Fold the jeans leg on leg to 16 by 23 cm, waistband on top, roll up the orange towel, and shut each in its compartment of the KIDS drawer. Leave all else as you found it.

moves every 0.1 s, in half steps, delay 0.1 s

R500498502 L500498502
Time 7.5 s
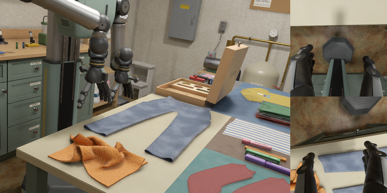C517 R460600530499600500557500582126t500425645i523574647m500574647r477574647e396498517 L484619617500600499444500417126t500576645i523426647m500426647r477426647e468591701

R500494502500496500500
R502490502500488500500
R504486500500484500500
R506482498500480500500
R506480498498478500500
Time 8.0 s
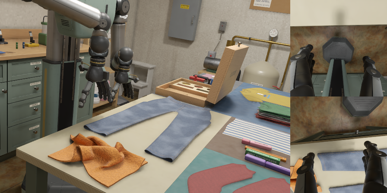C517 R461597529499600500545500589126t500425645i523574647m500574647r477574647e396497517 L484619617500600499444500417126t500576645i523426647m500426647r477426647e468591701

R508480498498476500500
R508478498500474500500
R508476498500472500500
R508476498500470500500
R508476498500470500500
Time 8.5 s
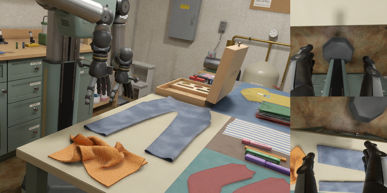C517 R463592528499600500524500597126t500425645i523574647m500574647r477574647e397495517 L484619617500600499444500417126t500576645i523426647m500426647r477426647e468591701

R508474498500468500500
R508474498500468500500e508476504
R510472496500466500500e510466506
R510472496498466500500e510468506
R508472496498468500500e506478504
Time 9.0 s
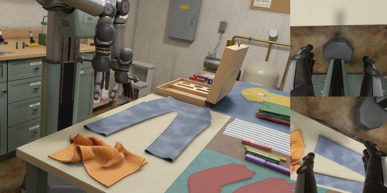C517 R466585526499600500493500600126t500425645i523574647m500574647r477574647e398488518 L484619617500600499444500417126t500576645i523426647m500426647r477426647e468591701

R510472498500466500500e508482504
R510474498500466500500 L498500502
R510472496500466500500
R508472496500466500500
R508474496500468500500
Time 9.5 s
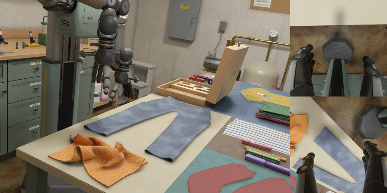C517 R469578525500600500462500592126t500425645i523574647m500574647r477574647e400484519 L484619617500600499444500417126t500576645i523426647m500426647r477426647e468591701

R510474498500468500500
R510474498498468500500
R508474498498468498500
R508474498500470498500
R508478498500472500500e510478508
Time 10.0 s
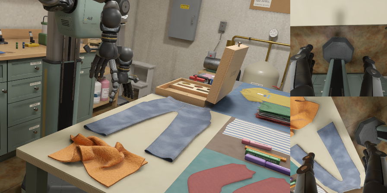C517 R471571523500600500434500575126t500425645i523574647m500574647r477574647e400481520 L484619617500600499444500417126t500576645i523426647m500426647r477426647e468591701

R508480498500474500500e513468511
R506478498500476500500e510474510
R506480500500478500500e506484506
R504484500500480500500e508488506
R504486500498482500500
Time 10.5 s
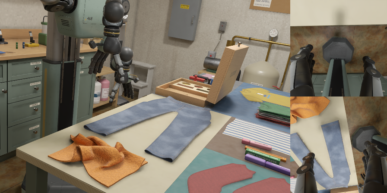C517 R473567522500600501421500561126t500425645i523574647m500574647r477574647e402475522 L484619617500600499444500417126t500576645i523426647m500426647r477426647e468591701

R504488500498488500500
hold
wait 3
R498498504
R498496506
hold
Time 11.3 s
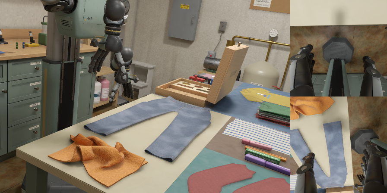C517 R473566522500600500417500556126t500425645i523574647m500574647r477574647e403474522 L484619617500600499444500417126t500576645i523426647m500426647r477426647e468592701

hold
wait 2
L504498500498502498500
R498498504 L510496494498506494500
L515492487496510490500
L521490479495512486500
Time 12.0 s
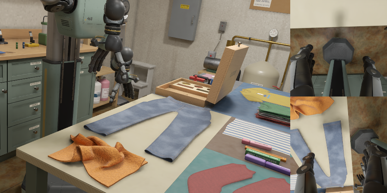C517 R473566522500600500417500556126t500425645i523574647m500574647r477574647e402474522 L486618615503600498441501419126t500576645i523426647m500426647r477426647e471591701

L527488475493516482500
L535484468491520478500
L536480464491522476500
L540478458491526472500
L542474454491530470500
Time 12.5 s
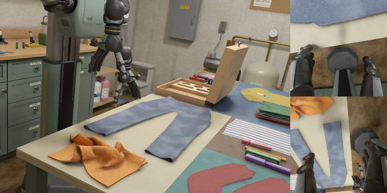C517 R473566522500600500417500556126t500425645i523574647m500574647r477574647e402474522 L496614605524596488427510432126t500576645i523426647m500426647r477426647e483589697

L544470450493534468500e555480481
L544468448492536466500e559476481
L544468448492538464500e567470483
L544466448494542464500
L544466450498544462500
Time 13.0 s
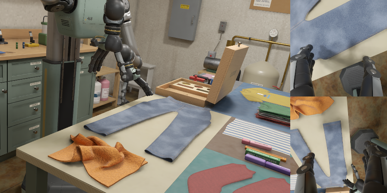C517 R473566522500600500417500556126t500425645i523574647m500574647r477574647e402474522 L507606591545585472415530456126t500576645i523426647m500426647r477426647e501581692

L544468454500544462500
L544470460504546464500
L546472466508546464500
L551478476512544463500
L557482483516544465500e572426491
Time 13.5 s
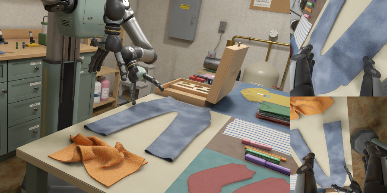C517 R473566522500600500417500556126t500425645i523574647m500574647r477574647e402474522 L521597578557567453423564499126t500576645i523426647m500426647r477426647e522565689

L562486493521542467500e568418495
L564488503523538473500e562416499
L556490505521536481500e554416502
L546488504520536489500e548412502
L528490503518534501500e540412498
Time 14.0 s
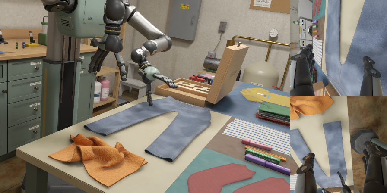C517 R473566522500600500417500556126t500425645i523574647m500574647r477574647e402474522 L536595577555563445445577534126t500576645i523426647m500426647r477426647e538541689

L516490509518530509500e534410494
L515490521521526513500e530406499
L520488535525520515500e522408499
L524484547527514517500e518410503
L527482559529508519500e514410505
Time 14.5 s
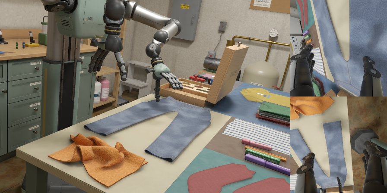C517 R473566522500600500417500556126t500425645i523574647m500574647r477574647e402474522 L541593583535578448450562561126t500576645i523426647m500426647r477426647e546517689

L529478567529502519500e510414508
L527472571527496519500e504420508
L521466573527492519500e498422508
L517462571525490519500e497430512
L515458569523488519500e492432510
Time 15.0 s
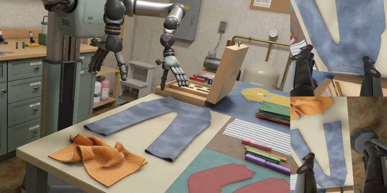C517 R473566522500600500417500556126t500425645i523574647m500574647r477574647e402474522 L548586602521593471440536572126t500576645i523426647m500426647r477426647e547495693

L513456565521484519500e490436506
L509456564521484517500e490448508
L507454560517484515500e491454512
L502458554515484513500e488456507
L500462548513484511500e488462505
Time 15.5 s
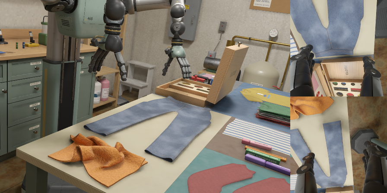C517 R473566522500600500417500556126t500425645i523574647m500574647r477574647e402474522 L551575619508599490426513566126t500576645i523426647m500426647r477426647e544480698

L500466540512486509500e490470504
L499470532508488508500e492476502
L497476526506490508500e494482502
L497482520506492506500e496488498
L499488514e496490496
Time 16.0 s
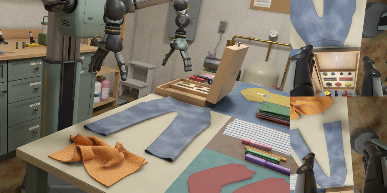C517 R473566522500600500417500556126t500425645i523574647m500574647r477574647e402474522 L551567629501600499418501557126t500576645i523426647m500426647r477426647e542473700

hold
L498498504500500500500
L498498502
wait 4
L498498504
hold
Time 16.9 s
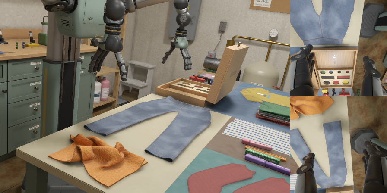C517 R473566522500600500417500556126t500425645i523574647m500574647r477574647e402474522 L551566630500600500418500557126t500576645i523426647m500426647r477426647e541473700

hold
L498498502
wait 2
B505494502
B514485506
B524475510
B532466512
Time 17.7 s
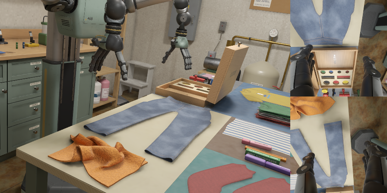C517 R476565519500600499417501555126t500425645i523574647m500574647r477574647e406474515 L552565628500600499417501556126t500576645i523426647m500426647r477426647e542473695

B538459514
B540457516
B541457516
B538459515
B532465513
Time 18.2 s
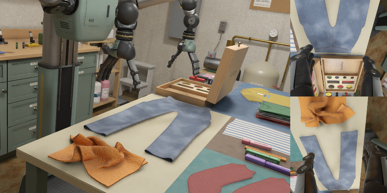C517 R489566490500600500414500551126t500425645i523574647m500574647r477574647e419474484 L559566603500600500414500551126t500576645i523426647m500426647r477426647e545473671

B525473510
B517482507
B508492503
hold
hold
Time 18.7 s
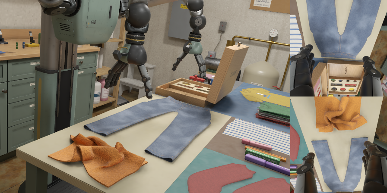C517 R496566478500600500412500548126t500425645i523574647m500574647r477574647e425474472 L563566593500600500413500549126t500576645i523426647m500426647r477426647e547473664

hold
hold
hold
hold
hold
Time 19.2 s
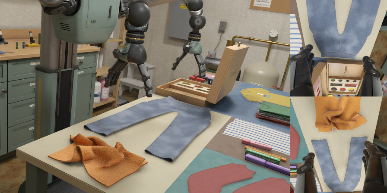C517 R496566479500600500412500548126t500425645i523574647m500574647r477574647e425474472 L563566593500600500413500549126t500576645i523426647m500426647r477426647e547473663

hold
R508508504t500501500i500499500m500499500r500499500 L506508506t500498500i500502500m500502500r500502500
R522520499t500505500i500495500m500495500r500495500 L518520503t500495500i500505500m500505500r500505500
R532528497t500508500i500492500m500492500r500492500 L526530503502500500500t500492500i500508500m500508500r500508500
R536530496t500510500i500490500m500490500r500490500 L528532503t500490500i500510500m500510500r500510500
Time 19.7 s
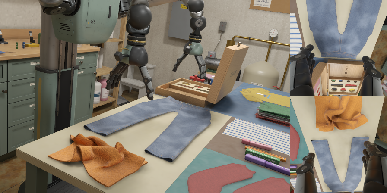C517 R499569478500600500412500548125t500428645i523570647m500570647r477570647e430475473 L565569594500600500413500549125t500572645i523430647m500430647r477430647e548475662

R540534496t500510500i500490500m500490500r500490500 L530534505502500498500t500490500i500510500m500510500r500510500
R540536496t500508500i500490500m500490500r500490500 L532538507t500491500i500510500m500510500r500510500
R544538498t500507499i500489499m500489499r500489499 L534540506502500498500t500493500i500511500m500511500r500511500
R546542496t500506499i500489499m500489499r500489499 L536542506t500494500i500511500m500511500r500511500
R548544496t500506500i500489500m500489500r500489500 L538544506502500498500t500494500i500511500m500511500r500511500
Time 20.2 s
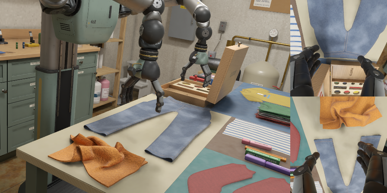C517 R511579477500600500412500548096t500440645i523554647m500554647r477554647e443481476 L575579594501600502413500549096t500560646i523446647m500446647r477446647e550481657

R548544496t500507499i500489500m500489500r500489500 L540544506502500498500t500493500i500511500m500511500r500511500e507524470
R548542496500502498500t500508499i500489500m500489500r500489500 L538542506502500498500t500492499i500511500m500511500r500511500e507530474
R546540496t500509500i500495500m500495500r500495500 L536540506t500491499i500505500m500505500r500505500e509544478
R544540496t500510500i500495500m500495500r500495500e553546524 L534542506502500498500t500490500i500505500m500505500r500505500
R544538496t500510500i500496500m500496500r500496500 L534540506t500490500i500504500m500504500r500504500
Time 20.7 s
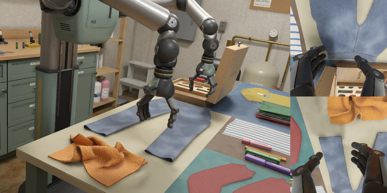C517 R524591475500600500413500549073t500450645i523541646m500541646r477541646e457490481 L586592596502600504413499549073t500550645i523459647m500459647r477459647e552490652

R538536496t500510500 L530536505502502498500t500490500
R534532496t500506500i500495500m500495500r500495500 L528532505t500494499i500505499m500505499r500505499
R530528497t500501500i500499500m500499500r500499500 L524526503500500496500t500500499i500501500m500501500r500501500
R524520497t500502500 L518520505t500499500
R512512501500500500500t500502500 L510510504502500498500t500498500
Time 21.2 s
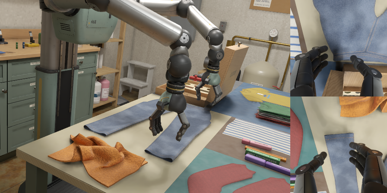C517 R534601474500600500413500549060t500459645i523536646m500536646r477536646e467498488 L594601596503600505413500549060t500541645i523464647m500464647r477464647e552496647

R502502502 L502502502
Rt500502500 L496498500500500500500
hold
hold
hold
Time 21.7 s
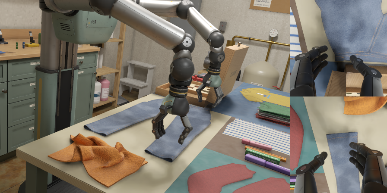C517 R536602474500600500413500549058t500461645i523537646m500537646r477537646e468498489 L595602597503600506413500549059t500539645i523463647m500463647r477463647e552496646

R498498500
R496498498
hold
hold
hold
R498506502 L498506502
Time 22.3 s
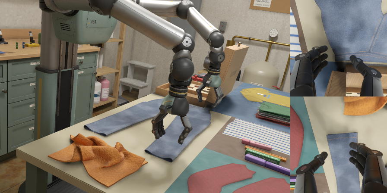C517 R536602473500600500413500549058t500461645i523537646m500537646r477537646e468498489 L595602597503600506413500549059t500539645i523463647m500463647r477463647e552496646

R498516502 L498516502498500500500
R498524500 L498524502
R500524500 L500524502498500502500
R500526502 L498526502498500502500
R500526500 L496526500496500500500
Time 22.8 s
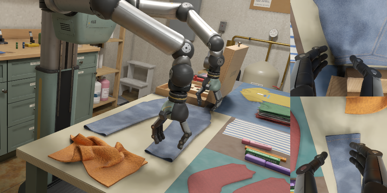C517 R536608473500600500413500549058t500461645i523537646m500537646r477537646e469503490 L595608597502600505413500549059t500539645i523463647m500463647r477463647e552501646

R498522500 L496524502
R498518502 L496518502
R498510502 L498508500
hold
R496498500
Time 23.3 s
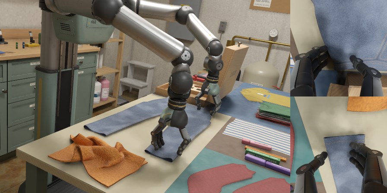C517 R536612473500600500413500549058t500461645i523537646m500537646r477537646e471506491 L595613597502600503413500549059t500539645i523463647m500463647r477463647e552503646

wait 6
R496500502 L496500500
R496502502 L496502500
R498502502 L498502500
hold
hold
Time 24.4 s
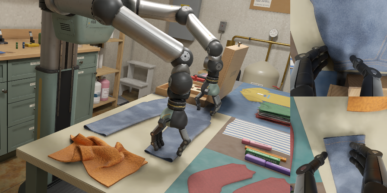C517 R536613473500600500413500549058t500461645i523537646m500537646r477537646e471506491 L595613596502600503413500549059t500539645i523463647m500463647r477463647e552504646

hold
R496502500 L496500502
R496504500 L498504502
hold
hold
hold
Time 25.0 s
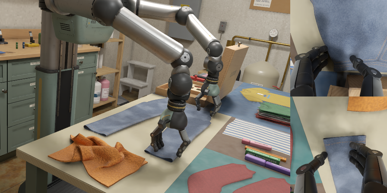C517 R536614473500600500413500549058t500461645i523537646m500537646r477537646e471507491 L595614596502600503413500549059t500539645i523463647m500463647r477463647e552504646

R498502502
R498504502
Lt500499501
hold
L498500502500500500500
hold
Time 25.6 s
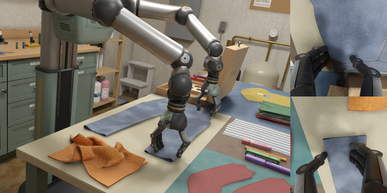C517 R536614473500600500413500549058t500461645i523537646m500537646r477537646e471507491 L595613596502600503413500549058t500539645i523463647m500463647r477463647e552504645

Lt500499500
R496502502
R496504502
hold
hold
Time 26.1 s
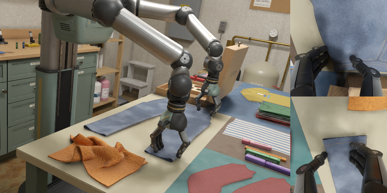C517 R536615473500600500413500549058t500461645i523537646m500537646r477537646e471508491 L595613596502600503413500549058t500539645i523463647m500463647r477463647e552504645

hold
R496502502t500503500i500497500m500497500r500497500 L496502502t500496500i500504500m500504500r500504500
R494502504t500505500i500495500m500495500r500495500 L494502504t500495500i500505500m500505500r500505500
R492502504 L492500504t500495500m500505500r500505500
R492500504t500505500i500495500m500495500r500495500 L494502504t500495500i500505500m500505500r500505500
R492500504t500505500i500496500m500495500r500495500 L494502504t500495500i500505500m500505500r500505500
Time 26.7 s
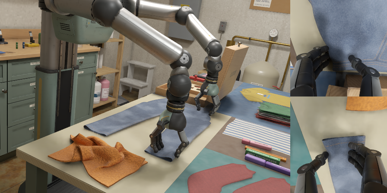C517 R535615474500600500413500549049t500465645i523532646m500532646r477532646e470507491 L594613597502600503413500549049t500535645i523467647m500468647r477468647e552504646

Rt500505500i500496500r500495500 L492502504t500495500i500506500m500506500r500506500
R494500502t500505499i500496500m500496500r500495500 L492502504t500494500i500506500m500506500r500506500
R492500502t500505499i500496500m500496500r500496500 L494502504t500495500i500506500m500506500r500506500
R492500504t500505500i500496500m500496500r500496500 L494502504t500495500i500506500m500506500r500506500
R492500504t500504500i500496500m500496500r500496500 L494502504t500494500i500506500m500506500r500506500
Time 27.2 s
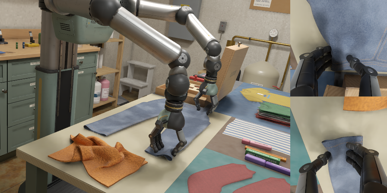C517 R534615475500600500413500549036t500472645i523526646m500526646r477525646e469507489 L592613598502600503413500549034t500529645i523475647m500477647r477477647e553504648

R492500502t500504500i500496500m500496500r500496500 L494502504i500506500m500506500r500506500
R492500502t500505500i500496500m500496500r500496500 L494502504t500494500i500506500m500506500r500506500
R492500504m500496500r500496500 L494502504t500494500i500506500m500506500r500506500
R492500504t500504500i500497500m500496500r500496500 L492502504t500494500i500507500m500506500r500506500
Rt500504501i500497501m500496501r500496501 L492502504t500494500i500507500m500506500r500506500
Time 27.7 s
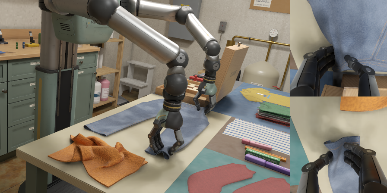C517 R532615475500600500413500549026t500476645i523521646m500520646r477520646e467506488 L591613599502600503413500549021t500523645i523482647m500484647r477484647e553503649

R494500504t500504500i500497501m500497501r500496501 L494502504t500494499i500507499m500506499r500507499
R492500504t500505500i500497501m500496500r500496500 L494502504t500494499i500507499m500506499r500507499
R492500504t500506500i500496500m500495500r500495500 L494502502t500495500i500507500m500506500r500506500
Ri500496500m500495500r500495500 L496502502t500495500i500506500m500505500r500505500
Rt500505500i500496500m500496500r500495500 Li500506500m500505500r500506500
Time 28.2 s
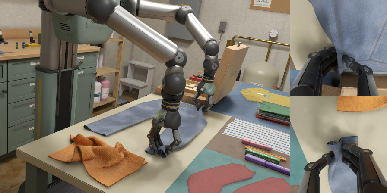C517 R531615476500600500413500549013t500483645i523515646m500514646r477514647e466506487 L590613599502600503413500549006t500517645i523491647m500493647r477492647e553503651

Rt500506500i500496500m500495500r500495500 Lt500495500i500507499m500506500r500506499
Rt500506500i500496500m500495500r500495500 Lt500495500i500507499r500506499
Rt500506500i500496500r500495500 Lt500499499i500507499m500506499r500505499
Rt500506500i500496501m500495500r500494500 Lt500486494i500507497m500508496r500507497
Rt500506500i500496501m500495500r500494500 Lt500474487i500513493m500515492r500513493
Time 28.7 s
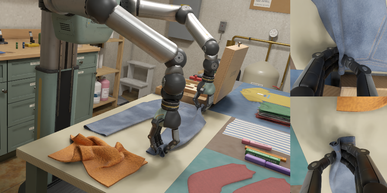C517 R531615476500600500413500549003t500488646i523509647m500510647r477508647e466506487 L590613599502600503413500549003t500516645i523498646m500496647r477499646e553503651

Rt500507499i500495500m500494499r500494499 Lt500465479i500517490m500519489r500517490
Rt500502499i500494500m500498499r500493499 Lr500514492
Ri500494499
Ri500494500 Lt500470481r500507496
Rt500512495i500496498m500493498r500496498 Li500512493m500523489
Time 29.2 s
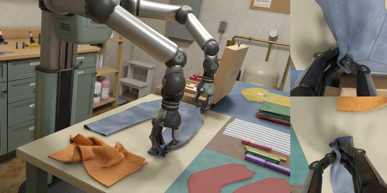C517 R531615476500600500413500549004t500488646i523504647m500509647r477503647e466505487 L590614599502600503413500549002t500512644i523502644m500493648r477508641e553503651

Rt500525487i500490494m500487494r500490494
Rt500534479i500485491m500481491r500484491
Rt500535477i500485491m500479490r500484491
hold
Ri500493496
Ri500497498 L500500504500500500500
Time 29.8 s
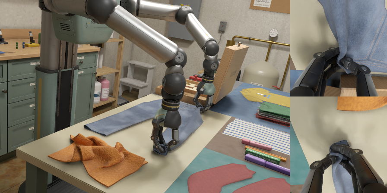C517 R532615476500600500413500549002t500493645i523491640m500512648r477500645e466505487 L590614599502600503413500549002t500512644i523502644m500493648r477508641e553503651

hold
R496496498 L500498504
R494480500498500496500 L498488504498500496500
R492462502496500492500 L496476506496500492500
R488452503494502490500 L492468508494500490500t500471482
R484452505494502490500 L490468508494500492500
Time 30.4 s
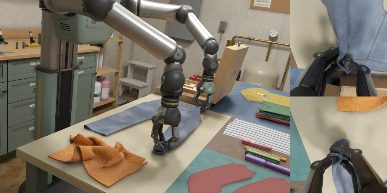C517 R531610476503600498413504549001t500494645i523491640m500513648r477499645e461501483 L590611599505600501413504549001t500511643i523502644m500492648r477508641e553501656

R482454505496500492500 L488470509494500492500
R482456505496500492500 L488470509496500492500
R478460509496502492500t500530479 L486472511496500492500
R474460511496502492500 L485474513496500492500
R471460513494500492500 L481474513494500492500
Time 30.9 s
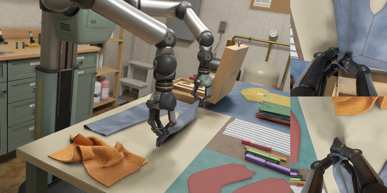C517 R527599479511599494414512549001t500494644i523491639m500513648r477499645e451494477 L587603601512599495414513549001t500511643i523502644m500492648r477508641e552497666

R469464513494500492500 L479476515494500492500
R467466516496500490500 L479478517496500492500
R465470516496500490500 L477478515496500492500e493488528
R463472516496502492500 L475480515496500492500e491488532
R461474518496502492500 L473484517496500492500e491492530
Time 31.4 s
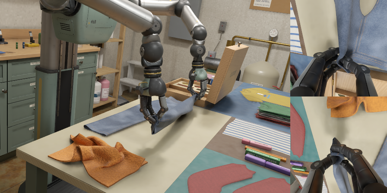C517 R518590484520598489415522548001t500495644i523491639m500513648r477499645e439490472 L580597604520597490415522548001t500511643i523502644m500492648r477508641e550494676

R459478520494500492500 L473486519494500492500
R459480520494500492500 L473486519494500492500
R457484522496500492500 L471488519496500492500
R457488522496500492500 L469492519496500492500
R455492520496502492500 L469494519496500492500
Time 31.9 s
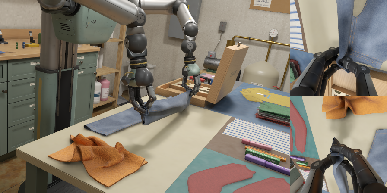C517 R509586489526596486417530547001t500495644i523491639m500514648r477499645e428489469 L574595608526595486417530547001t500510643i523502644m500491648r477509641e547494686

R461494518496502492500 L473496519496500492500
R476496511 L485498513
hold
R498498498
hold
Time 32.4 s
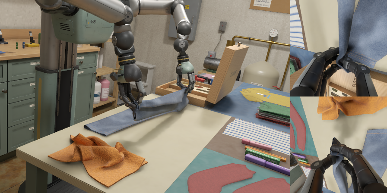C517 R503585492530594483418534546001t500495644i523491639m500514648r477499645e424490468 L570594610530594483418534546001t500510643i523502644m500491649r477509641e545495690

hold
hold
hold
hold
hold
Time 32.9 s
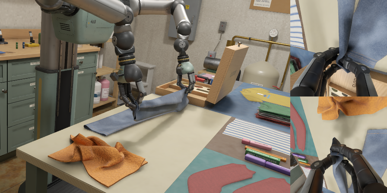C517 R503585492530594484418534546001t500495644i523491639m500514648r477499645e424490468 L570594610530594483418534546001t500510643i523502644m500491649r477509641e545495690

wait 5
R500498496 L500498502 B499500500
R502498496 L504498500 B498500500
R504496496 L506498500 B496500500
R506496494 L508498498 B494500500
R510496492 L512498497 B492500500
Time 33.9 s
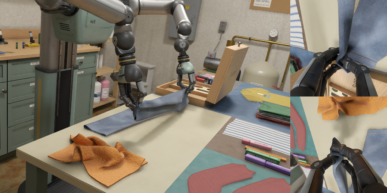C517 R503585492529594484418534546001t500495644i523491639m500514648r477499645e423490469 L570595610530594483418534546001t500510643i523502644m500491649r477509641e544495690

R512496489 L514498495 B491500500
R516498489 L516498493 B490500500
R517498487 L520498491 B489500500
R519498487 L522498491e505492484 B488500500
R521498487 L524498489 B487500500
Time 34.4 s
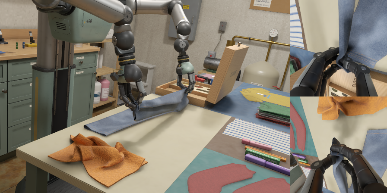C517 R503585492529594483418534546001t500495644i523491639m500514648r477499645e421490472 L570595610530594483418534546001t500510643i523502644m500491649r477509641e541494689

R521496485 L526496489 B486500500
R523496483 L526498489 B485500500
R525496485e522494507 L526498489 B484500500
R527496485 L528498489 B484500500
R527496483 L528498489 B484500500
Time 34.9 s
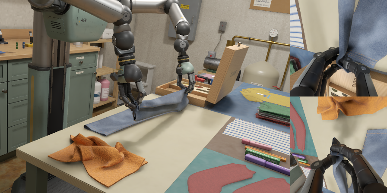C517 R503585492529594484418534546001t500495644i523491639m500514648r477499645e418489477 L570595610530594483418534546001t500510643i523502644m500491649r477509641e535494689

R525498483 L529498487 B484500500
R527498483 L529496487 B483500500
R527496483 L527496487 B483500500
R525496483 L527498487 B484500500
R525496483 L528498489e507498472 B485500500
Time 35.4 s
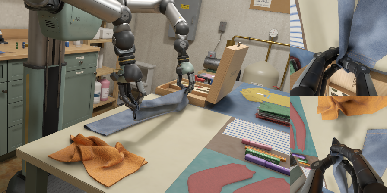C517 R502585492529594483418534546001t500495644i523491639m500514648r477499645e416489483 L569594610530594483418534546001t500510643i523502644m500491649r477509641e529495688

R525498483 L528498489 B485500500
R525498483 L528498489 B485500500
R521496485 L524498491 B486500501
R519494487 L522496491 B487500501
R518496489 L520498493 B488500500
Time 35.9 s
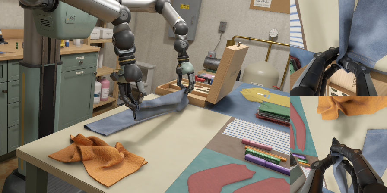C517 R503585493529594484418534546001t500495644i523491639m500514648r477499645e414490489 L569594611530594483418534546001t500510643i523502644m500491649r477509641e523495686

R516498489 L518498493 B490500499
R514498489 L516498495 B491500500
R512498489 L514498495 B492500500
R510498492 L512498497 B493500500
R506496494 L508496500 B495500500
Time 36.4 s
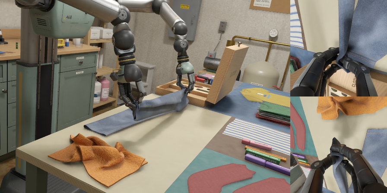C517 R502585493530594484418534546001t500495644i523491639m500514648r477499645e413490492 L569595611530594483418534546001t500510643i523502644m500491649r477509641e519495685

R502496496 L506498500 B497500500
R500498496
hold
hold
hold
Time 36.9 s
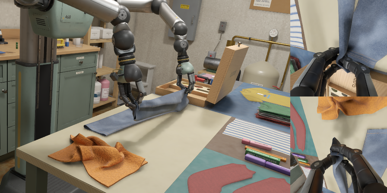C517 R503585492530594484418534546001t500495644i523491639m500514648r477499645e412490493 L569595610530594483418534546001t500510643i523502644m500491649r477509641e519496685

hold
R496498502500500500500 L498498502
hold
R498498500 L498498502
hold
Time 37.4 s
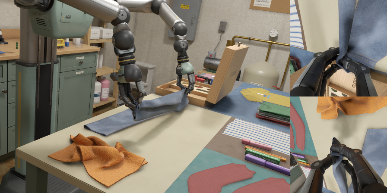C517 R503586493529594484418534546001t500495644i523491639m500514648r477498645e413491493 L569595610530594483418534546001t500510643i523502644m500491649r477509641e519496684

hold
hold
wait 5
R494498500
R482498507496500494500 L490496508498500494500
R469498513493500488500 L483496513496500490500
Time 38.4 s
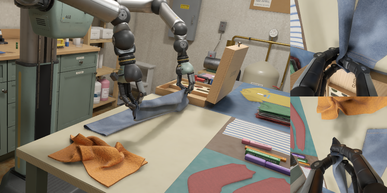C517 R502585493530594483418534546001t500495644i523491639m500514648r477498645e411491492 L569595610530594483418535546001t500510643i523502644m500491649r477509641e519496686

R459500518493500486500 L477498517493500488500
R459502520493502486500 L475498517493500486500
R459506520493502488500 L475502517493500486500
R463508520493500488500 L477504515493500488500
R463510520493500488500 L479506517493500488500
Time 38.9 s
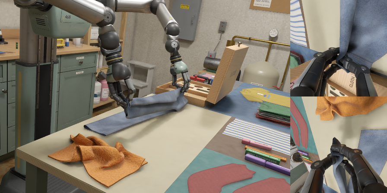C517 R493586498540589477423546544001t500495644i523491639m500514648r477498645e399493488 L563595614540589477423546543001t500510643i523502644m500491649r477509641e517498696

R463510520493500488500 L479506517493500488500
R465510518493500486500 L479508515493500488500
R467512516493500486500e474512493 L479508515493500488500e495506522
R467516516493502488500e478514495 L481508515493500488500e495508522
R471518515493502488500e478520495 L483508513493500486500
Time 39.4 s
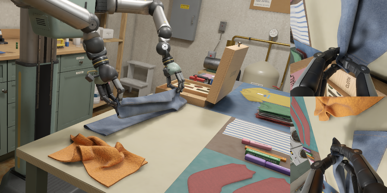C517 R484590503550582472428557540001t500495644i523491639m500514648r477498645e391496485 L558597617549582472428557540001t500510643i523502644m500491649r477509641e514500704

R473520515493500488500 L483512513493500486500
R475520513493500486500 L485512513493500488500e489530529
R474522511493500486500 L484514511493500488500e489536531
R478522511493500486500e464544496 L486514511493500486500e489530527
R480524509493500486500e462548500 L488514511493500486500e487528521
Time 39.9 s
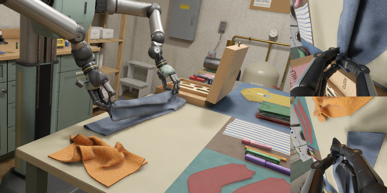C517 R478595506558575467435567536001t500495644i523491639m500514648r477498645e383504484 L554601619558575467435567536001t500509643i523502644m500491649r477509641e512507711

R482528507493500486500e464548502 L490516510493500488500e487530521
R486526507493500486500e470544501 L492516506493500488500e487534517
R488530505493500486500e476546503 L494518506493500486500e491530512
R490536502491500486500e488552507 L496522506493500486500e492534506
R492538498491502488500e500550508 L498522508493498488500e494532502
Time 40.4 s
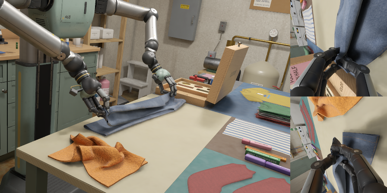C517 R475604508566566463443575532001t500495644i523491639m500514648r477498644e377517484 L552606620566566463443575532001t500509643i523502644m500491649r477509641e509515715

R494524496496502492500e504534506 L500514508496498492500
hold
L500500504
L500500504500500498500m500525487
hold
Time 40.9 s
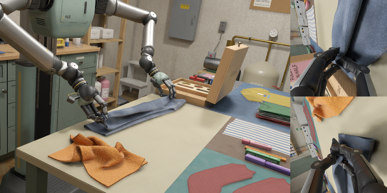C517 R474608508568562461446578530001t500495644i523491639m500514648r477498644e377521485 L552609620568562461446579530001t500509643i523502644m500490649r477509641e508518715

L502498504
hold
hold
R502498496498500496500 L502498504500500498500
R508500492e502512502 L504498504498500496500e496512504
R510502490498500496500e498516502 L504500504498500494500e492518506
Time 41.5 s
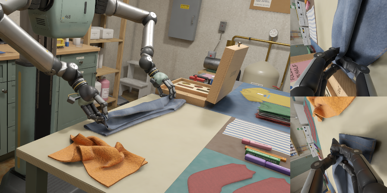C517 R476608507569561461447580529001t500495644i523491639m500514648r477498644e377522485 L552609620569560460447580529001t500509642i523502644m500490649r477509641e508519715

R508500490498502494500e498514504 L504500506e496514504
Le496510502
R500498496 L502498506500498498500
R498498496
hold
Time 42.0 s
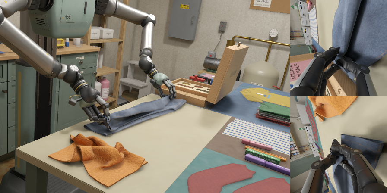C517 R477608507571559461449581529001t500495644i523491639m500514648r477498644e377524486 L552609620570559460448581529001t500509642i523502644m500490649r477509641e507521716

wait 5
Rt500528480i500498500 L502498504t500474484i500511494m500525488r500505497
R496494498t500518488i500507503m500483493r500497497 L502496504t500484491i500502498m500516492r500496501
Rt500495498i500521506m500499497r500515501 L502494504t500503499i500485501m500498496r500481504
R498492498t500479501i500527506m500511499r500520502 L500494506t500517502i500475502m500485497r500467505
R498492498t500475501i500531504m500512498r500527502 L500494504t500521503i500478502m500484498r500469505
Rt500477501i500524502m500513499r500522501 L498492502t500522503i500480501m500484499r500476502
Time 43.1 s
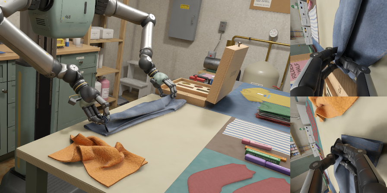C517 R477608506570559460449581529014t500487644i523511645m500518647r477512646e376523486 L552608620571559461449581529014t500515643i523486645m500484646r477488645e507521717

R498494502t500489501i500512501m500506500r500512501 Lt500517502i500490501m500493501r500490501
R498494502m500502500r500503500 L498494502t500506500i500496500r500497500
R498494502i500499500 L498494502t500499500
R496494502t500501500i500499500m500499500 L496494502t500496500m500501500r500501500
R486494507 L488494507t500496500
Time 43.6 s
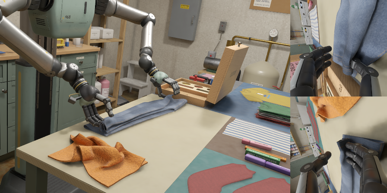C517 R476606506571559460449581529038t500471645i523527646m500527646r477526646e376523486 L552607621571559461449581529039t500530645i523474646m500473647r477473647e506520718

R477496513 L480494511
R473496515 L475496515
R475496515e486510503 L473496515
R475498515e484512503 L475498513
R475498513e484516505 L475498513
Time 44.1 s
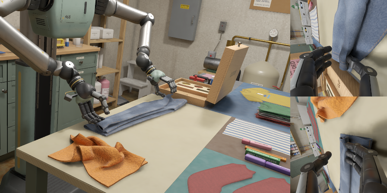C517 R471606510570559460449581529036t500472645i523526646m500526646r477526646e372525486 L547606624571559461449581529037t500528645i523474646m500474647r477474647e504521721

R475498515e484514505 L475496513
R475496513e486512505 L477496513e487508517
R473496515e486514505 L477496515
R475496515e488514505 L475496515
R475498513 L475496513
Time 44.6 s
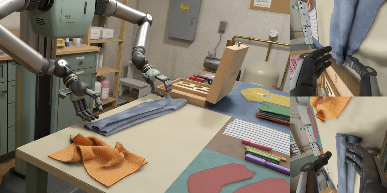C517 R464605513570559460449581529036t500472645i523526646m500526646r477526646e368528487 L541605627571559461449581529037t500528645i523474646m500474647r477474647e501522725

R475496513500500500500 L475496513
R477488513502500506500 L474488511502500504500e483496523
R479478513504500510500 L474480509504500510500e481486527
R479474513507500512500 L474474509507500512500
R479476513507500512500 L474472507507500512500
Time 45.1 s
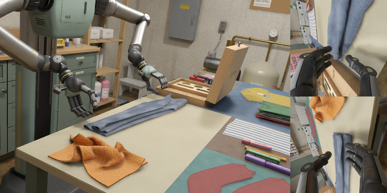C517 R458602517567563462445577531036t500472645i523526646m500526646r477526646e362524487 L534602630568563462445578530037t500528645i523474646m500474647r477474647e497519731

R481478513507500512500 L474474507507500512500
R483478513506498510500 L476476507507500512500
R484484507504500508500 L484486507504500508500
L492494506
hold
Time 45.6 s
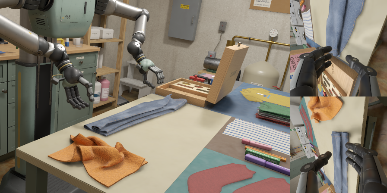C517 R455597519562570465439571535036t500472645i523526646m500526646r477526646e356517487 L529597632562570465439571534037t500528645i523474646m500474647r477474647e496515733

R496502502
hold
hold
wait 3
L498502502
hold
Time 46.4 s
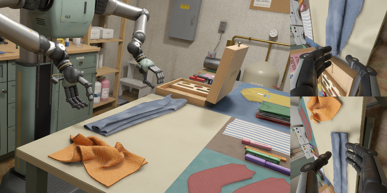C517 R454597519561571465438571535036t500472645i523526646m500526646r477526646e356517487 L529597632562570465438571534037t500528645i523474646m500474647r477474647e496515733

hold
R509500514504498502500t500499500i500501500m500501500r500501500 L498498490502502504500t500501500i500499500m500499500r500499500
R511498512506498508500t500496500i500504500m500504500r500504500 L499496484504502508500t500504500i500496500m500496500r500496500
R512498503507498512500t500492500i500508500m500508500r500508500e563482487 L503494482505500512500t500508500i500492500m500493500r500492500
R514496501507500514500t500489500i500510500m500511500r500510500e584482488 L505494480507500514500t500510500i500490500m500490500r500490500
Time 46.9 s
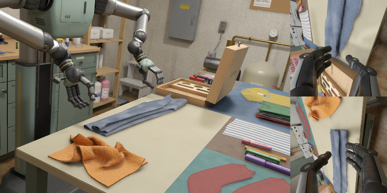C517 R456597521560574468436568536040t500470645i523528647m500528646r477528646e364515485 L529597630559573466436568536040t500530645i523472646m500472647r477472647e500514728

R516492501507502518500t500488500i500512500m500512500r500512500e600484491 L505492476511500516500t500512500i500489500m500489500r500488500
R518490501509502522500t500487500i500512500m500512500r500512500 L505490474513500517500t500513500i500488500m500488500r500488500
R522492505511502522500t500487500i500512500m500512500r500512500 L505490472513498519500t500513500i500488500m500488500r500488500
R524492509511502522500t500487500i500512500m500512500r500512500e580470504 L505492468513498521500t500513500i500488500m500488500r500488500
R527490511511500524500t500487500i500512500m500512500r500512500 L504492466513500521500t500513500i500488500m500488500r500488500
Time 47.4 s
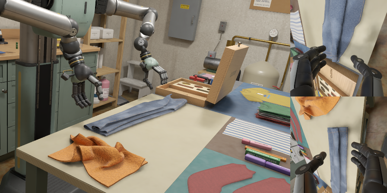C517 R462595522545586475425551542077t500452645i523547647m500547647r477547647e386509484 L530595622544586475425551542076t500547645i523454647m500454647r477454647e512511710

R527490511511500524500t500488500i500511500m500511500r500512500 L504490466513500521500t500512500i500488500m500488500r500488500
R527490511513500523500i500508500r500508500 L504490466513500523500
R529490511513500523500 L504490464513500523500
R529490513513500521500 L506490464511500522500
R529490513511500522500e557456519 L504490466511500522500e515476437
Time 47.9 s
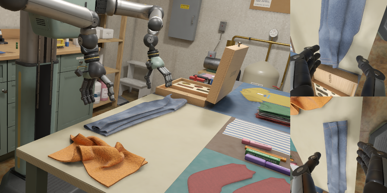C517 R469593524527595485417531547098t500442645i523558647m500557647r477558647e401504487 L532593613527595485417531547098t500558645i523442647m500442647r477442647e518507693

R525492511511500522500e559446523 L505492468511500522500e511466431
R526488509511500520500e551460522 L505490468511500520500e507466430
R522492509511500518500e543480520 L503494472511500518500e505474436
R520494507511500518500e543486522 L503494474511500518500e503480438
R518494507509500516500e539486522 L505492476509500516500e504482446
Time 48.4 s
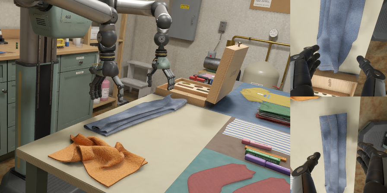C517 R476592527508600495413510549099t500441645i523558647m500557647r477558647e414494493 L533592605508600495413510549099t500559645i523442647m500442647r477442647e520499676

R516494507507498512500e535484520 L503494480507500512500e498486450
R510496506504498508500e525490517 L499496488504500508500e500490466
R502496504502500504500 L498496494
R498496502
hold
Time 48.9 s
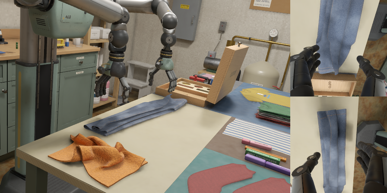C517 R479591528500600500413500549099t500441645i523558647m500557647r477558647e419492496 L533591601500600500413500549099t500559645i523442647m500442647r477442647e519496670

hold
L511510522t500496500i500503500m500502500r500503500e500494510
L524522545t500494500i500507500m500506500r500506500e499490520
L529526555t500495500i500505500m500509500r500510500
L527528555i500505500m500504500r500504500
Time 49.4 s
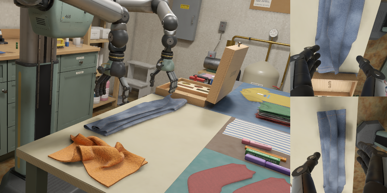C517 R479591528500600500413500549099t500441645i523558647m500557647r477558647e419492496 L537594607500600500413500549092t500555645i523446647m500445647r477446647e519496675

L524526553i500505500m500504500r500505500
L526528553m500503500
L528526551t500498500
L524526549t500496500
L514526533i500502500r500502500
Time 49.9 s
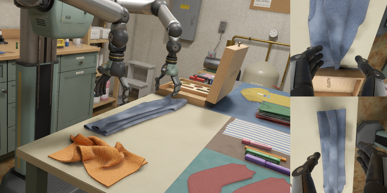C517 R479591528500600500413500549099t500441645i523558647m500557647r477558647e419492496 L545602621500600500413500549085t500554645i523451647m500451647r477452647e519500685

L503522514t500486500i500508500m500506500r500507500
L498522506t500498500i500501500m500500499r500500499
L496522506t500493500i500503500m500503500r500503500
L496524506t500504500i500496500m500498500r500496500
L496520506i500497500m500498500
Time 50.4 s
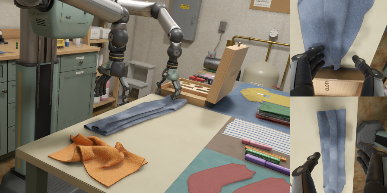C517 R479591528500600500413500549099t500441645i523558647m500557647r477558647e419492496 L546609624500600500413500549074t500546645i523455647m500454647r477455646e519504685

L488512509
L482502509r500499500
L480498509
L480498509
L480500509
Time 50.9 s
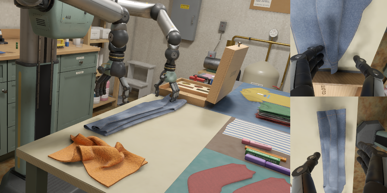C517 R479591528500600500413500549099t500441645i523558647m500557647r477558647e419492496 L543611627500600500413500549080t500549645i523452647m500452647r477452647e519505688

L480500507
L480498497
L479498485
L479498479
L479498479
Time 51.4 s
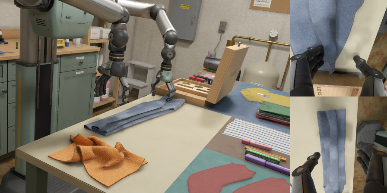C517 R479591528500600500413500549099t500441645i523558647m500557647r477558647e419492496 L538612626500600500413500549080t500549645i523452647m500452647r477452647e519505688

L479498481
L479498481
L479498481
L479498481
L487498489
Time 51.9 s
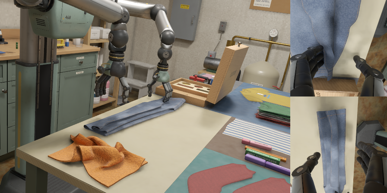C517 R479591528500600500413500549099t500441645i523558647m500557647r477558647e419492496 L533612620500600500413500549080t500549645i523452647m500452647r477452647e519506684

hold
L498498500
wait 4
L498496500
hold
hold
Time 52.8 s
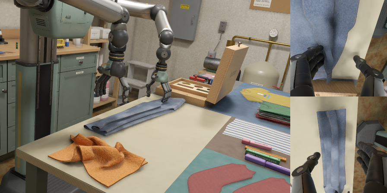C517 R479591528500600500413500549099t500441645i523558647m500557647r477558647e419492496 L532611619500600500413500549080t500549645i523452647m500452647r477452647e519506684

hold
L490500500
L480500501e502494494
L478500503e502496496
L478498503
L476500503
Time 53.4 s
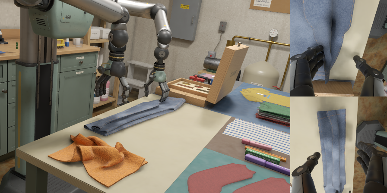C517 R479591528500600500413500549099t500441645i523558647m500557647r477558647e419492496 L528611619500600500413500549080t500549645i523452647m500452647r477452647e519505685

L478500501
L478500503
L478500503
L478500503m500501500
L478500505
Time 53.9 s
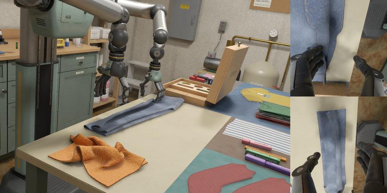C517 R479591528500600500413500549099t500441645i523558647m500557647r477558647e419492496 L523612620501600500413501549080t500549645i523452647m500451647r477452647e519506686

L476498507
L478498507
L478500505
L480500505
L478500507
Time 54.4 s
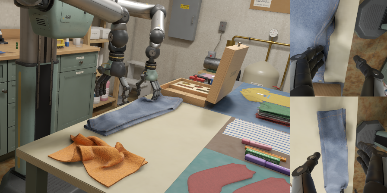C517 R479591528500600500413500549099t500441645i523558647m500557647r477558647e419492496 L517612621501600500413501549080t500549645i523452647m500452647r477452647e519507687

L478498507m500501500
L478498507
L480498505
L486500503
hold
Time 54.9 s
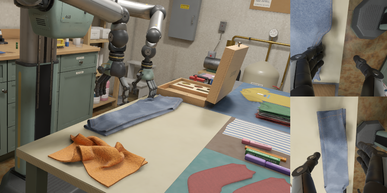C517 R479591528500600500413500549099t500441645i523558647m500557647r477558647e419492496 L512612623501600500413501549079t500549645i523452647m500452647r477452647e519507688

hold
hold
R489510486t500504500i500497500m500497500r500497500 L490498506
R479520471t500506500i500494500m500495500r500494500 L482498511
R474524465i500491500r500491500 L478498511e500494500
R474524465t500503500i500496500m500495500r500495500 L480496509e500492500
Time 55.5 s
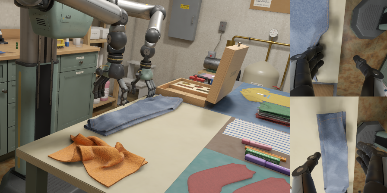C517 R477593524500600500413500549092t500444645i523554647m500554647r477554647e415494494 L510612624500600500413500549079t500549645i523452647m500452647r477452647e518507689

R476524465i500496500m500495500r500495500 L484486507e500492502
R476524465t500501500i500497500m500495500 L488476507e498492504
R476524465t500502500m500497500 L490470508
R478522467t500504500 L492470504
R474524467t500503500m500498500r500498500 L508472490
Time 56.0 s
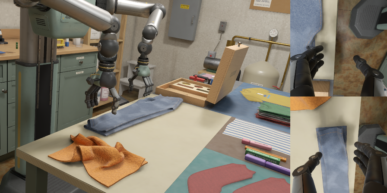C517 R471600514500600500413500549084t500446645i523548647m500549647r477548647e408498490 L507607626501600500413501549079t500549645i523452647m500452647r477452647e518504692

R479522469t500513500i500493500m500493500r500493500 L527470473
R487522481t500502500i500499500m500499500r500500499 L534472466
R492524494i500501500m500501500r500502500 L534472466
R494522502 L535470468
R496520504m500502500 L535470468
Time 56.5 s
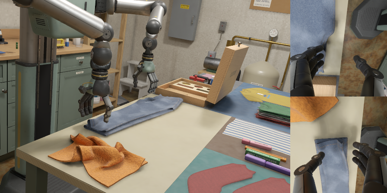C517 R467607509500600500413500549077t500452645i523547647m500546647r477547646e405501489 L515600618500600500413500549079t500549645i523452647m500452647r477452647e519500686

R496520504 L535472468e503480468
R494520504 L535472468e503480468
R486512507 L535470468e500474464
R481502513 L531474471e498468464
R475498515 L517484483e497474472
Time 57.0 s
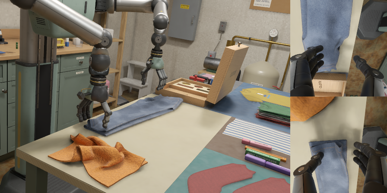C517 R465612510500600500413500549079t500450645i523548647m500547647r477548647e404503488 L524592609500600500413500549079t500549645i523452647m500452647r477452647e519493677

R475496515 L504492494e500492490
R475498515 L500498502500500500500e500500494
R475498517e494496494 Le500500494
R475498515
R475498515 L498498502
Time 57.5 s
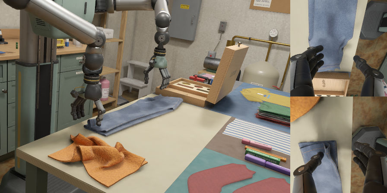C517 R458612514500600500413500549079t500450645i523548647m500547647r477548647e400502487 L526591608500600500413500549079t500549645i523452647m500452647r477452647e519491676

R473500515
R475500515
R475500515
R475498515
R475498515
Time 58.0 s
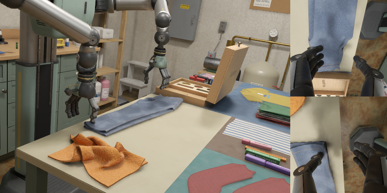C517 R451612518500600500413500549079t500450645i523548647m500547647r477548647e396503486 L526591608500600500413500549079t500549645i523452647m500452647r477452647e519491676

R475496515
R480490511
R486480507
R488476507
R488474509
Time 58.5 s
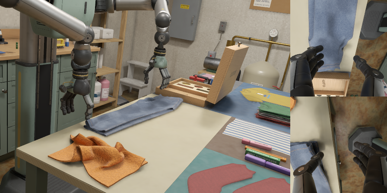C517 R446609521500600500413500549079t500450645i523548647m500547647r477548647e392502485 L526591608500600500413500549079t500549645i523452647m500452647r477452647e519491676

R488474509
R490476506
R494486504
hold
hold
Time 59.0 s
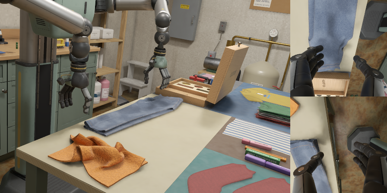C517 R445604522500600500413500549079t500450645i523548647m500547647r477548647e390500485 L526591608500600500413500549079t500549645i523452647m500452647r477452647e519491676

R498498502
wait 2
L498498504
hold
L500500502
hold
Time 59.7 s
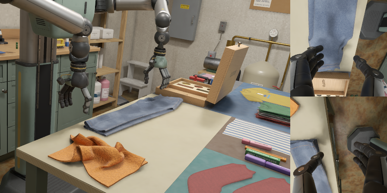C517 R444604522500600500413500549079t500450645i523548647m500547647r477548647e390500485 L526591608500600500413500549079t500549645i523452647m500452647r477452647e519491676

hold
R533498521t500504500i500497500m500497500r500497500e551492512 L508510500t500497499i500504500m500504500r500503500
R568498539t500508500i500494500m500493500r500493500 L518522495t500494499i500507500m500507500r500507500
R584498548t500511500i500490500m500490500r500490500 L526528495t500490500i500510500m500510500r500510500
R582500548t500510500i500489500m500488500r500489500 L526528495t500490500i500505500m500505500r500505500
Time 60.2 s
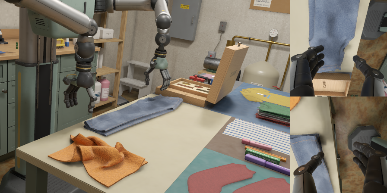C517 R454604527500600500413500549071t500454645i523544647m500544647r477544647e404499489 L529594607500600500413500549072t500546645i523456647m500457647r477456647e519494674

R578498546i500488500m500488500r500488500 L522526495t500493500i500505500m500505500r500505500
R576496547t500508500i500489500m500489500r500489500 L520524493i500504500m500504500r500504500
R576496547i500495500m500495500r500495500 L520524493t500493499i500505500m500505500r500505500
R578498546i500495500m500496500r500495500e576498549 L522524493t500499500i500501500m500501500r500501500
R578500544t500506500 L522526495t500496500i500502500m500502500r500502500
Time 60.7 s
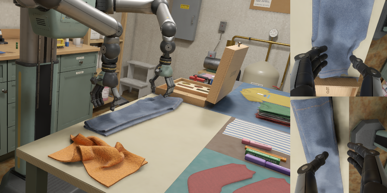C517 R476604539500600500413500549047t500465645i523531647m500530647r477531647e426500500 L535601605500600500413500549055t500537645i523464647m500464647r477463647e520498670

R580498546t500505498i500497499m500497499r500497499 L520526493t500502500i500501500m500499500r500501500
R578498546t500514496i500492498m500492498r500493498 L512522495i500501500m500499500
R574500543t500501500i500499500m500499500r500499500 L502518500t500502500i500499500m500499500
R548514532t500499501i500501501m500502501r500501501 L498516502
R523528519r500503501 L496516502
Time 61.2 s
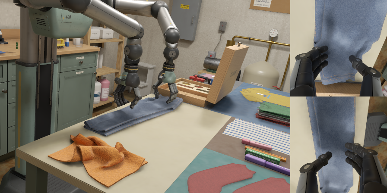C517 R497605551500600500413500549034t500474644i523525646m500525646r477525646e443502515 L539608604500600500413500549056t500537645i523464647m500464647r477464647e520502667

R511536512i500502500 L496516500
R510532510 L496514498
R504522508 L498510498
R500510502 L498506500
R498504500
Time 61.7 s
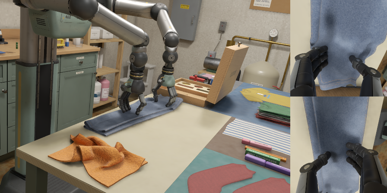C517 R501613554500600500413500549040t500471645i523528646m500528647r477528647e445507518 L539612604500600500413500549056t500537645i523464647m500464647r477464647e520505666

R498502500 L496502502
R498502500 Li500501500
hold
L498500500m500501500
hold
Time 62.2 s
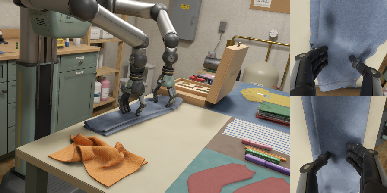C517 R501614554500600500413500549040t500471645i523528646m500528647r477528647e445508518 L539613604500600500413500549056t500537645i523464647m500464647r477464647e520505666

hold
R498500500 L498502500
R498502500 L498504500
R500502498 L500504500
R502502496 L502502498
R504500496 L506502498r500499500
R506500496 L506502496i500499500
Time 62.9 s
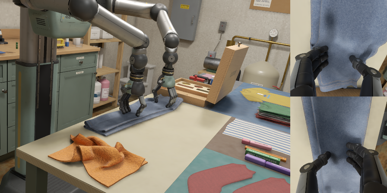C517 R501614553500600500413500549040t500471645i523528646m500528647r477528647e446508519 L540613603500600500413500549055t500538645i523465646m500465646r477465646e519505665

R506500496 L506502496
R506500498 L506502496
R504500498m500499499 L506502496t500500501m500499501
R504500496 L506502496r500498501
Rt500499500 L504502498i500498501m500498501
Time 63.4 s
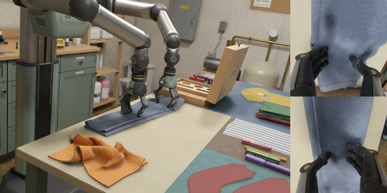C517 R503614552500600500413500549039t500471645i523528646m500528646r477528647e446508520 L542613602500600500413500549056t500539645i523465646m500465647r477465646e519505664

Lt500499500m500498500r500497500
Lr500497500
Li500497500m500498500
R500498500m500500501 L500502500t500499500m500498500
R500488498 L500490496
R500476494 L498478490m500498500e497484486
R500472494 L497470486i500499500
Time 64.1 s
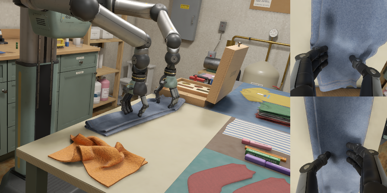C517 R504612551500600500413500549040t500470645i523528646m500528647r477528647e446507519 L542611601500600500413500549057t500538645i523463647m500463647r477463647e519504663

R498472494 L495468486i500501500m500501500r500501500
R498480498 L496478494m500501500
R498492500
Li500501500
hold
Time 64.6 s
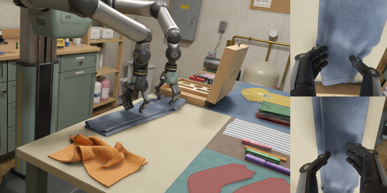C517 R504608551500600500413500549040t500470645i523528646m500528647r477528647e445504518 L542607599500600500413500549056t500537645i523463647m500464647r477463647e519501662

hold
hold
L496498498
L496498498
hold
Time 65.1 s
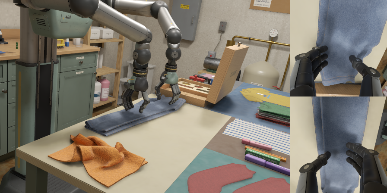C517 R504608551500600500413500549040t500470645i523528646m500528647r477528647e445504518 L542607599500600500413500549056t500537645i523464647m500464647r477463647e519501662

hold
R500498490500502502500t500504500i500497500m500496500r500496500 L493498482500504500500t500496500i500504500m500504500r500503500
R499498480502504502500t500505500i500495500m500494500r500495500 L488498464500508500500t500493500i500507500m500507500r500507500
R499498476502506502500t500505500r500495500 L488498455500510500500t500489500i500510500m500510500r500510500
R501498476502506502500t500505500i500495500m500496500r500495500 L488498457500510500500t500488500i500511500m500511500r500512500
R501498476500506502500t500503499i500499499m500498499r500498499 L488498459502508500500t500498499i500501500m500501500r500501500
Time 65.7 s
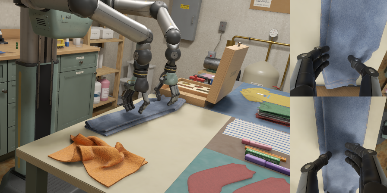C517 R504608547499600501414498552031t500474645i523524646m500523647r477523647e445505517 L540607591500600500416500554042t500531645i523471647m500471647r477471647e518502654

R501498478500506502500t500514496i500493498m500492498r500493498 L488498461502508500500t500489497i500506499m500505499r500505499
R501498478502506502500t500502500i500498500m500499500r500499500 L488498459500510502500t500497500i500502500m500502500r500502500
R501498478502506502500t500509497i500496499m500495499r500496499 L488498457500510502500t500496500i500505500m500505500r500505500
R501500478500504502500t500496502i500501501m500503501r500502501 L490498456500510500500i500504500m500504500r500504500
R501500480500504502500i500501501r500501501 L490500460500508500500t500489497i500506499m500506499r500506499e480504449
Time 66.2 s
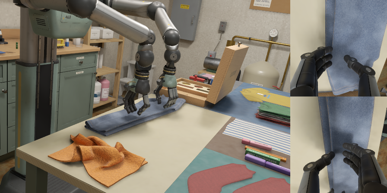C517 R505608540497600502417496556017t500483643i523519645m500518646r477519646e444505517 L537607580498600501421498561028t500523645i523477647m500477647r477477647e514504641

R499508488m500503501 L493508476500504500500t500499500i500501500m500501500r500501500
R500516496 L495516488t500496499i500502500m500502500r500502500
R500520500 L498522498t500504501i500499500m500499500r500500501
R500518500500500500500 L500520500
R500514500 L498514502i500499500
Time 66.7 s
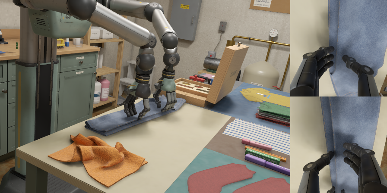C517 R506612538496600502418495557024t500478645i523521647m500520647r477520647e445508517 L537611575498600501422498563023t500520644i523480646m500480646r477480647e511507636

R498508502 L498508502t500502501
R498504502 L498504502
R498504500 L496504502
hold
hold
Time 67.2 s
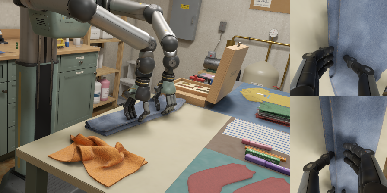C517 R506614538496600503418495558024t500478645i523521647m500520647r477520647e445509518 L536613575498600501422498563025t500521645i523480646m500479646r477480647e511508636

L498500500
hold
Lt500501500
Rt500502500i500498500m500498500r500498500 Lt500499500i500501500m500501500r500503499
R496500502t500505500i500495500m500495500r500495500 L496500502t500496500i500504500m500504500r500506499
R494500504r500495500 L494500504
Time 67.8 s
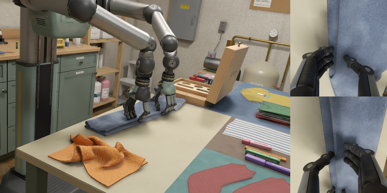C517 R506614538496600502418495557022t500480645i523519647m500519647r477519647e445509518 L536613575498600501422498563023t500521645i523480646m500480646r477482646e511508636

R494498504t500505500i500495500m500495500r500495500 L494498504t500496500i500504500m500504500r500505500
R494498504t500505500i500495500m500494500r500494500 L494498504t500496500i500504500m500504500r500504500
R494500504t500505500i500495500m500494500 L494500506t500496500i500504500m500504500r500504500
R494500504t500505500i500495500m500494500r500494500 L494500506t500496500i500504500m500504500r500504500
R494500504t500505500i500495500m500494500r500494500 L494498504t500496500i500504500m500504500r500504500
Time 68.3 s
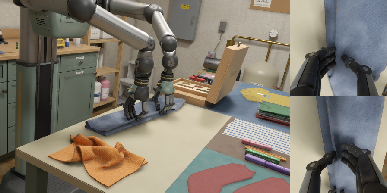C517 R504614539496600502418495558008t500486645i523512647m500512647r477512647e444509517 L535613576498600501423498563011t500515644i523486646m500486646r477488646e512508637

R494500504t500506500i500495500m500494500r500494500 L494498504t500496500i500505500m500504500r500504500
Rt500506500i500495500m500494500r500494500 Lt500496500i500505500m500504500r500505500
Rt500506499i500494499m500493499r500493499 Lt500496500i500505500m500504500r500505500
Rt500507499i500494500m500492499r500493499 Lt500496500i500505500m500504500r500505500
Rt500502499i500494500m500497499r500493499 Lt500495500i500505500m500505500r500505500
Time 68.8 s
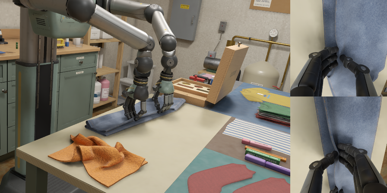C517 R504614539496600502418495558001t500490646i523505647m500508649r477504647e444509517 L535613576498600501422498563003t500511645i523492647m500490647r477494647e512507638

Ri500495500m500497498 Lt500495500i500506500m500505500r500506500
Rt500507497i500498499m500493497r500497499 Lt500499500i500506500m500506500
Rt500514494i500496497m500490496r500495497 Li500506499m500507499
Rt500519491i500494496m500487495r500492495 Lm500508499
Rt500520490i500494496m500486494 Lt500493497m500504498r500504498
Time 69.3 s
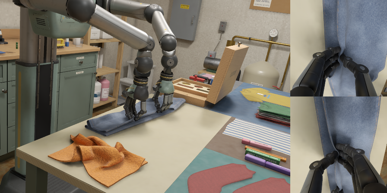C517 R504614539496600503418495558000t500491646i523499644m500509648r477500646e444509517 L535613576498600501422498563001t500513646i523498647m500494648r477498648e512507638

Ri500496498 Lt500486494i500505497m500507496r500507497
Lt500481491i500508496m500510495r500509495
Rt500518491 Lt500481491i500508496m500511495r500509496
hold
Lt500482491
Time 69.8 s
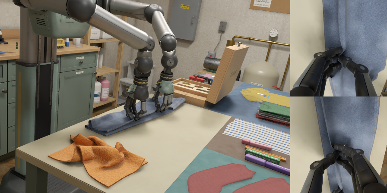C517 R504614539496600502418495558000t500492646i523498644m500509648r477499645e444509517 L535613576498600501422498563000t500510645i523502645m500492648r477503645e512507638

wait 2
R496494500 L498494502
R498484500 L498486502
R500478500 L500478502
R500474500e504482504 L502474500
R500480498 L504480498r500503498
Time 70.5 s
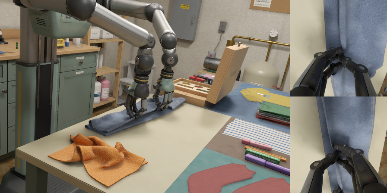C517 R504610539496600502418495558000t500492646i523498644m500509648r477499645e444506516 L535608576498600501422498563000t500508645i523502645m500491648r477505644e512505639

R506490496 L506490496
R508498494 L508496494
R508498494 L510498492
R508498494 L510498492
R508498494 L510498494
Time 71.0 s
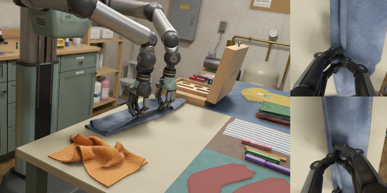C517 R507609537496600503418495558000t500492646i523498644m500510648r477499645e445505518 L538608573498600501422498563000t500508645i523502645m500491648r477506644e511505635

R506502496 L506502496
R502510498 L502510498
R500514500 L500514500
R498514500 L500514502
R498510500 L498510502
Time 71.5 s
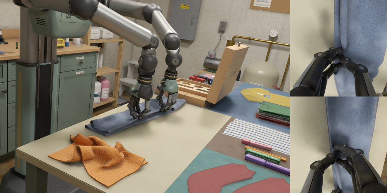C517 R508612536496600503418495558000t500492646i523497643m500510648r477499644e446507519 L539611573498600501422498563000t500508645i523502645m500491648r477506643e510508633

hold
hold
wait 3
L498500504
hold
hold
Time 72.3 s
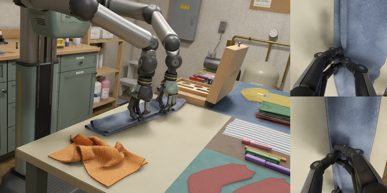C517 R508613536496600502418495558000t500492646i523497643m500510648r477499644e446507519 L539611573498600501422498563000t500508645i523502645m500491648r477506643e510508633

hold
R500498500t500514492i500502500m500487495r500499499 L500498502t500488493i500501498m500510495r500498500
R502498498t500502496i500511502m500498497r500509501 L502500500t500499497i500491500m500501497r500487502
R502500498t500489499i500520503m500508498r500519502 L504500498t500511500i500482501m500491498r500482502
R502500498t500485500i500520503m500511499r500519502 L504500498t500515501i500481502m500489499r500478503
R504498498t500483501i500515502m500512500r500516502 L504498498t500516502i500483502m500488500r500482502
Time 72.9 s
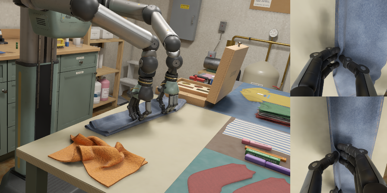C517 R509613536496600502418495558011t500486644i523513646m500515646r477513646e447508520 L540612572498600501422498563012t500514644i523488646m500485646r477491645e509509632

R504498498t500491501m500507500 L502498498t500509501i500491501m500494500
R504498498r500504500 L502498498t500504500
R504498496 L504500498
R508498494 L508500494
R512500491 L512500491
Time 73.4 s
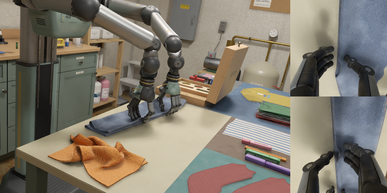C517 R511613534496600502418495558027t500477645i523521647m500521647r477521647e448508522 L543612570498600501422498563026t500523645i523479647m500479646r477479647e507510629

R514498491 L512500489
R514498489 L512500491
R516498489m500499500 L514498491
R514500489 L514498491t500499500e468520461
R514500489 L512500491
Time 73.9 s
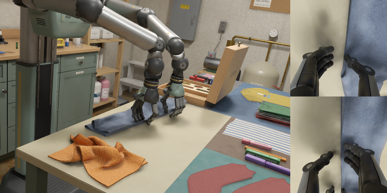C517 R515613531496600502418495558026t500477645i523521647m500521647r477521647e450509526 L547612567498600501422498563026t500523645i523479647m500479646r477479647e501514620

R514496491 L512496491
R510482494 L508482494
R504470496 L504468498
R502462498 L502462502
R502466500 L500464502t500499500
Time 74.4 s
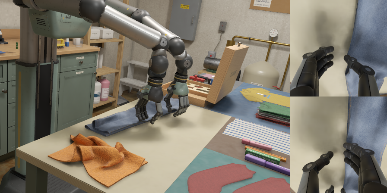C517 R519608529496600502418495558026t500477645i523521647m500521647r477521647e452507528 L550607564498600501422498563026t500523645i523479647m500479646r477479647e496514615

R500480500 L498478504
hold
R496498502
hold
L492496506
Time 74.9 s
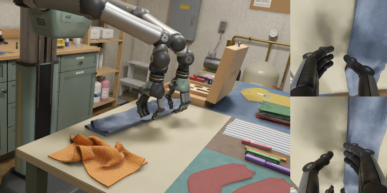C517 R519606529496600502418495558026t500477645i523521647m500521647r477521647e452506529 L550605564498600501422498563025t500522645i523479647m500479646r477479647e496513615

hold
hold
R496498502
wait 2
R494496500
R492496500 B501501500
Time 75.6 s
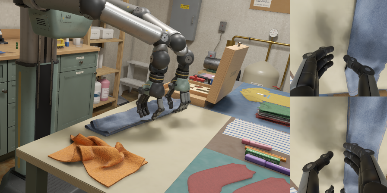C517 R519605529496600502418495558026t500477645i523521647m500521647r477521647e452506528 L550605564498600501422498563025t500522645i523479647m500479646r477479647e497513615

R492498498 B502503500
R490500498 B502505500
R488500497 B503506500
R484498495 B504507500
R482496491 B504508500
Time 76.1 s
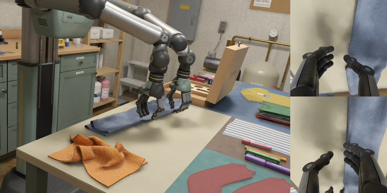C517 R519606529496600502418495558026t500477645i523521647m500521647r477521647e452505526 L552605566498600501422498563025t500522645i523479647m500479646r477479647e499513617

R479498489 B505509500
R475498489 B506510500
R475498489 B506511500
R475498485 B506512500
R473498485 B507513500
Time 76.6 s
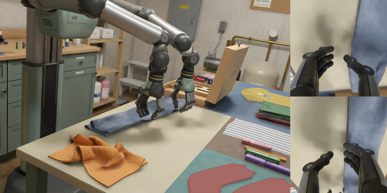C517 R518606528496600503418495558026t500477645i523521647m500521647r477521647e453504523 L558605569498600501422498563025t500522645i523479647m500479646r477479647e504513620

R471498485 B507514500
R471498485 B507514500
R469496483 B508515500
R469496483 B508515500
R471498483 B508515500
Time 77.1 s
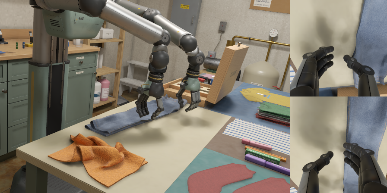C517 R518605528496600503418495558026t500477645i523521647m500521647r477521647e454502520 L566605575498600501422498563025t500522645i523479647m500479646r477479647e512513625

R471500485 B508514500
R469498483 B508514500
R471498485 B507513500
R471498485 B507513500
R473498485e488492491 B507513500
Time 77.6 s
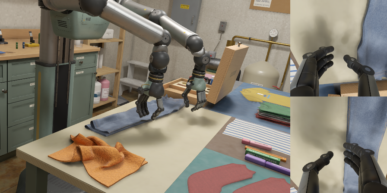C517 R518606528496600503418495558026t500477645i523521647m500521647r477521647e454502518 L573605579498600501422498563025t500522645i523479647m500479646r477479647e519513630

R477498487e490494492 B506513500
R479498489 B506511500
R477498489 B505510500
R481496489 B505509500
R484498493 B504508500
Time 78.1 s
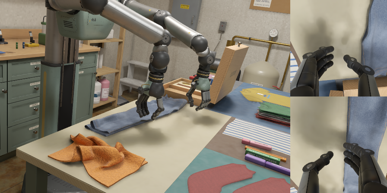C517 R518606528496600503418495558026t500477645i523521647m500521647r477521647e455500519 L578605582498600501422498563025t500522645i523479647m500479646r477479647e525513633

R486498495 B504507500
R488498495 B503505500
R492498498 B502504499
R494498500
R494498500
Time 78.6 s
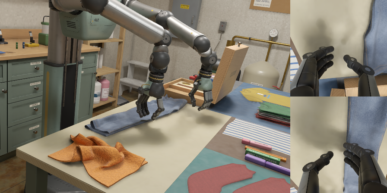C517 R518606528496600503419495558026t500477645i523521647m500521647r477521647e455500519 L580605584498600501423498563025t500522645i523479647m500479646r477479647e527513635

hold
hold
hold
hold
R490494498500510500500t500498500i500503500m500503500r500503500 L491490514500512500500t500503500i500497500m500497500r500497500
R480490493498518500500t500494500i500506500m500507500r500506500 L487480523500524500500t500507500i500493500m500493500r500494500
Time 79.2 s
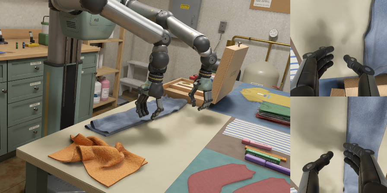C517 R518605528496600503419495558026t500477645i523521647m500521647r477521647e454500518 L580605584498600501423498564025t500522645i523479647m500479646r477479647e528511636

R473488489498522500500t500492500i500509500m500509500r500508500 L485474525498528500500t500510500i500490500m500490500r500490500
R474488491498524500500 L483476525498530500500t500512500i500489500m500489500r500489500
R474488491498524500500r500504500 L485476525498530500500t500512500i500488500m500488500r500488500
R471488489498524500500 L485476525500530502500t500513500i500488500m500488500r500488500
R471488487500526500500 L483476525500532502500t500513500i500488500m500488500r500488500
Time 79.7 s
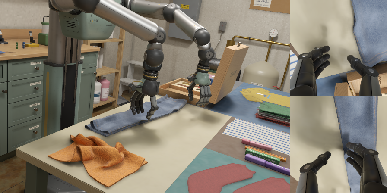C517 R511603525496600502433496574042t500469645i523530647m500530647r477529647e446500513 L577599589499600501443499582052t500535645i523465647m500465646r477465647e538500649

R471490487500526500500 L483476523500532500500t500513500i500488500m500488500r500488500
R471490487498526500500 L487476525498532500500t500513500i500488500m500488500r500488500
R471488489498526500500 L487476525498534502500t500513500i500488500m500488500r500488500
R469488489498528500500 L485474525500534502500t500512500i500489500m500489500r500489500
R469488487498528500500 L485474525500534500500
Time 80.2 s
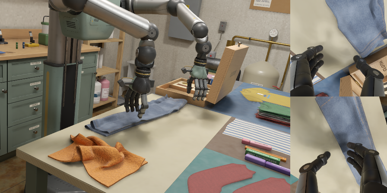C517 R503600521497600502456497590043t500469645i523530647m500530647r477530647e438500509 L573592595498600501475499597091t500555645i523446647m500446647r477446647e542492658

R467488487500528500500 L485474527500534500500
R469488487500528500500 L485476527500536500500
R469490487498528500500e476484493 L485476525498536500500
R469492487498528500500e478478495 L485476525498536502500e501472520
R469490487498528500500e474488493 L485476527500536502500e499470516
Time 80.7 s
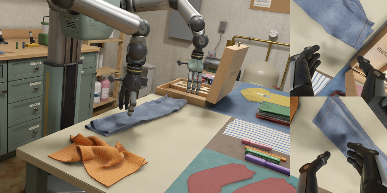C517 R495598517498600501479498598043t500469645i523530647m500530647r477530647e429497507 L570586601499600500505500600099t500559645i523442647m500442647r477442647e543484666

R467490487500528500500e472498493 L485476527500536500500e499472518
R467492487500528500500 L485478525500536500500e499478520
R469492487498528500500 L485478525500536500500e501484524
R469492487498528500500 L485476527498536500500e505492526
R469492487498528500500 L487478527498538500500
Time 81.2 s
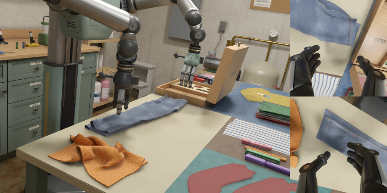C517 R486596512498600501508499600043t500469645i523530647m500530647r477530647e419497505 L566579608499600500542500591099t500559645i523442647m500442647r477442647e544477674

R471492487500526498500 L485480527500538500500
R471494487500526498500 L485480527500538500500
R469496487500526500500 L485478527500536500500
R471494489498526500500 L485480527500536502500
R473494489498526500500 L485482525500536502500
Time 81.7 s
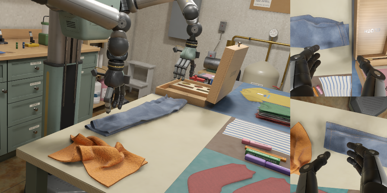C517 R479595509499600501530500595043t500469645i523530647m500530647r477530647e410498504 L562575614499600500568500573099t500559645i523442647m500442647r477442647e543472681

R473496489500526500500 L485484527500536500500e503500524
R473496489500524500500 L485484527500538500500
R474496491500522500500 L485486527500536500500
R474496491500522498500 L485486525498536500500
R476498491498520498500 L485486525498536500500
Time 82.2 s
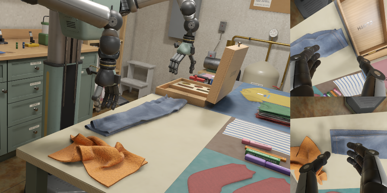C517 R472594505500600501551500586043t500469645i523530647m500530647r477530647e402499504 L559571620499600501589500545099t500559645i523442647m500442647r477442647e543469689

R486498497498512500500 L485486525500536500500
R496498500 L487488527500536500500
L487490527500534500500
L487492525500534500500e501504522
L487490523500534500500e503506522
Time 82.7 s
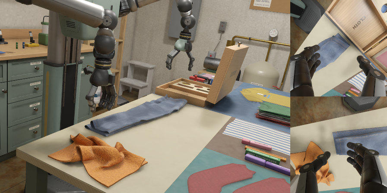C517 R470595504500600500558500582043t500469645i523530647m500530647r477530647e401500504 L555568627500600501599500513099t500559645i523442647m500442647r477442647e542467695

L485492525500534500500
R498498502 L487492525500534500500
L487494523500532500500
L487494521500530500500
L487496523500530500500
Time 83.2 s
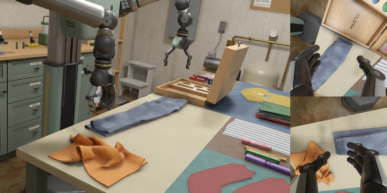C517 R470595504500600500558500582043t500469645i523530647m500530647r477530647e401500504 L552566633500600501598500479099t500559645i523442647m500442647r477442647e541466701

L487498523500530500500
L489496521498530500500
L489496521498528500500
L489498521500526500500
L493500514500516500500
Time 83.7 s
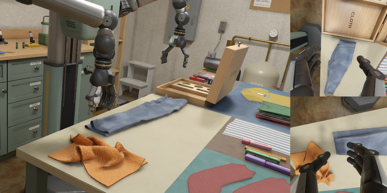C517 R470595504500600500558500582043t500469645i523530647m500530647r477530647e401500504 L549566638500600500589500455099t500559645i523442647m500442647r477442647e540465707

hold
L498498502
hold
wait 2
R500498504
hold
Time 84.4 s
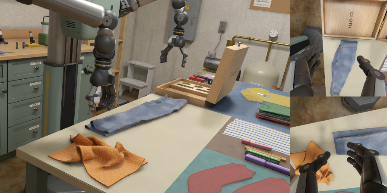C517 R470595504500600500558500582043t500469645i523530647m500530647r477530647e401500504 L548566639500600500587500451099t500559645i523442647m500442647r477442647e540465707

hold
R500498502
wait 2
R502514500504500498500
R504528498506498498500
R506536496506498496500
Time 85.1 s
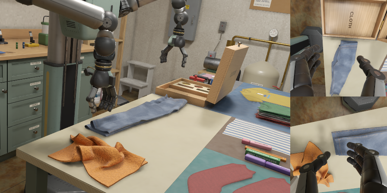C517 R470598504501600502557498582043t500469645i523530647m500530647r477530647e401501504 L548566639500600500587500451099t500559645i523442647m500442647r477442647e540465707

R506536496506498496500
R506536498506498496500
R506534498506498496500
R506534498506498496500e514506499
R506532498506498496500
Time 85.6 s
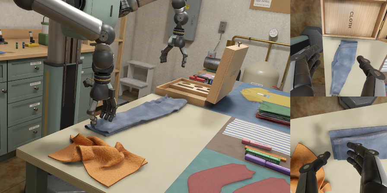C517 R472608503504600508556491583043t500469645i523530647m500530647r477530647e403504503 L548566638500600500587500451099t500559645i523442647m500442647r477442647e540465707

R504524498
R500518500
R500514502
R498514502
R498510502
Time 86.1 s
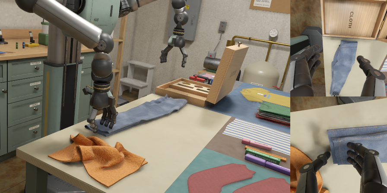C517 R473614502505599510555489583043t500469645i523530647m500530647r477530647e405506503 L548566638500600500587500451099t500559645i523442647m500442647r477442647e540465707

R498506502
R500504504t500499500
hold
hold
R498504502
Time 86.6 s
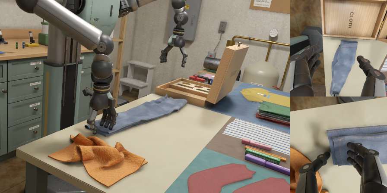C517 R473615502505599509555490583043t500469645i523530647m500530647r477530647e406506503 L548566639500600500587500451099t500559645i523442647m500442647r477442647e540465707

Rt500501500i500497500m500498500r500498500
R500504504t500505500i500494500m500495500r500495500
R502502506
R502502508i500494500m500495500r500495500
R500502508t500505500i500494500m500495500r500495500
R500502508i500494500m500495500r500495500
R500500508t500505500i500494499m500495500r500495500
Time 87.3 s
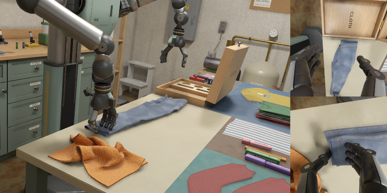C517 R474615503505599509555490583033t500473645i523523647m500524647r477524647e406506503 L548566639500600500587500451099t500559645i523442647m500442647r477442647e540465707

R500500508i500494499m500495500r500495500
R500500508t500505500i500494500m500495500r500495500
R500500508i500495500m500495500r500495500
R500498508t500505500i500495500m500495500r500495500
R500498508t500505500i500494500m500495500r500495500
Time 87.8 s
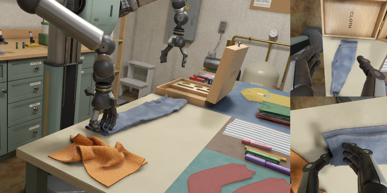C517 R475615504505599510555489583022t500478645i523516647m500517647r477517647e406506503 L548566639500600500587500451099t500559645i523442647m500442647r477442647e540465707

R500500506t500505500i500494500m500495500r500495500
R502500508t500505500i500494500m500495500r500494500
Rt500505500i500493500m500494500r500494500
R500500506t500505500i500493500m500494500r500494500
Rt500505500i500493499m500494499r500494499
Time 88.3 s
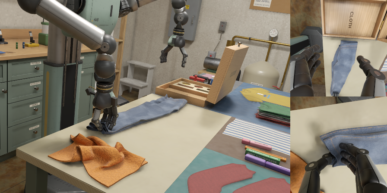C517 R475614506505599510555489583009t500484645i523509648m500511647r477511647e407506503 L548566639500600500587500451099t500559645i523442647m500442647r477442647e540465707

Rt500505500i500492499m500494499r500493499
Rt500505500i500493499m500494500r500493500
Rt500506499
Rt500501499m500493499r500494499
Rt500509496i500494497m500494497r500494497
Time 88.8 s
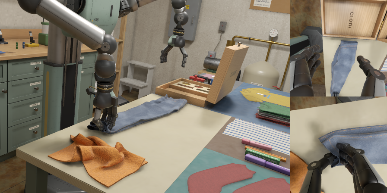C517 R476614506505599510555489583004t500486646i523503648m500507648r477505648e407506503 L548566639500600500587500451099t500559645i523442647m500442647r477442647e540465707

Rt500522489i500488494m500487494r500488494
R496502500t500533481i500483491m500481490r500483491
Rt500535478i500483490m500479489r500483491
Ri500486492r500487492
Rt500532479i500490494
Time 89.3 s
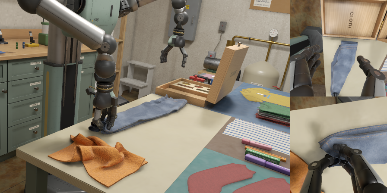C517 R475614506505599510555489583001t500489645i523492642m500508648r477496644e407506503 L548566639500600500587500451099t500559645i523442647m500442647r477442647e540465707

Ri500493496
Rr500490494
hold
R494492496
R490484490
R487478489
R487478489
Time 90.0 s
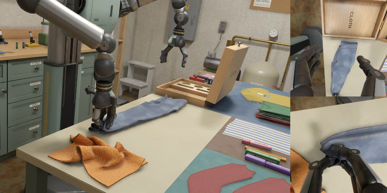C517 R474612504505599510555489583001t500491644i523487640m500510648r477495643e405505503 L548566638500600500587500451099t500559645i523442647m500442647r477442647e540465707

R487482487
R485488485
R485492483
R487494483
R487492483
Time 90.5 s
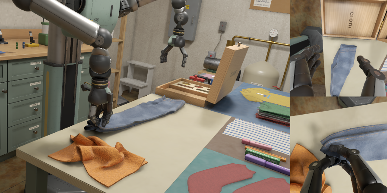C517 R471609500505599510555489583001t500491644i523487640m500510648r477495643e401505503 L548566638500600500587500451099t500559645i523442647m500442647r477442647e540465707

R485492483
R485492483
R487490487
R498480500496500502500
R509470514492500502500
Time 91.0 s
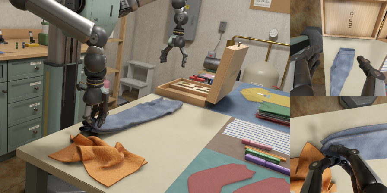C517 R467607495505599510555489583001t500491644i523487640m500510648r477495643e399504504 L548566638500600500587500451099t500559645i523442647m500442647r477442647e540465707

R515462521492500504500
R515458523492500504500e520478499
R517458525492500504500
R517460527492502504500
R519462529492502504500
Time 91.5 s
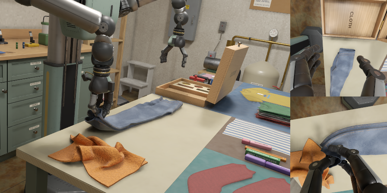C517 R472597500502600502555497583001t500491644i523485638m500510648r477495643e403500504 L548566639500600500587500451099t500559645i523442647m500442647r477442647e540465707

R519462531492500504500e538478502
R520462535492500504500e542468504
R522464537494502504500e544460506
R522466537494502504500e546460508
R522470537492502504500e551466510
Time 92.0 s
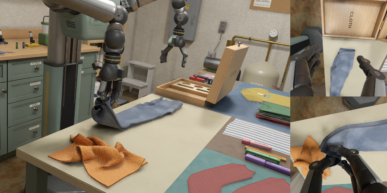C517 R478588509498600496557505582001t500491644i523484638m500510648r477495643e412491505 L548566638500600500587500451099t500559645i523442647m500442647r477442647e540465707

R522472539492500506500e553466512
R524476537492500504500e555464515
R524478537492500504500e555466517
R524480537492502504500e555468519
R522484537494502504500e555466523
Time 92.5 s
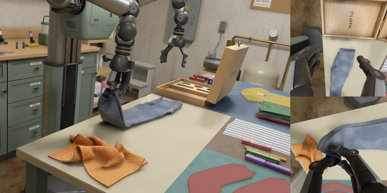C517 R485581519493599488557514581001t500491644i523484638m500510648r477494643e425482509 L548566639500600500587500451099t500559645i523442647m500442647r477442647e539465707

R520488535494500504500e553472524
R519490531492500504500e551480522
R515494525492500504500e547482522
R507496516e529488515
R500498506
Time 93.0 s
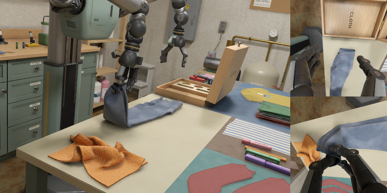C517 R490579526489598482556521580001t500491644i523484638m500510648r477494643e437476514 L549566639500600500587500451099t500559645i523442647m500442647r477442647e540465707

hold
hold
hold
R500498500
R500498498
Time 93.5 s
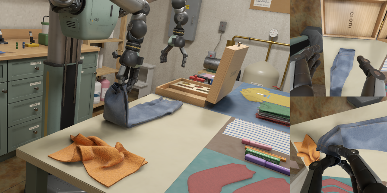C517 R490579526489598482556521580001t500491644i523484638m500510648r477494643e437476514 L548566639500600500587500451099t500559645i523442647m500442647r477442647e540465707

hold
hold
hold
R505500512496500500500
R511500522492500502500
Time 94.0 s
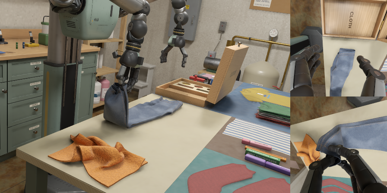C517 R490579526489598481556521580001t500491644i523484638m500510648r477494643e438476514 L548566639500600500587500451099t500559645i523442647m500442647r477442647e540465707

R515502527492500504500e554486532
R517506529492502504500e558480539
R517508529492502504500e556488537
R517510531492500504500
R517512529492500504500
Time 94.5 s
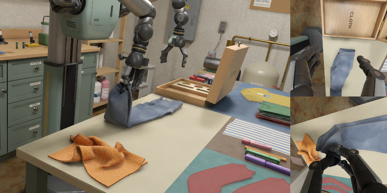C517 R495581533485595474556530577001t500491644i523484638m500510648r477494643e451473523 L549566639500600500587500451099t500559645i523442647m500442647r477442647e540465707

R517514531492500504500
R517516531492500504500e552502542
R517518529492500504500e554496552
R517520529492500504500e550504548
R515522529492500504500e548518542
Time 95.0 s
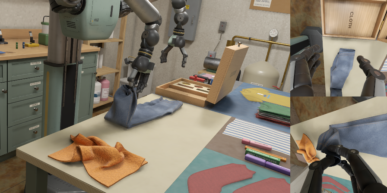C517 R501586541481592467554538575001t500491644i523484638m500510648r477494643e465474535 L549566639500600500587500451099t500559645i523442647m500442647r477442647e539465707

R515526527492500502500e546524540
R515526525492500502500
R513528525492500504500
R513528523492498504500
R513528521492498504500
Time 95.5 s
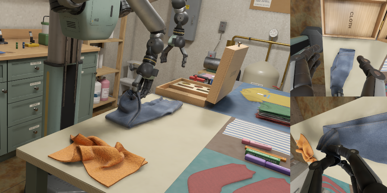C517 R505594548477589460552545572001t500491644i523484638m500510648r477494643e476481545 L549566639500600500587500451099t500559645i523442647m500442647r477442647e539465707

R511530522492500504500
R511530520492500502500
R511530516492500502500
R509530514492500504500
R507532512492500504500
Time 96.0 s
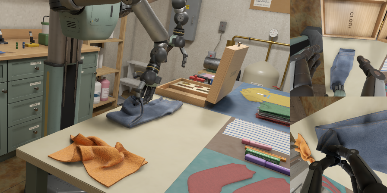C517 R509602552474585454550553568001t500491644i523484638m500510648r477494643e485490556 L549566639500600500587500451099t500559645i523442647m500442647r477442647e539465707

R506530510492500504500
R504528510494500502500
R500518506496500500500
hold
R498498498500500500500
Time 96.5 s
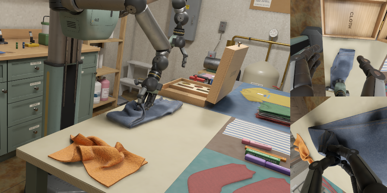C517 R510608554472582450549557565001t500491644i523484638m500510648r477494643e488497562 L549566639500600500587500451099t500559645i523442647m500442647r477442647e539465707

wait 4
R496500500
hold
R496500498
hold
hold
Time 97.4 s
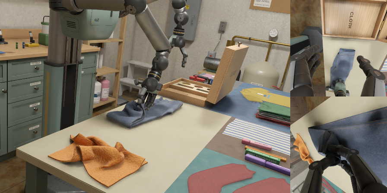C517 R510608554472582450549557566001t500491644i523484638m500510648r477494643e488497562 L549566639500600500587500451099t500559645i523442647m500442647r477442647e539465707

R496498500
hold
hold
R500496502508500496500t500526483i500504502m500479491r500495497
R502496504516500491500t500510493i500518506m500493495r500509501
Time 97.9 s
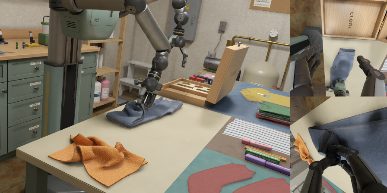C517 R510608555473583452550555567001t500491644i523485638m500510648r477494643e487496560 L549566639500600500587500451099t500559645i523442647m500442647r477442647e539465707

R502494502518500489500t500490499i500528507m500509498r500522503
R500494504518500491500t500482501i500531507m500514499r500527504
R502494504518500491500t500478502i500527504m500515500r500527503e480482465
R502496504518500489500t500485502i500520502m500510500r500515501
R500496504519500487500t500493501i500510501m500504500r500506500
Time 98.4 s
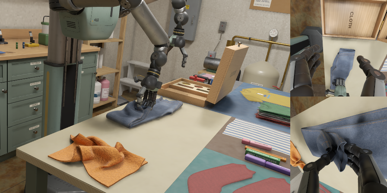C517 R511608556481592466554539575032t500475645i523521646m500525647r477524647e481491549 L549566639500600500587500451099t500559645i523442647m500442647r477442647e539465707

R500496502523500487500
R500496502523500487500
R500496502523500487500t500501500m500499500e459506444
R500498502523500487500e453518438
R500500502523500487500
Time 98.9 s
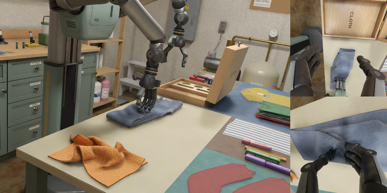C517 R512607557492599486557516580034t500473645i523525647m500525647r477525647e470491533 L549566639500600500587500451099t500559645i523442647m500442647r477442647e539465707

R498502502520500489500
R498504504518500491500
R500506504516500491500
R502506504516500491500
R504504508510500494500
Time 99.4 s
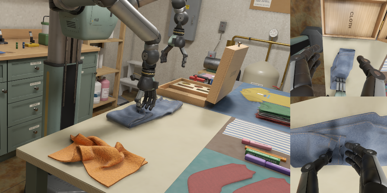C517 R513609559502600504558496581034t500473645i523525647m500525647r477525647e461494523 L548566639500600500587500451099t500559645i523442647m500442647r477442647e539465707

R505502514
R507500516
R509500516
R509500516
R507500516
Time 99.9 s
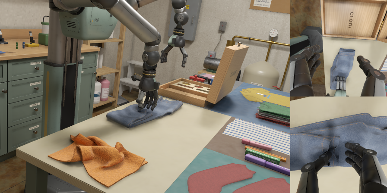C517 R516610562502600504558495581034t500473645i523525647m500525647r477525647e463495525 L549566639500600500587500451099t500559645i523442647m500442647r477442647e539465707

R507500514
R507500514
R507500516
R507500516
R507500516
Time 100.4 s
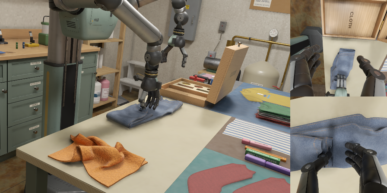C517 R518610566502600504558495581034t500473645i523525647m500525647r477525647e466496528 L549566639500600500587500451099t500559645i523442647m500442647r477442647e539465707

R507498514
R507484512498500500500
R507466512496500502500
R507458512
R507458514496500502500
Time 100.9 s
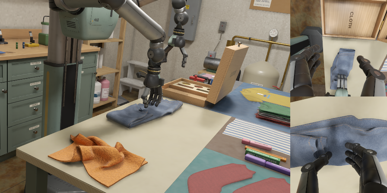C517 R520605570501600503558497581034t500473645i523525647m500525647r477525647e468493530 L549566639500600500587500451099t500559645i523442647m500442647r477442647e539465707

R507460512496500502500e513474519
R507462512496500502500e513472521
R502476506
R498490502
hold
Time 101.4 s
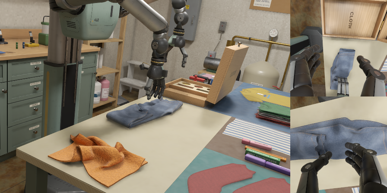C517 R522597572500600500558500581034t500473645i523525647m500525647r477525647e470488534 L549566639500600500587500451099t500559645i523442647m500442647r477442647e539465707

hold
R487492483500488500500t500498500i500501500m500502500r500501500 L498508494500510500500t500497500m500501500
R478482463500476500500t500495500i500505500m500505500r500505500 L499516488500522500500t500494500i500503500m500505500r500504500
R472476453500472500500t500491500i500508500m500508500r500508500 L499520486500526500500t500491500i500507500m500508500r500507500
R470476451500472500500t500489500i500511500m500511500r500511500 L499522484500526500500t500490500i500510500m500511500r500510500e515524483
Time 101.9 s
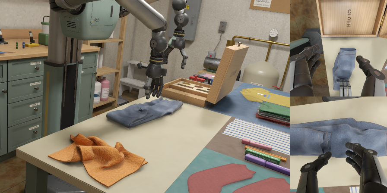C517 R518594564500600500544500590044t500468645i523530647m500530647r477531647e465485529 L549569636499600500579501438088t500553645i523446647m500448647r477447647e540466704

R470476451500470500500t500488500i500511500m500512500r500511500 L501522484498526500500t500492500i500510500m500511500r500510500e517532487
R472476451500470500500t500488500i500512500m500512500r500512500 L501522486498528500500t500494500i500510500m500512500r500511500e513526485
R470476451498468500500t500487500i500512500m500512500r500512500 L501522486498528498500t500495500i500511500m500512500r500511500
R470476451498468500500t500487500i500512500m500512500r500512500 L499522484498528498500t500495500i500511500m500505500r500511500
R468476447500468500500t500487500i500512500m500512500r500512500 L499524484498530500500t500493500i500504500m500505500r500504500
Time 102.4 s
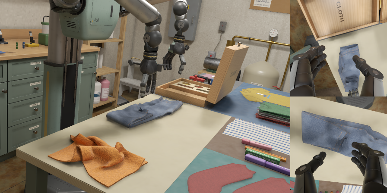C517 R511588552500600500519500598075t500453645i523546647m500546647r477546647e453479522 L550575632499600499562500422066t500546645i523460647m500462647r477461647e543472700

R467476445500468500500t500487500i500512500m500512500r500512500e453498470 L501524484498530500500t500492500i500504500m500503500r500504500
R467476445500466500500e453500472 L501524484500530500500t500502500m500502500
R467476445500466500500i500505499e455496478 L501524484500530498500t500498499i500506499m500504499r500505499
R467476445498466500500e453504476 L501526484498530498500i500502500m500501500r500501500e509522480
R466478448498466500500e455508478 L501526484498532500500t500495500i500501500e511532485
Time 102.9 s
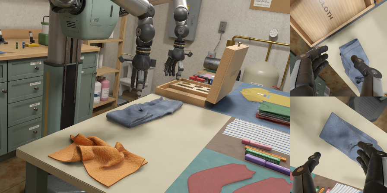C517 R502582537500600500487500599098t500441645i523558647m500558647r477557647e439478514 L550582628499600499537499407058t500542645i523466647m500466646r477466647e545475694

R465480446500466500500 L501526486498532500500t500495500i500499500r500499500
R467480445500466500500 L501526486498530500500t500494499i500503499m500503499r500503499
R467482445498464500500 L501526484498530498500t500499500i500499500m500501500r500500499
R467482445498464500500 L503524484498532498500t500499500i500499500m500499500r500499500
R468484447498466500500 L501524486498532500500
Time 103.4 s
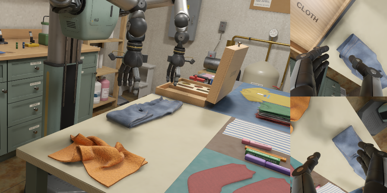C517 R493577520501600500453500588099t500441645i523558646m500558647r477558647e425477510 L552591622499600498505498400054t500537645i523466647m500466646r477466646e547480689

R470486449498468500500 L501524486498530500500m500499500
R470488449500468502500e472494497 L501524486498528498500e505524482
R470488449500468500500e474492497 L503524486498528498500e505532486
R470490451498468500500e474498497 L503524486498528500500e505528484
R470492453498468500500e476510493 L501522486498528500500
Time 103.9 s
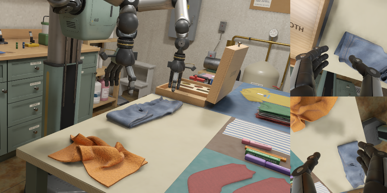C517 R486574507500600500431500572099t500441645i523558646m500558647r477558647e415476509 L552597618498600497480497402054t500537645i523465647m500465646r477465647e548486684

R472494455500470500500e478518491 L499522488498528498500
R472494455500472500500e482512495 L501520488498526498500
R474496457498472500500e486508497 L501520488498524500500
R476496463498474500500e490504498 L502518492498522500500
R485496479498484500500 L500512496498514498500
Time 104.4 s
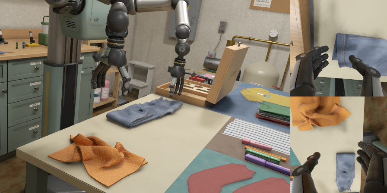C517 R478574495500600500414500551099t500441645i523558646m500558647r477558647e409479507 L553603614497600496457496410054t500537645i523465647m500465646r477465647e548488679

L500502500
hold
R500498504 L500498504
hold
hold
hold
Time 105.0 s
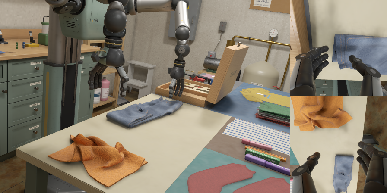C517 R478574494500600500413500549099t500441645i523558646m500558647r477558647e408479507 L553603614498600496456495410054t500537645i523465647m500465646r477465647e548488679

R500496506
hold
hold
R500498502
hold
L500506502500502500500
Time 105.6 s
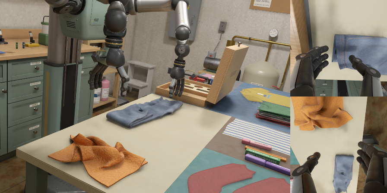C517 R478573494500600500413500549099t500441645i523558646m500558647r477558647e408479507 L553603614498600496456495411054t500537645i523465647m500465646r477465647e548488679

L500520504500504500500
L498530504500504500500e506538500
L500534504498504500500e506544502
L500530506e504534500
L500518502500502500500
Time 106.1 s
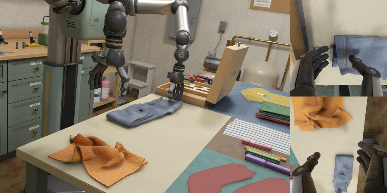C517 R478573494500600500413500549099t500441645i523558646m500558647r477558647e408479507 L553611614498600496453495412054t500537645i523465647m500465646r477465647e549496679

L496512502
L496512502
L500510502
L500508502
hold
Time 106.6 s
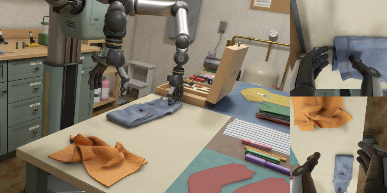C517 R478573494500600500413500549099t500441645i523558646m500558647r477558647e409479507 L553614614498600496452495412054t500537645i523465647m500465646r477465647e549498678

L498504504
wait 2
L498504500t500497500i500503500m500503500r500503500
L496504498t500493500i500507500m500507500r500507500
L494504496t500490500i500510500m500510500r500510500
L494502496t500488500i500512500m500512500r500512500
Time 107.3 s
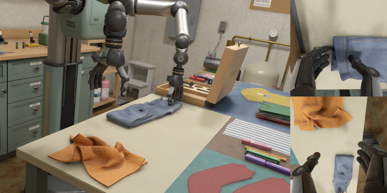C517 R478573494500600500413500549099t500441645i523558646m500558647r477558647e409479507 L553614613498600496452495412044t500532645i523470647m500470646r477470647e549498677

L496502498t500488500i500512500m500512500r500512500
L496504498t500488500i500512500m500512500r500512500
L496504500t500499500i500501500m500501500r500501500
L496504500t500492498i500503499m500504499r500504499
L496504500t500485496i500507498m500507498r500507498
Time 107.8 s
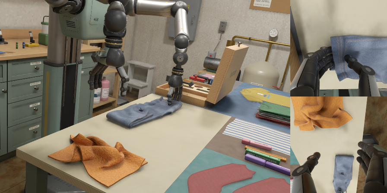C517 R478573494500600500413500549099t500441645i523558646m500558647r477558647e409479507 L552613611497600495452495412025t500523645i523481646m500481647r477481647e548498676

L496504498t500482494i500510497m500510497r500510497
L496502498
L496502498t500487495i500506498m500508497r500506498
L496502498r500505499
L496502498t500489496i500504499m500509498
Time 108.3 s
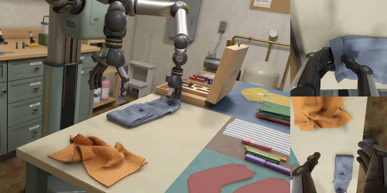C517 R478573494500600500413500549099t500441645i523558646m500558647r477558647e409479507 L551614610498600496452495412014t500515643i523488645m500483646r477488645e548498675

hold
L496502500
Lt500490496i500504499m500510497r500505498
L498502502t500490496m500511497
hold
hold
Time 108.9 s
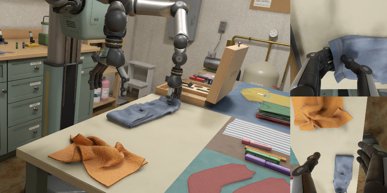C517 R478573494500600500413500549099t500441645i523558646m500558647r477558647e409479507 L551613610498600496452495412014t500514642i523491644m500482647r477488645e548498674

hold
L498502502t500492497i500501500m500510497r500504499
L496502500t500493498m500509497r500503499
Lt500494498i500500501
L496502500m500508498r500502500
L496500500t500495499
hold
L496500498
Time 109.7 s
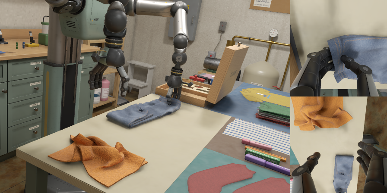C517 R478573494500600500413500549099t500441645i523558646m500558647r477558647e409479507 L550613609498600496452495412015t500514643i523489646m500482647r477488646e548498674

Lm500509498
Lr500503499
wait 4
Lt500490496i500504498m500511496r500506498
Lt500485493i500507497m500514495r500508497
L498500500t500485493r500508497
hold
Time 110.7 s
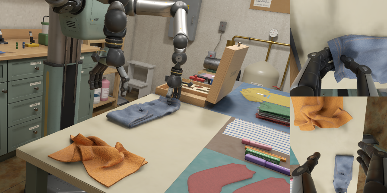C517 R478573494500600500413500549099t500441645i523558646m500558647r477558647e409479507 L550613609498600496452495412006t500510642i523493644m500486646r477490645e548498673

L498500500t500488495m500511497r500506498
Li500503499m500510497r500506498
L498498502
Lt500489495i500503499
L498498502
Li500503499m500511496
hold
L498498502
L496490500500500498500r500505499
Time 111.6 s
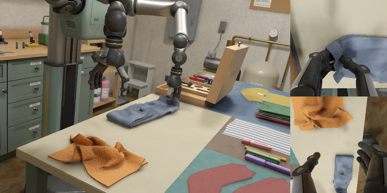C517 R478573494500600500413500549099t500441645i523558646m500558647r477558647e409479507 L550613608498600496452495412003t500509642i523495644m500488646r477493644e548498673

L496480496502500498500
L494476494504500498500t500489495i500503499
L494476494504500498500
L494476496504500498500t500489495r500504498
L494476496504500498500m500512496
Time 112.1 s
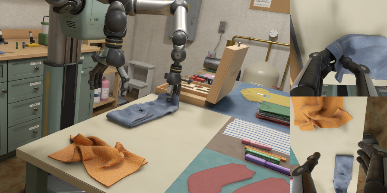C517 R478574494500600500413500549099t500441645i523558646m500558647r477558647e408479507 L549608607500600499452499412003t500508642i523495644m500487646r477495645e547494670

L494478496504500498500t500488495i500503499
L496476496504500498500r500504498
L496476494504500498500i500504499
L494478494504500498500t500488494m500513496r500505498
L496486498
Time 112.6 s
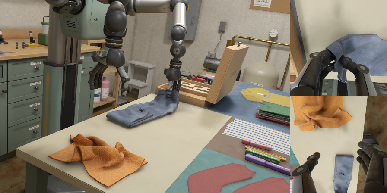C517 R478573494500600500413500549099t500441645i523558646m500558647r477558647e409479507 L547602605502600503452503412003t500507642i523496644m500487647r477495644e545491667

hold
Li500504499m500514495
hold
L498498504
Lt500487494i500504498
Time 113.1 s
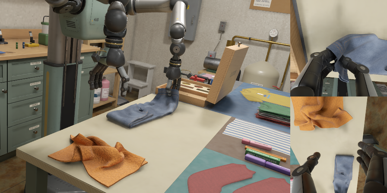C517 R478573494500600500413500549099t500441645i523558646m500558647r477558647e409479507 L547601605502600503452504412003t500508642i523497644m500487647r477496644e545490667

hold
Lr500505499
hold
L496488498r500505498
L489472488502502498500m500515495
L483458479504504498500
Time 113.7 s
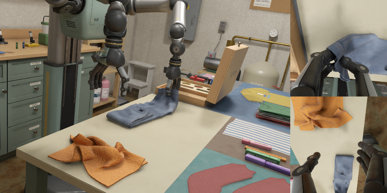C517 R478573494500600500413500549099t500441645i523558646m500558647r477558647e409479507 L547599604502600503452504412003t500507643i523497644m500487647r477497645e544489666

L477452473504504498500
L477452471504502498500t500486493i500504498
L475454469504502500500
L474456467504502500500
L474456465504504498500r500505498
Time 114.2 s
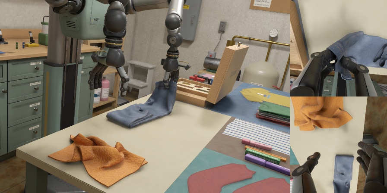C517 R478574494500600500413500549099t500441645i523558646m500558647r477558647e409479507 L541587596504600507450508414003t500507643i523498644m500487648r477497644e539482657

L472458461
L472460459502502498500
L470464461504504498500e460480450
L470468461504504498500e452472448
L470470459504502498500e450472450
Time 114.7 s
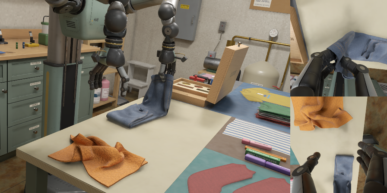C517 R478574494500600500413500549099t500441645i523558646m500558647r477558647e408479507 L533577585506599511448512416002t500507643i523498644m500487648r477497644e529475645

L472474461504502500500e454484452
R498498504 L472480461502504500500
L474484463502504498500
L474486467504502498500
L477490471504502498500
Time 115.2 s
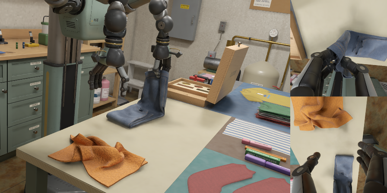C517 R478574494500600500413500549099t500441645i523558646m500558647r477558647e409479507 L526572574508599514446516418002t500507643i523498644m500487648r477497644e518473633

L483494481
L492496494
hold
L500498504
hold
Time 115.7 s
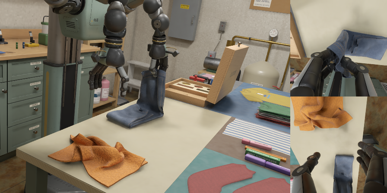C517 R478573494500600500413500549099t500441645i523558646m500558647r477558647e409479507 L523571570509598515445517418002t500507643i523498644m500487648r477497644e515474630

hold
hold
hold
hold
hold
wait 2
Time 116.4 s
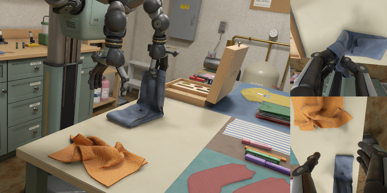C517 R478573494500600500413500549099t500441645i523558646m500558647r477558647e408479507 L523571570509598515445517418002t500507643i523498644m500487648r477497644e515474630

L500498504
L500498506 B500499500
L500498508 B500497500
L500496510 B500497500
L500496510 B500496500
L503498512 B500496500
L505498512 B500495500
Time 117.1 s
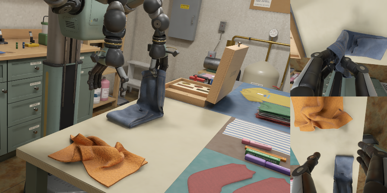C517 R477573493500600500413500549099t500441645i523558646m500558647r477558647e408479506 L523571570509598515445517418002t500507643i523498644m500487648r477497644e515473630

L505498514 B501495500
L505498516 B501493500
L505498514 B500493500
L505498516 B500493500
L505498518 B500492500
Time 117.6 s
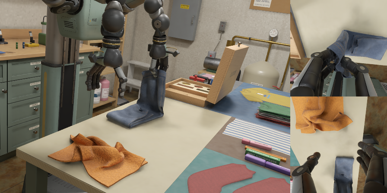C517 R476574490500600500413500549099t500441645i523558646m500558647r477558647e406479503 L524571570509598515445517418002t500507643i523498644m500487648r477497644e516472630

L507498520 B501491500
L507498520 B501490500
L507498522 B500490500
L509498522 B500490500
L509498524 B501489500
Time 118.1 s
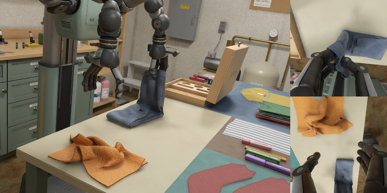C517 R474574485500600500413500549099t500441645i523558646m500558647r477558647e404479498 L523571570509598515445517418002t500507643i523498644m500487648r477497644e517471629

L509498526 B501488500
L509498526 B500488500
L509498526 B500487500
L509498526 B501487500
L511498528 B501486500
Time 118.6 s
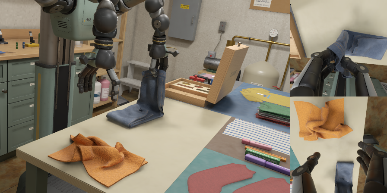C517 R471573480500600500413500549099t500441645i523558646m500558647r477558647e401479492 L523571570509598515445517418002t500507643i523498644m500487648r477497644e518470628

L513498527 B501486499
L511498530 B500485500
L509498530 B500486500
L511498532 B501485500
L513496531 B501484500
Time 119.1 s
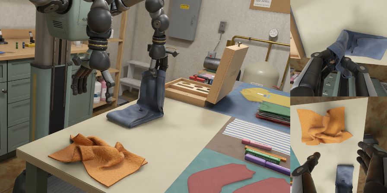C517 R467573472500600500413500549099t500441645i523558646m500558647r477558647e397479485 L523571570509598515445517418002t500507643i523498644m500487648r477497644e519469628

L515498531 B501484500
L513498529 B501484500
L512498534 B501483500
L514498533 B500483500
L514498533 B500483500
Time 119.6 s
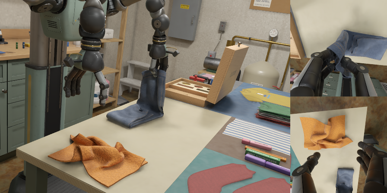C517 R463574464500600500413500549099t500441645i523558646m500558647r477558647e393479477 L523571570509598515445517418002t500507643i523498644m500487648r477497644e518468627

L514498533 B501483500
L514498533 B501483500
L516498535 B501483499
L516498535 B501482500
L514498533 B501482500
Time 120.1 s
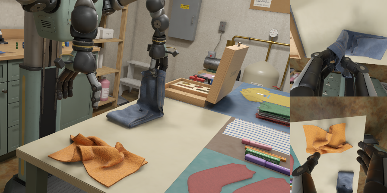C517 R459574456500600500413500549099t500441645i523558646m500558647r477558647e389479468 L524571570509598515445517418002t500507643i523498644m500487648r477497644e517467626

L514498533 B501483500
L514498535 B501483500
L514498535 B501482500
L516498535 B500482500
L514498533 B500483500
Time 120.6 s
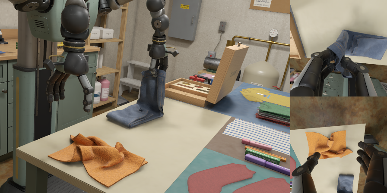C517 R455573448500600500413500549099t500441645i523558646m500558647r477558647e385479460 L523571570509599515445517418002t500507643i523498644m500487648r477497644e515466626

L514498533e503496520 B501483500
L514498533 B501482500
L515498531 B501483500
L513498531 B501483500
L514498533 B501483499
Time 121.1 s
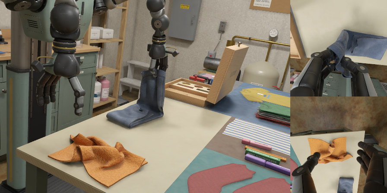C517 R451574439500600500413500549099t500441645i523558646m500558647r477558647e380479451 L523571570509598515445517418002t500507643i523498644m500487648r477497644e512465625

L514500533 B501483500
L511498532 B501484500
L511498532 B500484500
L513498531 B500485500
L513498531 B501485500
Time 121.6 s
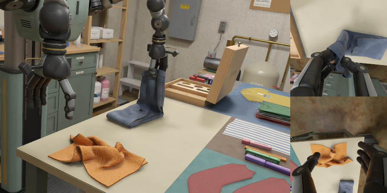C517 R446574430500600500413500549099t500441645i523558646m500558647r477558647e376479443 L523571570509598515445517418002t500507643i523498644m500487648r477497644e509466625

L511498530 B501485500
L511500528 B501485500
L511498528 B501486500
L511498526 B500487499
L511498528 B500487500
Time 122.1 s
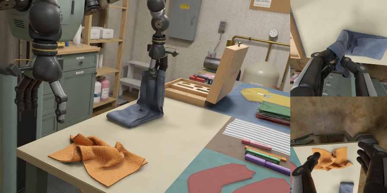C517 R443574424500600500413500549099t500441645i523558646m500558647r477558647e373479436 L523571569509598515445517418002t500507643i523498644m500487648r477497644e506466624

L509498528 B501487500
L509498526e496496510 B501487500
L509500522e496496508 B500488500
L507498520e498498510 B500489500
L507496522e501504512 B501490500
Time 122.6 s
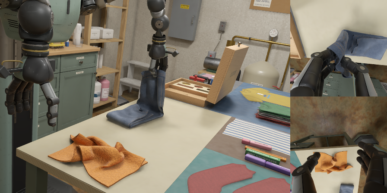C517 R440574418500600500413500549099t500441645i523558646m500558647r477558647e370479430 L523571569509598515445517418002t500507643i523498644m500487648r477497644e502465623

L509498522 B501490500
L509500520500500500500 B500490500
L507498518 B500491500
L505498516 B500492500
L505498518 B501492500
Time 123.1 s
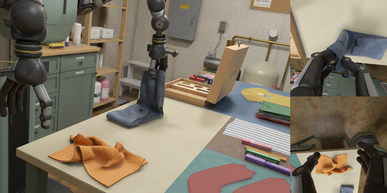C517 R437574413500600500413500549099t500441645i523558646m500558647r477558647e367479426 L523571569509598515445518418002t500507643i523498644m500487648r477497644e500466623

L505498516 B501493500
L505498512 B500494500
L505500512 B500494500
L503498514 B500495500
L502498510 B500496500
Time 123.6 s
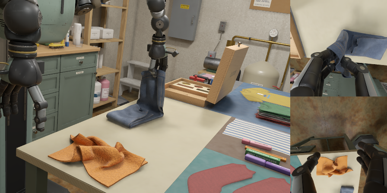C517 R436573410500600500413500549099t500441645i523558646m500558647r477558647e366479423 L523571570509598515445518418002t500507643i523498644m500487648r477497644e498466622

L502498508 B500496500
L500498508
L500498506 B500498500
hold
L500498506 B500499500
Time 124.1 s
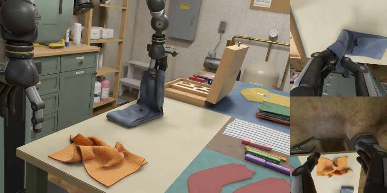C517 R435574409500600500413500549099t500441645i523558646m500558647r477558647e365479422 L523571569509598515445518418002t500507643i523498644m500487648r477497644e497466622

hold
hold
hold
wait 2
L491500488504500498500
L485502477510502496500
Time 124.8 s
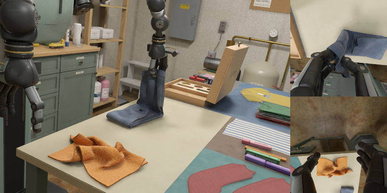C517 R435573409500600500413500549099t500441645i523558646m500558647r477558647e365479422 L523571569509598516445519419002t500507643i523498644m500487648r477497644e498466620

L479506469512502493500
L476506467512502493500
L474508465512502493500
L474512467512502495500m500516494
L474514467512502495500
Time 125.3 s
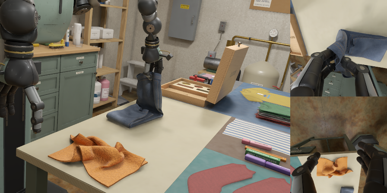C517 R435573408500600500413500549099t500441645i523558646m500558647r477558647e365479422 L517573560515595527445531423002t500507643i523498644m500487648r477498644e498466602

L474516467512502493500
L477520469512502493500
L477522469512502493500e488516420
L477524469512502493500e480510417
L477526469512502495500e472508413
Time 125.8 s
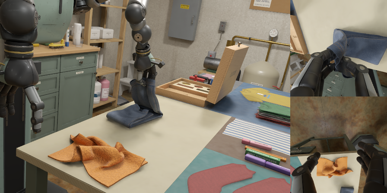C517 R435573408500600500413500549099t500441645i523558646m500558647r477558647e365479422 L511579551521590538446543428002t500507643i523498644m500487648r477498644e495469581

L479526471512502495500e472516419
L479528473512502493500
L479530475512502493500
L481532477510502494500e471532429
L481534479510502494500i500504499e467534429
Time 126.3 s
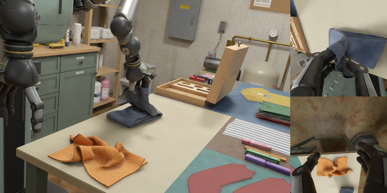C517 R435573409500600500413500549099t500441645i523558646m500558647r477558647e365479422 L505588542527583548448555435002t500506643i523498644m500487648r477498644e488475562

L481534479512502495500
L483534481512502495500
L485536483512502493500
L487536487512502493500i500504498
L488538491512502493500
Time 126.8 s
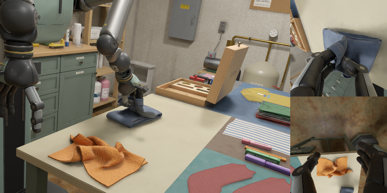C517 R435574408500600500413500549099t500441645i523558646m500558647r477558647e365479422 L502597537532576556450564442002t500506643i523498644m500486648r477498644e480487546

L490536490512502495500
L490534492512502495500
L494520498
hold
hold
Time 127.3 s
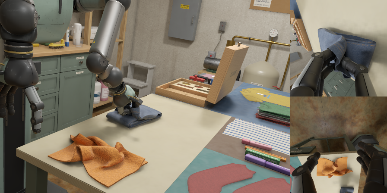C517 R435574408500600500413500549099t500441645i523558646m500558647r477558647e365479422 L500604535535571562451570447002t500506643i523498644m500486648r477498644e474497539

hold
hold
hold
hold
L498498500492500504500t500490495i500501499m500514495r500502499
L496498500486498507500t500502499i500491501m500504497r500492501
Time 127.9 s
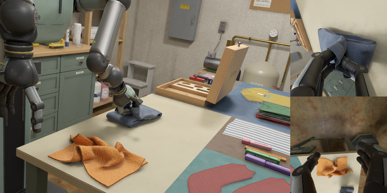C517 R435574408500600500413500549099t500441645i523558646m500558647r477558647e365479422 L500604535534572560450568446002t500506643i523498644m500486648r477498644e475496540

L496496502482498509500t500515502i500481502m500493498r500481502
L494496500480500511500t500520502i500479502m500489498r500479502
L494496498480500509500t500520502i500480501m500488499r500481501
L494496498482498509500t500513501i500490501m500492500r500491501
L496496500479498513500t500505500i500496500m500497500
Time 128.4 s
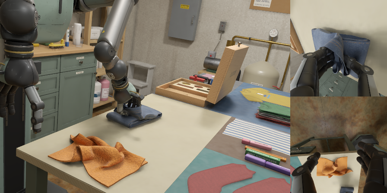C517 R435573409500600500413500549099t500441645i523558646m500558647r477558647e365479422 L498604534528583548446555436030t500525645i523476646m500476646r477476646e484489550

L496498500475500515500
L496498502473500515500t500499500i500501500
L496496500473500515500e548492576
L496496500473500515500
L496498500473500515500e542506580
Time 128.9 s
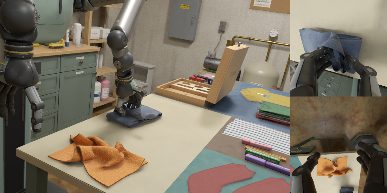C517 R435573409500600500413500549099t500441645i523558646m500558647r477558647e365479422 L497604533516595528440531426034t500527645i523475646m500475646r477475647e496485569

L498500500473498515500
L498504502475498513500
L500506502475498513500
L498506500477498513500
L496504496484498509500
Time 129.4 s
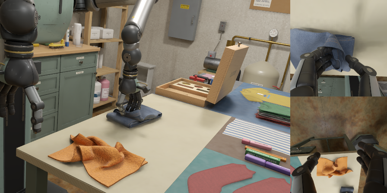C517 R435573408500600500413500549099t500441645i523558646m500558647r477558647e365479422 L497605532502600504439505421034t500527645i523475646m500475646r477474647e504487589

L492502490
L487500485
L487500485
L487500487498500502500
L487502489
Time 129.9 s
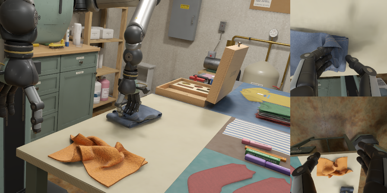C517 R435574408500600500413500549099t500441645i523558646m500558647r477558647e365479422 L494605528500600499439499421034t500527645i523475646m500475646r477474647e504488588

L489502488
L489500486498500500500r500501499
L487500485
L487500487
L487500487498500502500
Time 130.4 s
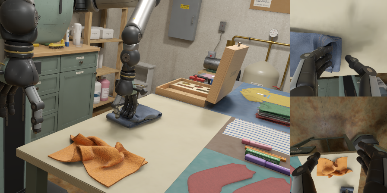C517 R435573408500600500413500549099t500441645i523558646m500558647r477558647e365479422 L491606524499600498439498421034t500527645i523475646m500475646r477475646e503489584

L489500486
L489500486
L487498489
L487490489
L489480486502500498500
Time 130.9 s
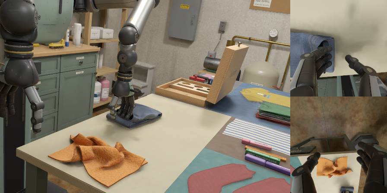C517 R435573408500600500413500549099t500441645i523558646m500558647r477558647e365479422 L488606520498600498439497421034t500527645i523475646m500475646r477475646e502490581

L489474486504500498500
L489476488504500498500
L494484494
hold
L498498504
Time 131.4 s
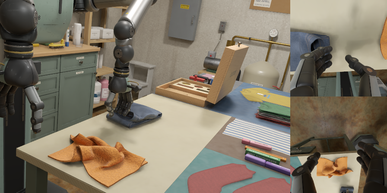C517 R435574408500600500413500549099t500441645i523558646m500558647r477558647e365479422 L486601516500600500439500421034t500527645i523475646m500475646r477475646e500487577

hold
R500498504t500499500i500501501m500501500r500502500 L500496504t500502500i500498500m500498500r500497500
R506496510t500495500i500505501m500505500r500505500 L506490508t500506500i500494500m500495500r500494500
R517496515t500492500i500508500m500508500r500508500 L515482511500498500500t500509500i500491500m500491500r500491500
R525494521t500489500i500510500m500511500r500510500 L521476517500496500500t500511500i500489500m500489500r500489500
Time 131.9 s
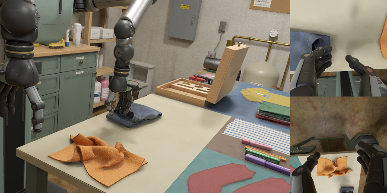C517 R437573410500600500413500549107t500437645i523563647m500562647r477562647e367479422 L488599518500600500440500420042t500531645i523470647m500471647r477471646e501486579

R527494525t500489500i500510500m500510500r500510500 L523472521t500512500i500488500m500488500r500488500
R531492527i500508500m500508500r500509500 L527468523500496500500t500513500i500488500m500488500r500488500
R533492528t500494500r500505500 L529464523t500513500i500488500m500488500r500488500
R535492530m500502500 L531462525500496500500t500513500i500488500m500488500r500488500
R535492530 L529462527500496500500t500513500i500488500m500488500r500488500e499472530
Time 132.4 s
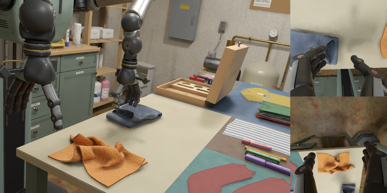C517 R446572416500600500413500549126t500424645i523574647m500574647r477574647e375477423 L495590523500600500443500418076t500548645i523453647m500453647r477453646e502480587

R538492532 L531460527500496500500t500513500i500488500m500488500r500488500
R540492532 L533460526500496500500t500513500i500488500m500488500r500488500
R542492534 L535460526500494500500t500513500i500488500m500488500r500488500
R540494532 L535460528t500511500i500488500m500488500r500488500
R540492532e547490518 L533460528500496500500t500512500i500489500m500489500r500490501
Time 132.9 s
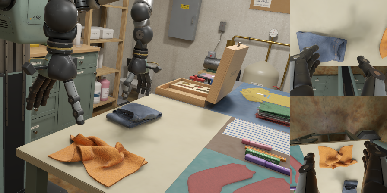C517 R456571424500600500413500549126t500424645i523574647m500574647r477574647e386475426 L504581529500600500446500416109t500564645i523437647m500437647r477437647e501473596

R538492532 L531460527500496498500t500509500i500491500m500491500r500492500
R535492530 L531462525500496498500r500495500
R533494526 L529464523500496500500t500504500
R531494525 L525468521500496500500
R529492525 L523470519500496500500
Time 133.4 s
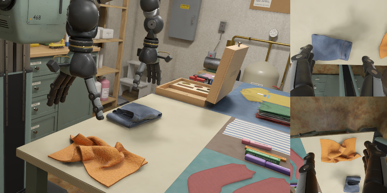C517 R466569431500600499413500549126t500424645i523574647m500574647r477574647e396474430 L512571535500600500449500414126t500575645i523426647m500425647r477426647e500469604

R523494521 L521474517
R519496517 L517478515500498500500
R510496510 L508488510
L502494504
hold
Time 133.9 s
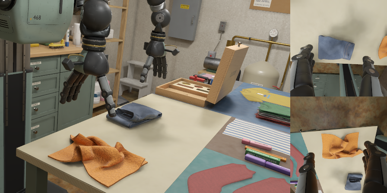C517 R472568435500600499413500549126t500424645i523574647m500574647r477574647e400473433 L517566539500600500451500413126t500576645i523426647m500426647r477426647e499467607

hold
hold
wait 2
R496498502
hold
hold
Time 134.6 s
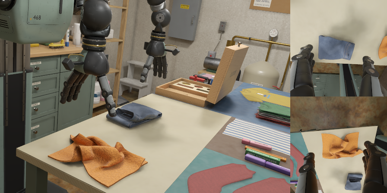C517 R471568435500600500413501549126t500424645i523574647m500574647r477574647e400473432 L517566538500600500451500413126t500576645i523426647m500426647r477426647e499467607

hold
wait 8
B499496500
B496485500
B492470499
R490500492502500500500 B488457498
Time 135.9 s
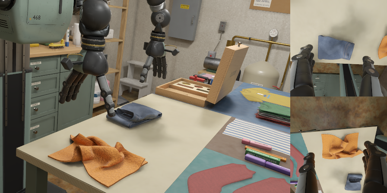C517 R468568432500600499413500549126t500424645i523574647m500574647r477574647e395473428 L514567535499600499451499413126t500576645i523426647m500426647r477426647e495467602

R487500489 B485449498
B484447498
B486450498
B489461499
B493474500
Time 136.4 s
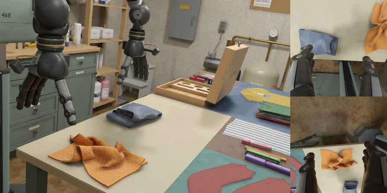C517 R445568409500600500413500550126t500424645i523574647m500574647r477574647e375473408 L492565512501600500450501413126t500576645i523426647m500426647r477426647e475467582

B497490500
hold
hold
hold
hold
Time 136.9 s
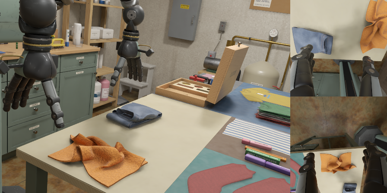C517 R445568409500600500413500550126t500424645i523574647m500574647r477574647e374473407 L492566513500600500450499413126t500576645i523426647m500426647r477426647e474467580

hold
hold
hold
hold
hold
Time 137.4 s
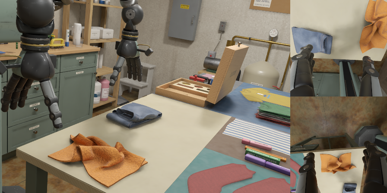C517 R444568408500600500413500550126t500424645i523574647m500574647r477574647e373473406 L491566511500600500450500413126t500576645i523426647m500426647r477426647e473467580

R499506512t500502500i500499500m500498500r500498500 L488506495500488500500t500498500i500502500m500502500r500502500
R499514522t500506500i500495500m500495500r500495500 L477516487500478500500t500495500i500506500m500506500r500505500
R499518528500500498500t500509500i500492500m500492500r500492500 L475520481498474500500t500492500i500509500m500509500r500508500
R499520528t500510499i500490500m500490500r500490500 L475522481498472500500t500490499i500510499m500510499r500510500
R499522530t500509499i500490500m500490500r500489500 L471522483498470500500t500491499i500510499m500510499r500511500
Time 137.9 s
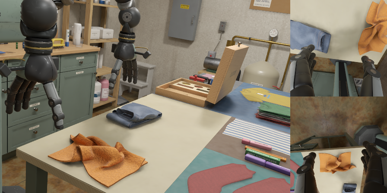C517 R445572413501600500413501550115t500433646i523565647m500565647r477566647e374475406 L486570508500600499467499406115t500568646i523435647m500435647r477434647e475470577

R501520532t500508499i500490499m500490499r500490499 L471522483500468500500t500492499i500510499m500510499r500511499
R501520532t500507499i500490499m500490499r500490499 L473522481500468500500t500493500i500510500m500510500r500511500
R499522530502500498500t500506499i500490499m500490499r500490499 L471524479498468500500t500493500i500511500m500511500r500511500
R499524532t500506500i500490500m500490500r500489500 L469526479498468500500t500493499i500511500m500511500r500511500
R499522532t500507500i500489500m500489500r500489500 L469524479498468500500t500492499i500512500m500512500r500511500
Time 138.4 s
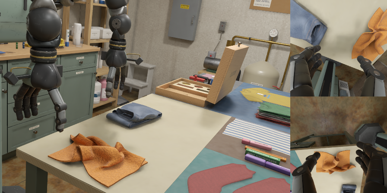C517 R445579421502600501413501550089t500443645i523550646m500550646r477550646e377479406 L479577502500600498497498400088t500557645i523451646m500451646r477451647e477476572

R500522534t500508500i500488500m500488500r500488500 L469524479498466500500t500492500i500512500m500512500r500512500
R502522536500498498500t500509500i500488500m500488500r500488500 L471524479498466500500t500491500i500512500m500512500r500512500
R502524534t500510500i500488500m500488500r500488500 L471526479500466500500t500490500i500512500m500512500r500512500
R502524534t500510500i500488500m500488500r500488500 L469526479500466500500t500490500i500506500m500506500r500505500
R502522534t500510500i500489500m500489500r500489500 L469524479498466500500t500490500i500505500m500505500r500505500e499520470
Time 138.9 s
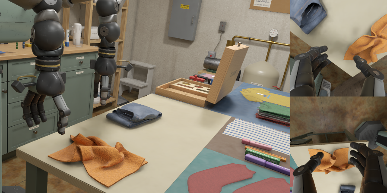C517 R446585429502600501413502549064t500453645i523535646m500535646r477534646e381482407 L472584497501600498526498403063t500547645i523466647m500466647r477466647e478482565

R500522534t500510500i500495500m500495500r500495500 L469524479498466502500t500490500i500504500m500504500r500504500
R500522534500500498500t500510500i500495500m500495500r500496500 L469526479498466502500t500489500
R501522532t500511500e518510509 L471524481498466500500t500497500
R499524532i500500501m500500501r500500501e521510511 L471524481498468500500t500486497i500508498m500508498r500509498
R499522532500500498500t500508498i500495499m500495499r500495499 L471524481498468502500t500498500i500501500m500501500r500501500
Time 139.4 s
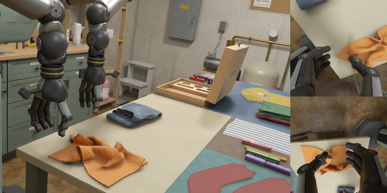C517 R447591438503600501413502549042t500466645i523526646m500525646r477526646e385485410 L464591491501600497555497417047t500535645i523471647m500471647r477471647e477488558

R501522532t500501500i500499500m500499500r500499500 L471524479498468500500t500499500
R501522532t500503500 L471522481498468500500t500500501i500497501m500497501
R499520530t500507499i500497500m500498500r500497500 L473522483498470500500r500498500
R499518530t500518495i500492498m500492498r500491498 L475522483498472502500t500499500
R501518528502500498500t500501500i500501500m500501500r500501500 L475520483498474502500i500499500
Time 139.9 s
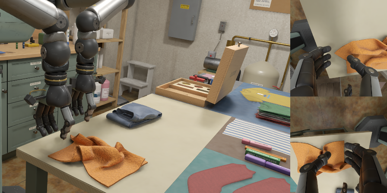C517 R447598447504600501413503549028t500476644i523522646m500522646r477521646e390489412 L456598484501600495579496438041t500531645i523472647m500472647r477472647e476495551

R501516526t500497501 L477516485500476500500
R499510516 L486510491500484500500
hold
hold
hold
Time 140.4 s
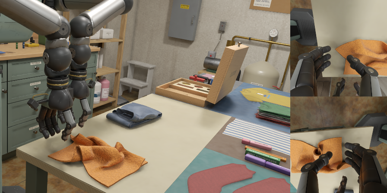C517 R448601450505600502413503549033t500474645i523524646m500524646r477525646e391491413 L453601482501600495585496448041t500531645i523471647m500472647r477471646e475498548

R498510502 L498512504
R498524502 L498524504
R498532502 L498530504
R500532500 L500530504
R500532500 L498530504
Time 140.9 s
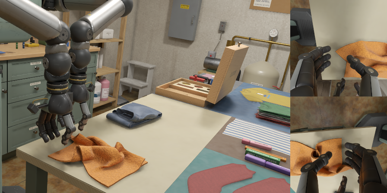C517 R447606450504600502413503549033t500473645i523524646m500525646r477525646e393495413 L453606482501600495585496448041t500531645i523471647m500472647r477471646e475502548

R496530502 L496528504e500516494
R496522502 L498520502e500508492
R498514502 L498514502
R500512502 L498510502
R500510502 L498510502
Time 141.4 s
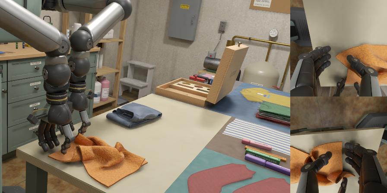C517 R447613450505600501413503549033t500473645i523524646m500525646r477525646e394499414 L453612483501600495585496448041t500531645i523471647m500472647r477471646e475505547

R498508502 L500510502
R498508502 L500508502
hold
hold
R500502500t500501500i500499500m500499500r500499500 Lt500499500i500501500m500502500r500501500
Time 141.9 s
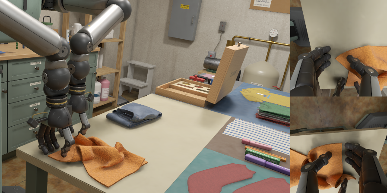C517 R447615450505600501413503549033t500473645i523524646m500525646r477525646e394501414 L453614483501600496585496448041t500531645i523471646m500472647r477471646e475506546

R502502500t500504500i500496500m500496500r500496500 L502504500t500495500i500504500m500505500r500505500
R504502498 L504504498
R504502498t500504500m500496500r500496500 L506502498i500504501m500505500r500505500
R502502498t500504500i500496500m500496500r500496500 L504502500t500495500i500504501m500505500r500505500
R502502500t500504500m500496500r500496500 L504502500i500504500m500505500r500505500
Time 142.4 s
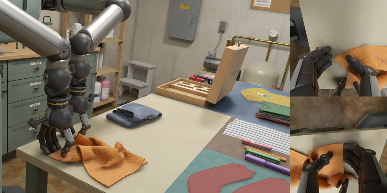C517 R448615450504600501413503549026t500477645i523521646m500521646r477521646e395501414 L454614482501600496585497448032t500527645i523473646m500477647r477476646e475506546

R504502500t500504500i500496500m500496500r500496500 L506504500t500496500i500505500m500505500r500505500
R504500498t500504500m500496500r500496500 L506504498t500496500i500505500m500505500r500505500
Rt500504500i500497501m500495500r500496500 L506502500t500496500m500505500r500505500
R502500498t500504500i500497500r500496500 L504502500t500496500i500504500m500505500r500505500
R504500498t500504500i500496500m500495500r500496500 L504502500t500496500i500504500m500505500r500505500
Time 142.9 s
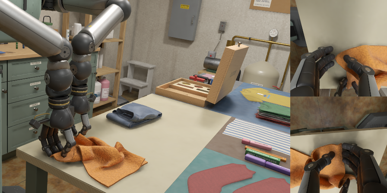C517 R449615449505600501413503549015t500482644i523517646m500515646r477515646e395501415 L455614481501600495585496448019t500521644i523478646m500484647r477483646e474506546

Rt500504500i500496500m500495500r500496500 L504502500i500504500m500505500r500505500
R502500500t500503500m500495500r500495500 L504502500t500497501i500504501m500505500r500505500
R502500500t500503501i500496501m500495500r500495500 L504502500t500497501i500504501m500505500r500505500
R502500500t500503501m500495500r500495500 L504502500t500497501i500504500m500505500r500505500
Rt500504500i500496500m500495500r500495500 L506502500t500496500i500505500m500505500r500505500
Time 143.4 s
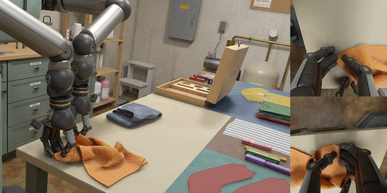C517 R450615449505600501413503549004t500487645i523512647m500509647r477508647e395501415 L456614481501600495585496448006t500515645i523484647m500491647r477491647e474506546

Rt500505500i500495500m500494499r500495500 L504502500t500496500i500505500m500506500r500505500
Rt500506500i500495500m500493499r500495500 Lt500496500i500505500m500506499r500505500
R498500502t500501500i500495500m500497499r500495500 Lt500496500i500505500m500507499r500505500
R498500502i500495500r500496500 Lt500496500i500505500r500505500
Ri500494500 Lt500501500i500505500m500503499
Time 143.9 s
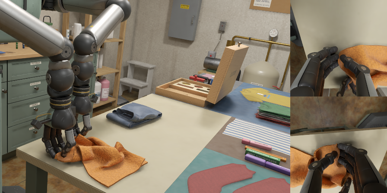C517 R451615449505600501413503549003t500488646i523505647m500509648r477502647e395501415 L457614480502600495585496448001t500512645i523491647m500494648r477498647e474506546

Rt500503499i500497500m500496498r500499500 Li500505500
Rt500509496i500498498m500493497r500497498 Li500505500
Rt500515494i500496497m500489496r500494497 Li500505500
Rt500519491i500494496m500487495r500492496 Lt500499500i500501500m500503499
Lt500494497i500502498m500506497r500503498
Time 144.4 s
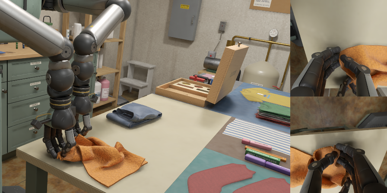C517 R451615449505600501413503549002t500489645i523501645m500509648r477499646e395501415 L457614480501600495585496448001t500513645i523497647m500494648r477500647e474506546

Lt500488495i500504497m500509496r500506497
Lt500484493i500507497m500511495r500508496
hold
hold
Li500501499m500512495
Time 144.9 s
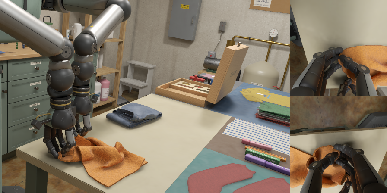C517 R451615449505600501413503549001t500490645i523498643m500509648r477496645e395501415 L457614480501600495585496448000t500510644i523504643m500494647r477507643e474506546

hold
hold
R498486502498500498500e504486506 L502486506500500498500
R498472502496500498500e502476504 L508472510500498496500
R500464502494500498500 L512464509500498494500
R500464504494500498500 L510464510502498494500
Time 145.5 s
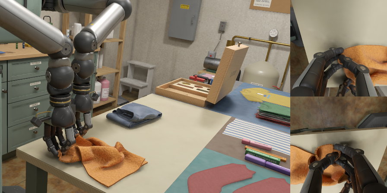C517 R451611449506600500413505549001t500491645i523498643m500510648r477496644e395497415 L459610481503600495586495449000t500509644i523504643m500493648r477508643e475503547

R500464502494500496500 L510466508502498494500
R502464502496500496500 L512466507500498494500
R504462504496500496500 L519462513498500494500m500514494
R508458506496500496500 L527458517498500494500
R510456506496500494500 L531456519498500494500
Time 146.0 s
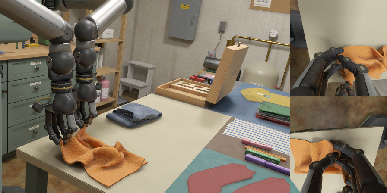C517 R452600449509599495413511549001t500491645i523498643m500510648r477496644e394490415 L464599484510599495586489450000t500506642i523504643m500493648r477508643e476496552

R510456506498500494500 L531456521498498494500
R510456506498500494500 L529456519496498494500
R510456506496500494500 L531456519496500494500
R508456506496500494500 L531458519498500494500e503470530
R510456506496500494500 L531458521498500494500e501468530
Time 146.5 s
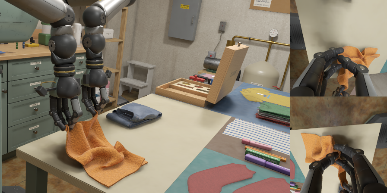C517 R455590450514599492414516548001t500491645i523498643m500510648r477496644e393484416 L472589488515599492585483451000t500506642i523504643m500493648r477508643e478488561

R510456504496500494500 L529456521498498494500
R510456506498500494500 L529456519496498494500
R508456506498500494500e496472508 L529456519496500494500
R508454504496500494500 L531456519498500494500
R510456506496500494500 L531456519498500494500
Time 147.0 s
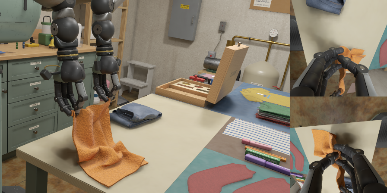C517 R459577451520597488415523548001t500491645i523498643m500510648r477496644e392476418 L482576494520597489585477452000t500506642i523504643m500493648r477508643e478481570

R510460506498500496500 L527460517498500494500
R504474502 L517474511
R500490502500500498500 L504490504
L500498500
R498500498
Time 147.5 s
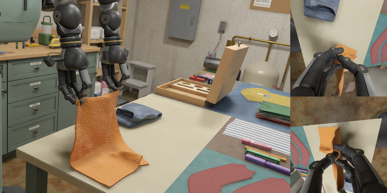C517 R461571452522597487416526547001t500491645i523498643m500510648r477496644e391473419 L486571496523597488584474452000t500505642i523504643m500493648r477508643e478478574

hold
hold
Lm500512495
R496500500 L498498502
hold
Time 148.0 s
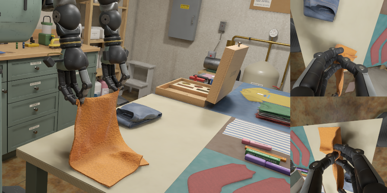C517 R461572451522597487416526547001t500491645i523498643m500510648r477496644e391474418 L486571496523597488584474452000t500504641i523504643m500493648r477508643e478478574

Li500501500
hold
hold
hold
Lm500514494
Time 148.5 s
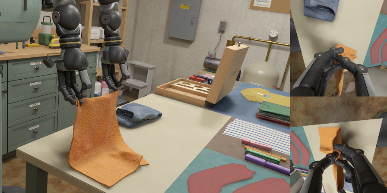C517 R460572451522597487416526547001t500491645i523498643m500510648r477496644e391474418 L486571496523597488584474452000t500504641i523504643m500493649r477508643e478478574

hold
hold
hold
hold
hold
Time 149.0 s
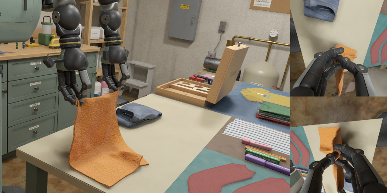C517 R460572451522597488416526547001t500491645i523498643m500510648r477496644e391474418 L486571496523597488584474452000t500504641i523504643m500493649r477508643e478478574

hold
hold
hold
hold
R512478493498500496500 L512480495498500496500
R523458487496500492500 L528460489496500494500
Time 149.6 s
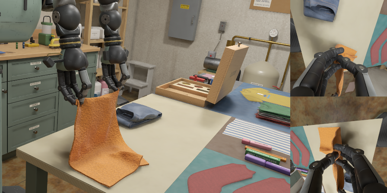C517 R461570451523596487416527547001t500491645i523498643m500510648r477496644e391473418 L487570496524596487584473452000t500504641i523504643m500493649r477508643e478478574

R529450485494500492500 L533450486494498492500
R527454483496500492500 L532452489496498492500
R529452483496500492500 L532452489496500490500
R529452483496500492500 L531454487496500490500
R529454483494500490500 L532454489496500492500e492478500
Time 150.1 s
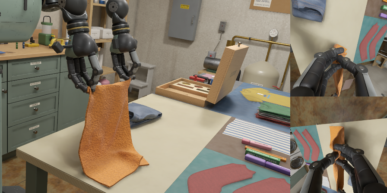C517 R471556446531594483418535545001t500491645i523498643m500510648r477496644e389468420 L497555491532593482581464454000t500504641i523504643m500493649r477508643e476473575

R529452483494502490500 L532452489496500492500e490476498
R527454485496502492500 L532454491496500492500e484466497
R527454483496500492500 L534454488496500492500e484466495
R529460481496500492500 L533460486496500492500e490480492
R533468478496500492500 L535468484496498492500
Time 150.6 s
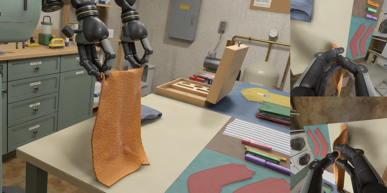C517 R479546441537590479421543544001t500491645i523497643m500510648r477496645e389463423 L506545488537590479579457455000t500504641i523504643m500493649r477508643e472465575

R533474478496500492500 L537474484496498492500
R533474478496502492500e509492514 L537474486496500492500
R533472478496502492500 L537472486496500492500
R531470479496500492500 L535472486498498492500
R531472477496500492500 L537472486498498492500
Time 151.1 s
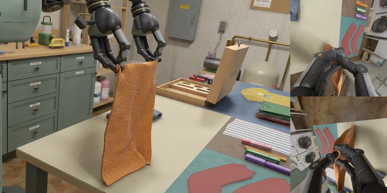C517 R490537436544587476424550542001t500491645i523497643m500510648r477497645e391462426 L517537482543587475575450457000t500504641i523504643m500493649r477508643e471464572

R531474477496502492500 L537474484496498492500
R533474476496502492500 L537474484496500492500
R533474476496500492500 L537474486496500492500
R531472477496500492500 L539472488496498492500
R527474479496502494500 L536474488498498492500
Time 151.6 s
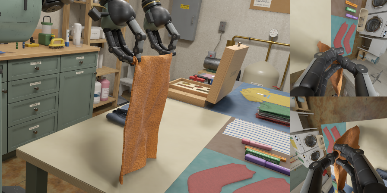C517 R500530430549583473428556540001t500491645i523497643m500510648r477498645e393461429 L527529477549583472572444459000t500504641i523504643m500493649r477508643e471463569

R515484483 L522484493
R502496492498502498500
R496500496
hold
hold
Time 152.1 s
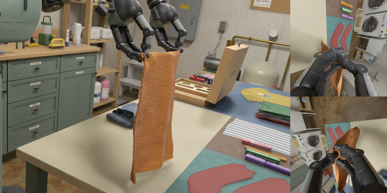C517 R502529429550582472428557540001t500491645i523497643m500510648r477498645e394461430 L529528476550582472571443459000t500504641i523504643m500493649r477508643e470463567

hold
hold
hold
hold
hold
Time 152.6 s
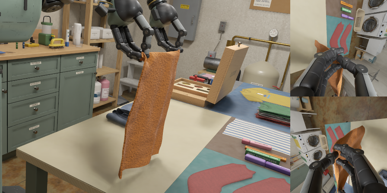C517 R502529429550582472428557540001t500491645i523497643m500510648r477498645e394461430 L529528476550582472571443459000t500504641i523504643m500493649r477508643e470463567

hold
hold
hold
hold
hold
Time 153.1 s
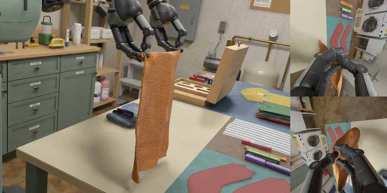C517 R502529429550582472428557540001t500491645i523497643m500510648r477498645e394461430 L529528476550582472571443459000t500504641i523504643m500493649r477508643e470463567

hold
hold
hold
hold
hold
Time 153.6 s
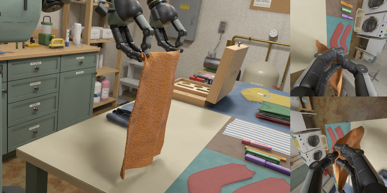C517 R502529429550582472428557540001t500491645i523497643m500510648r477498645e394461430 L529528476550582472571443459000t500504641i523504643m500493649r477508643e470463567

hold
hold
hold
hold
hold
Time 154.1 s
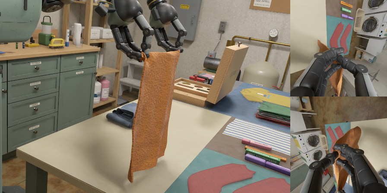C517 R502529429550582472428557540001t500491645i523497643m500510648r477498645e394461430 L529528476550582472571443459000t500504641i523504643m500493649r477508643e470463567

hold
hold
hold
hold
hold
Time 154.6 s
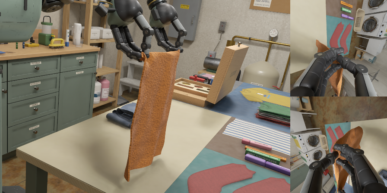C517 R502529429550582472428557540001t500491645i523497643m500510648r477498645e394461430 L529528476550582472571443459000t500504641i523504643m500493649r477508643e470463567

hold
hold
hold
hold
hold
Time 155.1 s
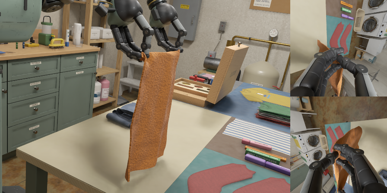C517 R502529429550582472428557540001t500491645i523497643m500510648r477498645e394461430 L529528476550582472571443459000t500504641i523504643m500493649r477508643e470463567

hold
hold
hold
hold
hold
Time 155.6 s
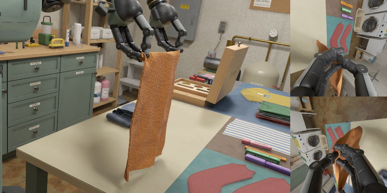C517 R502529429550582472428557540001t500491645i523497643m500510648r477498645e394461430 L529528476550582472571443459000t500504641i523504643m500493649r477508643e470463567

hold
hold
hold
hold
hold
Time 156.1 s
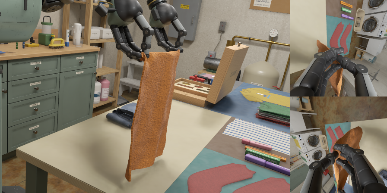C517 R502529429550582472428557540001t500491645i523497643m500510648r477498645e394461430 L529528476550582472571443459000t500504641i523504643m500493649r477508643e470463567

hold
hold
hold
hold
hold
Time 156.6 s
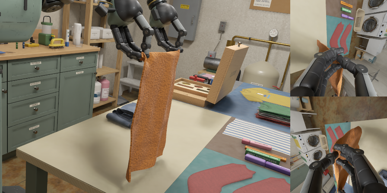C517 R502529429550582472428557540001t500491645i523497643m500510648r477498645e394461430 L529528476550582472571443459000t500504641i523504643m500493649r477508643e470463567

hold
hold
hold
hold
R508500490 L512500497
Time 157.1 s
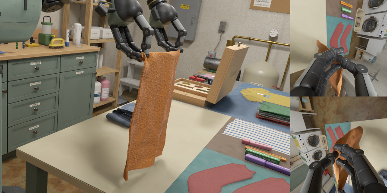C517 R502529429550582472428557540001t500491645i523497643m500510648r477498645e394461430 L529528476550582472571443459000t500504641i523504643m500493649r477508643e470463567

R521500485 L524500489
R527504483 L529502485
R527504483 L529506485
R523508485 L523510487
R517514487 L520514491
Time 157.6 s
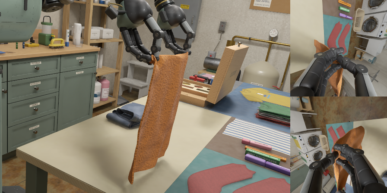C517 R510530425550582472428557540001t500491645i523497643m500510648r477498645e400464435 L536529471549582472571443459000t500504641i523504643m500493649r477508643e470465560

R515518487 L518518493
R514520489 L516520493
R500526496 L502526500
R484532505 L486532509
R474534509 L477534515
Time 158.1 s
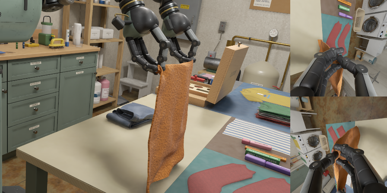C517 R512536424550582472428557540001t500491645i523497643m500510648r477498645e402468434 L538535470550582472571443459000t500504641i523504643m500494649r477508643e471469558

R471534513 L473534517
R465534516 L467534520
R459534520e485502481 L461532522
R457532520 L459532526
R455530522 L457532526
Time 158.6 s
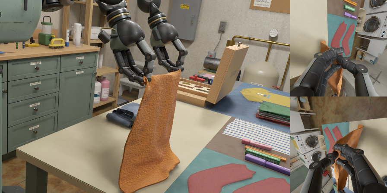C517 R503545429550582471429558540001t500491645i523497643m500510648r477498645e398468428 L530544475550582472571443459000t500504641i523504643m500493649r477508643e474471566

R455528522 L457530526
R457526520 L457526526
R457526520 L457524524
R455526522 L457526524
R455524522 L457526524
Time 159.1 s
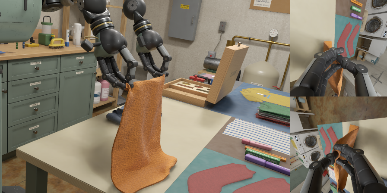C517 R493552435550582471429558540001t500491645i523497643m500510648r477498645e394469424 L519551481550582472571442459000t500504641i523504643m500493649r477508643e475472573

R457526522 L459526526
R457530522 L457530526
R455536522e496508490 L457534526e504508510
R455538522e498508492 L457536526e504508508
R455538522e500512492 L455536524e504512508
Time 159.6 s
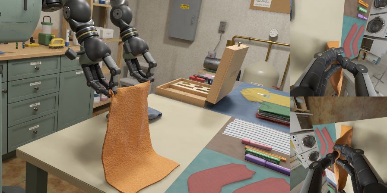C517 R481561441550582472429558540001t500491645i523497643m500510648r477498645e392470421 L507560488550582472571443459000t500504641i523504643m500493649r477508643e477474577

R455536522e500514492 L455538526e506516506
R453538522e502514494 L457538526e506516504
R457538520 L459538524e506516502
R457540520 L459540524e506518500
R459538520 L459538524e506518498
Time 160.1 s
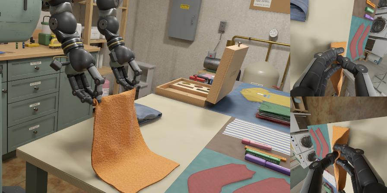C517 R471570447550582471429558540001t500491645i523497643m500510648r477498645e393474420 L498569493550582472571442459000t500504641i523504643m500494649r477508643e478478578

R457540520 L459538524e506520496
R457540520 L459540524e506520494
R459538520 L461540524
R465538518 L465538522
R467540518 L467538520
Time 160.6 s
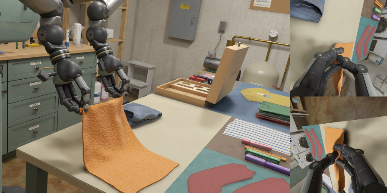C517 R462580452550582471429558540001t500491645i523497643m500510648r477498645e395478420 L488579498550582472571442459000t500504641i523504643m500493649r477508643e479482576

R467540516 L469538517
R467540516 L469540519
R469538515 L469538519
R467538516 L469538517
R467542516 L469542517e503528484
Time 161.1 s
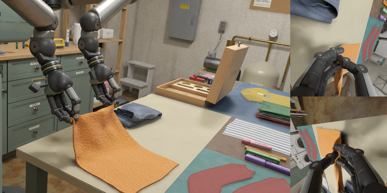C517 R455590456550582471429558540001t500491645i523497643m500510648r477498645e399485422 L481590502550582472571442459000t500504641i523504643m500493649r477508643e480489573

R467546516 L467546520e503532482
R467546516 L467544520e503534484
R467544516 L469544519e501532486
R473538513 L473538517
R476530511 L479530513
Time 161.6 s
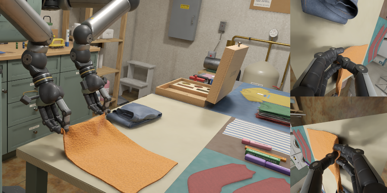C517 R448602460550582471429558540001t500491645i523497643m500510648r477498645e404494425 L474601506550582472571442459000t500503641i523504643m500494649r477508643e481497568

R478524509e506520506 L480526511
R478524509e504518506 L480524511
R480526509e506520506 L481524513e500536504
R480524509e506520506 L483524513e503546514
R480518509e504516506 L483520513e500538510
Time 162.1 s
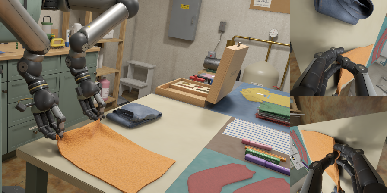C517 R443609462550582472429558540001t500491645i523497643m500510648r477498645e407499427 L470608509550582472571442459000t500503641i523504643m500494649r477508643e481505568

R482512509 L482512511
R482510507 L482510511
R480510505 L482508509
L488504507500498500500
R492502502
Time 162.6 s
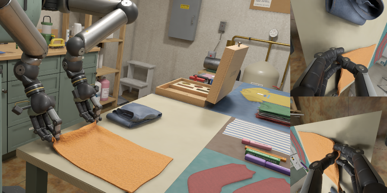C517 R440611464550582472429558540001t500491645i523497643m500510648r477497645e408502429 L467610510550582472571442460000t500503641i523504643m500494649r477508643e481508567

hold
R494500500
Rt500515492 Lt500494497i500499500m500513494r500499500
R498498498t500505496i500509502m500496497r500506500 L498498502t500503501i500490503m500503497r500490503
R502494496t500486500i500521504m500513499r500518502 L502496500t500521504i500476504m500489499r500473505
R504492494t500473500i500534503m500525498r500532502 L506494498t500531504i500464503m500477498r500461504
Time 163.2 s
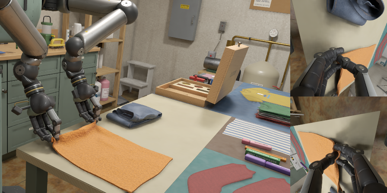C517 R441611464550582471429558540002t500490645i523501644m500510648r477500645e408501429 L467610510550582472571442460000t500504641i523500644m500493648r477504644e481508567

R504492496t500471500i500527502m500525499r500528501 L506492496t500533503i500472502r500467502
R506492498t500479500i500521500r500522500 L506490496t500522501i500479500m500480499r500478499
R506492498502500500500t500490500r500513500 L506492496t500511500m500487499r500488499
R508492496 L506492494r500494500
R510492494t500499500r500504500 L508492492m500496500
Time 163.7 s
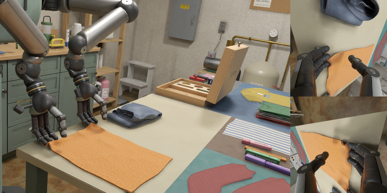C517 R443609462550582472428557540055t500463645i523534647m500536647r477533647e406500427 L470608509550582472571443460053t500537645i523466647m500466647r477465646e481506569

R512492493 L510492492
R512492495 L510492492
R512492495 L510490492
R512490493 L510490492
R512492493 L510492492
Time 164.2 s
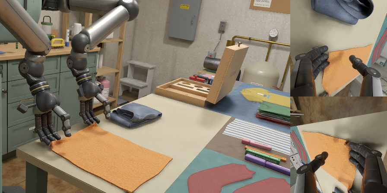C517 R447607461550582472428557540056t500462645i523535647m500536647r477536647e405498425 L473606507550582472571443460056t500538645i523464647m500464647r477464647e481505570

R512492493 L510492492
R512488493 L510488490
R510482496 L510484490
R510482498 L508482492
R510482498e498484500 L508480492
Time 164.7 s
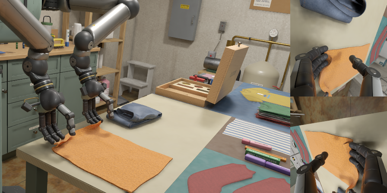C517 R450604459550582472428557540056t500462645i523535647m500536647r477536647e403495424 L476604504550582472571443460056t500538645i523464647m500464647r477464647e481502571

R510482496e498484500 L508482490
R508482498 L504482490
R498484510 L488484493
R487484523 L470484495e493486474
R481486529 L462486498
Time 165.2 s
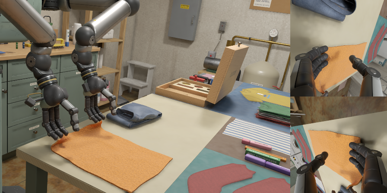C517 R452600460550582472428557540056t500462645i523535647m500536647r477536647e404491425 L476599502550582472571443460056t500538645i523464647m500464647r477464647e481499568

R479486529 L462486498
R481486531 L462486496
R481486531 L464486496500500500500e486478455
R481488529 L464486498e482466449
R498498500 L498498500e500500502
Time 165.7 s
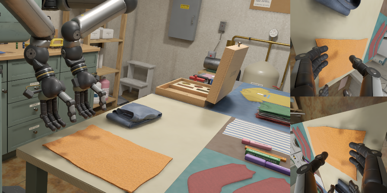C517 R447596468550582472428557540056t500462645i523535647m500536647r477536647e409490432 L465596501550582472571442460056t500538645i523464647m500464647r477464647e477494555

L512504501e509516526
Le507514518
hold
hold
R494500502r500499500 Lr500501500
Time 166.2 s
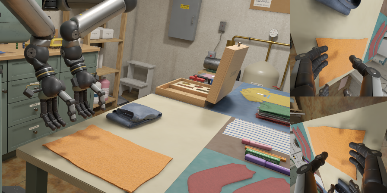C517 R448597466550582472429557540056t500462645i523536647m500536647r477536647e408490431 L467596501550582472571443460056t500538645i523464647m500464647r477464647e479496558

R492506500504500508500t500504500i500496500m500496500r500496500 L496506502504500508500t500496500i500504500m500504500r500504500
R492514498511502518500t500505500i500495500m500495500r500495500 L496512504511502518500t500495500i500505500m500505500r500505500
R492516498513502521500t500505500i500495500m500495500r500495500 L498514504513502521500t500495500i500505500m500505500r500505500
R490516500513502521500t500505500i500495500m500495500r500495500 L496516502511502522500t500495500i500505500m500505500r500506500
R488514501513502521500i500498500m500498500r500498500 L494516504511502522500i500502500m500502500r500503500
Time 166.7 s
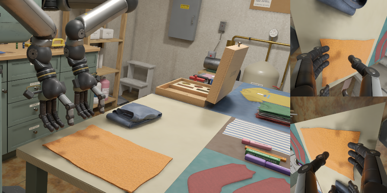C517 R446600466539589478423545545048t500466645i523531647m500532647r477531647e404492425 L467599502539589478577455455048t500534645i523468647m500468647r477468647e480497565

R490514498513502521500t500515496i500492498m500492498r500492498 L494514506513502521500t500485496i500508498m500508498r500508498
R490516498513500521500t500502500i500499500m500498500r500498500 L494514504513502521500t500498500i500502500m500502500r500501500
R488518497513502519500t500510498i500494499m500494499r500494499 L496516504511502522500t500490498i500506499m500506499r500506499
R490518498513502519500t500496502i500502501m500501501r500502501 L496518504511502522500t500504502i500498501m500498501r500498501
R490516498513502521500t500496501 L496516504513502521500t500504501
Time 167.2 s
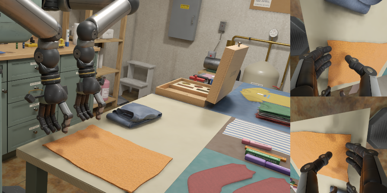C517 R443605466520597488417523550033t500475644i523526646m500526646r477526646e400495420 L465604503520597488583477450033t500525644i523474646m500474646r477475646e481499569

R490516498513502521500 L496516504513502521500
R490518498511502520500 L496516504511502520500m500499500e500508494
R492518500507500514500 L498518502507502514500e497508488
R496520500e508510508 L498520502
R498522500502500502500 L498522502502500502500
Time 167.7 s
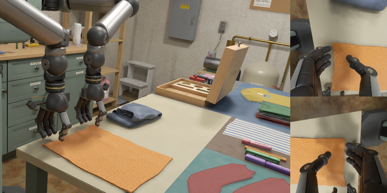C517 R441611466504600497415505553039t500471645i523528647m500527647r477528647e400498420 L465609504504600497585495447039t500529645i523472647m500472646r477472647e481502567

R498520502 L498520502
R498516500 L498516500
R500510500500500500500 L498510500
hold
hold
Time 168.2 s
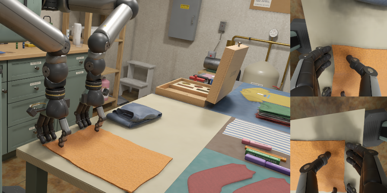C517 R441615466503600498415504553039t500471645i523528647m500527647r477528647e400501420 L465614504503600498585496447039t500529645i523472647m500472646r477472647e481504566

R498502500502500502500t500502500i500498500m500498500r500498500 L500502500502500504500t500498500i500502500m500501500r500502500
R500502500502500504500t500505500i500495500m500495500r500494500 L502502498t500495500i500505500m500505500r500506500
R502502498502500504500t500509500i500492500m500491500r500491500 L504502498502500504500t500491500i500509500m500508500r500509500
R504502498t500511500i500489500m500489500r500489500 L502502498t500489500i500511500m500511500r500511500
R502502498t500512500i500488500m500489500r500489500 L502502498t500489500i500512500m500512500r500511500
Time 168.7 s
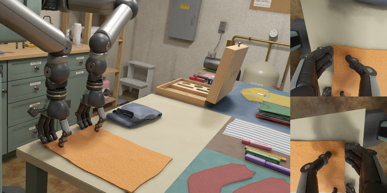C517 R442615465501600500415501553029t500475645i523522647m500522647r477522647e401501420 L466614503501600499585499447030t500525645i523478647m500477647r477478647e481504566

R502502498t500510500i500495500m500495500r500494500 L502502498t500490500i500505500m500505500r500506500
R502502496t500505500i500495500m500495500r500495500 L504502498t500495500i500505500m500505500r500505500
R504502496t500501500i500499500m500499500r500498500 L504502498t500496500m500503500
R504502496t500511495i500492497m500492497r500492497 L504502498t500489496i500508498m500507498r500508498
R502502498t500521490i500487495m500487495r500486495 L504502498t500478489i500514495m500513495r500514494
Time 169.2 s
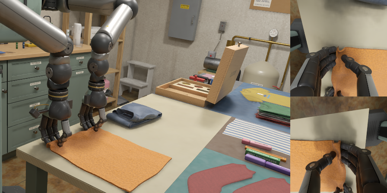C517 R443615464501600500415501553010t500485644i523514647m500513647r477513647e401501420 L467614502501600499585499447011t500515644i523487647m500486647r477487647e481504565

R502502498t500523488i500486494m500486494r500486494 L504502498t500476487i500515494m500515494r500515493
R504498498t500517491i500492497m500489496r500491496 L504500498t500484492i500509496m500511496r500510496
R502498498t500512495i500497500m500490497r500497499 Lt500490496i500504499m500508498r500506498
Rt500507497i500502501m500492498r500500501 L500500502t500494498i500501500m500506498r500504499
Rt500503499i500503502m500494499r500502502 Lt500497499i500500501m500505498r500503499
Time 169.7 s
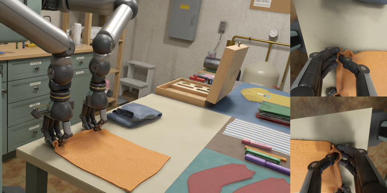C517 R444615464501600500415501553003t500492642i523504644m500512647r477505645e401501420 L468614502500600499585499447003t500509643i523493646m500488646r477492646e480504564

Rt500501500i500503502m500494499r500502501 Lt500499500i500499500m500504499r500502500
Rt500500501i500503502m500495499r500502501 Lt500500501i500499500m500503499r500501500
Rt500499501i500503502r500502501 Lt500501501i500499500m500503500
Rt500499501m500496499 Lt500501501m500502500r500501500
Rt500499501 Lt500502501
Rt500498501
Li500500501r500501500
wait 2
Rt500503499i500499499m500494498r500499499 Lt500497499i500502499m500504499r500503499
Rt500506498i500497499m500492498r500497499 Lt500493498i500504498m500506498r500505498
R498498500t500508497i500496498m500492497r500496499 L500500502t500492497i500505498m500507498
L498500502500500498500r500505498
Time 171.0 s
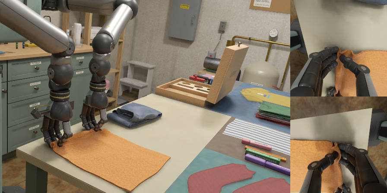C517 R444615464501600500415501553003t500491644i523506646m500511647r477506645e401501420 L468614502500600499585499447003t500510644i523492646m500489647r477493646e480504565

R498498500500500498500m500492497 L498498502t500492497
L498498502500500498500r500505498
R496492502498500498500i500498500 L496492502498500498500
R496484502498500496500 L496484504498500496500i500503499
R496480504498500496500 L494480504498500496500
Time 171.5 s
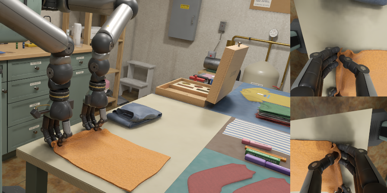C517 R444613464503600499415503553002t500491644i523504645m500511647r477504645e400500420 L468612502503600498585497447002t500509644i523495645m500489647r477496645e481503566

R496480502496500496500m500491497r500497499 L494480504498500496500m500508497
R494482502496500496500t500508497 L492482504498500496500t500493497i500502499r500501500
R494484504 L490484504r500501500
R494484504500500498500 L490486506498500498500
R494486502500500496500 L490486506498500496500
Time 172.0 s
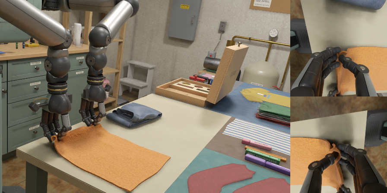C517 R443609465506600497415506553002t500491644i523504645m500511647r477503645e399497419 L466608503505600496585493447002t500509644i523497644m500489647r477498645e481501568

R494486502498500496500i500498499 L490484506
R492486502 L490486504500500498500
R494490502 L492492504
L496496502
hold
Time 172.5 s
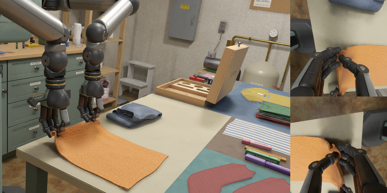C517 R442606465507600496415508552002t500491644i523503645m500511647r477503645e399495419 L464605504507600495584492447002t500509644i523497644m500489647r477498644e481499568

hold
L496500502498500496500
L494500502496500494500t500499498i500495501m500502498r500495501
L494500502496500494500t500512501i500483503m500491500r500482503
L496500502498500494500t500522501i500479502m500482499r500474502
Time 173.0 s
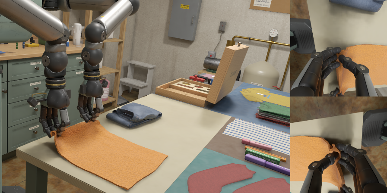C517 R442607465507600496415508552002t500491644i523503645m500511647r477503645e399495419 L464605504510599493584488447004t500510643i523492645m500488647r477494645e481499569

L496500504498500494500t500522502i500479501m500481500r500476501
R500498500500500498500m500490497 L496500502496500494500i500485500m500487500
L494500502496500496500
R498498502 L494502502498500496500
L496502502
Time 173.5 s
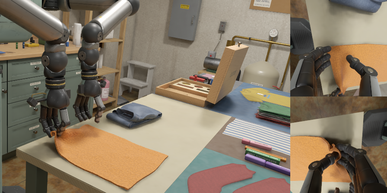C517 R442606465508600496415509552002t500491644i523503645m500511648r477502645e399495419 L464606504514599491584483448043t500531645i523471647m500470647r477470646e481500569

Rt500509496 L496502502
L496504502
L496504502
L496502502
L494502502
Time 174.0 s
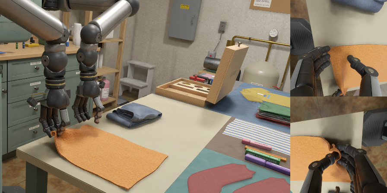C517 R442607465508600496415509552002t500491644i523503645m500511648r477502645e399495419 L463607505515598491583482448044t500532645i523470647m500470647r477470646e481501569

L494504502
L496504502498500498500
L498506502498500496500
L498508502496500494500
L496510502496500492500
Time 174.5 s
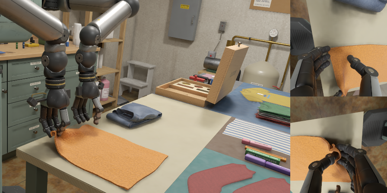C517 R442607465508600496415509552002t500491644i523503645m500511648r477502645e399495419 L463609505517598489583480448044t500532645i523470647m500470647r477470646e481502569

L496510502496500492500
L496510500496500492500
L498510500496500494500
L498506502498500496500
L498500502
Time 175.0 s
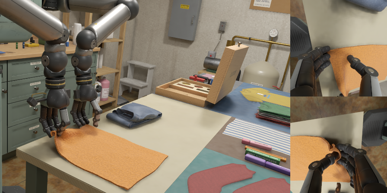C517 R442606465508600496415509552002t500491644i523503645m500511648r477502645e399495419 L462612505523596485582473449044t500532645i523470647m500470646r477470646e481504568

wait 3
L498500500
Lm500498500
hold
L500500500m500498501
hold
L498500500
L498500498
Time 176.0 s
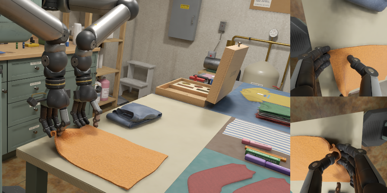C517 R442606465508600496415509552002t500491644i523503645m500511648r477502645e399495419 L462612505523596486582473449044t500532645i523470647m500470647r477470646e481504568

L496496494502500506500
L494492492507500512500
L494490490509500514500m500498500
L492490490509500514500m500500499
L490492496509500512500e497492486
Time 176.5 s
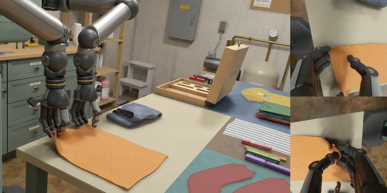C517 R442607465508600496415509552002t500491644i523503645m500511648r477502645e399495419 L461610503513599492584485448045t500532645i523470647m500469647r477470646e481503566

L486498505506500510500m500501500e498492490
Re504494506 L484502509506500510500e498498498
L484502511506500510500
L486500509506500510500
L486502509507500512500
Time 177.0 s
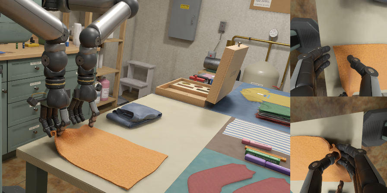C517 R442607465508600496415509552002t500491644i523503645m500511648r477502645e399494419 L457611505504600498585495447045t500532645i523470647m500470647r477470646e481503565

L492504504507500514500
L498508500509500516500
L500508498511500518500
R496500500 L500506500511500518500
R490502504 L492504504509500512500
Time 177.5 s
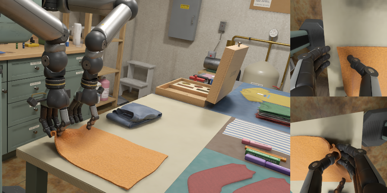C517 R442607465508600496415509552002t500491644i523503645m500511648r477502645e399494419 L457613505489599506584512447045t500532645i523470647m500470647r477470646e480505563

R482504511 L484502511
R479504515 L479502513
R477506515 L479502515
R479506513 L479502515
R479506513 L479502513
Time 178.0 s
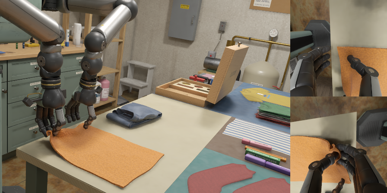C517 R437608468508600496415509552002t500491644i523503645m500511648r477502645e399496419 L452612508488599508584514448045t500532645i523470647m500470647r477470646e480505564

R479506513 L481502513
R479506513 L479502513
R479506513 L479502513
R479506513 L479502513
R479506513 L479502515
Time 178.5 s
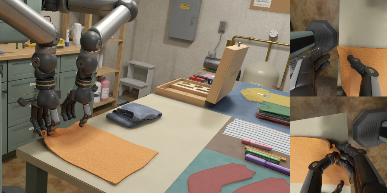C517 R431610472508600496415509552002t500491644i523503645m500511648r477502645e400498419 L447612511488599508584514448045t500532645i523470647m500470647r477470646e481506565

R479506513 L479502513t500499500
R479506513 L479502513
R481504513 L481502513
R488502509 L486500511
hold
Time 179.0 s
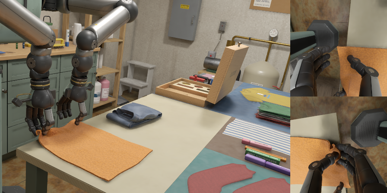C517 R427612474508600496415509552002t500491644i523503645m500511648r477502645e400500420 L443612514488599508584514448045t500532645i523470647m500470647r477470646e481507566

hold
R498498500
Rt500508497 L498502502t500498500i500502500m500502500r500501500
R494500502t500501498i500505501m500497498r500506501 L498504502496500494500i500501500m500501500
R488504507t500489500i500516502m500509499r500517502 L496504502494500490500t500494499i500503500m500503500r500503500
R486504509498500498500t500480501i500520502m500516499r500523502 L496504502493500488500t500499500i500501500m500502500r500502500
R486504509t500479501i500520501m500517499r500521501 L496504502493500488500t500496500i500502500m500503500
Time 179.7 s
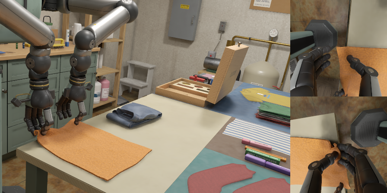C517 R426613475508600496415509552009t500487644i523511646m500514647r477511646e401500421 L443613514493600505584509447040t500529645i523472647m500471647r477471646e481507567

R488504507498500496500t500486501m500512500 L496504502491500488500t500501501i500501500m500501500
R490506504498500494500m500505500 L496504502491500488500
R490504506496500494500 L496504502493500488500m500499500e500496492
R490504506496500494500 L496504502493500488500
R492504506496500494500i500501500 L498504500493500488500t500502500
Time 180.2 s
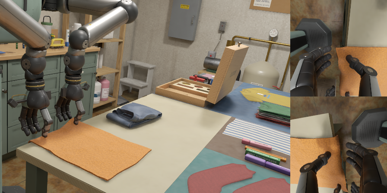C517 R424614477512599493416514552040t500470645i523528647m500528647r477528647e403502422 L443614514504600498585495447038t500529645i523473647m500473647r477472646e481507565

R492506504496500494500 L498504500493500488500
R492506504496500492500 L498504502491498486500
R494504502496500492500 L498504502491500486500
R494504502496500492500 L498504502493500488500
R494506502496500492500 L496504502493500488500
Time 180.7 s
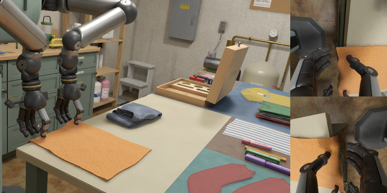C517 R422615477519598489417522551040t500470645i523528647m500528647r477528647e405504425 L443615514515598490583482448040t500530645i523473647m500472647r477472646e480509563

R494506504496502492500 L496504502491500488500
R496506504496500494500 L498504500493500488500
L498502500496500492500
hold
R498500500
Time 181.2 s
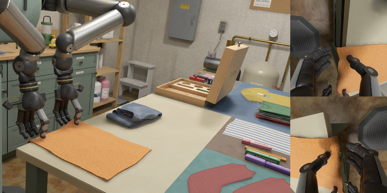C517 R422617478524596486418527550041t500470645i523528647m500528647r477528647e407505428 L443616514524596485581471449040t500530645i523473647m500472647r477472646e479510560

hold
Lt500500501
Lt500499501
R498500500500500498500t500501499
R498504500496502492500 Lt500499500
R496506500489502484500
R496506500487500481500
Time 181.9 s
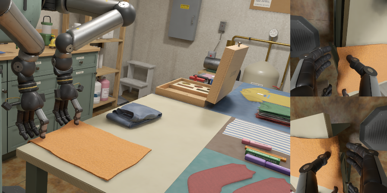C517 R422618478529594482420534550040t500470644i523528647m500528647r477528647e410507432 L443616514524596485581471449040t500530645i523473647m500472647r477472646e479510560

R498506502487500481500e535514558
R498506502487500481500e540508576
R498506500487500481500t500500501e542502590
R498506500487500481500e541502604
R498506500487500481500e534508619
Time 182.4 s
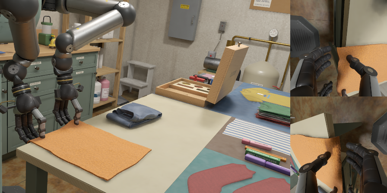C517 R422619477546584472428554544040t500471645i523528647m500528647r477528647e420509454 L443616514524596485581471449040t500530645i523473647m500472647r477472646e479510560

R498508500489502480500e528512619
R500506500491502484500e515510603 Lt500499499
hold
R498502498
hold
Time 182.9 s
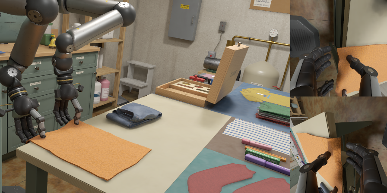C517 R423620477555577467435564541040t500470645i523528647m500528647r477528647e424511475 L443616514524596485581471449039t500529645i523473647m500472647r477472646e479510560

hold
hold
hold
R498502498500500500500t500499500i500502500m500502500r500502500 Lt500500501
R500502498t500496500i500504500m500504500r500504500
R502500498
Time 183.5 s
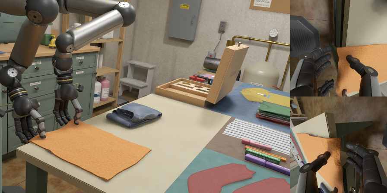C517 R423620477555577467435564541044t500468645i523530647m500529647r477530647e424511474 L443616514524596485581472449039t500529645i523473647m500472647r477472646e479510560

R504500498498500498500t500496500
R506500494
R506500494t500499500
R510498492
R510498492t500501500
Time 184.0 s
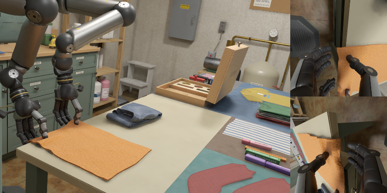C517 R426620475555576466435565540049t500465645i523532647m500532647r477532647e423511473 L443616514524596485581471449039t500529645i523473647m500472647r477472646e479510560

R510498492
R510500494
hold
hold
R498498500
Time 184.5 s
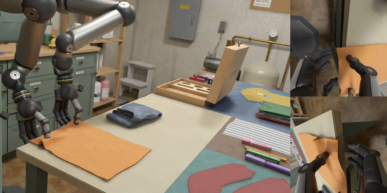C517 R428620474555576466435565540048t500466645i523532647m500532647r477532647e423509470 L443616514524596485581471449039t500529645i523473647m500472647r477472646e479510560

hold
Rt500502500i500498500m500498500r500498500 Lt500498500i500502500m500502500r500501500
R496496500504500508500t500505500i500495500m500495500r500495500e496486448 Lt500495500i500505500m500505500r500505500
R498490498509500514500t500505500e486476405 Lm500505500
R500488498513500515500t500506500i500495500m500495500r500495500e479466399 Lt500495500i500505500m500505500r500505500
R498488498513500517500t500506500i500495500m500495500r500495500e476460413 L498500500500500498500t500494500i500505500m500505500r500505500
R498488502511500518500t500506500i500495500m500495500r500495500e470474417 L498500500498500496500i500505500m500505500r500505500
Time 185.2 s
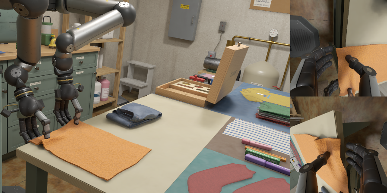C517 R428619474547583471430555544039t500470645i523527647m500527647r477527647e419503452 L443616514524596485581471449031t500526645i523478647m500478647r477477646e479510559

R498486502511500518500t500506500i500495500m500495500r500495500e464488412 L500500498496500494500t500494500i500505500m500505500r500505500
R498490500511500518500t500506500i500495500m500495500r500495500e462498418 L502500498496500492500t500494500i500505500m500505500r500505500
R498492500511498516500t500506500i500495500m500495500r500495500e467498433 L504500496496500492500t500494500i500505500m500505500r500505500
R498494500511498514500t500506500i500495500m500495500r500495500e469498445 Lt500494500i500505500m500505500r500505500
R496494502509500514500t500506500i500495500m500495500r500495500e472502455 L502500498t500494500i500505500m500505500r500505500
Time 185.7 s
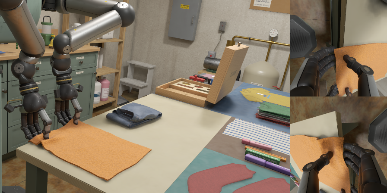C517 R427616474534592479422539548023t500478645i523520647m500519647r477520647e411501433 L445616513530593481579464450017t500519645i523485647m500485647r477484646e478511557

R496494502509500514500t500506500i500495500m500495500r500495500 L502500498500500498500t500494500i500505500m500505500r500505500
R498494502509500514500t500506500i500495500m500495500r500495500 L502500500t500494500r500504500
R498494500509500516500t500506500i500495500m500495500r500495500 L502500500t500496499i500502500r500501500
R498492500509500516500i500495500m500495500r500495500 L502500498t500492497i500504499m500504499r500503499
R498494502511500516500t500505498i500498499m500497499r500498499 L504498498506500510500t500488495i500506498m500507498r500505498
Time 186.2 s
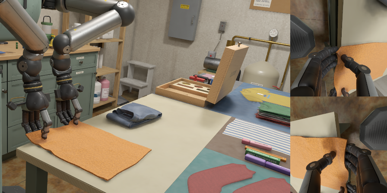C517 R426615475520597487418524551009t500486645i523513647m500512647r477513647e405499426 L446615512531593481579463451007t500514645i523490647m500489647r477489647e478510557

R498496502511500516500t500509496i500496498m500495498r500496498 L504496498511500520500m500507497r500506498
R498498500511500516500t500512495i500494498m500494498r500494498 L504494498515500525500
R500498502511500516500t500510496 L506494498515500527500
R498498502511500516500 L506494496515500525500
R498498500509500514500 L504494498515500523500
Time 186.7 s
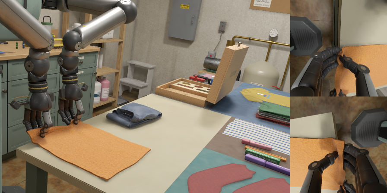C517 R426615475506600497415507553001t500491644i523506645m500510646r477506645e402499421 L447614512513599491584484448003t500510644i523496645m500490647r477494645e480507565

R498498500504500510500t500507497 L502496498509500516500t500493497m500507498r500501500
R498498500502500504500t500506498i500501500m500495498r500500501 Lt500494498
Rt500504499m500495499 Lm500506498
Ri500502501m500496499r500501501 Lt500495498i500499500
Rt500502499 Lt500496498m500506498r500500501
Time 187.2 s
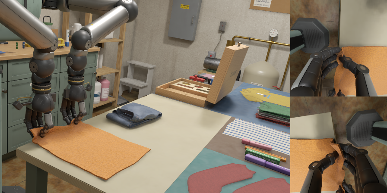C517 R426614475500600500415500553002t500491644i523507645m500511647r477507646e401499421 L447614511504600497585495447003t500510644i523495645m500489647r477494645e481506566

Rt500502499m500496499r500501500 Lt500497499i500499501m500505499r500499501
Rt500501500i500501501 Lt500498500i500499501
Rm500497499r500501500 Lt500499500i500499501m500504499r500499500
Rr500501500
Rt500501500 Lt500499500
Li500499500
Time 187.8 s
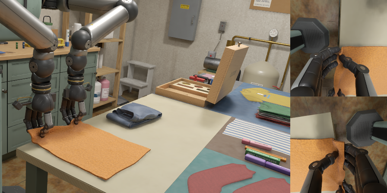C517 R426614475500600500415500553002t500491645i523508646m500511647r477508646e401499421 L447614511504600497585495447003t500510644i523493646m500489647r477492646e481506566

hold
Rt500500499 Lt500500499
Rt500499500 Lt500501500
R500496500t500503499i500499500m500496499r500499500 L500494500502500502500t500497499i500501500m500505498r500501500
R500490500500500502500t500506498i500497499m500494498r500497499 L502486498502500504500t500494498i500503499m500506498r500503499
R502484500t500508497 L506480496502500504500t500492497i500504499m500507498r500504499
R502480500502500502500i500497499r500497499 L506478498504500506500
R502482498502500504500m500493498 L508480496504500506500
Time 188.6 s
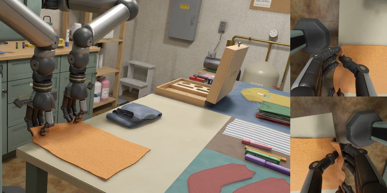C517 R427612475499600501415498553001t500492644i523506646m500511647r477506645e401497420 L448610511501600499585499447002t500509644i523496645m500490648r477495645e481504567

R506484496502500504500 L510482492502500506500t500493497m500508497
R508486496504500506500t500507497 L512484491502500506500
R510486494504500506500 L514484491504500506500
R510488494504500506500 L514486491504500506500
R510492494504500506500 L514490491504500506500
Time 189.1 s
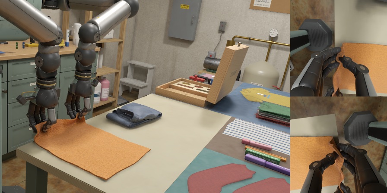C517 R429608473493600505416491553001t500492644i523505645m500511647r477505645e399495419 L452606508494600503585506447002t500509644i523497645m500489648r477496645e481501567

R510496494504500508500 L516494491504500506500
R512498491504500508500 L516496489504500508500
R512500493504500508500 L516500489504500508500
R510502494504500508500 L514504491504500508500
R510504494504500508500 L512508493504500508500
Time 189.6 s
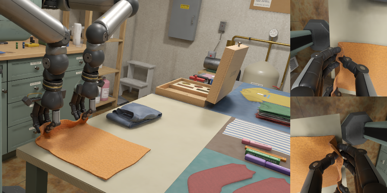C517 R432608471486599509416484552001t500492644i523505645m500511647r477505645e400496420 L456606506488599507584514448002t500509644i523497645m500489648r477496645e480501565

R510506494504500508500 L512508493504500508500
R508506494504500508500 L512508493504500506500
R506506496504500506500t500507497 L508508496504500506500
R502508498504500504500 L502510498504500506500
R502508498502500504500 L502510498504500504500
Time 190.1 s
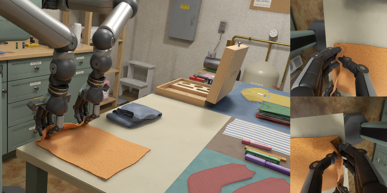C517 R434610470480597513418476551001t500492644i523505645m500511647r477505645e401498421 L459609504481598511583522449002t500509644i523497645m500489648r477496645e480504561

R502506498502500504500 L502508498502500504500
R502506500502500506500r500499500 L504508498502500504500
R502504500502500504500 L502506500502500504500
Rt500507497 L500502500
hold
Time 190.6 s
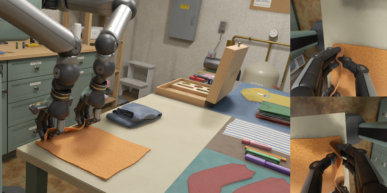C517 R435612469477596515419472551001t500492644i523505645m500511648r477505645e403499422 L460611503478597513582526449002t500509644i523497645m500489648r477496645e479505559

hold
Rm500492497
hold
R500498500498500496500t500501498i500504500m500498498r500504500 L500500502498500494500t500499499i500495501m500503498r500495501
R500498500496500490500t500489500i500513501m500507499r500514501 L500498500493500488500t500510501i500485502m500493499r500486502
R500498500493500488500t500482500i500519501m500513499r500519501 L500496500491500486500t500517501i500480501m500487499r500480501
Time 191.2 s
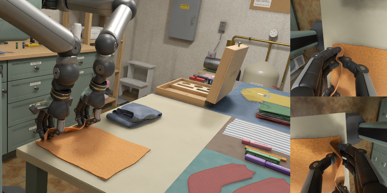C517 R436612469479597514418474551002t500492644i523506645m500512647r477506645e402499422 L460611503481597512583523449003t500509644i523495645m500489648r477494646e479505560

R500496500491500488500t500481501i500517501m500514500r500517501 L500496498491500486500t500518501i500482501m500485499
R502496500491500488500t500487501m500510500 L500498498491500486500t500512500m500490500
R502498498493500488500m500504500 L502498500491500486500t500506500r500495500
R504498496493500488500t500498500 L502498500491500488500
R506498496493500488500t500499500 L502498498493500488500
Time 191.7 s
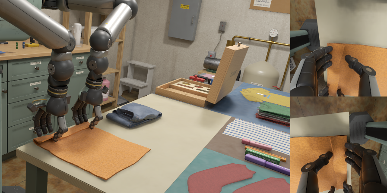C517 R437611469489599507416487553034t500473645i523525646m500525647r477525647e401497420 L461610503493600504585508447034t500526645i523475647m500475647r477475646e480504564

R508498496493500488500 L502498498493500488500e502490500
R508498496493500488500 L504498496493500488500
R506498496491500488500 L504498498493500488500
R506498496491500488500e504490506 L504498498494500490500
R504498496494500490500 L502498498494500492500
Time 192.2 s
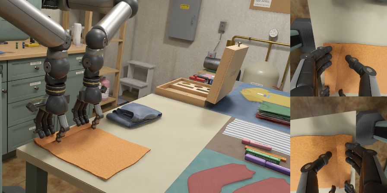C517 R439611467501600500415501553034t500473645i523525647m500525647r477525647e401496421 L463610502504600497585495447034t500527645i523475647m500475647r477475646e480502564

R502498498496500492500 L502498500496500492500
R502500498496500492500 L502498500496500492500
R502500498496500492500 L500498498496500494500
R502500498496500492500 L500498500496500494500
R502498498496500492500 L500500500498500494500
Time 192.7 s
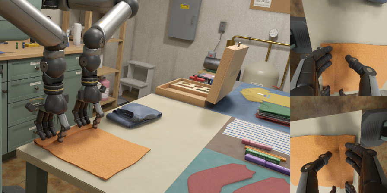C517 R441611466508600496415509553034t500473645i523525647m500525647r477525647e401495421 L464610501510599493584488448034t500527645i523475647m500475647r477475646e481502565

R502498500
R500498500498500498500
hold
hold
R494498502t500502500i500498500m500498500r500498500 L496496502t500498500i500502500m500502500r500501500
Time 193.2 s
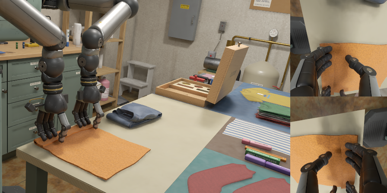C517 R441611466511599494416512552034t500473645i523525647m500525647r477525647e401495421 L464611501512599493584486448034t500527645i523475647m500475647r477475646e480502565

R490496504t500505500i500495500m500495500r500495500 L494496504t500495500i500506500m500505500r500505500
R490496506t500509500i500492500m500492500r500492500 L492496504t500491500i500509500m500509500r500508500
R492496506t500511500i500490500m500489500r500489500 L492496504t500489500i500511500m500511500r500511500
R492496506t500511500i500489500m500489500r500489500 L492496504t500489500i500507500m500511500r500511500
R490496504502500502500t500503499i500498499m500498499r500498499 L492496504t500496499i500503499m500502499r500502500
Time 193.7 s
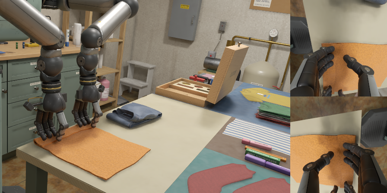C517 R440611467511599494416512552017t500481645i523517647m500516647r477517647e401495421 L463610502512599492584486448017t500518645i523484647m500484647r477483647e481502565

R490498504504500506500t500501500i500499500m500499500r500499500 L492496504502500504500t500499500i500502500m500501500r500501500
R492498504504500508500t500502500i500498500m500497500r500498500 L492496504504500510500t500498500i500504500m500503500r500502500
R492498504506500510500t500501500i500499500m500499500r500499500 L492498504507500512500t500498500i500501500m500501500r500502500
R492498506506500510500t500505498i500498499m500498499r500498499 L492498504506500510500t500495498i500502499m500503499r500503499
R490498504506500510500t500502500i500498500m500498500r500498500 L490498504506500510500t500498500i500502500m500502500r500502500
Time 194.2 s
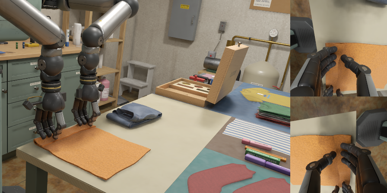C517 R438611468504600498415505553009t500485645i523513646m500512646r477513646e400495420 L461610503505600496585493447008t500514645i523488647m500488647r477487647e481502565

R490498504507500512500t500501500i500499500m500499500r500499500 L490498504507500512500t500498500i500502500m500501500r500501500
R494500502509500516500t500503499i500498500m500498500r500498500 L494500502509500514500t500496498i500503499m500502499r500502499
R498502502511500520500t500501500i500499500m500499500r500499500 L498502500511500518500t500501500i500500501m500499500r500499500
R500504500513500519500 L500506500513500519500t500498500i500501500m500501500r500501500
R500506500513500519500t500503499i500498499m500498499r500498499 L502506500513500521500t500496499i500502499m500503499r500503499
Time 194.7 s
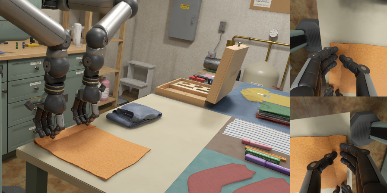C517 R436611469488599508416486553004t500488644i523511646m500510646r477511646e401497421 L459610504490599506585511448004t500511644i523490647m500490646r477489646e480503563

R500506500513500519500t500498500i500501500m500501500r500501500 L500504500513502519500t500501501i500500499m500500501r500500501
R500504500511500518500t500501500i500499500m500499500r500499500 L500504502511500518500i500499500r500500501
R498500500507500512500t500504499i500498500m500498500r500498500 L498502502507500512500
Rt500506498i500497499m500496499r500497499
Rt500506498i500497499r500497499
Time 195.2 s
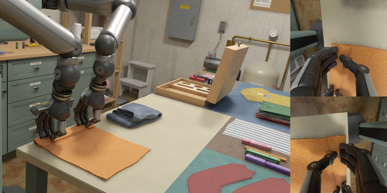C517 R436612469476596516419471551001t500490643i523510646m500509646r477509646e403500423 L459611504477596514582526449004t500511644i523490646m500490647r477489647e479505559

Rt500497502i500501501m500502501r500501501
Rt500493502i500504501m500505501r500504501 Lt500502500i500498500m500498499r500499499
R498498502t500490502i500508501m500508501r500508501 L498498502t500506500i500495500m500495499r500495499
R496498502t500489501i500510500m500510500r500510500 L494496504t500509501i500491501m500492500r500492500
R494496504t500488500i500511500m500511500r500512500 L492496504t500511500i500489500m500489500r500489500
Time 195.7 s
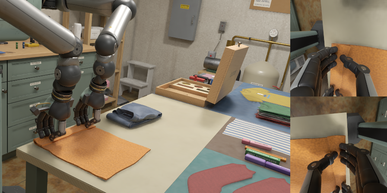C517 R436612469476596515419471551012t500484645i523515646m500515647r477514646e403500423 L459611504477596514582526449012t500515645i523486646m500486646r477486646e479505559

R492496504502498502500t500488500i500511500m500511500r500511500 L492496504502500502500t500512500i500488500m500488500r500488500
R492496504 L492496504t500510500
R492496502500500500500 L492496504t500509500i500495500r500495500
R492498504498502496500t500496500r500502500 L492498506498500496500t500507500
R490498506496500492500 L490498506494500492500
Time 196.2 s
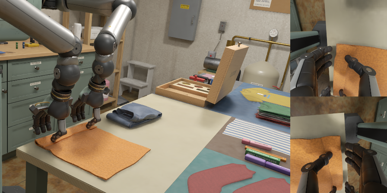C517 R434611470475596516419471551034t500474645i523525646m500525647r477525646e402499422 L458610505477596514582527449035t500527645i523474646m500474646r477474646e479505560

R488498507494500490500t500499500 L488498505493500488500
R490498506491500488500 L490498504493500488500
R492502504489500482500e498488500 L492502504489500482500t500499500
R492506504485500477500e498490498 L494504504485500477500t500498500
R494506504485500475500 L494504504485500475500t500497500
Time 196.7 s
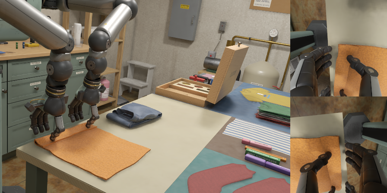C517 R433612471488599508416485552036t500472645i523526646m500526647r477526646e401497421 L456611506490599506584512447039t500530645i523474646m500474646r477474646e480504564

R492506502485500473500 L494506504483500473500e502496510
R494506502483500473500 L492508504483500475500
R494506504485500477500 L494504502485500477500
R496502504491500484500 L494502502491500484500
hold
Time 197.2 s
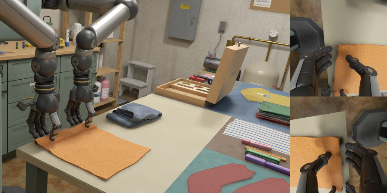C517 R432614471511599494416512552036t500472645i523526646m500526647r477526646e402498421 L455613506512599492584485447036t500528645i523474646m500474646r477474646e481505566

L498500500
hold
Rt500501500i500499500m500498500r500499500 Lt500499500i500502500m500501500r500501500
R500498500498500498500t500505500i500495500m500495500r500495500 L500498500498500498500t500495500i500505500m500504500r500505500
R502498498496500494500t500508500i500492500m500491500r500492500 L502498498496500494500t500492500i500508500m500508500r500508500
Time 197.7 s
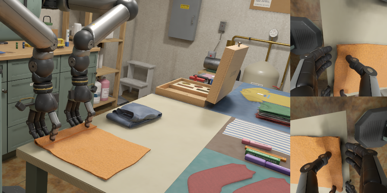C517 R432614471512599493416514552035t500472645i523525646m500525647r477525646e402498422 L455613506514599491584484448036t500528645i523475646m500474646r477475646e481505566

R502498498496500494500t500511500i500490500m500489500r500489500 L504498498496500492500t500489500i500510500m500511500r500511500
R502498498496500494500t500511500i500489500m500490500r500489500 L502498498498500494500t500488500i500511500m500511500r500511500
R504498496500500500500t500504500i500496500m500495500r500495500 L504496498500500500500t500498500i500501500m500501500r500501500
R506496496504500506500t500505500i500495500m500496500r500496500 L506494498502500506500t500495498i500503499m500502499r500502499
R508494496506500508500t500501500i500499500m500499500r500499500 L506494496504500510500t500492497i500505499m500504499r500504499
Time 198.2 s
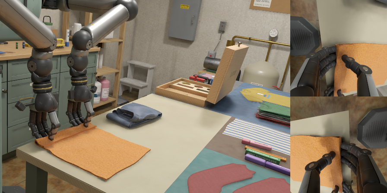C517 R434614470515599491416517552012t500483645i523514646m500513647r477513647e402497422 L457612505516598489583480448015t500517645i523485647m500484646r477485646e481504566

R506494498506500510500t500504498i500498499m500497499r500498499 L504496496507500512500t500491497i500506499
R504496498509500516500t500507497i500496498m500495498r500496498 L506496496511500516500
R504496498513500521500t500508497i500496499r500495499 L506496498513500519500r500503499
R504496496515500523500 L504496498515500523500t500497499i500502499m500502499
R504494496515500525500r500498500 L502496498515500523500r500502500
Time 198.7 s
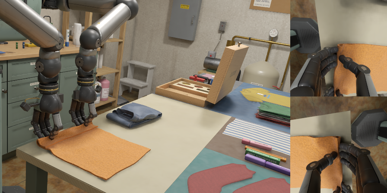C517 R435613470500600500415500553003t500489643i523510645m500510646r477509645e400497420 L458612505502600498585497447003t500509642i523490645m500488646r477490645e481504565

R504494498515500525500 L504494496515500523500
R504494500513500521500t500504499i500499500m500496499 L504494498513500521500i500501500r500501500
R502496500509500512500r500499500 L502496500509500514500t500498500m500503500
hold
Rt500504499i500499500m500495499r500498500 Li500501500r500501500
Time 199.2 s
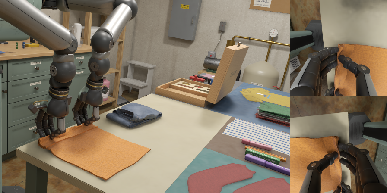C517 R436612469483598512417479552003t500490643i523508645m500511646r477508646e401499421 L459611504484598510583518448003t500508642i523492645m500488646r477491645e480505561

Lt500497499m500504499
Rt500505498i500498499m500494498r500498499 L498498500t500496499i500502500r500502500
R498498500t500507497i500497499m500493498r500497499 L498496500t500495498m500505498r500503499
R498496500 Li500502499
R498494500e504492508 L498494502498500498500t500495498i500502499m500506498
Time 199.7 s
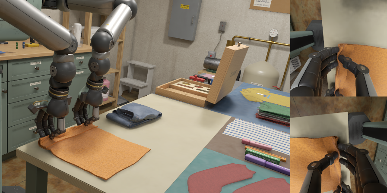C517 R436611469483598511417480552003t500490643i523506645m500510647r477506645e401498421 L459610504485598510583518448002t500508643i523493645m500488646r477493645e480504561

R498492500 L498492502
R502488498t500508497 L502488500500500502500
R508484496502500504500 L506484496502500506500
R510482494502500506500 L508482492504500506500
R510482494504500506500i500499500 L510482494504500506500t500495498i500501500
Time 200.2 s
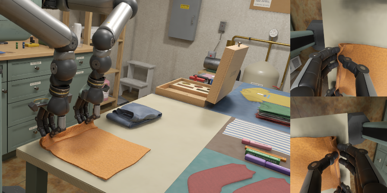C517 R437608468481597512417477552003t500490644i523506645m500511647r477505645e402496422 L460607503482598510583520448002t500508643i523494644m500488646r477494645e480503561

R510482494506500510500m500492497 L512482493506500508500
R514482491507500512500r500498499 L514484491509500512500
R516484491507500514500i500499500 L514484491509500514500e490486464
R516486489509500514500 L516484491509500514500t500495498e486480459
R516488489511498516500 L518488489511500516500i500501500r500502500e479486445
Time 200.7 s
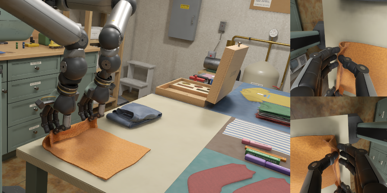C517 R441604466470594519421465550003t500491644i523505645m500511647r477505645e405495425 L464603501472594517580533450002t500507643i523495645m500488647r477494645e478499554

R515492487511500520500 L520494489511500520500m500507498e473500437
R517496487511500520500 L520496489511500520500t500495498e469506427
R518498489511500518500m500491497 L518496489511500518500e463508426
R512498495507500512500 L510498494506502510500t500494498i500501500e469502445
R500500500502500504500 Le485502477
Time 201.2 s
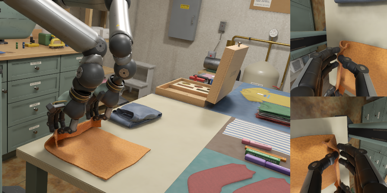C517 R446603463457586527427449546003t500491644i523505645m500511647r477505645e413499437 L468602498458587526574549454002t500507643i523495645m500488647r477495645e470499538

hold
Li500502499m500508497r500502499
hold
R498498500 Lm500509497
L498498502i500501500
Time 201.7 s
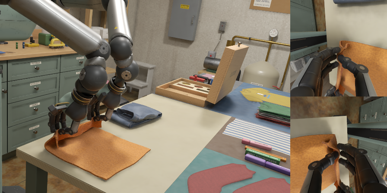C517 R446603463456586528427448545003t500491644i523505645m500511648r477505645e413498437 L469602498458587526573550454002t500507643i523496645m500487647r477495645e470499538

hold
hold
hold
Le492496490
Le491486488
R498500500 L500500500502498502500
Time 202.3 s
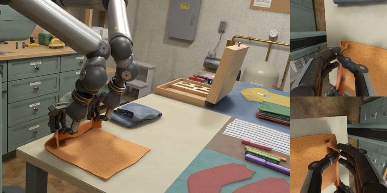C517 R446603463456586528427448545003t500491644i523505645m500511648r477505645e413498437 L469602498458587526573550454002t500507643i523496645m500487647r477495645e470497538

R500500500500500502500 L508502498504498506500
R500500498502500502500 L510504494504500508500
hold
R498498500 L500498500
hold
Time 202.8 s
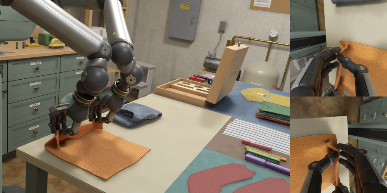C517 R447603462455585529428447545003t500491644i523505645m500511648r477505645e413499438 L470602496454584528571554455002t500507643i523496645m500487647r477495645e466499532

hold
hold
hold
L496498504
hold
hold
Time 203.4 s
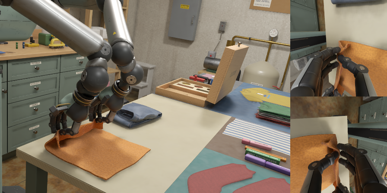C517 R447603462455585529428447545003t500491644i523505645m500511648r477505645e413499438 L470602497454584528571554455002t500507643i523496645m500487647r477495645e467499532

hold
R502500498498500496500 L500500502498500496500
R508502494494500494500 L502502500496500492500
R512504491494500494500 L504502500496500490500
R512504491496500492500 L506502500496500490500
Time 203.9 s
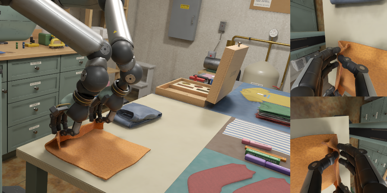C517 R448603461458587526427450546003t500491644i523505645m500511648r477505645e413499438 L471603497457586526573550454002t500507643i523496645m500487647r477495645e468498535

R512506491496500492500 L508504496496500492500
R510508492 L510506494496500494500
R510510494496500496500 L510510494498500496500t500494497
R510510494 L510510496498500496500
R508512494498500496500t500508497 L508512496498500496500
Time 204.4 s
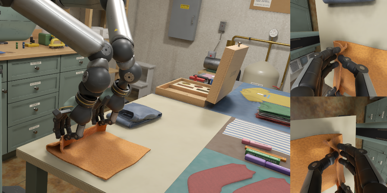C517 R452606459462590523424455548003t500491644i523505645m500511647r477505645e414500439 L474605495462590524576544453002t500507643i523496645m500488647r477495645e469499535

R504514496498500494500 L508514498498498496500e498524494
R504514498498500494500 L506514498498500496500e500526496
R504512498498500496500i500499500 L504512500498500496500e498516496
R502506498 L502506500
hold
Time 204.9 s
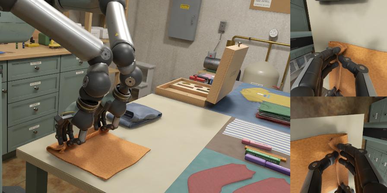C517 R454610458465591522423459548003t500491644i523505645m500511648r477505645e414502439 L477609493465591522578541452002t500507643i523496645m500488647r477495645e469502535

hold
hold
Ri500499499
hold
Rr500498500
Ri500499500
hold
R496498500
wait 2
R494498500491500488500t500506497i500501500m500493497r500500499 L496500504493500488500t500496498i500499500m500506497r500499500
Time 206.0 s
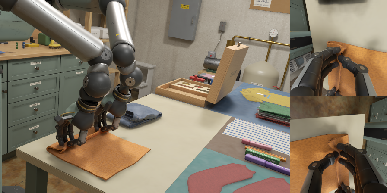C517 R454610458466592521422460549003t500491644i523504645m500511648r477505645e414502438 L477609493466592521578540452002t500507643i523496645m500488647r477495645e469502535

R494498502485500477500t500494500i500511502m500503499r500510501 L496500504485500477500t500508501i500489502m500496499r500490502
R496496502483500471500t500481501i500521502m500515499r500520501 L496496502481500471500t500520502i500479502m500486500r500479502
R498496502483500473500t500477501i500524501m500519499r500521501 L496496500483500471500t500524502i500476501m500482500r500479501
R502498500485500477500r500518501 L500498498485500477500t500520501i500482500r500483500
R506500498489500480500m500509500 L504500496487500483500
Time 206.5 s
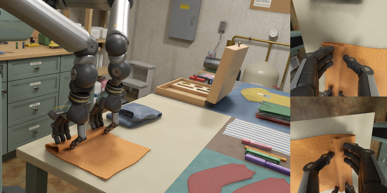C517 R455610457489599506416487552040t500471645i523528647m500528646r477527647e406497427 L477609493489599507584513448040t500529645i523472647m500471647r477472647e476497550

R506502496491500484500t500495500 L506500496489500484500
R506502496491500484500r500502500 L506500496489500484500
R504500498491500484500 L506500498489498484500t500501500
R504500498491500484500 L504500498491500484500
R504500498493500488500 L502500498494500490500
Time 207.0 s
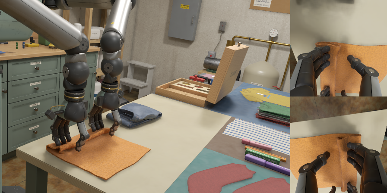C517 R457611456503600498415503553045t500468645i523530646m500530647r477530647e404496424 L479610492503600498585496447045t500532645i523470646m500469647r477470647e477496555

R502498498 L504500498498500496500
R502498498498500498500 L504498498500500498500
R502498498 L502498498500500498500
R502498498498500498500 L502498500498500498500
L502498500498500498500
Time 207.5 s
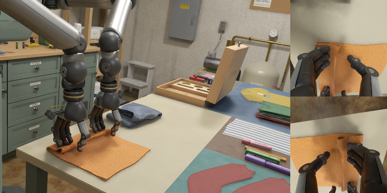C517 R458611455505600497415506553045t500468645i523531646m500530647r477530647e404495424 L480610491505600497585494447045t500532645i523470646m500469647r477470647e478496555

R500498500
hold
hold
L498498500
hold
hold
L498498500
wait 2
L498498500
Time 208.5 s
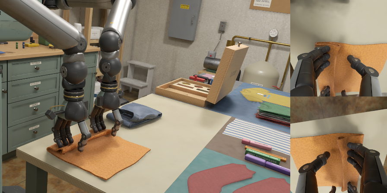C517 R458611455505600496415506553045t500468645i523531646m500530647r477530647e404496424 L481610491505600497585494447045t500532645i523470646m500469647r477470647e478496555

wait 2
R496494502506500508500t500497500i500503500m500504500r500503500 L498494502506500508500t500503500i500496500m500497500r500496500
R494490502511500518500t500493500i500507500m500507500r500507500 L498490502511500518500t500507500i500493500m500493500r500493500
R494488502513500521500t500490500i500510500m500510500r500510500 L498488502513500521500t500510500i500490500m500490500r500490500
R494490504513500519500t500488500i500511500m500511500r500512500 L496490502513500519500t500512500i500489500m500488500r500489500
R490494508509500514500t500490500i500509500m500509500 L488494507509500514500t500510500i500491500r500491500
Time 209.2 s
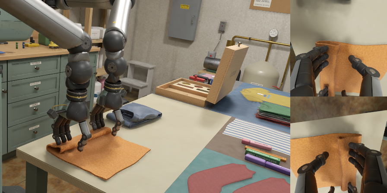C517 R457609455493600504415492553058t500461645i523538647m500538647r477537647e405496426 L480608491493600504585508448059t500539645i523462647m500462647r477462647e476496550

R484498511 L482498511
R480500511502500504500 L481500513502500502500
R480500511e502498504 L482500511502500502500
R480502511 L482502511
R482502511500500502500r500501500 L482504511
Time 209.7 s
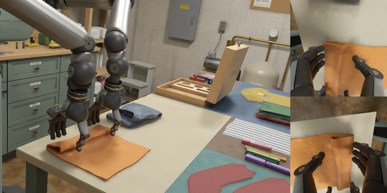C517 R453609458487599508416485552073t500454645i523545647m500544647r477544647e405496426 L476608494488599508584515448073t500547645i523455646m500455647r477455647e476496551

R486506507498500496500 L486506509498500496500
R490508506493500488500 L490508506494500490500
R492510504491500486500 L492510504491500486500
R494510504491500486500 L492510504491500486500
R494512504491500486500 L494510504491500486500
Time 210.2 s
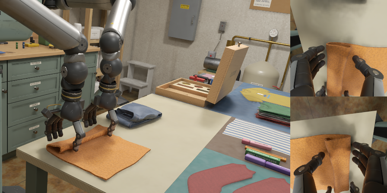C517 R451611459494600503415493553073t500453645i523545647m500545647r477545647e404496424 L474611495495600504585506447073t500547645i523455646m500455647r477455647e478497555

R494510504491500486500 L494510504491500486500
R494506502 L494506502494500490500
R496500500498500496500
hold
hold
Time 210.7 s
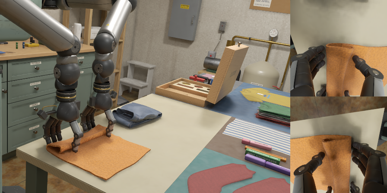C517 R450613460502600498415503553073t500453645i523545647m500545647r477545647e403497423 L473613495503600498585497447073t500547645i523455646m500455647r477455647e478498557

R496500502t500502500i500498500m500498500r500499500 L498498502t500498500i500502500m500501500r500502500
R492498504t500505500i500495500m500495500r500495500 L494498504t500495500i500505500m500505500r500505500
R492498504t500508500i500491500m500491500r500492500 L492498504t500491500i500509500m500508500r500509500
R492498504500500498500t500511500i500489500m500489500r500489500 L492498504498500498500t500489500i500511500m500511500r500511500
R492500504t500512500i500488500m500488500r500488500 L492498504t500488500i500512500m500512500r500512500
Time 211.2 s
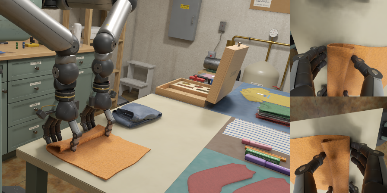C517 R449613461503600498415503553060t500460645i523537647m500537647r477538647e402497422 L472613496503600498585496447060t500540645i523463647m500462647r477463647e479498558

R494498504498502498500t500512500i500488500m500488500r500488500 L492498504500500498500t500488500i500512500m500512500r500512500
R494498504t500502500i500499500m500499500r500499500 L494498504t500497500i500501500m500502500r500501500e498496494
R492498504t500507498i500497499m500496499r500496499 L492498504t500493498i500503499m500504499r500504499e498494494
R492498504500500498500t500511498i500494499m500494499r500494499 L492498504498500498500t500489497i500506499m500506498r500506499
R492498504t500512497r500492499 L492498504t500488497
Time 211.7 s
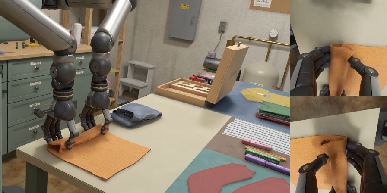C517 R448613461504600497416505553039t500471644i523528646m500527646r477528646e402497422 L471612497505600497585495447039t500529644i523472646m500472646r477472646e479496558

R492500504498500498500i500494499m500494499r500494499 L492498504m500505499
R492500504t500508498i500494499m500494499r500494499 L492498504t500493499i500505500m500505500r500505500
R492498504t500504500i500496500m500496500r500496500 L492498504500500498500t500496500
R494498504t500500501i500498500m500498500r500498500 L494498504t500499501
R496498502i500499501 L496498502
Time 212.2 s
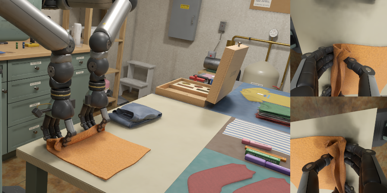C517 R446613462505600496416506553021t500481643i523520645m500520646r477520646e402497422 L469612498506600497585493447022t500519642i523479646m500479645r477479646e479496558

Rm500500501 Lt500502501
Rt500498502 Lt500502501
Rt500498501 Lm500500501
Rr500500501 Lt500502501
hold
Lt500502501i500500501r500499501
R500498500t500496500i500504500m500504500r500504500 Lt500505501i500496501m500496500r500496501
Rt500489501i500511501m500511501r500511501 L500498500t500511501i500489501m500489501r500489501
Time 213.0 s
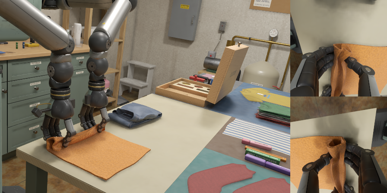C517 R446613462505600496416506553026t500477644i523520646m500521646r477521647e402497422 L469612498506600497585493447026t500523645i523479646m500479646r477479647e479496558

R502498500t500485501i500516501m500516500r500515500 L502498498t500515500i500485500m500485500r500485500
R502498498 L504498498t500513500i500487500m500487500
R502500498t500491500i500508500 L502500498500500502500
R502500498 L502500500
R502498498 L502498500500500500500
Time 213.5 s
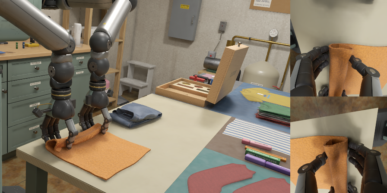C517 R447614462505600496416506553056t500463645i523536647m500536647r477536647e402497422 L470612497505600497585494447056t500537645i523464647m500464647r477464647e479496558

R502496498500500498500t500499500r500501500 L502496498498500498500
R502496500498500496500 L502496498498500496500
R502496500 L502496498498500496500
R502496498498500498500 L502496500498500496500
R502496498 L502496500
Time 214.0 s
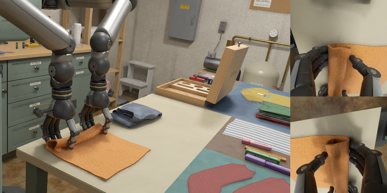C517 R448613461507600495416508553057t500462645i523536647m500536647r477536647e402496422 L471612497507600496585491447057t500538645i523464647m500463647r477464647e479496559

R500498500500500498500
hold
R498498500
hold
hold
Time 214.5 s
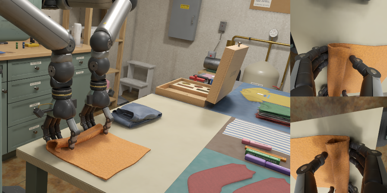C517 R449613461508600495416509553057t500462645i523536647m500536647r477536647e402496422 L472612496508600495585491448057t500538645i523464647m500463647r477464647e479496559

hold
R502488498496500492500 L500488498496500492500
R508478496491500488500 L504478496491500486500
R512476493494500492500 L510476494
R516484491498500496500 L516484491
R520492489 L520492489
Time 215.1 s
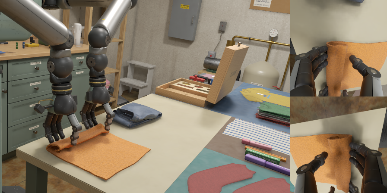C517 R452609459514599491416516553057t500462645i523536647m500536647r477536647e401494422 L475608495514599491584484448057t500538645i523464647m500463647r477464647e479493560

R519496487 L519496487
R519496487 L519498487
R519498487 L520498489
R520498489e508498510 L520498489
R519498487 L521498487
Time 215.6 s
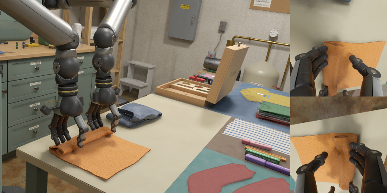C517 R457609456513599491416516553057t500462645i523536647m500537647r477537647e402493423 L480607491513599492584484448057t500538645i523463647m500463647r477464647e478494558

R523498485 L523498487
R521500487 L521500487
R512498491 L512498491
R502498498 L502498498
hold
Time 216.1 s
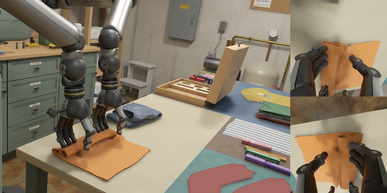C517 R462608453514599491416516553057t500462645i523536647m500537647r477537647e403493424 L484607488513599492584484448057t500538645i523463647m500463647r477464647e478494556

hold
R494494504500500502500t500504500i500496500m500497500r500496500 L496494504502500500500t500496500i500504500m500504500r500503500
R490488504502500504500t500505500i500494500m500495500r500495500 L492488504502500504500t500495500i500505500m500505500r500505500
R488484507504500506500t500505500r500495500 L490486504502500506500i500505500m500505500
R486486507t500502500i500499500m500499500r500499500 L490488506502500504500t500499500i500501500m500501500r500501500
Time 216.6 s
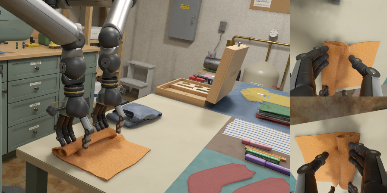C517 R460606454511599493416513553049t500466645i523532647m500533647r477532647e403492423 L483605489511599493584487448049t500534645i523468647m500467647r477468647e478493557

R484490509502500504500t500504499i500498499m500498499r500498499 L488492507502500504500t500496500i500502500m500502500r500502500
R480498511502500506500t500502500m500499500r500498500 L484498509504500506500t500499500
R481502513504500506500r500499500 L484502511504500506500t500498500
R481502515504500506500t500506499i500497500m500497500r500497500 L484502509502500504500t500494499i500504499m500504499r500504499
R479502513t500501500i500501500m500500501r500500501 L482502509502500504500t500499500i500501500m500501500r500501500
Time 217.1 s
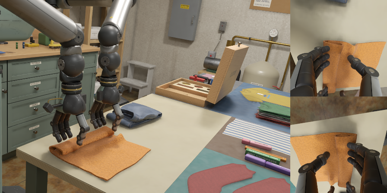C517 R456606457506600496416507553045t500468645i523530646m500531646r477531647e402492423 L480605491507600496585492448045t500532645i523469647m500469647r477469647e478493557

R479504513502500504500t500504499i500498500m500498500r500498500 L484502511502500504500t500495499i500503500m500503500r500503500
R484510509498500498500t500499500i500501500m500499500r500499500 L490508508500500498500t500501500i500500501m500500501r500500501
R492516504494500492500r500499500 L494516504496500492500e500506498
R496518502493500488500 L494520502493500488500i500499500m500499500r500499500
R496518502493500486500 L496518502491500488500
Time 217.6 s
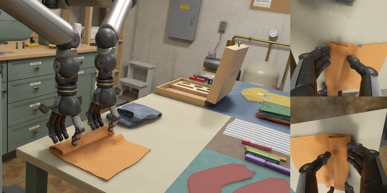C517 R453610458510599493416512553042t500470644i523530646m500530647r477529647e402494422 L478609493511599494584488448042t500530644i523470647m500470647r477471647e478494557

R496518502491500486500 L494518502491500488500
R496518502493500488500 L496516504493500488500
R498510502 L492510504
R496504500498500498500 L488506507
R498504500r500501500 L486506509
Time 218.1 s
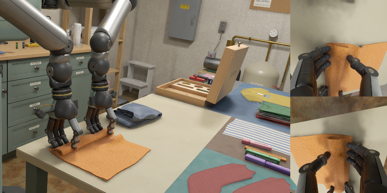C517 R453613459518598489417521552042t500469644i523529646m500529646r477529647e402496422 L477612493518598489583479448042t500531644i523471646m500471646r477473646e479496558

Rr500502500 L488504509500500500500r500496501
Ri500501501 L492504506
Rm500501500 L494504504i500497501r500494502
Lm500497501
Ri500501501m500502500r500503500 Lr500493502
R498502500m500502501 L496502504
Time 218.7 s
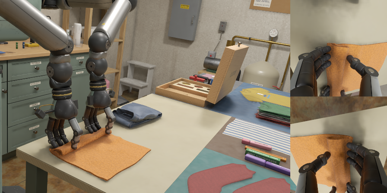C517 R453613459517598488417521552042t500469644i523529646m500529646r477529646e402496422 L475612494518598489583479449042t500531644i523471646m500471646r477473646e479496559

R498494500502500502500 L496496504502500502500i500497501m500497501r500493502
R498486500504500506500r500503501e500488502 L496488504502500504500r500493501
R498480500504500506500m500501501r500501501 L496482502504500506500i500497500r500493500
R498478502504500506500m500499500r500499500 L494480502504500506500i500500499m500500499r500496500
R490484506504500508500 L488486507504500506500i500501499m500501499r500502499
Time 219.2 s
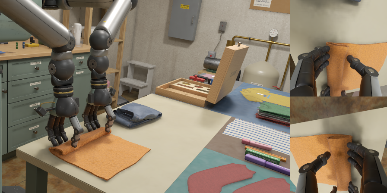C517 R453609459513599492416516553044t500469644i523530647m500531647r477531647e402494422 L475609494514599492584484448044t500531644i523468647m500469647r477465647e479494559

R482494509504500508500 L482494511504500508500r500504500
R480498511504498508500 L481498513504500508500i500501500r500504499
R482500511504500506500 L482500511504500506500
R486504509500500500500 L486504509500500500500
R492508506496500494500 L492508504496500494500r500501500
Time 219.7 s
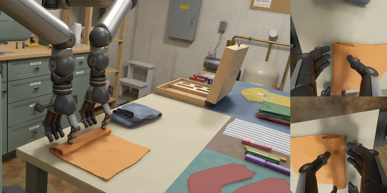C517 R449609461508599494416510553043t500469644i523530647m500530647r477530646e401494422 L471608497509599495585489448043t500531644i523470646m500470646r477470646e479494560

R496512504494500490500 L496512502496500492500
R496512502494500490500 L496512502494500490500
R496512502494500490500 L496512502493500488500
R496512502496500490500 L496510502494500490500e500506496
R496508502498500494500 L496506500e500502496
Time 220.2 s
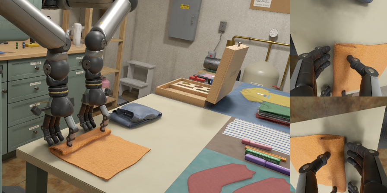C517 R448613461517598489417520552043t500469644i523530647m500530647r477530646e402496422 L470612497517598489583479449043t500531644i523470646m500470646r477470646e479496560

hold
hold
hold
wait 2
R500498498498500496500t500503500i500495499m500496499r500497500 L500498500498500496500t500497500i500503500m500503500r500503500
R504498498496500494500t500506500i500492499m500492499r500493500 L502500498498500494500t500494500i500507500m500507500r500507500
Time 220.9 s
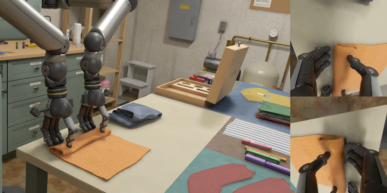C517 R448613461518598489417521552043t500469644i523530647m500530647r477530646e402496422 L470612497518598488583478449043t500531644i523470646m500470646r477470646e479496560

R504498498496500494500t500509501i500489500m500489500r500490501 L504500498498500494500t500491500i500510500m500510500r500510500
R504500498t500511500i500488500m500489500r500489500 L504498498498500496500t500489500i500511500m500511500r500511500
R504498496500500500500t500511500i500490500m500489500r500488500 L504496498500500500500t500489500i500511500m500512500r500511500
R504494496504500506500t500503499i500498499m500499499r500498499 L504496498504500506500t500498500i500501500m500501500r500501500
R506492496506500510500t500507498i500497499m500497499r500496499 L506494496506500510500t500494498i500503499m500503499r500503499
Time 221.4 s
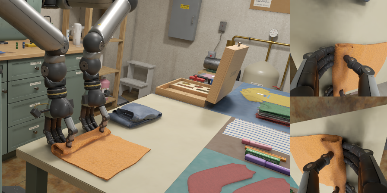C517 R450613460519597488417523552017t500481645i523516646m500516646r477516647e402496422 L472612496520597488583477449018t500519645i523483647m500483647r477484647e479496560

R506494496507500512500t500510496i500495498m500495498r500495498 L506494496507500512500t500490496i500505498m500505498r500505498
R506494496509500516500t500510497i500494499 L506494496509500516500i500507498r500507498
R504494498513500521500m500495499r500495499 L506494498513500519500m500505499
R504494498515500523500t500505499 L506494498515500523500
R504494496515500523500i500498500m500496500r500497500 L504494498515500523500t500495499m500505499
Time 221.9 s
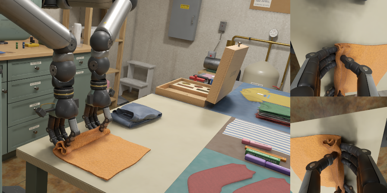C517 R451612459503600498415503553007t500489642i523511645m500514645r477512645e403496423 L473611495503600498585496447011t500513642i523488645m500484646r477488645e478496557

R504494496515500523500t500504499i500498500m500495499 L504494496515500523500
R504494498513500521500t500504499i500497500 L504494498513500521500
R502496500507500514500t500505498i500497499m500494498r500497499 L502496498507500514500i500502500m500506498r500502500
R500498500502500504500t500504499
Rt500503499i500499500m500495499r500499500 L498498502t500495498
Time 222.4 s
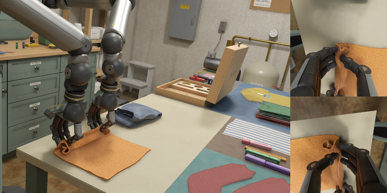C517 R452611459488599507416486553005t500490642i523508645m500513646r477510645e405497426 L474610495488599507584514448010t500512642i523489645m500484646r477489645e477498553

Rt500502500 Lr500502500
Rt500501500m500496499 Lm500507498
R498498500i500501500r500500501
Rt500500501m500497499 Lr500502499
Rt500499501i500502501m500498500r500501501
Rt500499501r500501500 Le493486486
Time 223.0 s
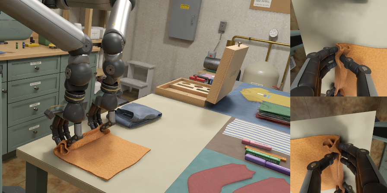C517 R452611459488599507416486553007t500488644i523510646m500513647r477511646e405497425 L474610495488599507584514448010t500512642i523489645m500484647r477490645e477497553

Li500502500e491478482
Rm500497499 Le489476480
R498496500t500504498i500498499m500495498r500498499e504498508 L498496500
R498494502500500502500t500507497i500496499m500494498r500496499e506494508 L498494500502500502500
R498492502t500509496i500495498m500493497r500495498 L498492502
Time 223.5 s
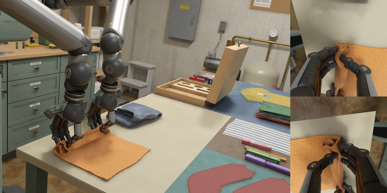C517 R452610459488599507416486553005t500489644i523509646m500512647r477510646e405497426 L474609495488599508584514448010t500512642i523490645m500484647r477490645e475492549

R498494502502500502500 L498492502500500502500
R500492498504500504500i500497499m500493498 L502490500502500504500
R504486496504500508500 L504486498504500508500
R506482496504500510500 L504484498506500510500
R506482496506500510500 L506482498506500510500
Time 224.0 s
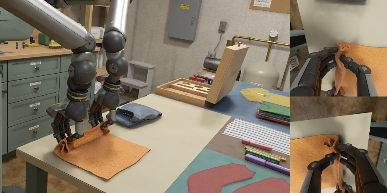C517 R453607458481598511417478552004t500490643i523506645m500512647r477508645e407496428 L475606494482598511583522449010t500512642i523490645m500484647r477490645e474492548

R508488494506500510500 L510486496506500510500
R510492494506500510500 L512492493506500510500
R512494491506500510500 L512494493506502510500
R512494491504500510500 L514494493506500510500
R512498491504500508500 L514498491504500508500
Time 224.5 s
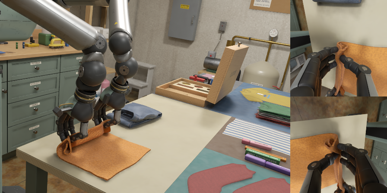C517 R457605456472595517420468550004t500490643i523506645m500512647r477508645e411497434 L479604492472595517581532450010t500512642i523490645m500484647r477490645e471493540

R514502491504500506500 L514502493504500506500
R514504491502500506500 L512506493504500506500
R512506491502500506500 L514506493504500506500
R510508494502500504500 L512506493
R510508494 L510508494
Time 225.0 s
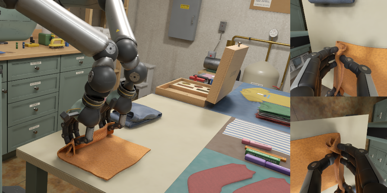C517 R461607454468593520422462549004t500490643i523506645m500512647r477508645e416502442 L483606489468593520579538451010t500512642i523490645m500484647r477490645e466499532

R508510494 L508510496m500507498
R506512494 L508512496
R504508498 L504508498
hold
hold
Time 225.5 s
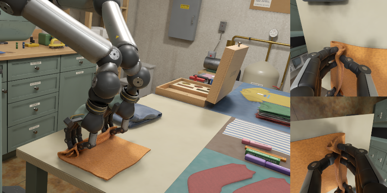C517 R463609452468593520422462549004t500490643i523505645m500512647r477508645e417505446 L484608488468593520579537451010t500512642i523490645m500484647r477490645e464502529

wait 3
L498498504
hold
L496498504
hold
hold
R484492507 L490494506
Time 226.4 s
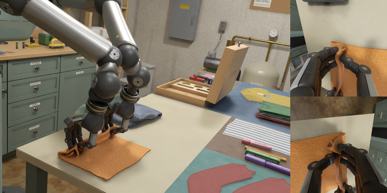C517 R463609452468593519422463549004t500490643i523505645m500512647r477508645e417505446 L484608489468593520579537451010t500512642i523490645m500484647r477490645e465502529

R477488513 L484488511
R475488513 L481490513
R477494513 L481496513
R478498511 L481498513e507508514
R482500509 L483498513e509510514
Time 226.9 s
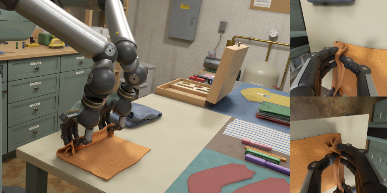C517 R458608455468593519421463549004t500490643i523505645m500512647r477508645e414501439 L481607491469593520579537451010t500512642i523490645m500484647r477490645e468499534

R490504504 L490504508e500518504
R496508502 L498508502
R498506500
L498502502
hold
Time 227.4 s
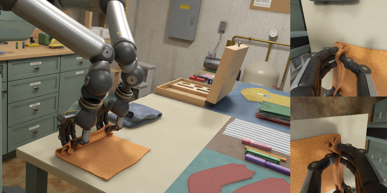C517 R457609456468593519422463549004t500490643i523505645m500512647r477508645e414502438 L479608492468593520579537451010t500511642i523490645m500484647r477490645e469501535

hold
R498498500494500490500 L498496504494500490500t500495499
R500496498487500481500t500500499i500506501m500499498r500504500 L498494502487500481500t500501500i500496500m500502499r500496501
R500492498485500475500t500487501i500517502m500510499r500515501 L498492502485500475500t500512502i500486501m500492500r500487502
R502492498485500475500t500479502i500521502m500517500r500521502 L498492502485500475500t500520502i500480501m500486500r500481501
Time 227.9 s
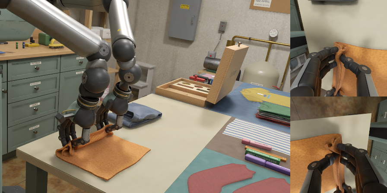C517 R457609455479597512418476552008t500488643i523511645m500514646r477512645e409499431 L480608492480597513582524449013t500514643i523486646m500483647r477486646e473498544

R506492498487500479500t500478501i500520501m500518500r500519501 L502492496485500479500t500520502i500483501m500485500r500483501
R512494495489500480500t500485501m500512500 L508494492487500483500t500513501m500491500
R514496493489500482500m500505500r500505500 L514496491489498482500
R512496491491500484500t500497500 L514496491489498484500
R512496491491500486500 L512496491491500486500
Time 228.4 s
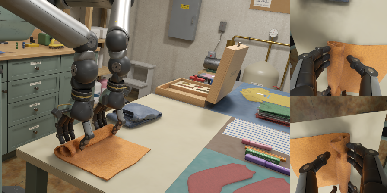C517 R461608454495600502415495553045t500468645i523530647m500531647r477530646e405495426 L483607490496600503585505448044t500532645i523470647m500470647r477470647e476494552

R510496494493500488500 L510496494494500490500
R510496494496500490500 L510496494496500490500
R512496491496500492500 L512496493496500490500
R512496491494500492500 L512496493494500492500
R512496493494500492500 L512498493494500492500
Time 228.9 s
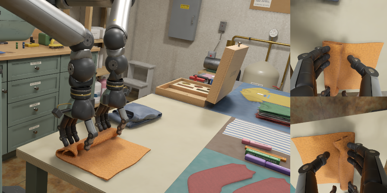C517 R464607451505600497415506553046t500467645i523531647m500531647r477530646e405495425 L486606488506600497585494448045t500532645i523470647m500470647r477469647e477494553

R506498498498500494500
R500498500
hold
hold
hold
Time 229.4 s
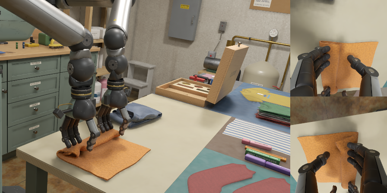C517 R466607450508600495416509553046t500467645i523531647m500531647r477530646e404494425 L488606487508600495585490448045t500532645i523470647m500470647r477469647e477494553

hold
R496492502t500499500i500502500m500501500r500502500 L496492502t500502500i500498500m500498500r500498500
R494486504500500502500 L494486504
R492484504 L494482504502500502500
R490486504500500502500t500499500m500501500 L492484504
R482492509502500502500 L484490509502500502500
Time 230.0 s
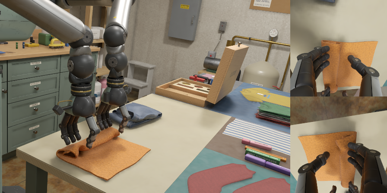C517 R464604451507600495415508553047t500467645i523532647m500532647r477532646e404493425 L486604487507600496585492448048t500534645i523468647m500468647r477468647e477492554

R473498515502500504500 L475498517502500504500
R469502519502500504500 L469502519502500504500
R469502521502500504500e500500500 L469502519502500504500
R469502519502500504500e498496498 L469502519
R471502517 L471502517
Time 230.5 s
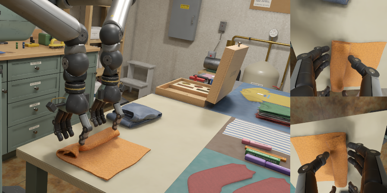C517 R456605456503600498415504553048t500466645i523532647m500532647r477532646e402492423 L478604493504600497585495447048t500534645i523468647m500468647r477468647e478492557

R480510511498500494500 L478510511498500496500
R492518504491500486500 L490518504493500488500
R494522502489500482500 L496522504489500482500
R496522504489500482500 L496522504487500481500
R496522504489500482500 L494522504489500482500e502514502
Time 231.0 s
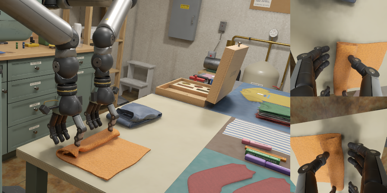C517 R455610457515599491416517552048t500466645i523532647m500532647r477532646e402494422 L477609493515598491584482448048t500534645i523468647m500468647r477468647e479494559

R496522502489500482500 L494520502489500484500e500512494
R496512500 L496512500494500490500
R496502500498500496500
hold
hold
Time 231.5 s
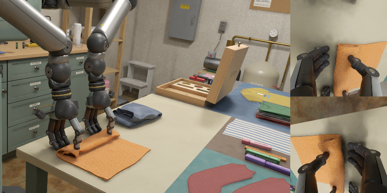C517 R454613457523596486418527551048t500466645i523532647m500532647r477532646e402496422 L476612494522596486582474449048t500534645i523468647m500468647r477468647e479495559

hold
hold
L500498500
hold
R498500502
L498498500
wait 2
R502498498498500496500t500503500i500497500m500496500r500497500 L502498498498500496500t500496500i500503500m500504500r500504500
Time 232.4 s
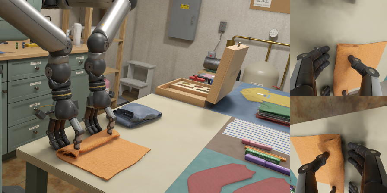C517 R454613457522596486418527551048t500466645i523532647m500532647r477532646e402497422 L477612493522596486582474449048t500534645i523468647m500468647r477468647e479495559

R504498498496500492500t500507500i500493500m500493500r500493500 L504500498496500492500t500493500i500507500m500507500r500507500
R504500498496500492500t500510500i500490500m500490500r500490500 L504500498494500490500t500490500i500510500m500510500r500510500
R504500498496500494500t500512500i500488500m500489500r500489500 L504498498496500492500t500488500i500512500m500511500r500512500e502514506
R504496496498500498500t500512500i500488500m500488500r500488500 L504496498t500488500i500512500m500512500r500512500e504522508
R504494496502500502500t500503500i500499500m500498500r500499500 L504496498502500504500t500497499i500502499m500502499r500502499e504518508
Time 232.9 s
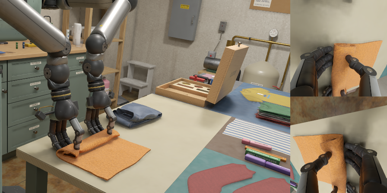C517 R456613457527595483420532550028t500476645i523522647m500521647r477522647e402497422 L478612492528594483580467450028t500524645i523479647m500478647r477479647e479498560

R506494496504500506500t500507498i500497499m500496499r500496499 L506494498504500506500t500492498i500504499m500504499r500504499
R504496498504500508500t500511496i500494498m500494498r500494498 L506494496504500508500t500489496i500506498m500506498r500506498
R504494498509500516500 L506494496509500516500
R506490496513500521500 L506492498513500521500
R506490496515500525500m500496499 L504492498515500525500t500495498m500504499r500503499
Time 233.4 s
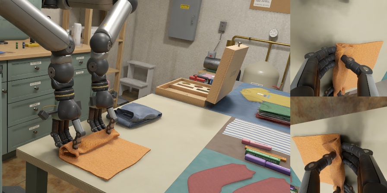C517 R457612455518598488417521552009t500487642i523514645m500514646r477514645e402496422 L480611491518598489583478449009t500512642i523487645m500486645r477487645e479498559

R504492498515500525500t500504499i500497500r500497500 L504492498517500525500i500502500r500503500
R504492498515500525500t500504499 L504492498517500525500t500497500i500502500
R504492498515500525500t500504499m500496499 L504492496515500525500t500497500m500503500
R502494498511500516500t500504499i500498499m500495499r500497499 L502496498509500516500i500502500
Rt500504499i500498499 Li500502500m500504499r500502500
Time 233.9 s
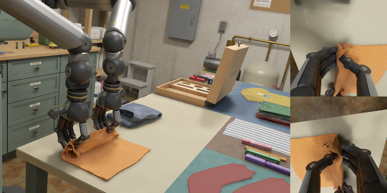C517 R459610455495600503415494553008t500489642i523512645m500515646r477512645e405497426 L481609491495600503585506448005t500509642i523489645m500487646r477489645e477499552

R496498502t500504499 Lt500499500m500504499r500501500
R496498502 Lt500501501i500500501m500503499
Rt500503500r500498500 Lt500502502m500502500r500499501
R498498500500500502500t500503499i500498500 Lt500501501
R500496500502500506500t500505498m500494498r500497499 L500496500502500504500t500497499i500502499m500504499r500502499
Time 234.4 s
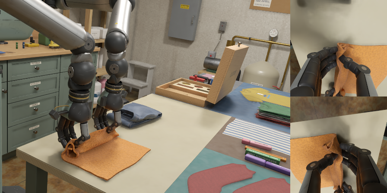C517 R458610455494600503415493553008t500489643i523512645m500515647r477512646e406497426 L481609491495600503585506448006t500511643i523489646m500487646r477489646e477499552

R500494500504500508500i500497499m500493498 L500494500506500510500t500493497i500504498m500506498r500505498
R500494498506500510500i500497499 L502492500507500512500
R500492498506500510500 L502492498506500510500
R500488496506500510500 L502488498506500510500
R500482494506500510500 L504482498506500510500m500506498
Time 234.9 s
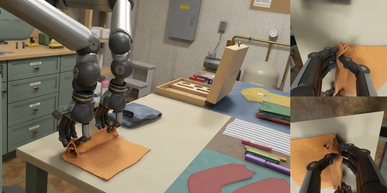C517 R459608454486599509416483552007t500489642i523511645m500514647r477511645e408497429 L481607490486599509584517448004t500510643i523492645m500488646r477492645e475499547

R500480492506500510500 L506480498506500510500
R500480490506500510500 L506480498506500510500
R502486490504500510500 L506486498506500510500i500501500
R501490488504500510500 L508490498506500508500
R501494488505500512500 L508494500506500508500
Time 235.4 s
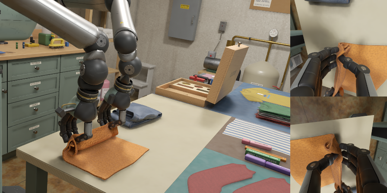C517 R460604452477596514418473551007t500489642i523511645m500514647r477511645e411497433 L483603489477596514582527449004t500509643i523492645m500488646r477491645e471499540

R503494488506500510500 L508494500506500510500
R505500488504500510500 L510500500506500508500
R507506488502500508500 L512506497504500506500
R496498502500500500500 L496498502500500500500
hold
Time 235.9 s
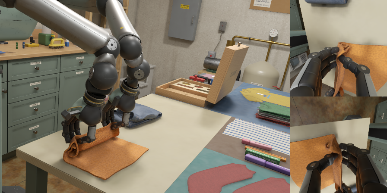C517 R462604450470594518420465549007t500489642i523510645m500514647r477511645e414500440 L485603487470594518580535450004t500509642i523493645m500488646r477491645e466502532

R492494502
hold
hold
R494500500 L496500504
R482500507498500498500 L487500513500500498500
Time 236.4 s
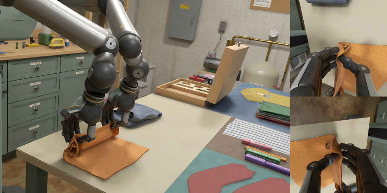C517 R461603451471594518420466550007t500489642i523510645m500514647r477511645e414499439 L484603487472594517580533450004t500509642i523493645m500488646r477491645e467502533

R471500513498500496500 L477498521498500496500
R467498516496500494500 L471496525498500494500
R465498516496500494500 L469496525498500494500
R463498518 L467498526498500496500
R459500520 L465500528
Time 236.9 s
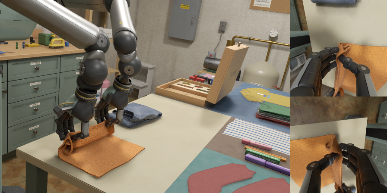C517 R455604454475596515419471550007t500489642i523510645m500514647r477511645e408497429 L478602492475596516581529449004t500509642i523493645m500488646r477491645e474499545

R457500520498502498500t500505498 L461498528498498498500
R455500522 L459498530
R455498522 L459498530500500498500
R457498522 L461500530
R463500518 L467498526
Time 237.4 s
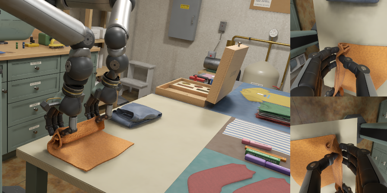C517 R444604461476596515418472551007t500489643i523510645m500514647r477511645e402497422 L468603498477596515581528449004t500509642i523493645m500488646r477491645e478498554

R467500516 L473498521
R471500513 L475500519
R472498511 L477500519
R480498507 L485498515
hold
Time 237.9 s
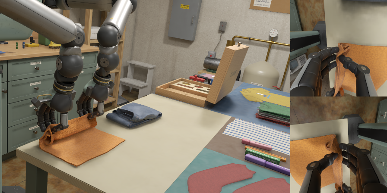C517 R437604465476596515419472551007t500489643i523510645m500514647r477511645e400497419 L460603503476596515581528449004t500509642i523493645m500488646r477491645e479499558

hold
hold
R504500492500500502500 L510498500502500502500
R513498487502500504500 L518498493502500504500
R517498485502500506500 L522498491504500504500
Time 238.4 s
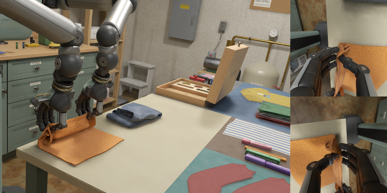C517 R439604464475596516419470550007t500489642i523510645m500514647r477511645e401497420 L462603502475596515581530449004t500509642i523493645m500488646r477491645e478499557

R515500485502500506500 L522498491504500506500
R515502485502500506500 L520502493504498506500
R513504487504500506500 L518506493504498506500
R513506487504500506500 L518506495504500506500e486500467
R513508487502500506500 L518506493504500504500e486496465
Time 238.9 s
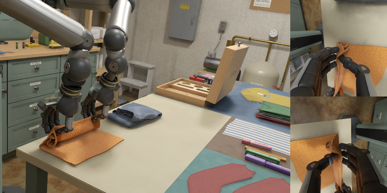C517 R443604462470594519420465549007t500489642i523510645m500514647r477511645e404499424 L467604499469593518579536451004t500509642i523493645m500488647r477491645e476500550

R509508488 L516506495
R508508490 L514506497
R506510492 L510510500
R506510492 L510510500
R504506494 L506506500500500500500
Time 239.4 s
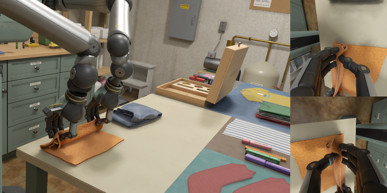C517 R447607459468593520421463549007t500489642i523510645m500514647r477511645e407501428 L470606497468593520579537451004t500509642i523493645m500488647r477491645e474501545

L502502502
hold
hold
R498498496496500494500 L502498504496500492500
R502498496491500486500t500499500i500504500m500499498r500503500 L506498502491500484500t500502500i500495501m500500499r500497500
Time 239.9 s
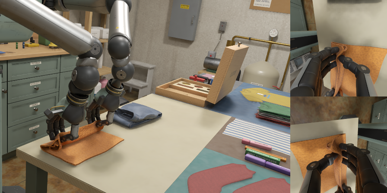C517 R448608459470593519421464549007t500489642i523510645m500514647r477511645e407501427 L471607496470593519579536451004t500509642i523493645m500488647r477491645e474501546

R502498494489500484500t500487502i500513501m500510500r500512501 L506496500489500482500t500514502i500484502m500489500r500486501
R502498494489500482500t500479502i500520501m500516500r500518501 L506496500489500482500t500522502i500478502m500482500r500480501
R508496496489500480500t500479502i500517501m500516500r500516501 L508496496489500482500t500521502i500481501m500483501r500482501
R510496496487500481500t500486501 L508496492489500480500m500489500
R510496494487502481500m500505500 L510496492487500479500
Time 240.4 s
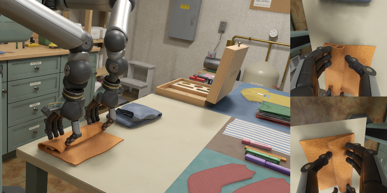C517 R450607457487599507416485552044t500469645i523530646m500530646r477530646e402499422 L474606495488599508584514448043t500531645i523470647m500470647r477470647e477498553

R510496494487502479500t500498500 L510496494487500481500
R510496494489500482500t500499500 L510496494489500484500
R508496496491500486500 L508496494491500486500
R508496496493500488500 L508496496491498488500
R508496496493500488500 L508496496491500488500
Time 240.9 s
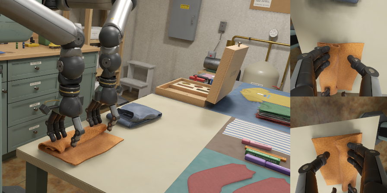C517 R453607455502600499415502553046t500467645i523530646m500531647r477530646e400497419 L477606493502600499585498448046t500533645i523469647m500469647r477469647e478496558

R508496496493500488500 L508496496493500488500
R506498496494500490500 L506496496493500488500
R502498496496500494500
hold
hold
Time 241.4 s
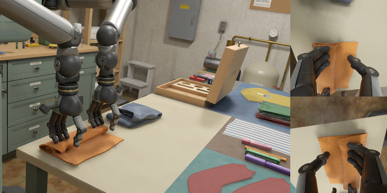C517 R455607453507600495416509553046t500467645i523530646m500531647r477530646e399496419 L479605492508600495585491447046t500533645i523469647m500469647r477469647e479496559

hold
hold
R498504500507500512500t500502500i500499500m500498500r500498500 L500504502509500512500t500498500i500502500m500502500r500502500
R498508500515500523500t500505500i500495500m500495500r500495500 L500510502515500525500t500495500i500505500m500505500r500506500
R500512500519500529500t500508500i500492500m500491500r500492500 L498512500517500529500t500491500i500509500m500508500r500509500
R498512502519498531500t500511500i500489500m500489500r500489500 L498512502519500529500t500489500i500511500m500511500r500511500
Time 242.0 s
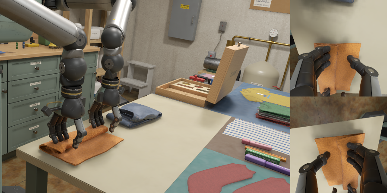C517 R455608454493600504416492553039t500471645i523527646m500527647r477526646e402499422 L479607492493600504585508447038t500529645i523473647m500473646r477474647e477499554

R496510502517500531500t500512500i500489500m500488500r500488500 L498510502519500529500t500488500i500512500m500512500r500512500
R496510502517500529500t500512500i500489500m500488500r500488500 L496510502517500529500t500488500i500512500m500512500r500512500
R494506504515500525500t500502500i500499500m500499500r500499500 L492508504515500525500t500498499i500502499m500501499r500502499
R490504506513500521500t500506498i500497499m500497499r500498499 L490504506513500521500t500494498i500503499m500503499r500504499
R490500506509500512500t500502500i500498500m500498500r500498500 L490500506509500514500t500498500i500502500m500502500r500503500
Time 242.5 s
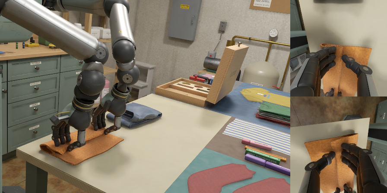C517 R453611455467592520422461549015t500483644i523516646m500516646r477515646e411505434 L477610493467592520578539452015t500517644i523485646m500484646r477486646e471505539

R490498506t500504500i500496500m500495500r500496500 L490498504t500497501i500504501
R490498504500500502500t500503501 L490496504t500497501m500503501
R492496504t500501500i500499500m500499500r500499500 L492496506t500498500i500501500m500501500
R492496504498500496500t500506498i500497499m500497499r500497499 L494498506498500496500t500493498i500504499m500504499r500504499
R492496504494500490500t500510496i500495498m500495498r500495498 L494496504496500492500t500489496i500506498m500506498r500507498
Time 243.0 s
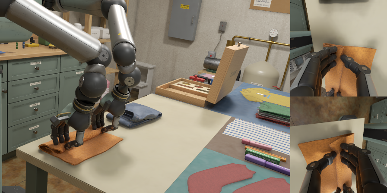C517 R452610456467592521422461549008t500486645i523513646m500512646r477512646e410505433 L476609494467592520578539452008t500513645i523488647m500488646r477489647e471505539

R494496502494500490500t500510496 L492494504496500490500t500491496
R494494502494500490500i500496499m500496499r500496499 L492494504494500490500t500495498
Rm500496499 Lt500497499i500501500m500503500r500501500
L498498502498500498500t500499500i500499500m500502500
Rt500504499 Lt500499500i500498501r500499501
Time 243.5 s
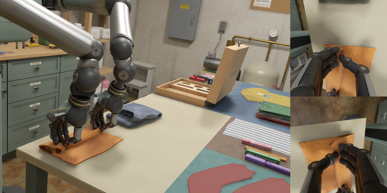C517 R451609456473595517420468550001t500492643i523508645m500511646r477507645e407503428 L475608494473595517581532450003t500510644i523493645m500489646r477494645e474503545

Rt500502500i500500501m500496500r500501501 Lt500500501m500501500
Rt500501500i500501501m500497499
Rt500500501m500497499
hold
R498496502 L498498502t500499499i500501500m500502499r500501500
R496488502500500498500t500504498i500498500m500495499r500498500e500486500 L496488502500500498500t500495498i500502499m500504499r500503499
R496480502t500508496i500496499m500494498r500496499e498482498 L494480502t500492496i500504498m500506498r500505498e500482498
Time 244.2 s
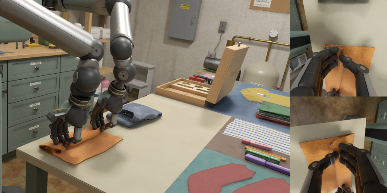C517 R451609456473595517420468550002t500491644i523509646m500510646r477508646e407502428 L475608494473595517581532450003t500510644i523492646m500489646r477493646e474502545

R492480504m500494498 L492480504t500491496i500504498e500484500
R490486506m500493498 L492484506m500506498
R488490505500500502500 L492490506500500502500i500502500
R490490504 L490492506502500502500
R488494507502500504500i500499500 L488494509502500502500m500507498
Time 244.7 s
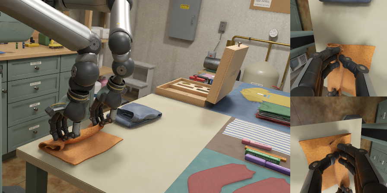C517 R449605457473595517420468550000t500493643i523505645m500510647r477505645e406499427 L473604495473595517581532450002t500509644i523496644m500489646r477497645e475499547

R484498509t500506498 L484496509502500504500
R482498511502500502500r500498500 L482496511
R483498513502500502500 L480498511
R481498513502500504500i500499500m500492497 L482498511502500502500r500502500
R482498511t500506497m500491497r500498499 L484500511502500504500
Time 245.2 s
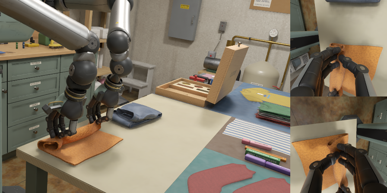C517 R445605460470594519421465549000t500494643i523504645m500511648r477504645e405500425 L469604498471594519580535451002t500509644i523496645m500489647r477497645e475499549

L490500508i500501500
R496500502 Lt500492496
Ri500499500
hold
R496496500 L496496502
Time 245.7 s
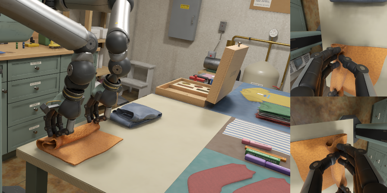C517 R444605460470593519421464549000t500495643i523503645m500511648r477503645e405500425 L468604499469593519579536451002t500508644i523497645m500489647r477498645e476500549

R492490502 L492490504
R490484506 L490484506
R488480509 L488480507
R486480509 L488480507
R484482509 L484482509
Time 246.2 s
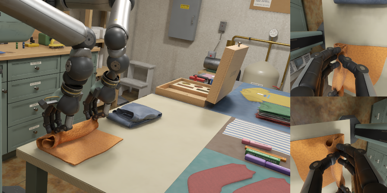C517 R442601462470593519421464550000t500495643i523503645m500511648r477503645e403498423 L466600500470593519579536451002t500508644i523497645m500489647r477498645e476497552

R480486511 L481486513r500501499
R479488513 L479486513
R481488513 L479488513
R486490507 L486492509
R494496502
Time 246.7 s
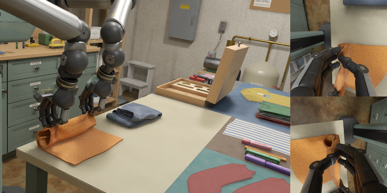C517 R438598464470593519421464550000t500495643i523503645m500511648r477503645e400496420 L462597503470593519579536451002t500508644i523497645m500489647r477498645e478496555

hold
hold
hold
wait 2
L496498502
hold
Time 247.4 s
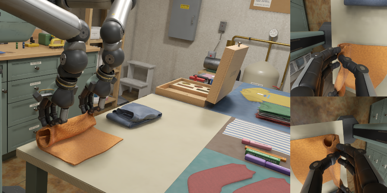C517 R438598464470593519421464549000t500495643i523503645m500511648r477503645e401496421 L461597503470593519579536451002t500508644i523497645m500489647r477498645e478496555

hold
hold
R498508502 L500508502
R498516500 L500516500
R500520500 L500520500
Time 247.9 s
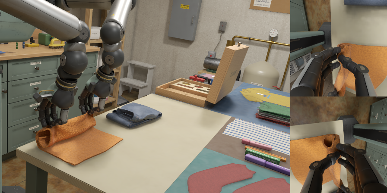C517 R438600464469593519421464549000t500495643i523503645m500511648r477503645e401498421 L462599503470593519579536451002t500508644i523497645m500489647r477498645e478497555

R502518498 L500518500
R506514496 L506514496
R512510493 L512510491
R514508491 L514508491
R514508491 L514508491
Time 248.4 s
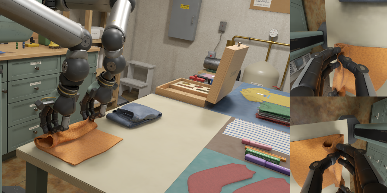C517 R441604463470593519421464549000t500495643i523503645m500511648r477503645e403500423 L464603501469593519579536451002t500508644i523497645m500489647r477498645e477499552

R516508489 L516508491
R518506489 L518506489
R520504489 L520504489
R520502489 L520504489
R516504489 L516504491
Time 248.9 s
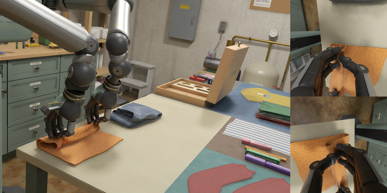C517 R446606459469593519421464549000t500495643i523503645m500511648r477503645e406501426 L470605498469593519579536451002t500508644i523497645m500489647r477498645e475501548

R512506491 L512504493
R508506494 L510506494
R508504496 L508506494
R504502498 L504502498
hold
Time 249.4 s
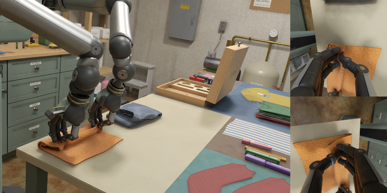C517 R449608457470593519421464549000t500495643i523503645m500511648r477503645e407502428 L472607496469593519579536451002t500508644i523497645m500489647r477498645e474502545

L498498502
hold
R498498500500500498500 L498498502498500498500
R500498500493500488500t500499500i500506501m500497498r500505501 L500498500493500488500t500499499i500494501m500502499r500495501
R500496500487500479500t500487502i500516502m500508499r500516502 L502496500487500479500t500511501i500484502m500492500r500484502
R500494498483500475500t500478502i500520502m500515499r500520502 L500494500485500475500t500519501i500480502m500485500r500477502
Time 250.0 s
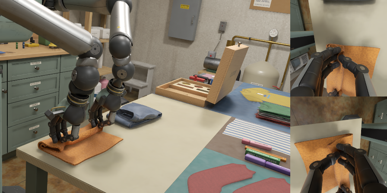C517 R449608457475595516419470550000t500494643i523505645m500511648r477505645e404501424 L473607496475595516581530450002t500509644i523495645m500489647r477496645e476501550

R502492498483500475500t500479502i500518501m500516500r500519501 L502492500483500475500t500519501i500481501m500485500
R506490498489500480500m500511500 L504492496487500481500m500490500r500488500
R510490498493500486500i500506500 L508490496491500488500i500494500
R510490494494500490500t500497500 L510488494494500490500t500503500
R510490492496500492500 L512488493496500492500t500501500e498486498
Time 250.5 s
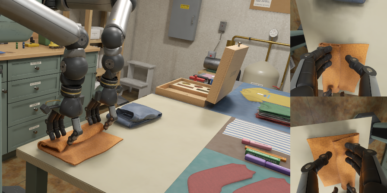C517 R451606456492600505415491553036t500472645i523526647m500526647r477526646e400498420 L475605494492600505584509447036t500528645i523474647m500474647r477474646e478498557

R519492487496500494500e506492508 L519494487496500494500
R527498483498500496500e515496517 L527500483498500496500
R533502480498500496500 L533502480498500496500
R533504478 L535504478498500496500
R533504478498500498500 L535504478
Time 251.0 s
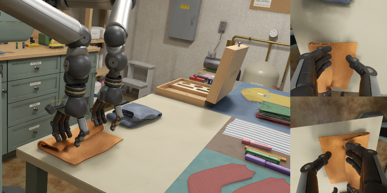C517 R459606451497600502415496553037t500472645i523526647m500527647r477526646e403497423 L482605490497600502585504447037t500528645i523474647m500473647r477474646e477497553

R531504481 L529504481498500498500
R519510487 L518510489500500500500
R508518498502500502500 L508520498502500502500
R502524500 L502524500502500504500
R500526500502500504500 L500524500502500504500
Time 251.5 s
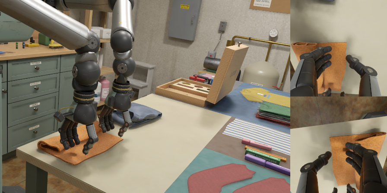C517 R465609448496600502415496553037t500472645i523526647m500527647r477526646e406501426 L488608486496600502585504447037t500528645i523474647m500473647r477474646e475501548

R500526500502500504500 L502524500502500504500
R502522500504500504500 L500522500502500504500
R500512500 L498514500
R498502500
hold
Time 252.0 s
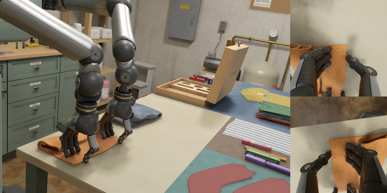C517 R465615447493600505415492552037t500472645i523526647m500527647r477526646e407504428 L489613486493600504585508447036t500528645i523474647m500473647r477474646e474504546

L498502502
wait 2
R496500502500500502500t500503500i500496500m500496500r500497500 L496502504502500502500t500498501i500504500m500504500r500503500
R492500504500500504500t500505500i500495500m500495500r500495500 L492502504504500504500t500496501i500505500m500505500r500505500
R490500504502500504500i500495500m500495500 L490502506i500505500m500505500
R492500504502500504500t500505500i500495500m500495500r500495500 L488504509502500504500t500495500i500505500m500506500r500505500
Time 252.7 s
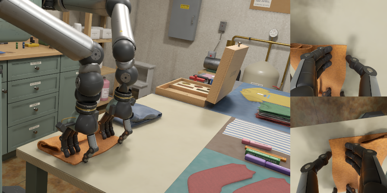C517 R464615448491600505415490552030t500475645i523522647m500523647r477522646e408504429 L488613486492600505585509448031t500526645i523478647m500477647r477477646e474504545

R492500504502500504500t500505500i500495500m500495500r500495500 L488504509502500506500t500494500i500505500m500505500r500505500
R490500506502500504500t500505500i500495500m500495500 L488504509i500505500m500505500r500505500
R492500504t500505500i500495500m500495500r500495500 L490504506502500504500t500495500i500505500m500506500r500505500
R492500504t500505500i500495500m500495500r500495500 L490502506502500502500t500495500i500505500m500505500r500505500
R492500504t500504500i500495500m500495500 L490502506t500495500i500505500m500506500r500505500
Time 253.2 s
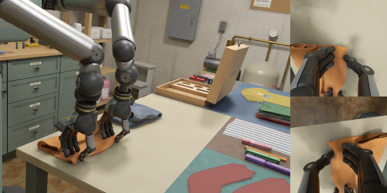C517 R463615449489599506416487552018t500481645i523516647m500516647r477517646e408505429 L487613487490599506585512448019t500520645i523484647m500484647r477483646e474504545

R494498504500500498500t500504500i500495500m500494500r500495500 L490502506t500495500i500505500m500506500r500505500
R494498504t500504500i500495500m500495500r500495500 L492500506500500500500t500495500i500505500m500506500r500505500
R494498504t500504500i500495500m500494500r500495500 L492500504t500495500i500505500m500506500r500505500
R494498502t500505500i500495500m500494499r500495500 L494500504t500495500i500505500m500506499r500505500
R494498502t500505500i500495500m500494499r500495500 L494500504500500498500t500495500i500505500m500507499r500505500
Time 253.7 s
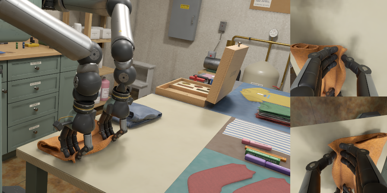C517 R461615450490599506416488552005t500486645i523509647m500509647r477509647e407504427 L485613488490599506584512448006t500514645i523491647m500491647r477491647e475504546

R496498502498500498500t500505500i500495500m500494499r500495500 L494500504t500494500i500505500m500507499r500505500
Rt500505500i500494500m500493499r500495500 Lt500499500i500505500m500507499r500505500
Rt500501500i500494500r500495500 Lt500499499i500506500m500503499r500506500
Rt500501499m500497499r500494500 Lt500496498i500503499m500504498r500503499
Rt500507497i500497498m500494497r500498499 Lt500491497m500506497
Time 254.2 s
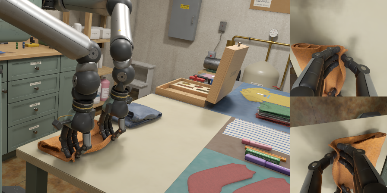C517 R461614450491599505415489552004t500486646i523503648m500508648r477503647e406504427 L485613488491599506585511448005t500515646i523497647m500492648r477496647e475504547

Rt500512495i500496497m500492496r500497497 Lt500487496i500503498m500508497r500503498
R498498500t500515494i500495497m500490496r500496497 L498498502t500485494i500504497m500510496r500504497
R498486500498500494500 L498486502496500496500i500504498
R498472500494500490500 L498474502494500490500
R498464500491500488500 L498464502491500486500r500503499
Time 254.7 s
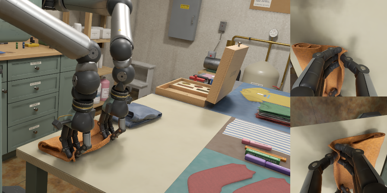C517 R461613449493600504415492552002t500489645i523499645m500509648r477501645e405502425 L485612488493600504585508447003t500512645i523500645m500492648r477498645e476502549

R496462502491502486500 L496462504491500486500
R494452502491500486500 L496452504491500486500
R492444504493500486500 L494442502491500488500
R492438504493500486500 L494436504491500488500
R490438502491500488500e482454491 L492438504493500486500
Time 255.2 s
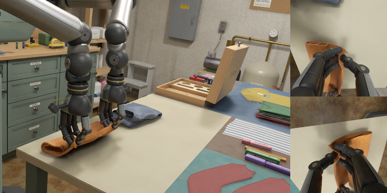C517 R461600450506600497415506553002t500489645i523498645m500509648r477501645e399493419 L485599488505600496585494447002t500512646i523500645m500492648r477498646e478492558

R492436504491500488500 L492438504493500486500e497458518
R492436504491500486500 L492438506491500486500e497458524
R490432506491500486500 L490430506491500486500e497460528
R488426507491500484500 L488426507491498484500e495458526
R486422507489500484500 L488422507491498484500e491454524
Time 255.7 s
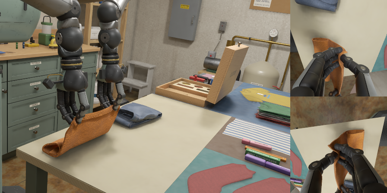C517 R459581451520597488417523551002t500489645i523498645m500509648r477501645e393480417 L483579490520597488583477449002t500512646i523500645m500492648r477498646e477481566

R486422507489500484500 L488422509491500484500e489454525
R486424507489502484500 L488422507489500484500
R488426507491502484500 L488426507489500484500
R488432509491500486500e479444515 L488432509491500486500
R486434507491500488500e477438521 L486436509493500486500
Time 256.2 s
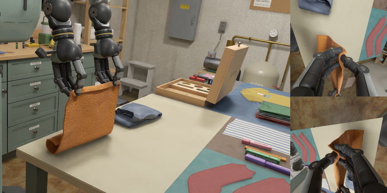C517 R457560453533592480422539549002t500489645i523498645m500509648r477501645e386467418 L480559491533592479578461452002t500512646i523501645m500492648r477498646e474469573

R484438509491500488500e479450517 L486438509493500486500
R486438509491500486500e479460513 L486438509491500486500e477452515
R486440507491500486500e475448521 L486438507491500488500e469442515
R486446507491500488500e473448525 L486444507493500488500e473456513
R490464504e483470515 L492464504496500492500e486478509
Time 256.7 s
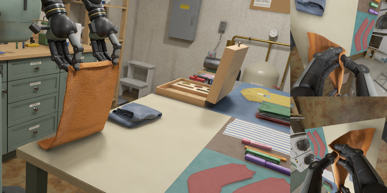C517 R454545454543586473427551546002t500489645i523498645m500509648r477501645e379452424 L478544493543586473573449455002t500512646i523501645m500492648r477498646e467456578

hold
R502498500 L502500500
hold
R498498502500500498500
R494498502
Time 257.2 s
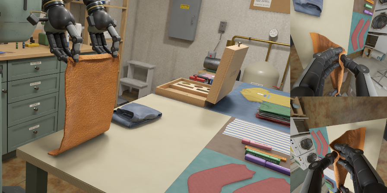C517 R454543454544585472428552545002t500489645i523498645m500509648r477501645e378451424 L478542493545585472572447455002t500512646i523501645m500492648r477498646e467455578

L494494502
L494496502
hold
hold
hold
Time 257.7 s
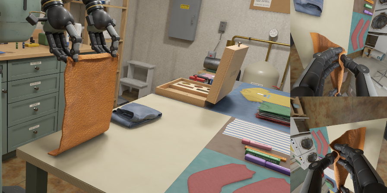C517 R453543455545585472428553545002t500489645i523498645m500509648r477501645e378451424 L477541493545585472572447455002t500512646i523501645m500492648r477498646e467455578

R498498502 L498498502
hold
hold
hold
hold
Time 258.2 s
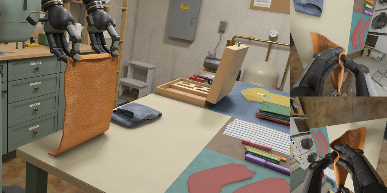C517 R453543455545585472428553545002t500489645i523498645m500509648r477501645e378451424 L477541493545585472572447455002t500512646i523501645m500492648r477498646e467455578

hold
hold
hold
hold
hold
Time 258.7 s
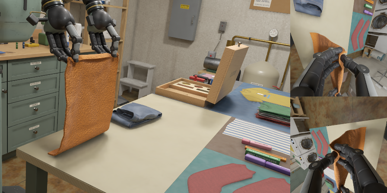C517 R453543455545585472428553545002t500489645i523498645m500509648r477501645e378451424 L477541493545585472572447455002t500512646i523501645m500492648r477498646e467455578

hold
hold
hold
hold
hold
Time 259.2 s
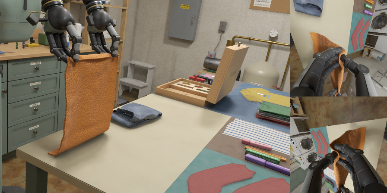C517 R453543455545585472428553545002t500489645i523498645m500509648r477501645e378451424 L477541493545585472572447455002t500512646i523501645m500492648r477498646e467455578

hold
hold
hold
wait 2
R506476496498500498500 L506476496498500498500
R514454491498500496500 L514454491496500494500
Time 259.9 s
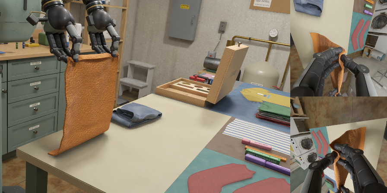C517 R454542455545585472428553545002t500489645i523498645m500509648r477501645e378451424 L477541493545585472572447455002t500512646i523501645m500492648r477498646e466455579

R516446489496500494500 L518446491496500492500
R515450487496500494500 L518448489498500494500e482476505
R527458483496500494500 L527458483498500494500e484480499
R537468476498500494500 L537470476498500494500e494492492
R543474472498500494500 L543476474498500496500
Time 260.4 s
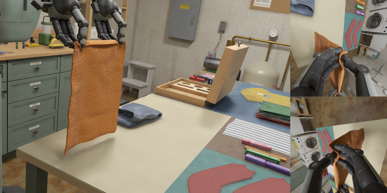C517 R461529450549581469431558543002t500489645i523498645m500509648r477501645e375448425 L485528488550581469569441457002t500512646i523501645m500492648r477498646e463450580

R543478472 L545478472496500496500
R549486470498500496500e514506505 L549486470
R553492468 L553492470
R555496467 L555496467500500498500
R556496465 L556498465
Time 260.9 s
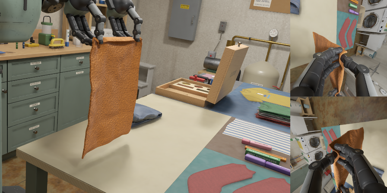C517 R476526441551580468432560542002t500489645i523498645m500509648r477501645e379450426 L499525480551580468568440458002t500512646i523501645m500492648r477498646e465453575

R556498465 L556498465498500498500
R556496463498500498500 L556496465e504512464
R554496465498500496500 L556496465498500496500
R553496468 L553496468
R545498472 L545500474
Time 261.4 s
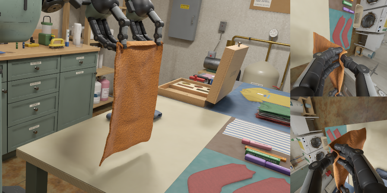C517 R490526432552579468433561542002t500489645i523498645m500509648r477501645e386455428 L513525470552579468567439458002t500512646i523501645m500492648r477498646e466456566

R537500476 L537500478
R533500480 L533502480
R531500481e525512517 L533500480
R531500481 L533500480
R531500481 L531502481
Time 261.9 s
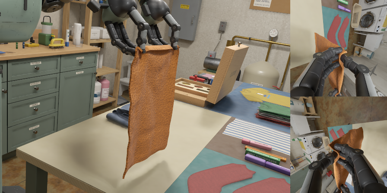C517 R501527425552579468433561542002t500489645i523498645m500509648r477501645e392458431 L524525464552579467567439458002t500512646i523501645m500492648r477498646e466460558

R523506485 L525506485
R515512487 L516512491
R512514491 L512514493
R510514494 L510514494
R502516498 L502518500
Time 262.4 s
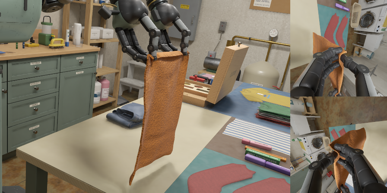C517 R507530421552579468433561541002t500489645i523498645m500509648r477501645e396461433 L530528460552579467567438458002t500512646i523501645m500492648r477498646e467464553

R492522504 L494520504
R488524507 L490522506
R488522507 L486522509
R480518511 L481518513e504502504
R475512515502500502500 L475512515502500502500
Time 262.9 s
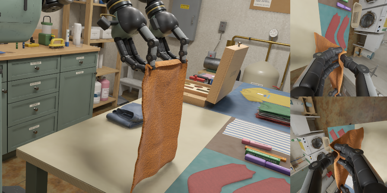C517 R505536423552579467433562541002t500489645i523498645m500509648r477501645e396463430 L528535461552579467567438458002t500512646i523501645m500492648r477498646e468465555

R471508517 L471508519
R469508519502500504500 L469510519502498504500
R471510519 L471510519
R473510515502500502500 L473510517502500502500
R482506509 L482506511
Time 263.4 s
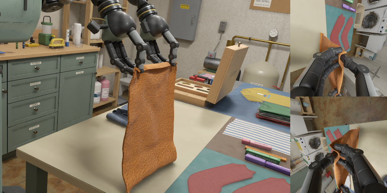C517 R498540427550581469431559543002t500489645i523498645m500509648r477501645e393463427 L521538466551581469568441457002t500512646i523501645m500492648r477498646e469464560

R492500504 L494500504500500502500
hold
hold
hold
hold
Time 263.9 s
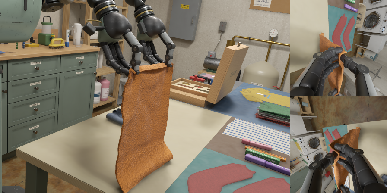C517 R497540428550581469431559543002t500489645i523498645m500509648r477501645e392462427 L521539466550581469569441457002t500512646i523501645m500492648r477498646e469464560

hold
L498498500
hold
hold
hold
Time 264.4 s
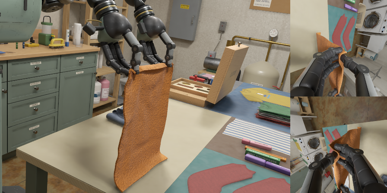C517 R497540428550581469431559543002t500489645i523498645m500509648r477501645e392462427 L521539466550581469569441457002t500512646i523501645m500492648r477498646e469464560

hold
L498498502
hold
hold
hold
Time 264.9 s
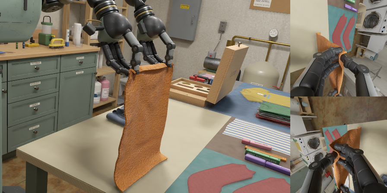C517 R497540428550581469431559543002t500489645i523498645m500509648r477501645e392462427 L521539466550581469569441457002t500512646i523501645m500492648r477498646e469464560

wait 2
R473522515502502504500 L473524517502500502500
R449548530504502508500e498508490 L449550532504500506500
R438560537504500508500e495510486 L438560539504500508500
R440558537504500508500 L440556537504500508500
R440560537504500508500 L440560537504500508500
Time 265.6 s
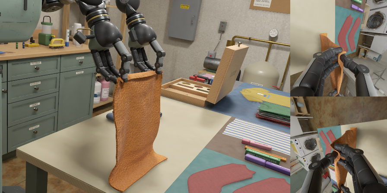C517 R485552435545585472428553545002t500489645i523498645m500509648r477501645e391464424 L509550473546584472572446456002t500512645i523501645m500492648r477498646e472467564

R442560535504500508500 L442560537504500510500e508516510
R446558535506500510500 L446556535506500510500
R449554532506500510500 L447552532506500510500
R449552530506500510500 L449554532506500510500
R449554530506500510500e508518496 L449554532506500510500
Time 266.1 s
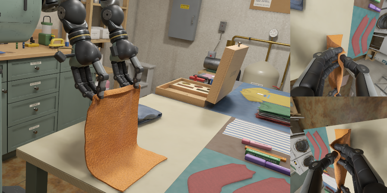C517 R472566443539589476425546547002t500490645i523498645m500509648r477501645e391470421 L496565481539589475575454453002t500512645i523501645m500492648r477498646e474471567

R451554530506500510500 L451552530506500510500
R451552530506500510500 L451552530506500510500
R451552528506500510500 L449554530507500512500
R449554528507500512500 L449554530507500512500
R449554530507500512500 L451552530506500510500
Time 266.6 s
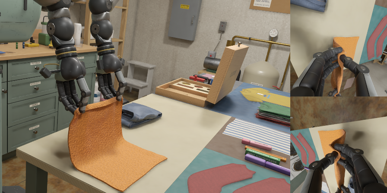C517 R459581451531593481421536549002t500490645i523498645m500509648r477501645e393476420 L483580490530593481579464451002t500512645i523501645m500492648r477498646e476478566

R451552530506500510500 L451550530506500510500e506524492
R451550530506500510500 L451550530506500510500e506524490
R451550530506500510500 L449552530507500512500e506528490
R451552530507500512500 L451552530507500512500e506534490
R451552528507500512500 L451550530507500512500
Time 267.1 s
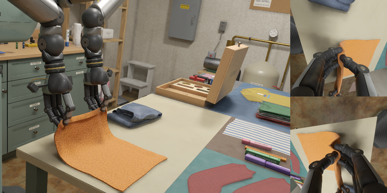C517 R446596459521597487418525551002t500490645i523498645m500509649r477501645e397484419 L470595498521597487582475449002t500512645i523501645m500492648r477498646e478485564

R461538524506500510500 L461538524506500510500
R471526517506500508500 L471526519504500508500
R475520515504500508500 L475520515504500508500
R477520513504500508500e506512504 L477518515504500508500
R484512509 L484512511
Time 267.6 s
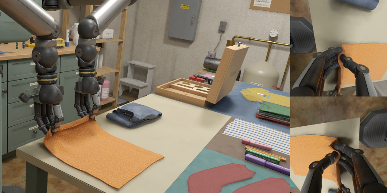C517 R437605465513599492416515552001t500490645i523498645m500509649r477501645e398490419 L461604503513599492584484448002t500511645i523501645m500492648r477498646e479491563

hold
hold
R498498500
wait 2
L500498500
R500498500
hold
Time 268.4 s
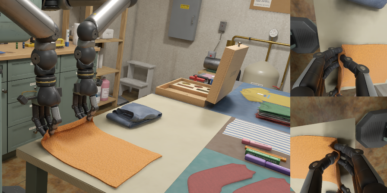C517 R436606465512599493416514552001t500490645i523498645m500509649r477501645e399490420 L460605504512599492584486448002t500511645i523501645m500492648r477498646e479491563

hold
hold
R488506509 L488506509
R477514513 L479514515
R473516515 L475516517
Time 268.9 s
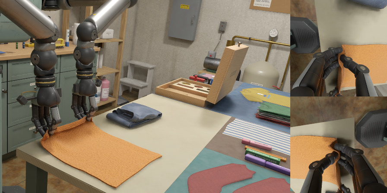C517 R433608467512599493416514552001t500490645i523498645m500509649r477501645e399491420 L457607506512599492584486448002t500511645i523501645m500492648r477498646e479492563

R475514515 L475516515
R473514517 L473514517
R473510517 L473508517
R471508517 L471506517
R475506515502500502500 L473506517502500502500
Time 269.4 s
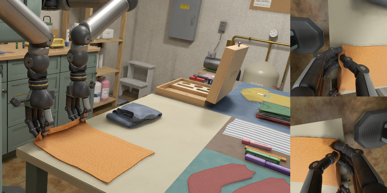C517 R427611471512599492416514552001t500490645i523498645m500509649r477501645e401495421 L451610509512599492584486448002t500511645i523501645m500492648r477498646e479496562

R490496504509500514500 L492498506509500514500e498494498
R510486494515500525500 L512488491515500525500e500484506
R527482483519500531500 L527482483519500531500e500492504
R533486478519500531500 L535486480519500531500e498500490
R535494478519500531500 L535494480519500531500
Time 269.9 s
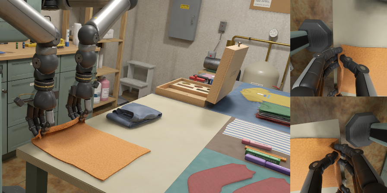C517 R431609469488599508416485552001t500491645i523498645m500510649r477501646e398494419 L455608507488599508584514448002t500511645i523501645m500491648r477497646e479494562

R531502481519500531500 L531502481519500531500
R521508485515500523500 L521508487515500523500
R514508491509500516500 L514510491509500516500
R508508494507500512500 L510508496507500512500
R508508496506500510500 L508508498506500510500
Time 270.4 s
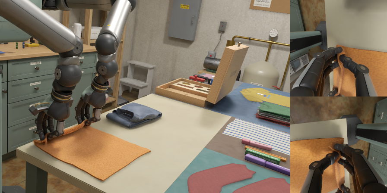C517 R436611466470594518420465550001t500491645i523498645m500510649r477501646e403498423 L460610504470594518580535450002t500511645i523501645m500491649r477497646e477498553

R504504498504500506500 L504504498504500506500
hold
R498498500
L498498502
hold
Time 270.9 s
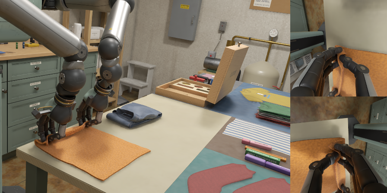C517 R436612465468593520421462549001t500491645i523498645m500510649r477502646e404499424 L460610504468593520579538451002t500511645i523501645m500491649r477497646e476499551

R492498504498500498500
R488498507498500496500
R484498509498500496500
R484498509498500496500
R490498504
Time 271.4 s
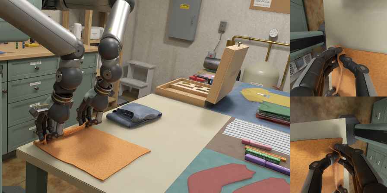C517 R434611467471594518420466549001t500491645i523498645m500510649r477501646e403499423 L460610504468593520579538451002t500511645i523501645m500491649r477497646e476499551

hold
hold
R498500500496500492500 L500500500496500490500
R498500500491500486500t500505497i500505501m500494496r500503500 L500500500489500482500t500495497i500495500m500505496r500498499
R500500500489500482500t500494500i500516502m500504498r500513501e494486494 L498500500487500479500t500505500i500485502m500495498r500489501
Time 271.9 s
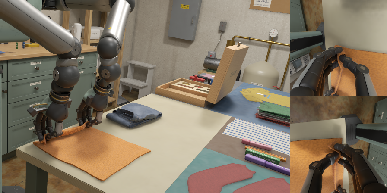C517 R434612467477596514418473551002t500491645i523500645m500511649r477503646e401498421 L461611503476596515581529449003t500510644i523498645m500490648r477495646e477498553

R500500500489500482500t500486500i500518501m500511498r500518501 L500500502487500479500t500512500i500481501m500488498r500483500
R502500500487500483500t500485500i500519501m500511498r500518500 L502500500485500479500t500514501i500481502m500488499r500483501
R504500498487502481500t500488500r500511500 L502498498485500479500r500489500
R504500498489500478500t500494500 L502498498485498477500t500506500i500494500
R502498498489500478500 L502498498487498477500t500502500i500498500m500499500
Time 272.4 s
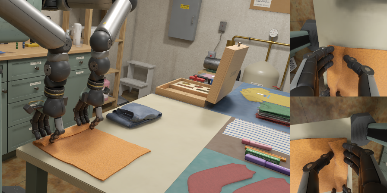C517 R436612466495600504415494553028t500476645i523521646m500522646r477521646e400495420 L462611503496600502585504448028t500524645i523478647m500478647r477478647e479496560

R500496500485500477500 L498496500485500475500
R496496502483500475500 L496494502485500475500e500488506
R494496504481500473500 L494494504483500473500
R494494504483500473500 L494494502485500475500
R496496502489500482500 L496496502489500484500
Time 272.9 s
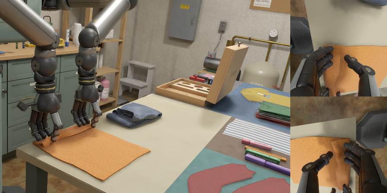C517 R436611466518598489417521551029t500476645i523522646m500522646r477522646e401494421 L462610503519597488583478449028t500524645i523478647m500478647r477478647e479494561

hold
hold
hold
R494498504498500494500t500501500i500499500m500499500r500499500 L494498502500500498500t500498500i500502500m500502500r500502500
R492498506493500488500t500505500i500495500m500496500r500496500 L492498504498500494500t500495500i500505500m500505500r500505500
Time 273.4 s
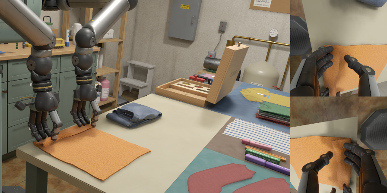C517 R436611466520597487418524551029t500476645i523522646m500522646r477522646e401494421 L462610503520597487583476449028t500524645i523478647m500478647r477478646e479494561

R490500504491500486500t500508500i500492500m500492500r500492500 L492500504496500494500t500495500i500505500m500505500
R490500504491500486500t500510500i500495500m500490500r500490500 L492500504496500494500t500495500i500505500m500505500r500505500
R492500506491500486500t500505500i500495500m500496500r500496500 L492500504498500494500t500495500i500505500m500505500r500505500
R492498506491500488500t500505500i500495500m500496500r500495500e519502523 L492500504498500494500t500495500i500505500m500505500r500505500
R490500504491500488500t500502499i500498500m500499500r500499500e521502527 L492500504498500494500t500495500i500505500m500505500r500505500
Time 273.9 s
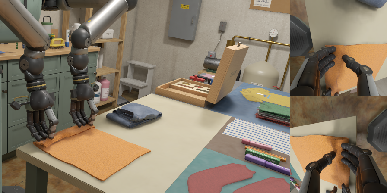C517 R434611467532593480421538549012t500485645i523514647m500514646r477513646e405496426 L460610504526595484581470450014t500517645i523486647m500485647r477485647e479495560

R492500504494500490500t500506498i500497499m500497499r500497499 L492500506498500498500t500495500i500505500m500505500r500505500
R496500502502500504500t500510496i500495498m500495498r500495498 L496500504506500510500t500497499i500502499m500502499r500501499
R500500498513500519500m500495498 L500500500513500521500t500494498i500503499m500503499r500503499
R504500496517500527500m500496499r500496499 L502500496517500527500t500499500i500501500m500501500r500499500
R506500498519500529500t500504499m500497500 L502502496519500531500t500497499i500502500m500502500r500502500
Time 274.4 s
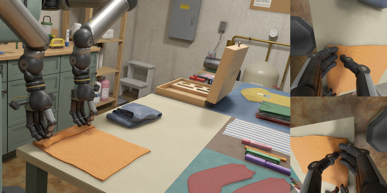C517 R433612467524596484419529550000t500494641i523508645m500509645r477508645e403495423 L460611504514599491584483448003t500511644i523490646m500490646r477489646e479495561

R504500498517500527500i500498500r500498500 L502502498519500531500t500494498i500503499m500503499r500503499
R504500498517500527500 L502500500517500529500t500500501i500500501m500500501r500500501
R504500500517500529500 L502500500517500529500t500501500i500501500m500500501r500499500
R504500498517500527500t500500501 L502500500515500527500t500503502i500498501m500499501r500499501e493506474
R502500500511500516500t500499501i500501501m500499500r500501501 L500500500509500518500t500502501i500499500
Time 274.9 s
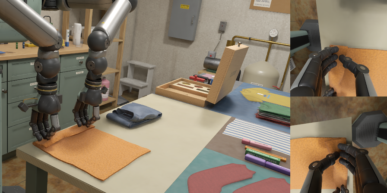C517 R434612467498600500415498553000t500494642i523507645m500509646r477506645e400495420 L460612504486599508584516448002t500510644i523491646m500491647r477490646e479497558

Rt500498501i500502501
R496498502500500500500t500498501 Lr500501500
Rt500498501 L498498502
Rt500498501r500501500
Rt500495502i500503501m500502501r500504501
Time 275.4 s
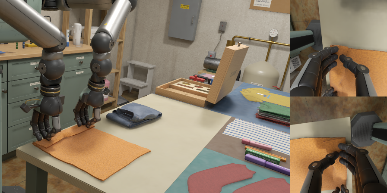C517 R434612467496600502415496553000t500492644i523508646m500509646r477507646e399496419 L460612504484598509584519448002t500511645i523490647m500491647r477490646e478497558

Rm500503501 L498500500502500500500t500502500i500498500m500498500r500498500
R498498500504500506500t500492501i500507501m500506501r500507501 L496498502502500502500t500506500i500495500m500494500r500495500
R496496502507500512500t500490500i500509500m500509500r500509500 L494496502502500504500t500511500i500492500m500491500r500492500
R494496502507500512500t500489500i500511500m500511500r500511500 L494496502502500506500t500515500i500489500m500489500r500489500
R496496504509500512500t500488500i500511500m500512500r500512500 L494496504504500506500t500519500i500488500m500488500r500488500
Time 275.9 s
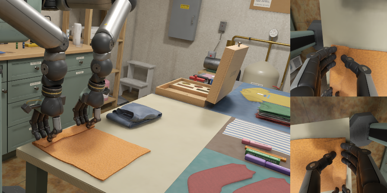C517 R434612467490599506416488553017t500482645i523517646m500517646r477517646e400496420 L459611504481598511583522449018t500519645i523484646m500483647r477484646e478497557

R496496502509500512500i500508500 L494496504504500506500t500517499
R496496502507500512500 L494498504t500513499
R494498504502500504500 L492498504500500498500
R492498506498500496500 L490500506496500494500
R490498506496500492500 L490500506494500490500t500502501
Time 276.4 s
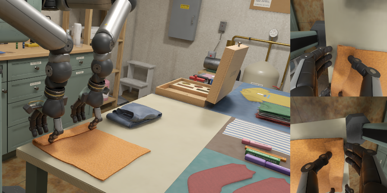C517 R433612468484598510417481552034t500473645i523525646m500525647r477525647e400497420 L458611505481597512583523449042t500535644i523475646m500475647r477475646e478497557

R490498506494500490500e500488500 L490500506493500488500t500499501
R492502504489500484500e502490504 L492500504491500482500t500497501
R494506504485500477500 L494504504487500479500t500495501
R492508502485500475500 L494506504485500475500t500494501
R494506502485500475500 L494504504483500475500t500494501
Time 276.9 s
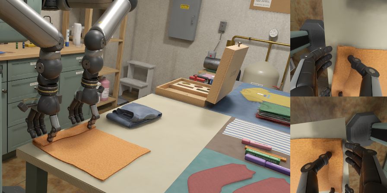C517 R431613468503600498415503553034t500473645i523525646m500525647r477525647e400495420 L457612506500600500585500447039t500531645i523475646m500475647r477475646e479496561

R494506504483500475500 L492504504483500475500t500495500
R494506504485500475500 L494506504485500477500
R494504502491500484500 L496504502491500484500
Lt500499500
hold
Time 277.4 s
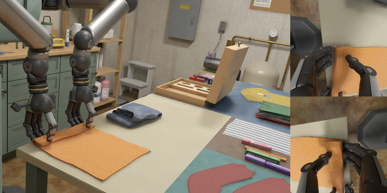C517 R431614469517598490417520552034t500473645i523525646m500525646r477525646e402496422 L456613506514599491584484448035t500527645i523475646m500475647r477475646e479497561

hold
R502500500t500503500i500497500m500497500r500497500 L500498500t500496500i500503500m500504500r500503500
R504500498t500507500i500494500m500494500r500493500 L502498498498500498500t500493500i500507500m500508500r500507500
R504500498t500510500i500491500m500490500r500490500 L504498498498500496500t500490500i500510500m500511500r500510500
R504498498500500502500t500512500i500489500m500489500r500489500 L504496498498500496500t500488500i500511500m500512500r500511500
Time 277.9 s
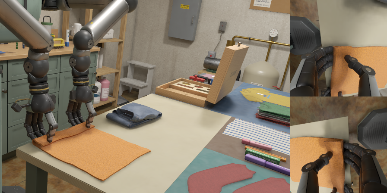C517 R432614468517598490417520552024t500478645i523520646m500520646r477520646e402496422 L457613506515598491584482448023t500522645i523480647m500481647r477480647e479497561

R504496498502500506500t500502499i500499500m500499500r500499500 L504496498500500502500t500497499i500501500m500502499r500501500
R506494498506500508500t500507498i500497499m500497499r500497499 L504494496504500508500t500493498i500503499m500504499r500503499
R506494496506500510500t500510496i500495498m500495498r500495498 L506494496506500510500t500489496i500505498m500506498r500506498
R504494494507500512500t500511496r500493498 L506494496507500512500t500488496i500507498
R504494496511500516500i500495499m500495499 L504496498509500516500
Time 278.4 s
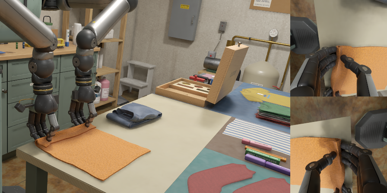C517 R433613467509599494415510552005t500489642i523512645m500512645r477512645e400496420 L459612505509599494585489448003t500510643i523488645m500489646r477488645e479496562

R504494498513500519500 L504496498513500519500m500504499
R504496498513500521500i500498500 L504496498513500521500i500502500r500502500
R504496498513500521500t500504499m500496499r500499500 L504496498513500521500t500495498i500502500
R504496498513500521500 L504496498513500521500m500505499r500502500
R504496500513500519500i500499500r500499500 L502494498513502519500t500495498
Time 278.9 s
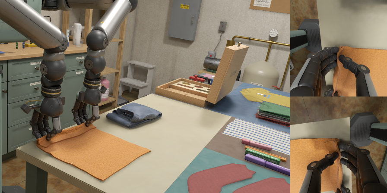C517 R434612467487599508416485552003t500492642i523509645m500513646r477509645e400496420 L460611504488599507584514448003t500509643i523492645m500488646r477491645e479497560

R502496500509500512500 L500496500509500512500i500501500m500506498
Rt500504499i500499500m500495499r500498500 L498498500502500504500t500494498i500501500
Lr500501500
Ri500498500 Li500501500
Rm500494499r500498500 Lm500507498r500502500
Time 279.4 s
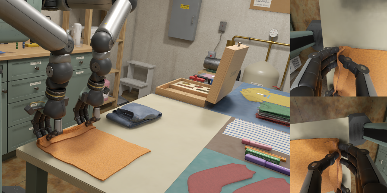C517 R434612467484598510417481552003t500492642i523508645m500513646r477508645e400497420 L460611504484598510583519448002t500508643i523492645m500488646r477492645e479497558

Rt500505498m500494498 L500498500i500501500r500502499
R502492498500500502500e506492508 L504492498502500502500e498492492
R506486496502500506500i500498500m500494498 L506486496504500504500e495492486
R508484496504500506500 L508484496504500506500t500495498m500506498e498492490
R508486494504500508500m500493498 L508486496504500508500t500496498r500500501e498496490
R512488491507500512500 L512488493506500510500t500497499e493498478
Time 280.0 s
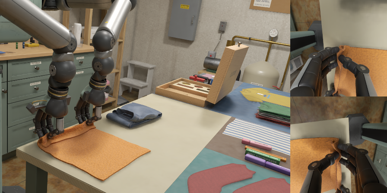C517 R436610466481597512417477552003t500492642i523506645m500513647r477507645e401495421 L461608503480597512583523449003t500509643i523493645m500488647r477493645e478495556

R514490491509500514500t500504499m500494498 L516490493509500514500i500499500
R516492489509500516500i500501500 L518490491511500516500
R514492489509500516500t500503499 L516492491509500514500t500498500i500499501m500505499r500500499
R508492496t500502500m500495499r500500501 L508494494504500508500t500499500i500499501r500499500
Rt500500501i500502501r500501501
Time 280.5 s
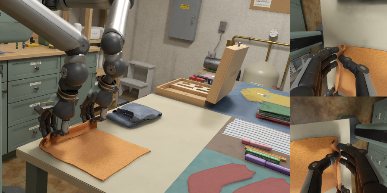C517 R440607463468593520421463549003t500492643i523506645m500513647r477507645e405496426 L465606501469593519579537451003t500509643i523492645m500488647r477492646e475496549

Rt500499501m500496499 Lt500499500
L496498502500500500500t500500501i500499500m500504498
Lr500499500
R500500500t500499500r500501500 Lt500501500
Lm500503499
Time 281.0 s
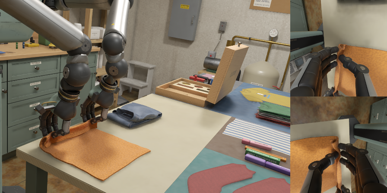C517 R440607463468593519421463549003t500491644i523508646m500512647r477508646e405496426 L465606501468593520579537451003t500510644i523491646m500489647r477491646e475496549

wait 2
Ri500501500
Lt500499500m500503499
R498496500 L500496500t500498500i500501500r500501500
R500484500502500502500 L502484500500500502500
R502476498502500504500t500500501 L504476498502500504500
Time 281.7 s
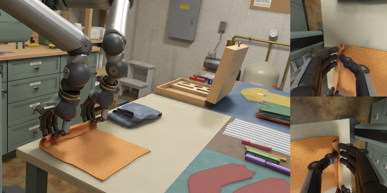C517 R440607463468593520422462549004t500490644i523509646m500511647r477509646e405495426 L465605501468593520579538451003t500510644i523491646m500489647r477490646e475496549

R514484493502500504500 L516484491502500504500
R523498487502500504500 L523496487t500499500i500499500
R521506487 L521506487502500502500m500503499
R516510489 L516512491t500500499r500499500
R510510492 L510512494t500501500
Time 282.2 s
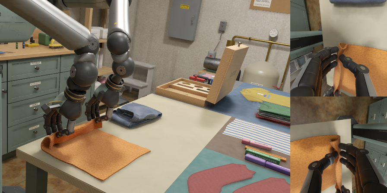C517 R445605460465591521423459548004t500489645i523509646m500510647r477509646e408496430 L470604498465591521578541452003t500510645i523491646m500489647r477491646e473497543

R510512494 L510510494
R508518496 L508516496m500502499
R506520496 L506520498
R502512498 L502514498
hold
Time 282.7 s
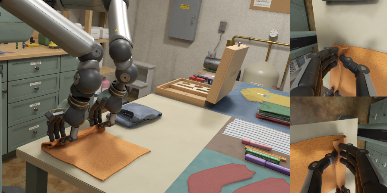C517 R448610458465591521423459549004t500489645i523509646m500510647r477509646e410500432 L473608496465591521578541452004t500511644i523490646m500490647r477490646e471500540

R498498502
hold
hold
R498500500
R498506500498500496500 L498506502498500496500
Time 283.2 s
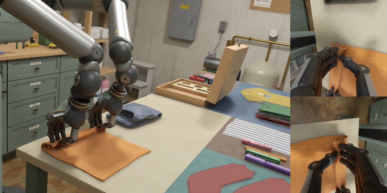C517 R448610458465591521423459549004t500489645i523509646m500510647r477509646e410500432 L473608496465591521578541452004t500511644i523490646m500490647r477490646e471500540

R496512502498500494500 L498512502496500494500
R490508506498500496500 L490508506
R482502511 L482502511
R479498513i500500501 L479498513500500498500t500499500
R479498513 L479498513
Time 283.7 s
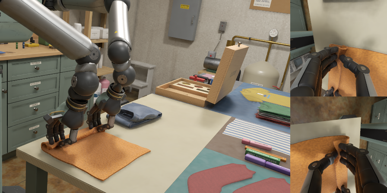C517 R445612460468593520422462549004t500489645i523509646m500510647r477509646e408500429 L470610498468593520579537451004t500511645i523490646m500490647r477490646e473500544

R478498511 L479498513
R480498511 L481498513
R488498509500500498500 L486498509
R494500504
hold
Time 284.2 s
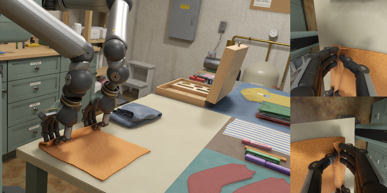C517 R442611462468593520421463549004t500489645i523509647m500510647r477509646e406500427 L467610500469593520579537451004t500511645i523490646m500490647r477490646e475500547

hold
R498498500
hold
R496498502 L490498506
L482498511
R494498502 L479498513
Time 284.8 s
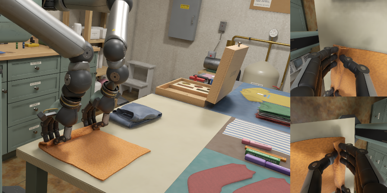C517 R441612462468593520421463549004t500489645i523509647m500510647r477509646e406500427 L466610500468593520579537451004t500511645i523490646m500490647r477490646e475500548

L479498513
R496500502 L486498509
hold
hold
hold
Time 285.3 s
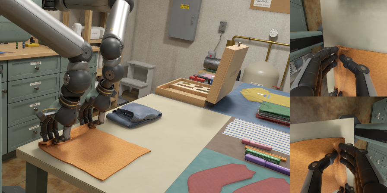C517 R441612462468593520421463549004t500489645i523509647m500510647r477509646e406500426 L463610502468593520579537451004t500511645i523490646m500490647r477490646e476500550

hold
R498496500496500494500 L500498500496500494500
R500496500491500486500t500498500i500503500m500502500r500503501 L500498500491500486500t500503500i500497501m500499500r500497501
R500498500489500482500t500492500i500508500m500507500r500508501 L500496500489500482500t500508501i500492501m500493500r500493501
R500498502489500482500t500489500i500511500m500510500r500512501 L502496498487500483500t500511500i500489500m500490499r500490500
R502496500489500482500i500510500m500509500r500510500 L506496496489500482500i500491500m500491500r500491500
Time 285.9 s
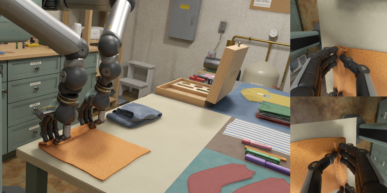C517 R441612462477596514418474551010t500486645i523513647m500514647r477513647e403497423 L463610502478597514582526449011t500515645i523486647m500487647r477486647e478498555

R504496498489500480500 L508496496489500482500m500494500
R504496496489500480500 L508498494489500482500
R504496496487500481500 L506498496487500481500r500499500
R500496500485500477500 L502496500485500475500e503488514
R494494504481500471500 L498494502481500469500
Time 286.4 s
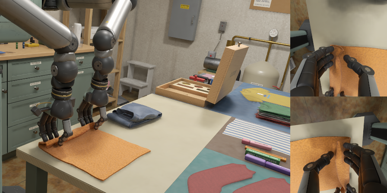C517 R443611461495600503415494553025t500478645i523521647m500521647r477521647e400495420 L466610500495600503585506447025t500522645i523479647m500479647r477479647e479495559

R492494504478500467500 L494494504478500467500
R492494504481500469500 L494494504481498469500
R496496504489500478500 L496494502489498480500
L498498500496500492500
L500500498
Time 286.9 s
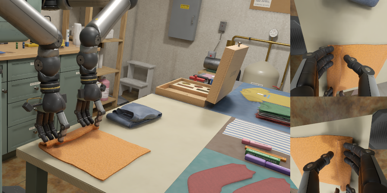C517 R443610462519597488417523551025t500478645i523521647m500521647r477521647e400494420 L466608500519597488583477449025t500522645i523479647m500479647r477479647e479494562

R498498500
hold
hold
R494500502t500503500i500498500m500498500r500498500 L496498504t500499500i500502500m500502500r500502500
R492500504t500506500i500495500m500495500r500495500 L494498504t500495500i500505500m500505500r500505500
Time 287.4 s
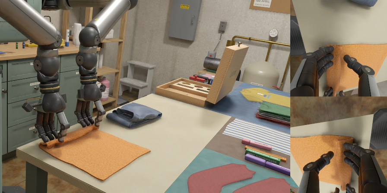C517 R443610462519597488417522551025t500478645i523521647m500521647r477521647e399493420 L466609500520597488583477449025t500522645i523479647m500479647r477479647e479494562

R492500504i500495500m500495500 L492500504m500505500
R494498504t500506500i500495500m500495500r500495500 L492500504t500495500i500505500m500505500r500505500
R492498504t500506500i500494500m500495500r500495500 L492500504t500495500i500505500m500505500r500505500
R492498504t500505500i500495500m500495500r500495500 L492498504t500495500i500505500m500505500r500505500
R492500504i500495500m500495500r500495500 L492500504t500495500i500505500m500505500r500505500
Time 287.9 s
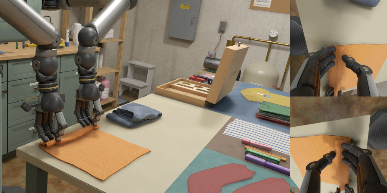C517 R441610462519597488417522551011t500486645i523514647m500514647r477514647e400494420 L465609501520597488583477449013t500516645i523486647m500486647r477486647e479494562

R494500504500500502500t500504498i500498499m500498499r500498499 L492500504500500502500t500499500i500501500m500501500r500501500
R498500502505500512500t500508497i500496499m500496499r500496499 L496500504507500512500t500496498i500502499m500503499r500503499
R502500500513500521500t500512495i500494498m500495498r500495498 L502500500515500521500t500492497i500504498m500505498r500505498
R502502498517500525500 L504502498517500525500t500490496i500506498m500506498r500506498e498498490
R502502496517500527500m500495498 L502502496517500527500
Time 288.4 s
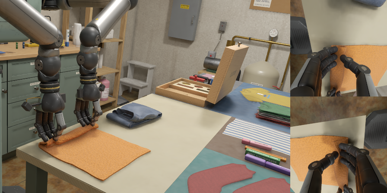C517 R441610463509599494415510552001t500492643i523508646m500511646r477508645e399495419 L464609502509599495585489448001t500510643i523491645m500491646r477491646e479494561

R502502498517500529500t500506498i500499500 L502502498517500529500
R502500500517500529500t500503499i500501501m500495499r500500501 L502502498517500529500i500502500m500504499
R502502500517500527500t500501500i500502501m500496499r500501501 L502504500517500527500t500496499r500501500
R502502498515500525500r500502501 L502502500515500525500
R500502498509500516500t500500501m500496499 L500502500509500516500t500497499
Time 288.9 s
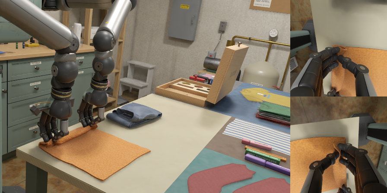C517 R441611463482598511417479552001t500493644i523507646m500512647r477507646e402498422 L464610501483598511583520449000t500506642i523495645m500491646r477494645e478497555

Ri500501500 Lt500499500
Rt500499500m500497499 Lt500501501i500499501m500504499r500499501
Rm500497499 Lt500502501i500498501m500503499
L500500502t500503502r500498501
Lm500502500
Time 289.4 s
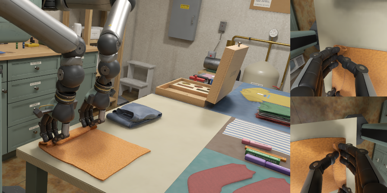C517 R441611463478597513418474551002t500492644i523508646m500511647r477509646e403499423 L464610501478597513582526449000t500506642i523494646m500491647r477493646e477498554

Lt500503502m500501500
Rt500500501
hold
Ri500501501r500501501 Li500499501
R496498502t500496501i500505501m500502500r500505501 L496498502500500500500t500504501i500496501m500497500r500496501
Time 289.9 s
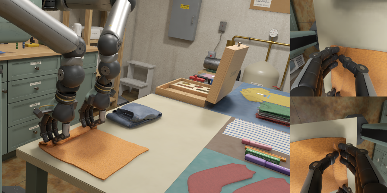C517 R441612463478597513418474551002t500491645i523508646m500511647r477509646e403499423 L464610501478597513582525449000t500509644i523493646m500492647r477493646e477498554

R494496504502500500500t500488500i500512501m500509500r500511501 L494496504502500502500t500510501i500490501m500491500r500490501
R494496504502500502500t500483500i500515500m500514500r500515500 L494496504t500514500i500487500m500487500r500487500
R492498504t500485500i500513500 L494496502502500502500t500512500i500489500m500489500r500489500
R492498504500500502500 L494498504502500504500i500493500
R492496504 L494498504
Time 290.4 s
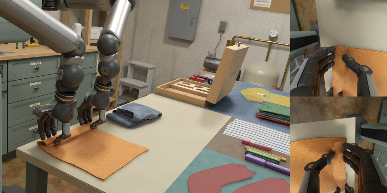C517 R440611463477596514418473551028t500477645i523523647m500523647r477523647e403499423 L463610502477596515582528450023t500521645i523481647m500480647r477480646e477498553

R492498504498500496500 L494498504498500496500
R490500504494500490500r500501500e496490496 L492498504494500490500
R488498507491500486500 L490498506493500488500
R488498507491500486500 L490500506491500488500
R492502506491500482500 L494502504489500482500
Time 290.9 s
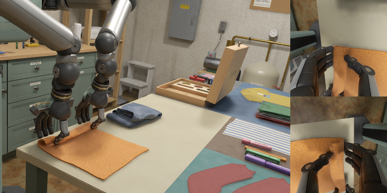C517 R438611464484598509417481552033t500474645i523525647m500525647r477525647e401496421 L462610503482598511583521449027t500523645i523479647m500479647r477478647e478497557

R496504504489500480500 L496502502487500479500
R496504502487500479500 L494502502485500477500
R494504502485500479500 L494504502485500475500
R494504504485500477500 L494504504485500475500e500496504
R494504504487500477500 L494504502485500475500
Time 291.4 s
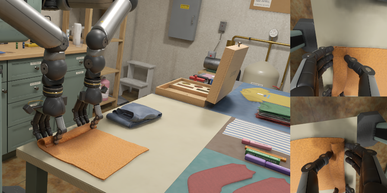C517 R437613465505600496415506553034t500474645i523525647m500525647r477525647e399496419 L461612503505600497585494447027t500523645i523479647m500478647r477478647e479496561

R494506502487500479500 L494506502485500477500
R496506502487500481500 L494506504485500479500
R498502502493500488500 L496502504491500486500
hold
L498498500500500498500
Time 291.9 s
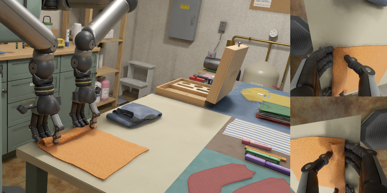C517 R437614465518598489417521551034t500474645i523525647m500525647r477525647e400497420 L461613504520597487582476449027t500523645i523479647m500478647r477478647e479496561

hold
hold
R500498500t500503500i500498500m500498500r500498500 L500498500t500498500i500502500m500502500r500502500
R502498498t500506500i500494500m500494500r500495500 L502498498t500495500i500505500m500505500r500505500
R504498498t500509500i500491500m500491500r500491500 L504498496500500502500t500492500r500509500
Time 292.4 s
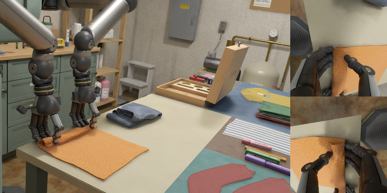C517 R437614465518598489417521551032t500475645i523525647m500524647r477525647e400497420 L461613503521597487582476449026t500523645i523479647m500479647r477479647e479496561

R504498498t500511500i500489500m500489500r500489500 L504496496502500504500t500495500i500505500m500505500r500505500
R506496498504500510500t500506500i500494500m500494500r500493500 L506496498507500512500t500495500i500505500m500505500r500505500
R506494496511500520500t500506500i500494500m500494500r500495500 L506494498513500521500t500495500i500505500m500506500r500504500
R506492496515500525500t500504498i500498499m500498499r500499499 L506494498517500527500t500497499i500501499m500502499r500502499
R506492496517500525500t500508497i500496499m500495498r500497499 L506494496517500529500t500493498i500503499m500504499r500504499
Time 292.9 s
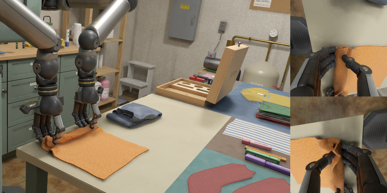C517 R439613464509599494416511553013t500484646i523514647m500515647r477514647e399496419 L463612503509599494584489448012t500516645i523486647m500486647r477487647e479496561

R506494496515500523500t500511495i500495498m500493497r500494498e506498508 L504494496515500525500t500489496i500505498m500505498r500506498
R504496496513500521500t500511496i500495498 L502494498513500521500i500506498m500505498
R504494498513500521500 L502494500513500519500r500505499
R502494500513500519500t500506498m500495499 L502496500511500518500t500494497m500505498
R502496500509500512500t500506498i500498500 L502498498507500512500t500495498i500502500m500505499
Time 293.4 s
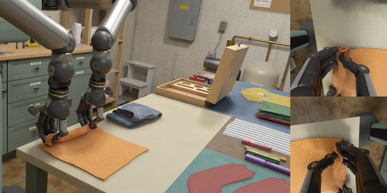C517 R440612463487599508416485552004t500491643i523509645m500512646r477509645e401497421 L464610502487599508584515448004t500509643i523491645m500488646r477493645e478497557

Rr500498500 L500498500
R498498500m500493498 Lt500497499i500500501
R498498500498500500500 Lt500498499m500504499r500499500
R498498500t500505498 Lt500499500m500503499
Rt500504499m500494499r500501500 Lt500500501i500499501r500499501
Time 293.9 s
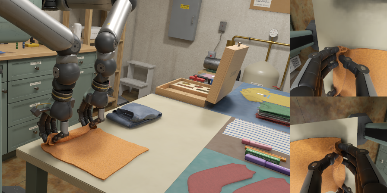C517 R440611463484598510417481552004t500491643i523508645m500513646r477508645e402497422 L464610502483598510583519448004t500509643i523492646m500488647r477493645e478497557

Rt500502499i500500501m500495499 Lt500501501m500502500r500499501
Rt500501500i500501501m500496499
Rt500501500r500501501
Rt500501500i500501500
R498496502502500502500t500500501m500497499 L498496502502500502500
R500486500509500514500 L502486500509500512500t500501500
R502476498513500521500 L508476496513500521500e484492459
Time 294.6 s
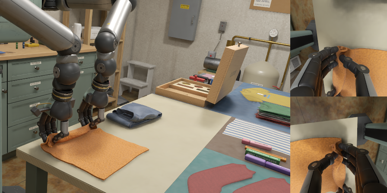C517 R440611463482598511417479552005t500490644i523509646m500512647r477510646e402497422 L464610502482598511583521449005t500510644i523490646m500488647r477491646e478497555

R508474494513500521500 L512474493513502521500e484492457
R514478491511500518500 L516476491511502518500
R514488493506500510500 L514488491506500510500
R512496493504500506500 L514496491504500506500
R512502491502500504500 L512500491
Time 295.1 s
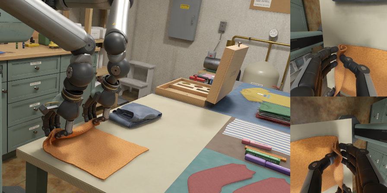C517 R444606461467592521422461549005t500489645i523509646m500512647r477510646e407497428 L468605499467592521578539451005t500512644i523490646m500489647r477491646e474497546

R514504491502500504500 L512502491502500502500
R512506493 L512506493
R510508494 L512508495
R508508494 L510510496
R508508494 L508510496
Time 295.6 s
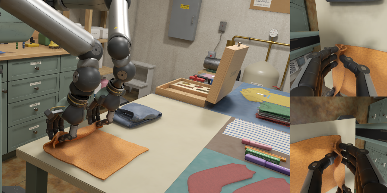C517 R447608459465591522423459548005t500489645i523509646m500512647r477510646e409499431 L471606497466591522578540452005t500512644i523490646m500489647r477491646e472499542

R508510496 L508510496
R506510496 L506510496
R502506498
hold
hold
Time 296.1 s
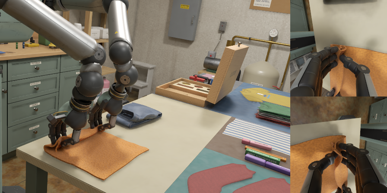C517 R449610458465591522423459548005t500489645i523509646m500512647r477510646e411501433 L473609496466591522578540452005t500512644i523490646m500489647r477491646e471501540

hold
hold
R496488502498500496500 L494490504498500498500
R494480504496500492500 L490482506496500494500
R486484509496500492500 L484484511496500492500
R480494511496500494500 L479492513496498494500
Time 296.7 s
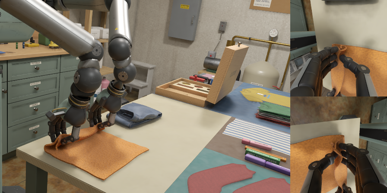C517 R448608458469593520421463549005t500489645i523509646m500512647r477510646e408498429 L471607497469593519579536451005t500512644i523490646m500489647r477491646e473498544

R479500513496500496500 L477498513498500496500
R479500513498500496500 L479500513498500496500
R479500513498500494500 L479500513496500494500
R479500513496500494500 L479500513496500494500
R482504511496500492500 L482504511496500492500
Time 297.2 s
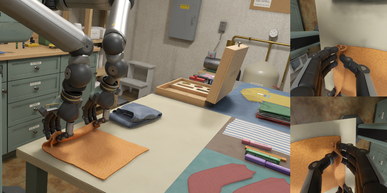C517 R443608462473595516419469550005t500489645i523509646m500512647r477510646e404497425 L466607500474595516581531450005t500512644i523490646m500489647r477491646e476497551

R488508509494500490500 L488508509494500490500
R490512506493500488500 L490512506491500488500
R490512504493500488500 L490512504493500488500
hold
R496500502 L496500502498500498500
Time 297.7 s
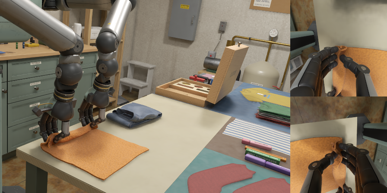C517 R441611463482598511417479552005t500489645i523509646m500512647r477510646e402498422 L464610502482598511583521448005t500512644i523490646m500489647r477491646e478497555

hold
hold
R496500502498500498500t500500499 L498498502500500498500i500499500
R492500504498500496500t500496500i500504501m500501500r500504501 L494500502498500496500t500503501i500496501m500498500r500496501
R492498504498500494500t500489500i500511501m500509500r500511501 L492500504t500509501i500491501m500493500r500490501
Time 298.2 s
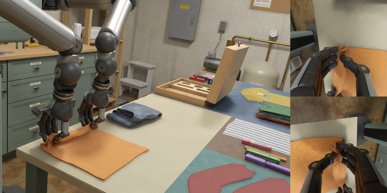C517 R440611463483598510417480552006t500488645i523510646m500512647r477510646e401498421 L464610502484598510583519448006t500512644i523490647m500489647r477491646e478497556

R492498504t500485500i500516501m500514500r500515500 L492500504498500496500t500512500i500488500m500489500r500487500
R492498504498500496500t500487500i500513500r500513500 L494500504t500511500r500489500
R492500504496500496500 L494500504498500496500
R492500504494500494500 L492500504496500494500i500497500m500497500
R490500506494500490500 L492500504494500492500
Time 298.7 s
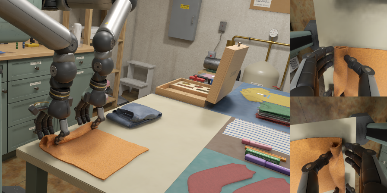C517 R439611464487599507416485552034t500474645i523525647m500525647r477525647e400497420 L462610503487599508584515448028t500524645i523478647m500478647r477478647e479497558

R488500507493500488500 L492500506494500490500
R488500507493500488500 L492500504493500488500
R492502504491500484500 L492502504491498482500
R494504502489500480500e502494504 L494504504487498479500
R494506502487500479500 L494504504485500477500
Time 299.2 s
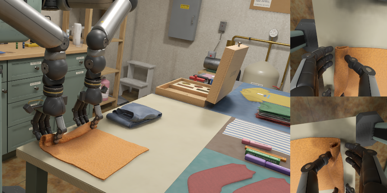C517 R437612465501600499415501553035t500473645i523525647m500525647r477526647e399496419 L461611503501600500585499448030t500525645i523477647m500477647r477477647e479496561

R496504504485500479500 L494504504485500477500
R494506504485500479500 L494506502485500475500
R494506504487500479500 L494504502485500477500
R496502502493500486500 L496502502491500486500
L498500502
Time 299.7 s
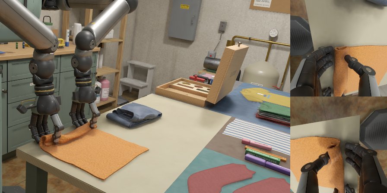C517 R437614465519598488417522551035t500473645i523525647m500526647r477526647e401497421 L461613504520597487583476449030t500525645i523477647m500477647r477477647e480497562

hold
hold
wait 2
R500500500496500494500t500504500i500496500m500496500r500496500 L498498500498500494500t500497500i500504500m500504500r500504500
R502500498494500490500t500508500i500493500m500493500r500492500 L500498498494500490500t500495500i500505500m500506500r500506500e498498492
R504500498493500488500t500511500i500490500m500490500r500489500 L502498498494500490500i500505500
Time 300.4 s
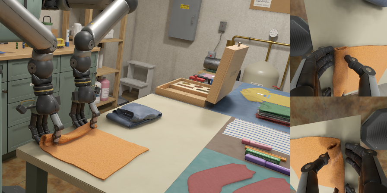C517 R437614465521597486418525551032t500474645i523524647m500524647r477524647e401497421 L461613504523596486582473449027t500524645i523479647m500479647r477479647e479497560

R504500498493500488500t500503499i500499499m500499499r500498499 L504498498494500490500t500495500i500505500m500506500r500506500
R504500498491500488500t500506498i500497499m500496499r500496499 L504500498494500490500t500495500i500505500m500505500r500505500
R504498498491500488500t500510496i500495498m500494498r500495498 L502500498494500490500t500495500
R504498498493500488500t500512496i500493498r500493498 L502500500494500490500t500497499i500502499m500502499r500502499
R502500498493500488500t500509497i500494499m500494499 L502498500496500490500t500493497i500504498m500505498r500504498e502518500
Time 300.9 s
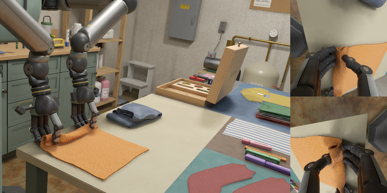C517 R439614464531593480421537549013t500485643i523516645m500516646r477515646e403498423 L462613503531593480579463451014t500517645i523486647m500486647r477486647e479498559

L500498498t500489496i500506498m500507498r500506498
Rt500503499i500498500r500498500
Rt500503499i500498500m500497499r500498500 Lr500504499
hold
Rt500504499 Lt500496499r500501500
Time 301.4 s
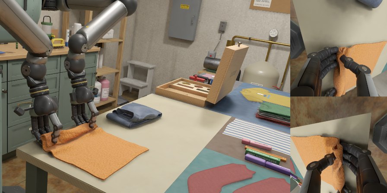C517 R439614464535591478423541548005t500490642i523511645m500513645r477511645e404499424 L463613502534592479578460452007t500512644i523491645m500487647r477492645e479500559

Ri500499500r500499500 Lt500498500i500499501m500504499r500500501
R500498500 Lt500499500m500503499r500499501
R504494498502500504500t500499500i500502500m500499500r500502500 L504496498502500504500t500502500i500496501m500500499r500496501
R506492496504500508500t500491502i500508501m500505501r500508501 L510492496504500506500t500507501i500491501m500494500r500491501
R508490494506500510500t500485503i500512502m500509501r500512502 L512490493504500508500t500511501i500488501m500491500r500487501
R510490496506500510500t500485503m500509501 L510490492504500510500t500511501m500491500
R512488493506500510500t500490502 L512488491504500508500t500507500i500494500
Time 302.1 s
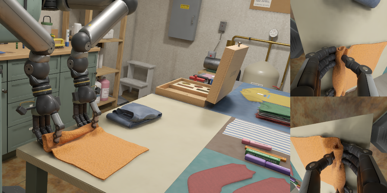C517 R441613462530594481420535549019t500482644i523518646m500519646r477518646e402497422 L465611501529594482580465451021t500520645i523481647m500481647r477482647e480498562

R514486491506500508500r500503500 L516486489504500508500
R516484489504500508500 L518486489504500508500
R516486491504500508500i500501500 L518486489504500508500
R510490496 L512490493
L502496498502500502500
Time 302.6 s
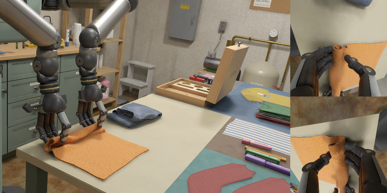C517 R445609460522596486418526551030t500475645i523522647m500523647r477523646e400494420 L469608498522596486582473449030t500524645i523477647m500477647r477477647e480496563

R498498500500500500500
hold
L498498502
hold
R500498500500500502500t500497500i500503500m500503500r500503500 L498498502498500496500t500497500i500503500m500503500r500505499
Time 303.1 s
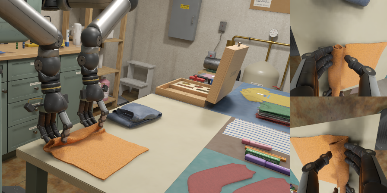C517 R445609460522597486418526551030t500475645i523523647m500523647r477523646e399494420 L469608498522597486582474449030t500525645i523477647m500477647r477477647e480495563

R502498498502500504500t500494500i500507500m500507500r500507500 L494498502494500490500t500496500i500505500m500505500r500506499
R506498496502500504500t500493500i500508500m500508500r500508500e500498500 L492498504491500486500t500496500r500506500
R508498496502500504500e500496500 L490498506491500486500t500496500i500505500m500505500r500505500
R508496498504500504500i500503500m500503500r500503500e500498500 L490498506491500486500t500496500i500504500m500505500
R506496496504500504500e498498498 L492498504491500486500t500499500i500501500m500501500r500501500
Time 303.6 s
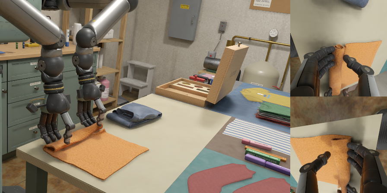C517 R447609459518598489417522552044t500469645i523531647m500531647r477531647e399493420 L468608499532592480579462451019t500520645i523483647m500483647r477484647e480496562

R504496496500500500500 L494498502t500496499i500502499m500502499r500503499
R498496500494500492500 L496500502504500506500t500492498i500504499m500504499r500505499
R494494504489500484500 L498500500511500516500t500490496i500505498m500505498r500506498
R492492504489500482500 L500500500511500518500t500491497i500505499
R494494504493500486500 L498500500509500514500i500504499m500504499r500504499
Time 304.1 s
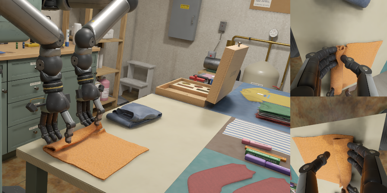C517 R447608459526595483419531550045t500468645i523531647m500531647r477531647e400493420 L468608499527595483580468450007t500512642i523488645m500487645r477490645e480496562

Lt500497499i500502500m500503500r500502500
R498498500498500498500 Lt500499500m500502500
Lt500501501i500500501r500499501
Lt500502502i500499501m500501500
Lt500503502
hold
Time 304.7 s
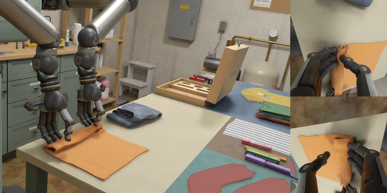C517 R447608459529594482420534549045t500468645i523531647m500531647r477531647e400493421 L467608499525596485581471450007t500513644i523489646m500488646r477490646e480496562

hold
Lm500500501
R494500504502500504500t500502500i500499500m500499500 L498498502500500502500t500502501i500498501m500499501r500498501
R488504509506500510500t500505499i500497500m500497500r500498500 L496498504502500506500t500506501i500494501m500495501r500493501
R484504511509500512500t500501500i500498500m500498500r500499500 L496500504504500508500t500510501i500490501m500491500r500488501
R480504511509500514500r500498500 L494500502506500508500t500511500i500489500m500490500r500488500
R484506509507500512500t500499500 L494502502502500502500t500508500
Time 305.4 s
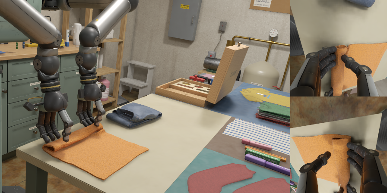C517 R445609460522596486418526551041t500470645i523529647m500529647r477530647e399493420 L467609500520597487583476449019t500519645i523482647m500482647r477483647e480496563

R490510504 L494504502493500488500e498500492
R496512502 L494506504487500481500
R498512502 L494506504485500477500
R498510502 L494508504485500477500
R496512502 L494508504487500477500
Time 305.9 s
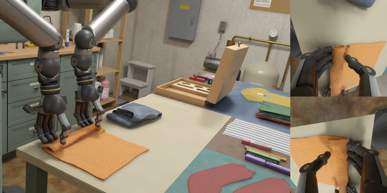C517 R443612461518598488417522551042t500470645i523529647m500529647r477529647e400496420 L466610500533592479578461452030t500525645i523476647m500477647r477477646e479498561

R498510502 L496504502489500482500e502528492
L496502500
R498502500
hold
Rm500501500
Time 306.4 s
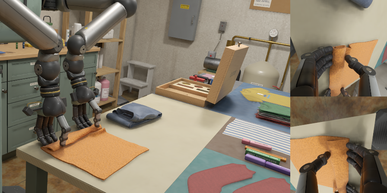C517 R443613462518598488417522551041t500470645i523528646m500528646r477529647e400497420 L466611500542587474574451454031t500525645i523476647m500477647r477477646e479502559

Ri500502500
Ri500502501
R498500500500500500500 L498498500502500504500
R496496502504500504500i500502501 L498498500506500510500
R494492504506500508500i500503501m500502501 L500498500511500516500
R492490504506500510500 L500498500511500518500
R492494504i500501500m500501500 L498500502509500516500
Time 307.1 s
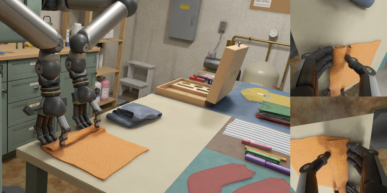C517 R442612462514599491416517552042t500470645i523530647m500529647r477529647e399496419 L466611500534592479578460452031t500525645i523476647m500477647r477477646e480500562

R494500504500500500500i500499500m500499500 L498502502507500512500
R492506504498500496500 L498502500506500510500
R492508504496500494500e506502506 L498504500506500510500
R494506504496500494500 L498502500504500508500
R496502502 L498500502
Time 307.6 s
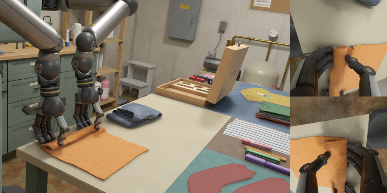C517 R441613463515598490416518552042t500469645i523529647m500529647r477529647e400496420 L466612501524596485582472449031t500525645i523476647m500477647r477477646e480500563

hold
hold
hold
R500498500498500496500t500504500i500496500m500496500r500497500 L500500500498500496500t500497500i500504500m500504500r500503500
R502498498496500494500t500507500i500492500m500492500r500493500 Lt500493500i500507500m500507500r500506500
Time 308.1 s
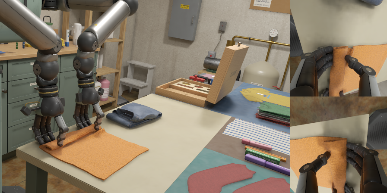C517 R441614463517598489417520552041t500470645i523528647m500528647r477529647e400497420 L466613501524596485582472450030t500525645i523477647m500477647r477477646e480500563

R504498498496500492500t500510500i500489500m500490500r500490500 L498500500498500494500t500490500i500510500r500510500
R504500498496500492500t500512500i500488500m500488500r500489500 L500498500498500494500t500495500i500505500m500505500r500505500
R502500498496500492500t500507500i500498499m500496500r500495500 L500498500498500494500t500495500i500505500m500505500r500505500
R502500498496500492500t500506499i500496499m500496499 L500498500496500494500t500498499i500501499m500502499r500501499
R502500498496500492500t500510497i500494498m500494498r500495499 L498500500496500496500t500493498i500504499m500503499r500503499
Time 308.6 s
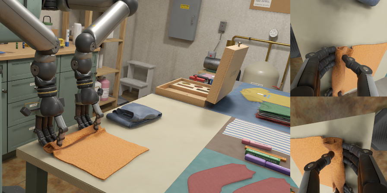C517 R442614462524596485419529551019t500481645i523518646m500518647r477518647e401497421 L466613500529594482580466450014t500517645i523486646m500485646r477485646e480501562

R502500498494500492500t500512495i500492498m500492497r500494498 L500500500496500496500t500490496i500505498m500505498r500505498
R502500498494500492500t500510496m500493498 L502500500498500494500t500490496i500505499r500505499
R504500498496500492500t500508497i500496499m500495499r500496499 L502500500498500494500i500504499m500505499
R504500498496500492500 L500498498498500494500t500494498
R502500498496500492500i500498500r500498500 L500498498496500494500t500494498m500505499r500502500
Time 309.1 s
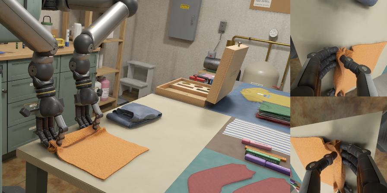C517 R444614461531593481421536549008t500488642i523511645m500514646r477513645e402498422 L467613500533592480578461451007t500511643i523490645m500487646r477489645e480501562

Ri500498500m500495499r500498500 Li500502500
Lt500494498
Ri500498500 Li500502499m500506498r500502499
Rt500505498i500498499r500498499 Li500502499
R498498500 L498498502502500502500
R490494504502500506500t500506498i500498499 L492494504504500508500t500495498i500501500m500505499r500501500
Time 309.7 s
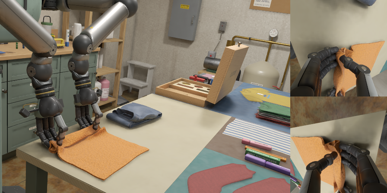C517 R444614461532593480421538549007t500488643i523509645m500513646r477511645e402498422 L467613500533592479578461451007t500511643i523491645m500487646r477491645e480501562

R484490509507500512500m500495499 L488488507509500514500
R482488511509500516500 L484486509511500516500
R480488511511500516500 L484488511511500516500t500496499
R479490513513500517500i500498500m500495498r500498500 L482490511511500520500i500501500
R479494513515500517500e490494490 L478494511509500522500t500497499m500504499r500500501
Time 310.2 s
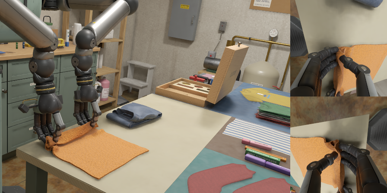C517 R439611464519597488417523552005t500490643i523509645m500513646r477511645e400496420 L463610502519597488583477449007t500511643i523491645m500486647r477491645e480499564

R479496513515500517500m500494498 L479496513509500522500t500499500i500500501
R477496513515500517500t500505498 L479496515509500522500m500504499r500499500
R477496513515500517500i500498499 L479494515509500520500t500500501
R478496511515498519500 L479496513511500522500
R488496505517498523500 L490498508513502525500t500500501i500500499m500503499r500500501e500502498
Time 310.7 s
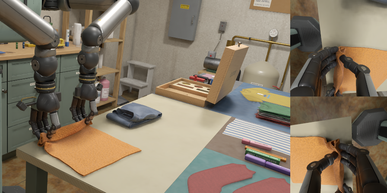C517 R433611467503600502415502553005t500490642i523509645m500513646r477510645e397495417 L457609506500600496585498448008t500512644i523490647m500487647r477489646e481499567

R500498500521498525500 L500498502513502529500e498502490
R504498496521498525500 L506496498513502531500
R504496496521498527500 L506496498513502531500m500503499
R504496496521498527500t500504499 L504498498513502531500
R504498498521498527500 L504498498513502531500
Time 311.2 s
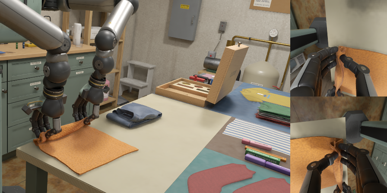C517 R434610467476594523418468548005t500490642i523508645m500513646r477510645e397498417 L458609506469594511579532448008t500512645i523490646m500487647r477489647e480500563

R504500496521496525500i500499500 L506500498513504529500i500500501
R506500496521496523500t500503499 L508500498513504529500
R508500494519496523500t500502500m500495499 L508502498513504527500
R508502494519496523500t500501500i500499500m500496499r500500501 L508502498513504527500i500501500
R506502496521496523500t500500501 L508502498513504527500
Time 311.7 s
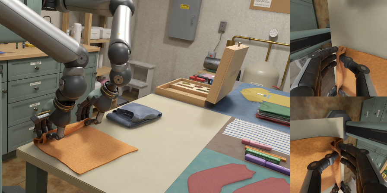C517 R435610466457582537426444538005t500490643i523509645m500513647r477510645e405504425 L459609505447582522567556451007t500512645i523490647m500487647r477489647e476506549

R506502496519498523500t500499501i500500501r500501501 L506500496511504526500
R504498498511498514500 L502498496505502516500
Rm500497499
hold
Rt500499500m500498500
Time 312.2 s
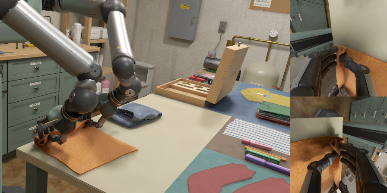C517 R436610465448573544432433531005t500489644i523509647m500512647r477511646e411507434 L460609504438574526558566453007t500512645i523490647m500488647r477489647e470509537

hold
R498500500
L498500502
hold
hold
R492494504
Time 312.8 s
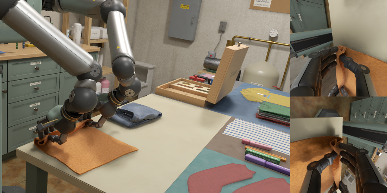C517 R436610465448573544432434531006t500487644i523509646m500511647r477511646e411507434 L461609504438574526558566453007t500512645i523490647m500488647r477489647e470509537

R486492509 L496500502
R482494511
R480496511 L496498502
R486502507
R492504504
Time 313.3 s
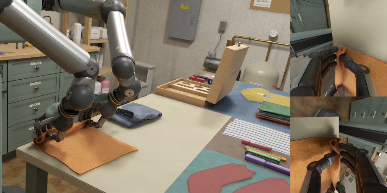C517 R433609467448573544432434531006t500487644i523509646m500511647r477511646e409507430 L460609504438574526558566453007t500512645i523490647m500488647r477489647e470509537

R496504502
hold
hold
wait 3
L496498504
hold
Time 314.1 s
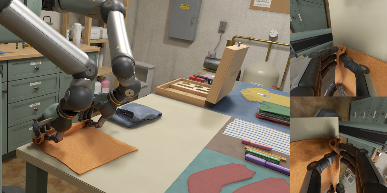C517 R433610467448573544432434531006t500487644i523509646m500511647r477511646e409507430 L460609504438574526558566453007t500512645i523490647m500488647r477489647e470509538

hold
hold
R500498500490502494500t500499500i500502500m500500499r500501500 L498498500500498490500t500500499i500499500m500501500
R502498500481502489500t500496500i500506500m500504499r500505500 L500498498499498478500t500504500i500495500m500497500r500496500
R502496500477502487500t500492500i500510500m500508499r500509500 L502496498499498474500t500509500i500490500m500493500r500491500
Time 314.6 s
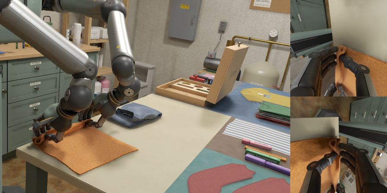C517 R433610467451577541431437535007t500487644i523510646m500511647r477511646e407506428 L461609504441577526562563453007t500513645i523490647m500488647r477489647e472508541

R504496500477502487500t500491500i500510500m500509500r500509500 L502496498499498474500t500509500i500490500m500492500r500490500
R506496500477502487500 L502496496499498474500t500507500
R504498500479502487500i500504500 L502496496497500474500
R504498498481500483500e494480492 L502496496493500474500
R502496498483500477500 L504496498487498475500
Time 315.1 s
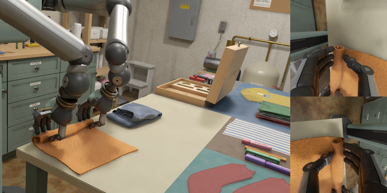C517 R435610466463590523423456547025t500478644i523521646m500520646r477521646e405501425 L462609503464590523577543452025t500522645i523479647m500479647r477479647e476503549

R502496498483500475500 L504496498483500475500
R502496498485500475500 L502496498483500475500
R504496498485500475500 L502496498485500475500
R504498498485500477500 L504498498487500477500
R502498500491500484500 L502498498491500484500
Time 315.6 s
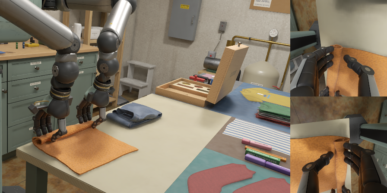C517 R437610465483598510417481552026t500477644i523521646m500521646r477521646e400496420 L464609502484598510583519448025t500522645i523479647m500479647r477479647e479499559

R500498500498500494500 L498498500496500496500
hold
hold
hold
hold
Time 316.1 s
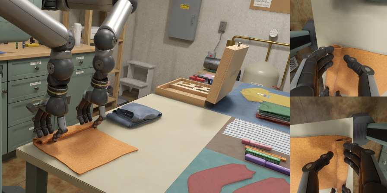C517 R437610465488599508416486552026t500477644i523521646m500521646r477521646e400496420 L464609501488599507584514448025t500522645i523479647m500479647r477479647e479499560

R494496504494500490500t500502500i500497500m500497500r500497500 L494496504496500490500t500496500i500504500m500505500r500504500
R490494506489500482500t500504500i500495500m500495500r500496500 L490496506489500482500t500494500i500505500m500506500r500506500
R486494509487500479500r500496500 L486494507487500479500i500505500m500506500e503486514
R486494509487500479500t500504500i500495500m500495500r500495500 L486494507487500479500t500494500i500505500m500507500r500506500
R488496507487500479500t500504500i500495500m500495500r500496500 L488494507487500479500t500494500i500505500m500506500r500506500
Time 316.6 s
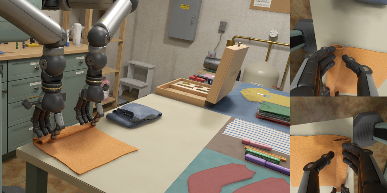C517 R436609466502600498415503553018t500481644i523516647m500516647r477517646e398494418 L463608502502600499585497447014t500517645i523484647m500485647r477484647e480496563

R490498504487500479500t500504500i500495500m500495500r500496500e504494506 L488496507485500479500t500495500i500505500r500506500
R490496506487500479500t500504500i500495500m500495500r500495500e511492514 L488496507487500479500t500498499i500501500m500503499r500502499
R490494506489500482500t500504500 L490498506489500482500t500494497i500504499m500505498r500504498
R492498504500500500500t500504500r500497500 L494498504500500500500t500498500i500502500m500501500r500501500
R498502500511500520500t500499500r500499500 L500500502513500519500
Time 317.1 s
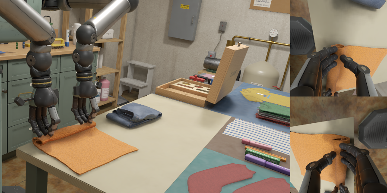C517 R434608467514599491416516552006t500486644i523510647m500510647r477511646e399493420 L461607504514599492584484448001t500511644i523490646m500491646r477490646e480496564

R502502498517500529500t500502499i500498499m500498499r500498499 L504502498517500527500t500501501
R502502498519500529500t500500501i500499500m500500501r500499500 L502502496517500529500m500499500
R502502498517500529500t500501500m500499500 L502502498517500529500
R500502500517500529500t500504498i500498499m500498499r500498499 L500502500517500529500
R500502502517500529500t500509497i500495499m500495498r500495499 L500502500517500529500
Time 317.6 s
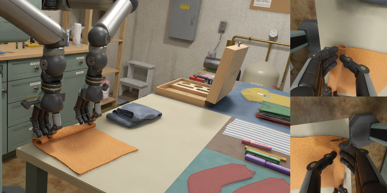C517 R434609467489599507416487552004t500487644i523509646m500509647r477510646e399495419 L461608503489599507584513448003t500511645i523490647m500490647r477490647e480498561

R500502500517500527500t500509496i500495498m500494498r500495498 L502502500517500527500
R500500500511500516500 L500500500511500516500
Rt500505498i500497499 L498500500504500506500
R498498500t500502500i500499500m500498499r500499500
Rt500500501i500500501r500500501
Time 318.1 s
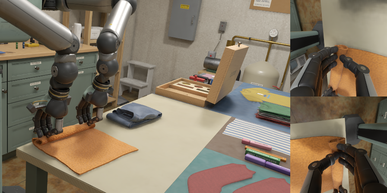C517 R434610467476596515419472551000t500494642i523504645m500506646r477505644e401498421 L461609503476596515582528449003t500511645i523490647m500490647r477490647e478500557

Ri500501501m500498500r500501501
Rt500499501i500501501
Rt500499501m500498500
Rt500498501r500501501 Lt500501501
Ri500501501
Rt500498501 Lt500503501i500498500m500498500r500498500
R496498502t500495501i500505501m500503500r500505501 L496498502t500507501i500495500m500495500r500495500
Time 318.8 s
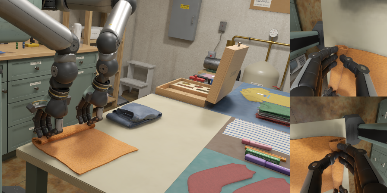C517 R434610467476596515418472551000t500491644i523505646m500507647r477507646e401498421 L461609503476596515582528449004t500512645i523490647m500490647r477490647e478500557

R494498504500500502500t500488501i500513500m500512500r500513500 L494498504t500511500i500492500m500491500r500492500
R494496504t500484501i500518500m500517500r500517500 L494496504t500515500i500489500m500489500r500489500
R494496504502500502500t500486501i500516500m500515500r500515500 L494496504t500517499i500490500m500490500r500490500
R492498504t500490500m500510500r500509500 L492498504t500514499m500493500
R492498504500500500500t500495500 L492498504t500505499i500496500
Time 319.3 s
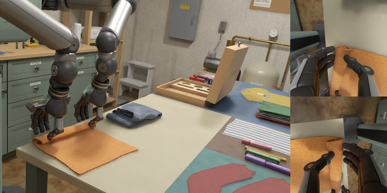C517 R433609468475596515419471551028t500477645i523522647m500522647r477523646e401498420 L460608504476596515582528450031t500527645i523478647m500478647r477478647e479500557

R490498504496500492500 L492500504496500492500t500498500
R490500506491500484500 L490500504489500484500t500495500
R488500509487500481500 L488500507487500483500e503488518
R488500507487500479500e496488496 L490500506487500481500e501488516
R490504504485500477500 L492502506487500477500
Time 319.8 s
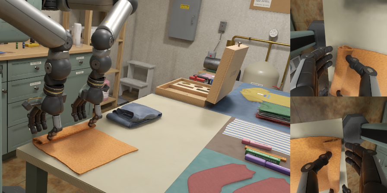C517 R431610469486599508416484552034t500473645i523525647m500525647r477525646e399496419 L458609505487599508584515448033t500527645i523476647m500476647r477476647e480498562

R494506502485500475500 L494506504485500475500
R494508504485500475500 L494506504485500475500
R494506502483500475500 L494506502485500473500
R494506502483500475500 L494506502483500473500
R494506504485500473500 L494506504483500475500
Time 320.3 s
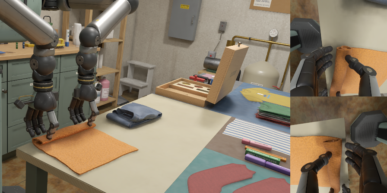C517 R430612469509599494415511552034t500473645i523525647m500525647r477525646e400496420 L458611505511599494584487447033t500526645i523476647m500476647r477476647e480499564

R494508504485500473500 L494506504483500473500
R494506502485502475500 L494506504485500475500
R496502502489500484500 L496502502491500484500
hold
R498500500500500500500
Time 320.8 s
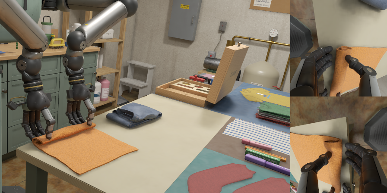C517 R430613469528594482420534550034t500473645i523525647m500525647r477525646e405498425 L458612506529594482580465450033t500526645i523476647m500476647r477476647e480501561

R498500500
hold
hold
L498500500
L498500498
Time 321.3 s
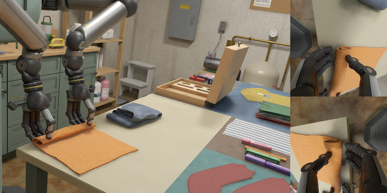C517 R430613469528594482420533550034t500473645i523525647m500525647r477525646e404499425 L458612506529594482580465450033t500526645i523476647m500476647r477476647e480501561

hold
hold
hold
R500498500498500496500t500504500i500496500m500496500r500497500 L500498500498500496500t500497500i500504500m500504500r500504500
R500498500494500492500t500507500i500493500m500493500r500493500 L502498500494500492500t500494500i500507500m500507500r500506500
R500500500494500490500t500510500i500490500m500490500r500490500 L500498500494500490500t500491500i500510500m500505500
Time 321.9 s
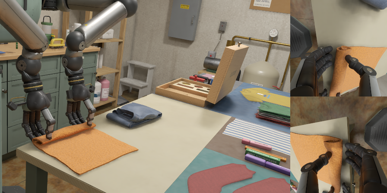C517 R430613469531593481421536549029t500476645i523522647m500523647r477523646e405499426 L458612505532593480579462451028t500524645i523479647m500479647r477479647e480502561

R502500500493500488500t500502500i500499500m500499500r500499500e515502519 L502500500494500490500t500496500i500505500m500506500r500506500
R502500498493500488500t500506498i500497499m500497499r500498499 L502500498494500490500t500496500i500505500m500506500r500506500
R502500498494500490500t500510496i500495498m500494498r500496498 L502500498494500490500t500496500
R502500498494500490500t500512496i500493498r500494498 L500500500496500490500e495502482
R502500498494500490500r500495499 L500500500496500490500t500497499i500502499m500502499r500503499
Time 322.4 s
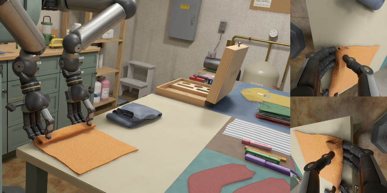C517 R432613468539589476424545547014t500484643i523516646m500516646r477517645e409500431 L459612505539589475575454453015t500518645i523486647m500486647r477486647e479503557

R500500500494502490500 L500500498494500490500t500493497i500505498m500505498r500505498
R500500500494500490500i500498500m500495499r500497500 L500500500494498490500t500490496i500507498m500507498r500507498
Rt500504499i500498500 Lr500505498
Rt500504499m500494498 L500498500
Rt500504499i500498500m500494498r500498500
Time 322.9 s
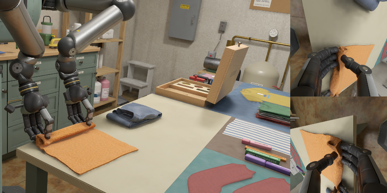C517 R432613468545585472428553545007t500490642i523512645m500515646r477512645e412502435 L460612504545585472572447456009t500513643i523491645m500487647r477491645e478505555

Ri500498500r500498500 Lt500495498i500501500m500505498r500501500
Lt500496499
R498494500506502510500t500504499i500498499m500494498 L496494502506500510500t500497499i500499500m500504498
R498490500513502519500 L492490504513500519500t500497500m500504499r500501500
R498488500515500523500 L490488502515502523500t500498500r500500501
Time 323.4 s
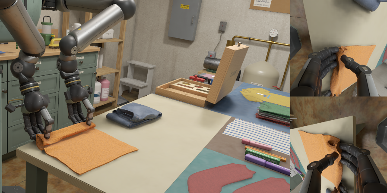C517 R432612468536590477424543548006t500492642i523510645m500515646r477511645e409499430 L459611505537590477577456453009t500514644i523490646m500487647r477491646e479502557

R498488502515498523500t500503500i500499500 L490488502515500525500m500503499
R498490502517498523500t500502500m500494499 L492490504513500525500t500499500
R498492502519500525500t500501500 L494494506513502527500i500500501
R500494500519500525500t500500501m500495499 L494494504513502529500t500499500m500503499
R498494500519498525500t500499501i500500501r500500501 L494494502513500527500t500500501r500500499
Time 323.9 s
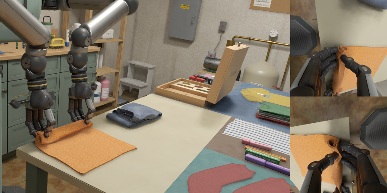C517 R432611468517598491417519552006t500491643i523510645m500514647r477511645e400495420 L457610506515598488583481448010t500514644i523490646m500487647r477490647e480499566

R498494500519498525500t500498501i500501501m500496499r500501501 L494494504513500527500
R498496500519500523500 L494494504513500527500e500494504
R500496500519500525500 L498496502515502529500
R502496498521498525500t500499500e496502496 L502498500515502531500r500500501
R504496496521498527500 L504498500513502531500t500499499
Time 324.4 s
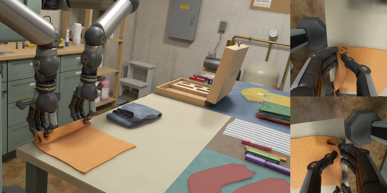C517 R431610469493599510415489552006t500488644i523511646m500512647r477512646e396496416 L456609507488599502584511447009t500515645i523490647m500488646r477490646e481498566

R506496496521498527500t500499501m500499500 L504498500513502531500
R504498498521498527500 L504498498513502531500r500501500
R502498496521496525500 L504498498513502529500
R504500496521496525500 L506498498513504529500
R506500496521498523500 L508500496513504529500
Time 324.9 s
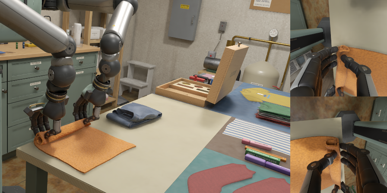C517 R432610468469591529421459544007t500487645i523511646m500512647r477512646e399500419 L457608506461591515575541449008t500514644i523490647m500489646r477490647e479502559

R508500496519498523500 L508502496513504527500
R508502494519496523500 L506502498511504528500m500501500
R508502494519496523500 L506502498511504528500
R506502496519496523500 L508502498511504526500
R504500500513498513500 L504500496507502516500
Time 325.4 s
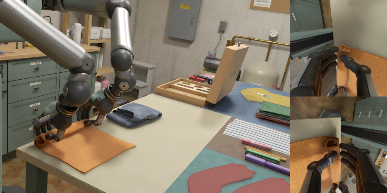C517 R435610466450575543431435532007t500487645i523511646m500512647r477512646e409506431 L459609505439575526560564452007t500514644i523490647m500489647r477490647e472508541

L500498498502500506500
hold
hold
hold
hold
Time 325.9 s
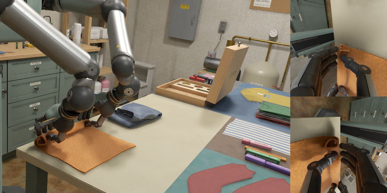C517 R435610466449573544432434531007t500487645i523511646m500512647r477512646e410507432 L459608505437573526558566453007t500514644i523490647m500489646r477490647e470509538

L496500504
hold
hold
hold
R500492500498500498500 L502494500500500498500
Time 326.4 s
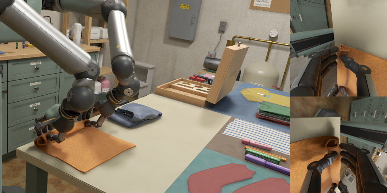C517 R435610466449574544432434531007t500487645i523511646m500512647r477512646e410507432 L459609505437573526558566453007t500514644i523490647m500489646r477490647e471509539

R506486496 L504488498498500496500
R508484496498500496500 L506486498498500496500
R508486496498500496500 L506488498498498496500
R508490494498502494500 L508492496496498494500
R510496492496502494500 L510494494496500494500t500501501i500497500m500497500r500496500
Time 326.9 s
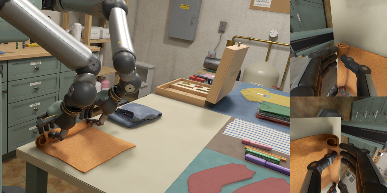C517 R437607465451576543430437533007t500487645i523511646m500512647r477512646e409504431 L462606503440576524561563452007t500514644i523490647m500489646r477490647e472506541

R512498491496502494500 L512496493496500494500
R514500491496500494500 L512498493498498494500i500497500
R512502491496500494500 L512502493498498494500
R510504494 L510506494496500496500
R510506494498502496500 L508508496496500496500
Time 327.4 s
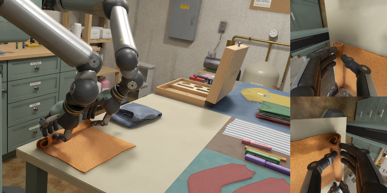C517 R442608462455580541427441535007t500487645i523511646m500512647r477512646e410503432 L466607501444580521564558450011t500515645i523487647m500487646r477487647e472506541

R510508496498502496500 L508508496498500496500
R508508496498500496500 L510508494498498496500
R506508496498500496500 L508508494498498496500
R504504498
L498500502
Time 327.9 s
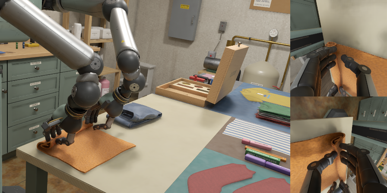C517 R444610460458582540426444537007t500487645i523511646m500512647r477512646e410505432 L468609499446582520566556450011t500515645i523487647m500487646r477486647e471507540

hold
hold
L492494502497500486500t500501500i500498500m500499500r500499500
L488488503497498472500t500505500i500495500m500495500r500495500
L486482503495498468500t500508500i500492500m500492500r500492500
R496498502 L484482503495498468500t500511500i500489500m500489500r500489500
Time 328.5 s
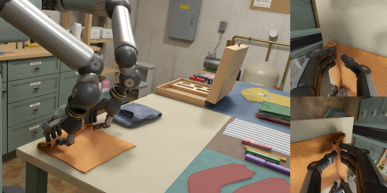C517 R444610460458582540426444537007t500487645i523511646m500512647r477512646e410505432 L467608499457588518573546450015t500517645i523484647m500484646r477484647e476503549

L484482501495498468500t500511500i500489500m500489500r500489500
L484484501495498470500
R498500500 L476490507491498474500r500496500
L469496517489500476500
L467498522487500479500e507488532
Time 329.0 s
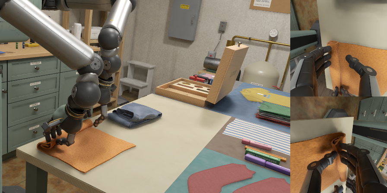C517 R444610460458582540426444537007t500487645i523511646m500512647r477512646e410505432 L463605500482598511583521449039t500529645i523472647m500472647r477473647e479497559

L467500522487500481500
L465500520487500481500
L469500517487500479500
L479506513487500481500
L488516509489500480500
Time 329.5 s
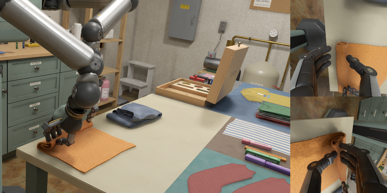C517 R444610460458582540426444537007t500487645i523511646m500512647r477512646e410505432 L455606506504600497585495447040t500529645i523472647m500472647r477472647e480496564

L492522504489500480500
L494520502487500481500
L494520504487500481500
L494518504489500480500
L494512502493500488500
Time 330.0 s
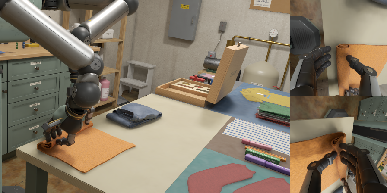C517 R444610460458582540426444537007t500487645i523511646m500512647r477512646e410505432 L454612506522597486582474449040t500529645i523472647m500472647r477472647e480501561

hold
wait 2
Lt500500499
hold
L500498498
hold
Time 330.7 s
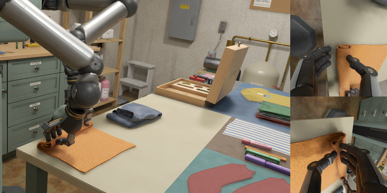C517 R444610460458582540426444537007t500487645i523511646m500512647r477512646e410505432 L454612506523596485582473449040t500529644i523472647m500472647r477472647e480501561

hold
hold
L500500500498500496500t500498501i500503500m500503500r500504500
L502500498496500492500t500496501i500505500m500505500r500505500
L502500498494500492500r500505500e500498490
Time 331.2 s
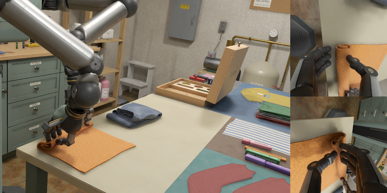C517 R444610460458582540426444537007t500487645i523511646m500512647r477512646e410505432 L455612505527595483581469450035t500527645i523475647m500475647r477476647e479502560

L504498496494500492500t500495500i500505500m500505500r500505500
L504498496496500490500t500495500i500505500m500505500r500505500
L504500498496500490500t500494500i500505500m500505500r500505500
L502500498494500490500t500495500i500505500m500505500r500505500
L502500500494500490500t500495500i500505500m500505500r500505500
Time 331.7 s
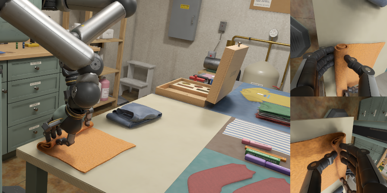C517 R444610460458582540426444537007t500487645i523511646m500512647r477512646e410505432 L457612504534591478577459452022t500521645i523482647m500481647r477483647e479502558

L502500500493498488500t500494500i500505500m500505500r500505500
L502500500493498488500t500494500i500505500m500505500r500505500
L502500498493500488500t500494500i500505500m500505500r500505500
L502500498494500490500t500494500i500505500m500506500
L500500500496500494500t500496498i500502499m500502499r500502499
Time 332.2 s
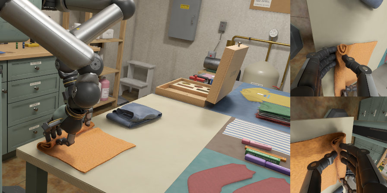C517 R444610460458582540426444537007t500487645i523511646m500512647r477512646e410505432 L458612504543586473573449455012t500516646i523488647m500487647r477488647e478504554

Lt500491496i500504498m500505498r500505498
Lt500487495i500506498m500507498r500507498
Lm500507498
hold
Lt500490496
hold
L500496500504500508500
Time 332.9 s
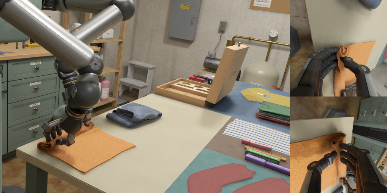C517 R444610460458582540426444537007t500487645i523511646m500512647r477512646e410505432 L458612504543586473573449455007t500513645i523491646m500488647r477492646e477504553

L500490500509500518500
L502488500511500524500
L502488498509502524500
L502488498509502524500t500490496
L502488498511500524500r500504498
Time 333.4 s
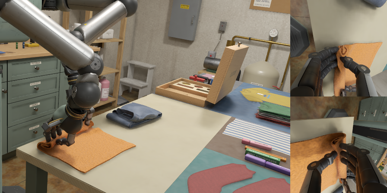C517 R444610460458582540426444537007t500487645i523511646m500512647r477512646e410505432 L458610504528594480580466451007t500512644i523491646m500487647r477492646e480499563

L504490498513500527500i500504498
L508492496515502531500
L510492496516502535500
L510492494516502535500
L510492496516502535500e497502488
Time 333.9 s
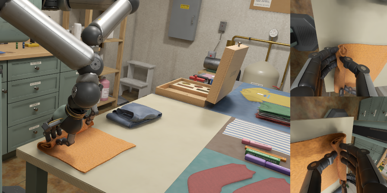C517 R444610460458582540426444537007t500487645i523511646m500512647r477512646e410505432 L460608503496600494585500447007t500511644i523491646m500487647r477492646e481498567

L508494494516504535500i500503499e495502474
L510496494513504531500
L510498494511504528500t500492497
L510500496511502526500
L510500496511502526500t500493497
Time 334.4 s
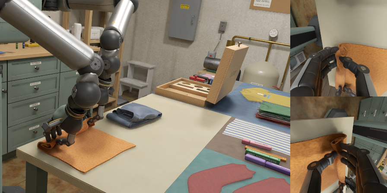C517 R444610460458582540426444537007t500487645i523511646m500512647r477512646e410505432 L463607501468595507579531447006t500510644i523491646m500486647r477492646e479500560

L510502496511504526500
L510502496511504526500r500503499
L514506493513504523500
L516510489513504521500
L508506492509502514500
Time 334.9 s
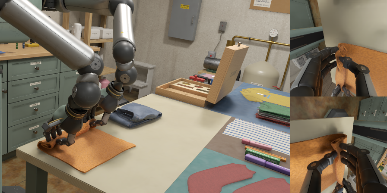C517 R444610460458582540426444537007t500487645i523511646m500512647r477512646e410505432 L466609499449584517569552449006t500510644i523491646m500486647r477492646e473506543

hold
hold
hold
hold
hold
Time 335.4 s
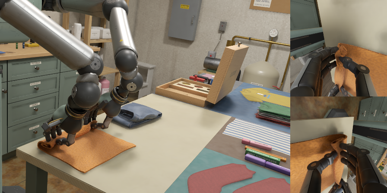C517 R444610460458582540426444537007t500487645i523511646m500512647r477512646e410505432 L466609499446582520566556450006t500510644i523491646m500486647r477492646e472507540

R498498500492500496500t500499500i500502501m500501500r500502501 L500498500500500490500t500496499i500501500m500506498r500502499
R500496502484502493500t500494500i500506501m500506500r500506501 L502496498501500482500t500504500i500494501m500499499r500495500
R500496502482502493500t500489500i500512501m500511500r500511501 L502494496501498480500t500513501i500487501m500492499r500487500
R500496502482500493500t500488500i500512500m500512500r500511500 L502494496501498478500t500515501i500486500m500490499r500485500
R502498500480500493500 L502494498501498478500t500515501i500489500m500490499r500488500
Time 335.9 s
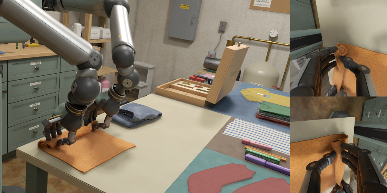C517 R445610460462587531424451543019t500481645i523518647m500518647r477518647e409502430 L468609498456588520573547451016t500516644i523484647m500482647r477485646e473503543

R502498500482502493500 L502496498499498478500t500508500m500495500
R500496500483502487500t500497500 L506496496495500478500
R502494498483500479500e485474483 L508494494489500478500
R504492498485500477500 L510492492487500479500
R502494498485500477500 L512494493487500479500
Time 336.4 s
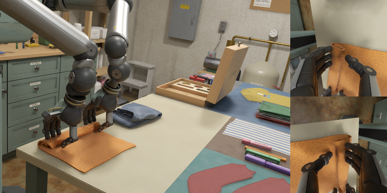C517 R446609459476596514419472551033t500474645i523524647m500525647r477524647e406496427 L470608496477596514582527449033t500526645i523476647m500475647r477476646e476499549

R502496498485500475500 L512494493487500477500
R504494500487500477500 L510494492485500479500
R502496500493500486500 L506496496491500486500
hold
hold
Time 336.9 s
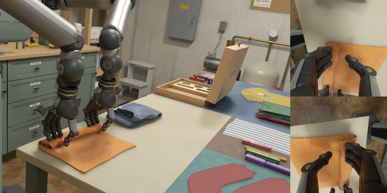C517 R448609459491599506416489553033t500474645i523524647m500525647r477524647e402493423 L473607494492600505584510447033t500526645i523476647m500475647r477476646e477496554

L498498502
hold
R496496502498500498500t500502500i500498500m500498500r500498500 Lt500499500i500502500m500502500r500501500
R492496504496500494500t500506500i500495500m500494500r500495500 L494498504496500496500t500495500i500505500m500505500r500505500
R488496507494500490500t500509500i500491500m500491500r500491500 L490496506494500490500t500492500i500509500m500509500r500508500
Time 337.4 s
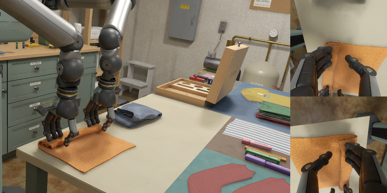C517 R447609459493600504415492553030t500475645i523523647m500523647r477523647e401493422 L473607494493600504585509447031t500525645i523477647m500477647r477477646e478496555

R486496509491500488500t500511500i500489500m500489500r500489500 L488496507491500486500t500489500i500511500m500511500r500511500
R486494509491500486500t500503499i500498499m500498499r500498499 L488496505491500486500t500499500i500501500m500501500r500501500
R486496509493500488500t500507498i500497499m500496499r500497499 L490496506491500488500t500496499i500502499m500503499r500502499
R486496507493500488500t500502500i500498500m500497500r500498500 L490496506491500488500t500499500i500502500m500503500r500502500
R486496507491500486500t500501500i500500501m500500501r500500501 L490496506493498486500t500496500i500505500m500505500r500504500
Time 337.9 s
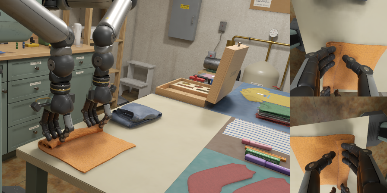C517 R445608460503600498415504553013t500484644i523515646m500515646r477515646e399491420 L471606496503600497585496447017t500519644i523484646m500484646r477483646e479495560

R486496509491500486500t500503499i500498500m500498500r500498500 L488496507493500486500
R486496509491500488500t500501501i500498500m500498500r500498500 L486496507491500488500t500496500r500503500
R488496507494500490500t500501500i500499500r500499500 L490496504494500490500t500498500r500501500
R494498504502500504500t500504499i500497499m500497499r500497499 L496500502502500504500t500495498i500503499m500504499r500503499
R498500500513500519500t500499500i500499500m500499500r500501500 L500502500513500519500t500499500i500501500m500501500r500501500
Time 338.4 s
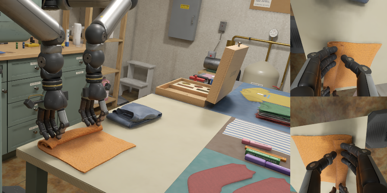C517 R442607462511599492416514552008t500486644i523513646m500512647r477513646e399491420 L469606497512599493584486448008t500514644i523489646m500488646r477488646e479494561

R502502498517500527500t500503499i500498499m500498499r500498499 L502504498517500527500t500498500i500501500m500501500r500501500
R504504498517500529500t500499501i500500501m500500501r500500501 L502504498517500529500t500501501i500499500m500499500
R502504500517500529500t500501500i500499500m500499500r500499500 L502504500517500529500t500499500i500501500m500501500e490506464
R500502500519500529500t500505498i500497499m500497499r500498499 L502502500517500529500t500500501i500499500m500499500
R500502500517500527500t500500501i500499500m500501500r500499500 L502502500517500527500
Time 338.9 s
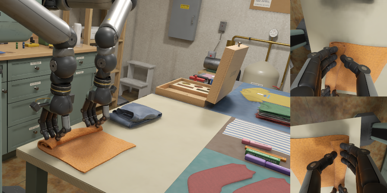C517 R442608462484598509417482552005t500488644i523511646m500510646r477512646e402494422 L469607496485598509584518448005t500513644i523489646m500490646r477488646e477496554

R502504500517500527500t500499501m500501500 L502504500519500527500
R500506498517500529500i500501501 L502506500519502527500
R502504498517500527500 L502504498515500525500
R500502502511500516500 L500502500509500516500
L498498502
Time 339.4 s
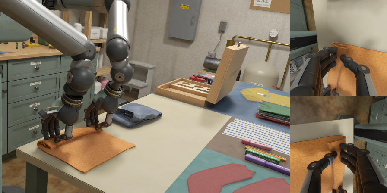C517 R443610462463590523424456548006t500487645i523511647m500511646r477511646e408500430 L470608496463590523577543453007t500513645i523488646m500489646r477488646e471502540

hold
L496498502500500500500
hold
hold
R496498502498500498500t500498500i500502500m500502500r500502500 L496498504498500498500t500502500i500498500m500498500r500498500
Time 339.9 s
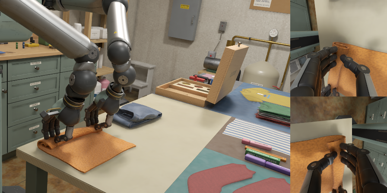C517 R442610462463590523424456548006t500487645i523511647m500511646r477511646e408500430 L470608496463590523576544452007t500513645i523488646m500489646r477488646e471502539

R492496504496500494500t500494500i500505500m500505500r500505500 L492496506498500494500t500505500i500495500m500495500r500495500
R490496506496500492500t500491500i500508500m500509500r500509500 L490494506496500494500t500509500i500492500m500492500r500492500
R490496504496500492500t500489500i500511500m500511500r500511500 L490494506496500494500t500511500i500489500m500489500r500489500
R490496504496500492500t500488500i500512500m500512500r500512500 L492496506496500494500t500512499i500488500m500488500r500488500
R492496504494500492500t500489500i500511500m500510500r500510500 L492498504496500492500t500511499i500489500m500489500r500489500
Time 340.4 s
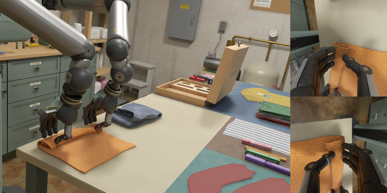C517 R441609463468592520422462549024t500479645i523520647m500520646r477520646e405498426 L468608497467592520578539451024t500521645i523480646m500480646r477480646e474500545

R492498504494500490500i500507500r500507500 L492498504496500490500t500508500
R492498506493500488500 L490498506493498488500
R490500506491500486500e492488492 L490500506491498486500
R490500506491500486500 L490500504489500484500
R492500504491500486500 L490500506489500484500
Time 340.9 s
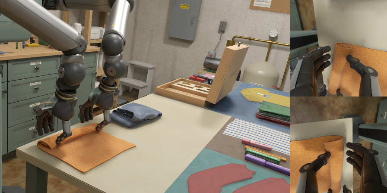C517 R439609464479597513418475551041t500470645i523529647m500528646r477529647e402495423 L466608498479597513582525449042t500530645i523471646m500471646r477471646e477499552

R492500504491500486500 L492500504489500484500
R492502504489500480500 L492502504487500481500
R494506504485500475500 L492504504485500475500
R492506504483500473500 L492506504483500473500
R494506504483500473500 L494508504483500473500
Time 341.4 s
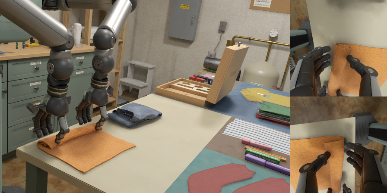C517 R438611464495600502415495553041t500469645i523529647m500528646r477529647e400494420 L465609499496600502585504447042t500530645i523471646m500471646r477471646e479497560

R494506502485500475500 L494508504483500473500
R494508502485500475500 L494508504483500471500
R494508502483500473500 L494508504483500471500
R494508504485500475500 L494508504485500475500
R496504504491500484500 L494504502489500484500
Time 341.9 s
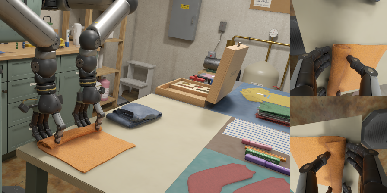C517 R438613465522597486418526551041t500469645i523529647m500528646r477529647e401496421 L465612499524596485581472449042t500530645i523471646m500471646r477471646e480499561

hold
hold
hold
R500498500498500496500t500504500i500496500m500497500r500497500 L500498500498500496500t500496500i500503500m500503500r500503500e498494490
R502498498494500490500t500505500i500494500m500496500r500495500e508498510 L502498498496500492500t500495500i500505500m500505500r500504500e498498490
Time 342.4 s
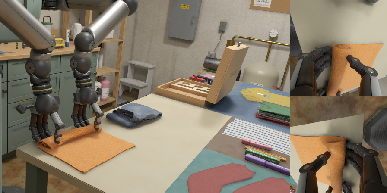C517 R438613465525595484419530550041t500470645i523528647m500528646r477529647e402496422 L465612499527595483580468450041t500530645i523471646m500471646r477471646e479499561

R502500498494500490500t500505500m500496500 L502498498494500490500t500495500r500504500
R502500500494500490500t500505500i500494500m500496500r500495500 L504500500494500490500t500495500i500504500m500505500r500504500
R502500500494502490500t500505500i500494500m500496500r500495500 L504500500496500490500t500495500i500504500m500505500r500504500
R502498498493500488500t500505500i500494500m500496500r500495500e504522500 L502500498496500490500t500495500i500504500r500504500
R502500496491500486500t500505500i500494500m500496500r500495500e496534494 L502500498491500488500t500495500i500504500m500505500r500504500
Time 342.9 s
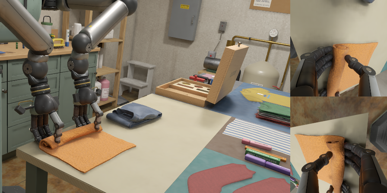C517 R439613464534591478422541548027t500477645i523520647m500522646r477521647e404498424 L466612498535591478577458452027t500523645i523477646m500478646r477477646e479500559

R502500496491500484500t500505500i500494500m500496500r500495500 L500500498489500484500t500495500i500504500m500505500r500504500
R502500498489500482500t500505500i500494500m500496500r500495500 L502500498489498482500t500495500i500504500m500505500r500504500e502526492
R500502500489500484500t500505500i500494500m500496500r500495500 L502500500491498484500t500495500i500505500m500505500r500504500e500538502
R502502500489500484500t500505500m500496500r500495500 L502500500491500484500t500494500i500505500m500505500r500504500
R502500500489502484500t500505500m500496500r500495500 L502500498491500484500t500494499i500505500m500506500r500504500
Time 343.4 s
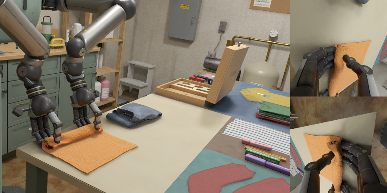C517 R440614463546584471428554544017t500482645i523513647m500517646r477516647e407504428 L467612498547584471571445456019t500519646i523482647m500482647r477482646e479507558

R500498500494500490500t500506500m500496501r500495500 L500500498494500490500t500493499i500505500m500506499r500504500
R498500500498500496500m500495501 L498498500i500505500m500506499r500504500
Rm500495500 Lt500497499i500505500r500504500
R498498500t500506498i500495499m500497499r500496499 Lt500498499r500505500
Rt500510496i500493498m500495498r500494498 Lt500495498i500502499m500503499r500501500
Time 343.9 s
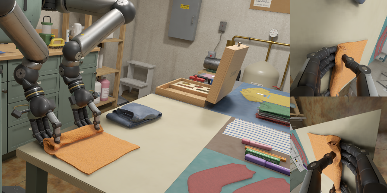C517 R441614463551580468432560542011t500485646i523511647m500514648r477512647e409506431 L468612497551579468568439458013t500517646i523488647m500486647r477486647e478508557

Rt500511495i500492497m500494497 Lt500490496i500503498m500505498r500502499
Rt500509496i500495498m500495498 Lt500486495i500505498m500507498r500504498
Rt500507497i500497499m500496498r500497499 Lt500486495i500505498
hold
Lm500507498
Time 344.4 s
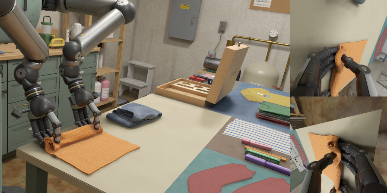C517 R441613463551580468432560542010t500487645i523508646m500514647r477510647e409506431 L468612497551580468568439458009t500514645i523490646m500486647r477488646e478508557

R496500502t500509497i500496499r500496499 L498498502
R488498507502500504500m500495498r500496498 L488498509502500504500
R481496513506500510500 L477496515506500510500
R477494515509500512500t500508497 L471494517509500512500
R475494515507500512500t500507497i500497499m500495499r500497499 L469494517509500512500
R475496515507500512500 L471496517507500512500
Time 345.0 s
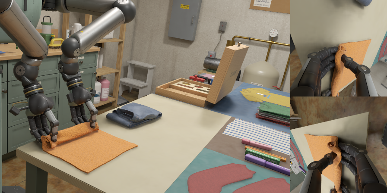C517 R436613466544585472428552545010t500487645i523508647m500514647r477510646e408504429 L462612501545585472572447455009t500513645i523490646m500486647r477488646e479507557

R477496515509500512500t500506498m500496499 L471496517507500514500
R477496515509500514500i500498499r500497499 L471496517509500514500m500508497
R477494513509500514500t500505498r500498499 L473496515509500514500
R484492507511500514500e477486473 L482492511509500516500
R496490500515500515500t500504498e470480463 L496488502509500520500
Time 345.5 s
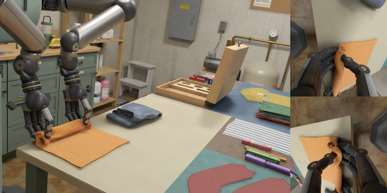C517 R431612469534592480422539549010t500487645i523508647m500515647r477510647e405502425 L456611505533592479578460452009t500513645i523490646m500486647r477488646e479505560

R502488498515498517500m500496499 L502488500509500522500
R502488498517498519500t500505498 L504488498507500524500
R504488496517500519500t500507498i500497499m500495498r500496499 L504490498509502524500
R506490496517498521500t500508497i500496498m500494497r500495498 L506492496511502526500
R506494496519498523500 L508494496511502526500
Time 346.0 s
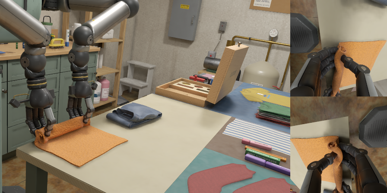C517 R432609468516598494417517552009t500488645i523508647m500515648r477510647e396498416 L457609505512598487584483449009t500512645i523490646m500486647r477488646e481502569

R506494496519498523500m500494498 L508494496511502526500
R506494494519498523500t500506498r500496499 L508494498513502527500
R508494496519498521500t500507498 L508494498513502527500e500494492
R506494496517498521500t500507497 L508494498511502526500
R504494496517498521500 L506494498511502524500
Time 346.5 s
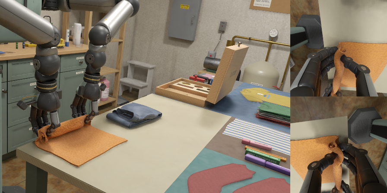C517 R434608467493599513415487551009t500489644i523508647m500516648r477510647e393498413 L459607503485599499584512447009t500512644i523489646m500485648r477488646e481501569

R502496498511500514500t500505498 L502496498509500516500
Rt500504499i500497499m500494498r500496498 L500496498502500506500
R498498500 L498498502
R498498500500500500500
Rt500504499r500497499
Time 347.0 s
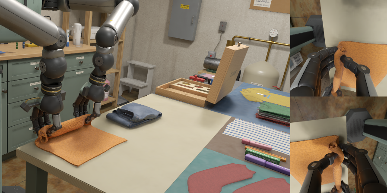C517 R434608467489598517416482551009t500489645i523508647m500516648r477510647e393499413 L459607503480598502583517447009t500512644i523489646m500485648r477488646e481501567

Rm500495498
Rt500503499i500498499r500498499
R498498500500500502500 L498498500502500502500
R502500498506498508500t500502499m500496498r500498499 L504498498504502510500
R508500496515496515500 L510500496509502520500
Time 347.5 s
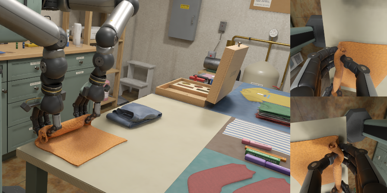C517 R434608467487597519416479550009t500488645i523508647m500516648r477510647e394499414 L459607503477597503582521446009t500512644i523489646m500485648r477488646e481501566

R510500494519496521500 L512502495511502526500
R510500492519498523500t500505499i500497499m500495499r500497499 L510502496511504528500
R508502494517498521500t500507497i500496498m500494498r500496498 L510500496511504526500
R508500494517496519500t500508497r500495498 L510500496509504524500
R508502494515496519500t500506498 L510502496509502522500
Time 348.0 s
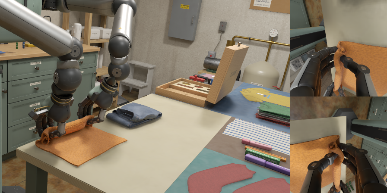C517 R437608465466587535422453541009t500489644i523508646m500515647r477510647e400503419 L462607501454587514571547448009t500512644i523489646m500485648r477488646e478505555

R508506496513498519500i500497499r500496499 L510506498511502520500
R508508496511498518500t500505498 L508508496513504517500
R508506494509496516500r500497499 L508506496511504516500e460514416
R504502496506498510500m500495498 L504500496506502510500
Rt500504499i500497499
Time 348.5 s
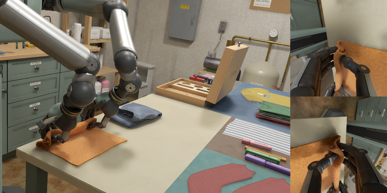C517 R439610464454579542428440535009t500489644i523508647m500515648r477510647e409507430 L464608500443579522563560451009t500511644i523489646m500485648r477488646e470508538

Rt500503499
hold
Rr500498499
Rt500503499i500498499
L498500504
hold
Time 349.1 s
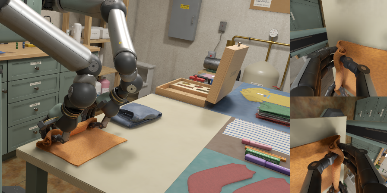C517 R439610464454578542428440535009t500489644i523508647m500516647r477510647e409507430 L464609500443579522563560451009t500511644i523489646m500485648r477488646e470508538

L496498506
L496498504
hold
hold
R502500500490500498500t500502499i500499499m500496499r500499499 L500500500504500492500t500493497i500503499m500507497r500503499
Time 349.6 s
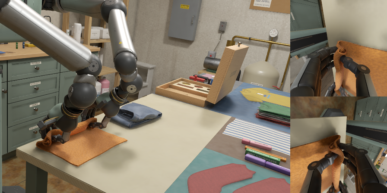C517 R439610464454579542428440535009t500489644i523508647m500515647r477510647e409507430 L464609500443579522563560451009t500511644i523489646m500485648r477488646e470508538

R506500498480500499500t500495500i500506500m500501499r500505499 L504500498507500482500t500502499i500497500m500501498r500497500
R506500498478500499500t500488500i500513500m500507499r500511499 L504498496509498480500t500511501i500490500m500493499r500490500
R506500498478502499500t500487500i500515500m500509499r500513500 L506500494507498480500t500514501i500488500m500491499r500489500
R508500498484502497500t500487500i500512500 L508500494503500484500t500514501i500488500m500491500r500490500
R512498495492500492500t500493500 L512498491498500490500t500509500i500494500m500495500r500495500
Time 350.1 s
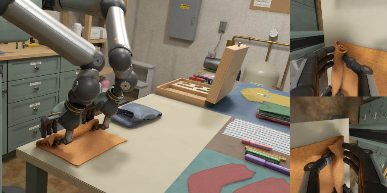C517 R442610462456585527428448546028t500477645i523522647m500523647r477522647e411505433 L467609498456586527573551455028t500523645i523478647m500477647r477478646e470506537

R514498491496500492500t500497500i500503500 L512498491496500492500t500503500m500498500
R512498491496500492500 L512500493496500492500
R512500493496500492500 L512500493496500492500m500501500
R512498493496500492500 L510498494496500492500
R506498496 L506498496
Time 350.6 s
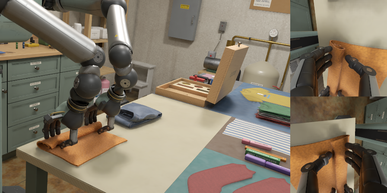C517 R446610460462589524424455547033t500474645i523525647m500525647r477524647e410503432 L471609496462590524576544453033t500526645i523475647m500475647r477476646e470505538

L500498500498500498500
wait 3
L498498502
hold
R496498502
hold
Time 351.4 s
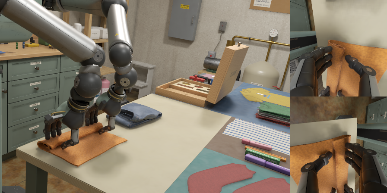C517 R446610460463590523424456547033t500474645i523525647m500525647r477524647e410503432 L471609496463590523577543452033t500526645i523475647m500476647r477476646e471505539

hold
hold
R492496502491500488500t500503500i500496500m500497500r500496500 L494496506493500488500t500496500i500503500m500504500r500503500
R490492504483500475500t500505500i500495500m500495500r500495500e468476457 L490492506485500477500t500495500i500505500m500505500r500505500
R488488507481500469500i500495500r500495500e464470454 L488486507481500471500t500495500m500506500
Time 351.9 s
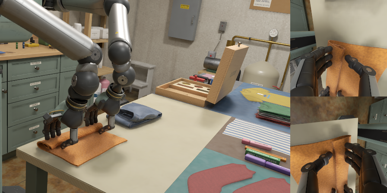C517 R445610460473595516419469550027t500476645i523521647m500522647r477521647e406500427 L470609496473595517581531450026t500523645i523478647m500479647r477478646e474502546

R488486509483500471500t500505500i500495500m500495500r500494500e470472465 L488486507481500471500t500495500i500505500m500506500r500505500
R490488506483500471500t500505500i500495500m500495500e475480473 L490488504481500471500t500495500i500505500r500505500
R490492506485500473500t500501500i500499500m500499500r500499500 L490492504483500473500t500498500i500501500m500501500r500501500
R488494509t500504499i500498499m500498499r500498499 L490494504491500486500t500494498i500503499m500503499r500503499
R486496509502500502500t500501500i500499500m500499500r500499500 L488496507502498502500t500490496i500505498m500506498r500505498
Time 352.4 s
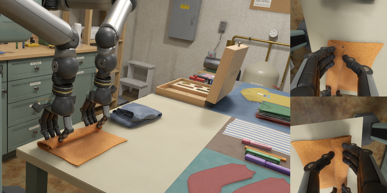C517 R443608461494600504415492552019t500481645i523517647m500518646r477517647e399495419 L469607497494600504585507447018t500519645i523482646m500483647r477483646e479497558

R490502504509500518500t500502500r500498500 L494502504511500516500t500489496i500506498m500507498
R496504502515500527500t500505498i500497499m500497499r500497499 L500504502515500525500r500504499
R500504500519500529500t500509497i500495499m500495499r500495499 L502504500517500527500r500503500
R500506498519500531500t500500501i500499500m500500501r500499500 L502504500517500529500
R498506500517500531500t500501500i500499500m500499500r500499500 L500506500517500529500t500500501i500500501r500500501
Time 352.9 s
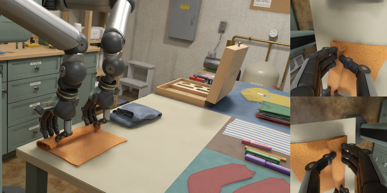C517 R442609462468593519421463549011t500486644i523514646m500515646r477513646e404500424 L468608498470594518580535451004t500509642i523488645m500488646r477488645e476501549

R500504502517500527500t500504499i500497499m500497499r500497499 L500504502515500525500t500502502m500501500
R500502502511500516500t500504499i500497499m500497499r500497499 L498500500509500516500t500503502i500499501r500499501
Rt500502500i500499500m500499500r500499500
Rt500499501 Lt500502501
R496498502500500500500t500498501 Lt500502501m500500501
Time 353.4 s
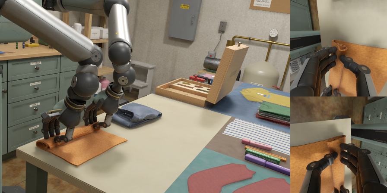C517 R442610462459588525425452547007t500488643i523512646m500513646r477511646e409503431 L468608497461589523576545453006t500512643i523487646m500488646r477487646e472504541

Lt500502501r500499500
Rt500498501
hold
hold
Rm500501501
R496498502498500498500t500497501i500502501m500503501r500502501 L496498502500500498500t500503501i500498501m500498500r500498501
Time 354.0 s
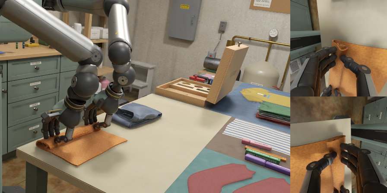C517 R442610462459588525426452546009t500486644i523512646m500513646r477511646e409503431 L468608497461589523576545453007t500513644i523487646m500488647r477486646e472504541

R494496504498500496500t500490501i500510501m500510501r500510501 L494498504498500496500t500510501i500491501m500491500r500492500
R492496504496500494500t500482501i500518501m500517500r500519501 L492498506498500494500t500518501i500484501m500483500r500485500
R490496504496500492500t500481500i500519500m500518500r500520500 L492498506496500494500t500518500i500483500m500482500r500484500
R490498504496500492500t500484500 L490496504496500494500
R492496504496500492500t500491500 L490496504496500494500m500493500
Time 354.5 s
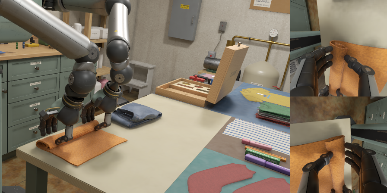C517 R441609463464590523423457548041t500471645i523529647m500530647r477529647e406502427 L467608498465591521578541452038t500529645i523472647m500472647r477472647e474503546

R490498504491500488500 L490500506493500488500
R488502507487500481500t500499500 L488502509489500480500t500502500
R486502511483500473500 L486502509483500473500
R484502511483500471500 L484502509481500471500
R484504509483500471500e481490481 L486502509481500471500
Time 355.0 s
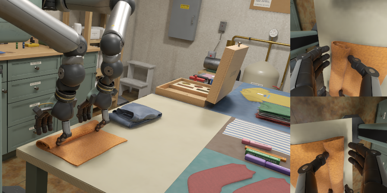C517 R438610464482598510417479552051t500465645i523533647m500534647r477534647e400499420 L465609500484598510583519448048t500534645i523468647m500468647r477468647e479501557

R490506506483500471500e489490488 L490506506483500471500e505494526
R494508504483500471500e494494494 L492508504483500471500e505494518
R492510502483500471500 L492508504483500471500e503498512
R492510504483500471500 L492508504481500471500
R492508504483500473500 L494508504481500471500
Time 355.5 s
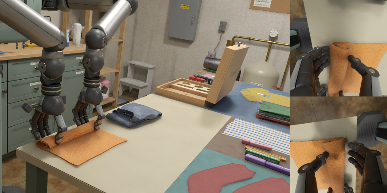C517 R437612465507600496415508552051t500465645i523533647m500534647r477534647e399498418 L463611501509599495584490447048t500534645i523468647m500468647r477468647e480500563

R494506504487500479500 L494506504485500477500
R496502502494502490500
hold
hold
hold
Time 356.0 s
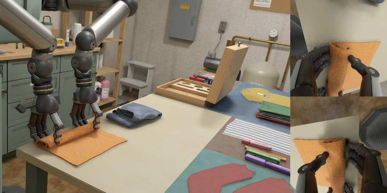C517 R437613465519597488418522552051t500465645i523533646m500534647r477534647e400499420 L463612501521597486582475449048t500534645i523468647m500468647r477468647e480501563

hold
hold
L498498500
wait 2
R500500500498498496500t500502500i500498500m500498500r500498500 L500498498498500496500t500498500i500502500m500502500r500502500
R502500498496498492500t500506500i500495500m500495500r500495500 L502498498496500492500t500495500i500505500m500505500r500505500
R504500498496500492500 L502500498496500492500
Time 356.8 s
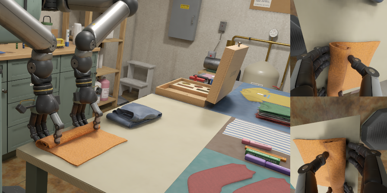C517 R437613465521597487418525551048t500466645i523532646m500532647r477532647e400499420 L463612500524596485581472449045t500532645i523469647m500470647r477470647e480501562

R504500498496502492500t500506499i500495500m500495500r500495500 L504500498496500492500t500495500i500505500m500505500r500505500
R504500498496500492500t500506499i500495500m500495500r500495500 L504500498496500492500t500495500i500505500m500505500r500505500
R504500496496500492500t500506500i500495500m500495500r500495500 L504500498494500492500t500495500i500505500m500505500r500505500
R504500496496500492500i500495500m500495500r500495500 L504500498494498492500t500495500i500505500m500505500r500505500
R504500498494500492500t500505500i500495500m500495500r500495500 L504498498496498490500t500495500i500505500m500505500r500505500
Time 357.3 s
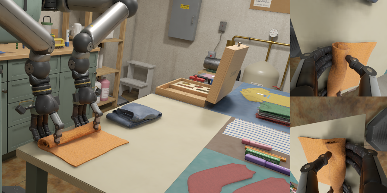C517 R439614464528594482420533550032t500474645i523524646m500524646r477524647e401500421 L465612499531593480579463451030t500525645i523477646m500477647r477477647e480502562

R504500498491500488500t500505500i500495500m500495500r500495500 L502498498493500486500t500495500i500505500m500505500r500505500
R502500500489500482500t500506500i500495500m500495500r500495500 L502500498489500484500t500495500i500505500m500505500r500505500
R502500500489500480500i500495500m500495500r500495500 L502500500489500482500t500495500i500505500m500505500r500505500
R502500498489500482500t500506500i500495500m500495500r500495500 L502500500489500482500t500495500i500505500m500505500r500505500
R502500498489500482500t500506500i500495500m500495500r500495500 L500500498489500482500t500495500i500505500m500506500r500505500
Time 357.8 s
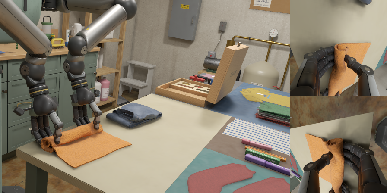C517 R440614463541588475425548546021t500480645i523518647m500518647r477518647e405502425 L466612498543586473573449455020t500521645i523483647m500483647r477483647e479505559

R502500498489500482500t500506500i500495500m500495500r500495500 L502500500491500482500t500494500i500505500m500506500r500505500
R500500500493500488500t500507499i500495500m500495500r500495500 L500498500493500488500t500494500i500505500m500506500r500505500
Rt500507499i500495500m500495500r500495500 Lt500493499i500505500m500505499
Rt500503499i500499500m500499500r500499500 Lt500495498i500502499r500502499
Rt500508497i500497499m500496499r500497499 Lt500490496i500504498m500506497r500504498
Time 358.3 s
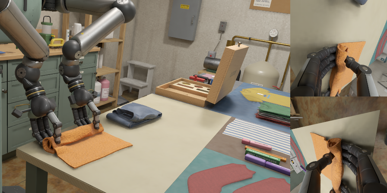C517 R441614463548583471430556544015t500483646i523514647m500515647r477513647e407504428 L467612498550581468569441458014t500518646i523488647m500486648r477488647e478507556

Rt500512495i500494498m500494498r500495498 Lt500486495i500506498m500509497r500506498
Rt500515494i500492497m500492497r500494497 Lt500486494i500506498r500506498
Rr500495498 Lt500487495
hold
hold
R488498507502502504500e500492504 L488498509504500504500
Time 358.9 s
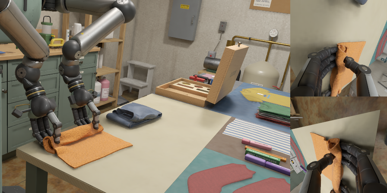C517 R441614463548583471430556544010t500486645i523511646m500514647r477510646e407504428 L467612498550581469569441458010t500516645i523490646m500488647r477490646e478507556

R478496511504502508500 L477496515506500510500
R473494515504500510500i500496498 L471494517507500512500
R473494515504500510500 L473494517506500510500
R475494515506500510500 L473494517506500510500e500490502
R477494513506500508500 L473494517507500512500e500486506
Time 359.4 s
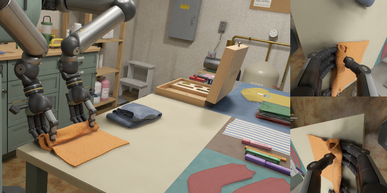C517 R435613466541587474426549546010t500486645i523511646m500514647r477511646e407502428 L461612502543586473573449454010t500515645i523490646m500487647r477490646e479505557

R475494515506500508500 L473494515507500512500
R477494515506500510500 L475494515507500512500
R486492509511500516500 L484492511509500518500
R496490500517500521500 L496490502511500526500
R502488496519500523500 L502488498511500528500
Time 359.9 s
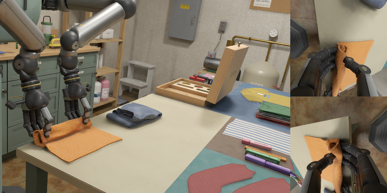C517 R430611469531593481421537549010t500487645i523512646m500515647r477511646e403500422 L455610506531593480579463451010t500515645i523490646m500487647r477490646e480501562

R504488496521500525500t500510496 L504488496511500530500
R504490496523498527500 L506490498513502531500
R506492496523498527500 L508490498516502533500
R506492496523498527500 L508492496516502533500
R506492494523498529500 L508492496516502535500
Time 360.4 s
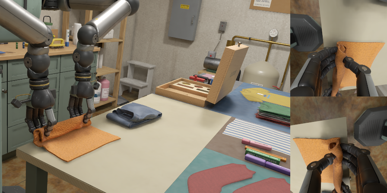C517 R431609469505600503415503553010t500487644i523512646m500515647r477511646e394498414 L457608505499600494585497447010t500514645i523490646m500486648r477490646e481499569

R506494494523498529500 L508494498516502535500
R506494496523498527500e504502504 L506494498513502531500
R504496498515498517500 L502496498509502520500
hold
L498498502
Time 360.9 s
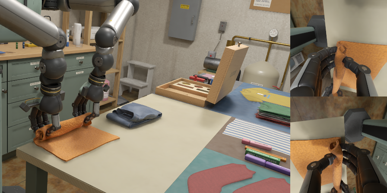C517 R433608468487597519416479550010t500488644i523512646m500515647r477511646e394498414 L458607504477597504582521447010t500513644i523489646m500486648r477490646e481501566

hold
hold
R498498500
L500500502
L500500502
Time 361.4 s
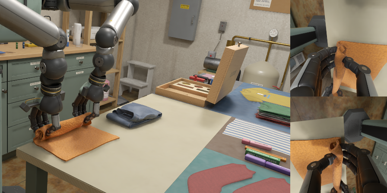C517 R432608468487597518416479550010t500488644i523512646m500515647r477511646e394498414 L458607504478597504582521447010t500513644i523489646m500486648r477490646e481501566

L500500502
hold
hold
R502500498511498514500 L504500500507502516500
R504502494521496525500 L508502498513504531500
R508504492527496531500 L512502495516504535500
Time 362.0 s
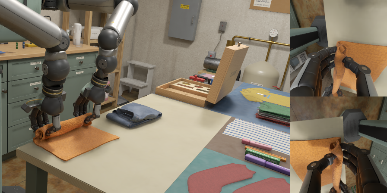C517 R433608468478594525418468547010t500488644i523512646m500515647r477511646e395500415 L458607504467594509578532447009t500513644i523489646m500486648r477490646e480502563

R506504494527496531500 L512502495516504535500
R504502496521496527500 L508502498513504531500
R502504498515496523500 L504504500513504525500
R500504498513496521500 L504506502513504521500
R500504498513496519500 L506504498513504519500
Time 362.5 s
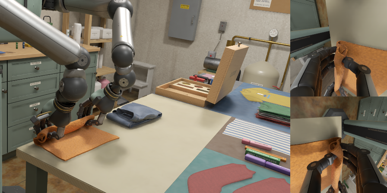C517 R434609467455580541428441536010t500488644i523512646m500516647r477511646e405506425 L460608503443579522564559450009t500513644i523489646m500486648r477490647e474508545

R500504498509498512500 L504502498509502512500
L500500500
R496498500
hold
hold
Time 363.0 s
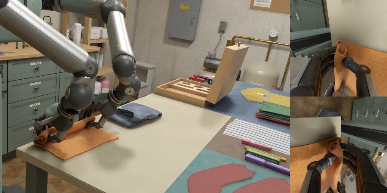C517 R435610466451576544430436533010t500488644i523512646m500516647r477511646e408507429 L461609502439576525560564452009t500513644i523489646m500486648r477490647e470510538

R500500498490500500500m500492497 L502498500504500492500t500491497
R506500498480500501500t500503498i500500499m500496498r500500499 L506498496507498482500t500497498i500500499m500505497r500500499
R506498498476500499500t500493500i500507500m500504499r500508500 L506498496509498480500t500506500i500492500m500496498r500492500
R506498498478500499500t500486501i500512500m500508499r500513500 L506500498509500482500t500513501i500487500m500490498r500486500
R508498496486500497500t500486501i500512501m500509500r500513501 L508498496503500486500t500513501i500487500m500490499r500487500
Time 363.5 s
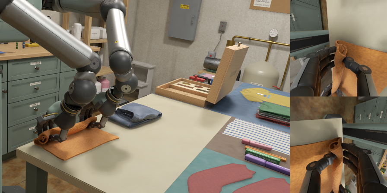C517 R437610465451582531430443543023t500480645i523520646m500521647r477520646e410505432 L463609501451582530569557456023t500520645i523480647m500480646r477481647e469508536

R512498493492500494500t500487501m500508500 L510498492500500490500t500512501m500491500r500490500
R514498491496500494500t500494500i500504500m500503500r500504500 L512498491496500492500t500506500i500496500m500496500r500496500
R514498493496500494500t500498500i500501500r500501500 L512500491496500492500t500502500i500499500m500499500r500499500
R512498493496500492500 L512498493496500492500
R510498494496500492500t500501500 L512498493496500494500t500499500
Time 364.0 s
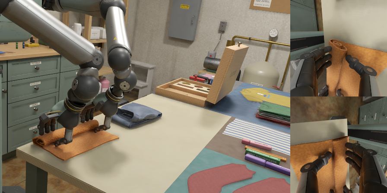C517 R441610463456586527427448545036t500472645i523525647m500526647r477525647e410503433 L467609498456586527573551455036t500528645i523474647m500474647r477474647e470506537

R506500496 L506498498498500496500
L500498500
hold
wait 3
L496498502
L494498504
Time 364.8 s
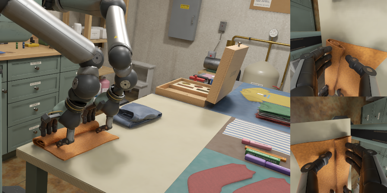C517 R442610462457587526426450546035t500473645i523525647m500526647r477526647e410503433 L468609497458587526574550454035t500527645i523474647m500474647r477474647e470506537

hold
hold
hold
R498500500t500497500i500503500m500503500r500503500 L500502500500500502500t500503500i500497500m500497500r500497500
R500504498t500493500i500507500m500507500r500507500 L500504500t500507500i500493500m500493500r500493500
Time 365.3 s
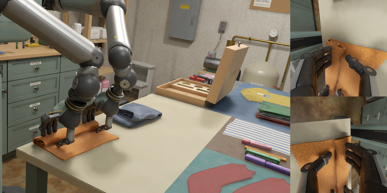C517 R442610462457587526426450546035t500473645i523525647m500526647r477526647e410503433 L468609498458587526574550454035t500527645i523474647m500474647r477474647e470506537

R502506498502500502500t500490500i500510500m500510500r500510500 L500504500502500504500t500510500i500491500m500491500r500491500
R502506500t500491500i500509500 L502504500t500508500
R502502498498500498500t500491500m500505500r500505500 L502504500500500498500t500507500
R502502498496500492500t500490501 L502502500496500494500t500508500m500498500r500498500
R504502498494500490500t500489501 L502502500496500492500t500509501
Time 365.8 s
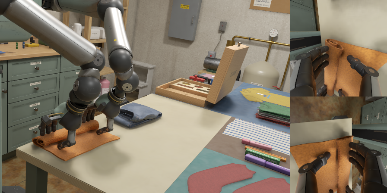C517 R443611462459587526426452546050t500467644i523536647m500535647r477535647e410504433 L469610497457587526574550454049t500532644i523466647m500466647r477466647e469507535

R504502498494500490500t500489501m500501500r500501500 L502502500496500492500t500510501
R504502498494500492500t500489501 L502500498496500492500t500510501
R502502496496500492500t500489501 L504500500496500492500t500510501
R500502498498500494500 L500502500496500494500t500509501
Rt500490501
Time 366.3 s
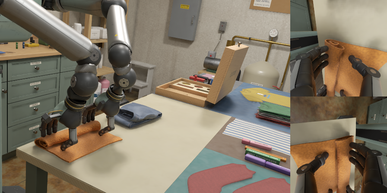C517 R444611461465591521422459548055t500463645i523536647m500536647r477536647e408502429 L470610496463590523577543452054t500537645i523465646m500465647r477465647e472505540

Rt500491500
hold
R498502500498500500500t500497501i500498500m500498500r500498500 L498502502500500500500t500502500i500502500m500502500r500502500
R496498500494500490500t500504501i500495500m500495500r500495500 L496498504494500490500t500496500i500505500m500505500r500505500
R492494502489502480500t500509501i500491500m500491500r500491500 L492494506489500480500t500492500i500508500m500509500r500509500
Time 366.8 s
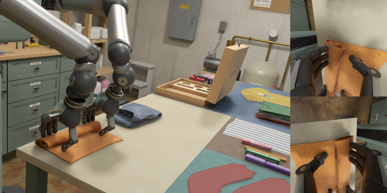C517 R444611461469593519421463549055t500462645i523535647m500535647r477535647e407501428 L470610496467592521578539451052t500537645i523467647m500467647r477467647e473504543

R488490507487502477500t500512500i500489500m500489500r500489500 L490488506485500477500t500489500i500511500m500511500r500511500e522474553
R486486509485500477500t500512500i500488500m500488500r500488500 L488486505483500475500t500488500i500512500m500512500r500512500e518472549
R488486507485500477500t500512500i500488500m500488500r500488500 L488486505485500475500t500488500i500512500m500512500r500512500
R490488506485500475500t500512500i500494500m500495500r500495500 L490488506485498477500t500489500i500505500m500505500r500505500
R490490506485500475500t500506500i500494500m500494500r500494500 L492490506485500477500t500495500i500505500m500505500r500505500
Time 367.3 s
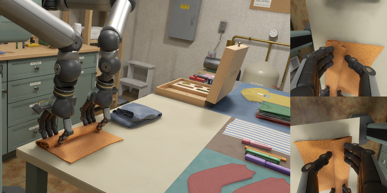C517 R442609462491599506416489553025t500477645i523520647m500519647r477519647e400496420 L468607498489599507584513448022t500522645i523482647m500482647r477482647e478498557

R492490506487500477500t500506500i500496500m500496500r500496500e492482494 L490490504485500477500t500495500
R490492506489500482500t500504498i500496499m500496499r500496499e496486498 L488492505487500483500t500497499i500503499m500503499r500503499
R488496507493500488500t500509497i500495498m500495498r500495498 L488494507492500490500t500493498i500504499m500505499r500505499
R488498509496500492500t500501500i500499500m500499500r500499500 L488498507496500492500t500490496i500506498m500506498r500507498
R488498507496500492500 L488498507496500492500
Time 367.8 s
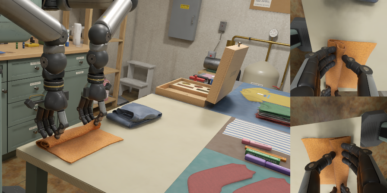C517 R440607463506600497415506553011t500485644i523514646m500514646r477514646e398493418 L466606499503600497585496447011t500515644i523486646m500486646r477487646e479496562

R486498507494500492500 L488498507496500492500i500505499m500505499
R488498507496500494500 L490498508t500498500i500502500m500502500
R494500506504500508500 L494500506506500508500t500500501i500500501r500500501
R498502502515500523500 L500502502515500521500t500501502m500500501r500499501
R502502498519500531500 L502502498519500529500t500502501
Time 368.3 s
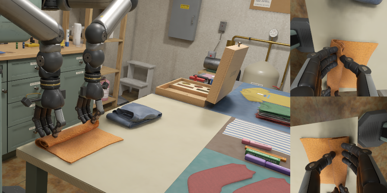C517 R438608464498600501415498553014t500483645i523515647m500515647r477515647e398494418 L465606500497600502585504447007t500512643i523488646m500488646r477490646e479496561

R502502496520500533500 L502502498519500531500m500501500
R500504500520500533500 L500504500519500531500
R500504502520500533500 L500504502517500531500t500501501
R500504500520500533500 L500502502519500531500
R500504500519500529500 L500502500517500527500
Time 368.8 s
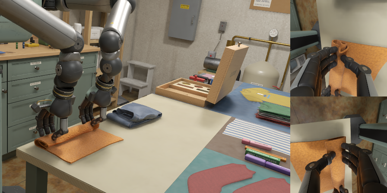C517 R438609464471594517420466550014t500483645i523515647m500515647r477515647e403499423 L465607500471594518580535451008t500514644i523489646m500489646r477489646e476501551

R498502500513500517500 L498502498511500518500t500501500
hold
R496498502
hold
hold
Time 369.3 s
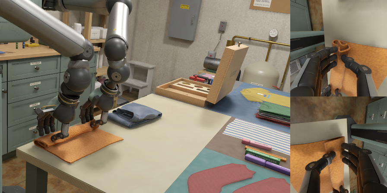C517 R438609464464590523423457548015t500483645i523515647m500515647r477515647e405501426 L464607500463590523577543452009t500515644i523489646m500489646r477489646e475503546

hold
R500500500 L500500500
L500500500
hold
L498498502
hold
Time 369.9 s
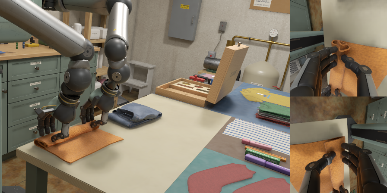C517 R438609464464590523423457548014t500483645i523515647m500515647r477515647e405501426 L465607500463590523577543452009t500515644i523489646m500489646r477489646e474503546

R500498500
R498498502t500496500i500503500m500503500r500503500 L498498502498500498500t500502501i500498501m500498501r500497501
R494498504498500496500t500491500i500507500m500507500r500507500 L496500502498500496500t500508501i500490501m500490501r500490501
R492500504496500494500t500487500i500510500m500510500r500510500 L492500504498500496500t500516501i500483501m500483501r500482501
R492500504496500494500t500483499i500511500m500511500r500511500 L490500504498500496500t500517500i500482500m500482500r500481500
R492500504496500494500t500481499i500511500m500511500r500511500 L492500504496500494500r500487500
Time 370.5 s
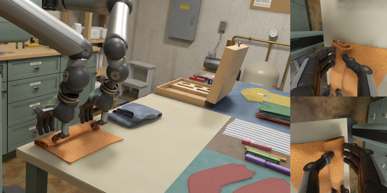C517 R438609465466592521422460549030t500475645i523523647m500522647r477522647e404500424 L464608500465591521578541452028t500524645i523478647m500478647r477478647e475502548

R492500504496500492500t500484499 L494500504496500494500
R490500504493500488500t500488499 L492500506494500490500
R488502507489500482500t500499500e487488489 L488502509489500482500
R486504509485500477500t500506501 L484504511485500477500e512486537
R486504511485500475500 L484504509485500475500e512488534
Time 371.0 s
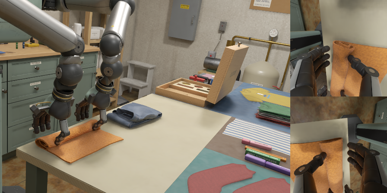C517 R436610466477596514418473551055t500459644i523532647m500532647r477532647e401498421 L462609501476596515581528449047t500534645i523468647m500469647r477469647e478500556

R488506509485500475500t500506501 L486504507483500473500e507496530
R490508504485500475500 L490508504483500473500e507496526
R492508502483500473500 L494506504483498473500e505498520
R492508504483500473500 L492508504483500473500
R492508504485500475500 L492510504483500473500
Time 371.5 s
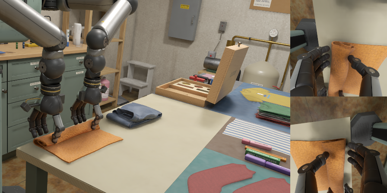C517 R434612467504600497415505553048t500466645i523532647m500532647r477532647e399497419 L460611502504600498585496447048t500534645i523468647m500468647r477469647e480499562

R492508504485500475500 L492508504483500473500
R494506502487500481500 L494506504487500481500
R496502502494500490500 L496502502494500490500
L498500500
hold
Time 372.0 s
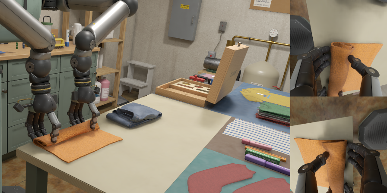C517 R434614467517598489417521551048t500466645i523532647m500532647r477532647e401498420 L460613503518598488583479449047t500534645i523469647m500469647r477469647e480501563

hold
R502502500502500502500t500504500i500496500m500496500r500496500 L502500500502500504500t500497500i500503500m500504500r500504500
R504502498504500506500t500505500i500495500m500495500r500495500 L504502498504500508500t500495500i500505500m500505500r500505500
R504502496506500508500t500505500i500495500m500495500r500495500 L504502496506500508500m500505500r500505500
R504502498506500510500t500506500i500496500m500496500r500496500 L504502496506500508500t500495500i500505500m500504500r500504500
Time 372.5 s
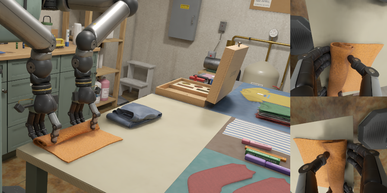C517 R434614467514599492416516552041t500469645i523528647m500528647r477528647e400498419 L461613502514599491584484448040t500531645i523472647m500473647r477473647e480501562

R504502498504500510500t500504499 L502502498504500510500t500498500i500501500m500502500r500502500
R504502498504500508500t500509498i500496499m500496499r500496499 L504502500504500510500t500493498i500503499m500504499r500504499
Rt500512497i500494499m500494499r500494499 L502500500t500489498i500505499m500506499r500506499
R498502500502500502500 Lt500489498i500506499r500506499
Ri500495499m500495499r500495499 Lt500491498m500505499r500505499
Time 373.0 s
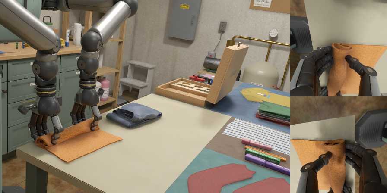C517 R435615467508600495415510552028t500477644i523523646m500523646r477523646e399499419 L461613502508600494585490447028t500524644i523476646m500477646r477478646e480501563

Rt500504500 Lt500495499i500504500m500504500r500504500
Rt500502500i500498500m500497500r500498500 Lt500498500
Rt500500501m500498500 Lt500500501i500501500m500502500r500502500
Ri500500501r500500501 Lt500501501
R498500498500500502500i500499500 L500500500500500502500t500499500i500501500m500502500
R500498498506500510500t500505499i500497500m500497500r500498500 L504498500504500510500t500496499i500503500m500504499r500503499
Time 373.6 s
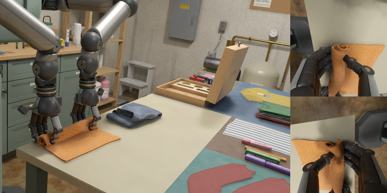C517 R435615467508600495415509553024t500479644i523520646m500521646r477520646e399499419 L461613502508600494584491447022t500520644i523481646m500480646r477481646e480501563

R504496496515500515500t500509497i500495499m500494499r500495499 L506496498509500520500t500492498i500504500m500506499r500505499
R504496494517500519500 L508494498511500524500i500504499
R502494494519500521500t500508498i500496499m500495499r500495499 L506494498511500526500t500493498i500504499m500505499r500505499
R502494496519498523500t500506498i500496499m500496499 L504494498509502528500t500493498i500504499m500506499r500505499
R504496496521498523500t500506498r500497499 L504496500509502528500
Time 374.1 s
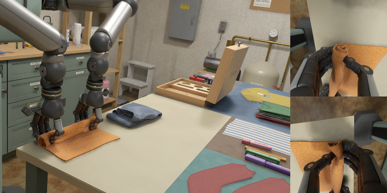C517 R436613466492599509416488552015t500484643i523516645m500517645r477516646e398500417 L462612501488599503584511447016t500516643i523484645m500483646r477485645e480502562

R504496498521498523500m500496499r500497499 L506496500511502530500e495508470
R502496498521498523500t500505499i500497500 L506496500511502530500t500496499r500502500
R502496496521498523500 L506496498511502530500t500498500i500501500m500504499r500501500
R504496496521498521500 L504496500511502528500t500500501m500503499
R504496496519496521500t500503500i500498500m500496500r500498500 L504496500511504526500t500501500i500500501r500501500
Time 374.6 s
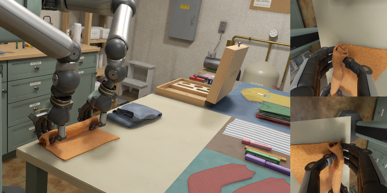C517 R437612465471591528420461546012t500486642i523514646m500516646r477514645e401503420 L464611501462591513576539448015t500515643i523485646m500483647r477486646e477505553

R502498498519496519500t500501500i500499500m500497500r500499500 L504498500509504524500t500501500r500500501
R502498498517496519500t500499501i500499500 L504500500509504524500t500501500
R502498498515498517500i500499500 L504498500509502522500m500502500
R502498500508498510500t500498501i500501500m500498499r500500501 L500498498505502512500t500500501i500500499
Rm500498500 L498498500
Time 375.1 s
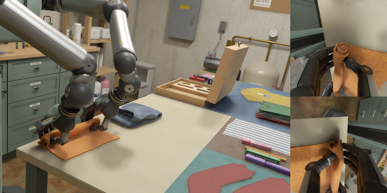C517 R438612464455579541428440535014t500485643i523515646m500517647r477515646e408507429 L465611500443579522564559451017t500518644i523484646m500483647r477485647e470510538

R496498500500500500500 L496498504500500500500
Rt500499501
Li500500501
hold
Ri500499500
L496498502i500501500
hold
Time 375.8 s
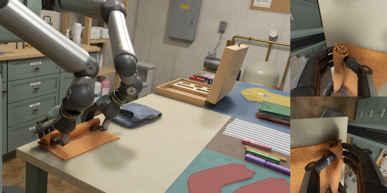C517 R438612464455579541428440535016t500483645i523516647m500516647r477515647e408507429 L465611500443579522564559451017t500518645i523484647m500483647r477485647e470510538

L496498504
hold
hold
hold
R502496500494502494500t500499500i500501500m500500499r500501500 L500496500498500492500t500501500i500499500r500499500
R506492498489502488500t500495500i500505500m500504500r500505500 L506494496495498486500t500505500i500495500m500496500r500495500
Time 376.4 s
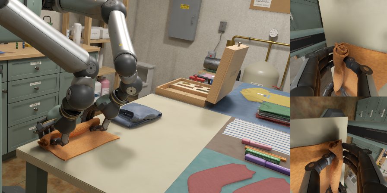C517 R438612464456580540427442537016t500483645i523516647m500516647r477515647e407507428 L465611500445581522565558450018t500518645i523484647m500483647r477485647e471509540

R508490496487502487500t500490500i500510500m500509500r500510500 L508490494495496482500t500509500i500490500m500491500r500489500
R508492496487502489500t500489500i500511500m500510500r500511500 L508492494495498482500t500509500i500490500m500490500r500489500
R512494495490502490500i500508500 L510492494495498486500t500507500m500492499
R512494493492500494500 L512494493500498490500
R512494491492500498500 L512494491502500492500
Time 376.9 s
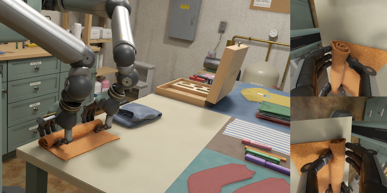C517 R442610462464588532423453543037t500472645i523527647m500526647r477527647e405503425 L468609498456588518573547450037t500528645i523473647m500473647r477473647e474505545

R512494493492500498500 L510494492502500492500
R512494493492500498500 L512494493500500492500
R510494494494500498500 L510494494500500494500
R506496498496500498500
L500496500500500498500
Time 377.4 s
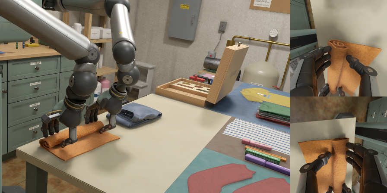C517 R445609460466590526422457545038t500471645i523528647m500527647r477527647e407502428 L471608496461590518575543450039t500529645i523473647m500472646r477473647e473504543

hold
hold
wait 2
R496498502
hold
hold
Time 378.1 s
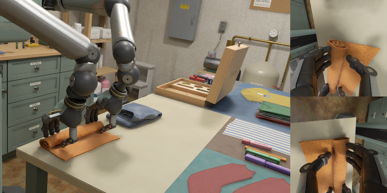C517 R445609460466590526422457546038t500471645i523528647m500527647r477527647e407502428 L471608496461590518576543450039t500529645i523473647m500472646r477473647e473504543

hold
R502496498498502498500 L502498498500500496500
R508496496494502496500 L508498494500500492500
R512496493492500494500 L510496494500500492500
R510496494492500494500e506490510 L510496494498500492500
R510496494494500494500e504492510 L510496494498500492500
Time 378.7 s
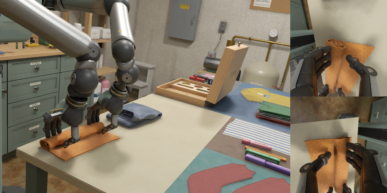C517 R447609459469592522421462548038t500471645i523528647m500527647r477527647e407500428 L474608494466592518578538450039t500529645i523473647m500472646r477473647e473503542

R512496495494500494500e506492510 L510496494500500490500
R510496494494500494500e504496508 L510496494500500490500
R510496494494500496500 L510496494498500492500
R504498498496500498500
R500498500 L502498502500498498500
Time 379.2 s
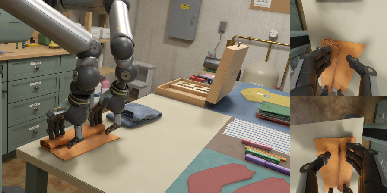C517 R451608457472595517420467550038t500471645i523528647m500527647r477527647e408498430 L477607492472595516580532449039t500529645i523473647m500472646r477473647e472502542

L500498502
hold
hold
hold
R492492504494500490500 L492492506496500492500
R484486509489500482500 L488486509489500482500
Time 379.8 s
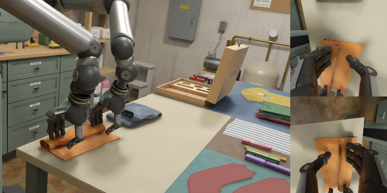C517 R450608457475596515419470550038t500471645i523528647m500527647r477527647e407497428 L477607492475596515581530450039t500529645i523473647m500472646r477473647e473501544

R481480513487500481500 L484480509487500479500
R481482513487500481500 L482482511487500481500
R475490517489500482500 L475488515489500482500
R465496522491500484500 L465496522489500484500e510486536
R459498526491500484500 L459498524491500486500
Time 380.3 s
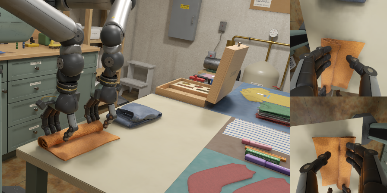C517 R443605461493600504415492553039t500471645i523528647m500527647r477527647e400493420 L470604496494600504585507447039t500529645i523473647m500472646r477473647e478495557

R459496526491500484500 L459496526491500486500
R459498526491500484500 L457498524491500486500
R461500524491500486500 L461500524491500486500
R473506515494500492500 L473504517494500490500
R488512507498500496500 L488510509
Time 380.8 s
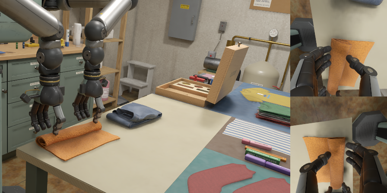C517 R435605467504600497415505553039t500471645i523528647m500527647r477527647e397492418 L462604501505600497585494447039t500529645i523473647m500472646r477473647e480494563

R494516502 L494516504500500498500
R496514502498500498500 L496516502498500498500
R500508500498500496500 L500508498498500496500
R506504498496500494500 L508502496498500494500
R510502494496500494500 L510502494496500494500
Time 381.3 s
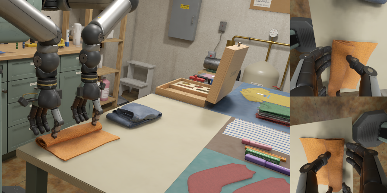C517 R435608466507600495415509553039t500471645i523528647m500527647r477527647e398494419 L463607501508600495585491447039t500529645i523473647m500472646r477473647e480496563

R512502493496500494500 L510502494496500494500
R510502492498500494500e504496506 L512502493496500494500
R510502494498500494500e504496506 L510502494496500494500
R512500493496500492500e502502502 L510502496496500494500
R510500494496500494500 L508502496498500494500
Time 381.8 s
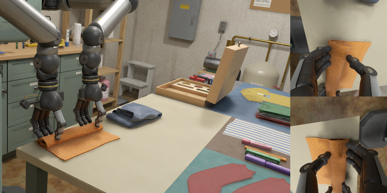C517 R439609464514599491416516552039t500471645i523528647m500527647r477527647e399494419 L466608499513599491584484448039t500529645i523473647m500472646r477473647e480497563

L506500498
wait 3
L498498500
hold
R496498502t500497500i500503500m500503500r500503500 L494498502t500503500i500497500m500497501r500497500
R490498506502500502500 L490498506500500502500t500505500i500495500m500496501r500495500
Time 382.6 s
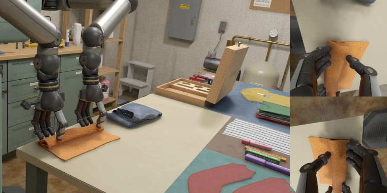C517 R439609464514599491416517552039t500470645i523528647m500527647r477528647e399494419 L467608498514599491584483448040t500529645i523473647m500472646r477473647e480497562

R484496509i500502500 L486496509502500504500m500496500
R482496511502500504500t500499500 L484496509504500506500
R486500509 L486500507
R490506506 L490506504500500500500
R492510504500500498500 L492510504
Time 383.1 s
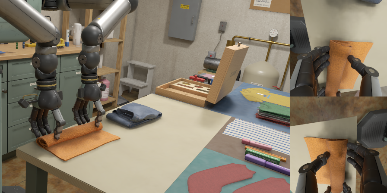C517 R436609466512599493416514552044t500468645i523530647m500530647r477530647e399494419 L464608500511599493584487448048t500533645i523468647m500468647r477468647e480498563

R494512504 L494510504498500498500
R496512502498500498500 L494510504
R496510502496500496500 L496510502498500496500
R496508502 L498510502498500496500
R498508500498500496500 L498508502498500496500
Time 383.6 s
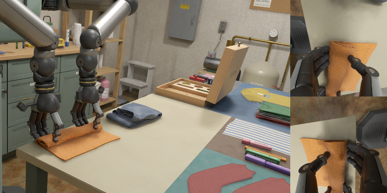C517 R435613466514599491416517552044t500468645i523530647m500530647r477530647e400497420 L463612501514599491584484448048t500534645i523468647m500468647r477468647e480500563

R498508500498500496500 L498506502
L498504500498500498500
hold
L498500500500500500500
L498500500
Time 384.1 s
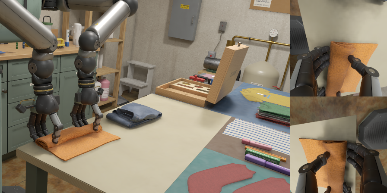C517 R435614466516598490416519552044t500468645i523530647m500530647r477530647e400498420 L463613501515598490584482448048t500534645i523468647m500468647r477468647e480501563

R500500500t500503500i500496500m500496500r500496500 L500500500t500496500i500504500m500503500r500504500
R502500498502500502500t500505500i500495500m500495500r500494500 L502502498500500502500t500495500i500505500m500507500r500506500
R504502498i500495500m500495500 L504502498502500502500t500495500i500505500m500506500
R504502498502500502500t500505500i500495500m500495500r500494500 L504502498502500502500t500495500i500505500m500505500r500506500
R504502498502500504500t500505500i500495500m500495500 L504502496502500502500t500495500i500505500m500505500r500506500
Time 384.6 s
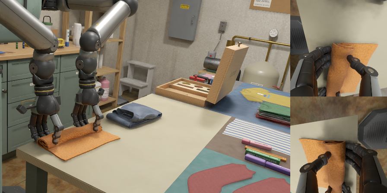C517 R436614466515598491416517552035t500472645i523525647m500525647r477524647e400498420 L464613500514599491584483448040t500530645i523473647m500473647r477473647e480501562

R504502498502500504500 L504502496502500504500t500495500i500505500m500505500
R502502498502500504500t500503499m500498499r500498499 L506502496t500494500
R502504498502500504500t500507498i500496499m500496499r500495499 L506502498t500495499m500502499r500503499
R502504498t500511497i500494498m500494498r500493498 L504502498502500502500t500492498i500504499m500504499r500506499
Lt500489496i500506498m500506498r500508498
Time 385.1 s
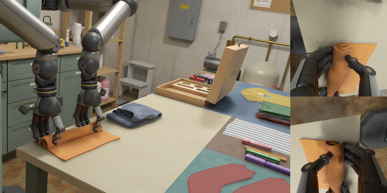C517 R437614465512599492416514552025t500478643i523520646m500520646r477519646e400498419 L465613499512599492584486448029t500525644i523478647m500477646r477478647e480501562

Lt500490497
Rt500506499i500498500m500497500 L498502502
Rt500503500i500500501r500497500 Lt500494499i500503500m500503500
Rt500502500i500501501m500499500r500498500 Lt500497499i500502500m500502500r500502499
Rt500501500m500499500 Lt500498500i500501500m500501500r500501500
Rt500501500i500501500r500499500 Lt500499500m500501500
R498502500t500503500i500499500m500498500r500497500 Lt500497500i500502500m500502500r500503500
R500500500502500502500t500507498i500497499m500496499r500495499 L500500502t500493498i500504499m500504499r500505499
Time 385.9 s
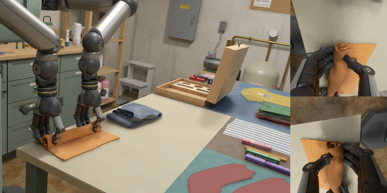C517 R438614465512599493416514552022t500479644i523518646m500519646r477518647e400498419 L465613499512599493584486447024t500521644i523481646m500480646r477481646e480501562

R500500498t500508498m500495499 L502498500500500502500t500492498
R500498498t500509497i500497499m500495499r500494498 L502496500t500492498i500504499m500505499r500505499
R498496500506500508500 L500496502504500510500t500492498e500494500
R496494500515500517500i500497500m500496499 L496492506509500522500i500504499
R494492500521498523500t500507498m500496499 L494490506511500530500t500492498m500504499r500505499
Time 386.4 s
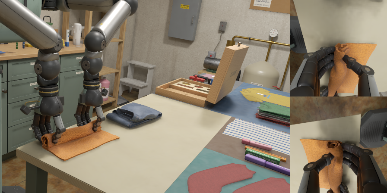C517 R438613465505600499415505553016t500482643i523515645m500516646r477514645e398497418 L465612499503600496585495447019t500519643i523483646m500482646r477483646e480500562

R494490500523498525500 L494490506511502532500i500504499m500504499
R494490500525498525500m500496499r500497499 L492490506509502532500
R494490502525498525500t500506498i500497499e500504498 L492490506509502532500m500505499
R496492502523498525500t500506498 L494492506511502532500i500504499r500505498
R500494500521498525500m500496499 L498496502513502529500t500493497
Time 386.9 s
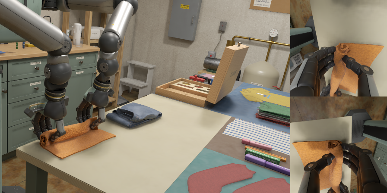C517 R436611466482596521417474549015t500484643i523514646m500516646r477514645e397499417 L463610501474596506581525447016t500517643i523484646m500483646r477484646e480502561

R500498498519498525500r500497499 L500500502513504527500
R500500498519496523500t500506498m500495499 L500500500513504527500t500493498
R500502498519496525500 L500500502515504529500
R500500498517496525500 L500500502513504527500r500505499
R500500498517496523500r500496499 L500500502513504527500
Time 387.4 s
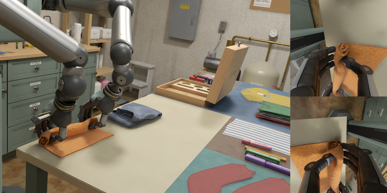C517 R436611465460584536425447539014t500484643i523514646m500516646r477514645e405504425 L463610501450584519568552449015t500516643i523484646m500483646r477484646e475506547

R498502500519496523500i500497499 L498502506515504527500i500504499m500505499
R500500500515498517500 L498498500511502520500t500493498
R500498500506498510500 L498498498504500510500
Lr500506498
R496498502500500500500t500506498 L496498506i500505499m500505499
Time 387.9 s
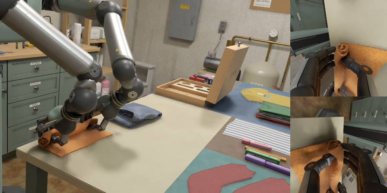C517 R437611465449574544432434531014t500484643i523514646m500516646r477513645e411508434 L463610501438574526559566453014t500516643i523485646m500484646r477487646e467511533

Lt500493498
hold
hold
Lm500506498r500504499
R496498502
R496498502498500498500 L498498502500500498500
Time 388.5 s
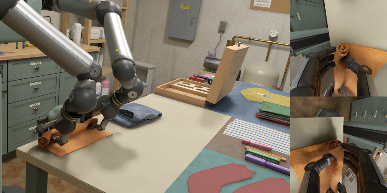C517 R437611465449574544432434531013t500485643i523514646m500516646r477513645e411508434 L463610501438574526559566453014t500515644i523486646m500484646r477488646e467511533

R502496498494502494500t500501500i500501500m500499500r500501501 L502498500498500492500t500498499i500500499m500502499r500499500
R508494496489502488500t500492501i500508500m500507500r500509501 L506496498495498484500t500507501i500492501m500494500r500491501
R512494493487502487500t500487502i500513501m500511501r500514501 L510494496493498482500t500513501i500487501m500489500r500485501
R512494495485502487500t500487501i500513500m500511500r500514500 L510494494493498482500t500514501i500488500m500489500r500486500
R514494493487502489500t500490501i500508500r500509500 L512494491495498484500m500492500
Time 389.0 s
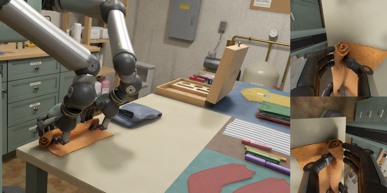C517 R439610464455581538427442537029t500477644i523523646m500523647r477522646e408504429 L465609500446581523566557451028t500523645i523477647m500477647r477478647e471508540

R516494491490502492500t500495500i500503500r500504500 L514494491497498486500t500505500m500496500r500496500
R514496489492502494500m500501500 L514494489497498488500i500499500m500499500
R514496491492500494500 L514496489500500490500
R516496491492500494500 L516496491500500490500
R516496491492502494500 L514496491500500490500
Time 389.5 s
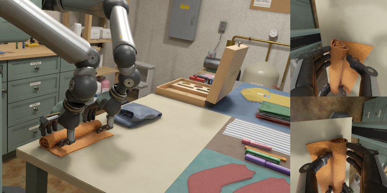C517 R444609461462587530424452543040t500470644i523528646m500528647r477528646e408502430 L470608496457588520573548451040t500530645i523472646m500472647r477472647e472506540

R508496496 L506496496
R500496500498500498500
R498498502 L498498502
hold
R496498502498500498500t500501500i500499500m500498500r500499500 L498498502498500498500t500498500i500502500m500502500r500502500
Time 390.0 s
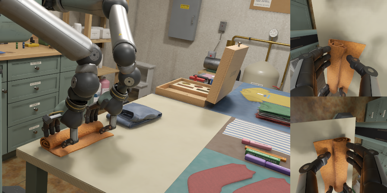C517 R446609460464589528423454545040t500470644i523528646m500528647r477528646e408501430 L471608495459589520574546451040t500530645i523472646m500472647r477472647e471505540

R494496502492500490500t500504500i500495500m500495500r500495500 L494496504493500488500t500495500i500505500m500505500r500505500
R492492504485500481500t500508500i500492500m500492500r500492500 L490492506489498476500t500492500i500508500m500508500r500509500
R490490506481500477500t500511500i500490500m500490500r500489500 L490488506487498473500t500490500i500510500m500510500r500510500
R490488508479502475500t500501500i500499500m500499500r500499500 L490488504487498471500t500497500i500501500m500501500r500502500
R490490506481502475500t500505499i500498499m500497499r500498499 L490490504487498471500i500501500m500501500r500501500
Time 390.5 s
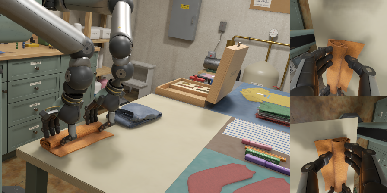C517 R445608460477596517418471550025t500477645i523520646m500520647r477520647e402497422 L470607496474596513581529448025t500522645i523480647m500480647r477480647e477500553

R492490504481500475500t500501500i500498500m500498500r500498500 L492490504485500473500t500498500i500502500m500502500r500503500
R494490504481500475500t500504500i500496500m500495500r500496500 L492492504487500473500t500498500i500501500m500501500r500501500
R492492506481502475500t500503501e492482496 L490490504487498473500t500494498i500503499m500503499r500503499e505482518
R486494509485502479500t500499500i500501500m500501500r500501500e494484496 L486492507487500479500t500498500i500502500m500502500r500502500
R482496511491500486500t500504499i500498500m500498500r500498500 L484496511491500486500t500498500i500501500m500501500
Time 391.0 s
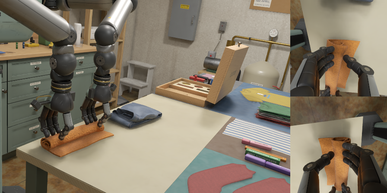C517 R443606461500600500415500553018t500480645i523517646m500516646r477517646e399492419 L469605497500600500585500447020t500519644i523481646m500481646r477482646e479496561

R488500507502500504500t500501500i500499500m500499500r500499500 L492500506502500504500t500496499i500502500m500502500r500503500
R498502500513500521500i500499500m500499500r500499500 L500502502513500519500t500499500i500502500r500501500
R504504498517500529500t500505498i500498499m500497499r500498499 L502504498517500527500t500498500r500502500
R502506498519498529500t500509497i500496499m500495499r500495499 L502506498519500529500t500501501r500499500
R500504500519498529500t500500501i500500501m500500501r500499500 L500504500519500529500
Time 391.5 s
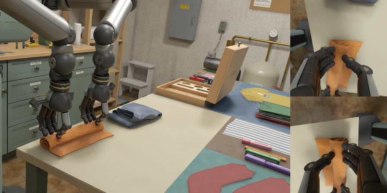C517 R442607462485598509416482552012t500485643i523516646m500514646r477515646e401494421 L468606498485599509584517448016t500517644i523484646m500483646r477485647e478498556

R498502500517500529500t500499501i500501501m500500501 L500504500517500527500
R498504500517500529500t500502500i500498500m500498500r500499500 L500504502517500527500
R500504500517500527500t500505499i500496499m500496499r500497500 L500504500515500527500
R500502500511500518500t500503499i500497499m500497499r500498500 L500502498509500516500
Rt500501500i500499500 L498500500
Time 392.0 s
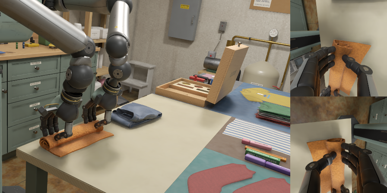C517 R442608462463590523424456548007t500487643i523513646m500512646r477513646e408500429 L468607497464591521577542452017t500518645i523484646m500484646r477483647e473503544

R498498502
Rt500499501 L496496504500500500500
R498498502t500498501
Rm500501500
Ri500501500r500501500 Lt500502500i500498500m500498500r500498500
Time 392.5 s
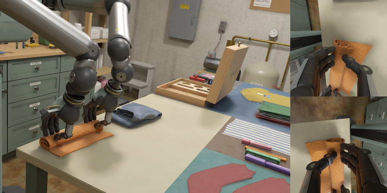C517 R442608462462590523424455547007t500487644i523513646m500511646r477513646e408500429 L468606498463590522577543452017t500518645i523484646m500484646r477483647e473503544

R494498502498500496500t500494501i500506501m500506501r500506501 L494500502500500498500t500506500i500494500m500494500r500495500
R492498506498500494500t500484501i500515501m500516501r500515501 L490500504498500496500t500509500i500491500m500491500r500491500
R490498506498500494500t500478501i500520501m500521501r500520501 L490498506496500494500t500513500i500489500m500489500r500489500
R490500504496500494500t500480500m500518500r500517500 L490498506496500494500t500516500i500488500m500488500r500488500
R492500504496500494500t500483499i500510499 L492500506496500494500t500519499i500488500m500488500r500488500
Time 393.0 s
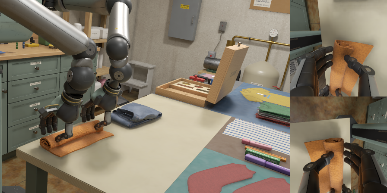C517 R440608463466592521422460548043t500469645i523531647m500530647r477530647e406499426 L466607498467592520578539452039t500529645i523473646m500472646r477472647e475502547

R492500506496500494500t500488499 L492500506496500494500t500517499i500491500r500491500
R490502506494500490500t500491499 L490502506496500490500t500509499
R490502506491500486500t500499500i500501500 L490504506491500486500t500500501
R490504504489502484500t500503500 L488504505489500484500t500496500
R490504506489502482500t500505501 L488502507489500482500
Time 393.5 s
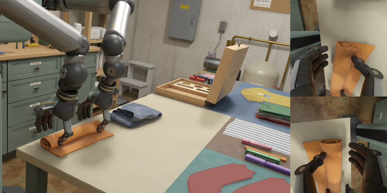C517 R439609464474595516419470550058t500459644i523535646m500535647r477535647e402498422 L465608499475596515581529450060t500542645i523464646m500464646r477464647e478501554

R490504506491500482500 L490502506489500482500t500497500
R490504506489498482500e492490490 L490504506489500484500
R490508504487500481500e494494494 L492508504489500480500
R492510504485500477500e496498496 L494510504487500479500
R494512502485500475500e498500498 L494510504485500477500
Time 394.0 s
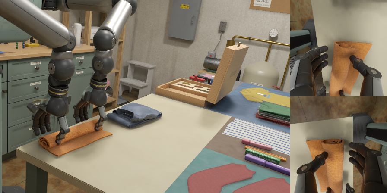C517 R437611465494600503415493553054t500463645i523535646m500535647r477535647e399496419 L463610501494600504585507447057t500539645i523464646m500464646r477464647e479501561

R494510504485500477500 L492510504485500477500
R492512504485500477500 L492512504485500477500
R494510504487500477500 L494510504487500479500e500500500
R496506502491500486500 L496506502491500486500e500502500
hold
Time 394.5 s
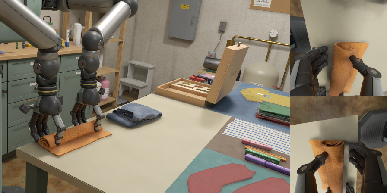C517 R437614466513599492416515552054t500463645i523535646m500535647r477535647e400497420 L463613501512599492584485447057t500539645i523464646m500464646r477464647e480501563

Rt500500499 L498500502
hold
Rt500501499
Rt500502500i500498500m500498500r500498500 Lt500498500i500501500m500501500r500502500
R500500498500500498500t500505500i500495500m500495500r500495500 L500500500t500495500i500505500m500505500r500505500
R504500498t500508501i500492500m500491500r500491500 L502500498500500498500t500491500i500508500m500508500r500509500
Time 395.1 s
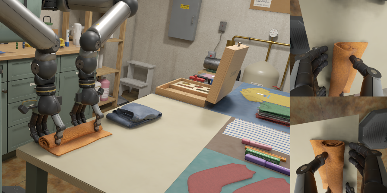C517 R437614465514599491416517552049t500465644i523533646m500532647r477532647e400497420 L463613501513599491584484448053t500537645i523466646m500466646r477466647e480502563

R504500498500500498500t500511500i500489500m500489500r500489500 L504500498t500489500i500511500m500511500r500511500
R504500498t500511500i500488500m500488500r500488500 L504500498498500498500t500488500i500511500m500512500r500512500
R502500498498500498500t500512500i500488500m500489500r500489500 L504500498498500498500t500488500i500511500m500511500r500512500
R502500498t500511500i500495500m500495500r500495500 L502500498498500498500t500488500i500510500m500510500r500505500
R502500498498500498500t500505500i500495500m500495500r500495500 L504500498t500495500i500504500m500505500r500505500
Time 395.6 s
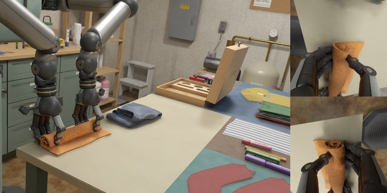C517 R438614465515598490416518552027t500476645i523520647m500520647r477519647e400497420 L464613500515598490583482448029t500525645i523479646m500479647r477480647e480502563

R502502498i500498499m500497499r500497499 L504500498500500498500t500501500i500505500m500505500r500504500
R504502498500500498500t500508497i500495498m500493498r500494498 L504502498500500496500t500495498i500502499m500503499r500504499
R504502496500500498500t500512496i500493498m500492498r500493498 L504502498498500496500t500490497i500504499m500505499r500505499
R504502496498500498500t500512496m500492498r500493498 L504500498t500486496i500505499m500506498r500506498
R502502496498500498500 L504500498i500504499
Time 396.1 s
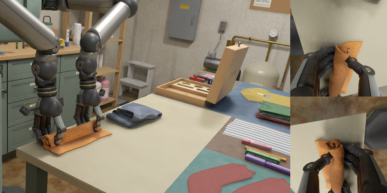C517 R440614464517598489417520552018t500480644i523515645m500516646r477515646e401497420 L466613499517598489583479448021t500521644i523483646m500482647r477483646e480502563

R502500496t500509497 L504500498498500498500t500489497i500504499
R502502496498500498500i500497500m500495499 L504500498i500504499m500505499r500505499
Rr500497500 L502502498500500498500
R498502498 Lr500505499
Rt500509497i500497499 Lt500491497i500504499m500506499
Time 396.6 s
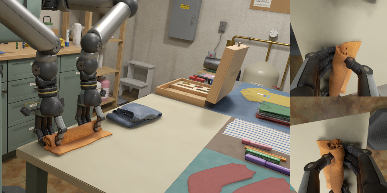C517 R440614464519598488417522551015t500481644i523514646m500515646r477513646e401498421 L467613498518598488583478448017t500518644i523485646m500483646r477485646e480502563

Rr500497499
R498500498502500502500m500495499 L498500502
R496496500506500508500i500497499 L496496504504500508500r500505499
R492494502511500514500 L494492504509500516500
R490492502513500517500 L492490504509500520500
R492490502513500517500 L490490506509500522500
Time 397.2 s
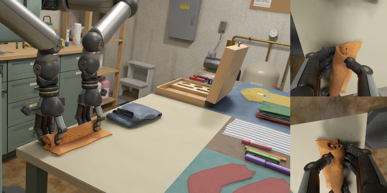C517 R440613464512599494416513553015t500482644i523513646m500515646r477512645e399497419 L466612499511599492584486448016t500518644i523486646m500484646r477486646e480501563

R492490502515500519500 L492490506511500524500t500491497i500503499
R494490502519498521500r500497499 L494492506511502526500t500492497
R494492502521498523500 L496492504511502528500t500493498
R494494502521498523500 L496492504511500530500t500494498i500502500m500505499r500503499e497500486
R494494502521498523500 L496494504511500530500t500495499m500504499
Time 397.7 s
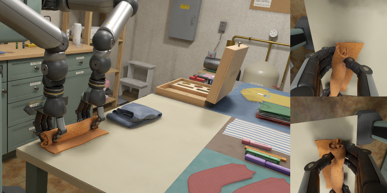C517 R438611465490599512415485551014t500483644i523513646m500515647r477513646e397498417 L464610500484599503584515447015t500516644i523486646m500484647r477486646e480501563

R494492502523498523500t500507498 L496494504509502530500t500496499
R496494500523498525500t500506498r500497499 L496496504511504532500t500497499i500502499r500502499
R498498498523496527500 L498500502516504533500t500498500m500503499r500502500
R498502500523496529500m500495498 L500502502518504533500t500499500i500501500r500501500
R498502500523496529500t500505499i500498500 L500500502516504533500
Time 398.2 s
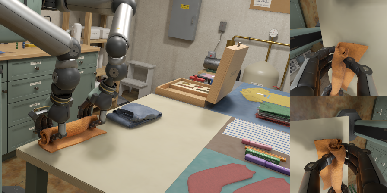C517 R437610465469590531421458544014t500483644i523513646m500516647r477513646e401503421 L463609501459590514574542448016t500517644i523485646m500483647r477485647e477505552

R500502500521494529500 L500500504516504533500t500499500
R498500500521496527500t500504499 L498500504515504531500t500499500m500502499e445528394
R498498502513498517500r500497500 L498498500509502520500t500499500i500501499
R496498500t500503499m500495499r500498500 Lt500499500
hold
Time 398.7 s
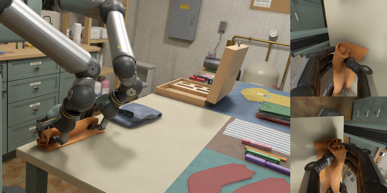C517 R437611465450575543431436533015t500483644i523514646m500516647r477513646e410507432 L463609501439575525560564452017t500518645i523485647m500483647r477485647e468510535

Rt500501500i500499499m500496499r500498499 L496498504i500501500
Rt500501500r500499499
R500500500500500498500t500500501i500499500m500497499 L498498502500500498500t500499500i500501500r500501500
R504498498496500494500t500498500i500503500m500501499r500503500 L502498500498500492500t500502500i500498500m500499500r500497500
R508494496490502490500t500492500i500509500m500508499r500510500 L506496496495498486500t500508500i500492500m500493500r500491500
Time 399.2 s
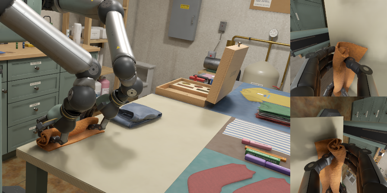C517 R437611465451576543430437533017t500482645i523515646m500516647r477514646e409507431 L463609501440576525561563452018t500518645i523484647m500483647r477485647e469509536

R510492496487502487500t500489500i500513500m500512499r500514500 L508494496493498482500t500511500i500488500m500489500r500487500
R510494494485502487500t500489500i500512500m500512500r500512500 L510494494493498482500t500511500i500489500m500489500
R512494491488502491500m500507500 L514492491495498484500
R518494491490502492500t500496500 L516494489497498488500t500504500m500497500
R518496491492500494500t500499500i500501500 L518494489500500490500t500501499m500499499
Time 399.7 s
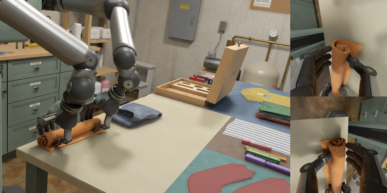C517 R441609463460585534425448541041t500470645i523528647m500529647r477528647e407503428 L467608499452585520570551451042t500530645i523472647m500471647r477472647e473506543

R516496491492500494500 L516496489500500490500
R516494489490502494500 L516494489499500488500
R516494489492502494500e509486512 L514494491500500490500
R510496496496500496500e509492512 L508496494498500494500
R502498500 L502498500
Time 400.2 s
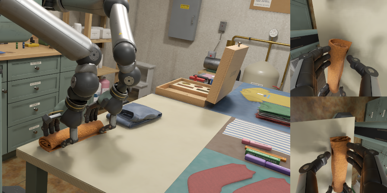C517 R446609460464589528423455545042t500469645i523529647m500529647r477529647e408500430 L472608495459589520574545451042t500531645i523471647m500471646r477471647e472504541

hold
hold
hold
hold
R504496498496500496500 L502498498500500494500
R510496494492500492500 L508496494497498488500
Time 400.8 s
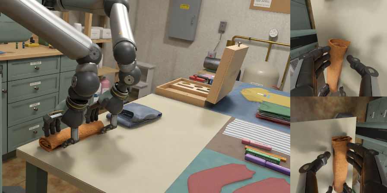C517 R447609459466590526422458546042t500469645i523529647m500529647r477529647e408500430 L473607495462591519576542450042t500531644i523471647m500471646r477471647e472503541

R514496491490500490500 L510496494495498486500
R514496493490500490500 L512496495495500486500
R516494493489502488500 L512496493495500486500
R514496491489502488500 L512496491495500488500
R514496489490500490500 L512496491495500488500
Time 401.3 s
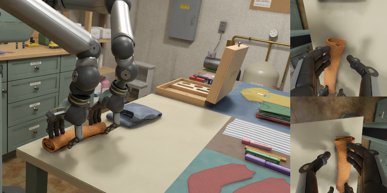C517 R451608456475595517419470550042t500469645i523529647m500529647r477529647e407498428 L477607492473595514581530449042t500531644i523471647m500471646r477471647e474501544

R512496491492500492500 L510496494497500488500
R506498498494500494500 L504498498498500492500
hold
hold
R498498500
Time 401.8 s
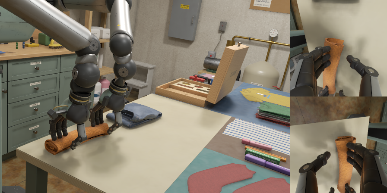C517 R453608455478597514418474551042t500469645i523529647m500529647r477529647e407497429 L478607491478597513582526449042t500531644i523471647m500471646r477471647e474500545

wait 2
R498494500500500498500 L498494502500500498500
R498490500498500496500 L500488502498500496500
R500486500498500496500 L500486500498500494500
R498484502496500496500 L498484500496500494500
R496472502494500490500 L496472502494500490500
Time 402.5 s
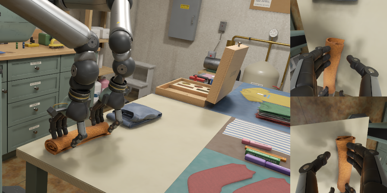C517 R453605455481597512417477552042t500469645i523529647m500529647r477529647e406494427 L478604491481598511583522448042t500531644i523471647m500471646r477471647e475498547

R494458504491500484500 L494458504491500486500
R492452504489500484500 L492452504489500484500
R490452504489500484500 L492450504489500484500
R492452504489500482500 L492450504489500484500
R494456504491500484500 L494456504491498484500
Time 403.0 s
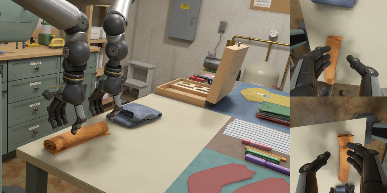C517 R452594456496600502415495553042t500469645i523529647m500529647r477529647e399485421 L477592492495600502585505447042t500531644i523471647m500471646r477471647e477489558

R496472502496500492500 L496474502496498490500
L498490500498500496500
R500498500500500500500
hold
hold
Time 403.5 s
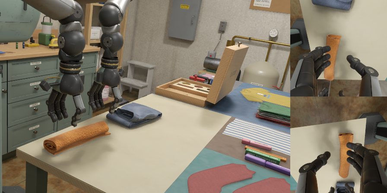C517 R452590456499600500415499553042t500469645i523529647m500529647r477529647e397482421 L477589492500600499585500447042t500531644i523471647m500471646r477471647e477486560

R496498502
L496498502
B497505500
B491513500
B484522500
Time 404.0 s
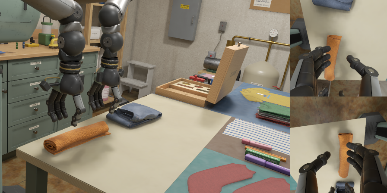C517 R452591458499600501415499553042t500469645i523529647m500529647r477529647e397482423 L477589494500600500585500447042t500531644i523471647m500471646r477471647e477486563

B477530500
B471538500
B468544500
B464549500
B462552500
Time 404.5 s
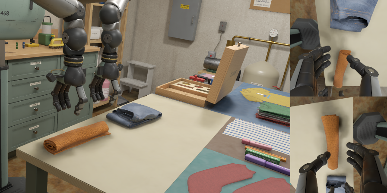C517 R449590485499600500415499553042t500469645i523529647m500529647r477529647e394482449 L473589521500600500585500447042t500531644i523471647m500471646r477471647e474486589

B460554500
B461553500
B462552500
B464549500
B468545500
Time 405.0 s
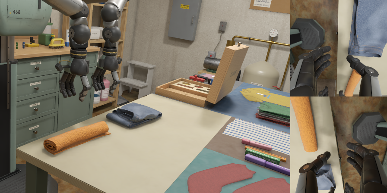C517 R444590523499600500415499553042t500469645i523529647m500529647r477529647e390482484 L469589559500600499585500447042t500531644i523471647m500471646r477471647e470486624

B472539500
B477532500
B482523500
B489514500
hold
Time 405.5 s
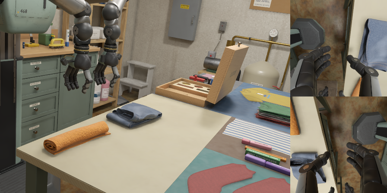C517 R442590540499600500415499553042t500469645i523529647m500529647r477529647e388483503 L467589576500600499585500447042t500531644i523471647m500471646r477471647e468486643

hold
hold
hold
hold
hold
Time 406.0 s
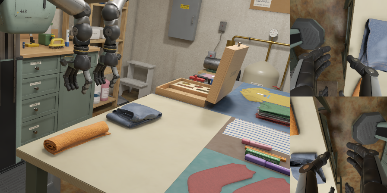C517 R442590539499600500415499553042t500469645i523529647m500529647r477529647e388482503 L467589575500600500585500447042t500531644i523471647m500471646r477471647e468486643

hold
hold
hold
hold
Lt500500501r500499500
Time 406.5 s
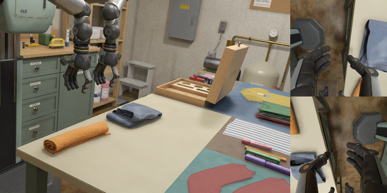C517 R442590539499600500415499553042t500469645i523529647m500529647r477529647e388482504 L467589575500600500585500447042t500531644i523471647m500471646r477471647e468486643

Lt500507503i500489502m500494502r500488502
Lt500521505i500470502m500479504r500468502
Lt500535502i500442491m500465502r500450496
Lt500535499i500444486m500463498r500445485
Lt500529495i500458483m500474496r500457481
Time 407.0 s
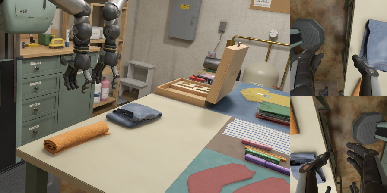C517 R442590539499600500415499553042t500469645i523529647m500529647r477529647e387482504 L467589575500600500585500447110t500563648i523413641m500435649r477417642e468486643

Lt500518496
Li500491493r500486490
Lt500504499i500495495
R496498496 L496500502500502498500t500499499i500496496m500502500
R485494477 L490510500500512492500t500495500m500506500
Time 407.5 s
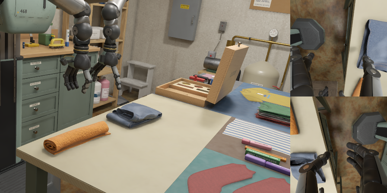C517 R442590539499600500415499553042t500469645i523529647m500529647r477529647e387482503 L467589575500600499585499447126t500575645i523401632m500427647r477397629e468486643

R474490455 L482520501497522486500t500492500m500509500
R467488445 L478526501497526482500t500490500m500510500
R465488444 L478526501497528480500t500490500m500510500
R467486445 L478526501497528480500t500491500m500510500
R469488445 L478528503497526480500t500493500m500511500
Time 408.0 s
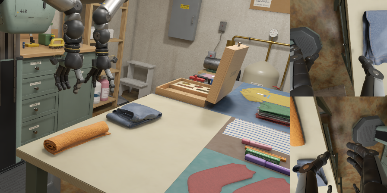C517 R435587525500600501415499553042t500469645i523529647m500529647r477529647e376480494 L463596575516599495568486428102t500562646i523401633m500442647r477397629e467487640

R469488445e461488478 L480528503497526482500t500494499m500511500
R467488445 L480526503497528482500t500494499m500511500
R467486445 L480526503497528480500t500493499m500512500
R470488447498498498500 L480528503497526480500t500492500m500512500
R469488445e455512474 L478528503497526482500t500491500m500511500
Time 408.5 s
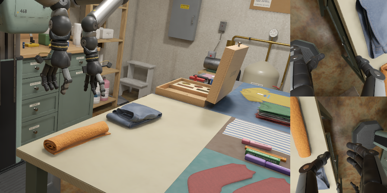C517 R426584508500600500415500552042t500469645i523529647m500529647r477529647e364478488 L457605575532594486542473413074t500552645i523401633m500460647r477397629e466491634

R469488445e455518474 L480526503497528482500t500491500m500505500
R470488447 L482526503497528480500t500491500m500504500
R470486447 L484528503497526480500t500491500e495530480
R467486445 L492534498503524480500t500491500e495550482
R472488451 L502538492507522480500t500499500m500503500e497562480
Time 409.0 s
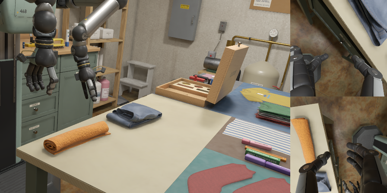C517 R418581494500600500415500552042t500469645i523529647m500529647r477529647e351480482 L454612574543587477516468407058t500541645i523401633m500465647r477397629e464499628

R483492471 L507542488509520478500t500497499i500497498m500508498r500502501e493566476
R496496492 L512542489509520478500t500498500i500496496m500500499r500501500e489562480
L510542490509522478500t500499500m500500499e485562483
L510540490509520478500t500496500m500496501r500498499e489562488
L508540490509520478500r500499500e483560489
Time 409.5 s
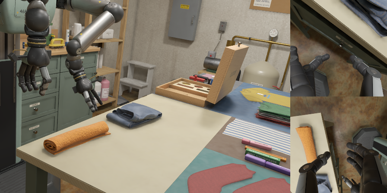C517 R416581490500600500415500552042t500469645i523529647m500529647r477529647e348480481 L457624570555579475491476403053t500539645i523398629m500468646r477398629e461516623

L508540490509520478500e484556491
L510540490509520478500e484552493
L510542490509522478500e482546493
L510542490509522478500e482540491
L510540492509522478500e477536489
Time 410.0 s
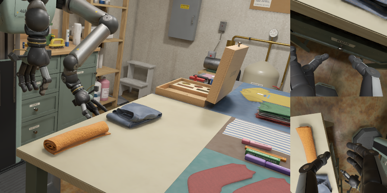C517 R416581490500600500415500552042t500469645i523529647m500529647r477529647e348480481 L460635566566569470468489406052t500536645i523397629m500466647r477398630e456530621

L508540492509520478500e479530483
L508538490509520480500e477526481
L504522494505512488500
L502506500
hold
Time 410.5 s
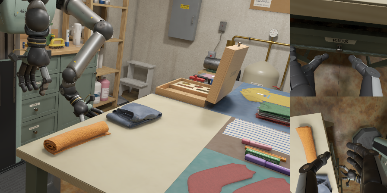C517 R416581490500600500415500552042t500469645i523529647m500529647r477529647e348480481 L462643564571562465456500410052t500536645i523397629m500466647r477398630e452536618

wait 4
R500498504 L500496502
hold
hold
hold
L516512493t500497500m500504500e498500496
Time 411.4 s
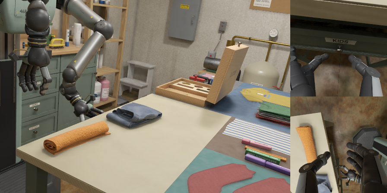C517 R416581490500600500415500552042t500469645i523529647m500529647r477529647e348480481 L462643564570562465456500410052t500536645i523397629m500466647r477398630e452535618

L533524484t500495500m500505500e496502496
L541528480m500505500e494508498
L537526480t500499500m500502500e494512500
L525520487t500495499i500502502m500507498r500501501e496514504
L516510493t500499500i500500501m500501500r500500499e500510506
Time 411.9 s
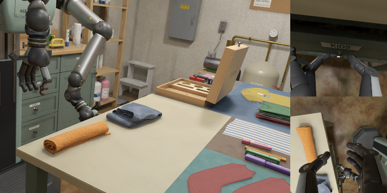C517 R416581490500600500415500552042t500469645i523529647m500529647r477529647e348480481 L470649559570562465456500410043t500531645i523397629m500471647r477398630e451538618

L520506495t500499500m500503499e500508506
L524506497t500495500i500503503m500508499r500501501e498508504
L524504497500498498500t500501501i500501500m500499500r500496496e498508504
Lt500501502i500499498m500497501r500496496
Lt500502502i500497497m500495501
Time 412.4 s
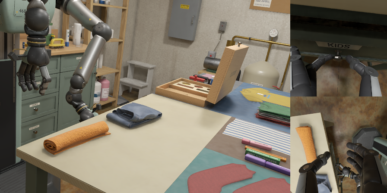C517 R416581490500600500415500552042t500469645i523529647m500529647r477529647e348480481 L470651558569563463453500412036t500528643i523401632m500474646r477400631e451539620

Lt500503503r500496496
L520496499t500502502i500496497m500501500r500497497
L512492503500492496500t500498501m500505500e503512512
L502490506t500497501e505520524
L502490504498492498500t500496500m500505500
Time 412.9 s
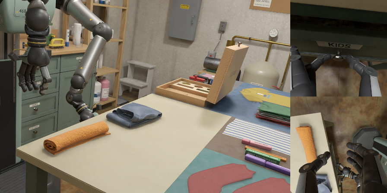C517 R416581490500600500415500552042t500469645i523529647m500529647r477529647e349480481 L470651559570562464454500411036t500529645i523398630m500475646r477401632e452540622

L502492504t500495500m500505500
Lt500495500m500505500
L504494504500498498500t500495500m500505500
L504496502t500495500m500505500
Lt500495500m500499500
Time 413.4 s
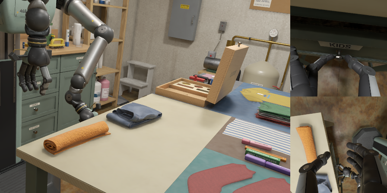C517 R416581490500600500415500552042t500469645i523529647m500529647r477529647e348480481 L470650559571562466456500410025t500524645i523397629m500481647r477401633e453541623

Lt500495500
Lt500495500
Lt500495498m500509497
Lt500484493i500503503m500527489r500499499
Lt500474487i500506505m500540478r500502502
L498498506t500471484i500506505m500543473r500505504
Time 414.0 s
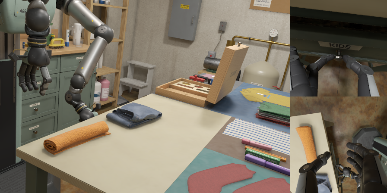C517 R416581490500600500415500552042t500469645i523529647m500529647r477529647e348480481 L470650559571562466456500410019t500519644i523400631m500482646r477403634e453541623

L492498508t500471485i500506505m500542474r500506504
L486498511i500506505r500506504
L479500515i500506505r500505504
L471500519i500506504r500507504
L467500522
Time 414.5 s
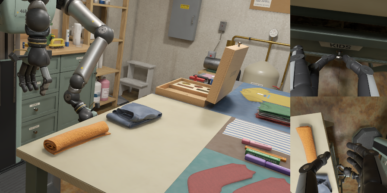C517 R416581490500600500415500552042t500469645i523529647m500529647r477529647e348480481 L467649561571561466457500410017t500519644i523410639m500484646r477413641e453542624

L463500522i500503502r500504502
L459502524i500504503r500504502
L455502526i500505503r500505502
L451502528i500502501
L449500530i500499499r500504502
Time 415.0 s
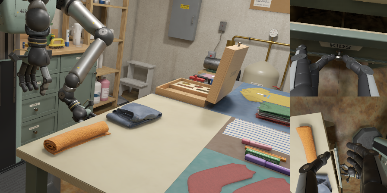C517 R416581490500600500415500552042t500469645i523529647m500529647r477529647e348480481 L459650566571561466457500410017t500519644i523414642m500484646r477419644e452545626

L451500530i500501500r500503501
L453502528
L457502526i500504502
L469502519i500505502
hold
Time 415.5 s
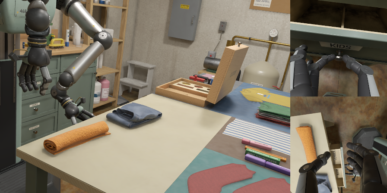C517 R416581490500600500415500552042t500469645i523529647m500529647r477529647e348480481 L450649571571561466457500410017t500519644i523416642m500484646r477423645e451549630

Li500505502
Li500505502
L492502506
L479502513
L463504522
L449504530
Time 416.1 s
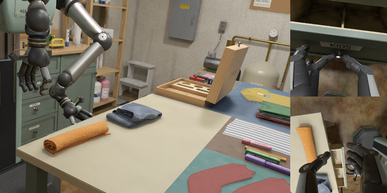C517 R416581490500600500415500552042t500469645i523529647m500529647r477529647e348480481 L447650573572561466457500410017t500519644i523419643m500484646r477423645e451551631

L443504533
L442504535
L440504535
L438504537
L440504535
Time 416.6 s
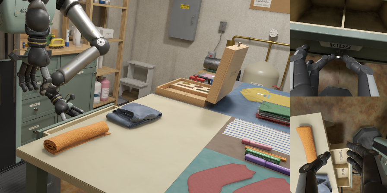C517 R416581490500600500415500552042t500469645i523529647m500529647r477529647e348480481 L432650581572561466457500410017t500519644i523419643m500484646r477423645e447559637

L442504535
L445502533
L451502528
L459504524
L473504517
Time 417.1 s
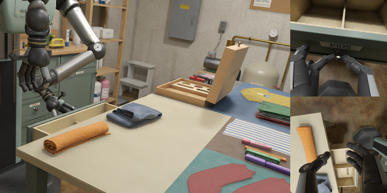C517 R416581490500600500415500552042t500469645i523529647m500529647r477529647e348480481 L421650587572561466457500410017t500519644i523419643m500484646r477423645e442566640

hold
hold
hold
L477502515
L459502524
L449502530
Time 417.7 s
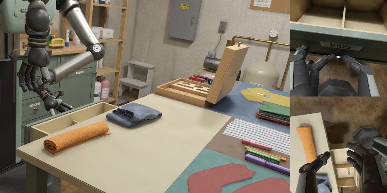C517 R416581490500600500415500552042t500469645i523529647m500529647r477529647e348480481 L418650588572561466457500410017t500519644i523420643m500484646r477423645e440568642

L449502530
L451502528
L457502526e482514503
L471502517e490508500
Le498502498
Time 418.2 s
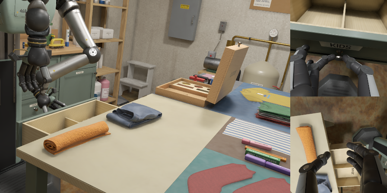C517 R416581490500600500415500552042t500469645i523529647m500529647r477529647e348480481 L408650594572561466457500410017t500519644i523420643m500484646r477423645e435572643

L492502506
hold
L492502506
L481502513
L467502520
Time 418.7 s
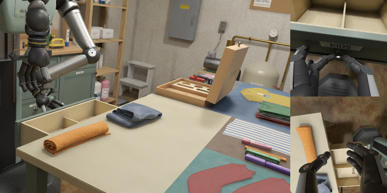C517 R416581490500600500415500552042t500469645i523529647m500529647r477529647e348480481 L406650595572561466457500410017t500519644i523420643m500484646r477423645e435573644

L461502524
L465502520
L477502515
L488502509
hold
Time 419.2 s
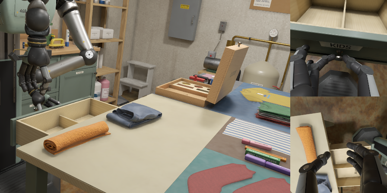C517 R416581490500600500415500552042t500469645i523529647m500529647r477529647e348480481 L401650598572561466457500410017t500519644i523420643m500484646r477423645e432576645

hold
L482502511
L473502515
L469502517
L473502515
L480502511
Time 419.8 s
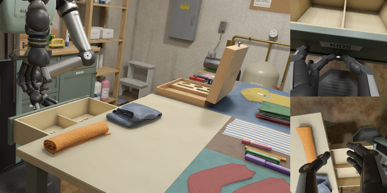C517 R416581490500600500415500552042t500469645i523529647m500529647r477529647e348480481 L397650600572561466457500410017t500519644i523420643m500484646r477423645e429577645

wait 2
L494502504
Rt500498500i500502500m500502500r500502500 Lt500477490i500502501m500532483
Rt500495500i500506500m500505500r500505500 Lt500492497i500501500m500512496
Rt500491500i500509500m500509500r500509500 Lt500501500i500499500m500500501
Rt500489500i500511500m500511500r500511500 Li500500501m500500499
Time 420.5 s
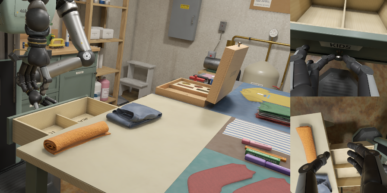C517 R416581490500600500415500552050t500466645i523533647m500533647r477533647e348480481 L396650601572561466457500410019t500520644i523419643m500483647r477423645e428578645

Rt500488500i500512500m500512500r500512500 Lt500501500i500500501m500500499
Rt500487500i500512500m500512500r500512500 Li500501500m500500499
Rt500489500i500510500m500510500r500510500 L498498502500500500500t500502500i500499499m500498500r500498499
Lt500507500i500492495m500493500r500491495
L500500502t500512500i500486492m500488500r500486493
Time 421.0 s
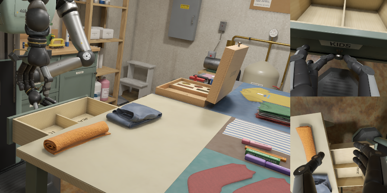C517 R416581490500600500415500552082t500450645i523549647m500549647r477549647e348480481 L395650601571562466457500410029t500525645i523415641m500478646r477418643e428578646

Lt500514500i500487492m500487500r500482489
Lt500513500i500488492m500488500r500487492
Lt500509500i500490493m500491500r500490493
Lr500493495
Li500496497r500495496
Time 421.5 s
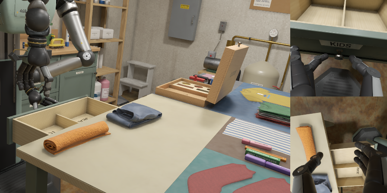C517 R416581490500600500415500552083t500449645i523550647m500550647r477550647e348480481 L395650601571561466457500410058t500539645i523399631m500463646r477399631e428578645

hold
hold
L498498502
L492496506500502504500
L486494511498504508500
L484492511498504508500
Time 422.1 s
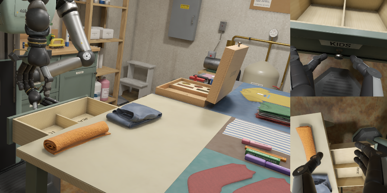C517 R416581490500600500415500552083t500449645i523550647m500550647r477550647e348480481 L394650601569563465456499410059t500539645i523398630m500463646r477398629e429577646

L484488511498504508500
L486472511503502512500
L490456508509502516500
L490446506511500518500e524492553
L492442504509500518500e519494555
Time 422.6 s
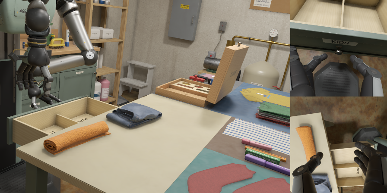C517 R416581490500600500415500552083t500449645i523550647m500550647r477550647e348480481 L391642603561572466454497411059t500539645i523398629m500463646r477398629e434576654

L502438500507500514500e515496557
L512430495504500510500
L514426493504500508500
L518430493502500506500
L535454484494498504500
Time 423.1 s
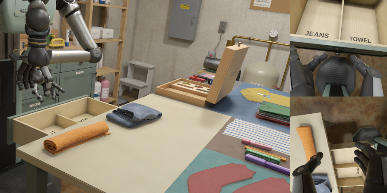C517 R416581490500600500415500552083t500449645i523550647m500550647r477550647e348480481 L392625602552580471454497411059t500539645i523398629m500463646r477398629e435576669

L555478471486494503500
L563492467484492501500
L565494467484492499500
R504500502 L563492469484494499500
R510502500 L563490469484494501500
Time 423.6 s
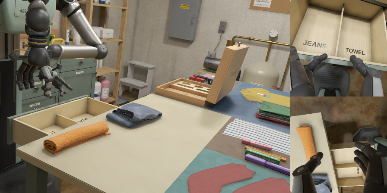C517 R417581490500600500415500552083t500449645i523550647m500550647r477550647e349480481 L409619593553577463460485410059t500539645i523398629m500463646r477398629e446567670

R516502499500502500500 L563492469484492501500e548450490
R520504499 L565492467484492501500
R522504497 L565492467484494501500
R520506497 L561492471484494503500
R522506497500502500500 L561486473486494507500
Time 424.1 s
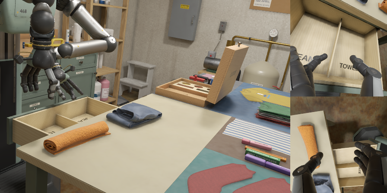C517 R421582489500600500415500553083t500449645i523550647m500550647r477550647e354481483 L425617585554572457465472410059t500539645i523398629m500463646r477398629e458552665

R524506497 L557480475491494512500
R526506497500502500500 L557478479493494514500
R526506497 L555478481493496514500
R528506495500502498500 L555478477493496514500e485514555
R528508493500504498500 L557476477493496514500e476524549
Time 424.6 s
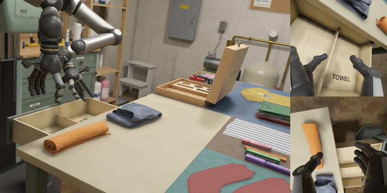C517 R429585487500600500416500554083t500449645i523550647m500550647r477550647e361483485 L441612578548574453474461412059t500539645i523398629m500463646r477398629e459549677

R528510495 L557478479493496514500e487508527
R530508495498502500500 L559472477493496514500e502492508
R530510495498502500500 L565464485501502516500e514478495
R530508493500502500500 L572456497509510516500
R530508493500502500500 L574450503513512517500
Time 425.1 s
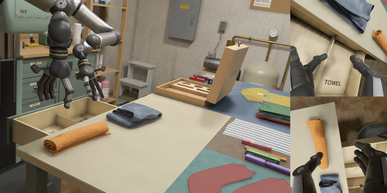C517 R437588485500600500417500556083t500449645i523550647m500550647r477550647e369485489 L458605573537579452481456412059t500539645i523398629m500463646r477398629e461546680

R528508495500502500500 L574448503515512517500
R528508495500502498500 L574448501515512517500
R530508495500502498500 L574448501513514517500e531426479
R528508495500502500500e533526519 L570450501513514517500e533408476
R526506495500504500500e533528519 L574450503513512515500e529404473
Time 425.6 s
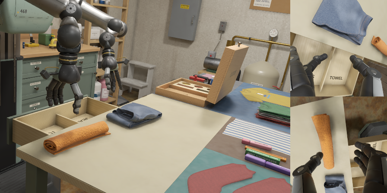C517 R446590483500600500418500558083t500449645i523550647m500550647r477550647e377490493 L478592573518590459477464410059t500539645i523398629m500463646r477398629e469527676

R524508495 L571464517511514512500e515436485
R524506495 L572474535510518508500e508454498
R522506497498502500500 L568484545508518504500e506458502
R522506497 L570480545508518502500e506456496
R518504497 L568480543508518504500e505450486
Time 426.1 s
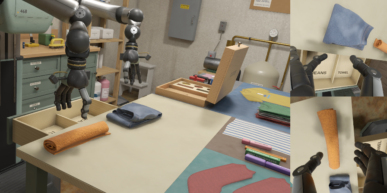C517 R453593481499600500420500560083t500449645i523550647m500550647r477550647e385494498 L497584581505594467466470411059t500539645i523398629m500463646r477398629e472512675

R516504495500502498500 L568482541508518504500e507448476
R514504495 L570482541508520504500e507444468
R512504497 L562482539508518502500e502452460
R506502500 L539486524506510500500e500468466
hold
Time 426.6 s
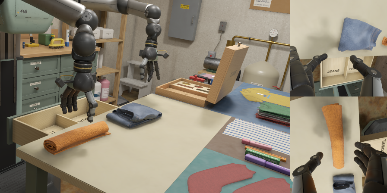C517 R458594480500600500420500561083t500449645i523550647m500550647r477550647e389496502 L516579592497596473452475416059t500539645i523398629m500463646r477398629e472499669

hold
L496496500
hold
hold
R494500500 L496500500
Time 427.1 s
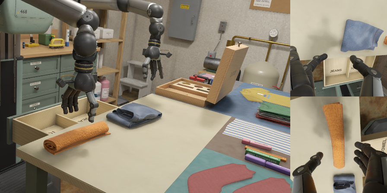C517 R458594480500600500420500561083t500449645i523550647m500550647r477550647e389496502 L516579592497597474452476416059t500539645i523398629m500463646r477398629e472499668

L496500500
R494500500
L496498500
hold
hold
R496528500t500504500i500497500m500497500r500497500
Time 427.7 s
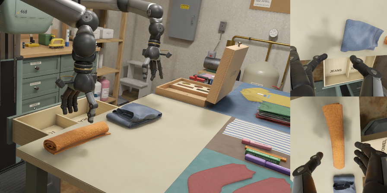C517 R457595480500600500420500561083t500449645i523550647m500550647r477550647e389496501 L516579592497597474452476416059t500539645i523398629m500463646r477398629e472499668

R498556500i500499500m500499500r500499500
R498570500t500508500i500497500m500498500r500497500
R500564500t500502500m500498500e521560521
R498544502i500499500m500499500r500499500e517548517
R494524502t500503500i500497500m500497500r500497500
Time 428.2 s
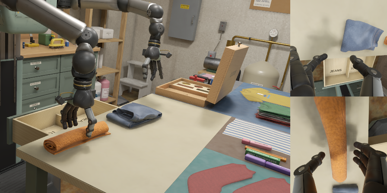C517 R458611480500600500420500561076t500453645i523547647m500547647r477547647e392508504 L516580591497597474452476416059t500539645i523398629m500463646r477398629e472499668

R496512502t500497500i500499500m500500499r500500499
R496512500t500501500i500498500m500498500r500498500
Rt500498500i500500499m500499500r500501500
R496500502i500500499r500500501
R496498502i500501500
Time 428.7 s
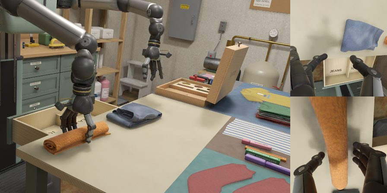C517 R457613480500600500420500561075t500453645i523546646m500546646r477546647e392510505 L516580592497597474452476416059t500539645i523398629m500463646r477398629e472499668

hold
Rt500501500i500497501m500498500r500499500
Rt500504500i500493500m500495500r500495499
Rt500508500i500490500m500491500r500492499
Rt500511500i500489500m500489500r500490500
Rt500511500i500488500m500488500r500489500
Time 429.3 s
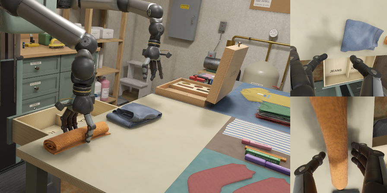C517 R457613480500600500420500561062t500459645i523538647m500538647r477540646e392510504 L516579592497597474452476416059t500539645i523398629m500463646r477398629e472499668

Rt500511500i500488500m500488500r500488500
Rt500512500i500488500m500488500r500488500
Rt500512500i500495500m500495500r500489500
Rt500505500i500495500m500495500r500495500
Rt500506500m500497500r500496500
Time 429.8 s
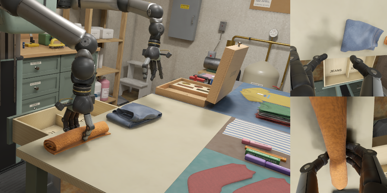C517 R457613480500600500420500561035t500473645i523525647m500525647r477524647e392510505 L516579592497597474452476416059t500539645i523398629m500463646r477398629e472499668

Rt500503499r500499500
Rt500507498i500496499m500496499r500497499
Rt500510497i500494499m500494499r500495499
Ri500495499m500495499
Ri500496499
Ri500497499m500496499r500497499
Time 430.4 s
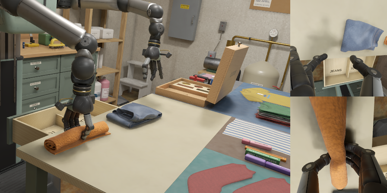C517 R457613480500600500420500561027t500477645i523520646m500522647r477521646e392510505 L516579592497597474452476416059t500539645i523398629m500463646r477398629e472499668

Rt500504499
Rt500503500i500498500m500497500r500498500
Rt500502500i500499500r500499500
Rt500501500m500498500
Rr500499500
Rt500501500i500499500
hold
Rt500501500r500500501
Rm500499500
hold
hold
Rr500499499
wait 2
R496492502
R496486502
R496480500
R496476500
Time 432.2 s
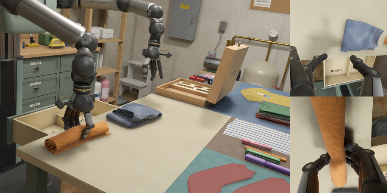C517 R458610480500600500420500561028t500476645i523520646m500522647r477521646e392508504 L516580592497597474452476416059t500539645i523398629m500463646r477398629e472499668

R496470500
R494468502
R494462502
R494458502
R496456500
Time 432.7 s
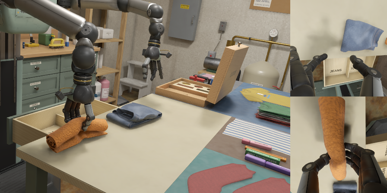C517 R457602480500600500420500561028t500476645i523520646m500522647r477521646e390502502 L516579591497597474452476416059t500539645i523398629m500463646r477398629e472499668

R496458502
R496460502
R496466500
R496480500
R496494502
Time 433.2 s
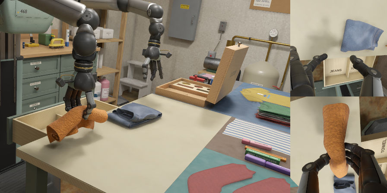C517 R457593479500600500420500561028t500476645i523520646m500522647r477521646e389497501 L516579592497597474452476416059t500539645i523398629m500463646r477398629e472499668

hold
hold
hold
hold
hold
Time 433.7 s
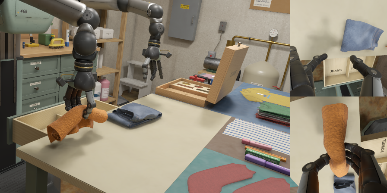C517 R457593480500600500420500561028t500476645i523520646m500522647r477521646e389497501 L516579591497597474452476416059t500539645i523398629m500463646r477398629e472499668

hold
hold
hold
hold
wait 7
R486482509500502500500
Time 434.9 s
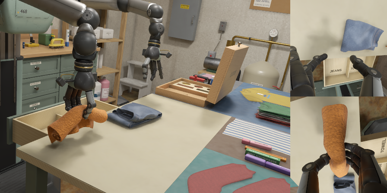C517 R457593480500600500420500561028t500476645i523520646m500522647r477521646e389497501 L516579592497597474452476416059t500539645i523398629m500463646r477398629e472499668

R477466515500504500500
R471458515500504500500
R469462519500506500500
R469478531502514500500
R468492542502520500500
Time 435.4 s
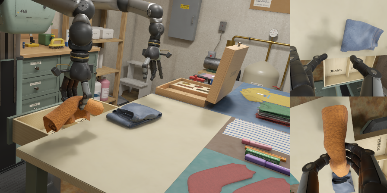C517 R452585484500600500424500564028t500476645i523520646m500522647r477521646e380491494 L516579592497597474452476416059t500539645i523398629m500463646r477398629e472499668

R466496546502522500500
R466494548502522500500e479490487
R466494548502522500500e482484491
R466496550502524500500e482488491
R464498548504524500500
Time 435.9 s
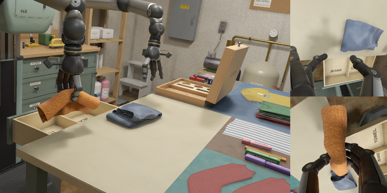C517 R443584496501600501439500579028t500476645i523520646m500522647r477521646e372488489 L516579591497597474452476416059t500539645i523398629m500463646r477398629e472499668

R466496548504522500500
R466496546502522500500e486496493
R466498548502524500500e492488498
R468504550504528500500e492496496
R474508549506530500500
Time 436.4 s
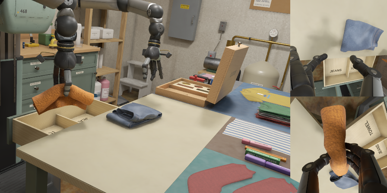C517 R435584509502600503458498591028t500476645i523520646m500522647r477521646e366487487 L516579591497597474452476416059t500539645i523398629m500463646r477398629e472499668

R474510549506532502500
R474510551506532502500
R476512551506532500500
R474512551508532500500
R474510549506534502500
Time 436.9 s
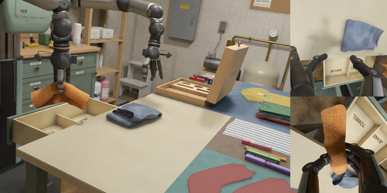C517 R428588524503600508490493599027t500476645i523520646m500521647r477521646e365491485 L516580591497597474452476416059t500539645i523398629m500463646r477398629e472499668

R474510549506534502500
R476512549506532500500
R476512551506532500500
R474510549506532500500e506512504
R474514547506532502500
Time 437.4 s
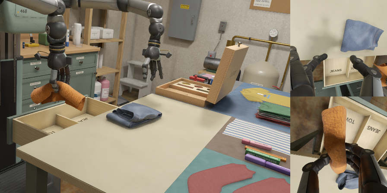C517 R421591538506599511521488597027t500476645i523520646m500521647r477521646e365496484 L516580591497597474452476416059t500539645i523398629m500463646r477398629e472499668

R483526529506526500500
R489542513508520500500e494544496
R492548500508518500500e488548493 Le500502490
R494548498508518500500
R492548498508518500500
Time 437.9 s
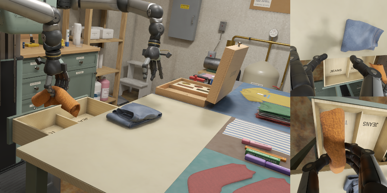C517 R419602542508598516540482590027t500476645i523520646m500521647r477521646e363505483 L516579591497597474452476416059t500539645i523398629m500463646r477398629e472499668

R492548502506516500500
R494554502504510498500
R498558500504502498500
R498560500504500498500
R500562500e502534506
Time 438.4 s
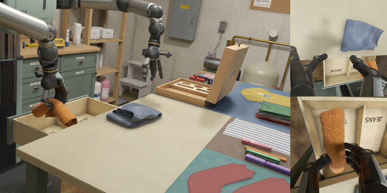C517 R418618542510597520547478585027t500477645i523520646m500521647r477521646e361516483 L516579592497597474452476415059t500539645i523398629m500463646r477398629e472499668

R498560500502500498500e504530508
R498556500502500496500e502530508
R498536502502500498500
hold
R500498500
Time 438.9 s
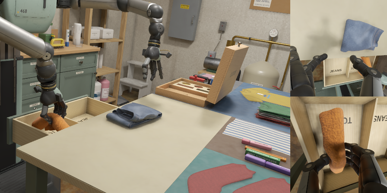C517 R418629542511597521547476585027t500477645i523520646m500521647r477521646e361522484 L516580591497597474452476416059t500539645i523398629m500463646r477398629e472499668

hold
hold
hold
R500496500
hold
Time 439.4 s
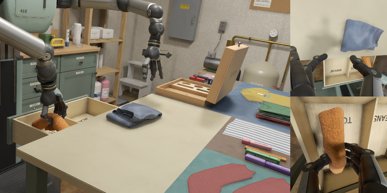C517 R418629542511597521547476585027t500477645i523520646m500521647r477521646e361522484 L516579591497597474452476416059t500539645i523398629m500463646r477398629e472499668

hold
hold
hold
hold
hold
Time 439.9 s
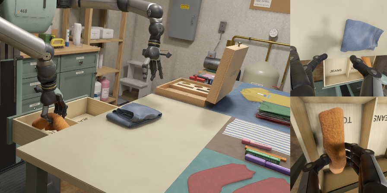C517 R418629542511597521547476585027t500477645i523520646m500521647r477521646e361522484 L516579591497597474452476416059t500539645i523398629m500463646r477398629e472499668

hold
hold
hold
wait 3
R500522504502500498500
R502544508
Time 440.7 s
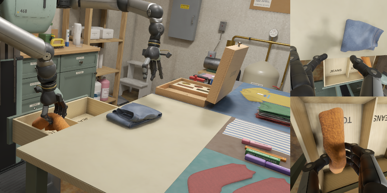C517 R418629542512597521547476585027t500477645i523520646m500521647r477521646e361523484 L516579591497597474452476416059t500539645i523398629m500463646r477398629e472499668

R503546512504500498500
R509532514504500496500
R507526516504500496500
R507524516504500498500
R507524514504500498500
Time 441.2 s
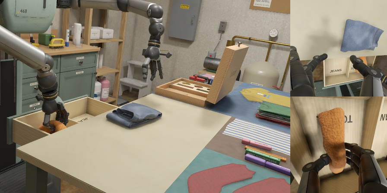C517 R420640545514596525546472584027t500477645i523520646m500521647r477521646e363530487 L516579591497597474452476416059t500539645i523398629m500463646r477398629e472499668

R507526516504500498500
R509524520504502498500
R509522522504500498500
R511522524502500496500
R509522522502500498500
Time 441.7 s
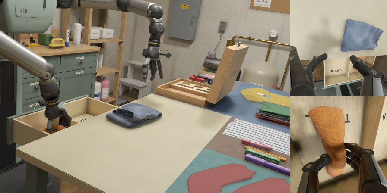C517 R423648551516595528545468583027t500477645i523520646m500521647r477521646e365536491 L516579592497597474452476416059t500539645i523398629m500463646r477398629e472499668

R509520522504500498500e519516517
R511518520
R505512514
hold
hold
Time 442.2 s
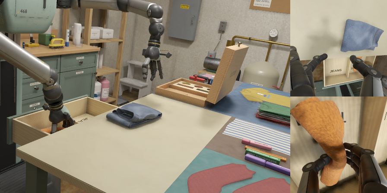C517 R425652555516594530545466583027t500477645i523520646m500521647r477521646e368539494 L516580592497597474452476416059t500539645i523398629m500463646r477398629e472499668

hold
hold
R494500492
R489500484498500500500
R487502481
R489502482498500502500
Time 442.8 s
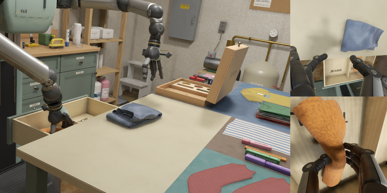C517 R424652553516594529545467583027t500477645i523520646m500521647r477521646e367538492 L516579592497597474452476416059t500539645i523398629m500463646r477398629e472499668

R491502488
hold
hold
R498498500
Ri500501500
R498498498498500500500t500495500i500506500m500504500r500505500
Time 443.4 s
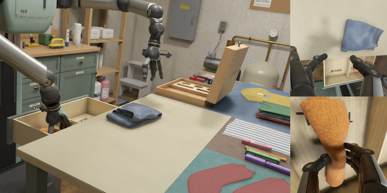C517 R423653551515595528546468583027t500477645i523520646m500521647r477521646e366538492 L516579592497597474452476416059t500539645i523398629m500463646r477398629e472499668

R498498498494500502500t500486501i500516501m500514500r500514501
R498498498492500504500t500480500i500521500m500520500r500520500
R496498496492500504500t500482500i500518500m500518500r500517500
R496498496494500502500
R496496498494500502500
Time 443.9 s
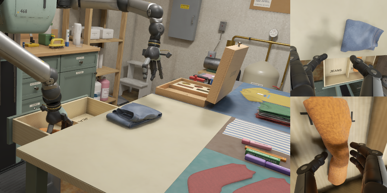C517 R422652550513596523546474585065t500458645i523541647m500541647r477541647e369537493 L516580592497597474452476416059t500539645i523398629m500463646r477398629e472499668

R498496498494500502500
R500498500494500502500
R498498500496500502500
R498496500496500502500
R498496500496500502500
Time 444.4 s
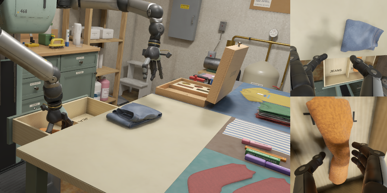C517 R422652549511598518547479586070t500455645i523543647m500543647r477542647e371537494 L516580592497597474452476416059t500539645i523398629m500463646r477398629e472499668

R498498502496500502500
R498498500496500502500
R498498500496500502500
hold
hold
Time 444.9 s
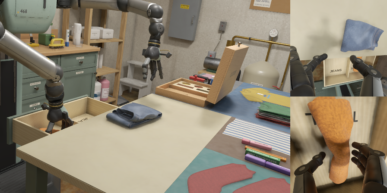C517 R422652549509598515547482586070t500455645i523543647m500543647r477542647e373536495 L516579592497597474452476416059t500539645i523398629m500463646r477398629e472499668

hold
R498480500
R498460500
R498452498e504470490
R496454496
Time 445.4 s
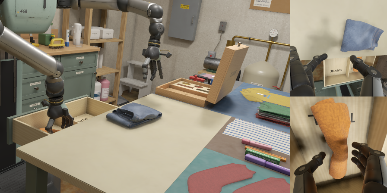C517 R422645549509598515547482586070t500455645i523543647m500543647r477542647e373533493 L516579592497597474452476416059t500539645i523398629m500463646r477398629e472499668

R496452498
R498452498
R504438498
R506426496
R510420496502500500500e499450486
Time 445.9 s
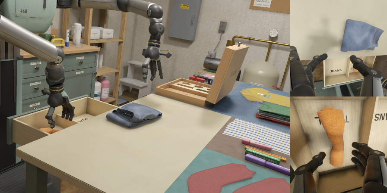C517 R423630548509598515547482586070t500455645i523543647m500543647r477542647e371524490 L516580592497597474452476416059t500539645i523398629m500463646r477398629e472499668

R512418495504500498500
R510420496
R510422496502500500500
R518428493502500498500
R526432493502500494500
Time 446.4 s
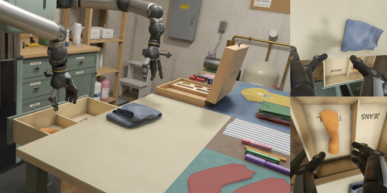C517 R427608547511598518547479586070t500455645i523543647m500543647r477542647e369512486 L516579592497597474452476416059t500539645i523398629m500463646r477398629e472499668

R526438493500502494500
R528438491500502494500
R526438491500500494500e502464500 Le500502490
R524442493500500492500e500462500
R514462497e502478504 Le502508494
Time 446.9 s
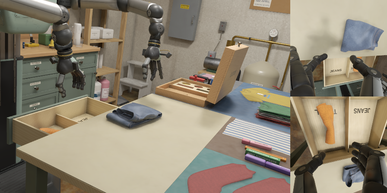C517 R435592545517597518546476585070t500455645i523543647m500543647r477542647e369503486 L516580592497597474452476416059t500539645i523398629m500463646r477398629e472498668

Re502498502
hold
hold
B500501500
R498500500 B502509500
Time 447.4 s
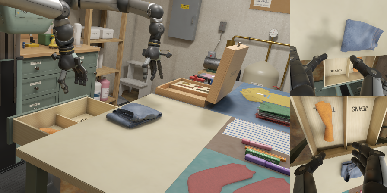C517 R436591545518597518546476585070t500455645i523543647m500543647r477542647e369502486 L516579592497597474452476415059t500539645i523398629m500463646r477398629e472500668

B506522501
B510537501
B512548501
B513553501
B513552502
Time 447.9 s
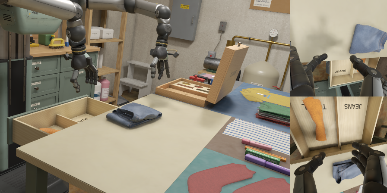C517 R451591560518597518546476585070t500455645i523543647m500543647r477542647e384502501 L531580607497597474453476415059t500539645i523398629m500463646r477398629e486500684

B512545501
B508532501
B504516500
hold
hold
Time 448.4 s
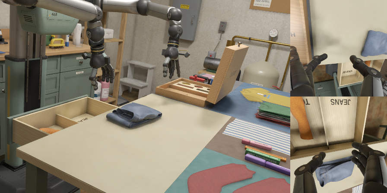C517 R461591571517597518546476586070t500455645i523543647m500543647r477542647e393502511 L541580619497596474453476415059t500539645i523398629m500463646r477398629e497500695

hold
hold
hold
hold
hold
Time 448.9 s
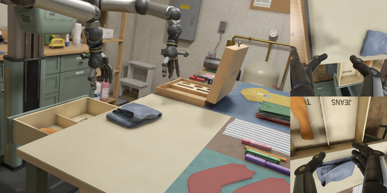C517 R461591571518597518546476586070t500455645i523543647m500543647r477542647e394502511 L541580618497597474453476415059t500539645i523398629m500463646r477398629e496500695

hold
hold
R500498498
R509502484502502500500t500504500i500496500m500497500r500496500
R521504467t500505500i500495500m500495500r500495500
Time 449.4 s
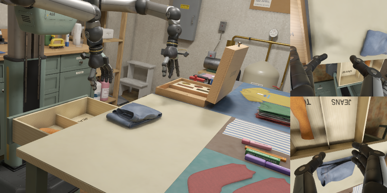C517 R462591569518597518546475585069t500456645i523542647m500543647r477542647e394503511 L541579618497597474453476415059t500539645i523398629m500463646r477398629e497500695

R528506453504502500500r500495500
R534506446506504500500t500505500i500495500m500495500r500495500
R537508440506504498500t500502500i500499500m500499500r500499500
R541508436506504498500t500505499i500497499m500497499r500497499
R543510432506506500500t500502500i500498500r500499500
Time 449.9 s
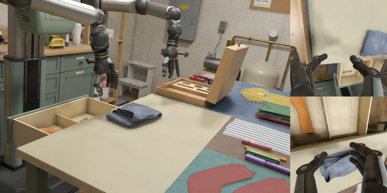C517 R472593554519596523549471582058t500461645i523537647m500537647r477536647e392505510 L541579618497597474453476415059t500539645i523398629m500463646r477398629e497500695

R543510432506506500500t500503500r500498500e518500509
R543510432506504500500t500501500r500500501
R543506432506504498500
R537508438504504498500
R535506444504504498500
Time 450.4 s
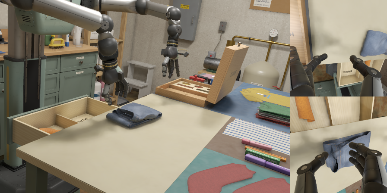C517 R484597534520594528552466578054t500463645i523535647m500535646r477536647e397506513 L541580618497597474453476415059t500539645i523398629m500463646r477398629e497500695

R530506453504504500500
R524504461502504500500
R513502479t500499500
hold
hold
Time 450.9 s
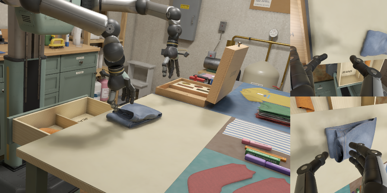C517 R489598527521594529554465576055t500463645i523535647m500535646r477536647e403507517 L541580618497597474453476415059t500539645i523398629m500463646r477398629e497500695

hold
hold
hold
R498520502498500502500t500501500r500499499
R500540506496500504500t500504499i500498499m500498500r500497499
R502548508494500504500t500501500i500499500m500499500r500498499
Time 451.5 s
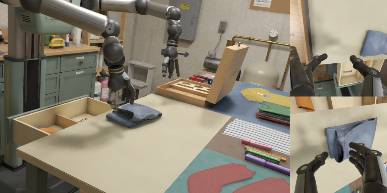C517 R489602528519594528554466577054t500464645i523535647m500535646r477534646e404509518 L541579618497597474453476415059t500539645i523398629m500463646r477398629e497500695

R502544506494500502500t500502500i500499500r500499500
R498532504496500502500t500500501m500499500
R498516502
R496512500498500500500
R496512500496500502500
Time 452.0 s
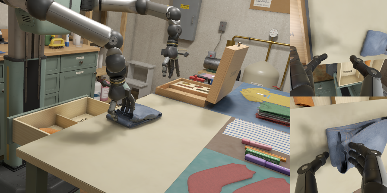C517 R490610528517595525555470578052t500465645i523534646m500534646r477534646e407513521 L541579618497597474453476415059t500539645i523398629m500463646r477398629e497500695

R496512500
R496510500
R496506500
hold
hold
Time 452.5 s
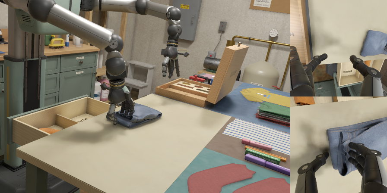C517 R490612528516596523555471578052t500465645i523534646m500534646r477534646e408514522 L541579618497597474453476415059t500539645i523398629m500463646r477398629e497500695

hold
Rr500501500
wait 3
R498498502498500500500
Rr500500501
hold
R496500500
Rt500501499r500499500
R498500502t500504499i500496500m500497500r500496499
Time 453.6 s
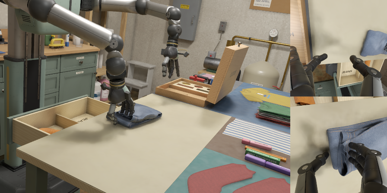C517 R490612528516596523555472578051t500465645i523534646m500534646r477534647e408514522 L541579618497597474453476415059t500539645i523398629m500463646r477398629e497500695

R500502506t500508499i500493500m500493500r500492499
R500502506t500510500i500490500m500490500r500489500
R500502506502500500500t500511500i500488500m500488500r500488500
R500502506t500511500i500488500m500489500r500488500
R500502504504502498500t500512500i500488500m500488500r500487500
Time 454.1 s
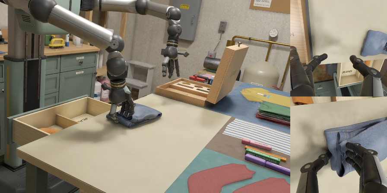C517 R491613530517596524555471578030t500475645i523524647m500523647r477523647e409514523 L541579618497597474453476415059t500539645i523398629m500463646r477398629e497500695

R500502504506502496500t500512500i500487500m500488500r500487500
R498502502508500494500t500504499i500496499m500497499r500496499
R498504502510500494500t500512495i500492497m500492497r500492496
R498504504510500494500t500519492i500488496m500488496r500488495
R500504506512500491500t500520492i500488496r500487496
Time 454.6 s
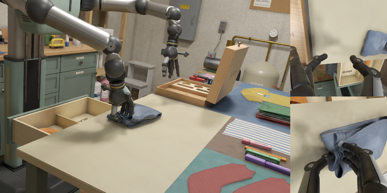C517 R492613531522593531554462575016t500484644i523516647m500517647r477516646e406516521 L541579618497597474453476415059t500539645i523398629m500463646r477398629e497500695

R498504504514500489500
R496504502517500487500t500514494
R498504504521500485500
R498504504523500483500
R500504504525500483500
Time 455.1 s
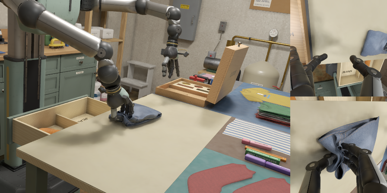C517 R492613532533583546548444568013t500487643i523514646m500518647r477514646e400522517 L540579618497597474453476415059t500539645i523398629m500463646r477398629e497500695

R498504504519500487500m500488496
R498502504510500494500
hold
hold
hold
hold
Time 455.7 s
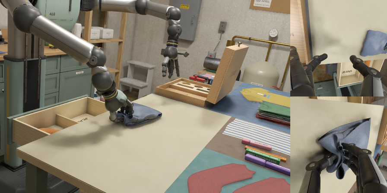C517 R492613532537576553544436562013t500488642i523514646m500518648r477514647e398525517 L540579618497597474453476415059t500539645i523398629m500463646r477398629e497500695

R498498502
R498488504498500500500
R500476506496500502500
R500464506496500502500e506472496
R502454506496500502500
R500450508494500504500
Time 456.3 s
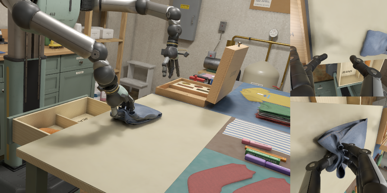C517 R493606533536579550545438564013t500488642i523513646m500518648r477513646e397519515 L541580618497597474453476415059t500539645i523398629m500463646r477398629e497500695

R502444510492500504500
R507436514492500506500
R511432520490500508500
R515432527488500509500
R517436529488500507500
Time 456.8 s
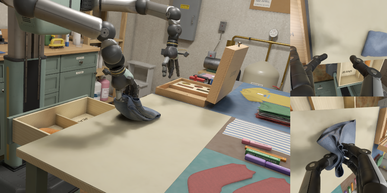C517 R496590537531585543549447569013t500487643i523513646m500518647r477512646e400509515 L541579618497597474453476415059t500539645i523398629m500463646r477398629e497500695

R511460520494500504500
R500484508
hold
Rr500493497
hold
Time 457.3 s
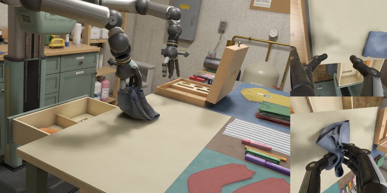C517 R497585539529587541550450570013t500487643i523513646m500518647r477512646e402506517 L541579618497597474453476415059t500539645i523398629m500463646r477398629e497500695

hold
hold
R496498502
R496498502
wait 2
R509466520494500502500
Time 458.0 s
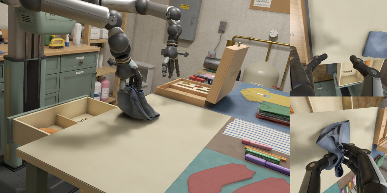C517 R497585539529587541550450570013t500487643i523513646m500518647r477512646e402506517 L541579618497597474453476415059t500539645i523398629m500463646r477398629e497500695

R522434539490500506500
R532416553488498509500
R535418554488500509500
R535416554488500509500
R528420551488498509500
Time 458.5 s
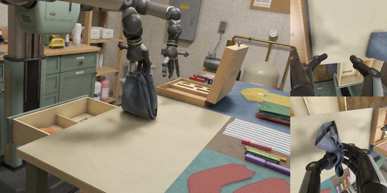C517 R506566551523592532553461575013t500487643i523512646m500517647r477512646e414493528 L541580618497597474453476415059t500539645i523398629m500463646r477398629e497500695

R514430549490494506500e539446562
R494444548494488502500e518446541
R472464547496482502500e499460516
R456482544496478502500
R448490544496474502500
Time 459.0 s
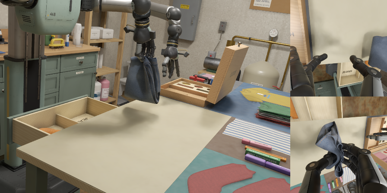C517 R504554565516595528544468584013t500487643i523512646m500517647r477512646e417480536 L541579618497597474453476415059t500539645i523398629m500463646r477398629e497500695

R450490544496472502500e490480498
R450490548496474502500e492472504
R450490546496474502500e492476504
R452496540496470502500e496486504
R456498534496468500500e498486506
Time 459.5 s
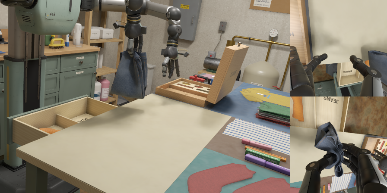C517 R491552577507596527522472593013t500487643i523512646m500517647r477511646e414475535 L541580618497597474453476415059t500539645i523398629m500463646r477398629e497500695

R457500530496466500500
R457502528496466500500
R455502530496466500500
R455502530496466500500
R457500530496468500500
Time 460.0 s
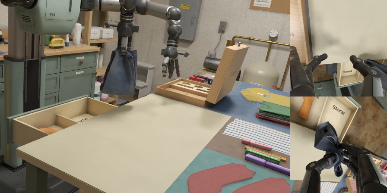C517 R480554585499597524491476597013t500487643i523512645m500517647r477511646e413471536 L541580618497597474453476415059t500539645i523398629m500463646r477398629e497500695

R457500532496468500500
R455500532496466500500
R455502530496466500500
R457512528496464498500
R459522526496464498500
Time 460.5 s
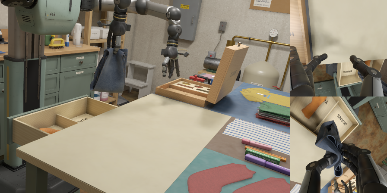C517 R469555593492598519461480590012t500487643i523512645m500517647r477511646e413469538 L541580618497597474453476415059t500539645i523398629m500463646r477398629e497500695

R459528526496464498500e509496514
R459528526498462498500
R459526526498462496500
R457526524496464496500
R457526524496464496500
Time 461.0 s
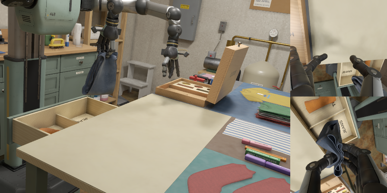C517 R458564601489599511430485570012t500487643i523512645m500517647r477511646e416468541 L541580618497597474453476415059t500539645i523398629m500463646r477398629e497500695

R459530524496464498500
R463540522498472498500
R469552515500482496500
R471558513500486496500
R471558513498488498500
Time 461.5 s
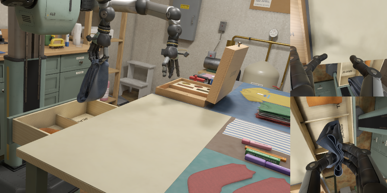C517 R450576606490599507417487554012t500487643i523512645m500517647r477511646e420473543 L541580618497597474453476415059t500539645i523398629m500463646r477398629e497500695

R471558515498488498500
R471554515498488496500
R480534509500492498500
hold
hold
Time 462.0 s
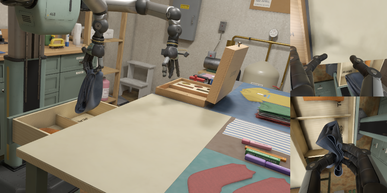C517 R445587609490599505413489548012t500487643i523512645m500517647r477511646e424480546 L541580618497597474453476415059t500539645i523398629m500463646r477398629e497500695

hold
hold
hold
R498496498
hold
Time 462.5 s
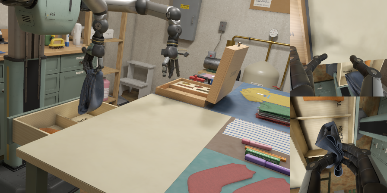C517 R445587608490599506413489548012t500487643i523512645m500517647r477511646e424480545 L541580618497597474453476415059t500539645i523398629m500463646r477398629e497500695

hold
R496498498
hold
hold
hold
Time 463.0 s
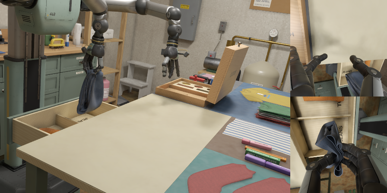C517 R445587608490599506413489548012t500487643i523512645m500517647r477511646e424480545 L541580618497597474453476415059t500539645i523398629m500463646r477398629e497500695

hold
hold
hold
hold
hold
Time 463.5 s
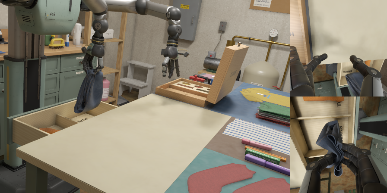C517 R445587608490599506413489548012t500487643i523512645m500517647r477511646e424480545 L541580618497597474453476415059t500539645i523398629m500463646r477398629e497500695

hold
hold
hold
hold
hold
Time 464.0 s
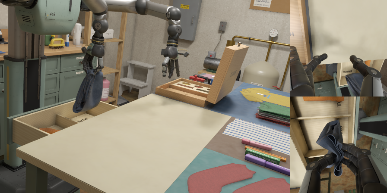C517 R445587608490599506413489548012t500487643i523512645m500517647r477511646e424480545 L541580618497597474453476415059t500539645i523398629m500463646r477398629e497500695

hold
hold
hold
hold
hold
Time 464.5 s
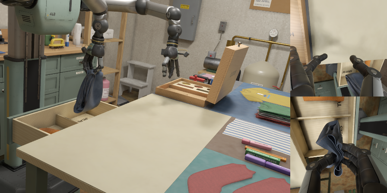C517 R445587608490599506413489548012t500487643i523512645m500517647r477511646e424480545 L541580618497597474453476415059t500539645i523398629m500463646r477398629e497500695

hold
hold
hold
hold
hold
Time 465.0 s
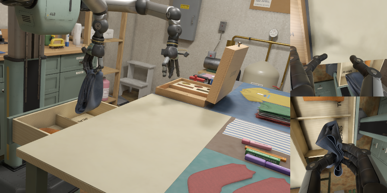C517 R445587608490599506413489548012t500487643i523512645m500517647r477511646e424480545 L541580618497597474453476415059t500539645i523398629m500463646r477398629e497500695

hold
hold
hold
hold
hold
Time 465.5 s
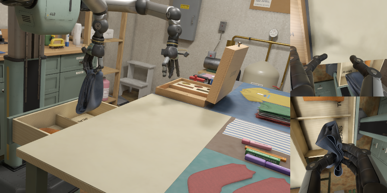C517 R445587608490599506413489548012t500487643i523512645m500517647r477511646e424480545 L541580618497597474453476415059t500539645i523398629m500463646r477398629e497500695

hold
hold
hold
hold
hold
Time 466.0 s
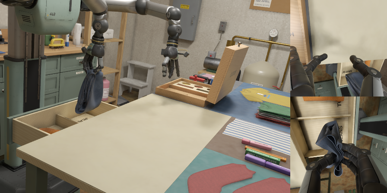C517 R445587608490599506413489548012t500487643i523512645m500517647r477511646e424480545 L541580618497597474453476415059t500539645i523398629m500463646r477398629e497500695

hold
hold
hold
hold
hold
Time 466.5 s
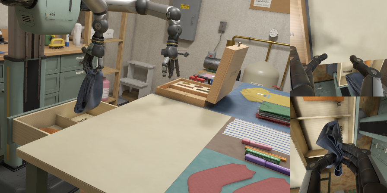C517 R445587608490599506413489548012t500487643i523512645m500517647r477511646e424480545 L541580618497597474453476415059t500539645i523398629m500463646r477398629e497500695

hold
R480514509498500498500
R465530520
R457538526500498498500
R459538526500498496500
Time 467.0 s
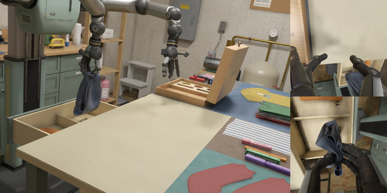C517 R439593612491600505413490548012t500487643i523512645m500517647r477511646e426484547 L541580618497597474453476415059t500539645i523398629m500463646r477398629e497500695

R465538520
R471536513500500498500
R474536511498500498500
R478536511498500498500
R488536505
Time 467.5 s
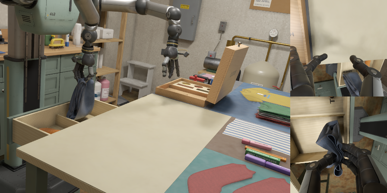C517 R432604616493600503412493548012t500487643i523512645m500517647r477511646e430493552 L541580618497597474453476415059t500539645i523398629m500463646r477398629e497500695

R502534496
R517526487502500500500
R529516483502500502500
R535510480502500504500
R535512478502500504500
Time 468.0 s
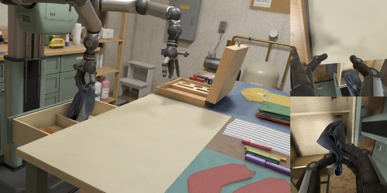C517 R439611612491600505413490548012t500487643i523512645m500517647r477511646e430497550 L541580618497597474453476415059t500539645i523398629m500463646r477398629e497500695

R539518476502500504500
R541522476504500504500
R543524476504500506500e500516498
R543528474502500506500e504516506
R541532476502500502500e504520508
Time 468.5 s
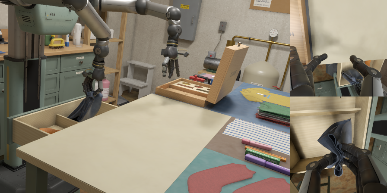C517 R449618606486599507413484548012t500487643i523512645m500517647r477511646e430502549 L541580618497597474453476415059t500539645i523398629m500463646r477398629e497500695

R539536478502500500500e506522510
R539538478
R535536478500500502500
R521520487
hold
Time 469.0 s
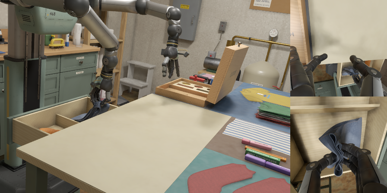C517 R459627601484598508414482547012t500487643i523512645m500517647r477511646e432508553 L541580618497597474453476415059t500539645i523398629m500463646r477398629e497499695

hold
hold
hold
hold
hold
R510516494
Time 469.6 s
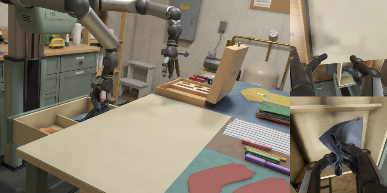C517 R459627601485598508414483548012t500487643i523512645m500517647r477511646e432508552 L541580618497597474453476415059t500539645i523398629m500463646r477398629e497499695

R519534487500500498500
R523542485e503544512
R523540487500500496500e498546508
R518540489498500496500e499542512
R512538491498500494500
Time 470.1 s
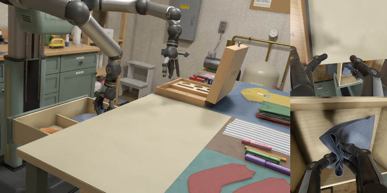C517 R466639598487599507413485548012t500487643i523512645m500517647r477511646e432517555 L541580618497597474453476415059t500539645i523398629m500463646r477398629e497500695

R510536494498500494500
R510534492498500494500
R506532496
R504526496
R502522496498500498500e494530508
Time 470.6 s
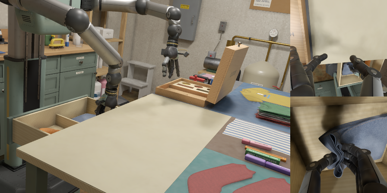C517 R468648596490599506413488548012t500487643i523512645m500517647r477511645e432524558 L541580618497597474453476415059t500539645i523398629m500463646r477398629e497500695

R502522496498500496500e494532506
R498514498e496522504
hold
hold
hold
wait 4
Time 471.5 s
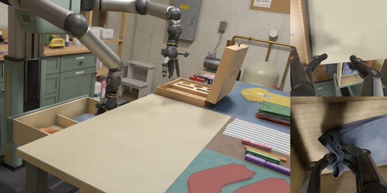C517 R469650596491599505413490548012t500487643i523512645m500517647r477511645e431528558 L541580618497597474453476415059t500539645i523398629m500463646r477398629e497500695

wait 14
R498502500500500498500t500511495i500496498m500490496r500496498
R502502498498500496500t500500499i500505500m500499498r500505500
R504500496498500494500t500485501i500517501m500511499r500517501
R504500496498498494500t500478502i500521502m500517500r500522502
R504500496498500496500t500478501i500520501m500517500r500521501
R504500496496500496500t500482500i500511500m500511500r500512500
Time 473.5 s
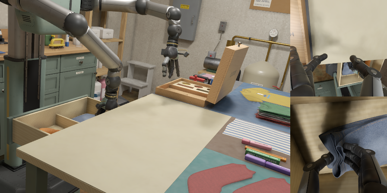C517 R470651595495600503412494548043t500470645i523530647m500531647r477530647e430528558 L541580618497597474453476415059t500539645i523398629m500463646r477398629e497500695

R504498496496500494500i500504500m500504500r500505500
R504498496496500492500t500498500e496508494
R504500496496500492500
R502500496498500492500t500509499i500496499m500496499r500496499e494512492
R506498496498500490500t500515498i500493499m500493499r500492499e494514492
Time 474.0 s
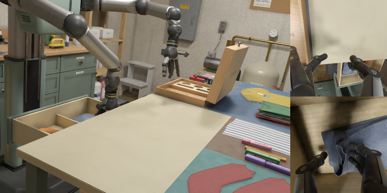C517 R472651594500600499412501548055t500462645i523534647m500535647r477535647e430529557 L541579618497597474453476415059t500539645i523398629m500463646r477398629e497500695

R506500496496500492500t500501500i500500501m500499500r500500499
R504500496496500492500t500497501i500502501m500502501r500503501e496512498
R504500496496500492500i500504501
Ri500502500m500502500r500503501
Rm500501500
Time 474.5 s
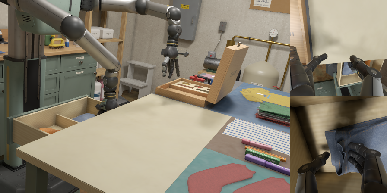C517 R474651593507600496413508548051t500465645i523535647m500534647r477534647e428531555 L541579618497597474453476415059t500539645i523398629m500463646r477398629e497500695

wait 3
Ri500499500
hold
R498492500t500496500i500502500m500503500r500504500
R496478500t500493500i500506499m500508499r500509499
R494470500t500491500i500509499m500510499r500512499
R492466502i500507500m500506500r500507500
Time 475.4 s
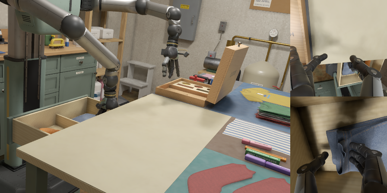C517 R473648593507600496413508548064t500460645i523540646m500541646r477542646e428529554 L541580618497597474453476415059t500539645i523398629m500463646r477398629e497500695

R488462503i500503500r500502500
R476454507t500498500
R468450509r500498500
R466450510500500502500
R462444508502500504500
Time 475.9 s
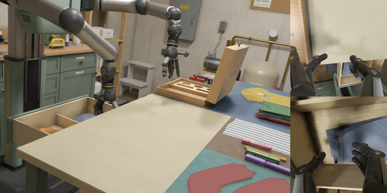C517 R468636595507600496412508548070t500456645i523543646m500544647r477544646e428521548 L541579618497597474453476415059t500539645i523398629m500463646r477398629e497500695

R452436502502500504500
R444428499502500504500
R440428497502500506500
R442428497502500506500
R442428499502500506500
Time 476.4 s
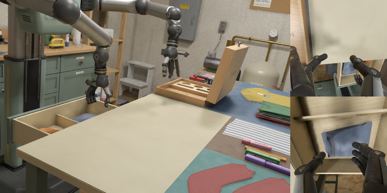C517 R455619595504600498412504548070t500456645i523543646m500544647r477543646e423511538 L541579618497597474453476415059t500539645i523398629m500463646r477398629e497500695

R440426499
R442428497502500504500e481452473 Le500500492
R454446498502500504500e485454483
R476472499e494474494
Re500490500
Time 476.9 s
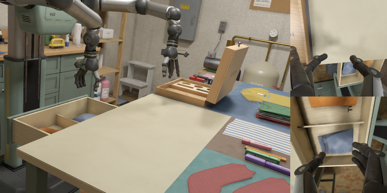C517 R442602595501600500412501548070t500456645i523543646m500544647r477543646e419500533 L541579618497597474453476415059t500539645i523398629m500463646r477398629e497500695

R498500500500500502500
hold
R498500500
R492498492
R477498479500502500500
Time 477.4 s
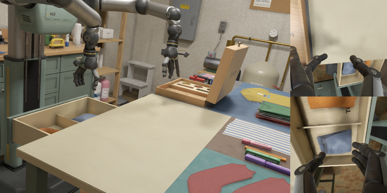C517 R442602595500600500412500548070t500456645i523543646m500544647r477543646e419499532 L541580618497597474453476415059t500539645i523398629m500463646r477398629e497499695

R466498466500506500500
R458498456500508500500
R452498448500508500500
R447498444500508500500
R445496442500508500500
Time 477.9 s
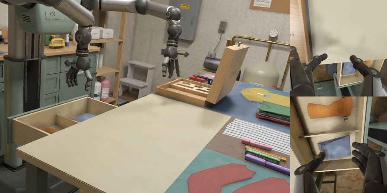C517 R431602584500600500415500553070t500456645i523543646m500544647r477543646e407499521 L541580618497597474453476415059t500539645i523398629m500463646r477398629e497499695

R443496443500508500500
R443498443500508500500e424496451
R443498441500508500500e420496458
R445496444500508500500e416496460
R452496450500508500500
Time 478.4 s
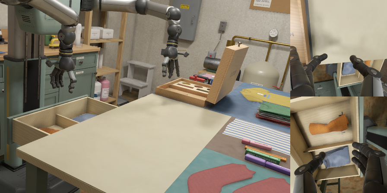C517 R417601568500600501419500559070t500456645i523543646m500544647r477543646e386498508 L541579618497597474453476415059t500539645i523398629m500463646r477398629e497499695

R456498456498506500500
R462498462498506500500
R475498473
R487498489
hold
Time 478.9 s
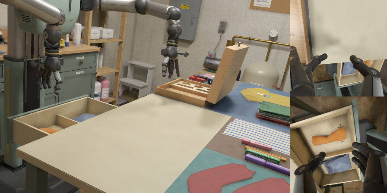C517 R407601558500600500423500563070t500456645i523543646m500544647r477543646e371499503 L540579618497597474453476415059t500539645i523398629m500463646r477398629e497499694

R500500502
hold
R498502502500504500500t500496500i500503500m500503500r500503500
R498506500500512500500t500493500i500507500m500507500r500507500
R498510500502520500500t500490500i500510500m500510500r500510500
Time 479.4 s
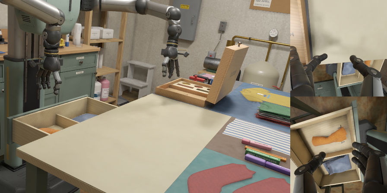C517 R407601558500600500424500565073t500454645i523544646m500545647r477544646e371500503 L541580618497597474453476415059t500539645i523398629m500463646r477398629e497499694

R496512502502524500500t500488500i500511500m500511500r500511500
R496512502502526500500r500508500
R498516502502528500500
R498518500502530500500
R496518500502532500500e502506500
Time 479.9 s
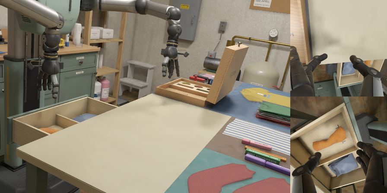C517 R407606558500600502444499583096t500442645i523556647m500556647r477556647e370503503 L541579618497597474453476415059t500539645i523398629m500463646r477398629e497499694

R496518502502534500500e502508498
R496518502502536500500
R496520502502538500500
R496522500502538500500
R496522500502536500500
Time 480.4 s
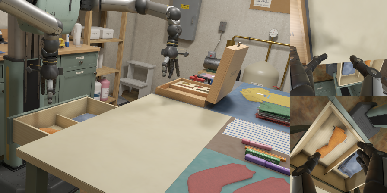C517 R406612559501600503475497597097t500442645i523556647m500557647r477556647e368507502 L541579618497597474453476415059t500539645i523398629m500463646r477398629e497499694

R496520502502536500500
R496520502502538500500
R496520502502538500500
R496520502502536500500e500508500
R498520500502534500500e498510500
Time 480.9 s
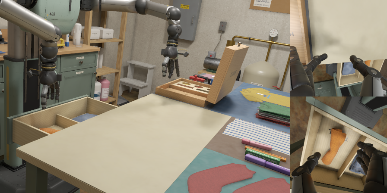C517 R405618559502600505510495599097t500442645i523556647m500557647r477556647e367511502 L540579618497597474453476415059t500539645i523398629m500463646r477398629e497499694

R498518500502532500500e496512500
R496516502504530500500
R496516502502528500500
R496514502502526500500
R498514502502524500500
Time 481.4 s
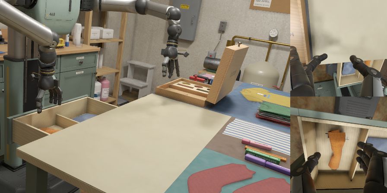C517 R405622559503600506535494593097t500442645i523556647m500557647r477556647e365514502 L540579618497597474453476415059t500539645i523398629m500463646r477398629e497499694

R498512500500522500500
R498506500500516500500
R498502502
hold
hold
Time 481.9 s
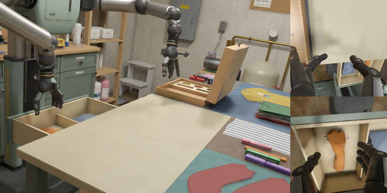C517 R405625559504600506548493587097t500442645i523556647m500557647r477556647e365516502 L541579618497597474453476415059t500539645i523398629m500463646r477398629e497499694

hold
hold
hold
R500498502
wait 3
R498524496504500506500t500505500i500496500m500497500r500497500
R498548492509500512500t500508500i500493500m500493500r500493500
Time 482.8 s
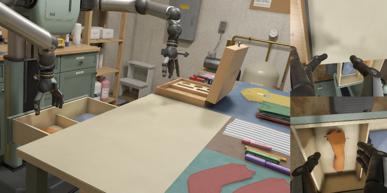C517 R405625559503600506548493588097t500442645i523556647m500557647r477556647e365517502 L540579618497597474453476415059t500539645i523398629m500463646r477398629e497499694

R497558488511498514500t500511500i500490500m500490500r500490500
R497558488511498514500t500510500i500489500m500489500r500489500e526520509
R496558490509498514500i500495500m500490500r500495500
R498554490509498512500t500505500i500495500m500495500r500495500
R498546494506500508500t500505500i500496500m500496500r500495500
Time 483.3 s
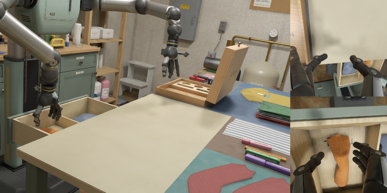C517 R404641556490598515547491588072t500453645i523545647m500543647r477545647e371523505 L541579618497597474453476415059t500539645i523398629m500463646r477398629e497499694

R498536498t500497500m500499500r500497500
R498530502i500499500m500499500r500499500
R500530500502500498500t500500499i500499500m500499500r500499500
R500532500t500504500
R498528500
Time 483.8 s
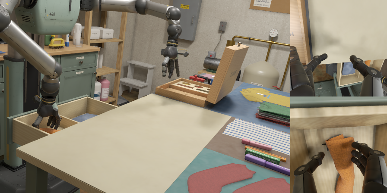C517 R404652555488598518548489587070t500454645i523542647m500541647r477542647e373529507 L540579618497597474453476415059t500539645i523398629m500463646r477398629e497499695

R498516502t500501500i500499500m500499500r500499500
Rt500504500i500496500m500496500r500496500
Rt500500499i500499500m500499500r500499500
R498500500t500504500i500498500m500498500r500498500
Rt500501500i500501500m500501500r500500501
Rr500500501
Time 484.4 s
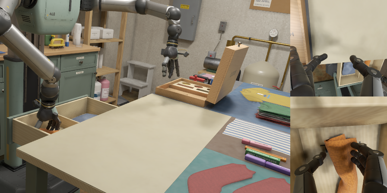C517 R404654556488598519548489587064t500458645i523540647m500540647r477541647e373530507 L541579618497597474453476415059t500539645i523398629m500463646r477398629e497499694

Rr500499500
Rm500501500r500499500
Rt500502500i500498500m500498500r500498500
R500500502500500500500t500505500i500495500m500495500r500495500
Rt500509500i500491500m500491500r500492500
R500502504t500511500i500489500m500489500r500489500
R500502504500500500500t500512500i500488500m500488500r500488500
R500500504t500512500i500489500m500488500r500488500
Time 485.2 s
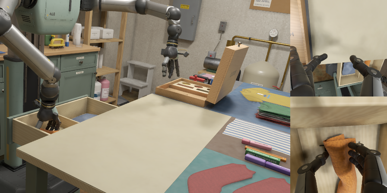C517 R405654556489598519548489587045t500468645i523529647m500530647r477533647e374530507 L541579618497597474453476415059t500539645i523398629m500463646r477398629e497499694

R500500504500500500500t500505500i500495500m500495500r500488500
R500502504t500506500i500495500m500495500r500494500
R498502504502500500500r500494500
R498502502t500503499i500498499r500498499
R498502504t500507498i500497499m500496499r500496499
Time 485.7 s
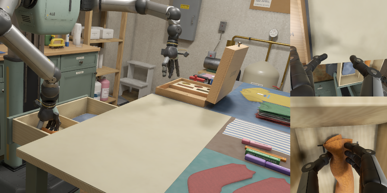C517 R405654557489597520548487587030t500475645i523522647m500523647r477525647e373531507 L541579618497597474453476415059t500539645i523398629m500463646r477398629e497499694

R498502504t500510497i500495499m500494499r500494499
R500502504500500500500r500495499
R500502504m500496499
R498502504m500497499r500496500
R498502502t500501500r500497500
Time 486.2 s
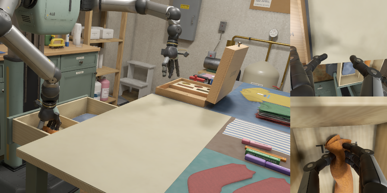C517 R405654558490597520548487587019t500482643i523518646m500519646r477522646e374531508 L541579618497597474453476415059t500539645i523398629m500463646r477398629e497499694

Rt500500501m500498500r500499501
Rt500499501i500500501m500499500
Rt500499501
R498500500t500499501
R498494502496500504500
R498486502490500506500
R498480502488500507500
R498478504488500507500
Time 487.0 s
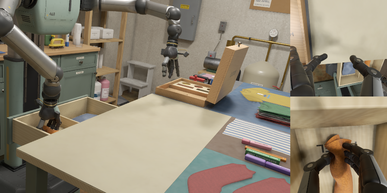C517 R406652558487598516548492587022t500479645i523519647m500519646r477522647e377530508 L541580618497597474453476415059t500539645i523398629m500463646r477398629e497499694

R498476504484500509500e547490514
R500476504480500511500
R500478504479500513500
R502478504479500513500
R500476504478500511500
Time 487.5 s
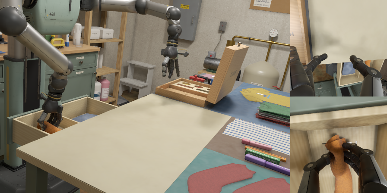C517 R406646558477597498547513587022t500479645i523518647m500519646r477521647e390529513 L541579618497597474453476415059t500539645i523398629m500463646r477398629e497499694

R500478504478500511500
R500486502486500507500
hold
R496498500
hold
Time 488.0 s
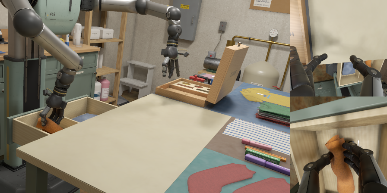C517 R406643559472595489547524585022t500479645i523518647m500519646r477521647e397529517 L541579618497597474453476415059t500539645i523398629m500463646r477398629e497499695

hold
hold
hold
R502510504494500504500
R504520510490500506500
R505522514490500504500
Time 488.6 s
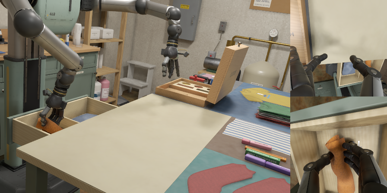C517 R406644559470595486546527585022t500479645i523518647m500519646r477521647e401531521 L540579618497597474453476415059t500539645i523398629m500463646r477398629e497499695

R503522514490500504500
R505520512496500502500
R507520514502500498500
R505520514
R505520512504500498500
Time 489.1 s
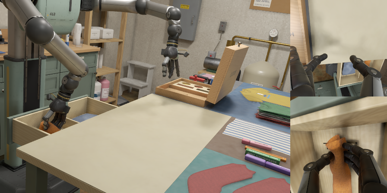C517 R408650562469593483546531583022t500479645i523518647m500519646r477521647e405536526 L541579618497597474453476415059t500539645i523398629m500463646r477398629e497499695

R502512508
hold
hold
hold
R498500496512500493500
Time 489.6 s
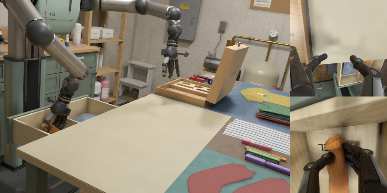C517 R408653564469594484546529584022t500479645i523518647m500519646r477521647e405537527 L541579618497597474453476415059t500539645i523398629m500463646r477398629e497499695

R496500494521500487500
R494500490525500485500e439478447
R494500490525500485500
R494500492525500485500
R496502492525500485500
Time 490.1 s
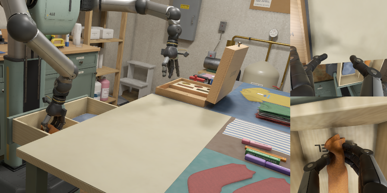C517 R408653562481598505548505588022t500479645i523518647m500519646r477521647e389533514 L540579618497597474453476415059t500539645i523398629m500463646r477398629e497499695

R496502492525500487500
R496502492525500487500
R496500496516500491500
hold
hold
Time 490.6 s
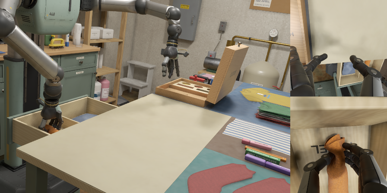C517 R407653561490597521548486587022t500480645i523518647m500519646r477521647e376531508 L540579618497597474453476415059t500539645i523398629m500463646r477398629e497499695

hold
R498500500
Rt500498500i500502500m500501500r500502500
R498500498498500500500t500488501i500512501m500511501r500511501
R496500498t500477500i500523500m500523500r500521500
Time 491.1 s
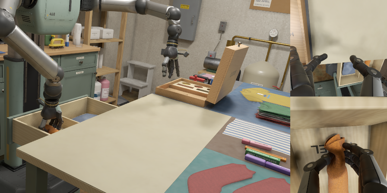C517 R407653561490597521548487587026t500477645i523521647m500521647r477524647e376531508 L540579618497597474453476415059t500539645i523398629m500463646r477398629e497499694

R496498498498500502500t500475500i500525500m500524500r500522500
R498498498496500502500i500518499r500516499
R500498498
R498498498498500500500m500504500
R496498500498500502500
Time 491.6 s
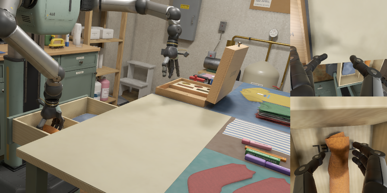C517 R407653560488598518548489587074t500454645i523545647m500545647r477545647e377531509 L541579618497597474453476415059t500539645i523398629m500463646r477398629e497499695

R498498502496500502500m500501500
R500496502
R500496500498500500500
R498498500498500500500
R498498502498500502500
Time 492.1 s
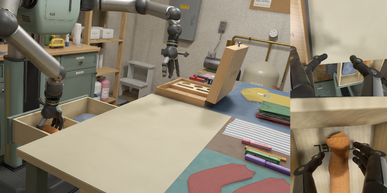C517 R407653560487598516548492587075t500453645i523546647m500546647r477546647e378531509 L541579618497597474453476415059t500539645i523398629m500463646r477398629e497499695

R498498502496500502500
R500496500
R498496500498500500500
R498490502498500500500
R498476502496500500500
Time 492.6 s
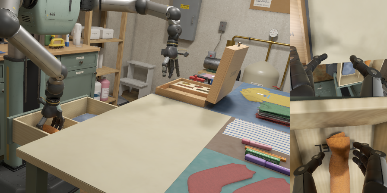C517 R406652560486598514548494587075t500453645i523546647m500546647r477546647e380531509 L541579618497597474453476415059t500539645i523398629m500463646r477398629e497499695

R498464500
R498462500498500498500e500474492
R498462500498500498500
R498462500496500498500
R498460502496500496500
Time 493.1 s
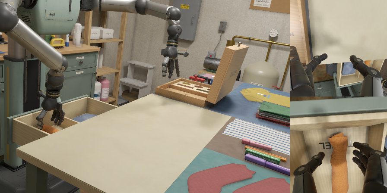C517 R407642560488599511548496588075t500453645i523546647m500546647r477546647e379525507 L541579618497597474453476415059t500539645i523398629m500463646r477398629e497499695

R496454504496500494500
R496450502496500490500
R494452502496500490500
R496452502494500490500
R496452502494500490500
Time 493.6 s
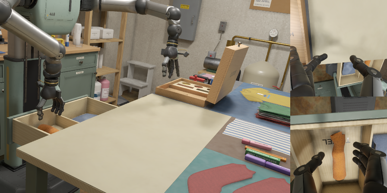C517 R406630561496600506548496588075t500453645i523546647m500546647r477546647e373519504 L540579618497597474453476415059t500539645i523398629m500463646r477398629e497499695

R496462502
R496480500498500498500
R498496500
hold
hold
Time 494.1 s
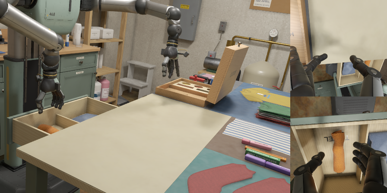C517 R406625561498600505548497588075t500453645i523546647m500546647r477546647e372516504 L541579618497597474453476415059t500539645i523398629m500463646r477398629e497499694

hold
R524508489498500498500t500498500i500502500m500502500r500502500e516498503
R549520474496500494500t500495500i500505500m500505500r500505500e524500507
R561526467496500494500t500495500r500505500e526506509
R559524469496502494500e526506509
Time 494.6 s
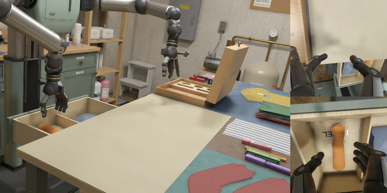C517 R415629556501600502548497588082t500450645i523549647m500549647r477549647e376517505 L541579618497597474453476415059t500539645i523398629m500463646r477398629e497499694

R559522469494502494500
R559524469494500494500
R559524469494500494500
R555524469494500494500
R547532476
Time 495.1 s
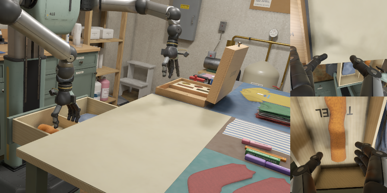C517 R431636547505600497548500588085t500448645i523551647m500550647r477551647e383520508 L541579618497597474453476415059t500539645i523398629m500463646r477398629e497499695

R537542480498500496500
R531544481
R527544483e523522515
R516542489500500498500e521522515
R504542498
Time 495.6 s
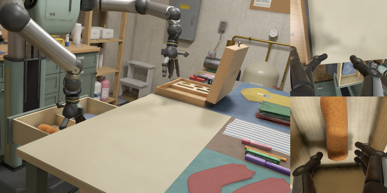C517 R439648542507600496548500588085t500448645i523551647m500550647r477551647e389526512 L541580618497597474453476415059t500539645i523398629m500463646r477398629e497499695

R498540500
R498538502
R498522500
R498506500
hold
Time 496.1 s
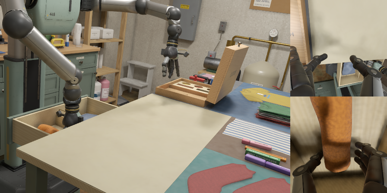C517 R439656542507600496548500588085t500448645i523551647m500550647r477551647e390531514 L541579618497597474453476415059t500539645i523398629m500463646r477398629e497499695

hold
Rt500504500i500498500m500499500r500498500
Rt500508500i500495500m500495500r500495500
Rt500511500i500492500m500492500r500491500
Rt500510500i500489500m500489500r500489500
Ri500488500m500489500r500488500
Rt500505500i500488500m500488500r500488500
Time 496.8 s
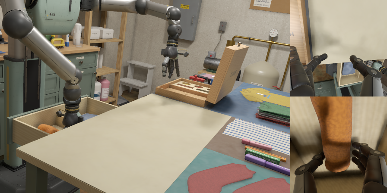C517 R439656542507600496548500588062t500459645i523538647m500539647r477538647e390531514 L541579618497597474453476415059t500539645i523398629m500463646r477398629e497499695

Rt500505500i500488500m500488500r500488500
Rt500507500i500488500m500488500r500488500
Rt500510500i500495500m500495500r500495500
Rt500512500i500495500m500494500r500495500
Rt500503499m500498499r500498499
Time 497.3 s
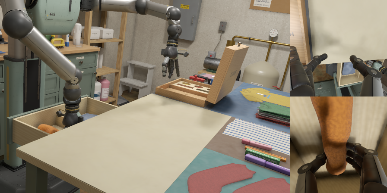C517 R439655542507600496548500588040t500469645i523527647m500527647r477526647e390531514 L541579618497597474453476415059t500539645i523398629m500463646r477398629e497499695

Rt500505498i500495499m500494499r500495499
Rt500508498i500492499m500493499r500493499
hold
Rm500495499
Rt500506499i500495499m500495499r500496500
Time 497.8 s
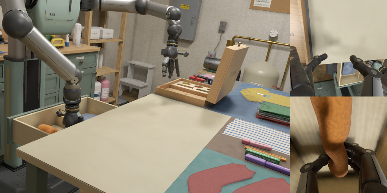C517 R439655542507600496548500588027t500475644i523520646m500520646r477520646e390531514 L541579618497597474453476415059t500539645i523398629m500463646r477398629e497499695

Rt500503500m500496500
Rt500501500i500498500m500498500
Rm500498500
Rt500499500
Rm500499500
Rt500499501r500500501
Rt500499501
R498500500500500498500t500499501
R498498500502500498500
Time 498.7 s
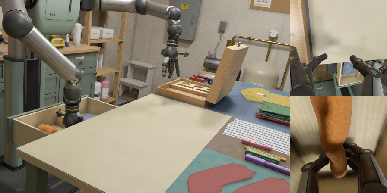C517 R439656542508600496548499588026t500475645i523518646m500518646r477518647e390531514 L541579618497597474453476415059t500539645i523398629m500463646r477398629e497499695

hold
R498498500504500498500
hold
R498498500502500498500
R500496502504500498500
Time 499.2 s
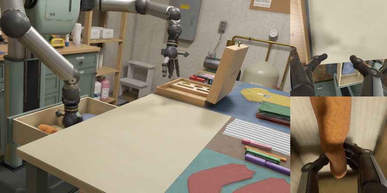C517 R439655542509600499548497588026t500474645i523518646m500518646r477518647e388531513 L541579618497597474453476415059t500539645i523398629m500463646r477398629e497499695

R500498502504500498500
R498498500
Ri500500501
hold
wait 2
Rt500498500i500502500m500502501r500502500
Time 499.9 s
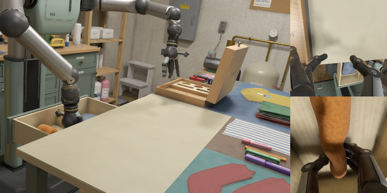C517 R439655542510599500548495588026t500474645i523518647m500518646r477518647e387530512 L541579618497597474453476415059t500539645i523398629m500463646r477398629e497499695

Rt500490501i500513501m500513502r500513501
R498498500498500500500t500481500i500525500m500524500r500525500
Rt500479500i500525500m500525500r500526500
Ri500519499m500519499r500519499
Rm500510499
R500498502498500502500
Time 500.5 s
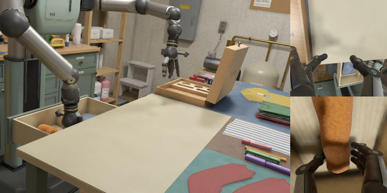C517 R439655542510599500548496588074t500453645i523545647m500546647r477545647e387530512 L541579618497597474453476415059t500539645i523398629m500463646r477398629e497499695

hold
hold
hold
R498498500498500500500
hold
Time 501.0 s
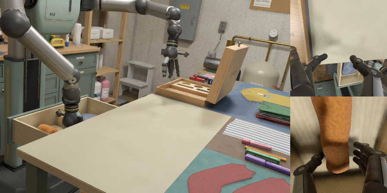C517 R439655542509600498548497588077t500452645i523547647m500547646r477547647e388530513 L541579618497597474453476415059t500539645i523398629m500463646r477398629e497499695

hold
R498496500498500500500
R496482502
R496466502
R496460502498500502500
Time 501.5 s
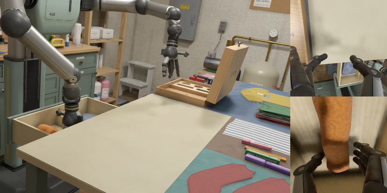C517 R439653542509600497548498588078t500452645i523547647m500547646r477547647e388529512 L541580618497597474453476415059t500539645i523398629m500463646r477398629e497499695

R496458502e504472494
R496458502e502472494
R492460504
R477460515
R459458524
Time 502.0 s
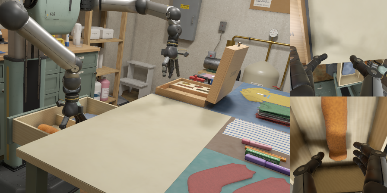C517 R438642543508600496548499588078t500452645i523547647m500547646r477547647e386522509 L541580618497597474453476415059t500539645i523398629m500463646r477398629e497499695

R449458528498500500500
R449458530
R451460530
R449460532e486480491
R448466534
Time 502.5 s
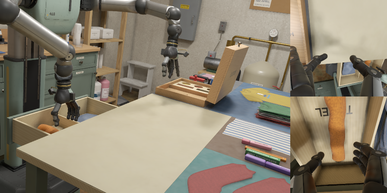C517 R423629552508600496548500588078t500452645i523547647m500547646r477547647e379517506 L541579618497597474453476415059t500539645i523398629m500463646r477398629e497499695

R446472535502500502500
R442476535
R444478535500500502500
R444478537500500502500
R450478534e506494502
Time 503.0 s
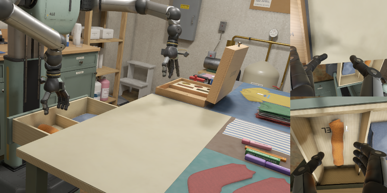C517 R409623561507600496548500588078t500452645i523547647m500547646r477547647e376516505 L540579618497597474453476415059t500539645i523398629m500463646r477398629e497499694

R467486522500500502500
hold
hold
hold
hold
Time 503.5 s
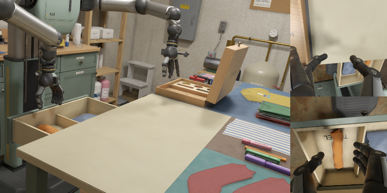C517 R405621564506600497548500588078t500452645i523547647m500547646r477547647e377516505 L541580618497597474453476415059t500539645i523398629m500463646r477398629e497499694

B499500500
B490500500
B475500500
B461500500
B456500500
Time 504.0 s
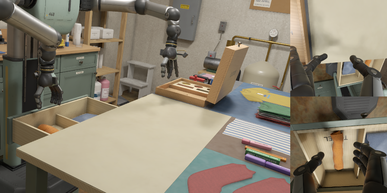C517 R400622567506600497548500588078t500452645i523547647m500547646r477547647e369516510 L536581621497597474453476415059t500539645i523398629m500463646r477398629e488499700

B462500500
B476500500
R512504493
hold
hold
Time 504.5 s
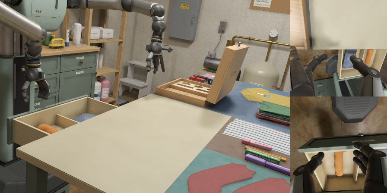C517 R386621575507600496548500588078t500452645i523547647m500547646r477547647e359516515 L522579629498596474453476415059t500539645i523398629m500463646r477398629e479500704

hold
hold
hold
hold
hold
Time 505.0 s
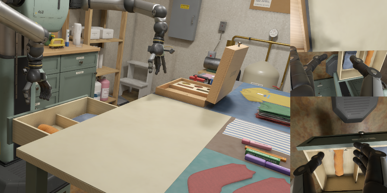C517 R387621574506600496548500588078t500452645i523547647m500547646r477547647e359516515 L522579628498596474453476415059t500539645i523398629m500463646r477398629e479499705

hold
hold
R489502513t500503500i500497500m500497500r500497500
R481506525t500505500i500495500m500495500r500495500
R477508531500502498500m500495500r500495500
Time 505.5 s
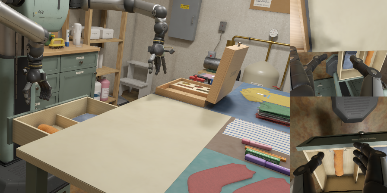C517 R386622575506600497548500588076t500453645i523546647m500546646r477546647e361517516 L523579628497597474453476415059t500539645i523398629m500463646r477398629e479499704

R479508529i500495500m500495500r500495500
R481508527t500504500i500495500m500495500r500495500
R481508527498500498500t500504500i500495500m500495500r500495500
R485514527496500492500t500504500i500495500m500495500r500495500
R489520525493500488500t500505500i500495500m500495500r500495500
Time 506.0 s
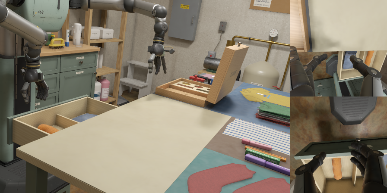C517 R381624583508600495549500587063t500458645i523539647m500539646r477538647e367524519 L523579628497597474453476415059t500539645i523398629m500463646r477398629e479499704

R493524520491500488500t500505500i500495500m500495500r500495500
R495526520491500486500t500505500i500495500m500495500r500495500
R493526520493500486500t500505500i500495500m500495500r500495500
R493524520493500486500t500505500i500495500m500495500r500495500e536540538
R497526514493500488500t500505500i500495500m500495500r500495500e530536535
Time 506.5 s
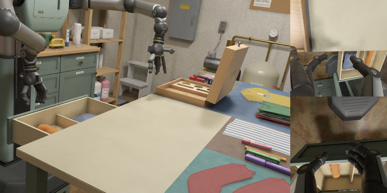C517 R380631588520597489549500587050t500464645i523532647m500532647r477532647e377535528 L523580628497597474453476415059t500539645i523398629m500463646r477398629e479499704

R502528510493500488500t500505500i500495500m500495500r500495500e513534525
R502528506494502490500t500505500i500495500m500495500r500495500e501532516
R502528508496500490500t500505500i500495500m500495500r500495500e484530509
R504528508495500488500t500506500i500495500m500495500r500495500e482524505
R504528506493500488500t500506500i500495500m500495500r500495500e505516512
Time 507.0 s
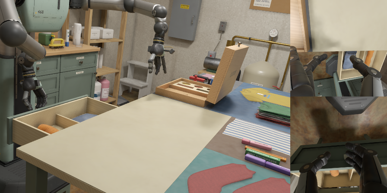C517 R381639590530594483549500587036t500471645i523525647m500525647r477525647e376545532 L523580628497597474453476415059t500539645i523398629m500463646r477398629e479500704

R502528506494500490500t500506500i500495500m500495500r500495500e529506525
R502526508496500490500t500506500i500495500m500495500r500495500e542504532
R502514506t500506500i500495500m500495500r500495500e531500521
Rt500506500i500495500m500495500r500495500e512496509
R498498500500500500500t500506500i500495500m500495500r500495500
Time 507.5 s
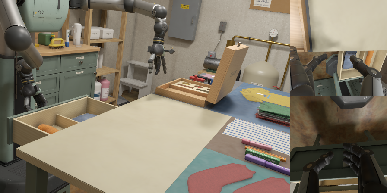C517 R382645591537591479549500587021t500479645i523518647m500518647r477518647e381547537 L523580628497597474453476415059t500539645i523398629m500463646r477398629e479499704

Rt500506500i500495500m500495500r500495500
Rt500506500i500495500m500495500r500495500
Rt500506500i500494500m500495500r500495500
Rt500506500i500494500m500495500r500495500
Rt500506500i500494500m500495500r500495500
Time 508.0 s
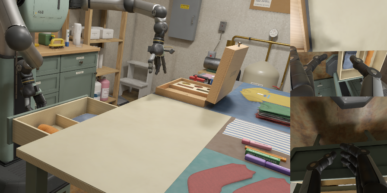C517 R382645591537591479549500587006t500487645i523510647m500511647r477511647e381547537 L523579628497597474453476415059t500539645i523398629m500463646r477398629e479499704

R500498500t500506500i500495500m500495500r500495500
R506498498t500502499i500499499m500499499r500499499
R510498496t500507497i500496498m500496498r500496498
R512500493t500514493i500492497m500492497r500492497
R512500493t500519490i500489496m500489496r500490496
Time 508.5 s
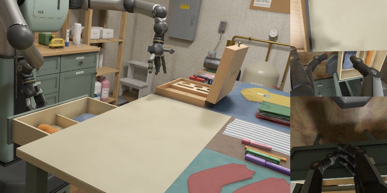C517 R384645590537591479549500587000t500494644i523503645m500508646r477504645e385544538 L523579628497597474453476415059t500539645i523398629m500463646r477398629e479499704

R512498495498500498500t500511494i500495498m500492497r500495498
R512498493t500502499i500502501m500495498r500502501
R519498487t500498501i500506503m500496499r500505503
R527498485500500496500t500498500m500496499e543458518
R533498484498500496500r500504502e539462512
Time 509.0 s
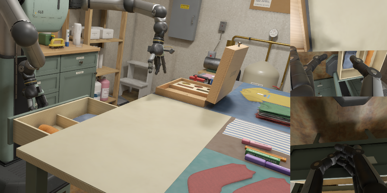C517 R387646588537590479549500587000t500494644i523501645m500509647r477500644e390539540 L523579628498597474453476415059t500539645i523398629m500463646r477398629e479499704

R535500482498500496500e516468497
R539500480498500496500e497470482
R543498476498500496500e491472478
R547498474498500496500e495470482
R549498476498500494500e497474486
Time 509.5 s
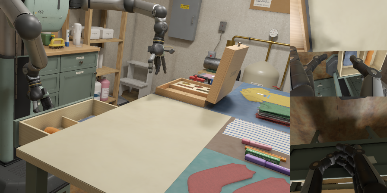C517 R398646583540589477549500587000t500493644i523503646m500508647r477500644e389533536 L523579628497597474453476415059t500539645i523398629m500463646r477398629e479499704

R553498474498500494500t500502500e499472488
R553498474498500494500e501474488
R555498471498500494500t500503500m500497499e495480488
R553498472498500494500e487488487
R553498472498500494500e481492483
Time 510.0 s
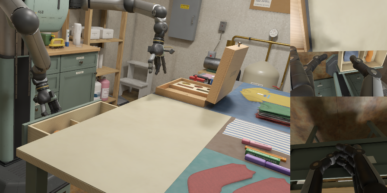C517 R409646576543587476549500587000t500493644i523503646m500508647r477500644e387528533 L523580628497597474453476415059t500539645i523398629m500463646r477398629e479499704

R553498472m500496499e479496485
R553498472498500496500e479500485
R553498472496500494500e479506487
R553498472496500494500e479506487
R551496472498500494500i500499500e481504489
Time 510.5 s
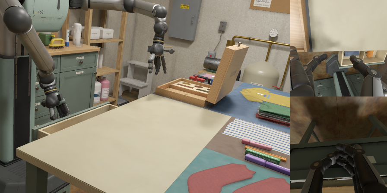C517 R423647569546585474549501587000t500494645i523503646m500508648r477499643e382529529 L523579628497597474453476415059t500539645i523398629m500463646r477398629e479499704

R553496472498500494500e481506489
R553498472498500494500e484510493
R553498472498500494500t500503499e484512495
R553496472498500494500e484514495
R551496472498500494500r500504503e484516497
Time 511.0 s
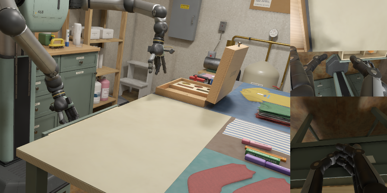C517 R434647563549583473549500587000t500494645i523502646m500508648r477499644e377532527 L523579628497597474453476415059t500539645i523398629m500463646r477398629e479499704

R549496472e488514499
R547496474498500496500i500501500
R545498476496500496500t500502499r500504502
R541498478498500494500
R537496478
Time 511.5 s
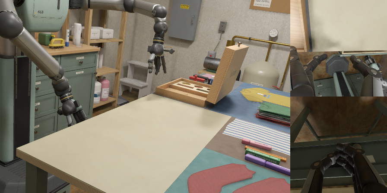C517 R446647557551581471549500587000t500494645i523502646m500508648r477499644e377534527 L523579628497597474453476415059t500539645i523398629m500463646r477398629e479499704

R533496480498500496500
R531496483
R527496485r500504502
R523496487498500498500
R520496489498500496500
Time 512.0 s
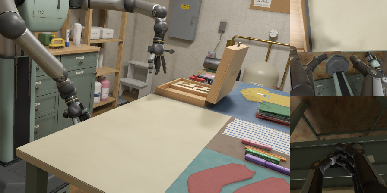C517 R453647553552580470549500587000t500494645i523503646m500508648r477499644e378534529 L523579628497597474453476415059t500539645i523398629m500463646r477398629e479499704

R516496491
R512494493
hold
hold
hold
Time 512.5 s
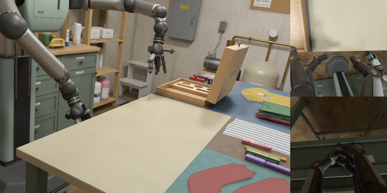C517 R455647552554579470549500587000t500494645i523503646m500508648r477500644e379534529 L523579628497597474453476415059t500539645i523398629m500463646r477398629e479499704

hold
hold
hold
hold
hold
hold
hold
hold
hold
hold
hold
hold
hold
hold
hold
hold
hold
Rm500497499
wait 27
R506498494
R512498491
R514498489e512498507
R516498489
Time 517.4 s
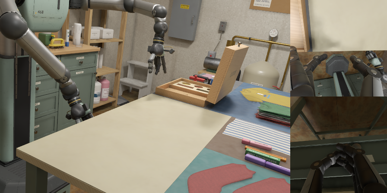C517 R457647551554579470549500587000t500494645i523503646m500508648r477500644e380534529 L523579628497597474453476415059t500539645i523398629m500463646r477398629e479499704

R516496489m500496498
R514496491
R512498491
R512498491
R510498494
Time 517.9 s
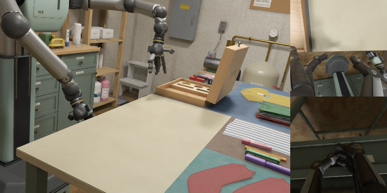C517 R459647549554579470549500587000t500494645i523503646m500508647r477500644e381534530 L523579628497597474453476415059t500539645i523398629m500463646r477398629e479499704

R508498494
R506496496
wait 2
R494496500t500496501i500506502m500503501r500509504
R482496507t500470507i500531507m500528506r500528509
R473498513t500442504i500558504m500546505r500563505
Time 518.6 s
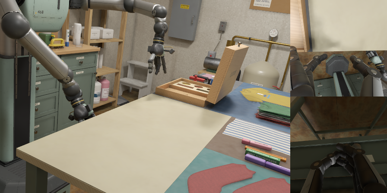C517 R459647549554579470549500587000t500492645i523506647m500510648r477504646e380534530 L523580628497597474453476415059t500539645i523398629m500463646r477398629e479499704

R465496514t500438499i500555500m500553500r500562500
R459484514502500504500i500540496m500540496r500545495e487488487
R455472514504500506500t500472493i500525494m500527493r500524494
R453466514504500508500
R451466514504500508500i500507497r500505498
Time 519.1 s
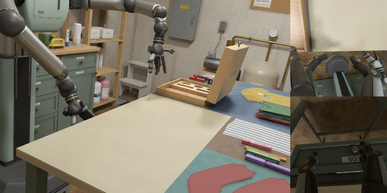C517 R449643553551581472549500587124t500428647i523570649m500570649r477571648e375531525 L523579628497597474453476415059t500539645i523398629m500463646r477398629e479499705

R451466512504500508500t500498499
R451466512504500510500
R458460508504500510500e483476485
R470454503504500508500
R474454501504500508500
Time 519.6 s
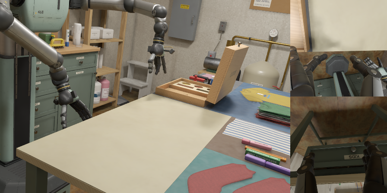C517 R437633556545586475549500587126t500425645i523574646m500574647r477574647e368525520 L523579628497597474453476415059t500539645i523398629m500463646r477398629e479500704

R474454501504500508500
R474454501504500508500
R474452499502502508500
R472454501504502510500
R474452501504500510500
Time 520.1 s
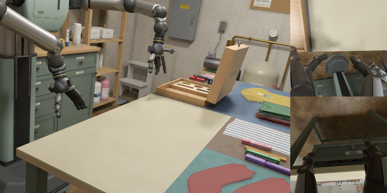C517 R430620556539590479549500587126t500425645i523574646m500574647r477574647e363518517 L523579628497597474453476415059t500539645i523398629m500463646r477398629e479499704

R474454501504500508500e494464494
R476456501502500508500
R484472501502500506500
hold
hold
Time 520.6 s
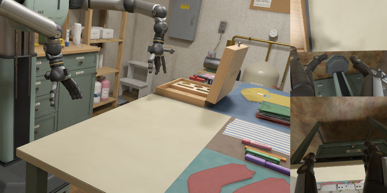C517 R425611557533593482549500587126t500425645i523574646m500574647r477574647e362511515 L523579628497597474453476415059t500539645i523398629m500463646r477398629e479499704

hold
hold
hold
hold
hold
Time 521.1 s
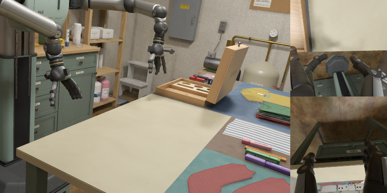C517 R425611556533593482549500587126t500425645i523574646m500574647r477574647e362511515 L523579628497597474453476415059t500539645i523398629m500463646r477398629e479499704

hold
hold
hold
hold
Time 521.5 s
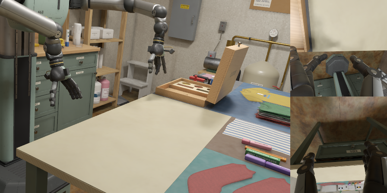C517 R425611556533593482549500587126t500425645i523574646m500574647r477574647e362511515 L523579628497597474453476415059t500539645i523398629m500463646r477398629e479499704

hold
hold
hold
hold
hold
hold
hold
R498498500
done
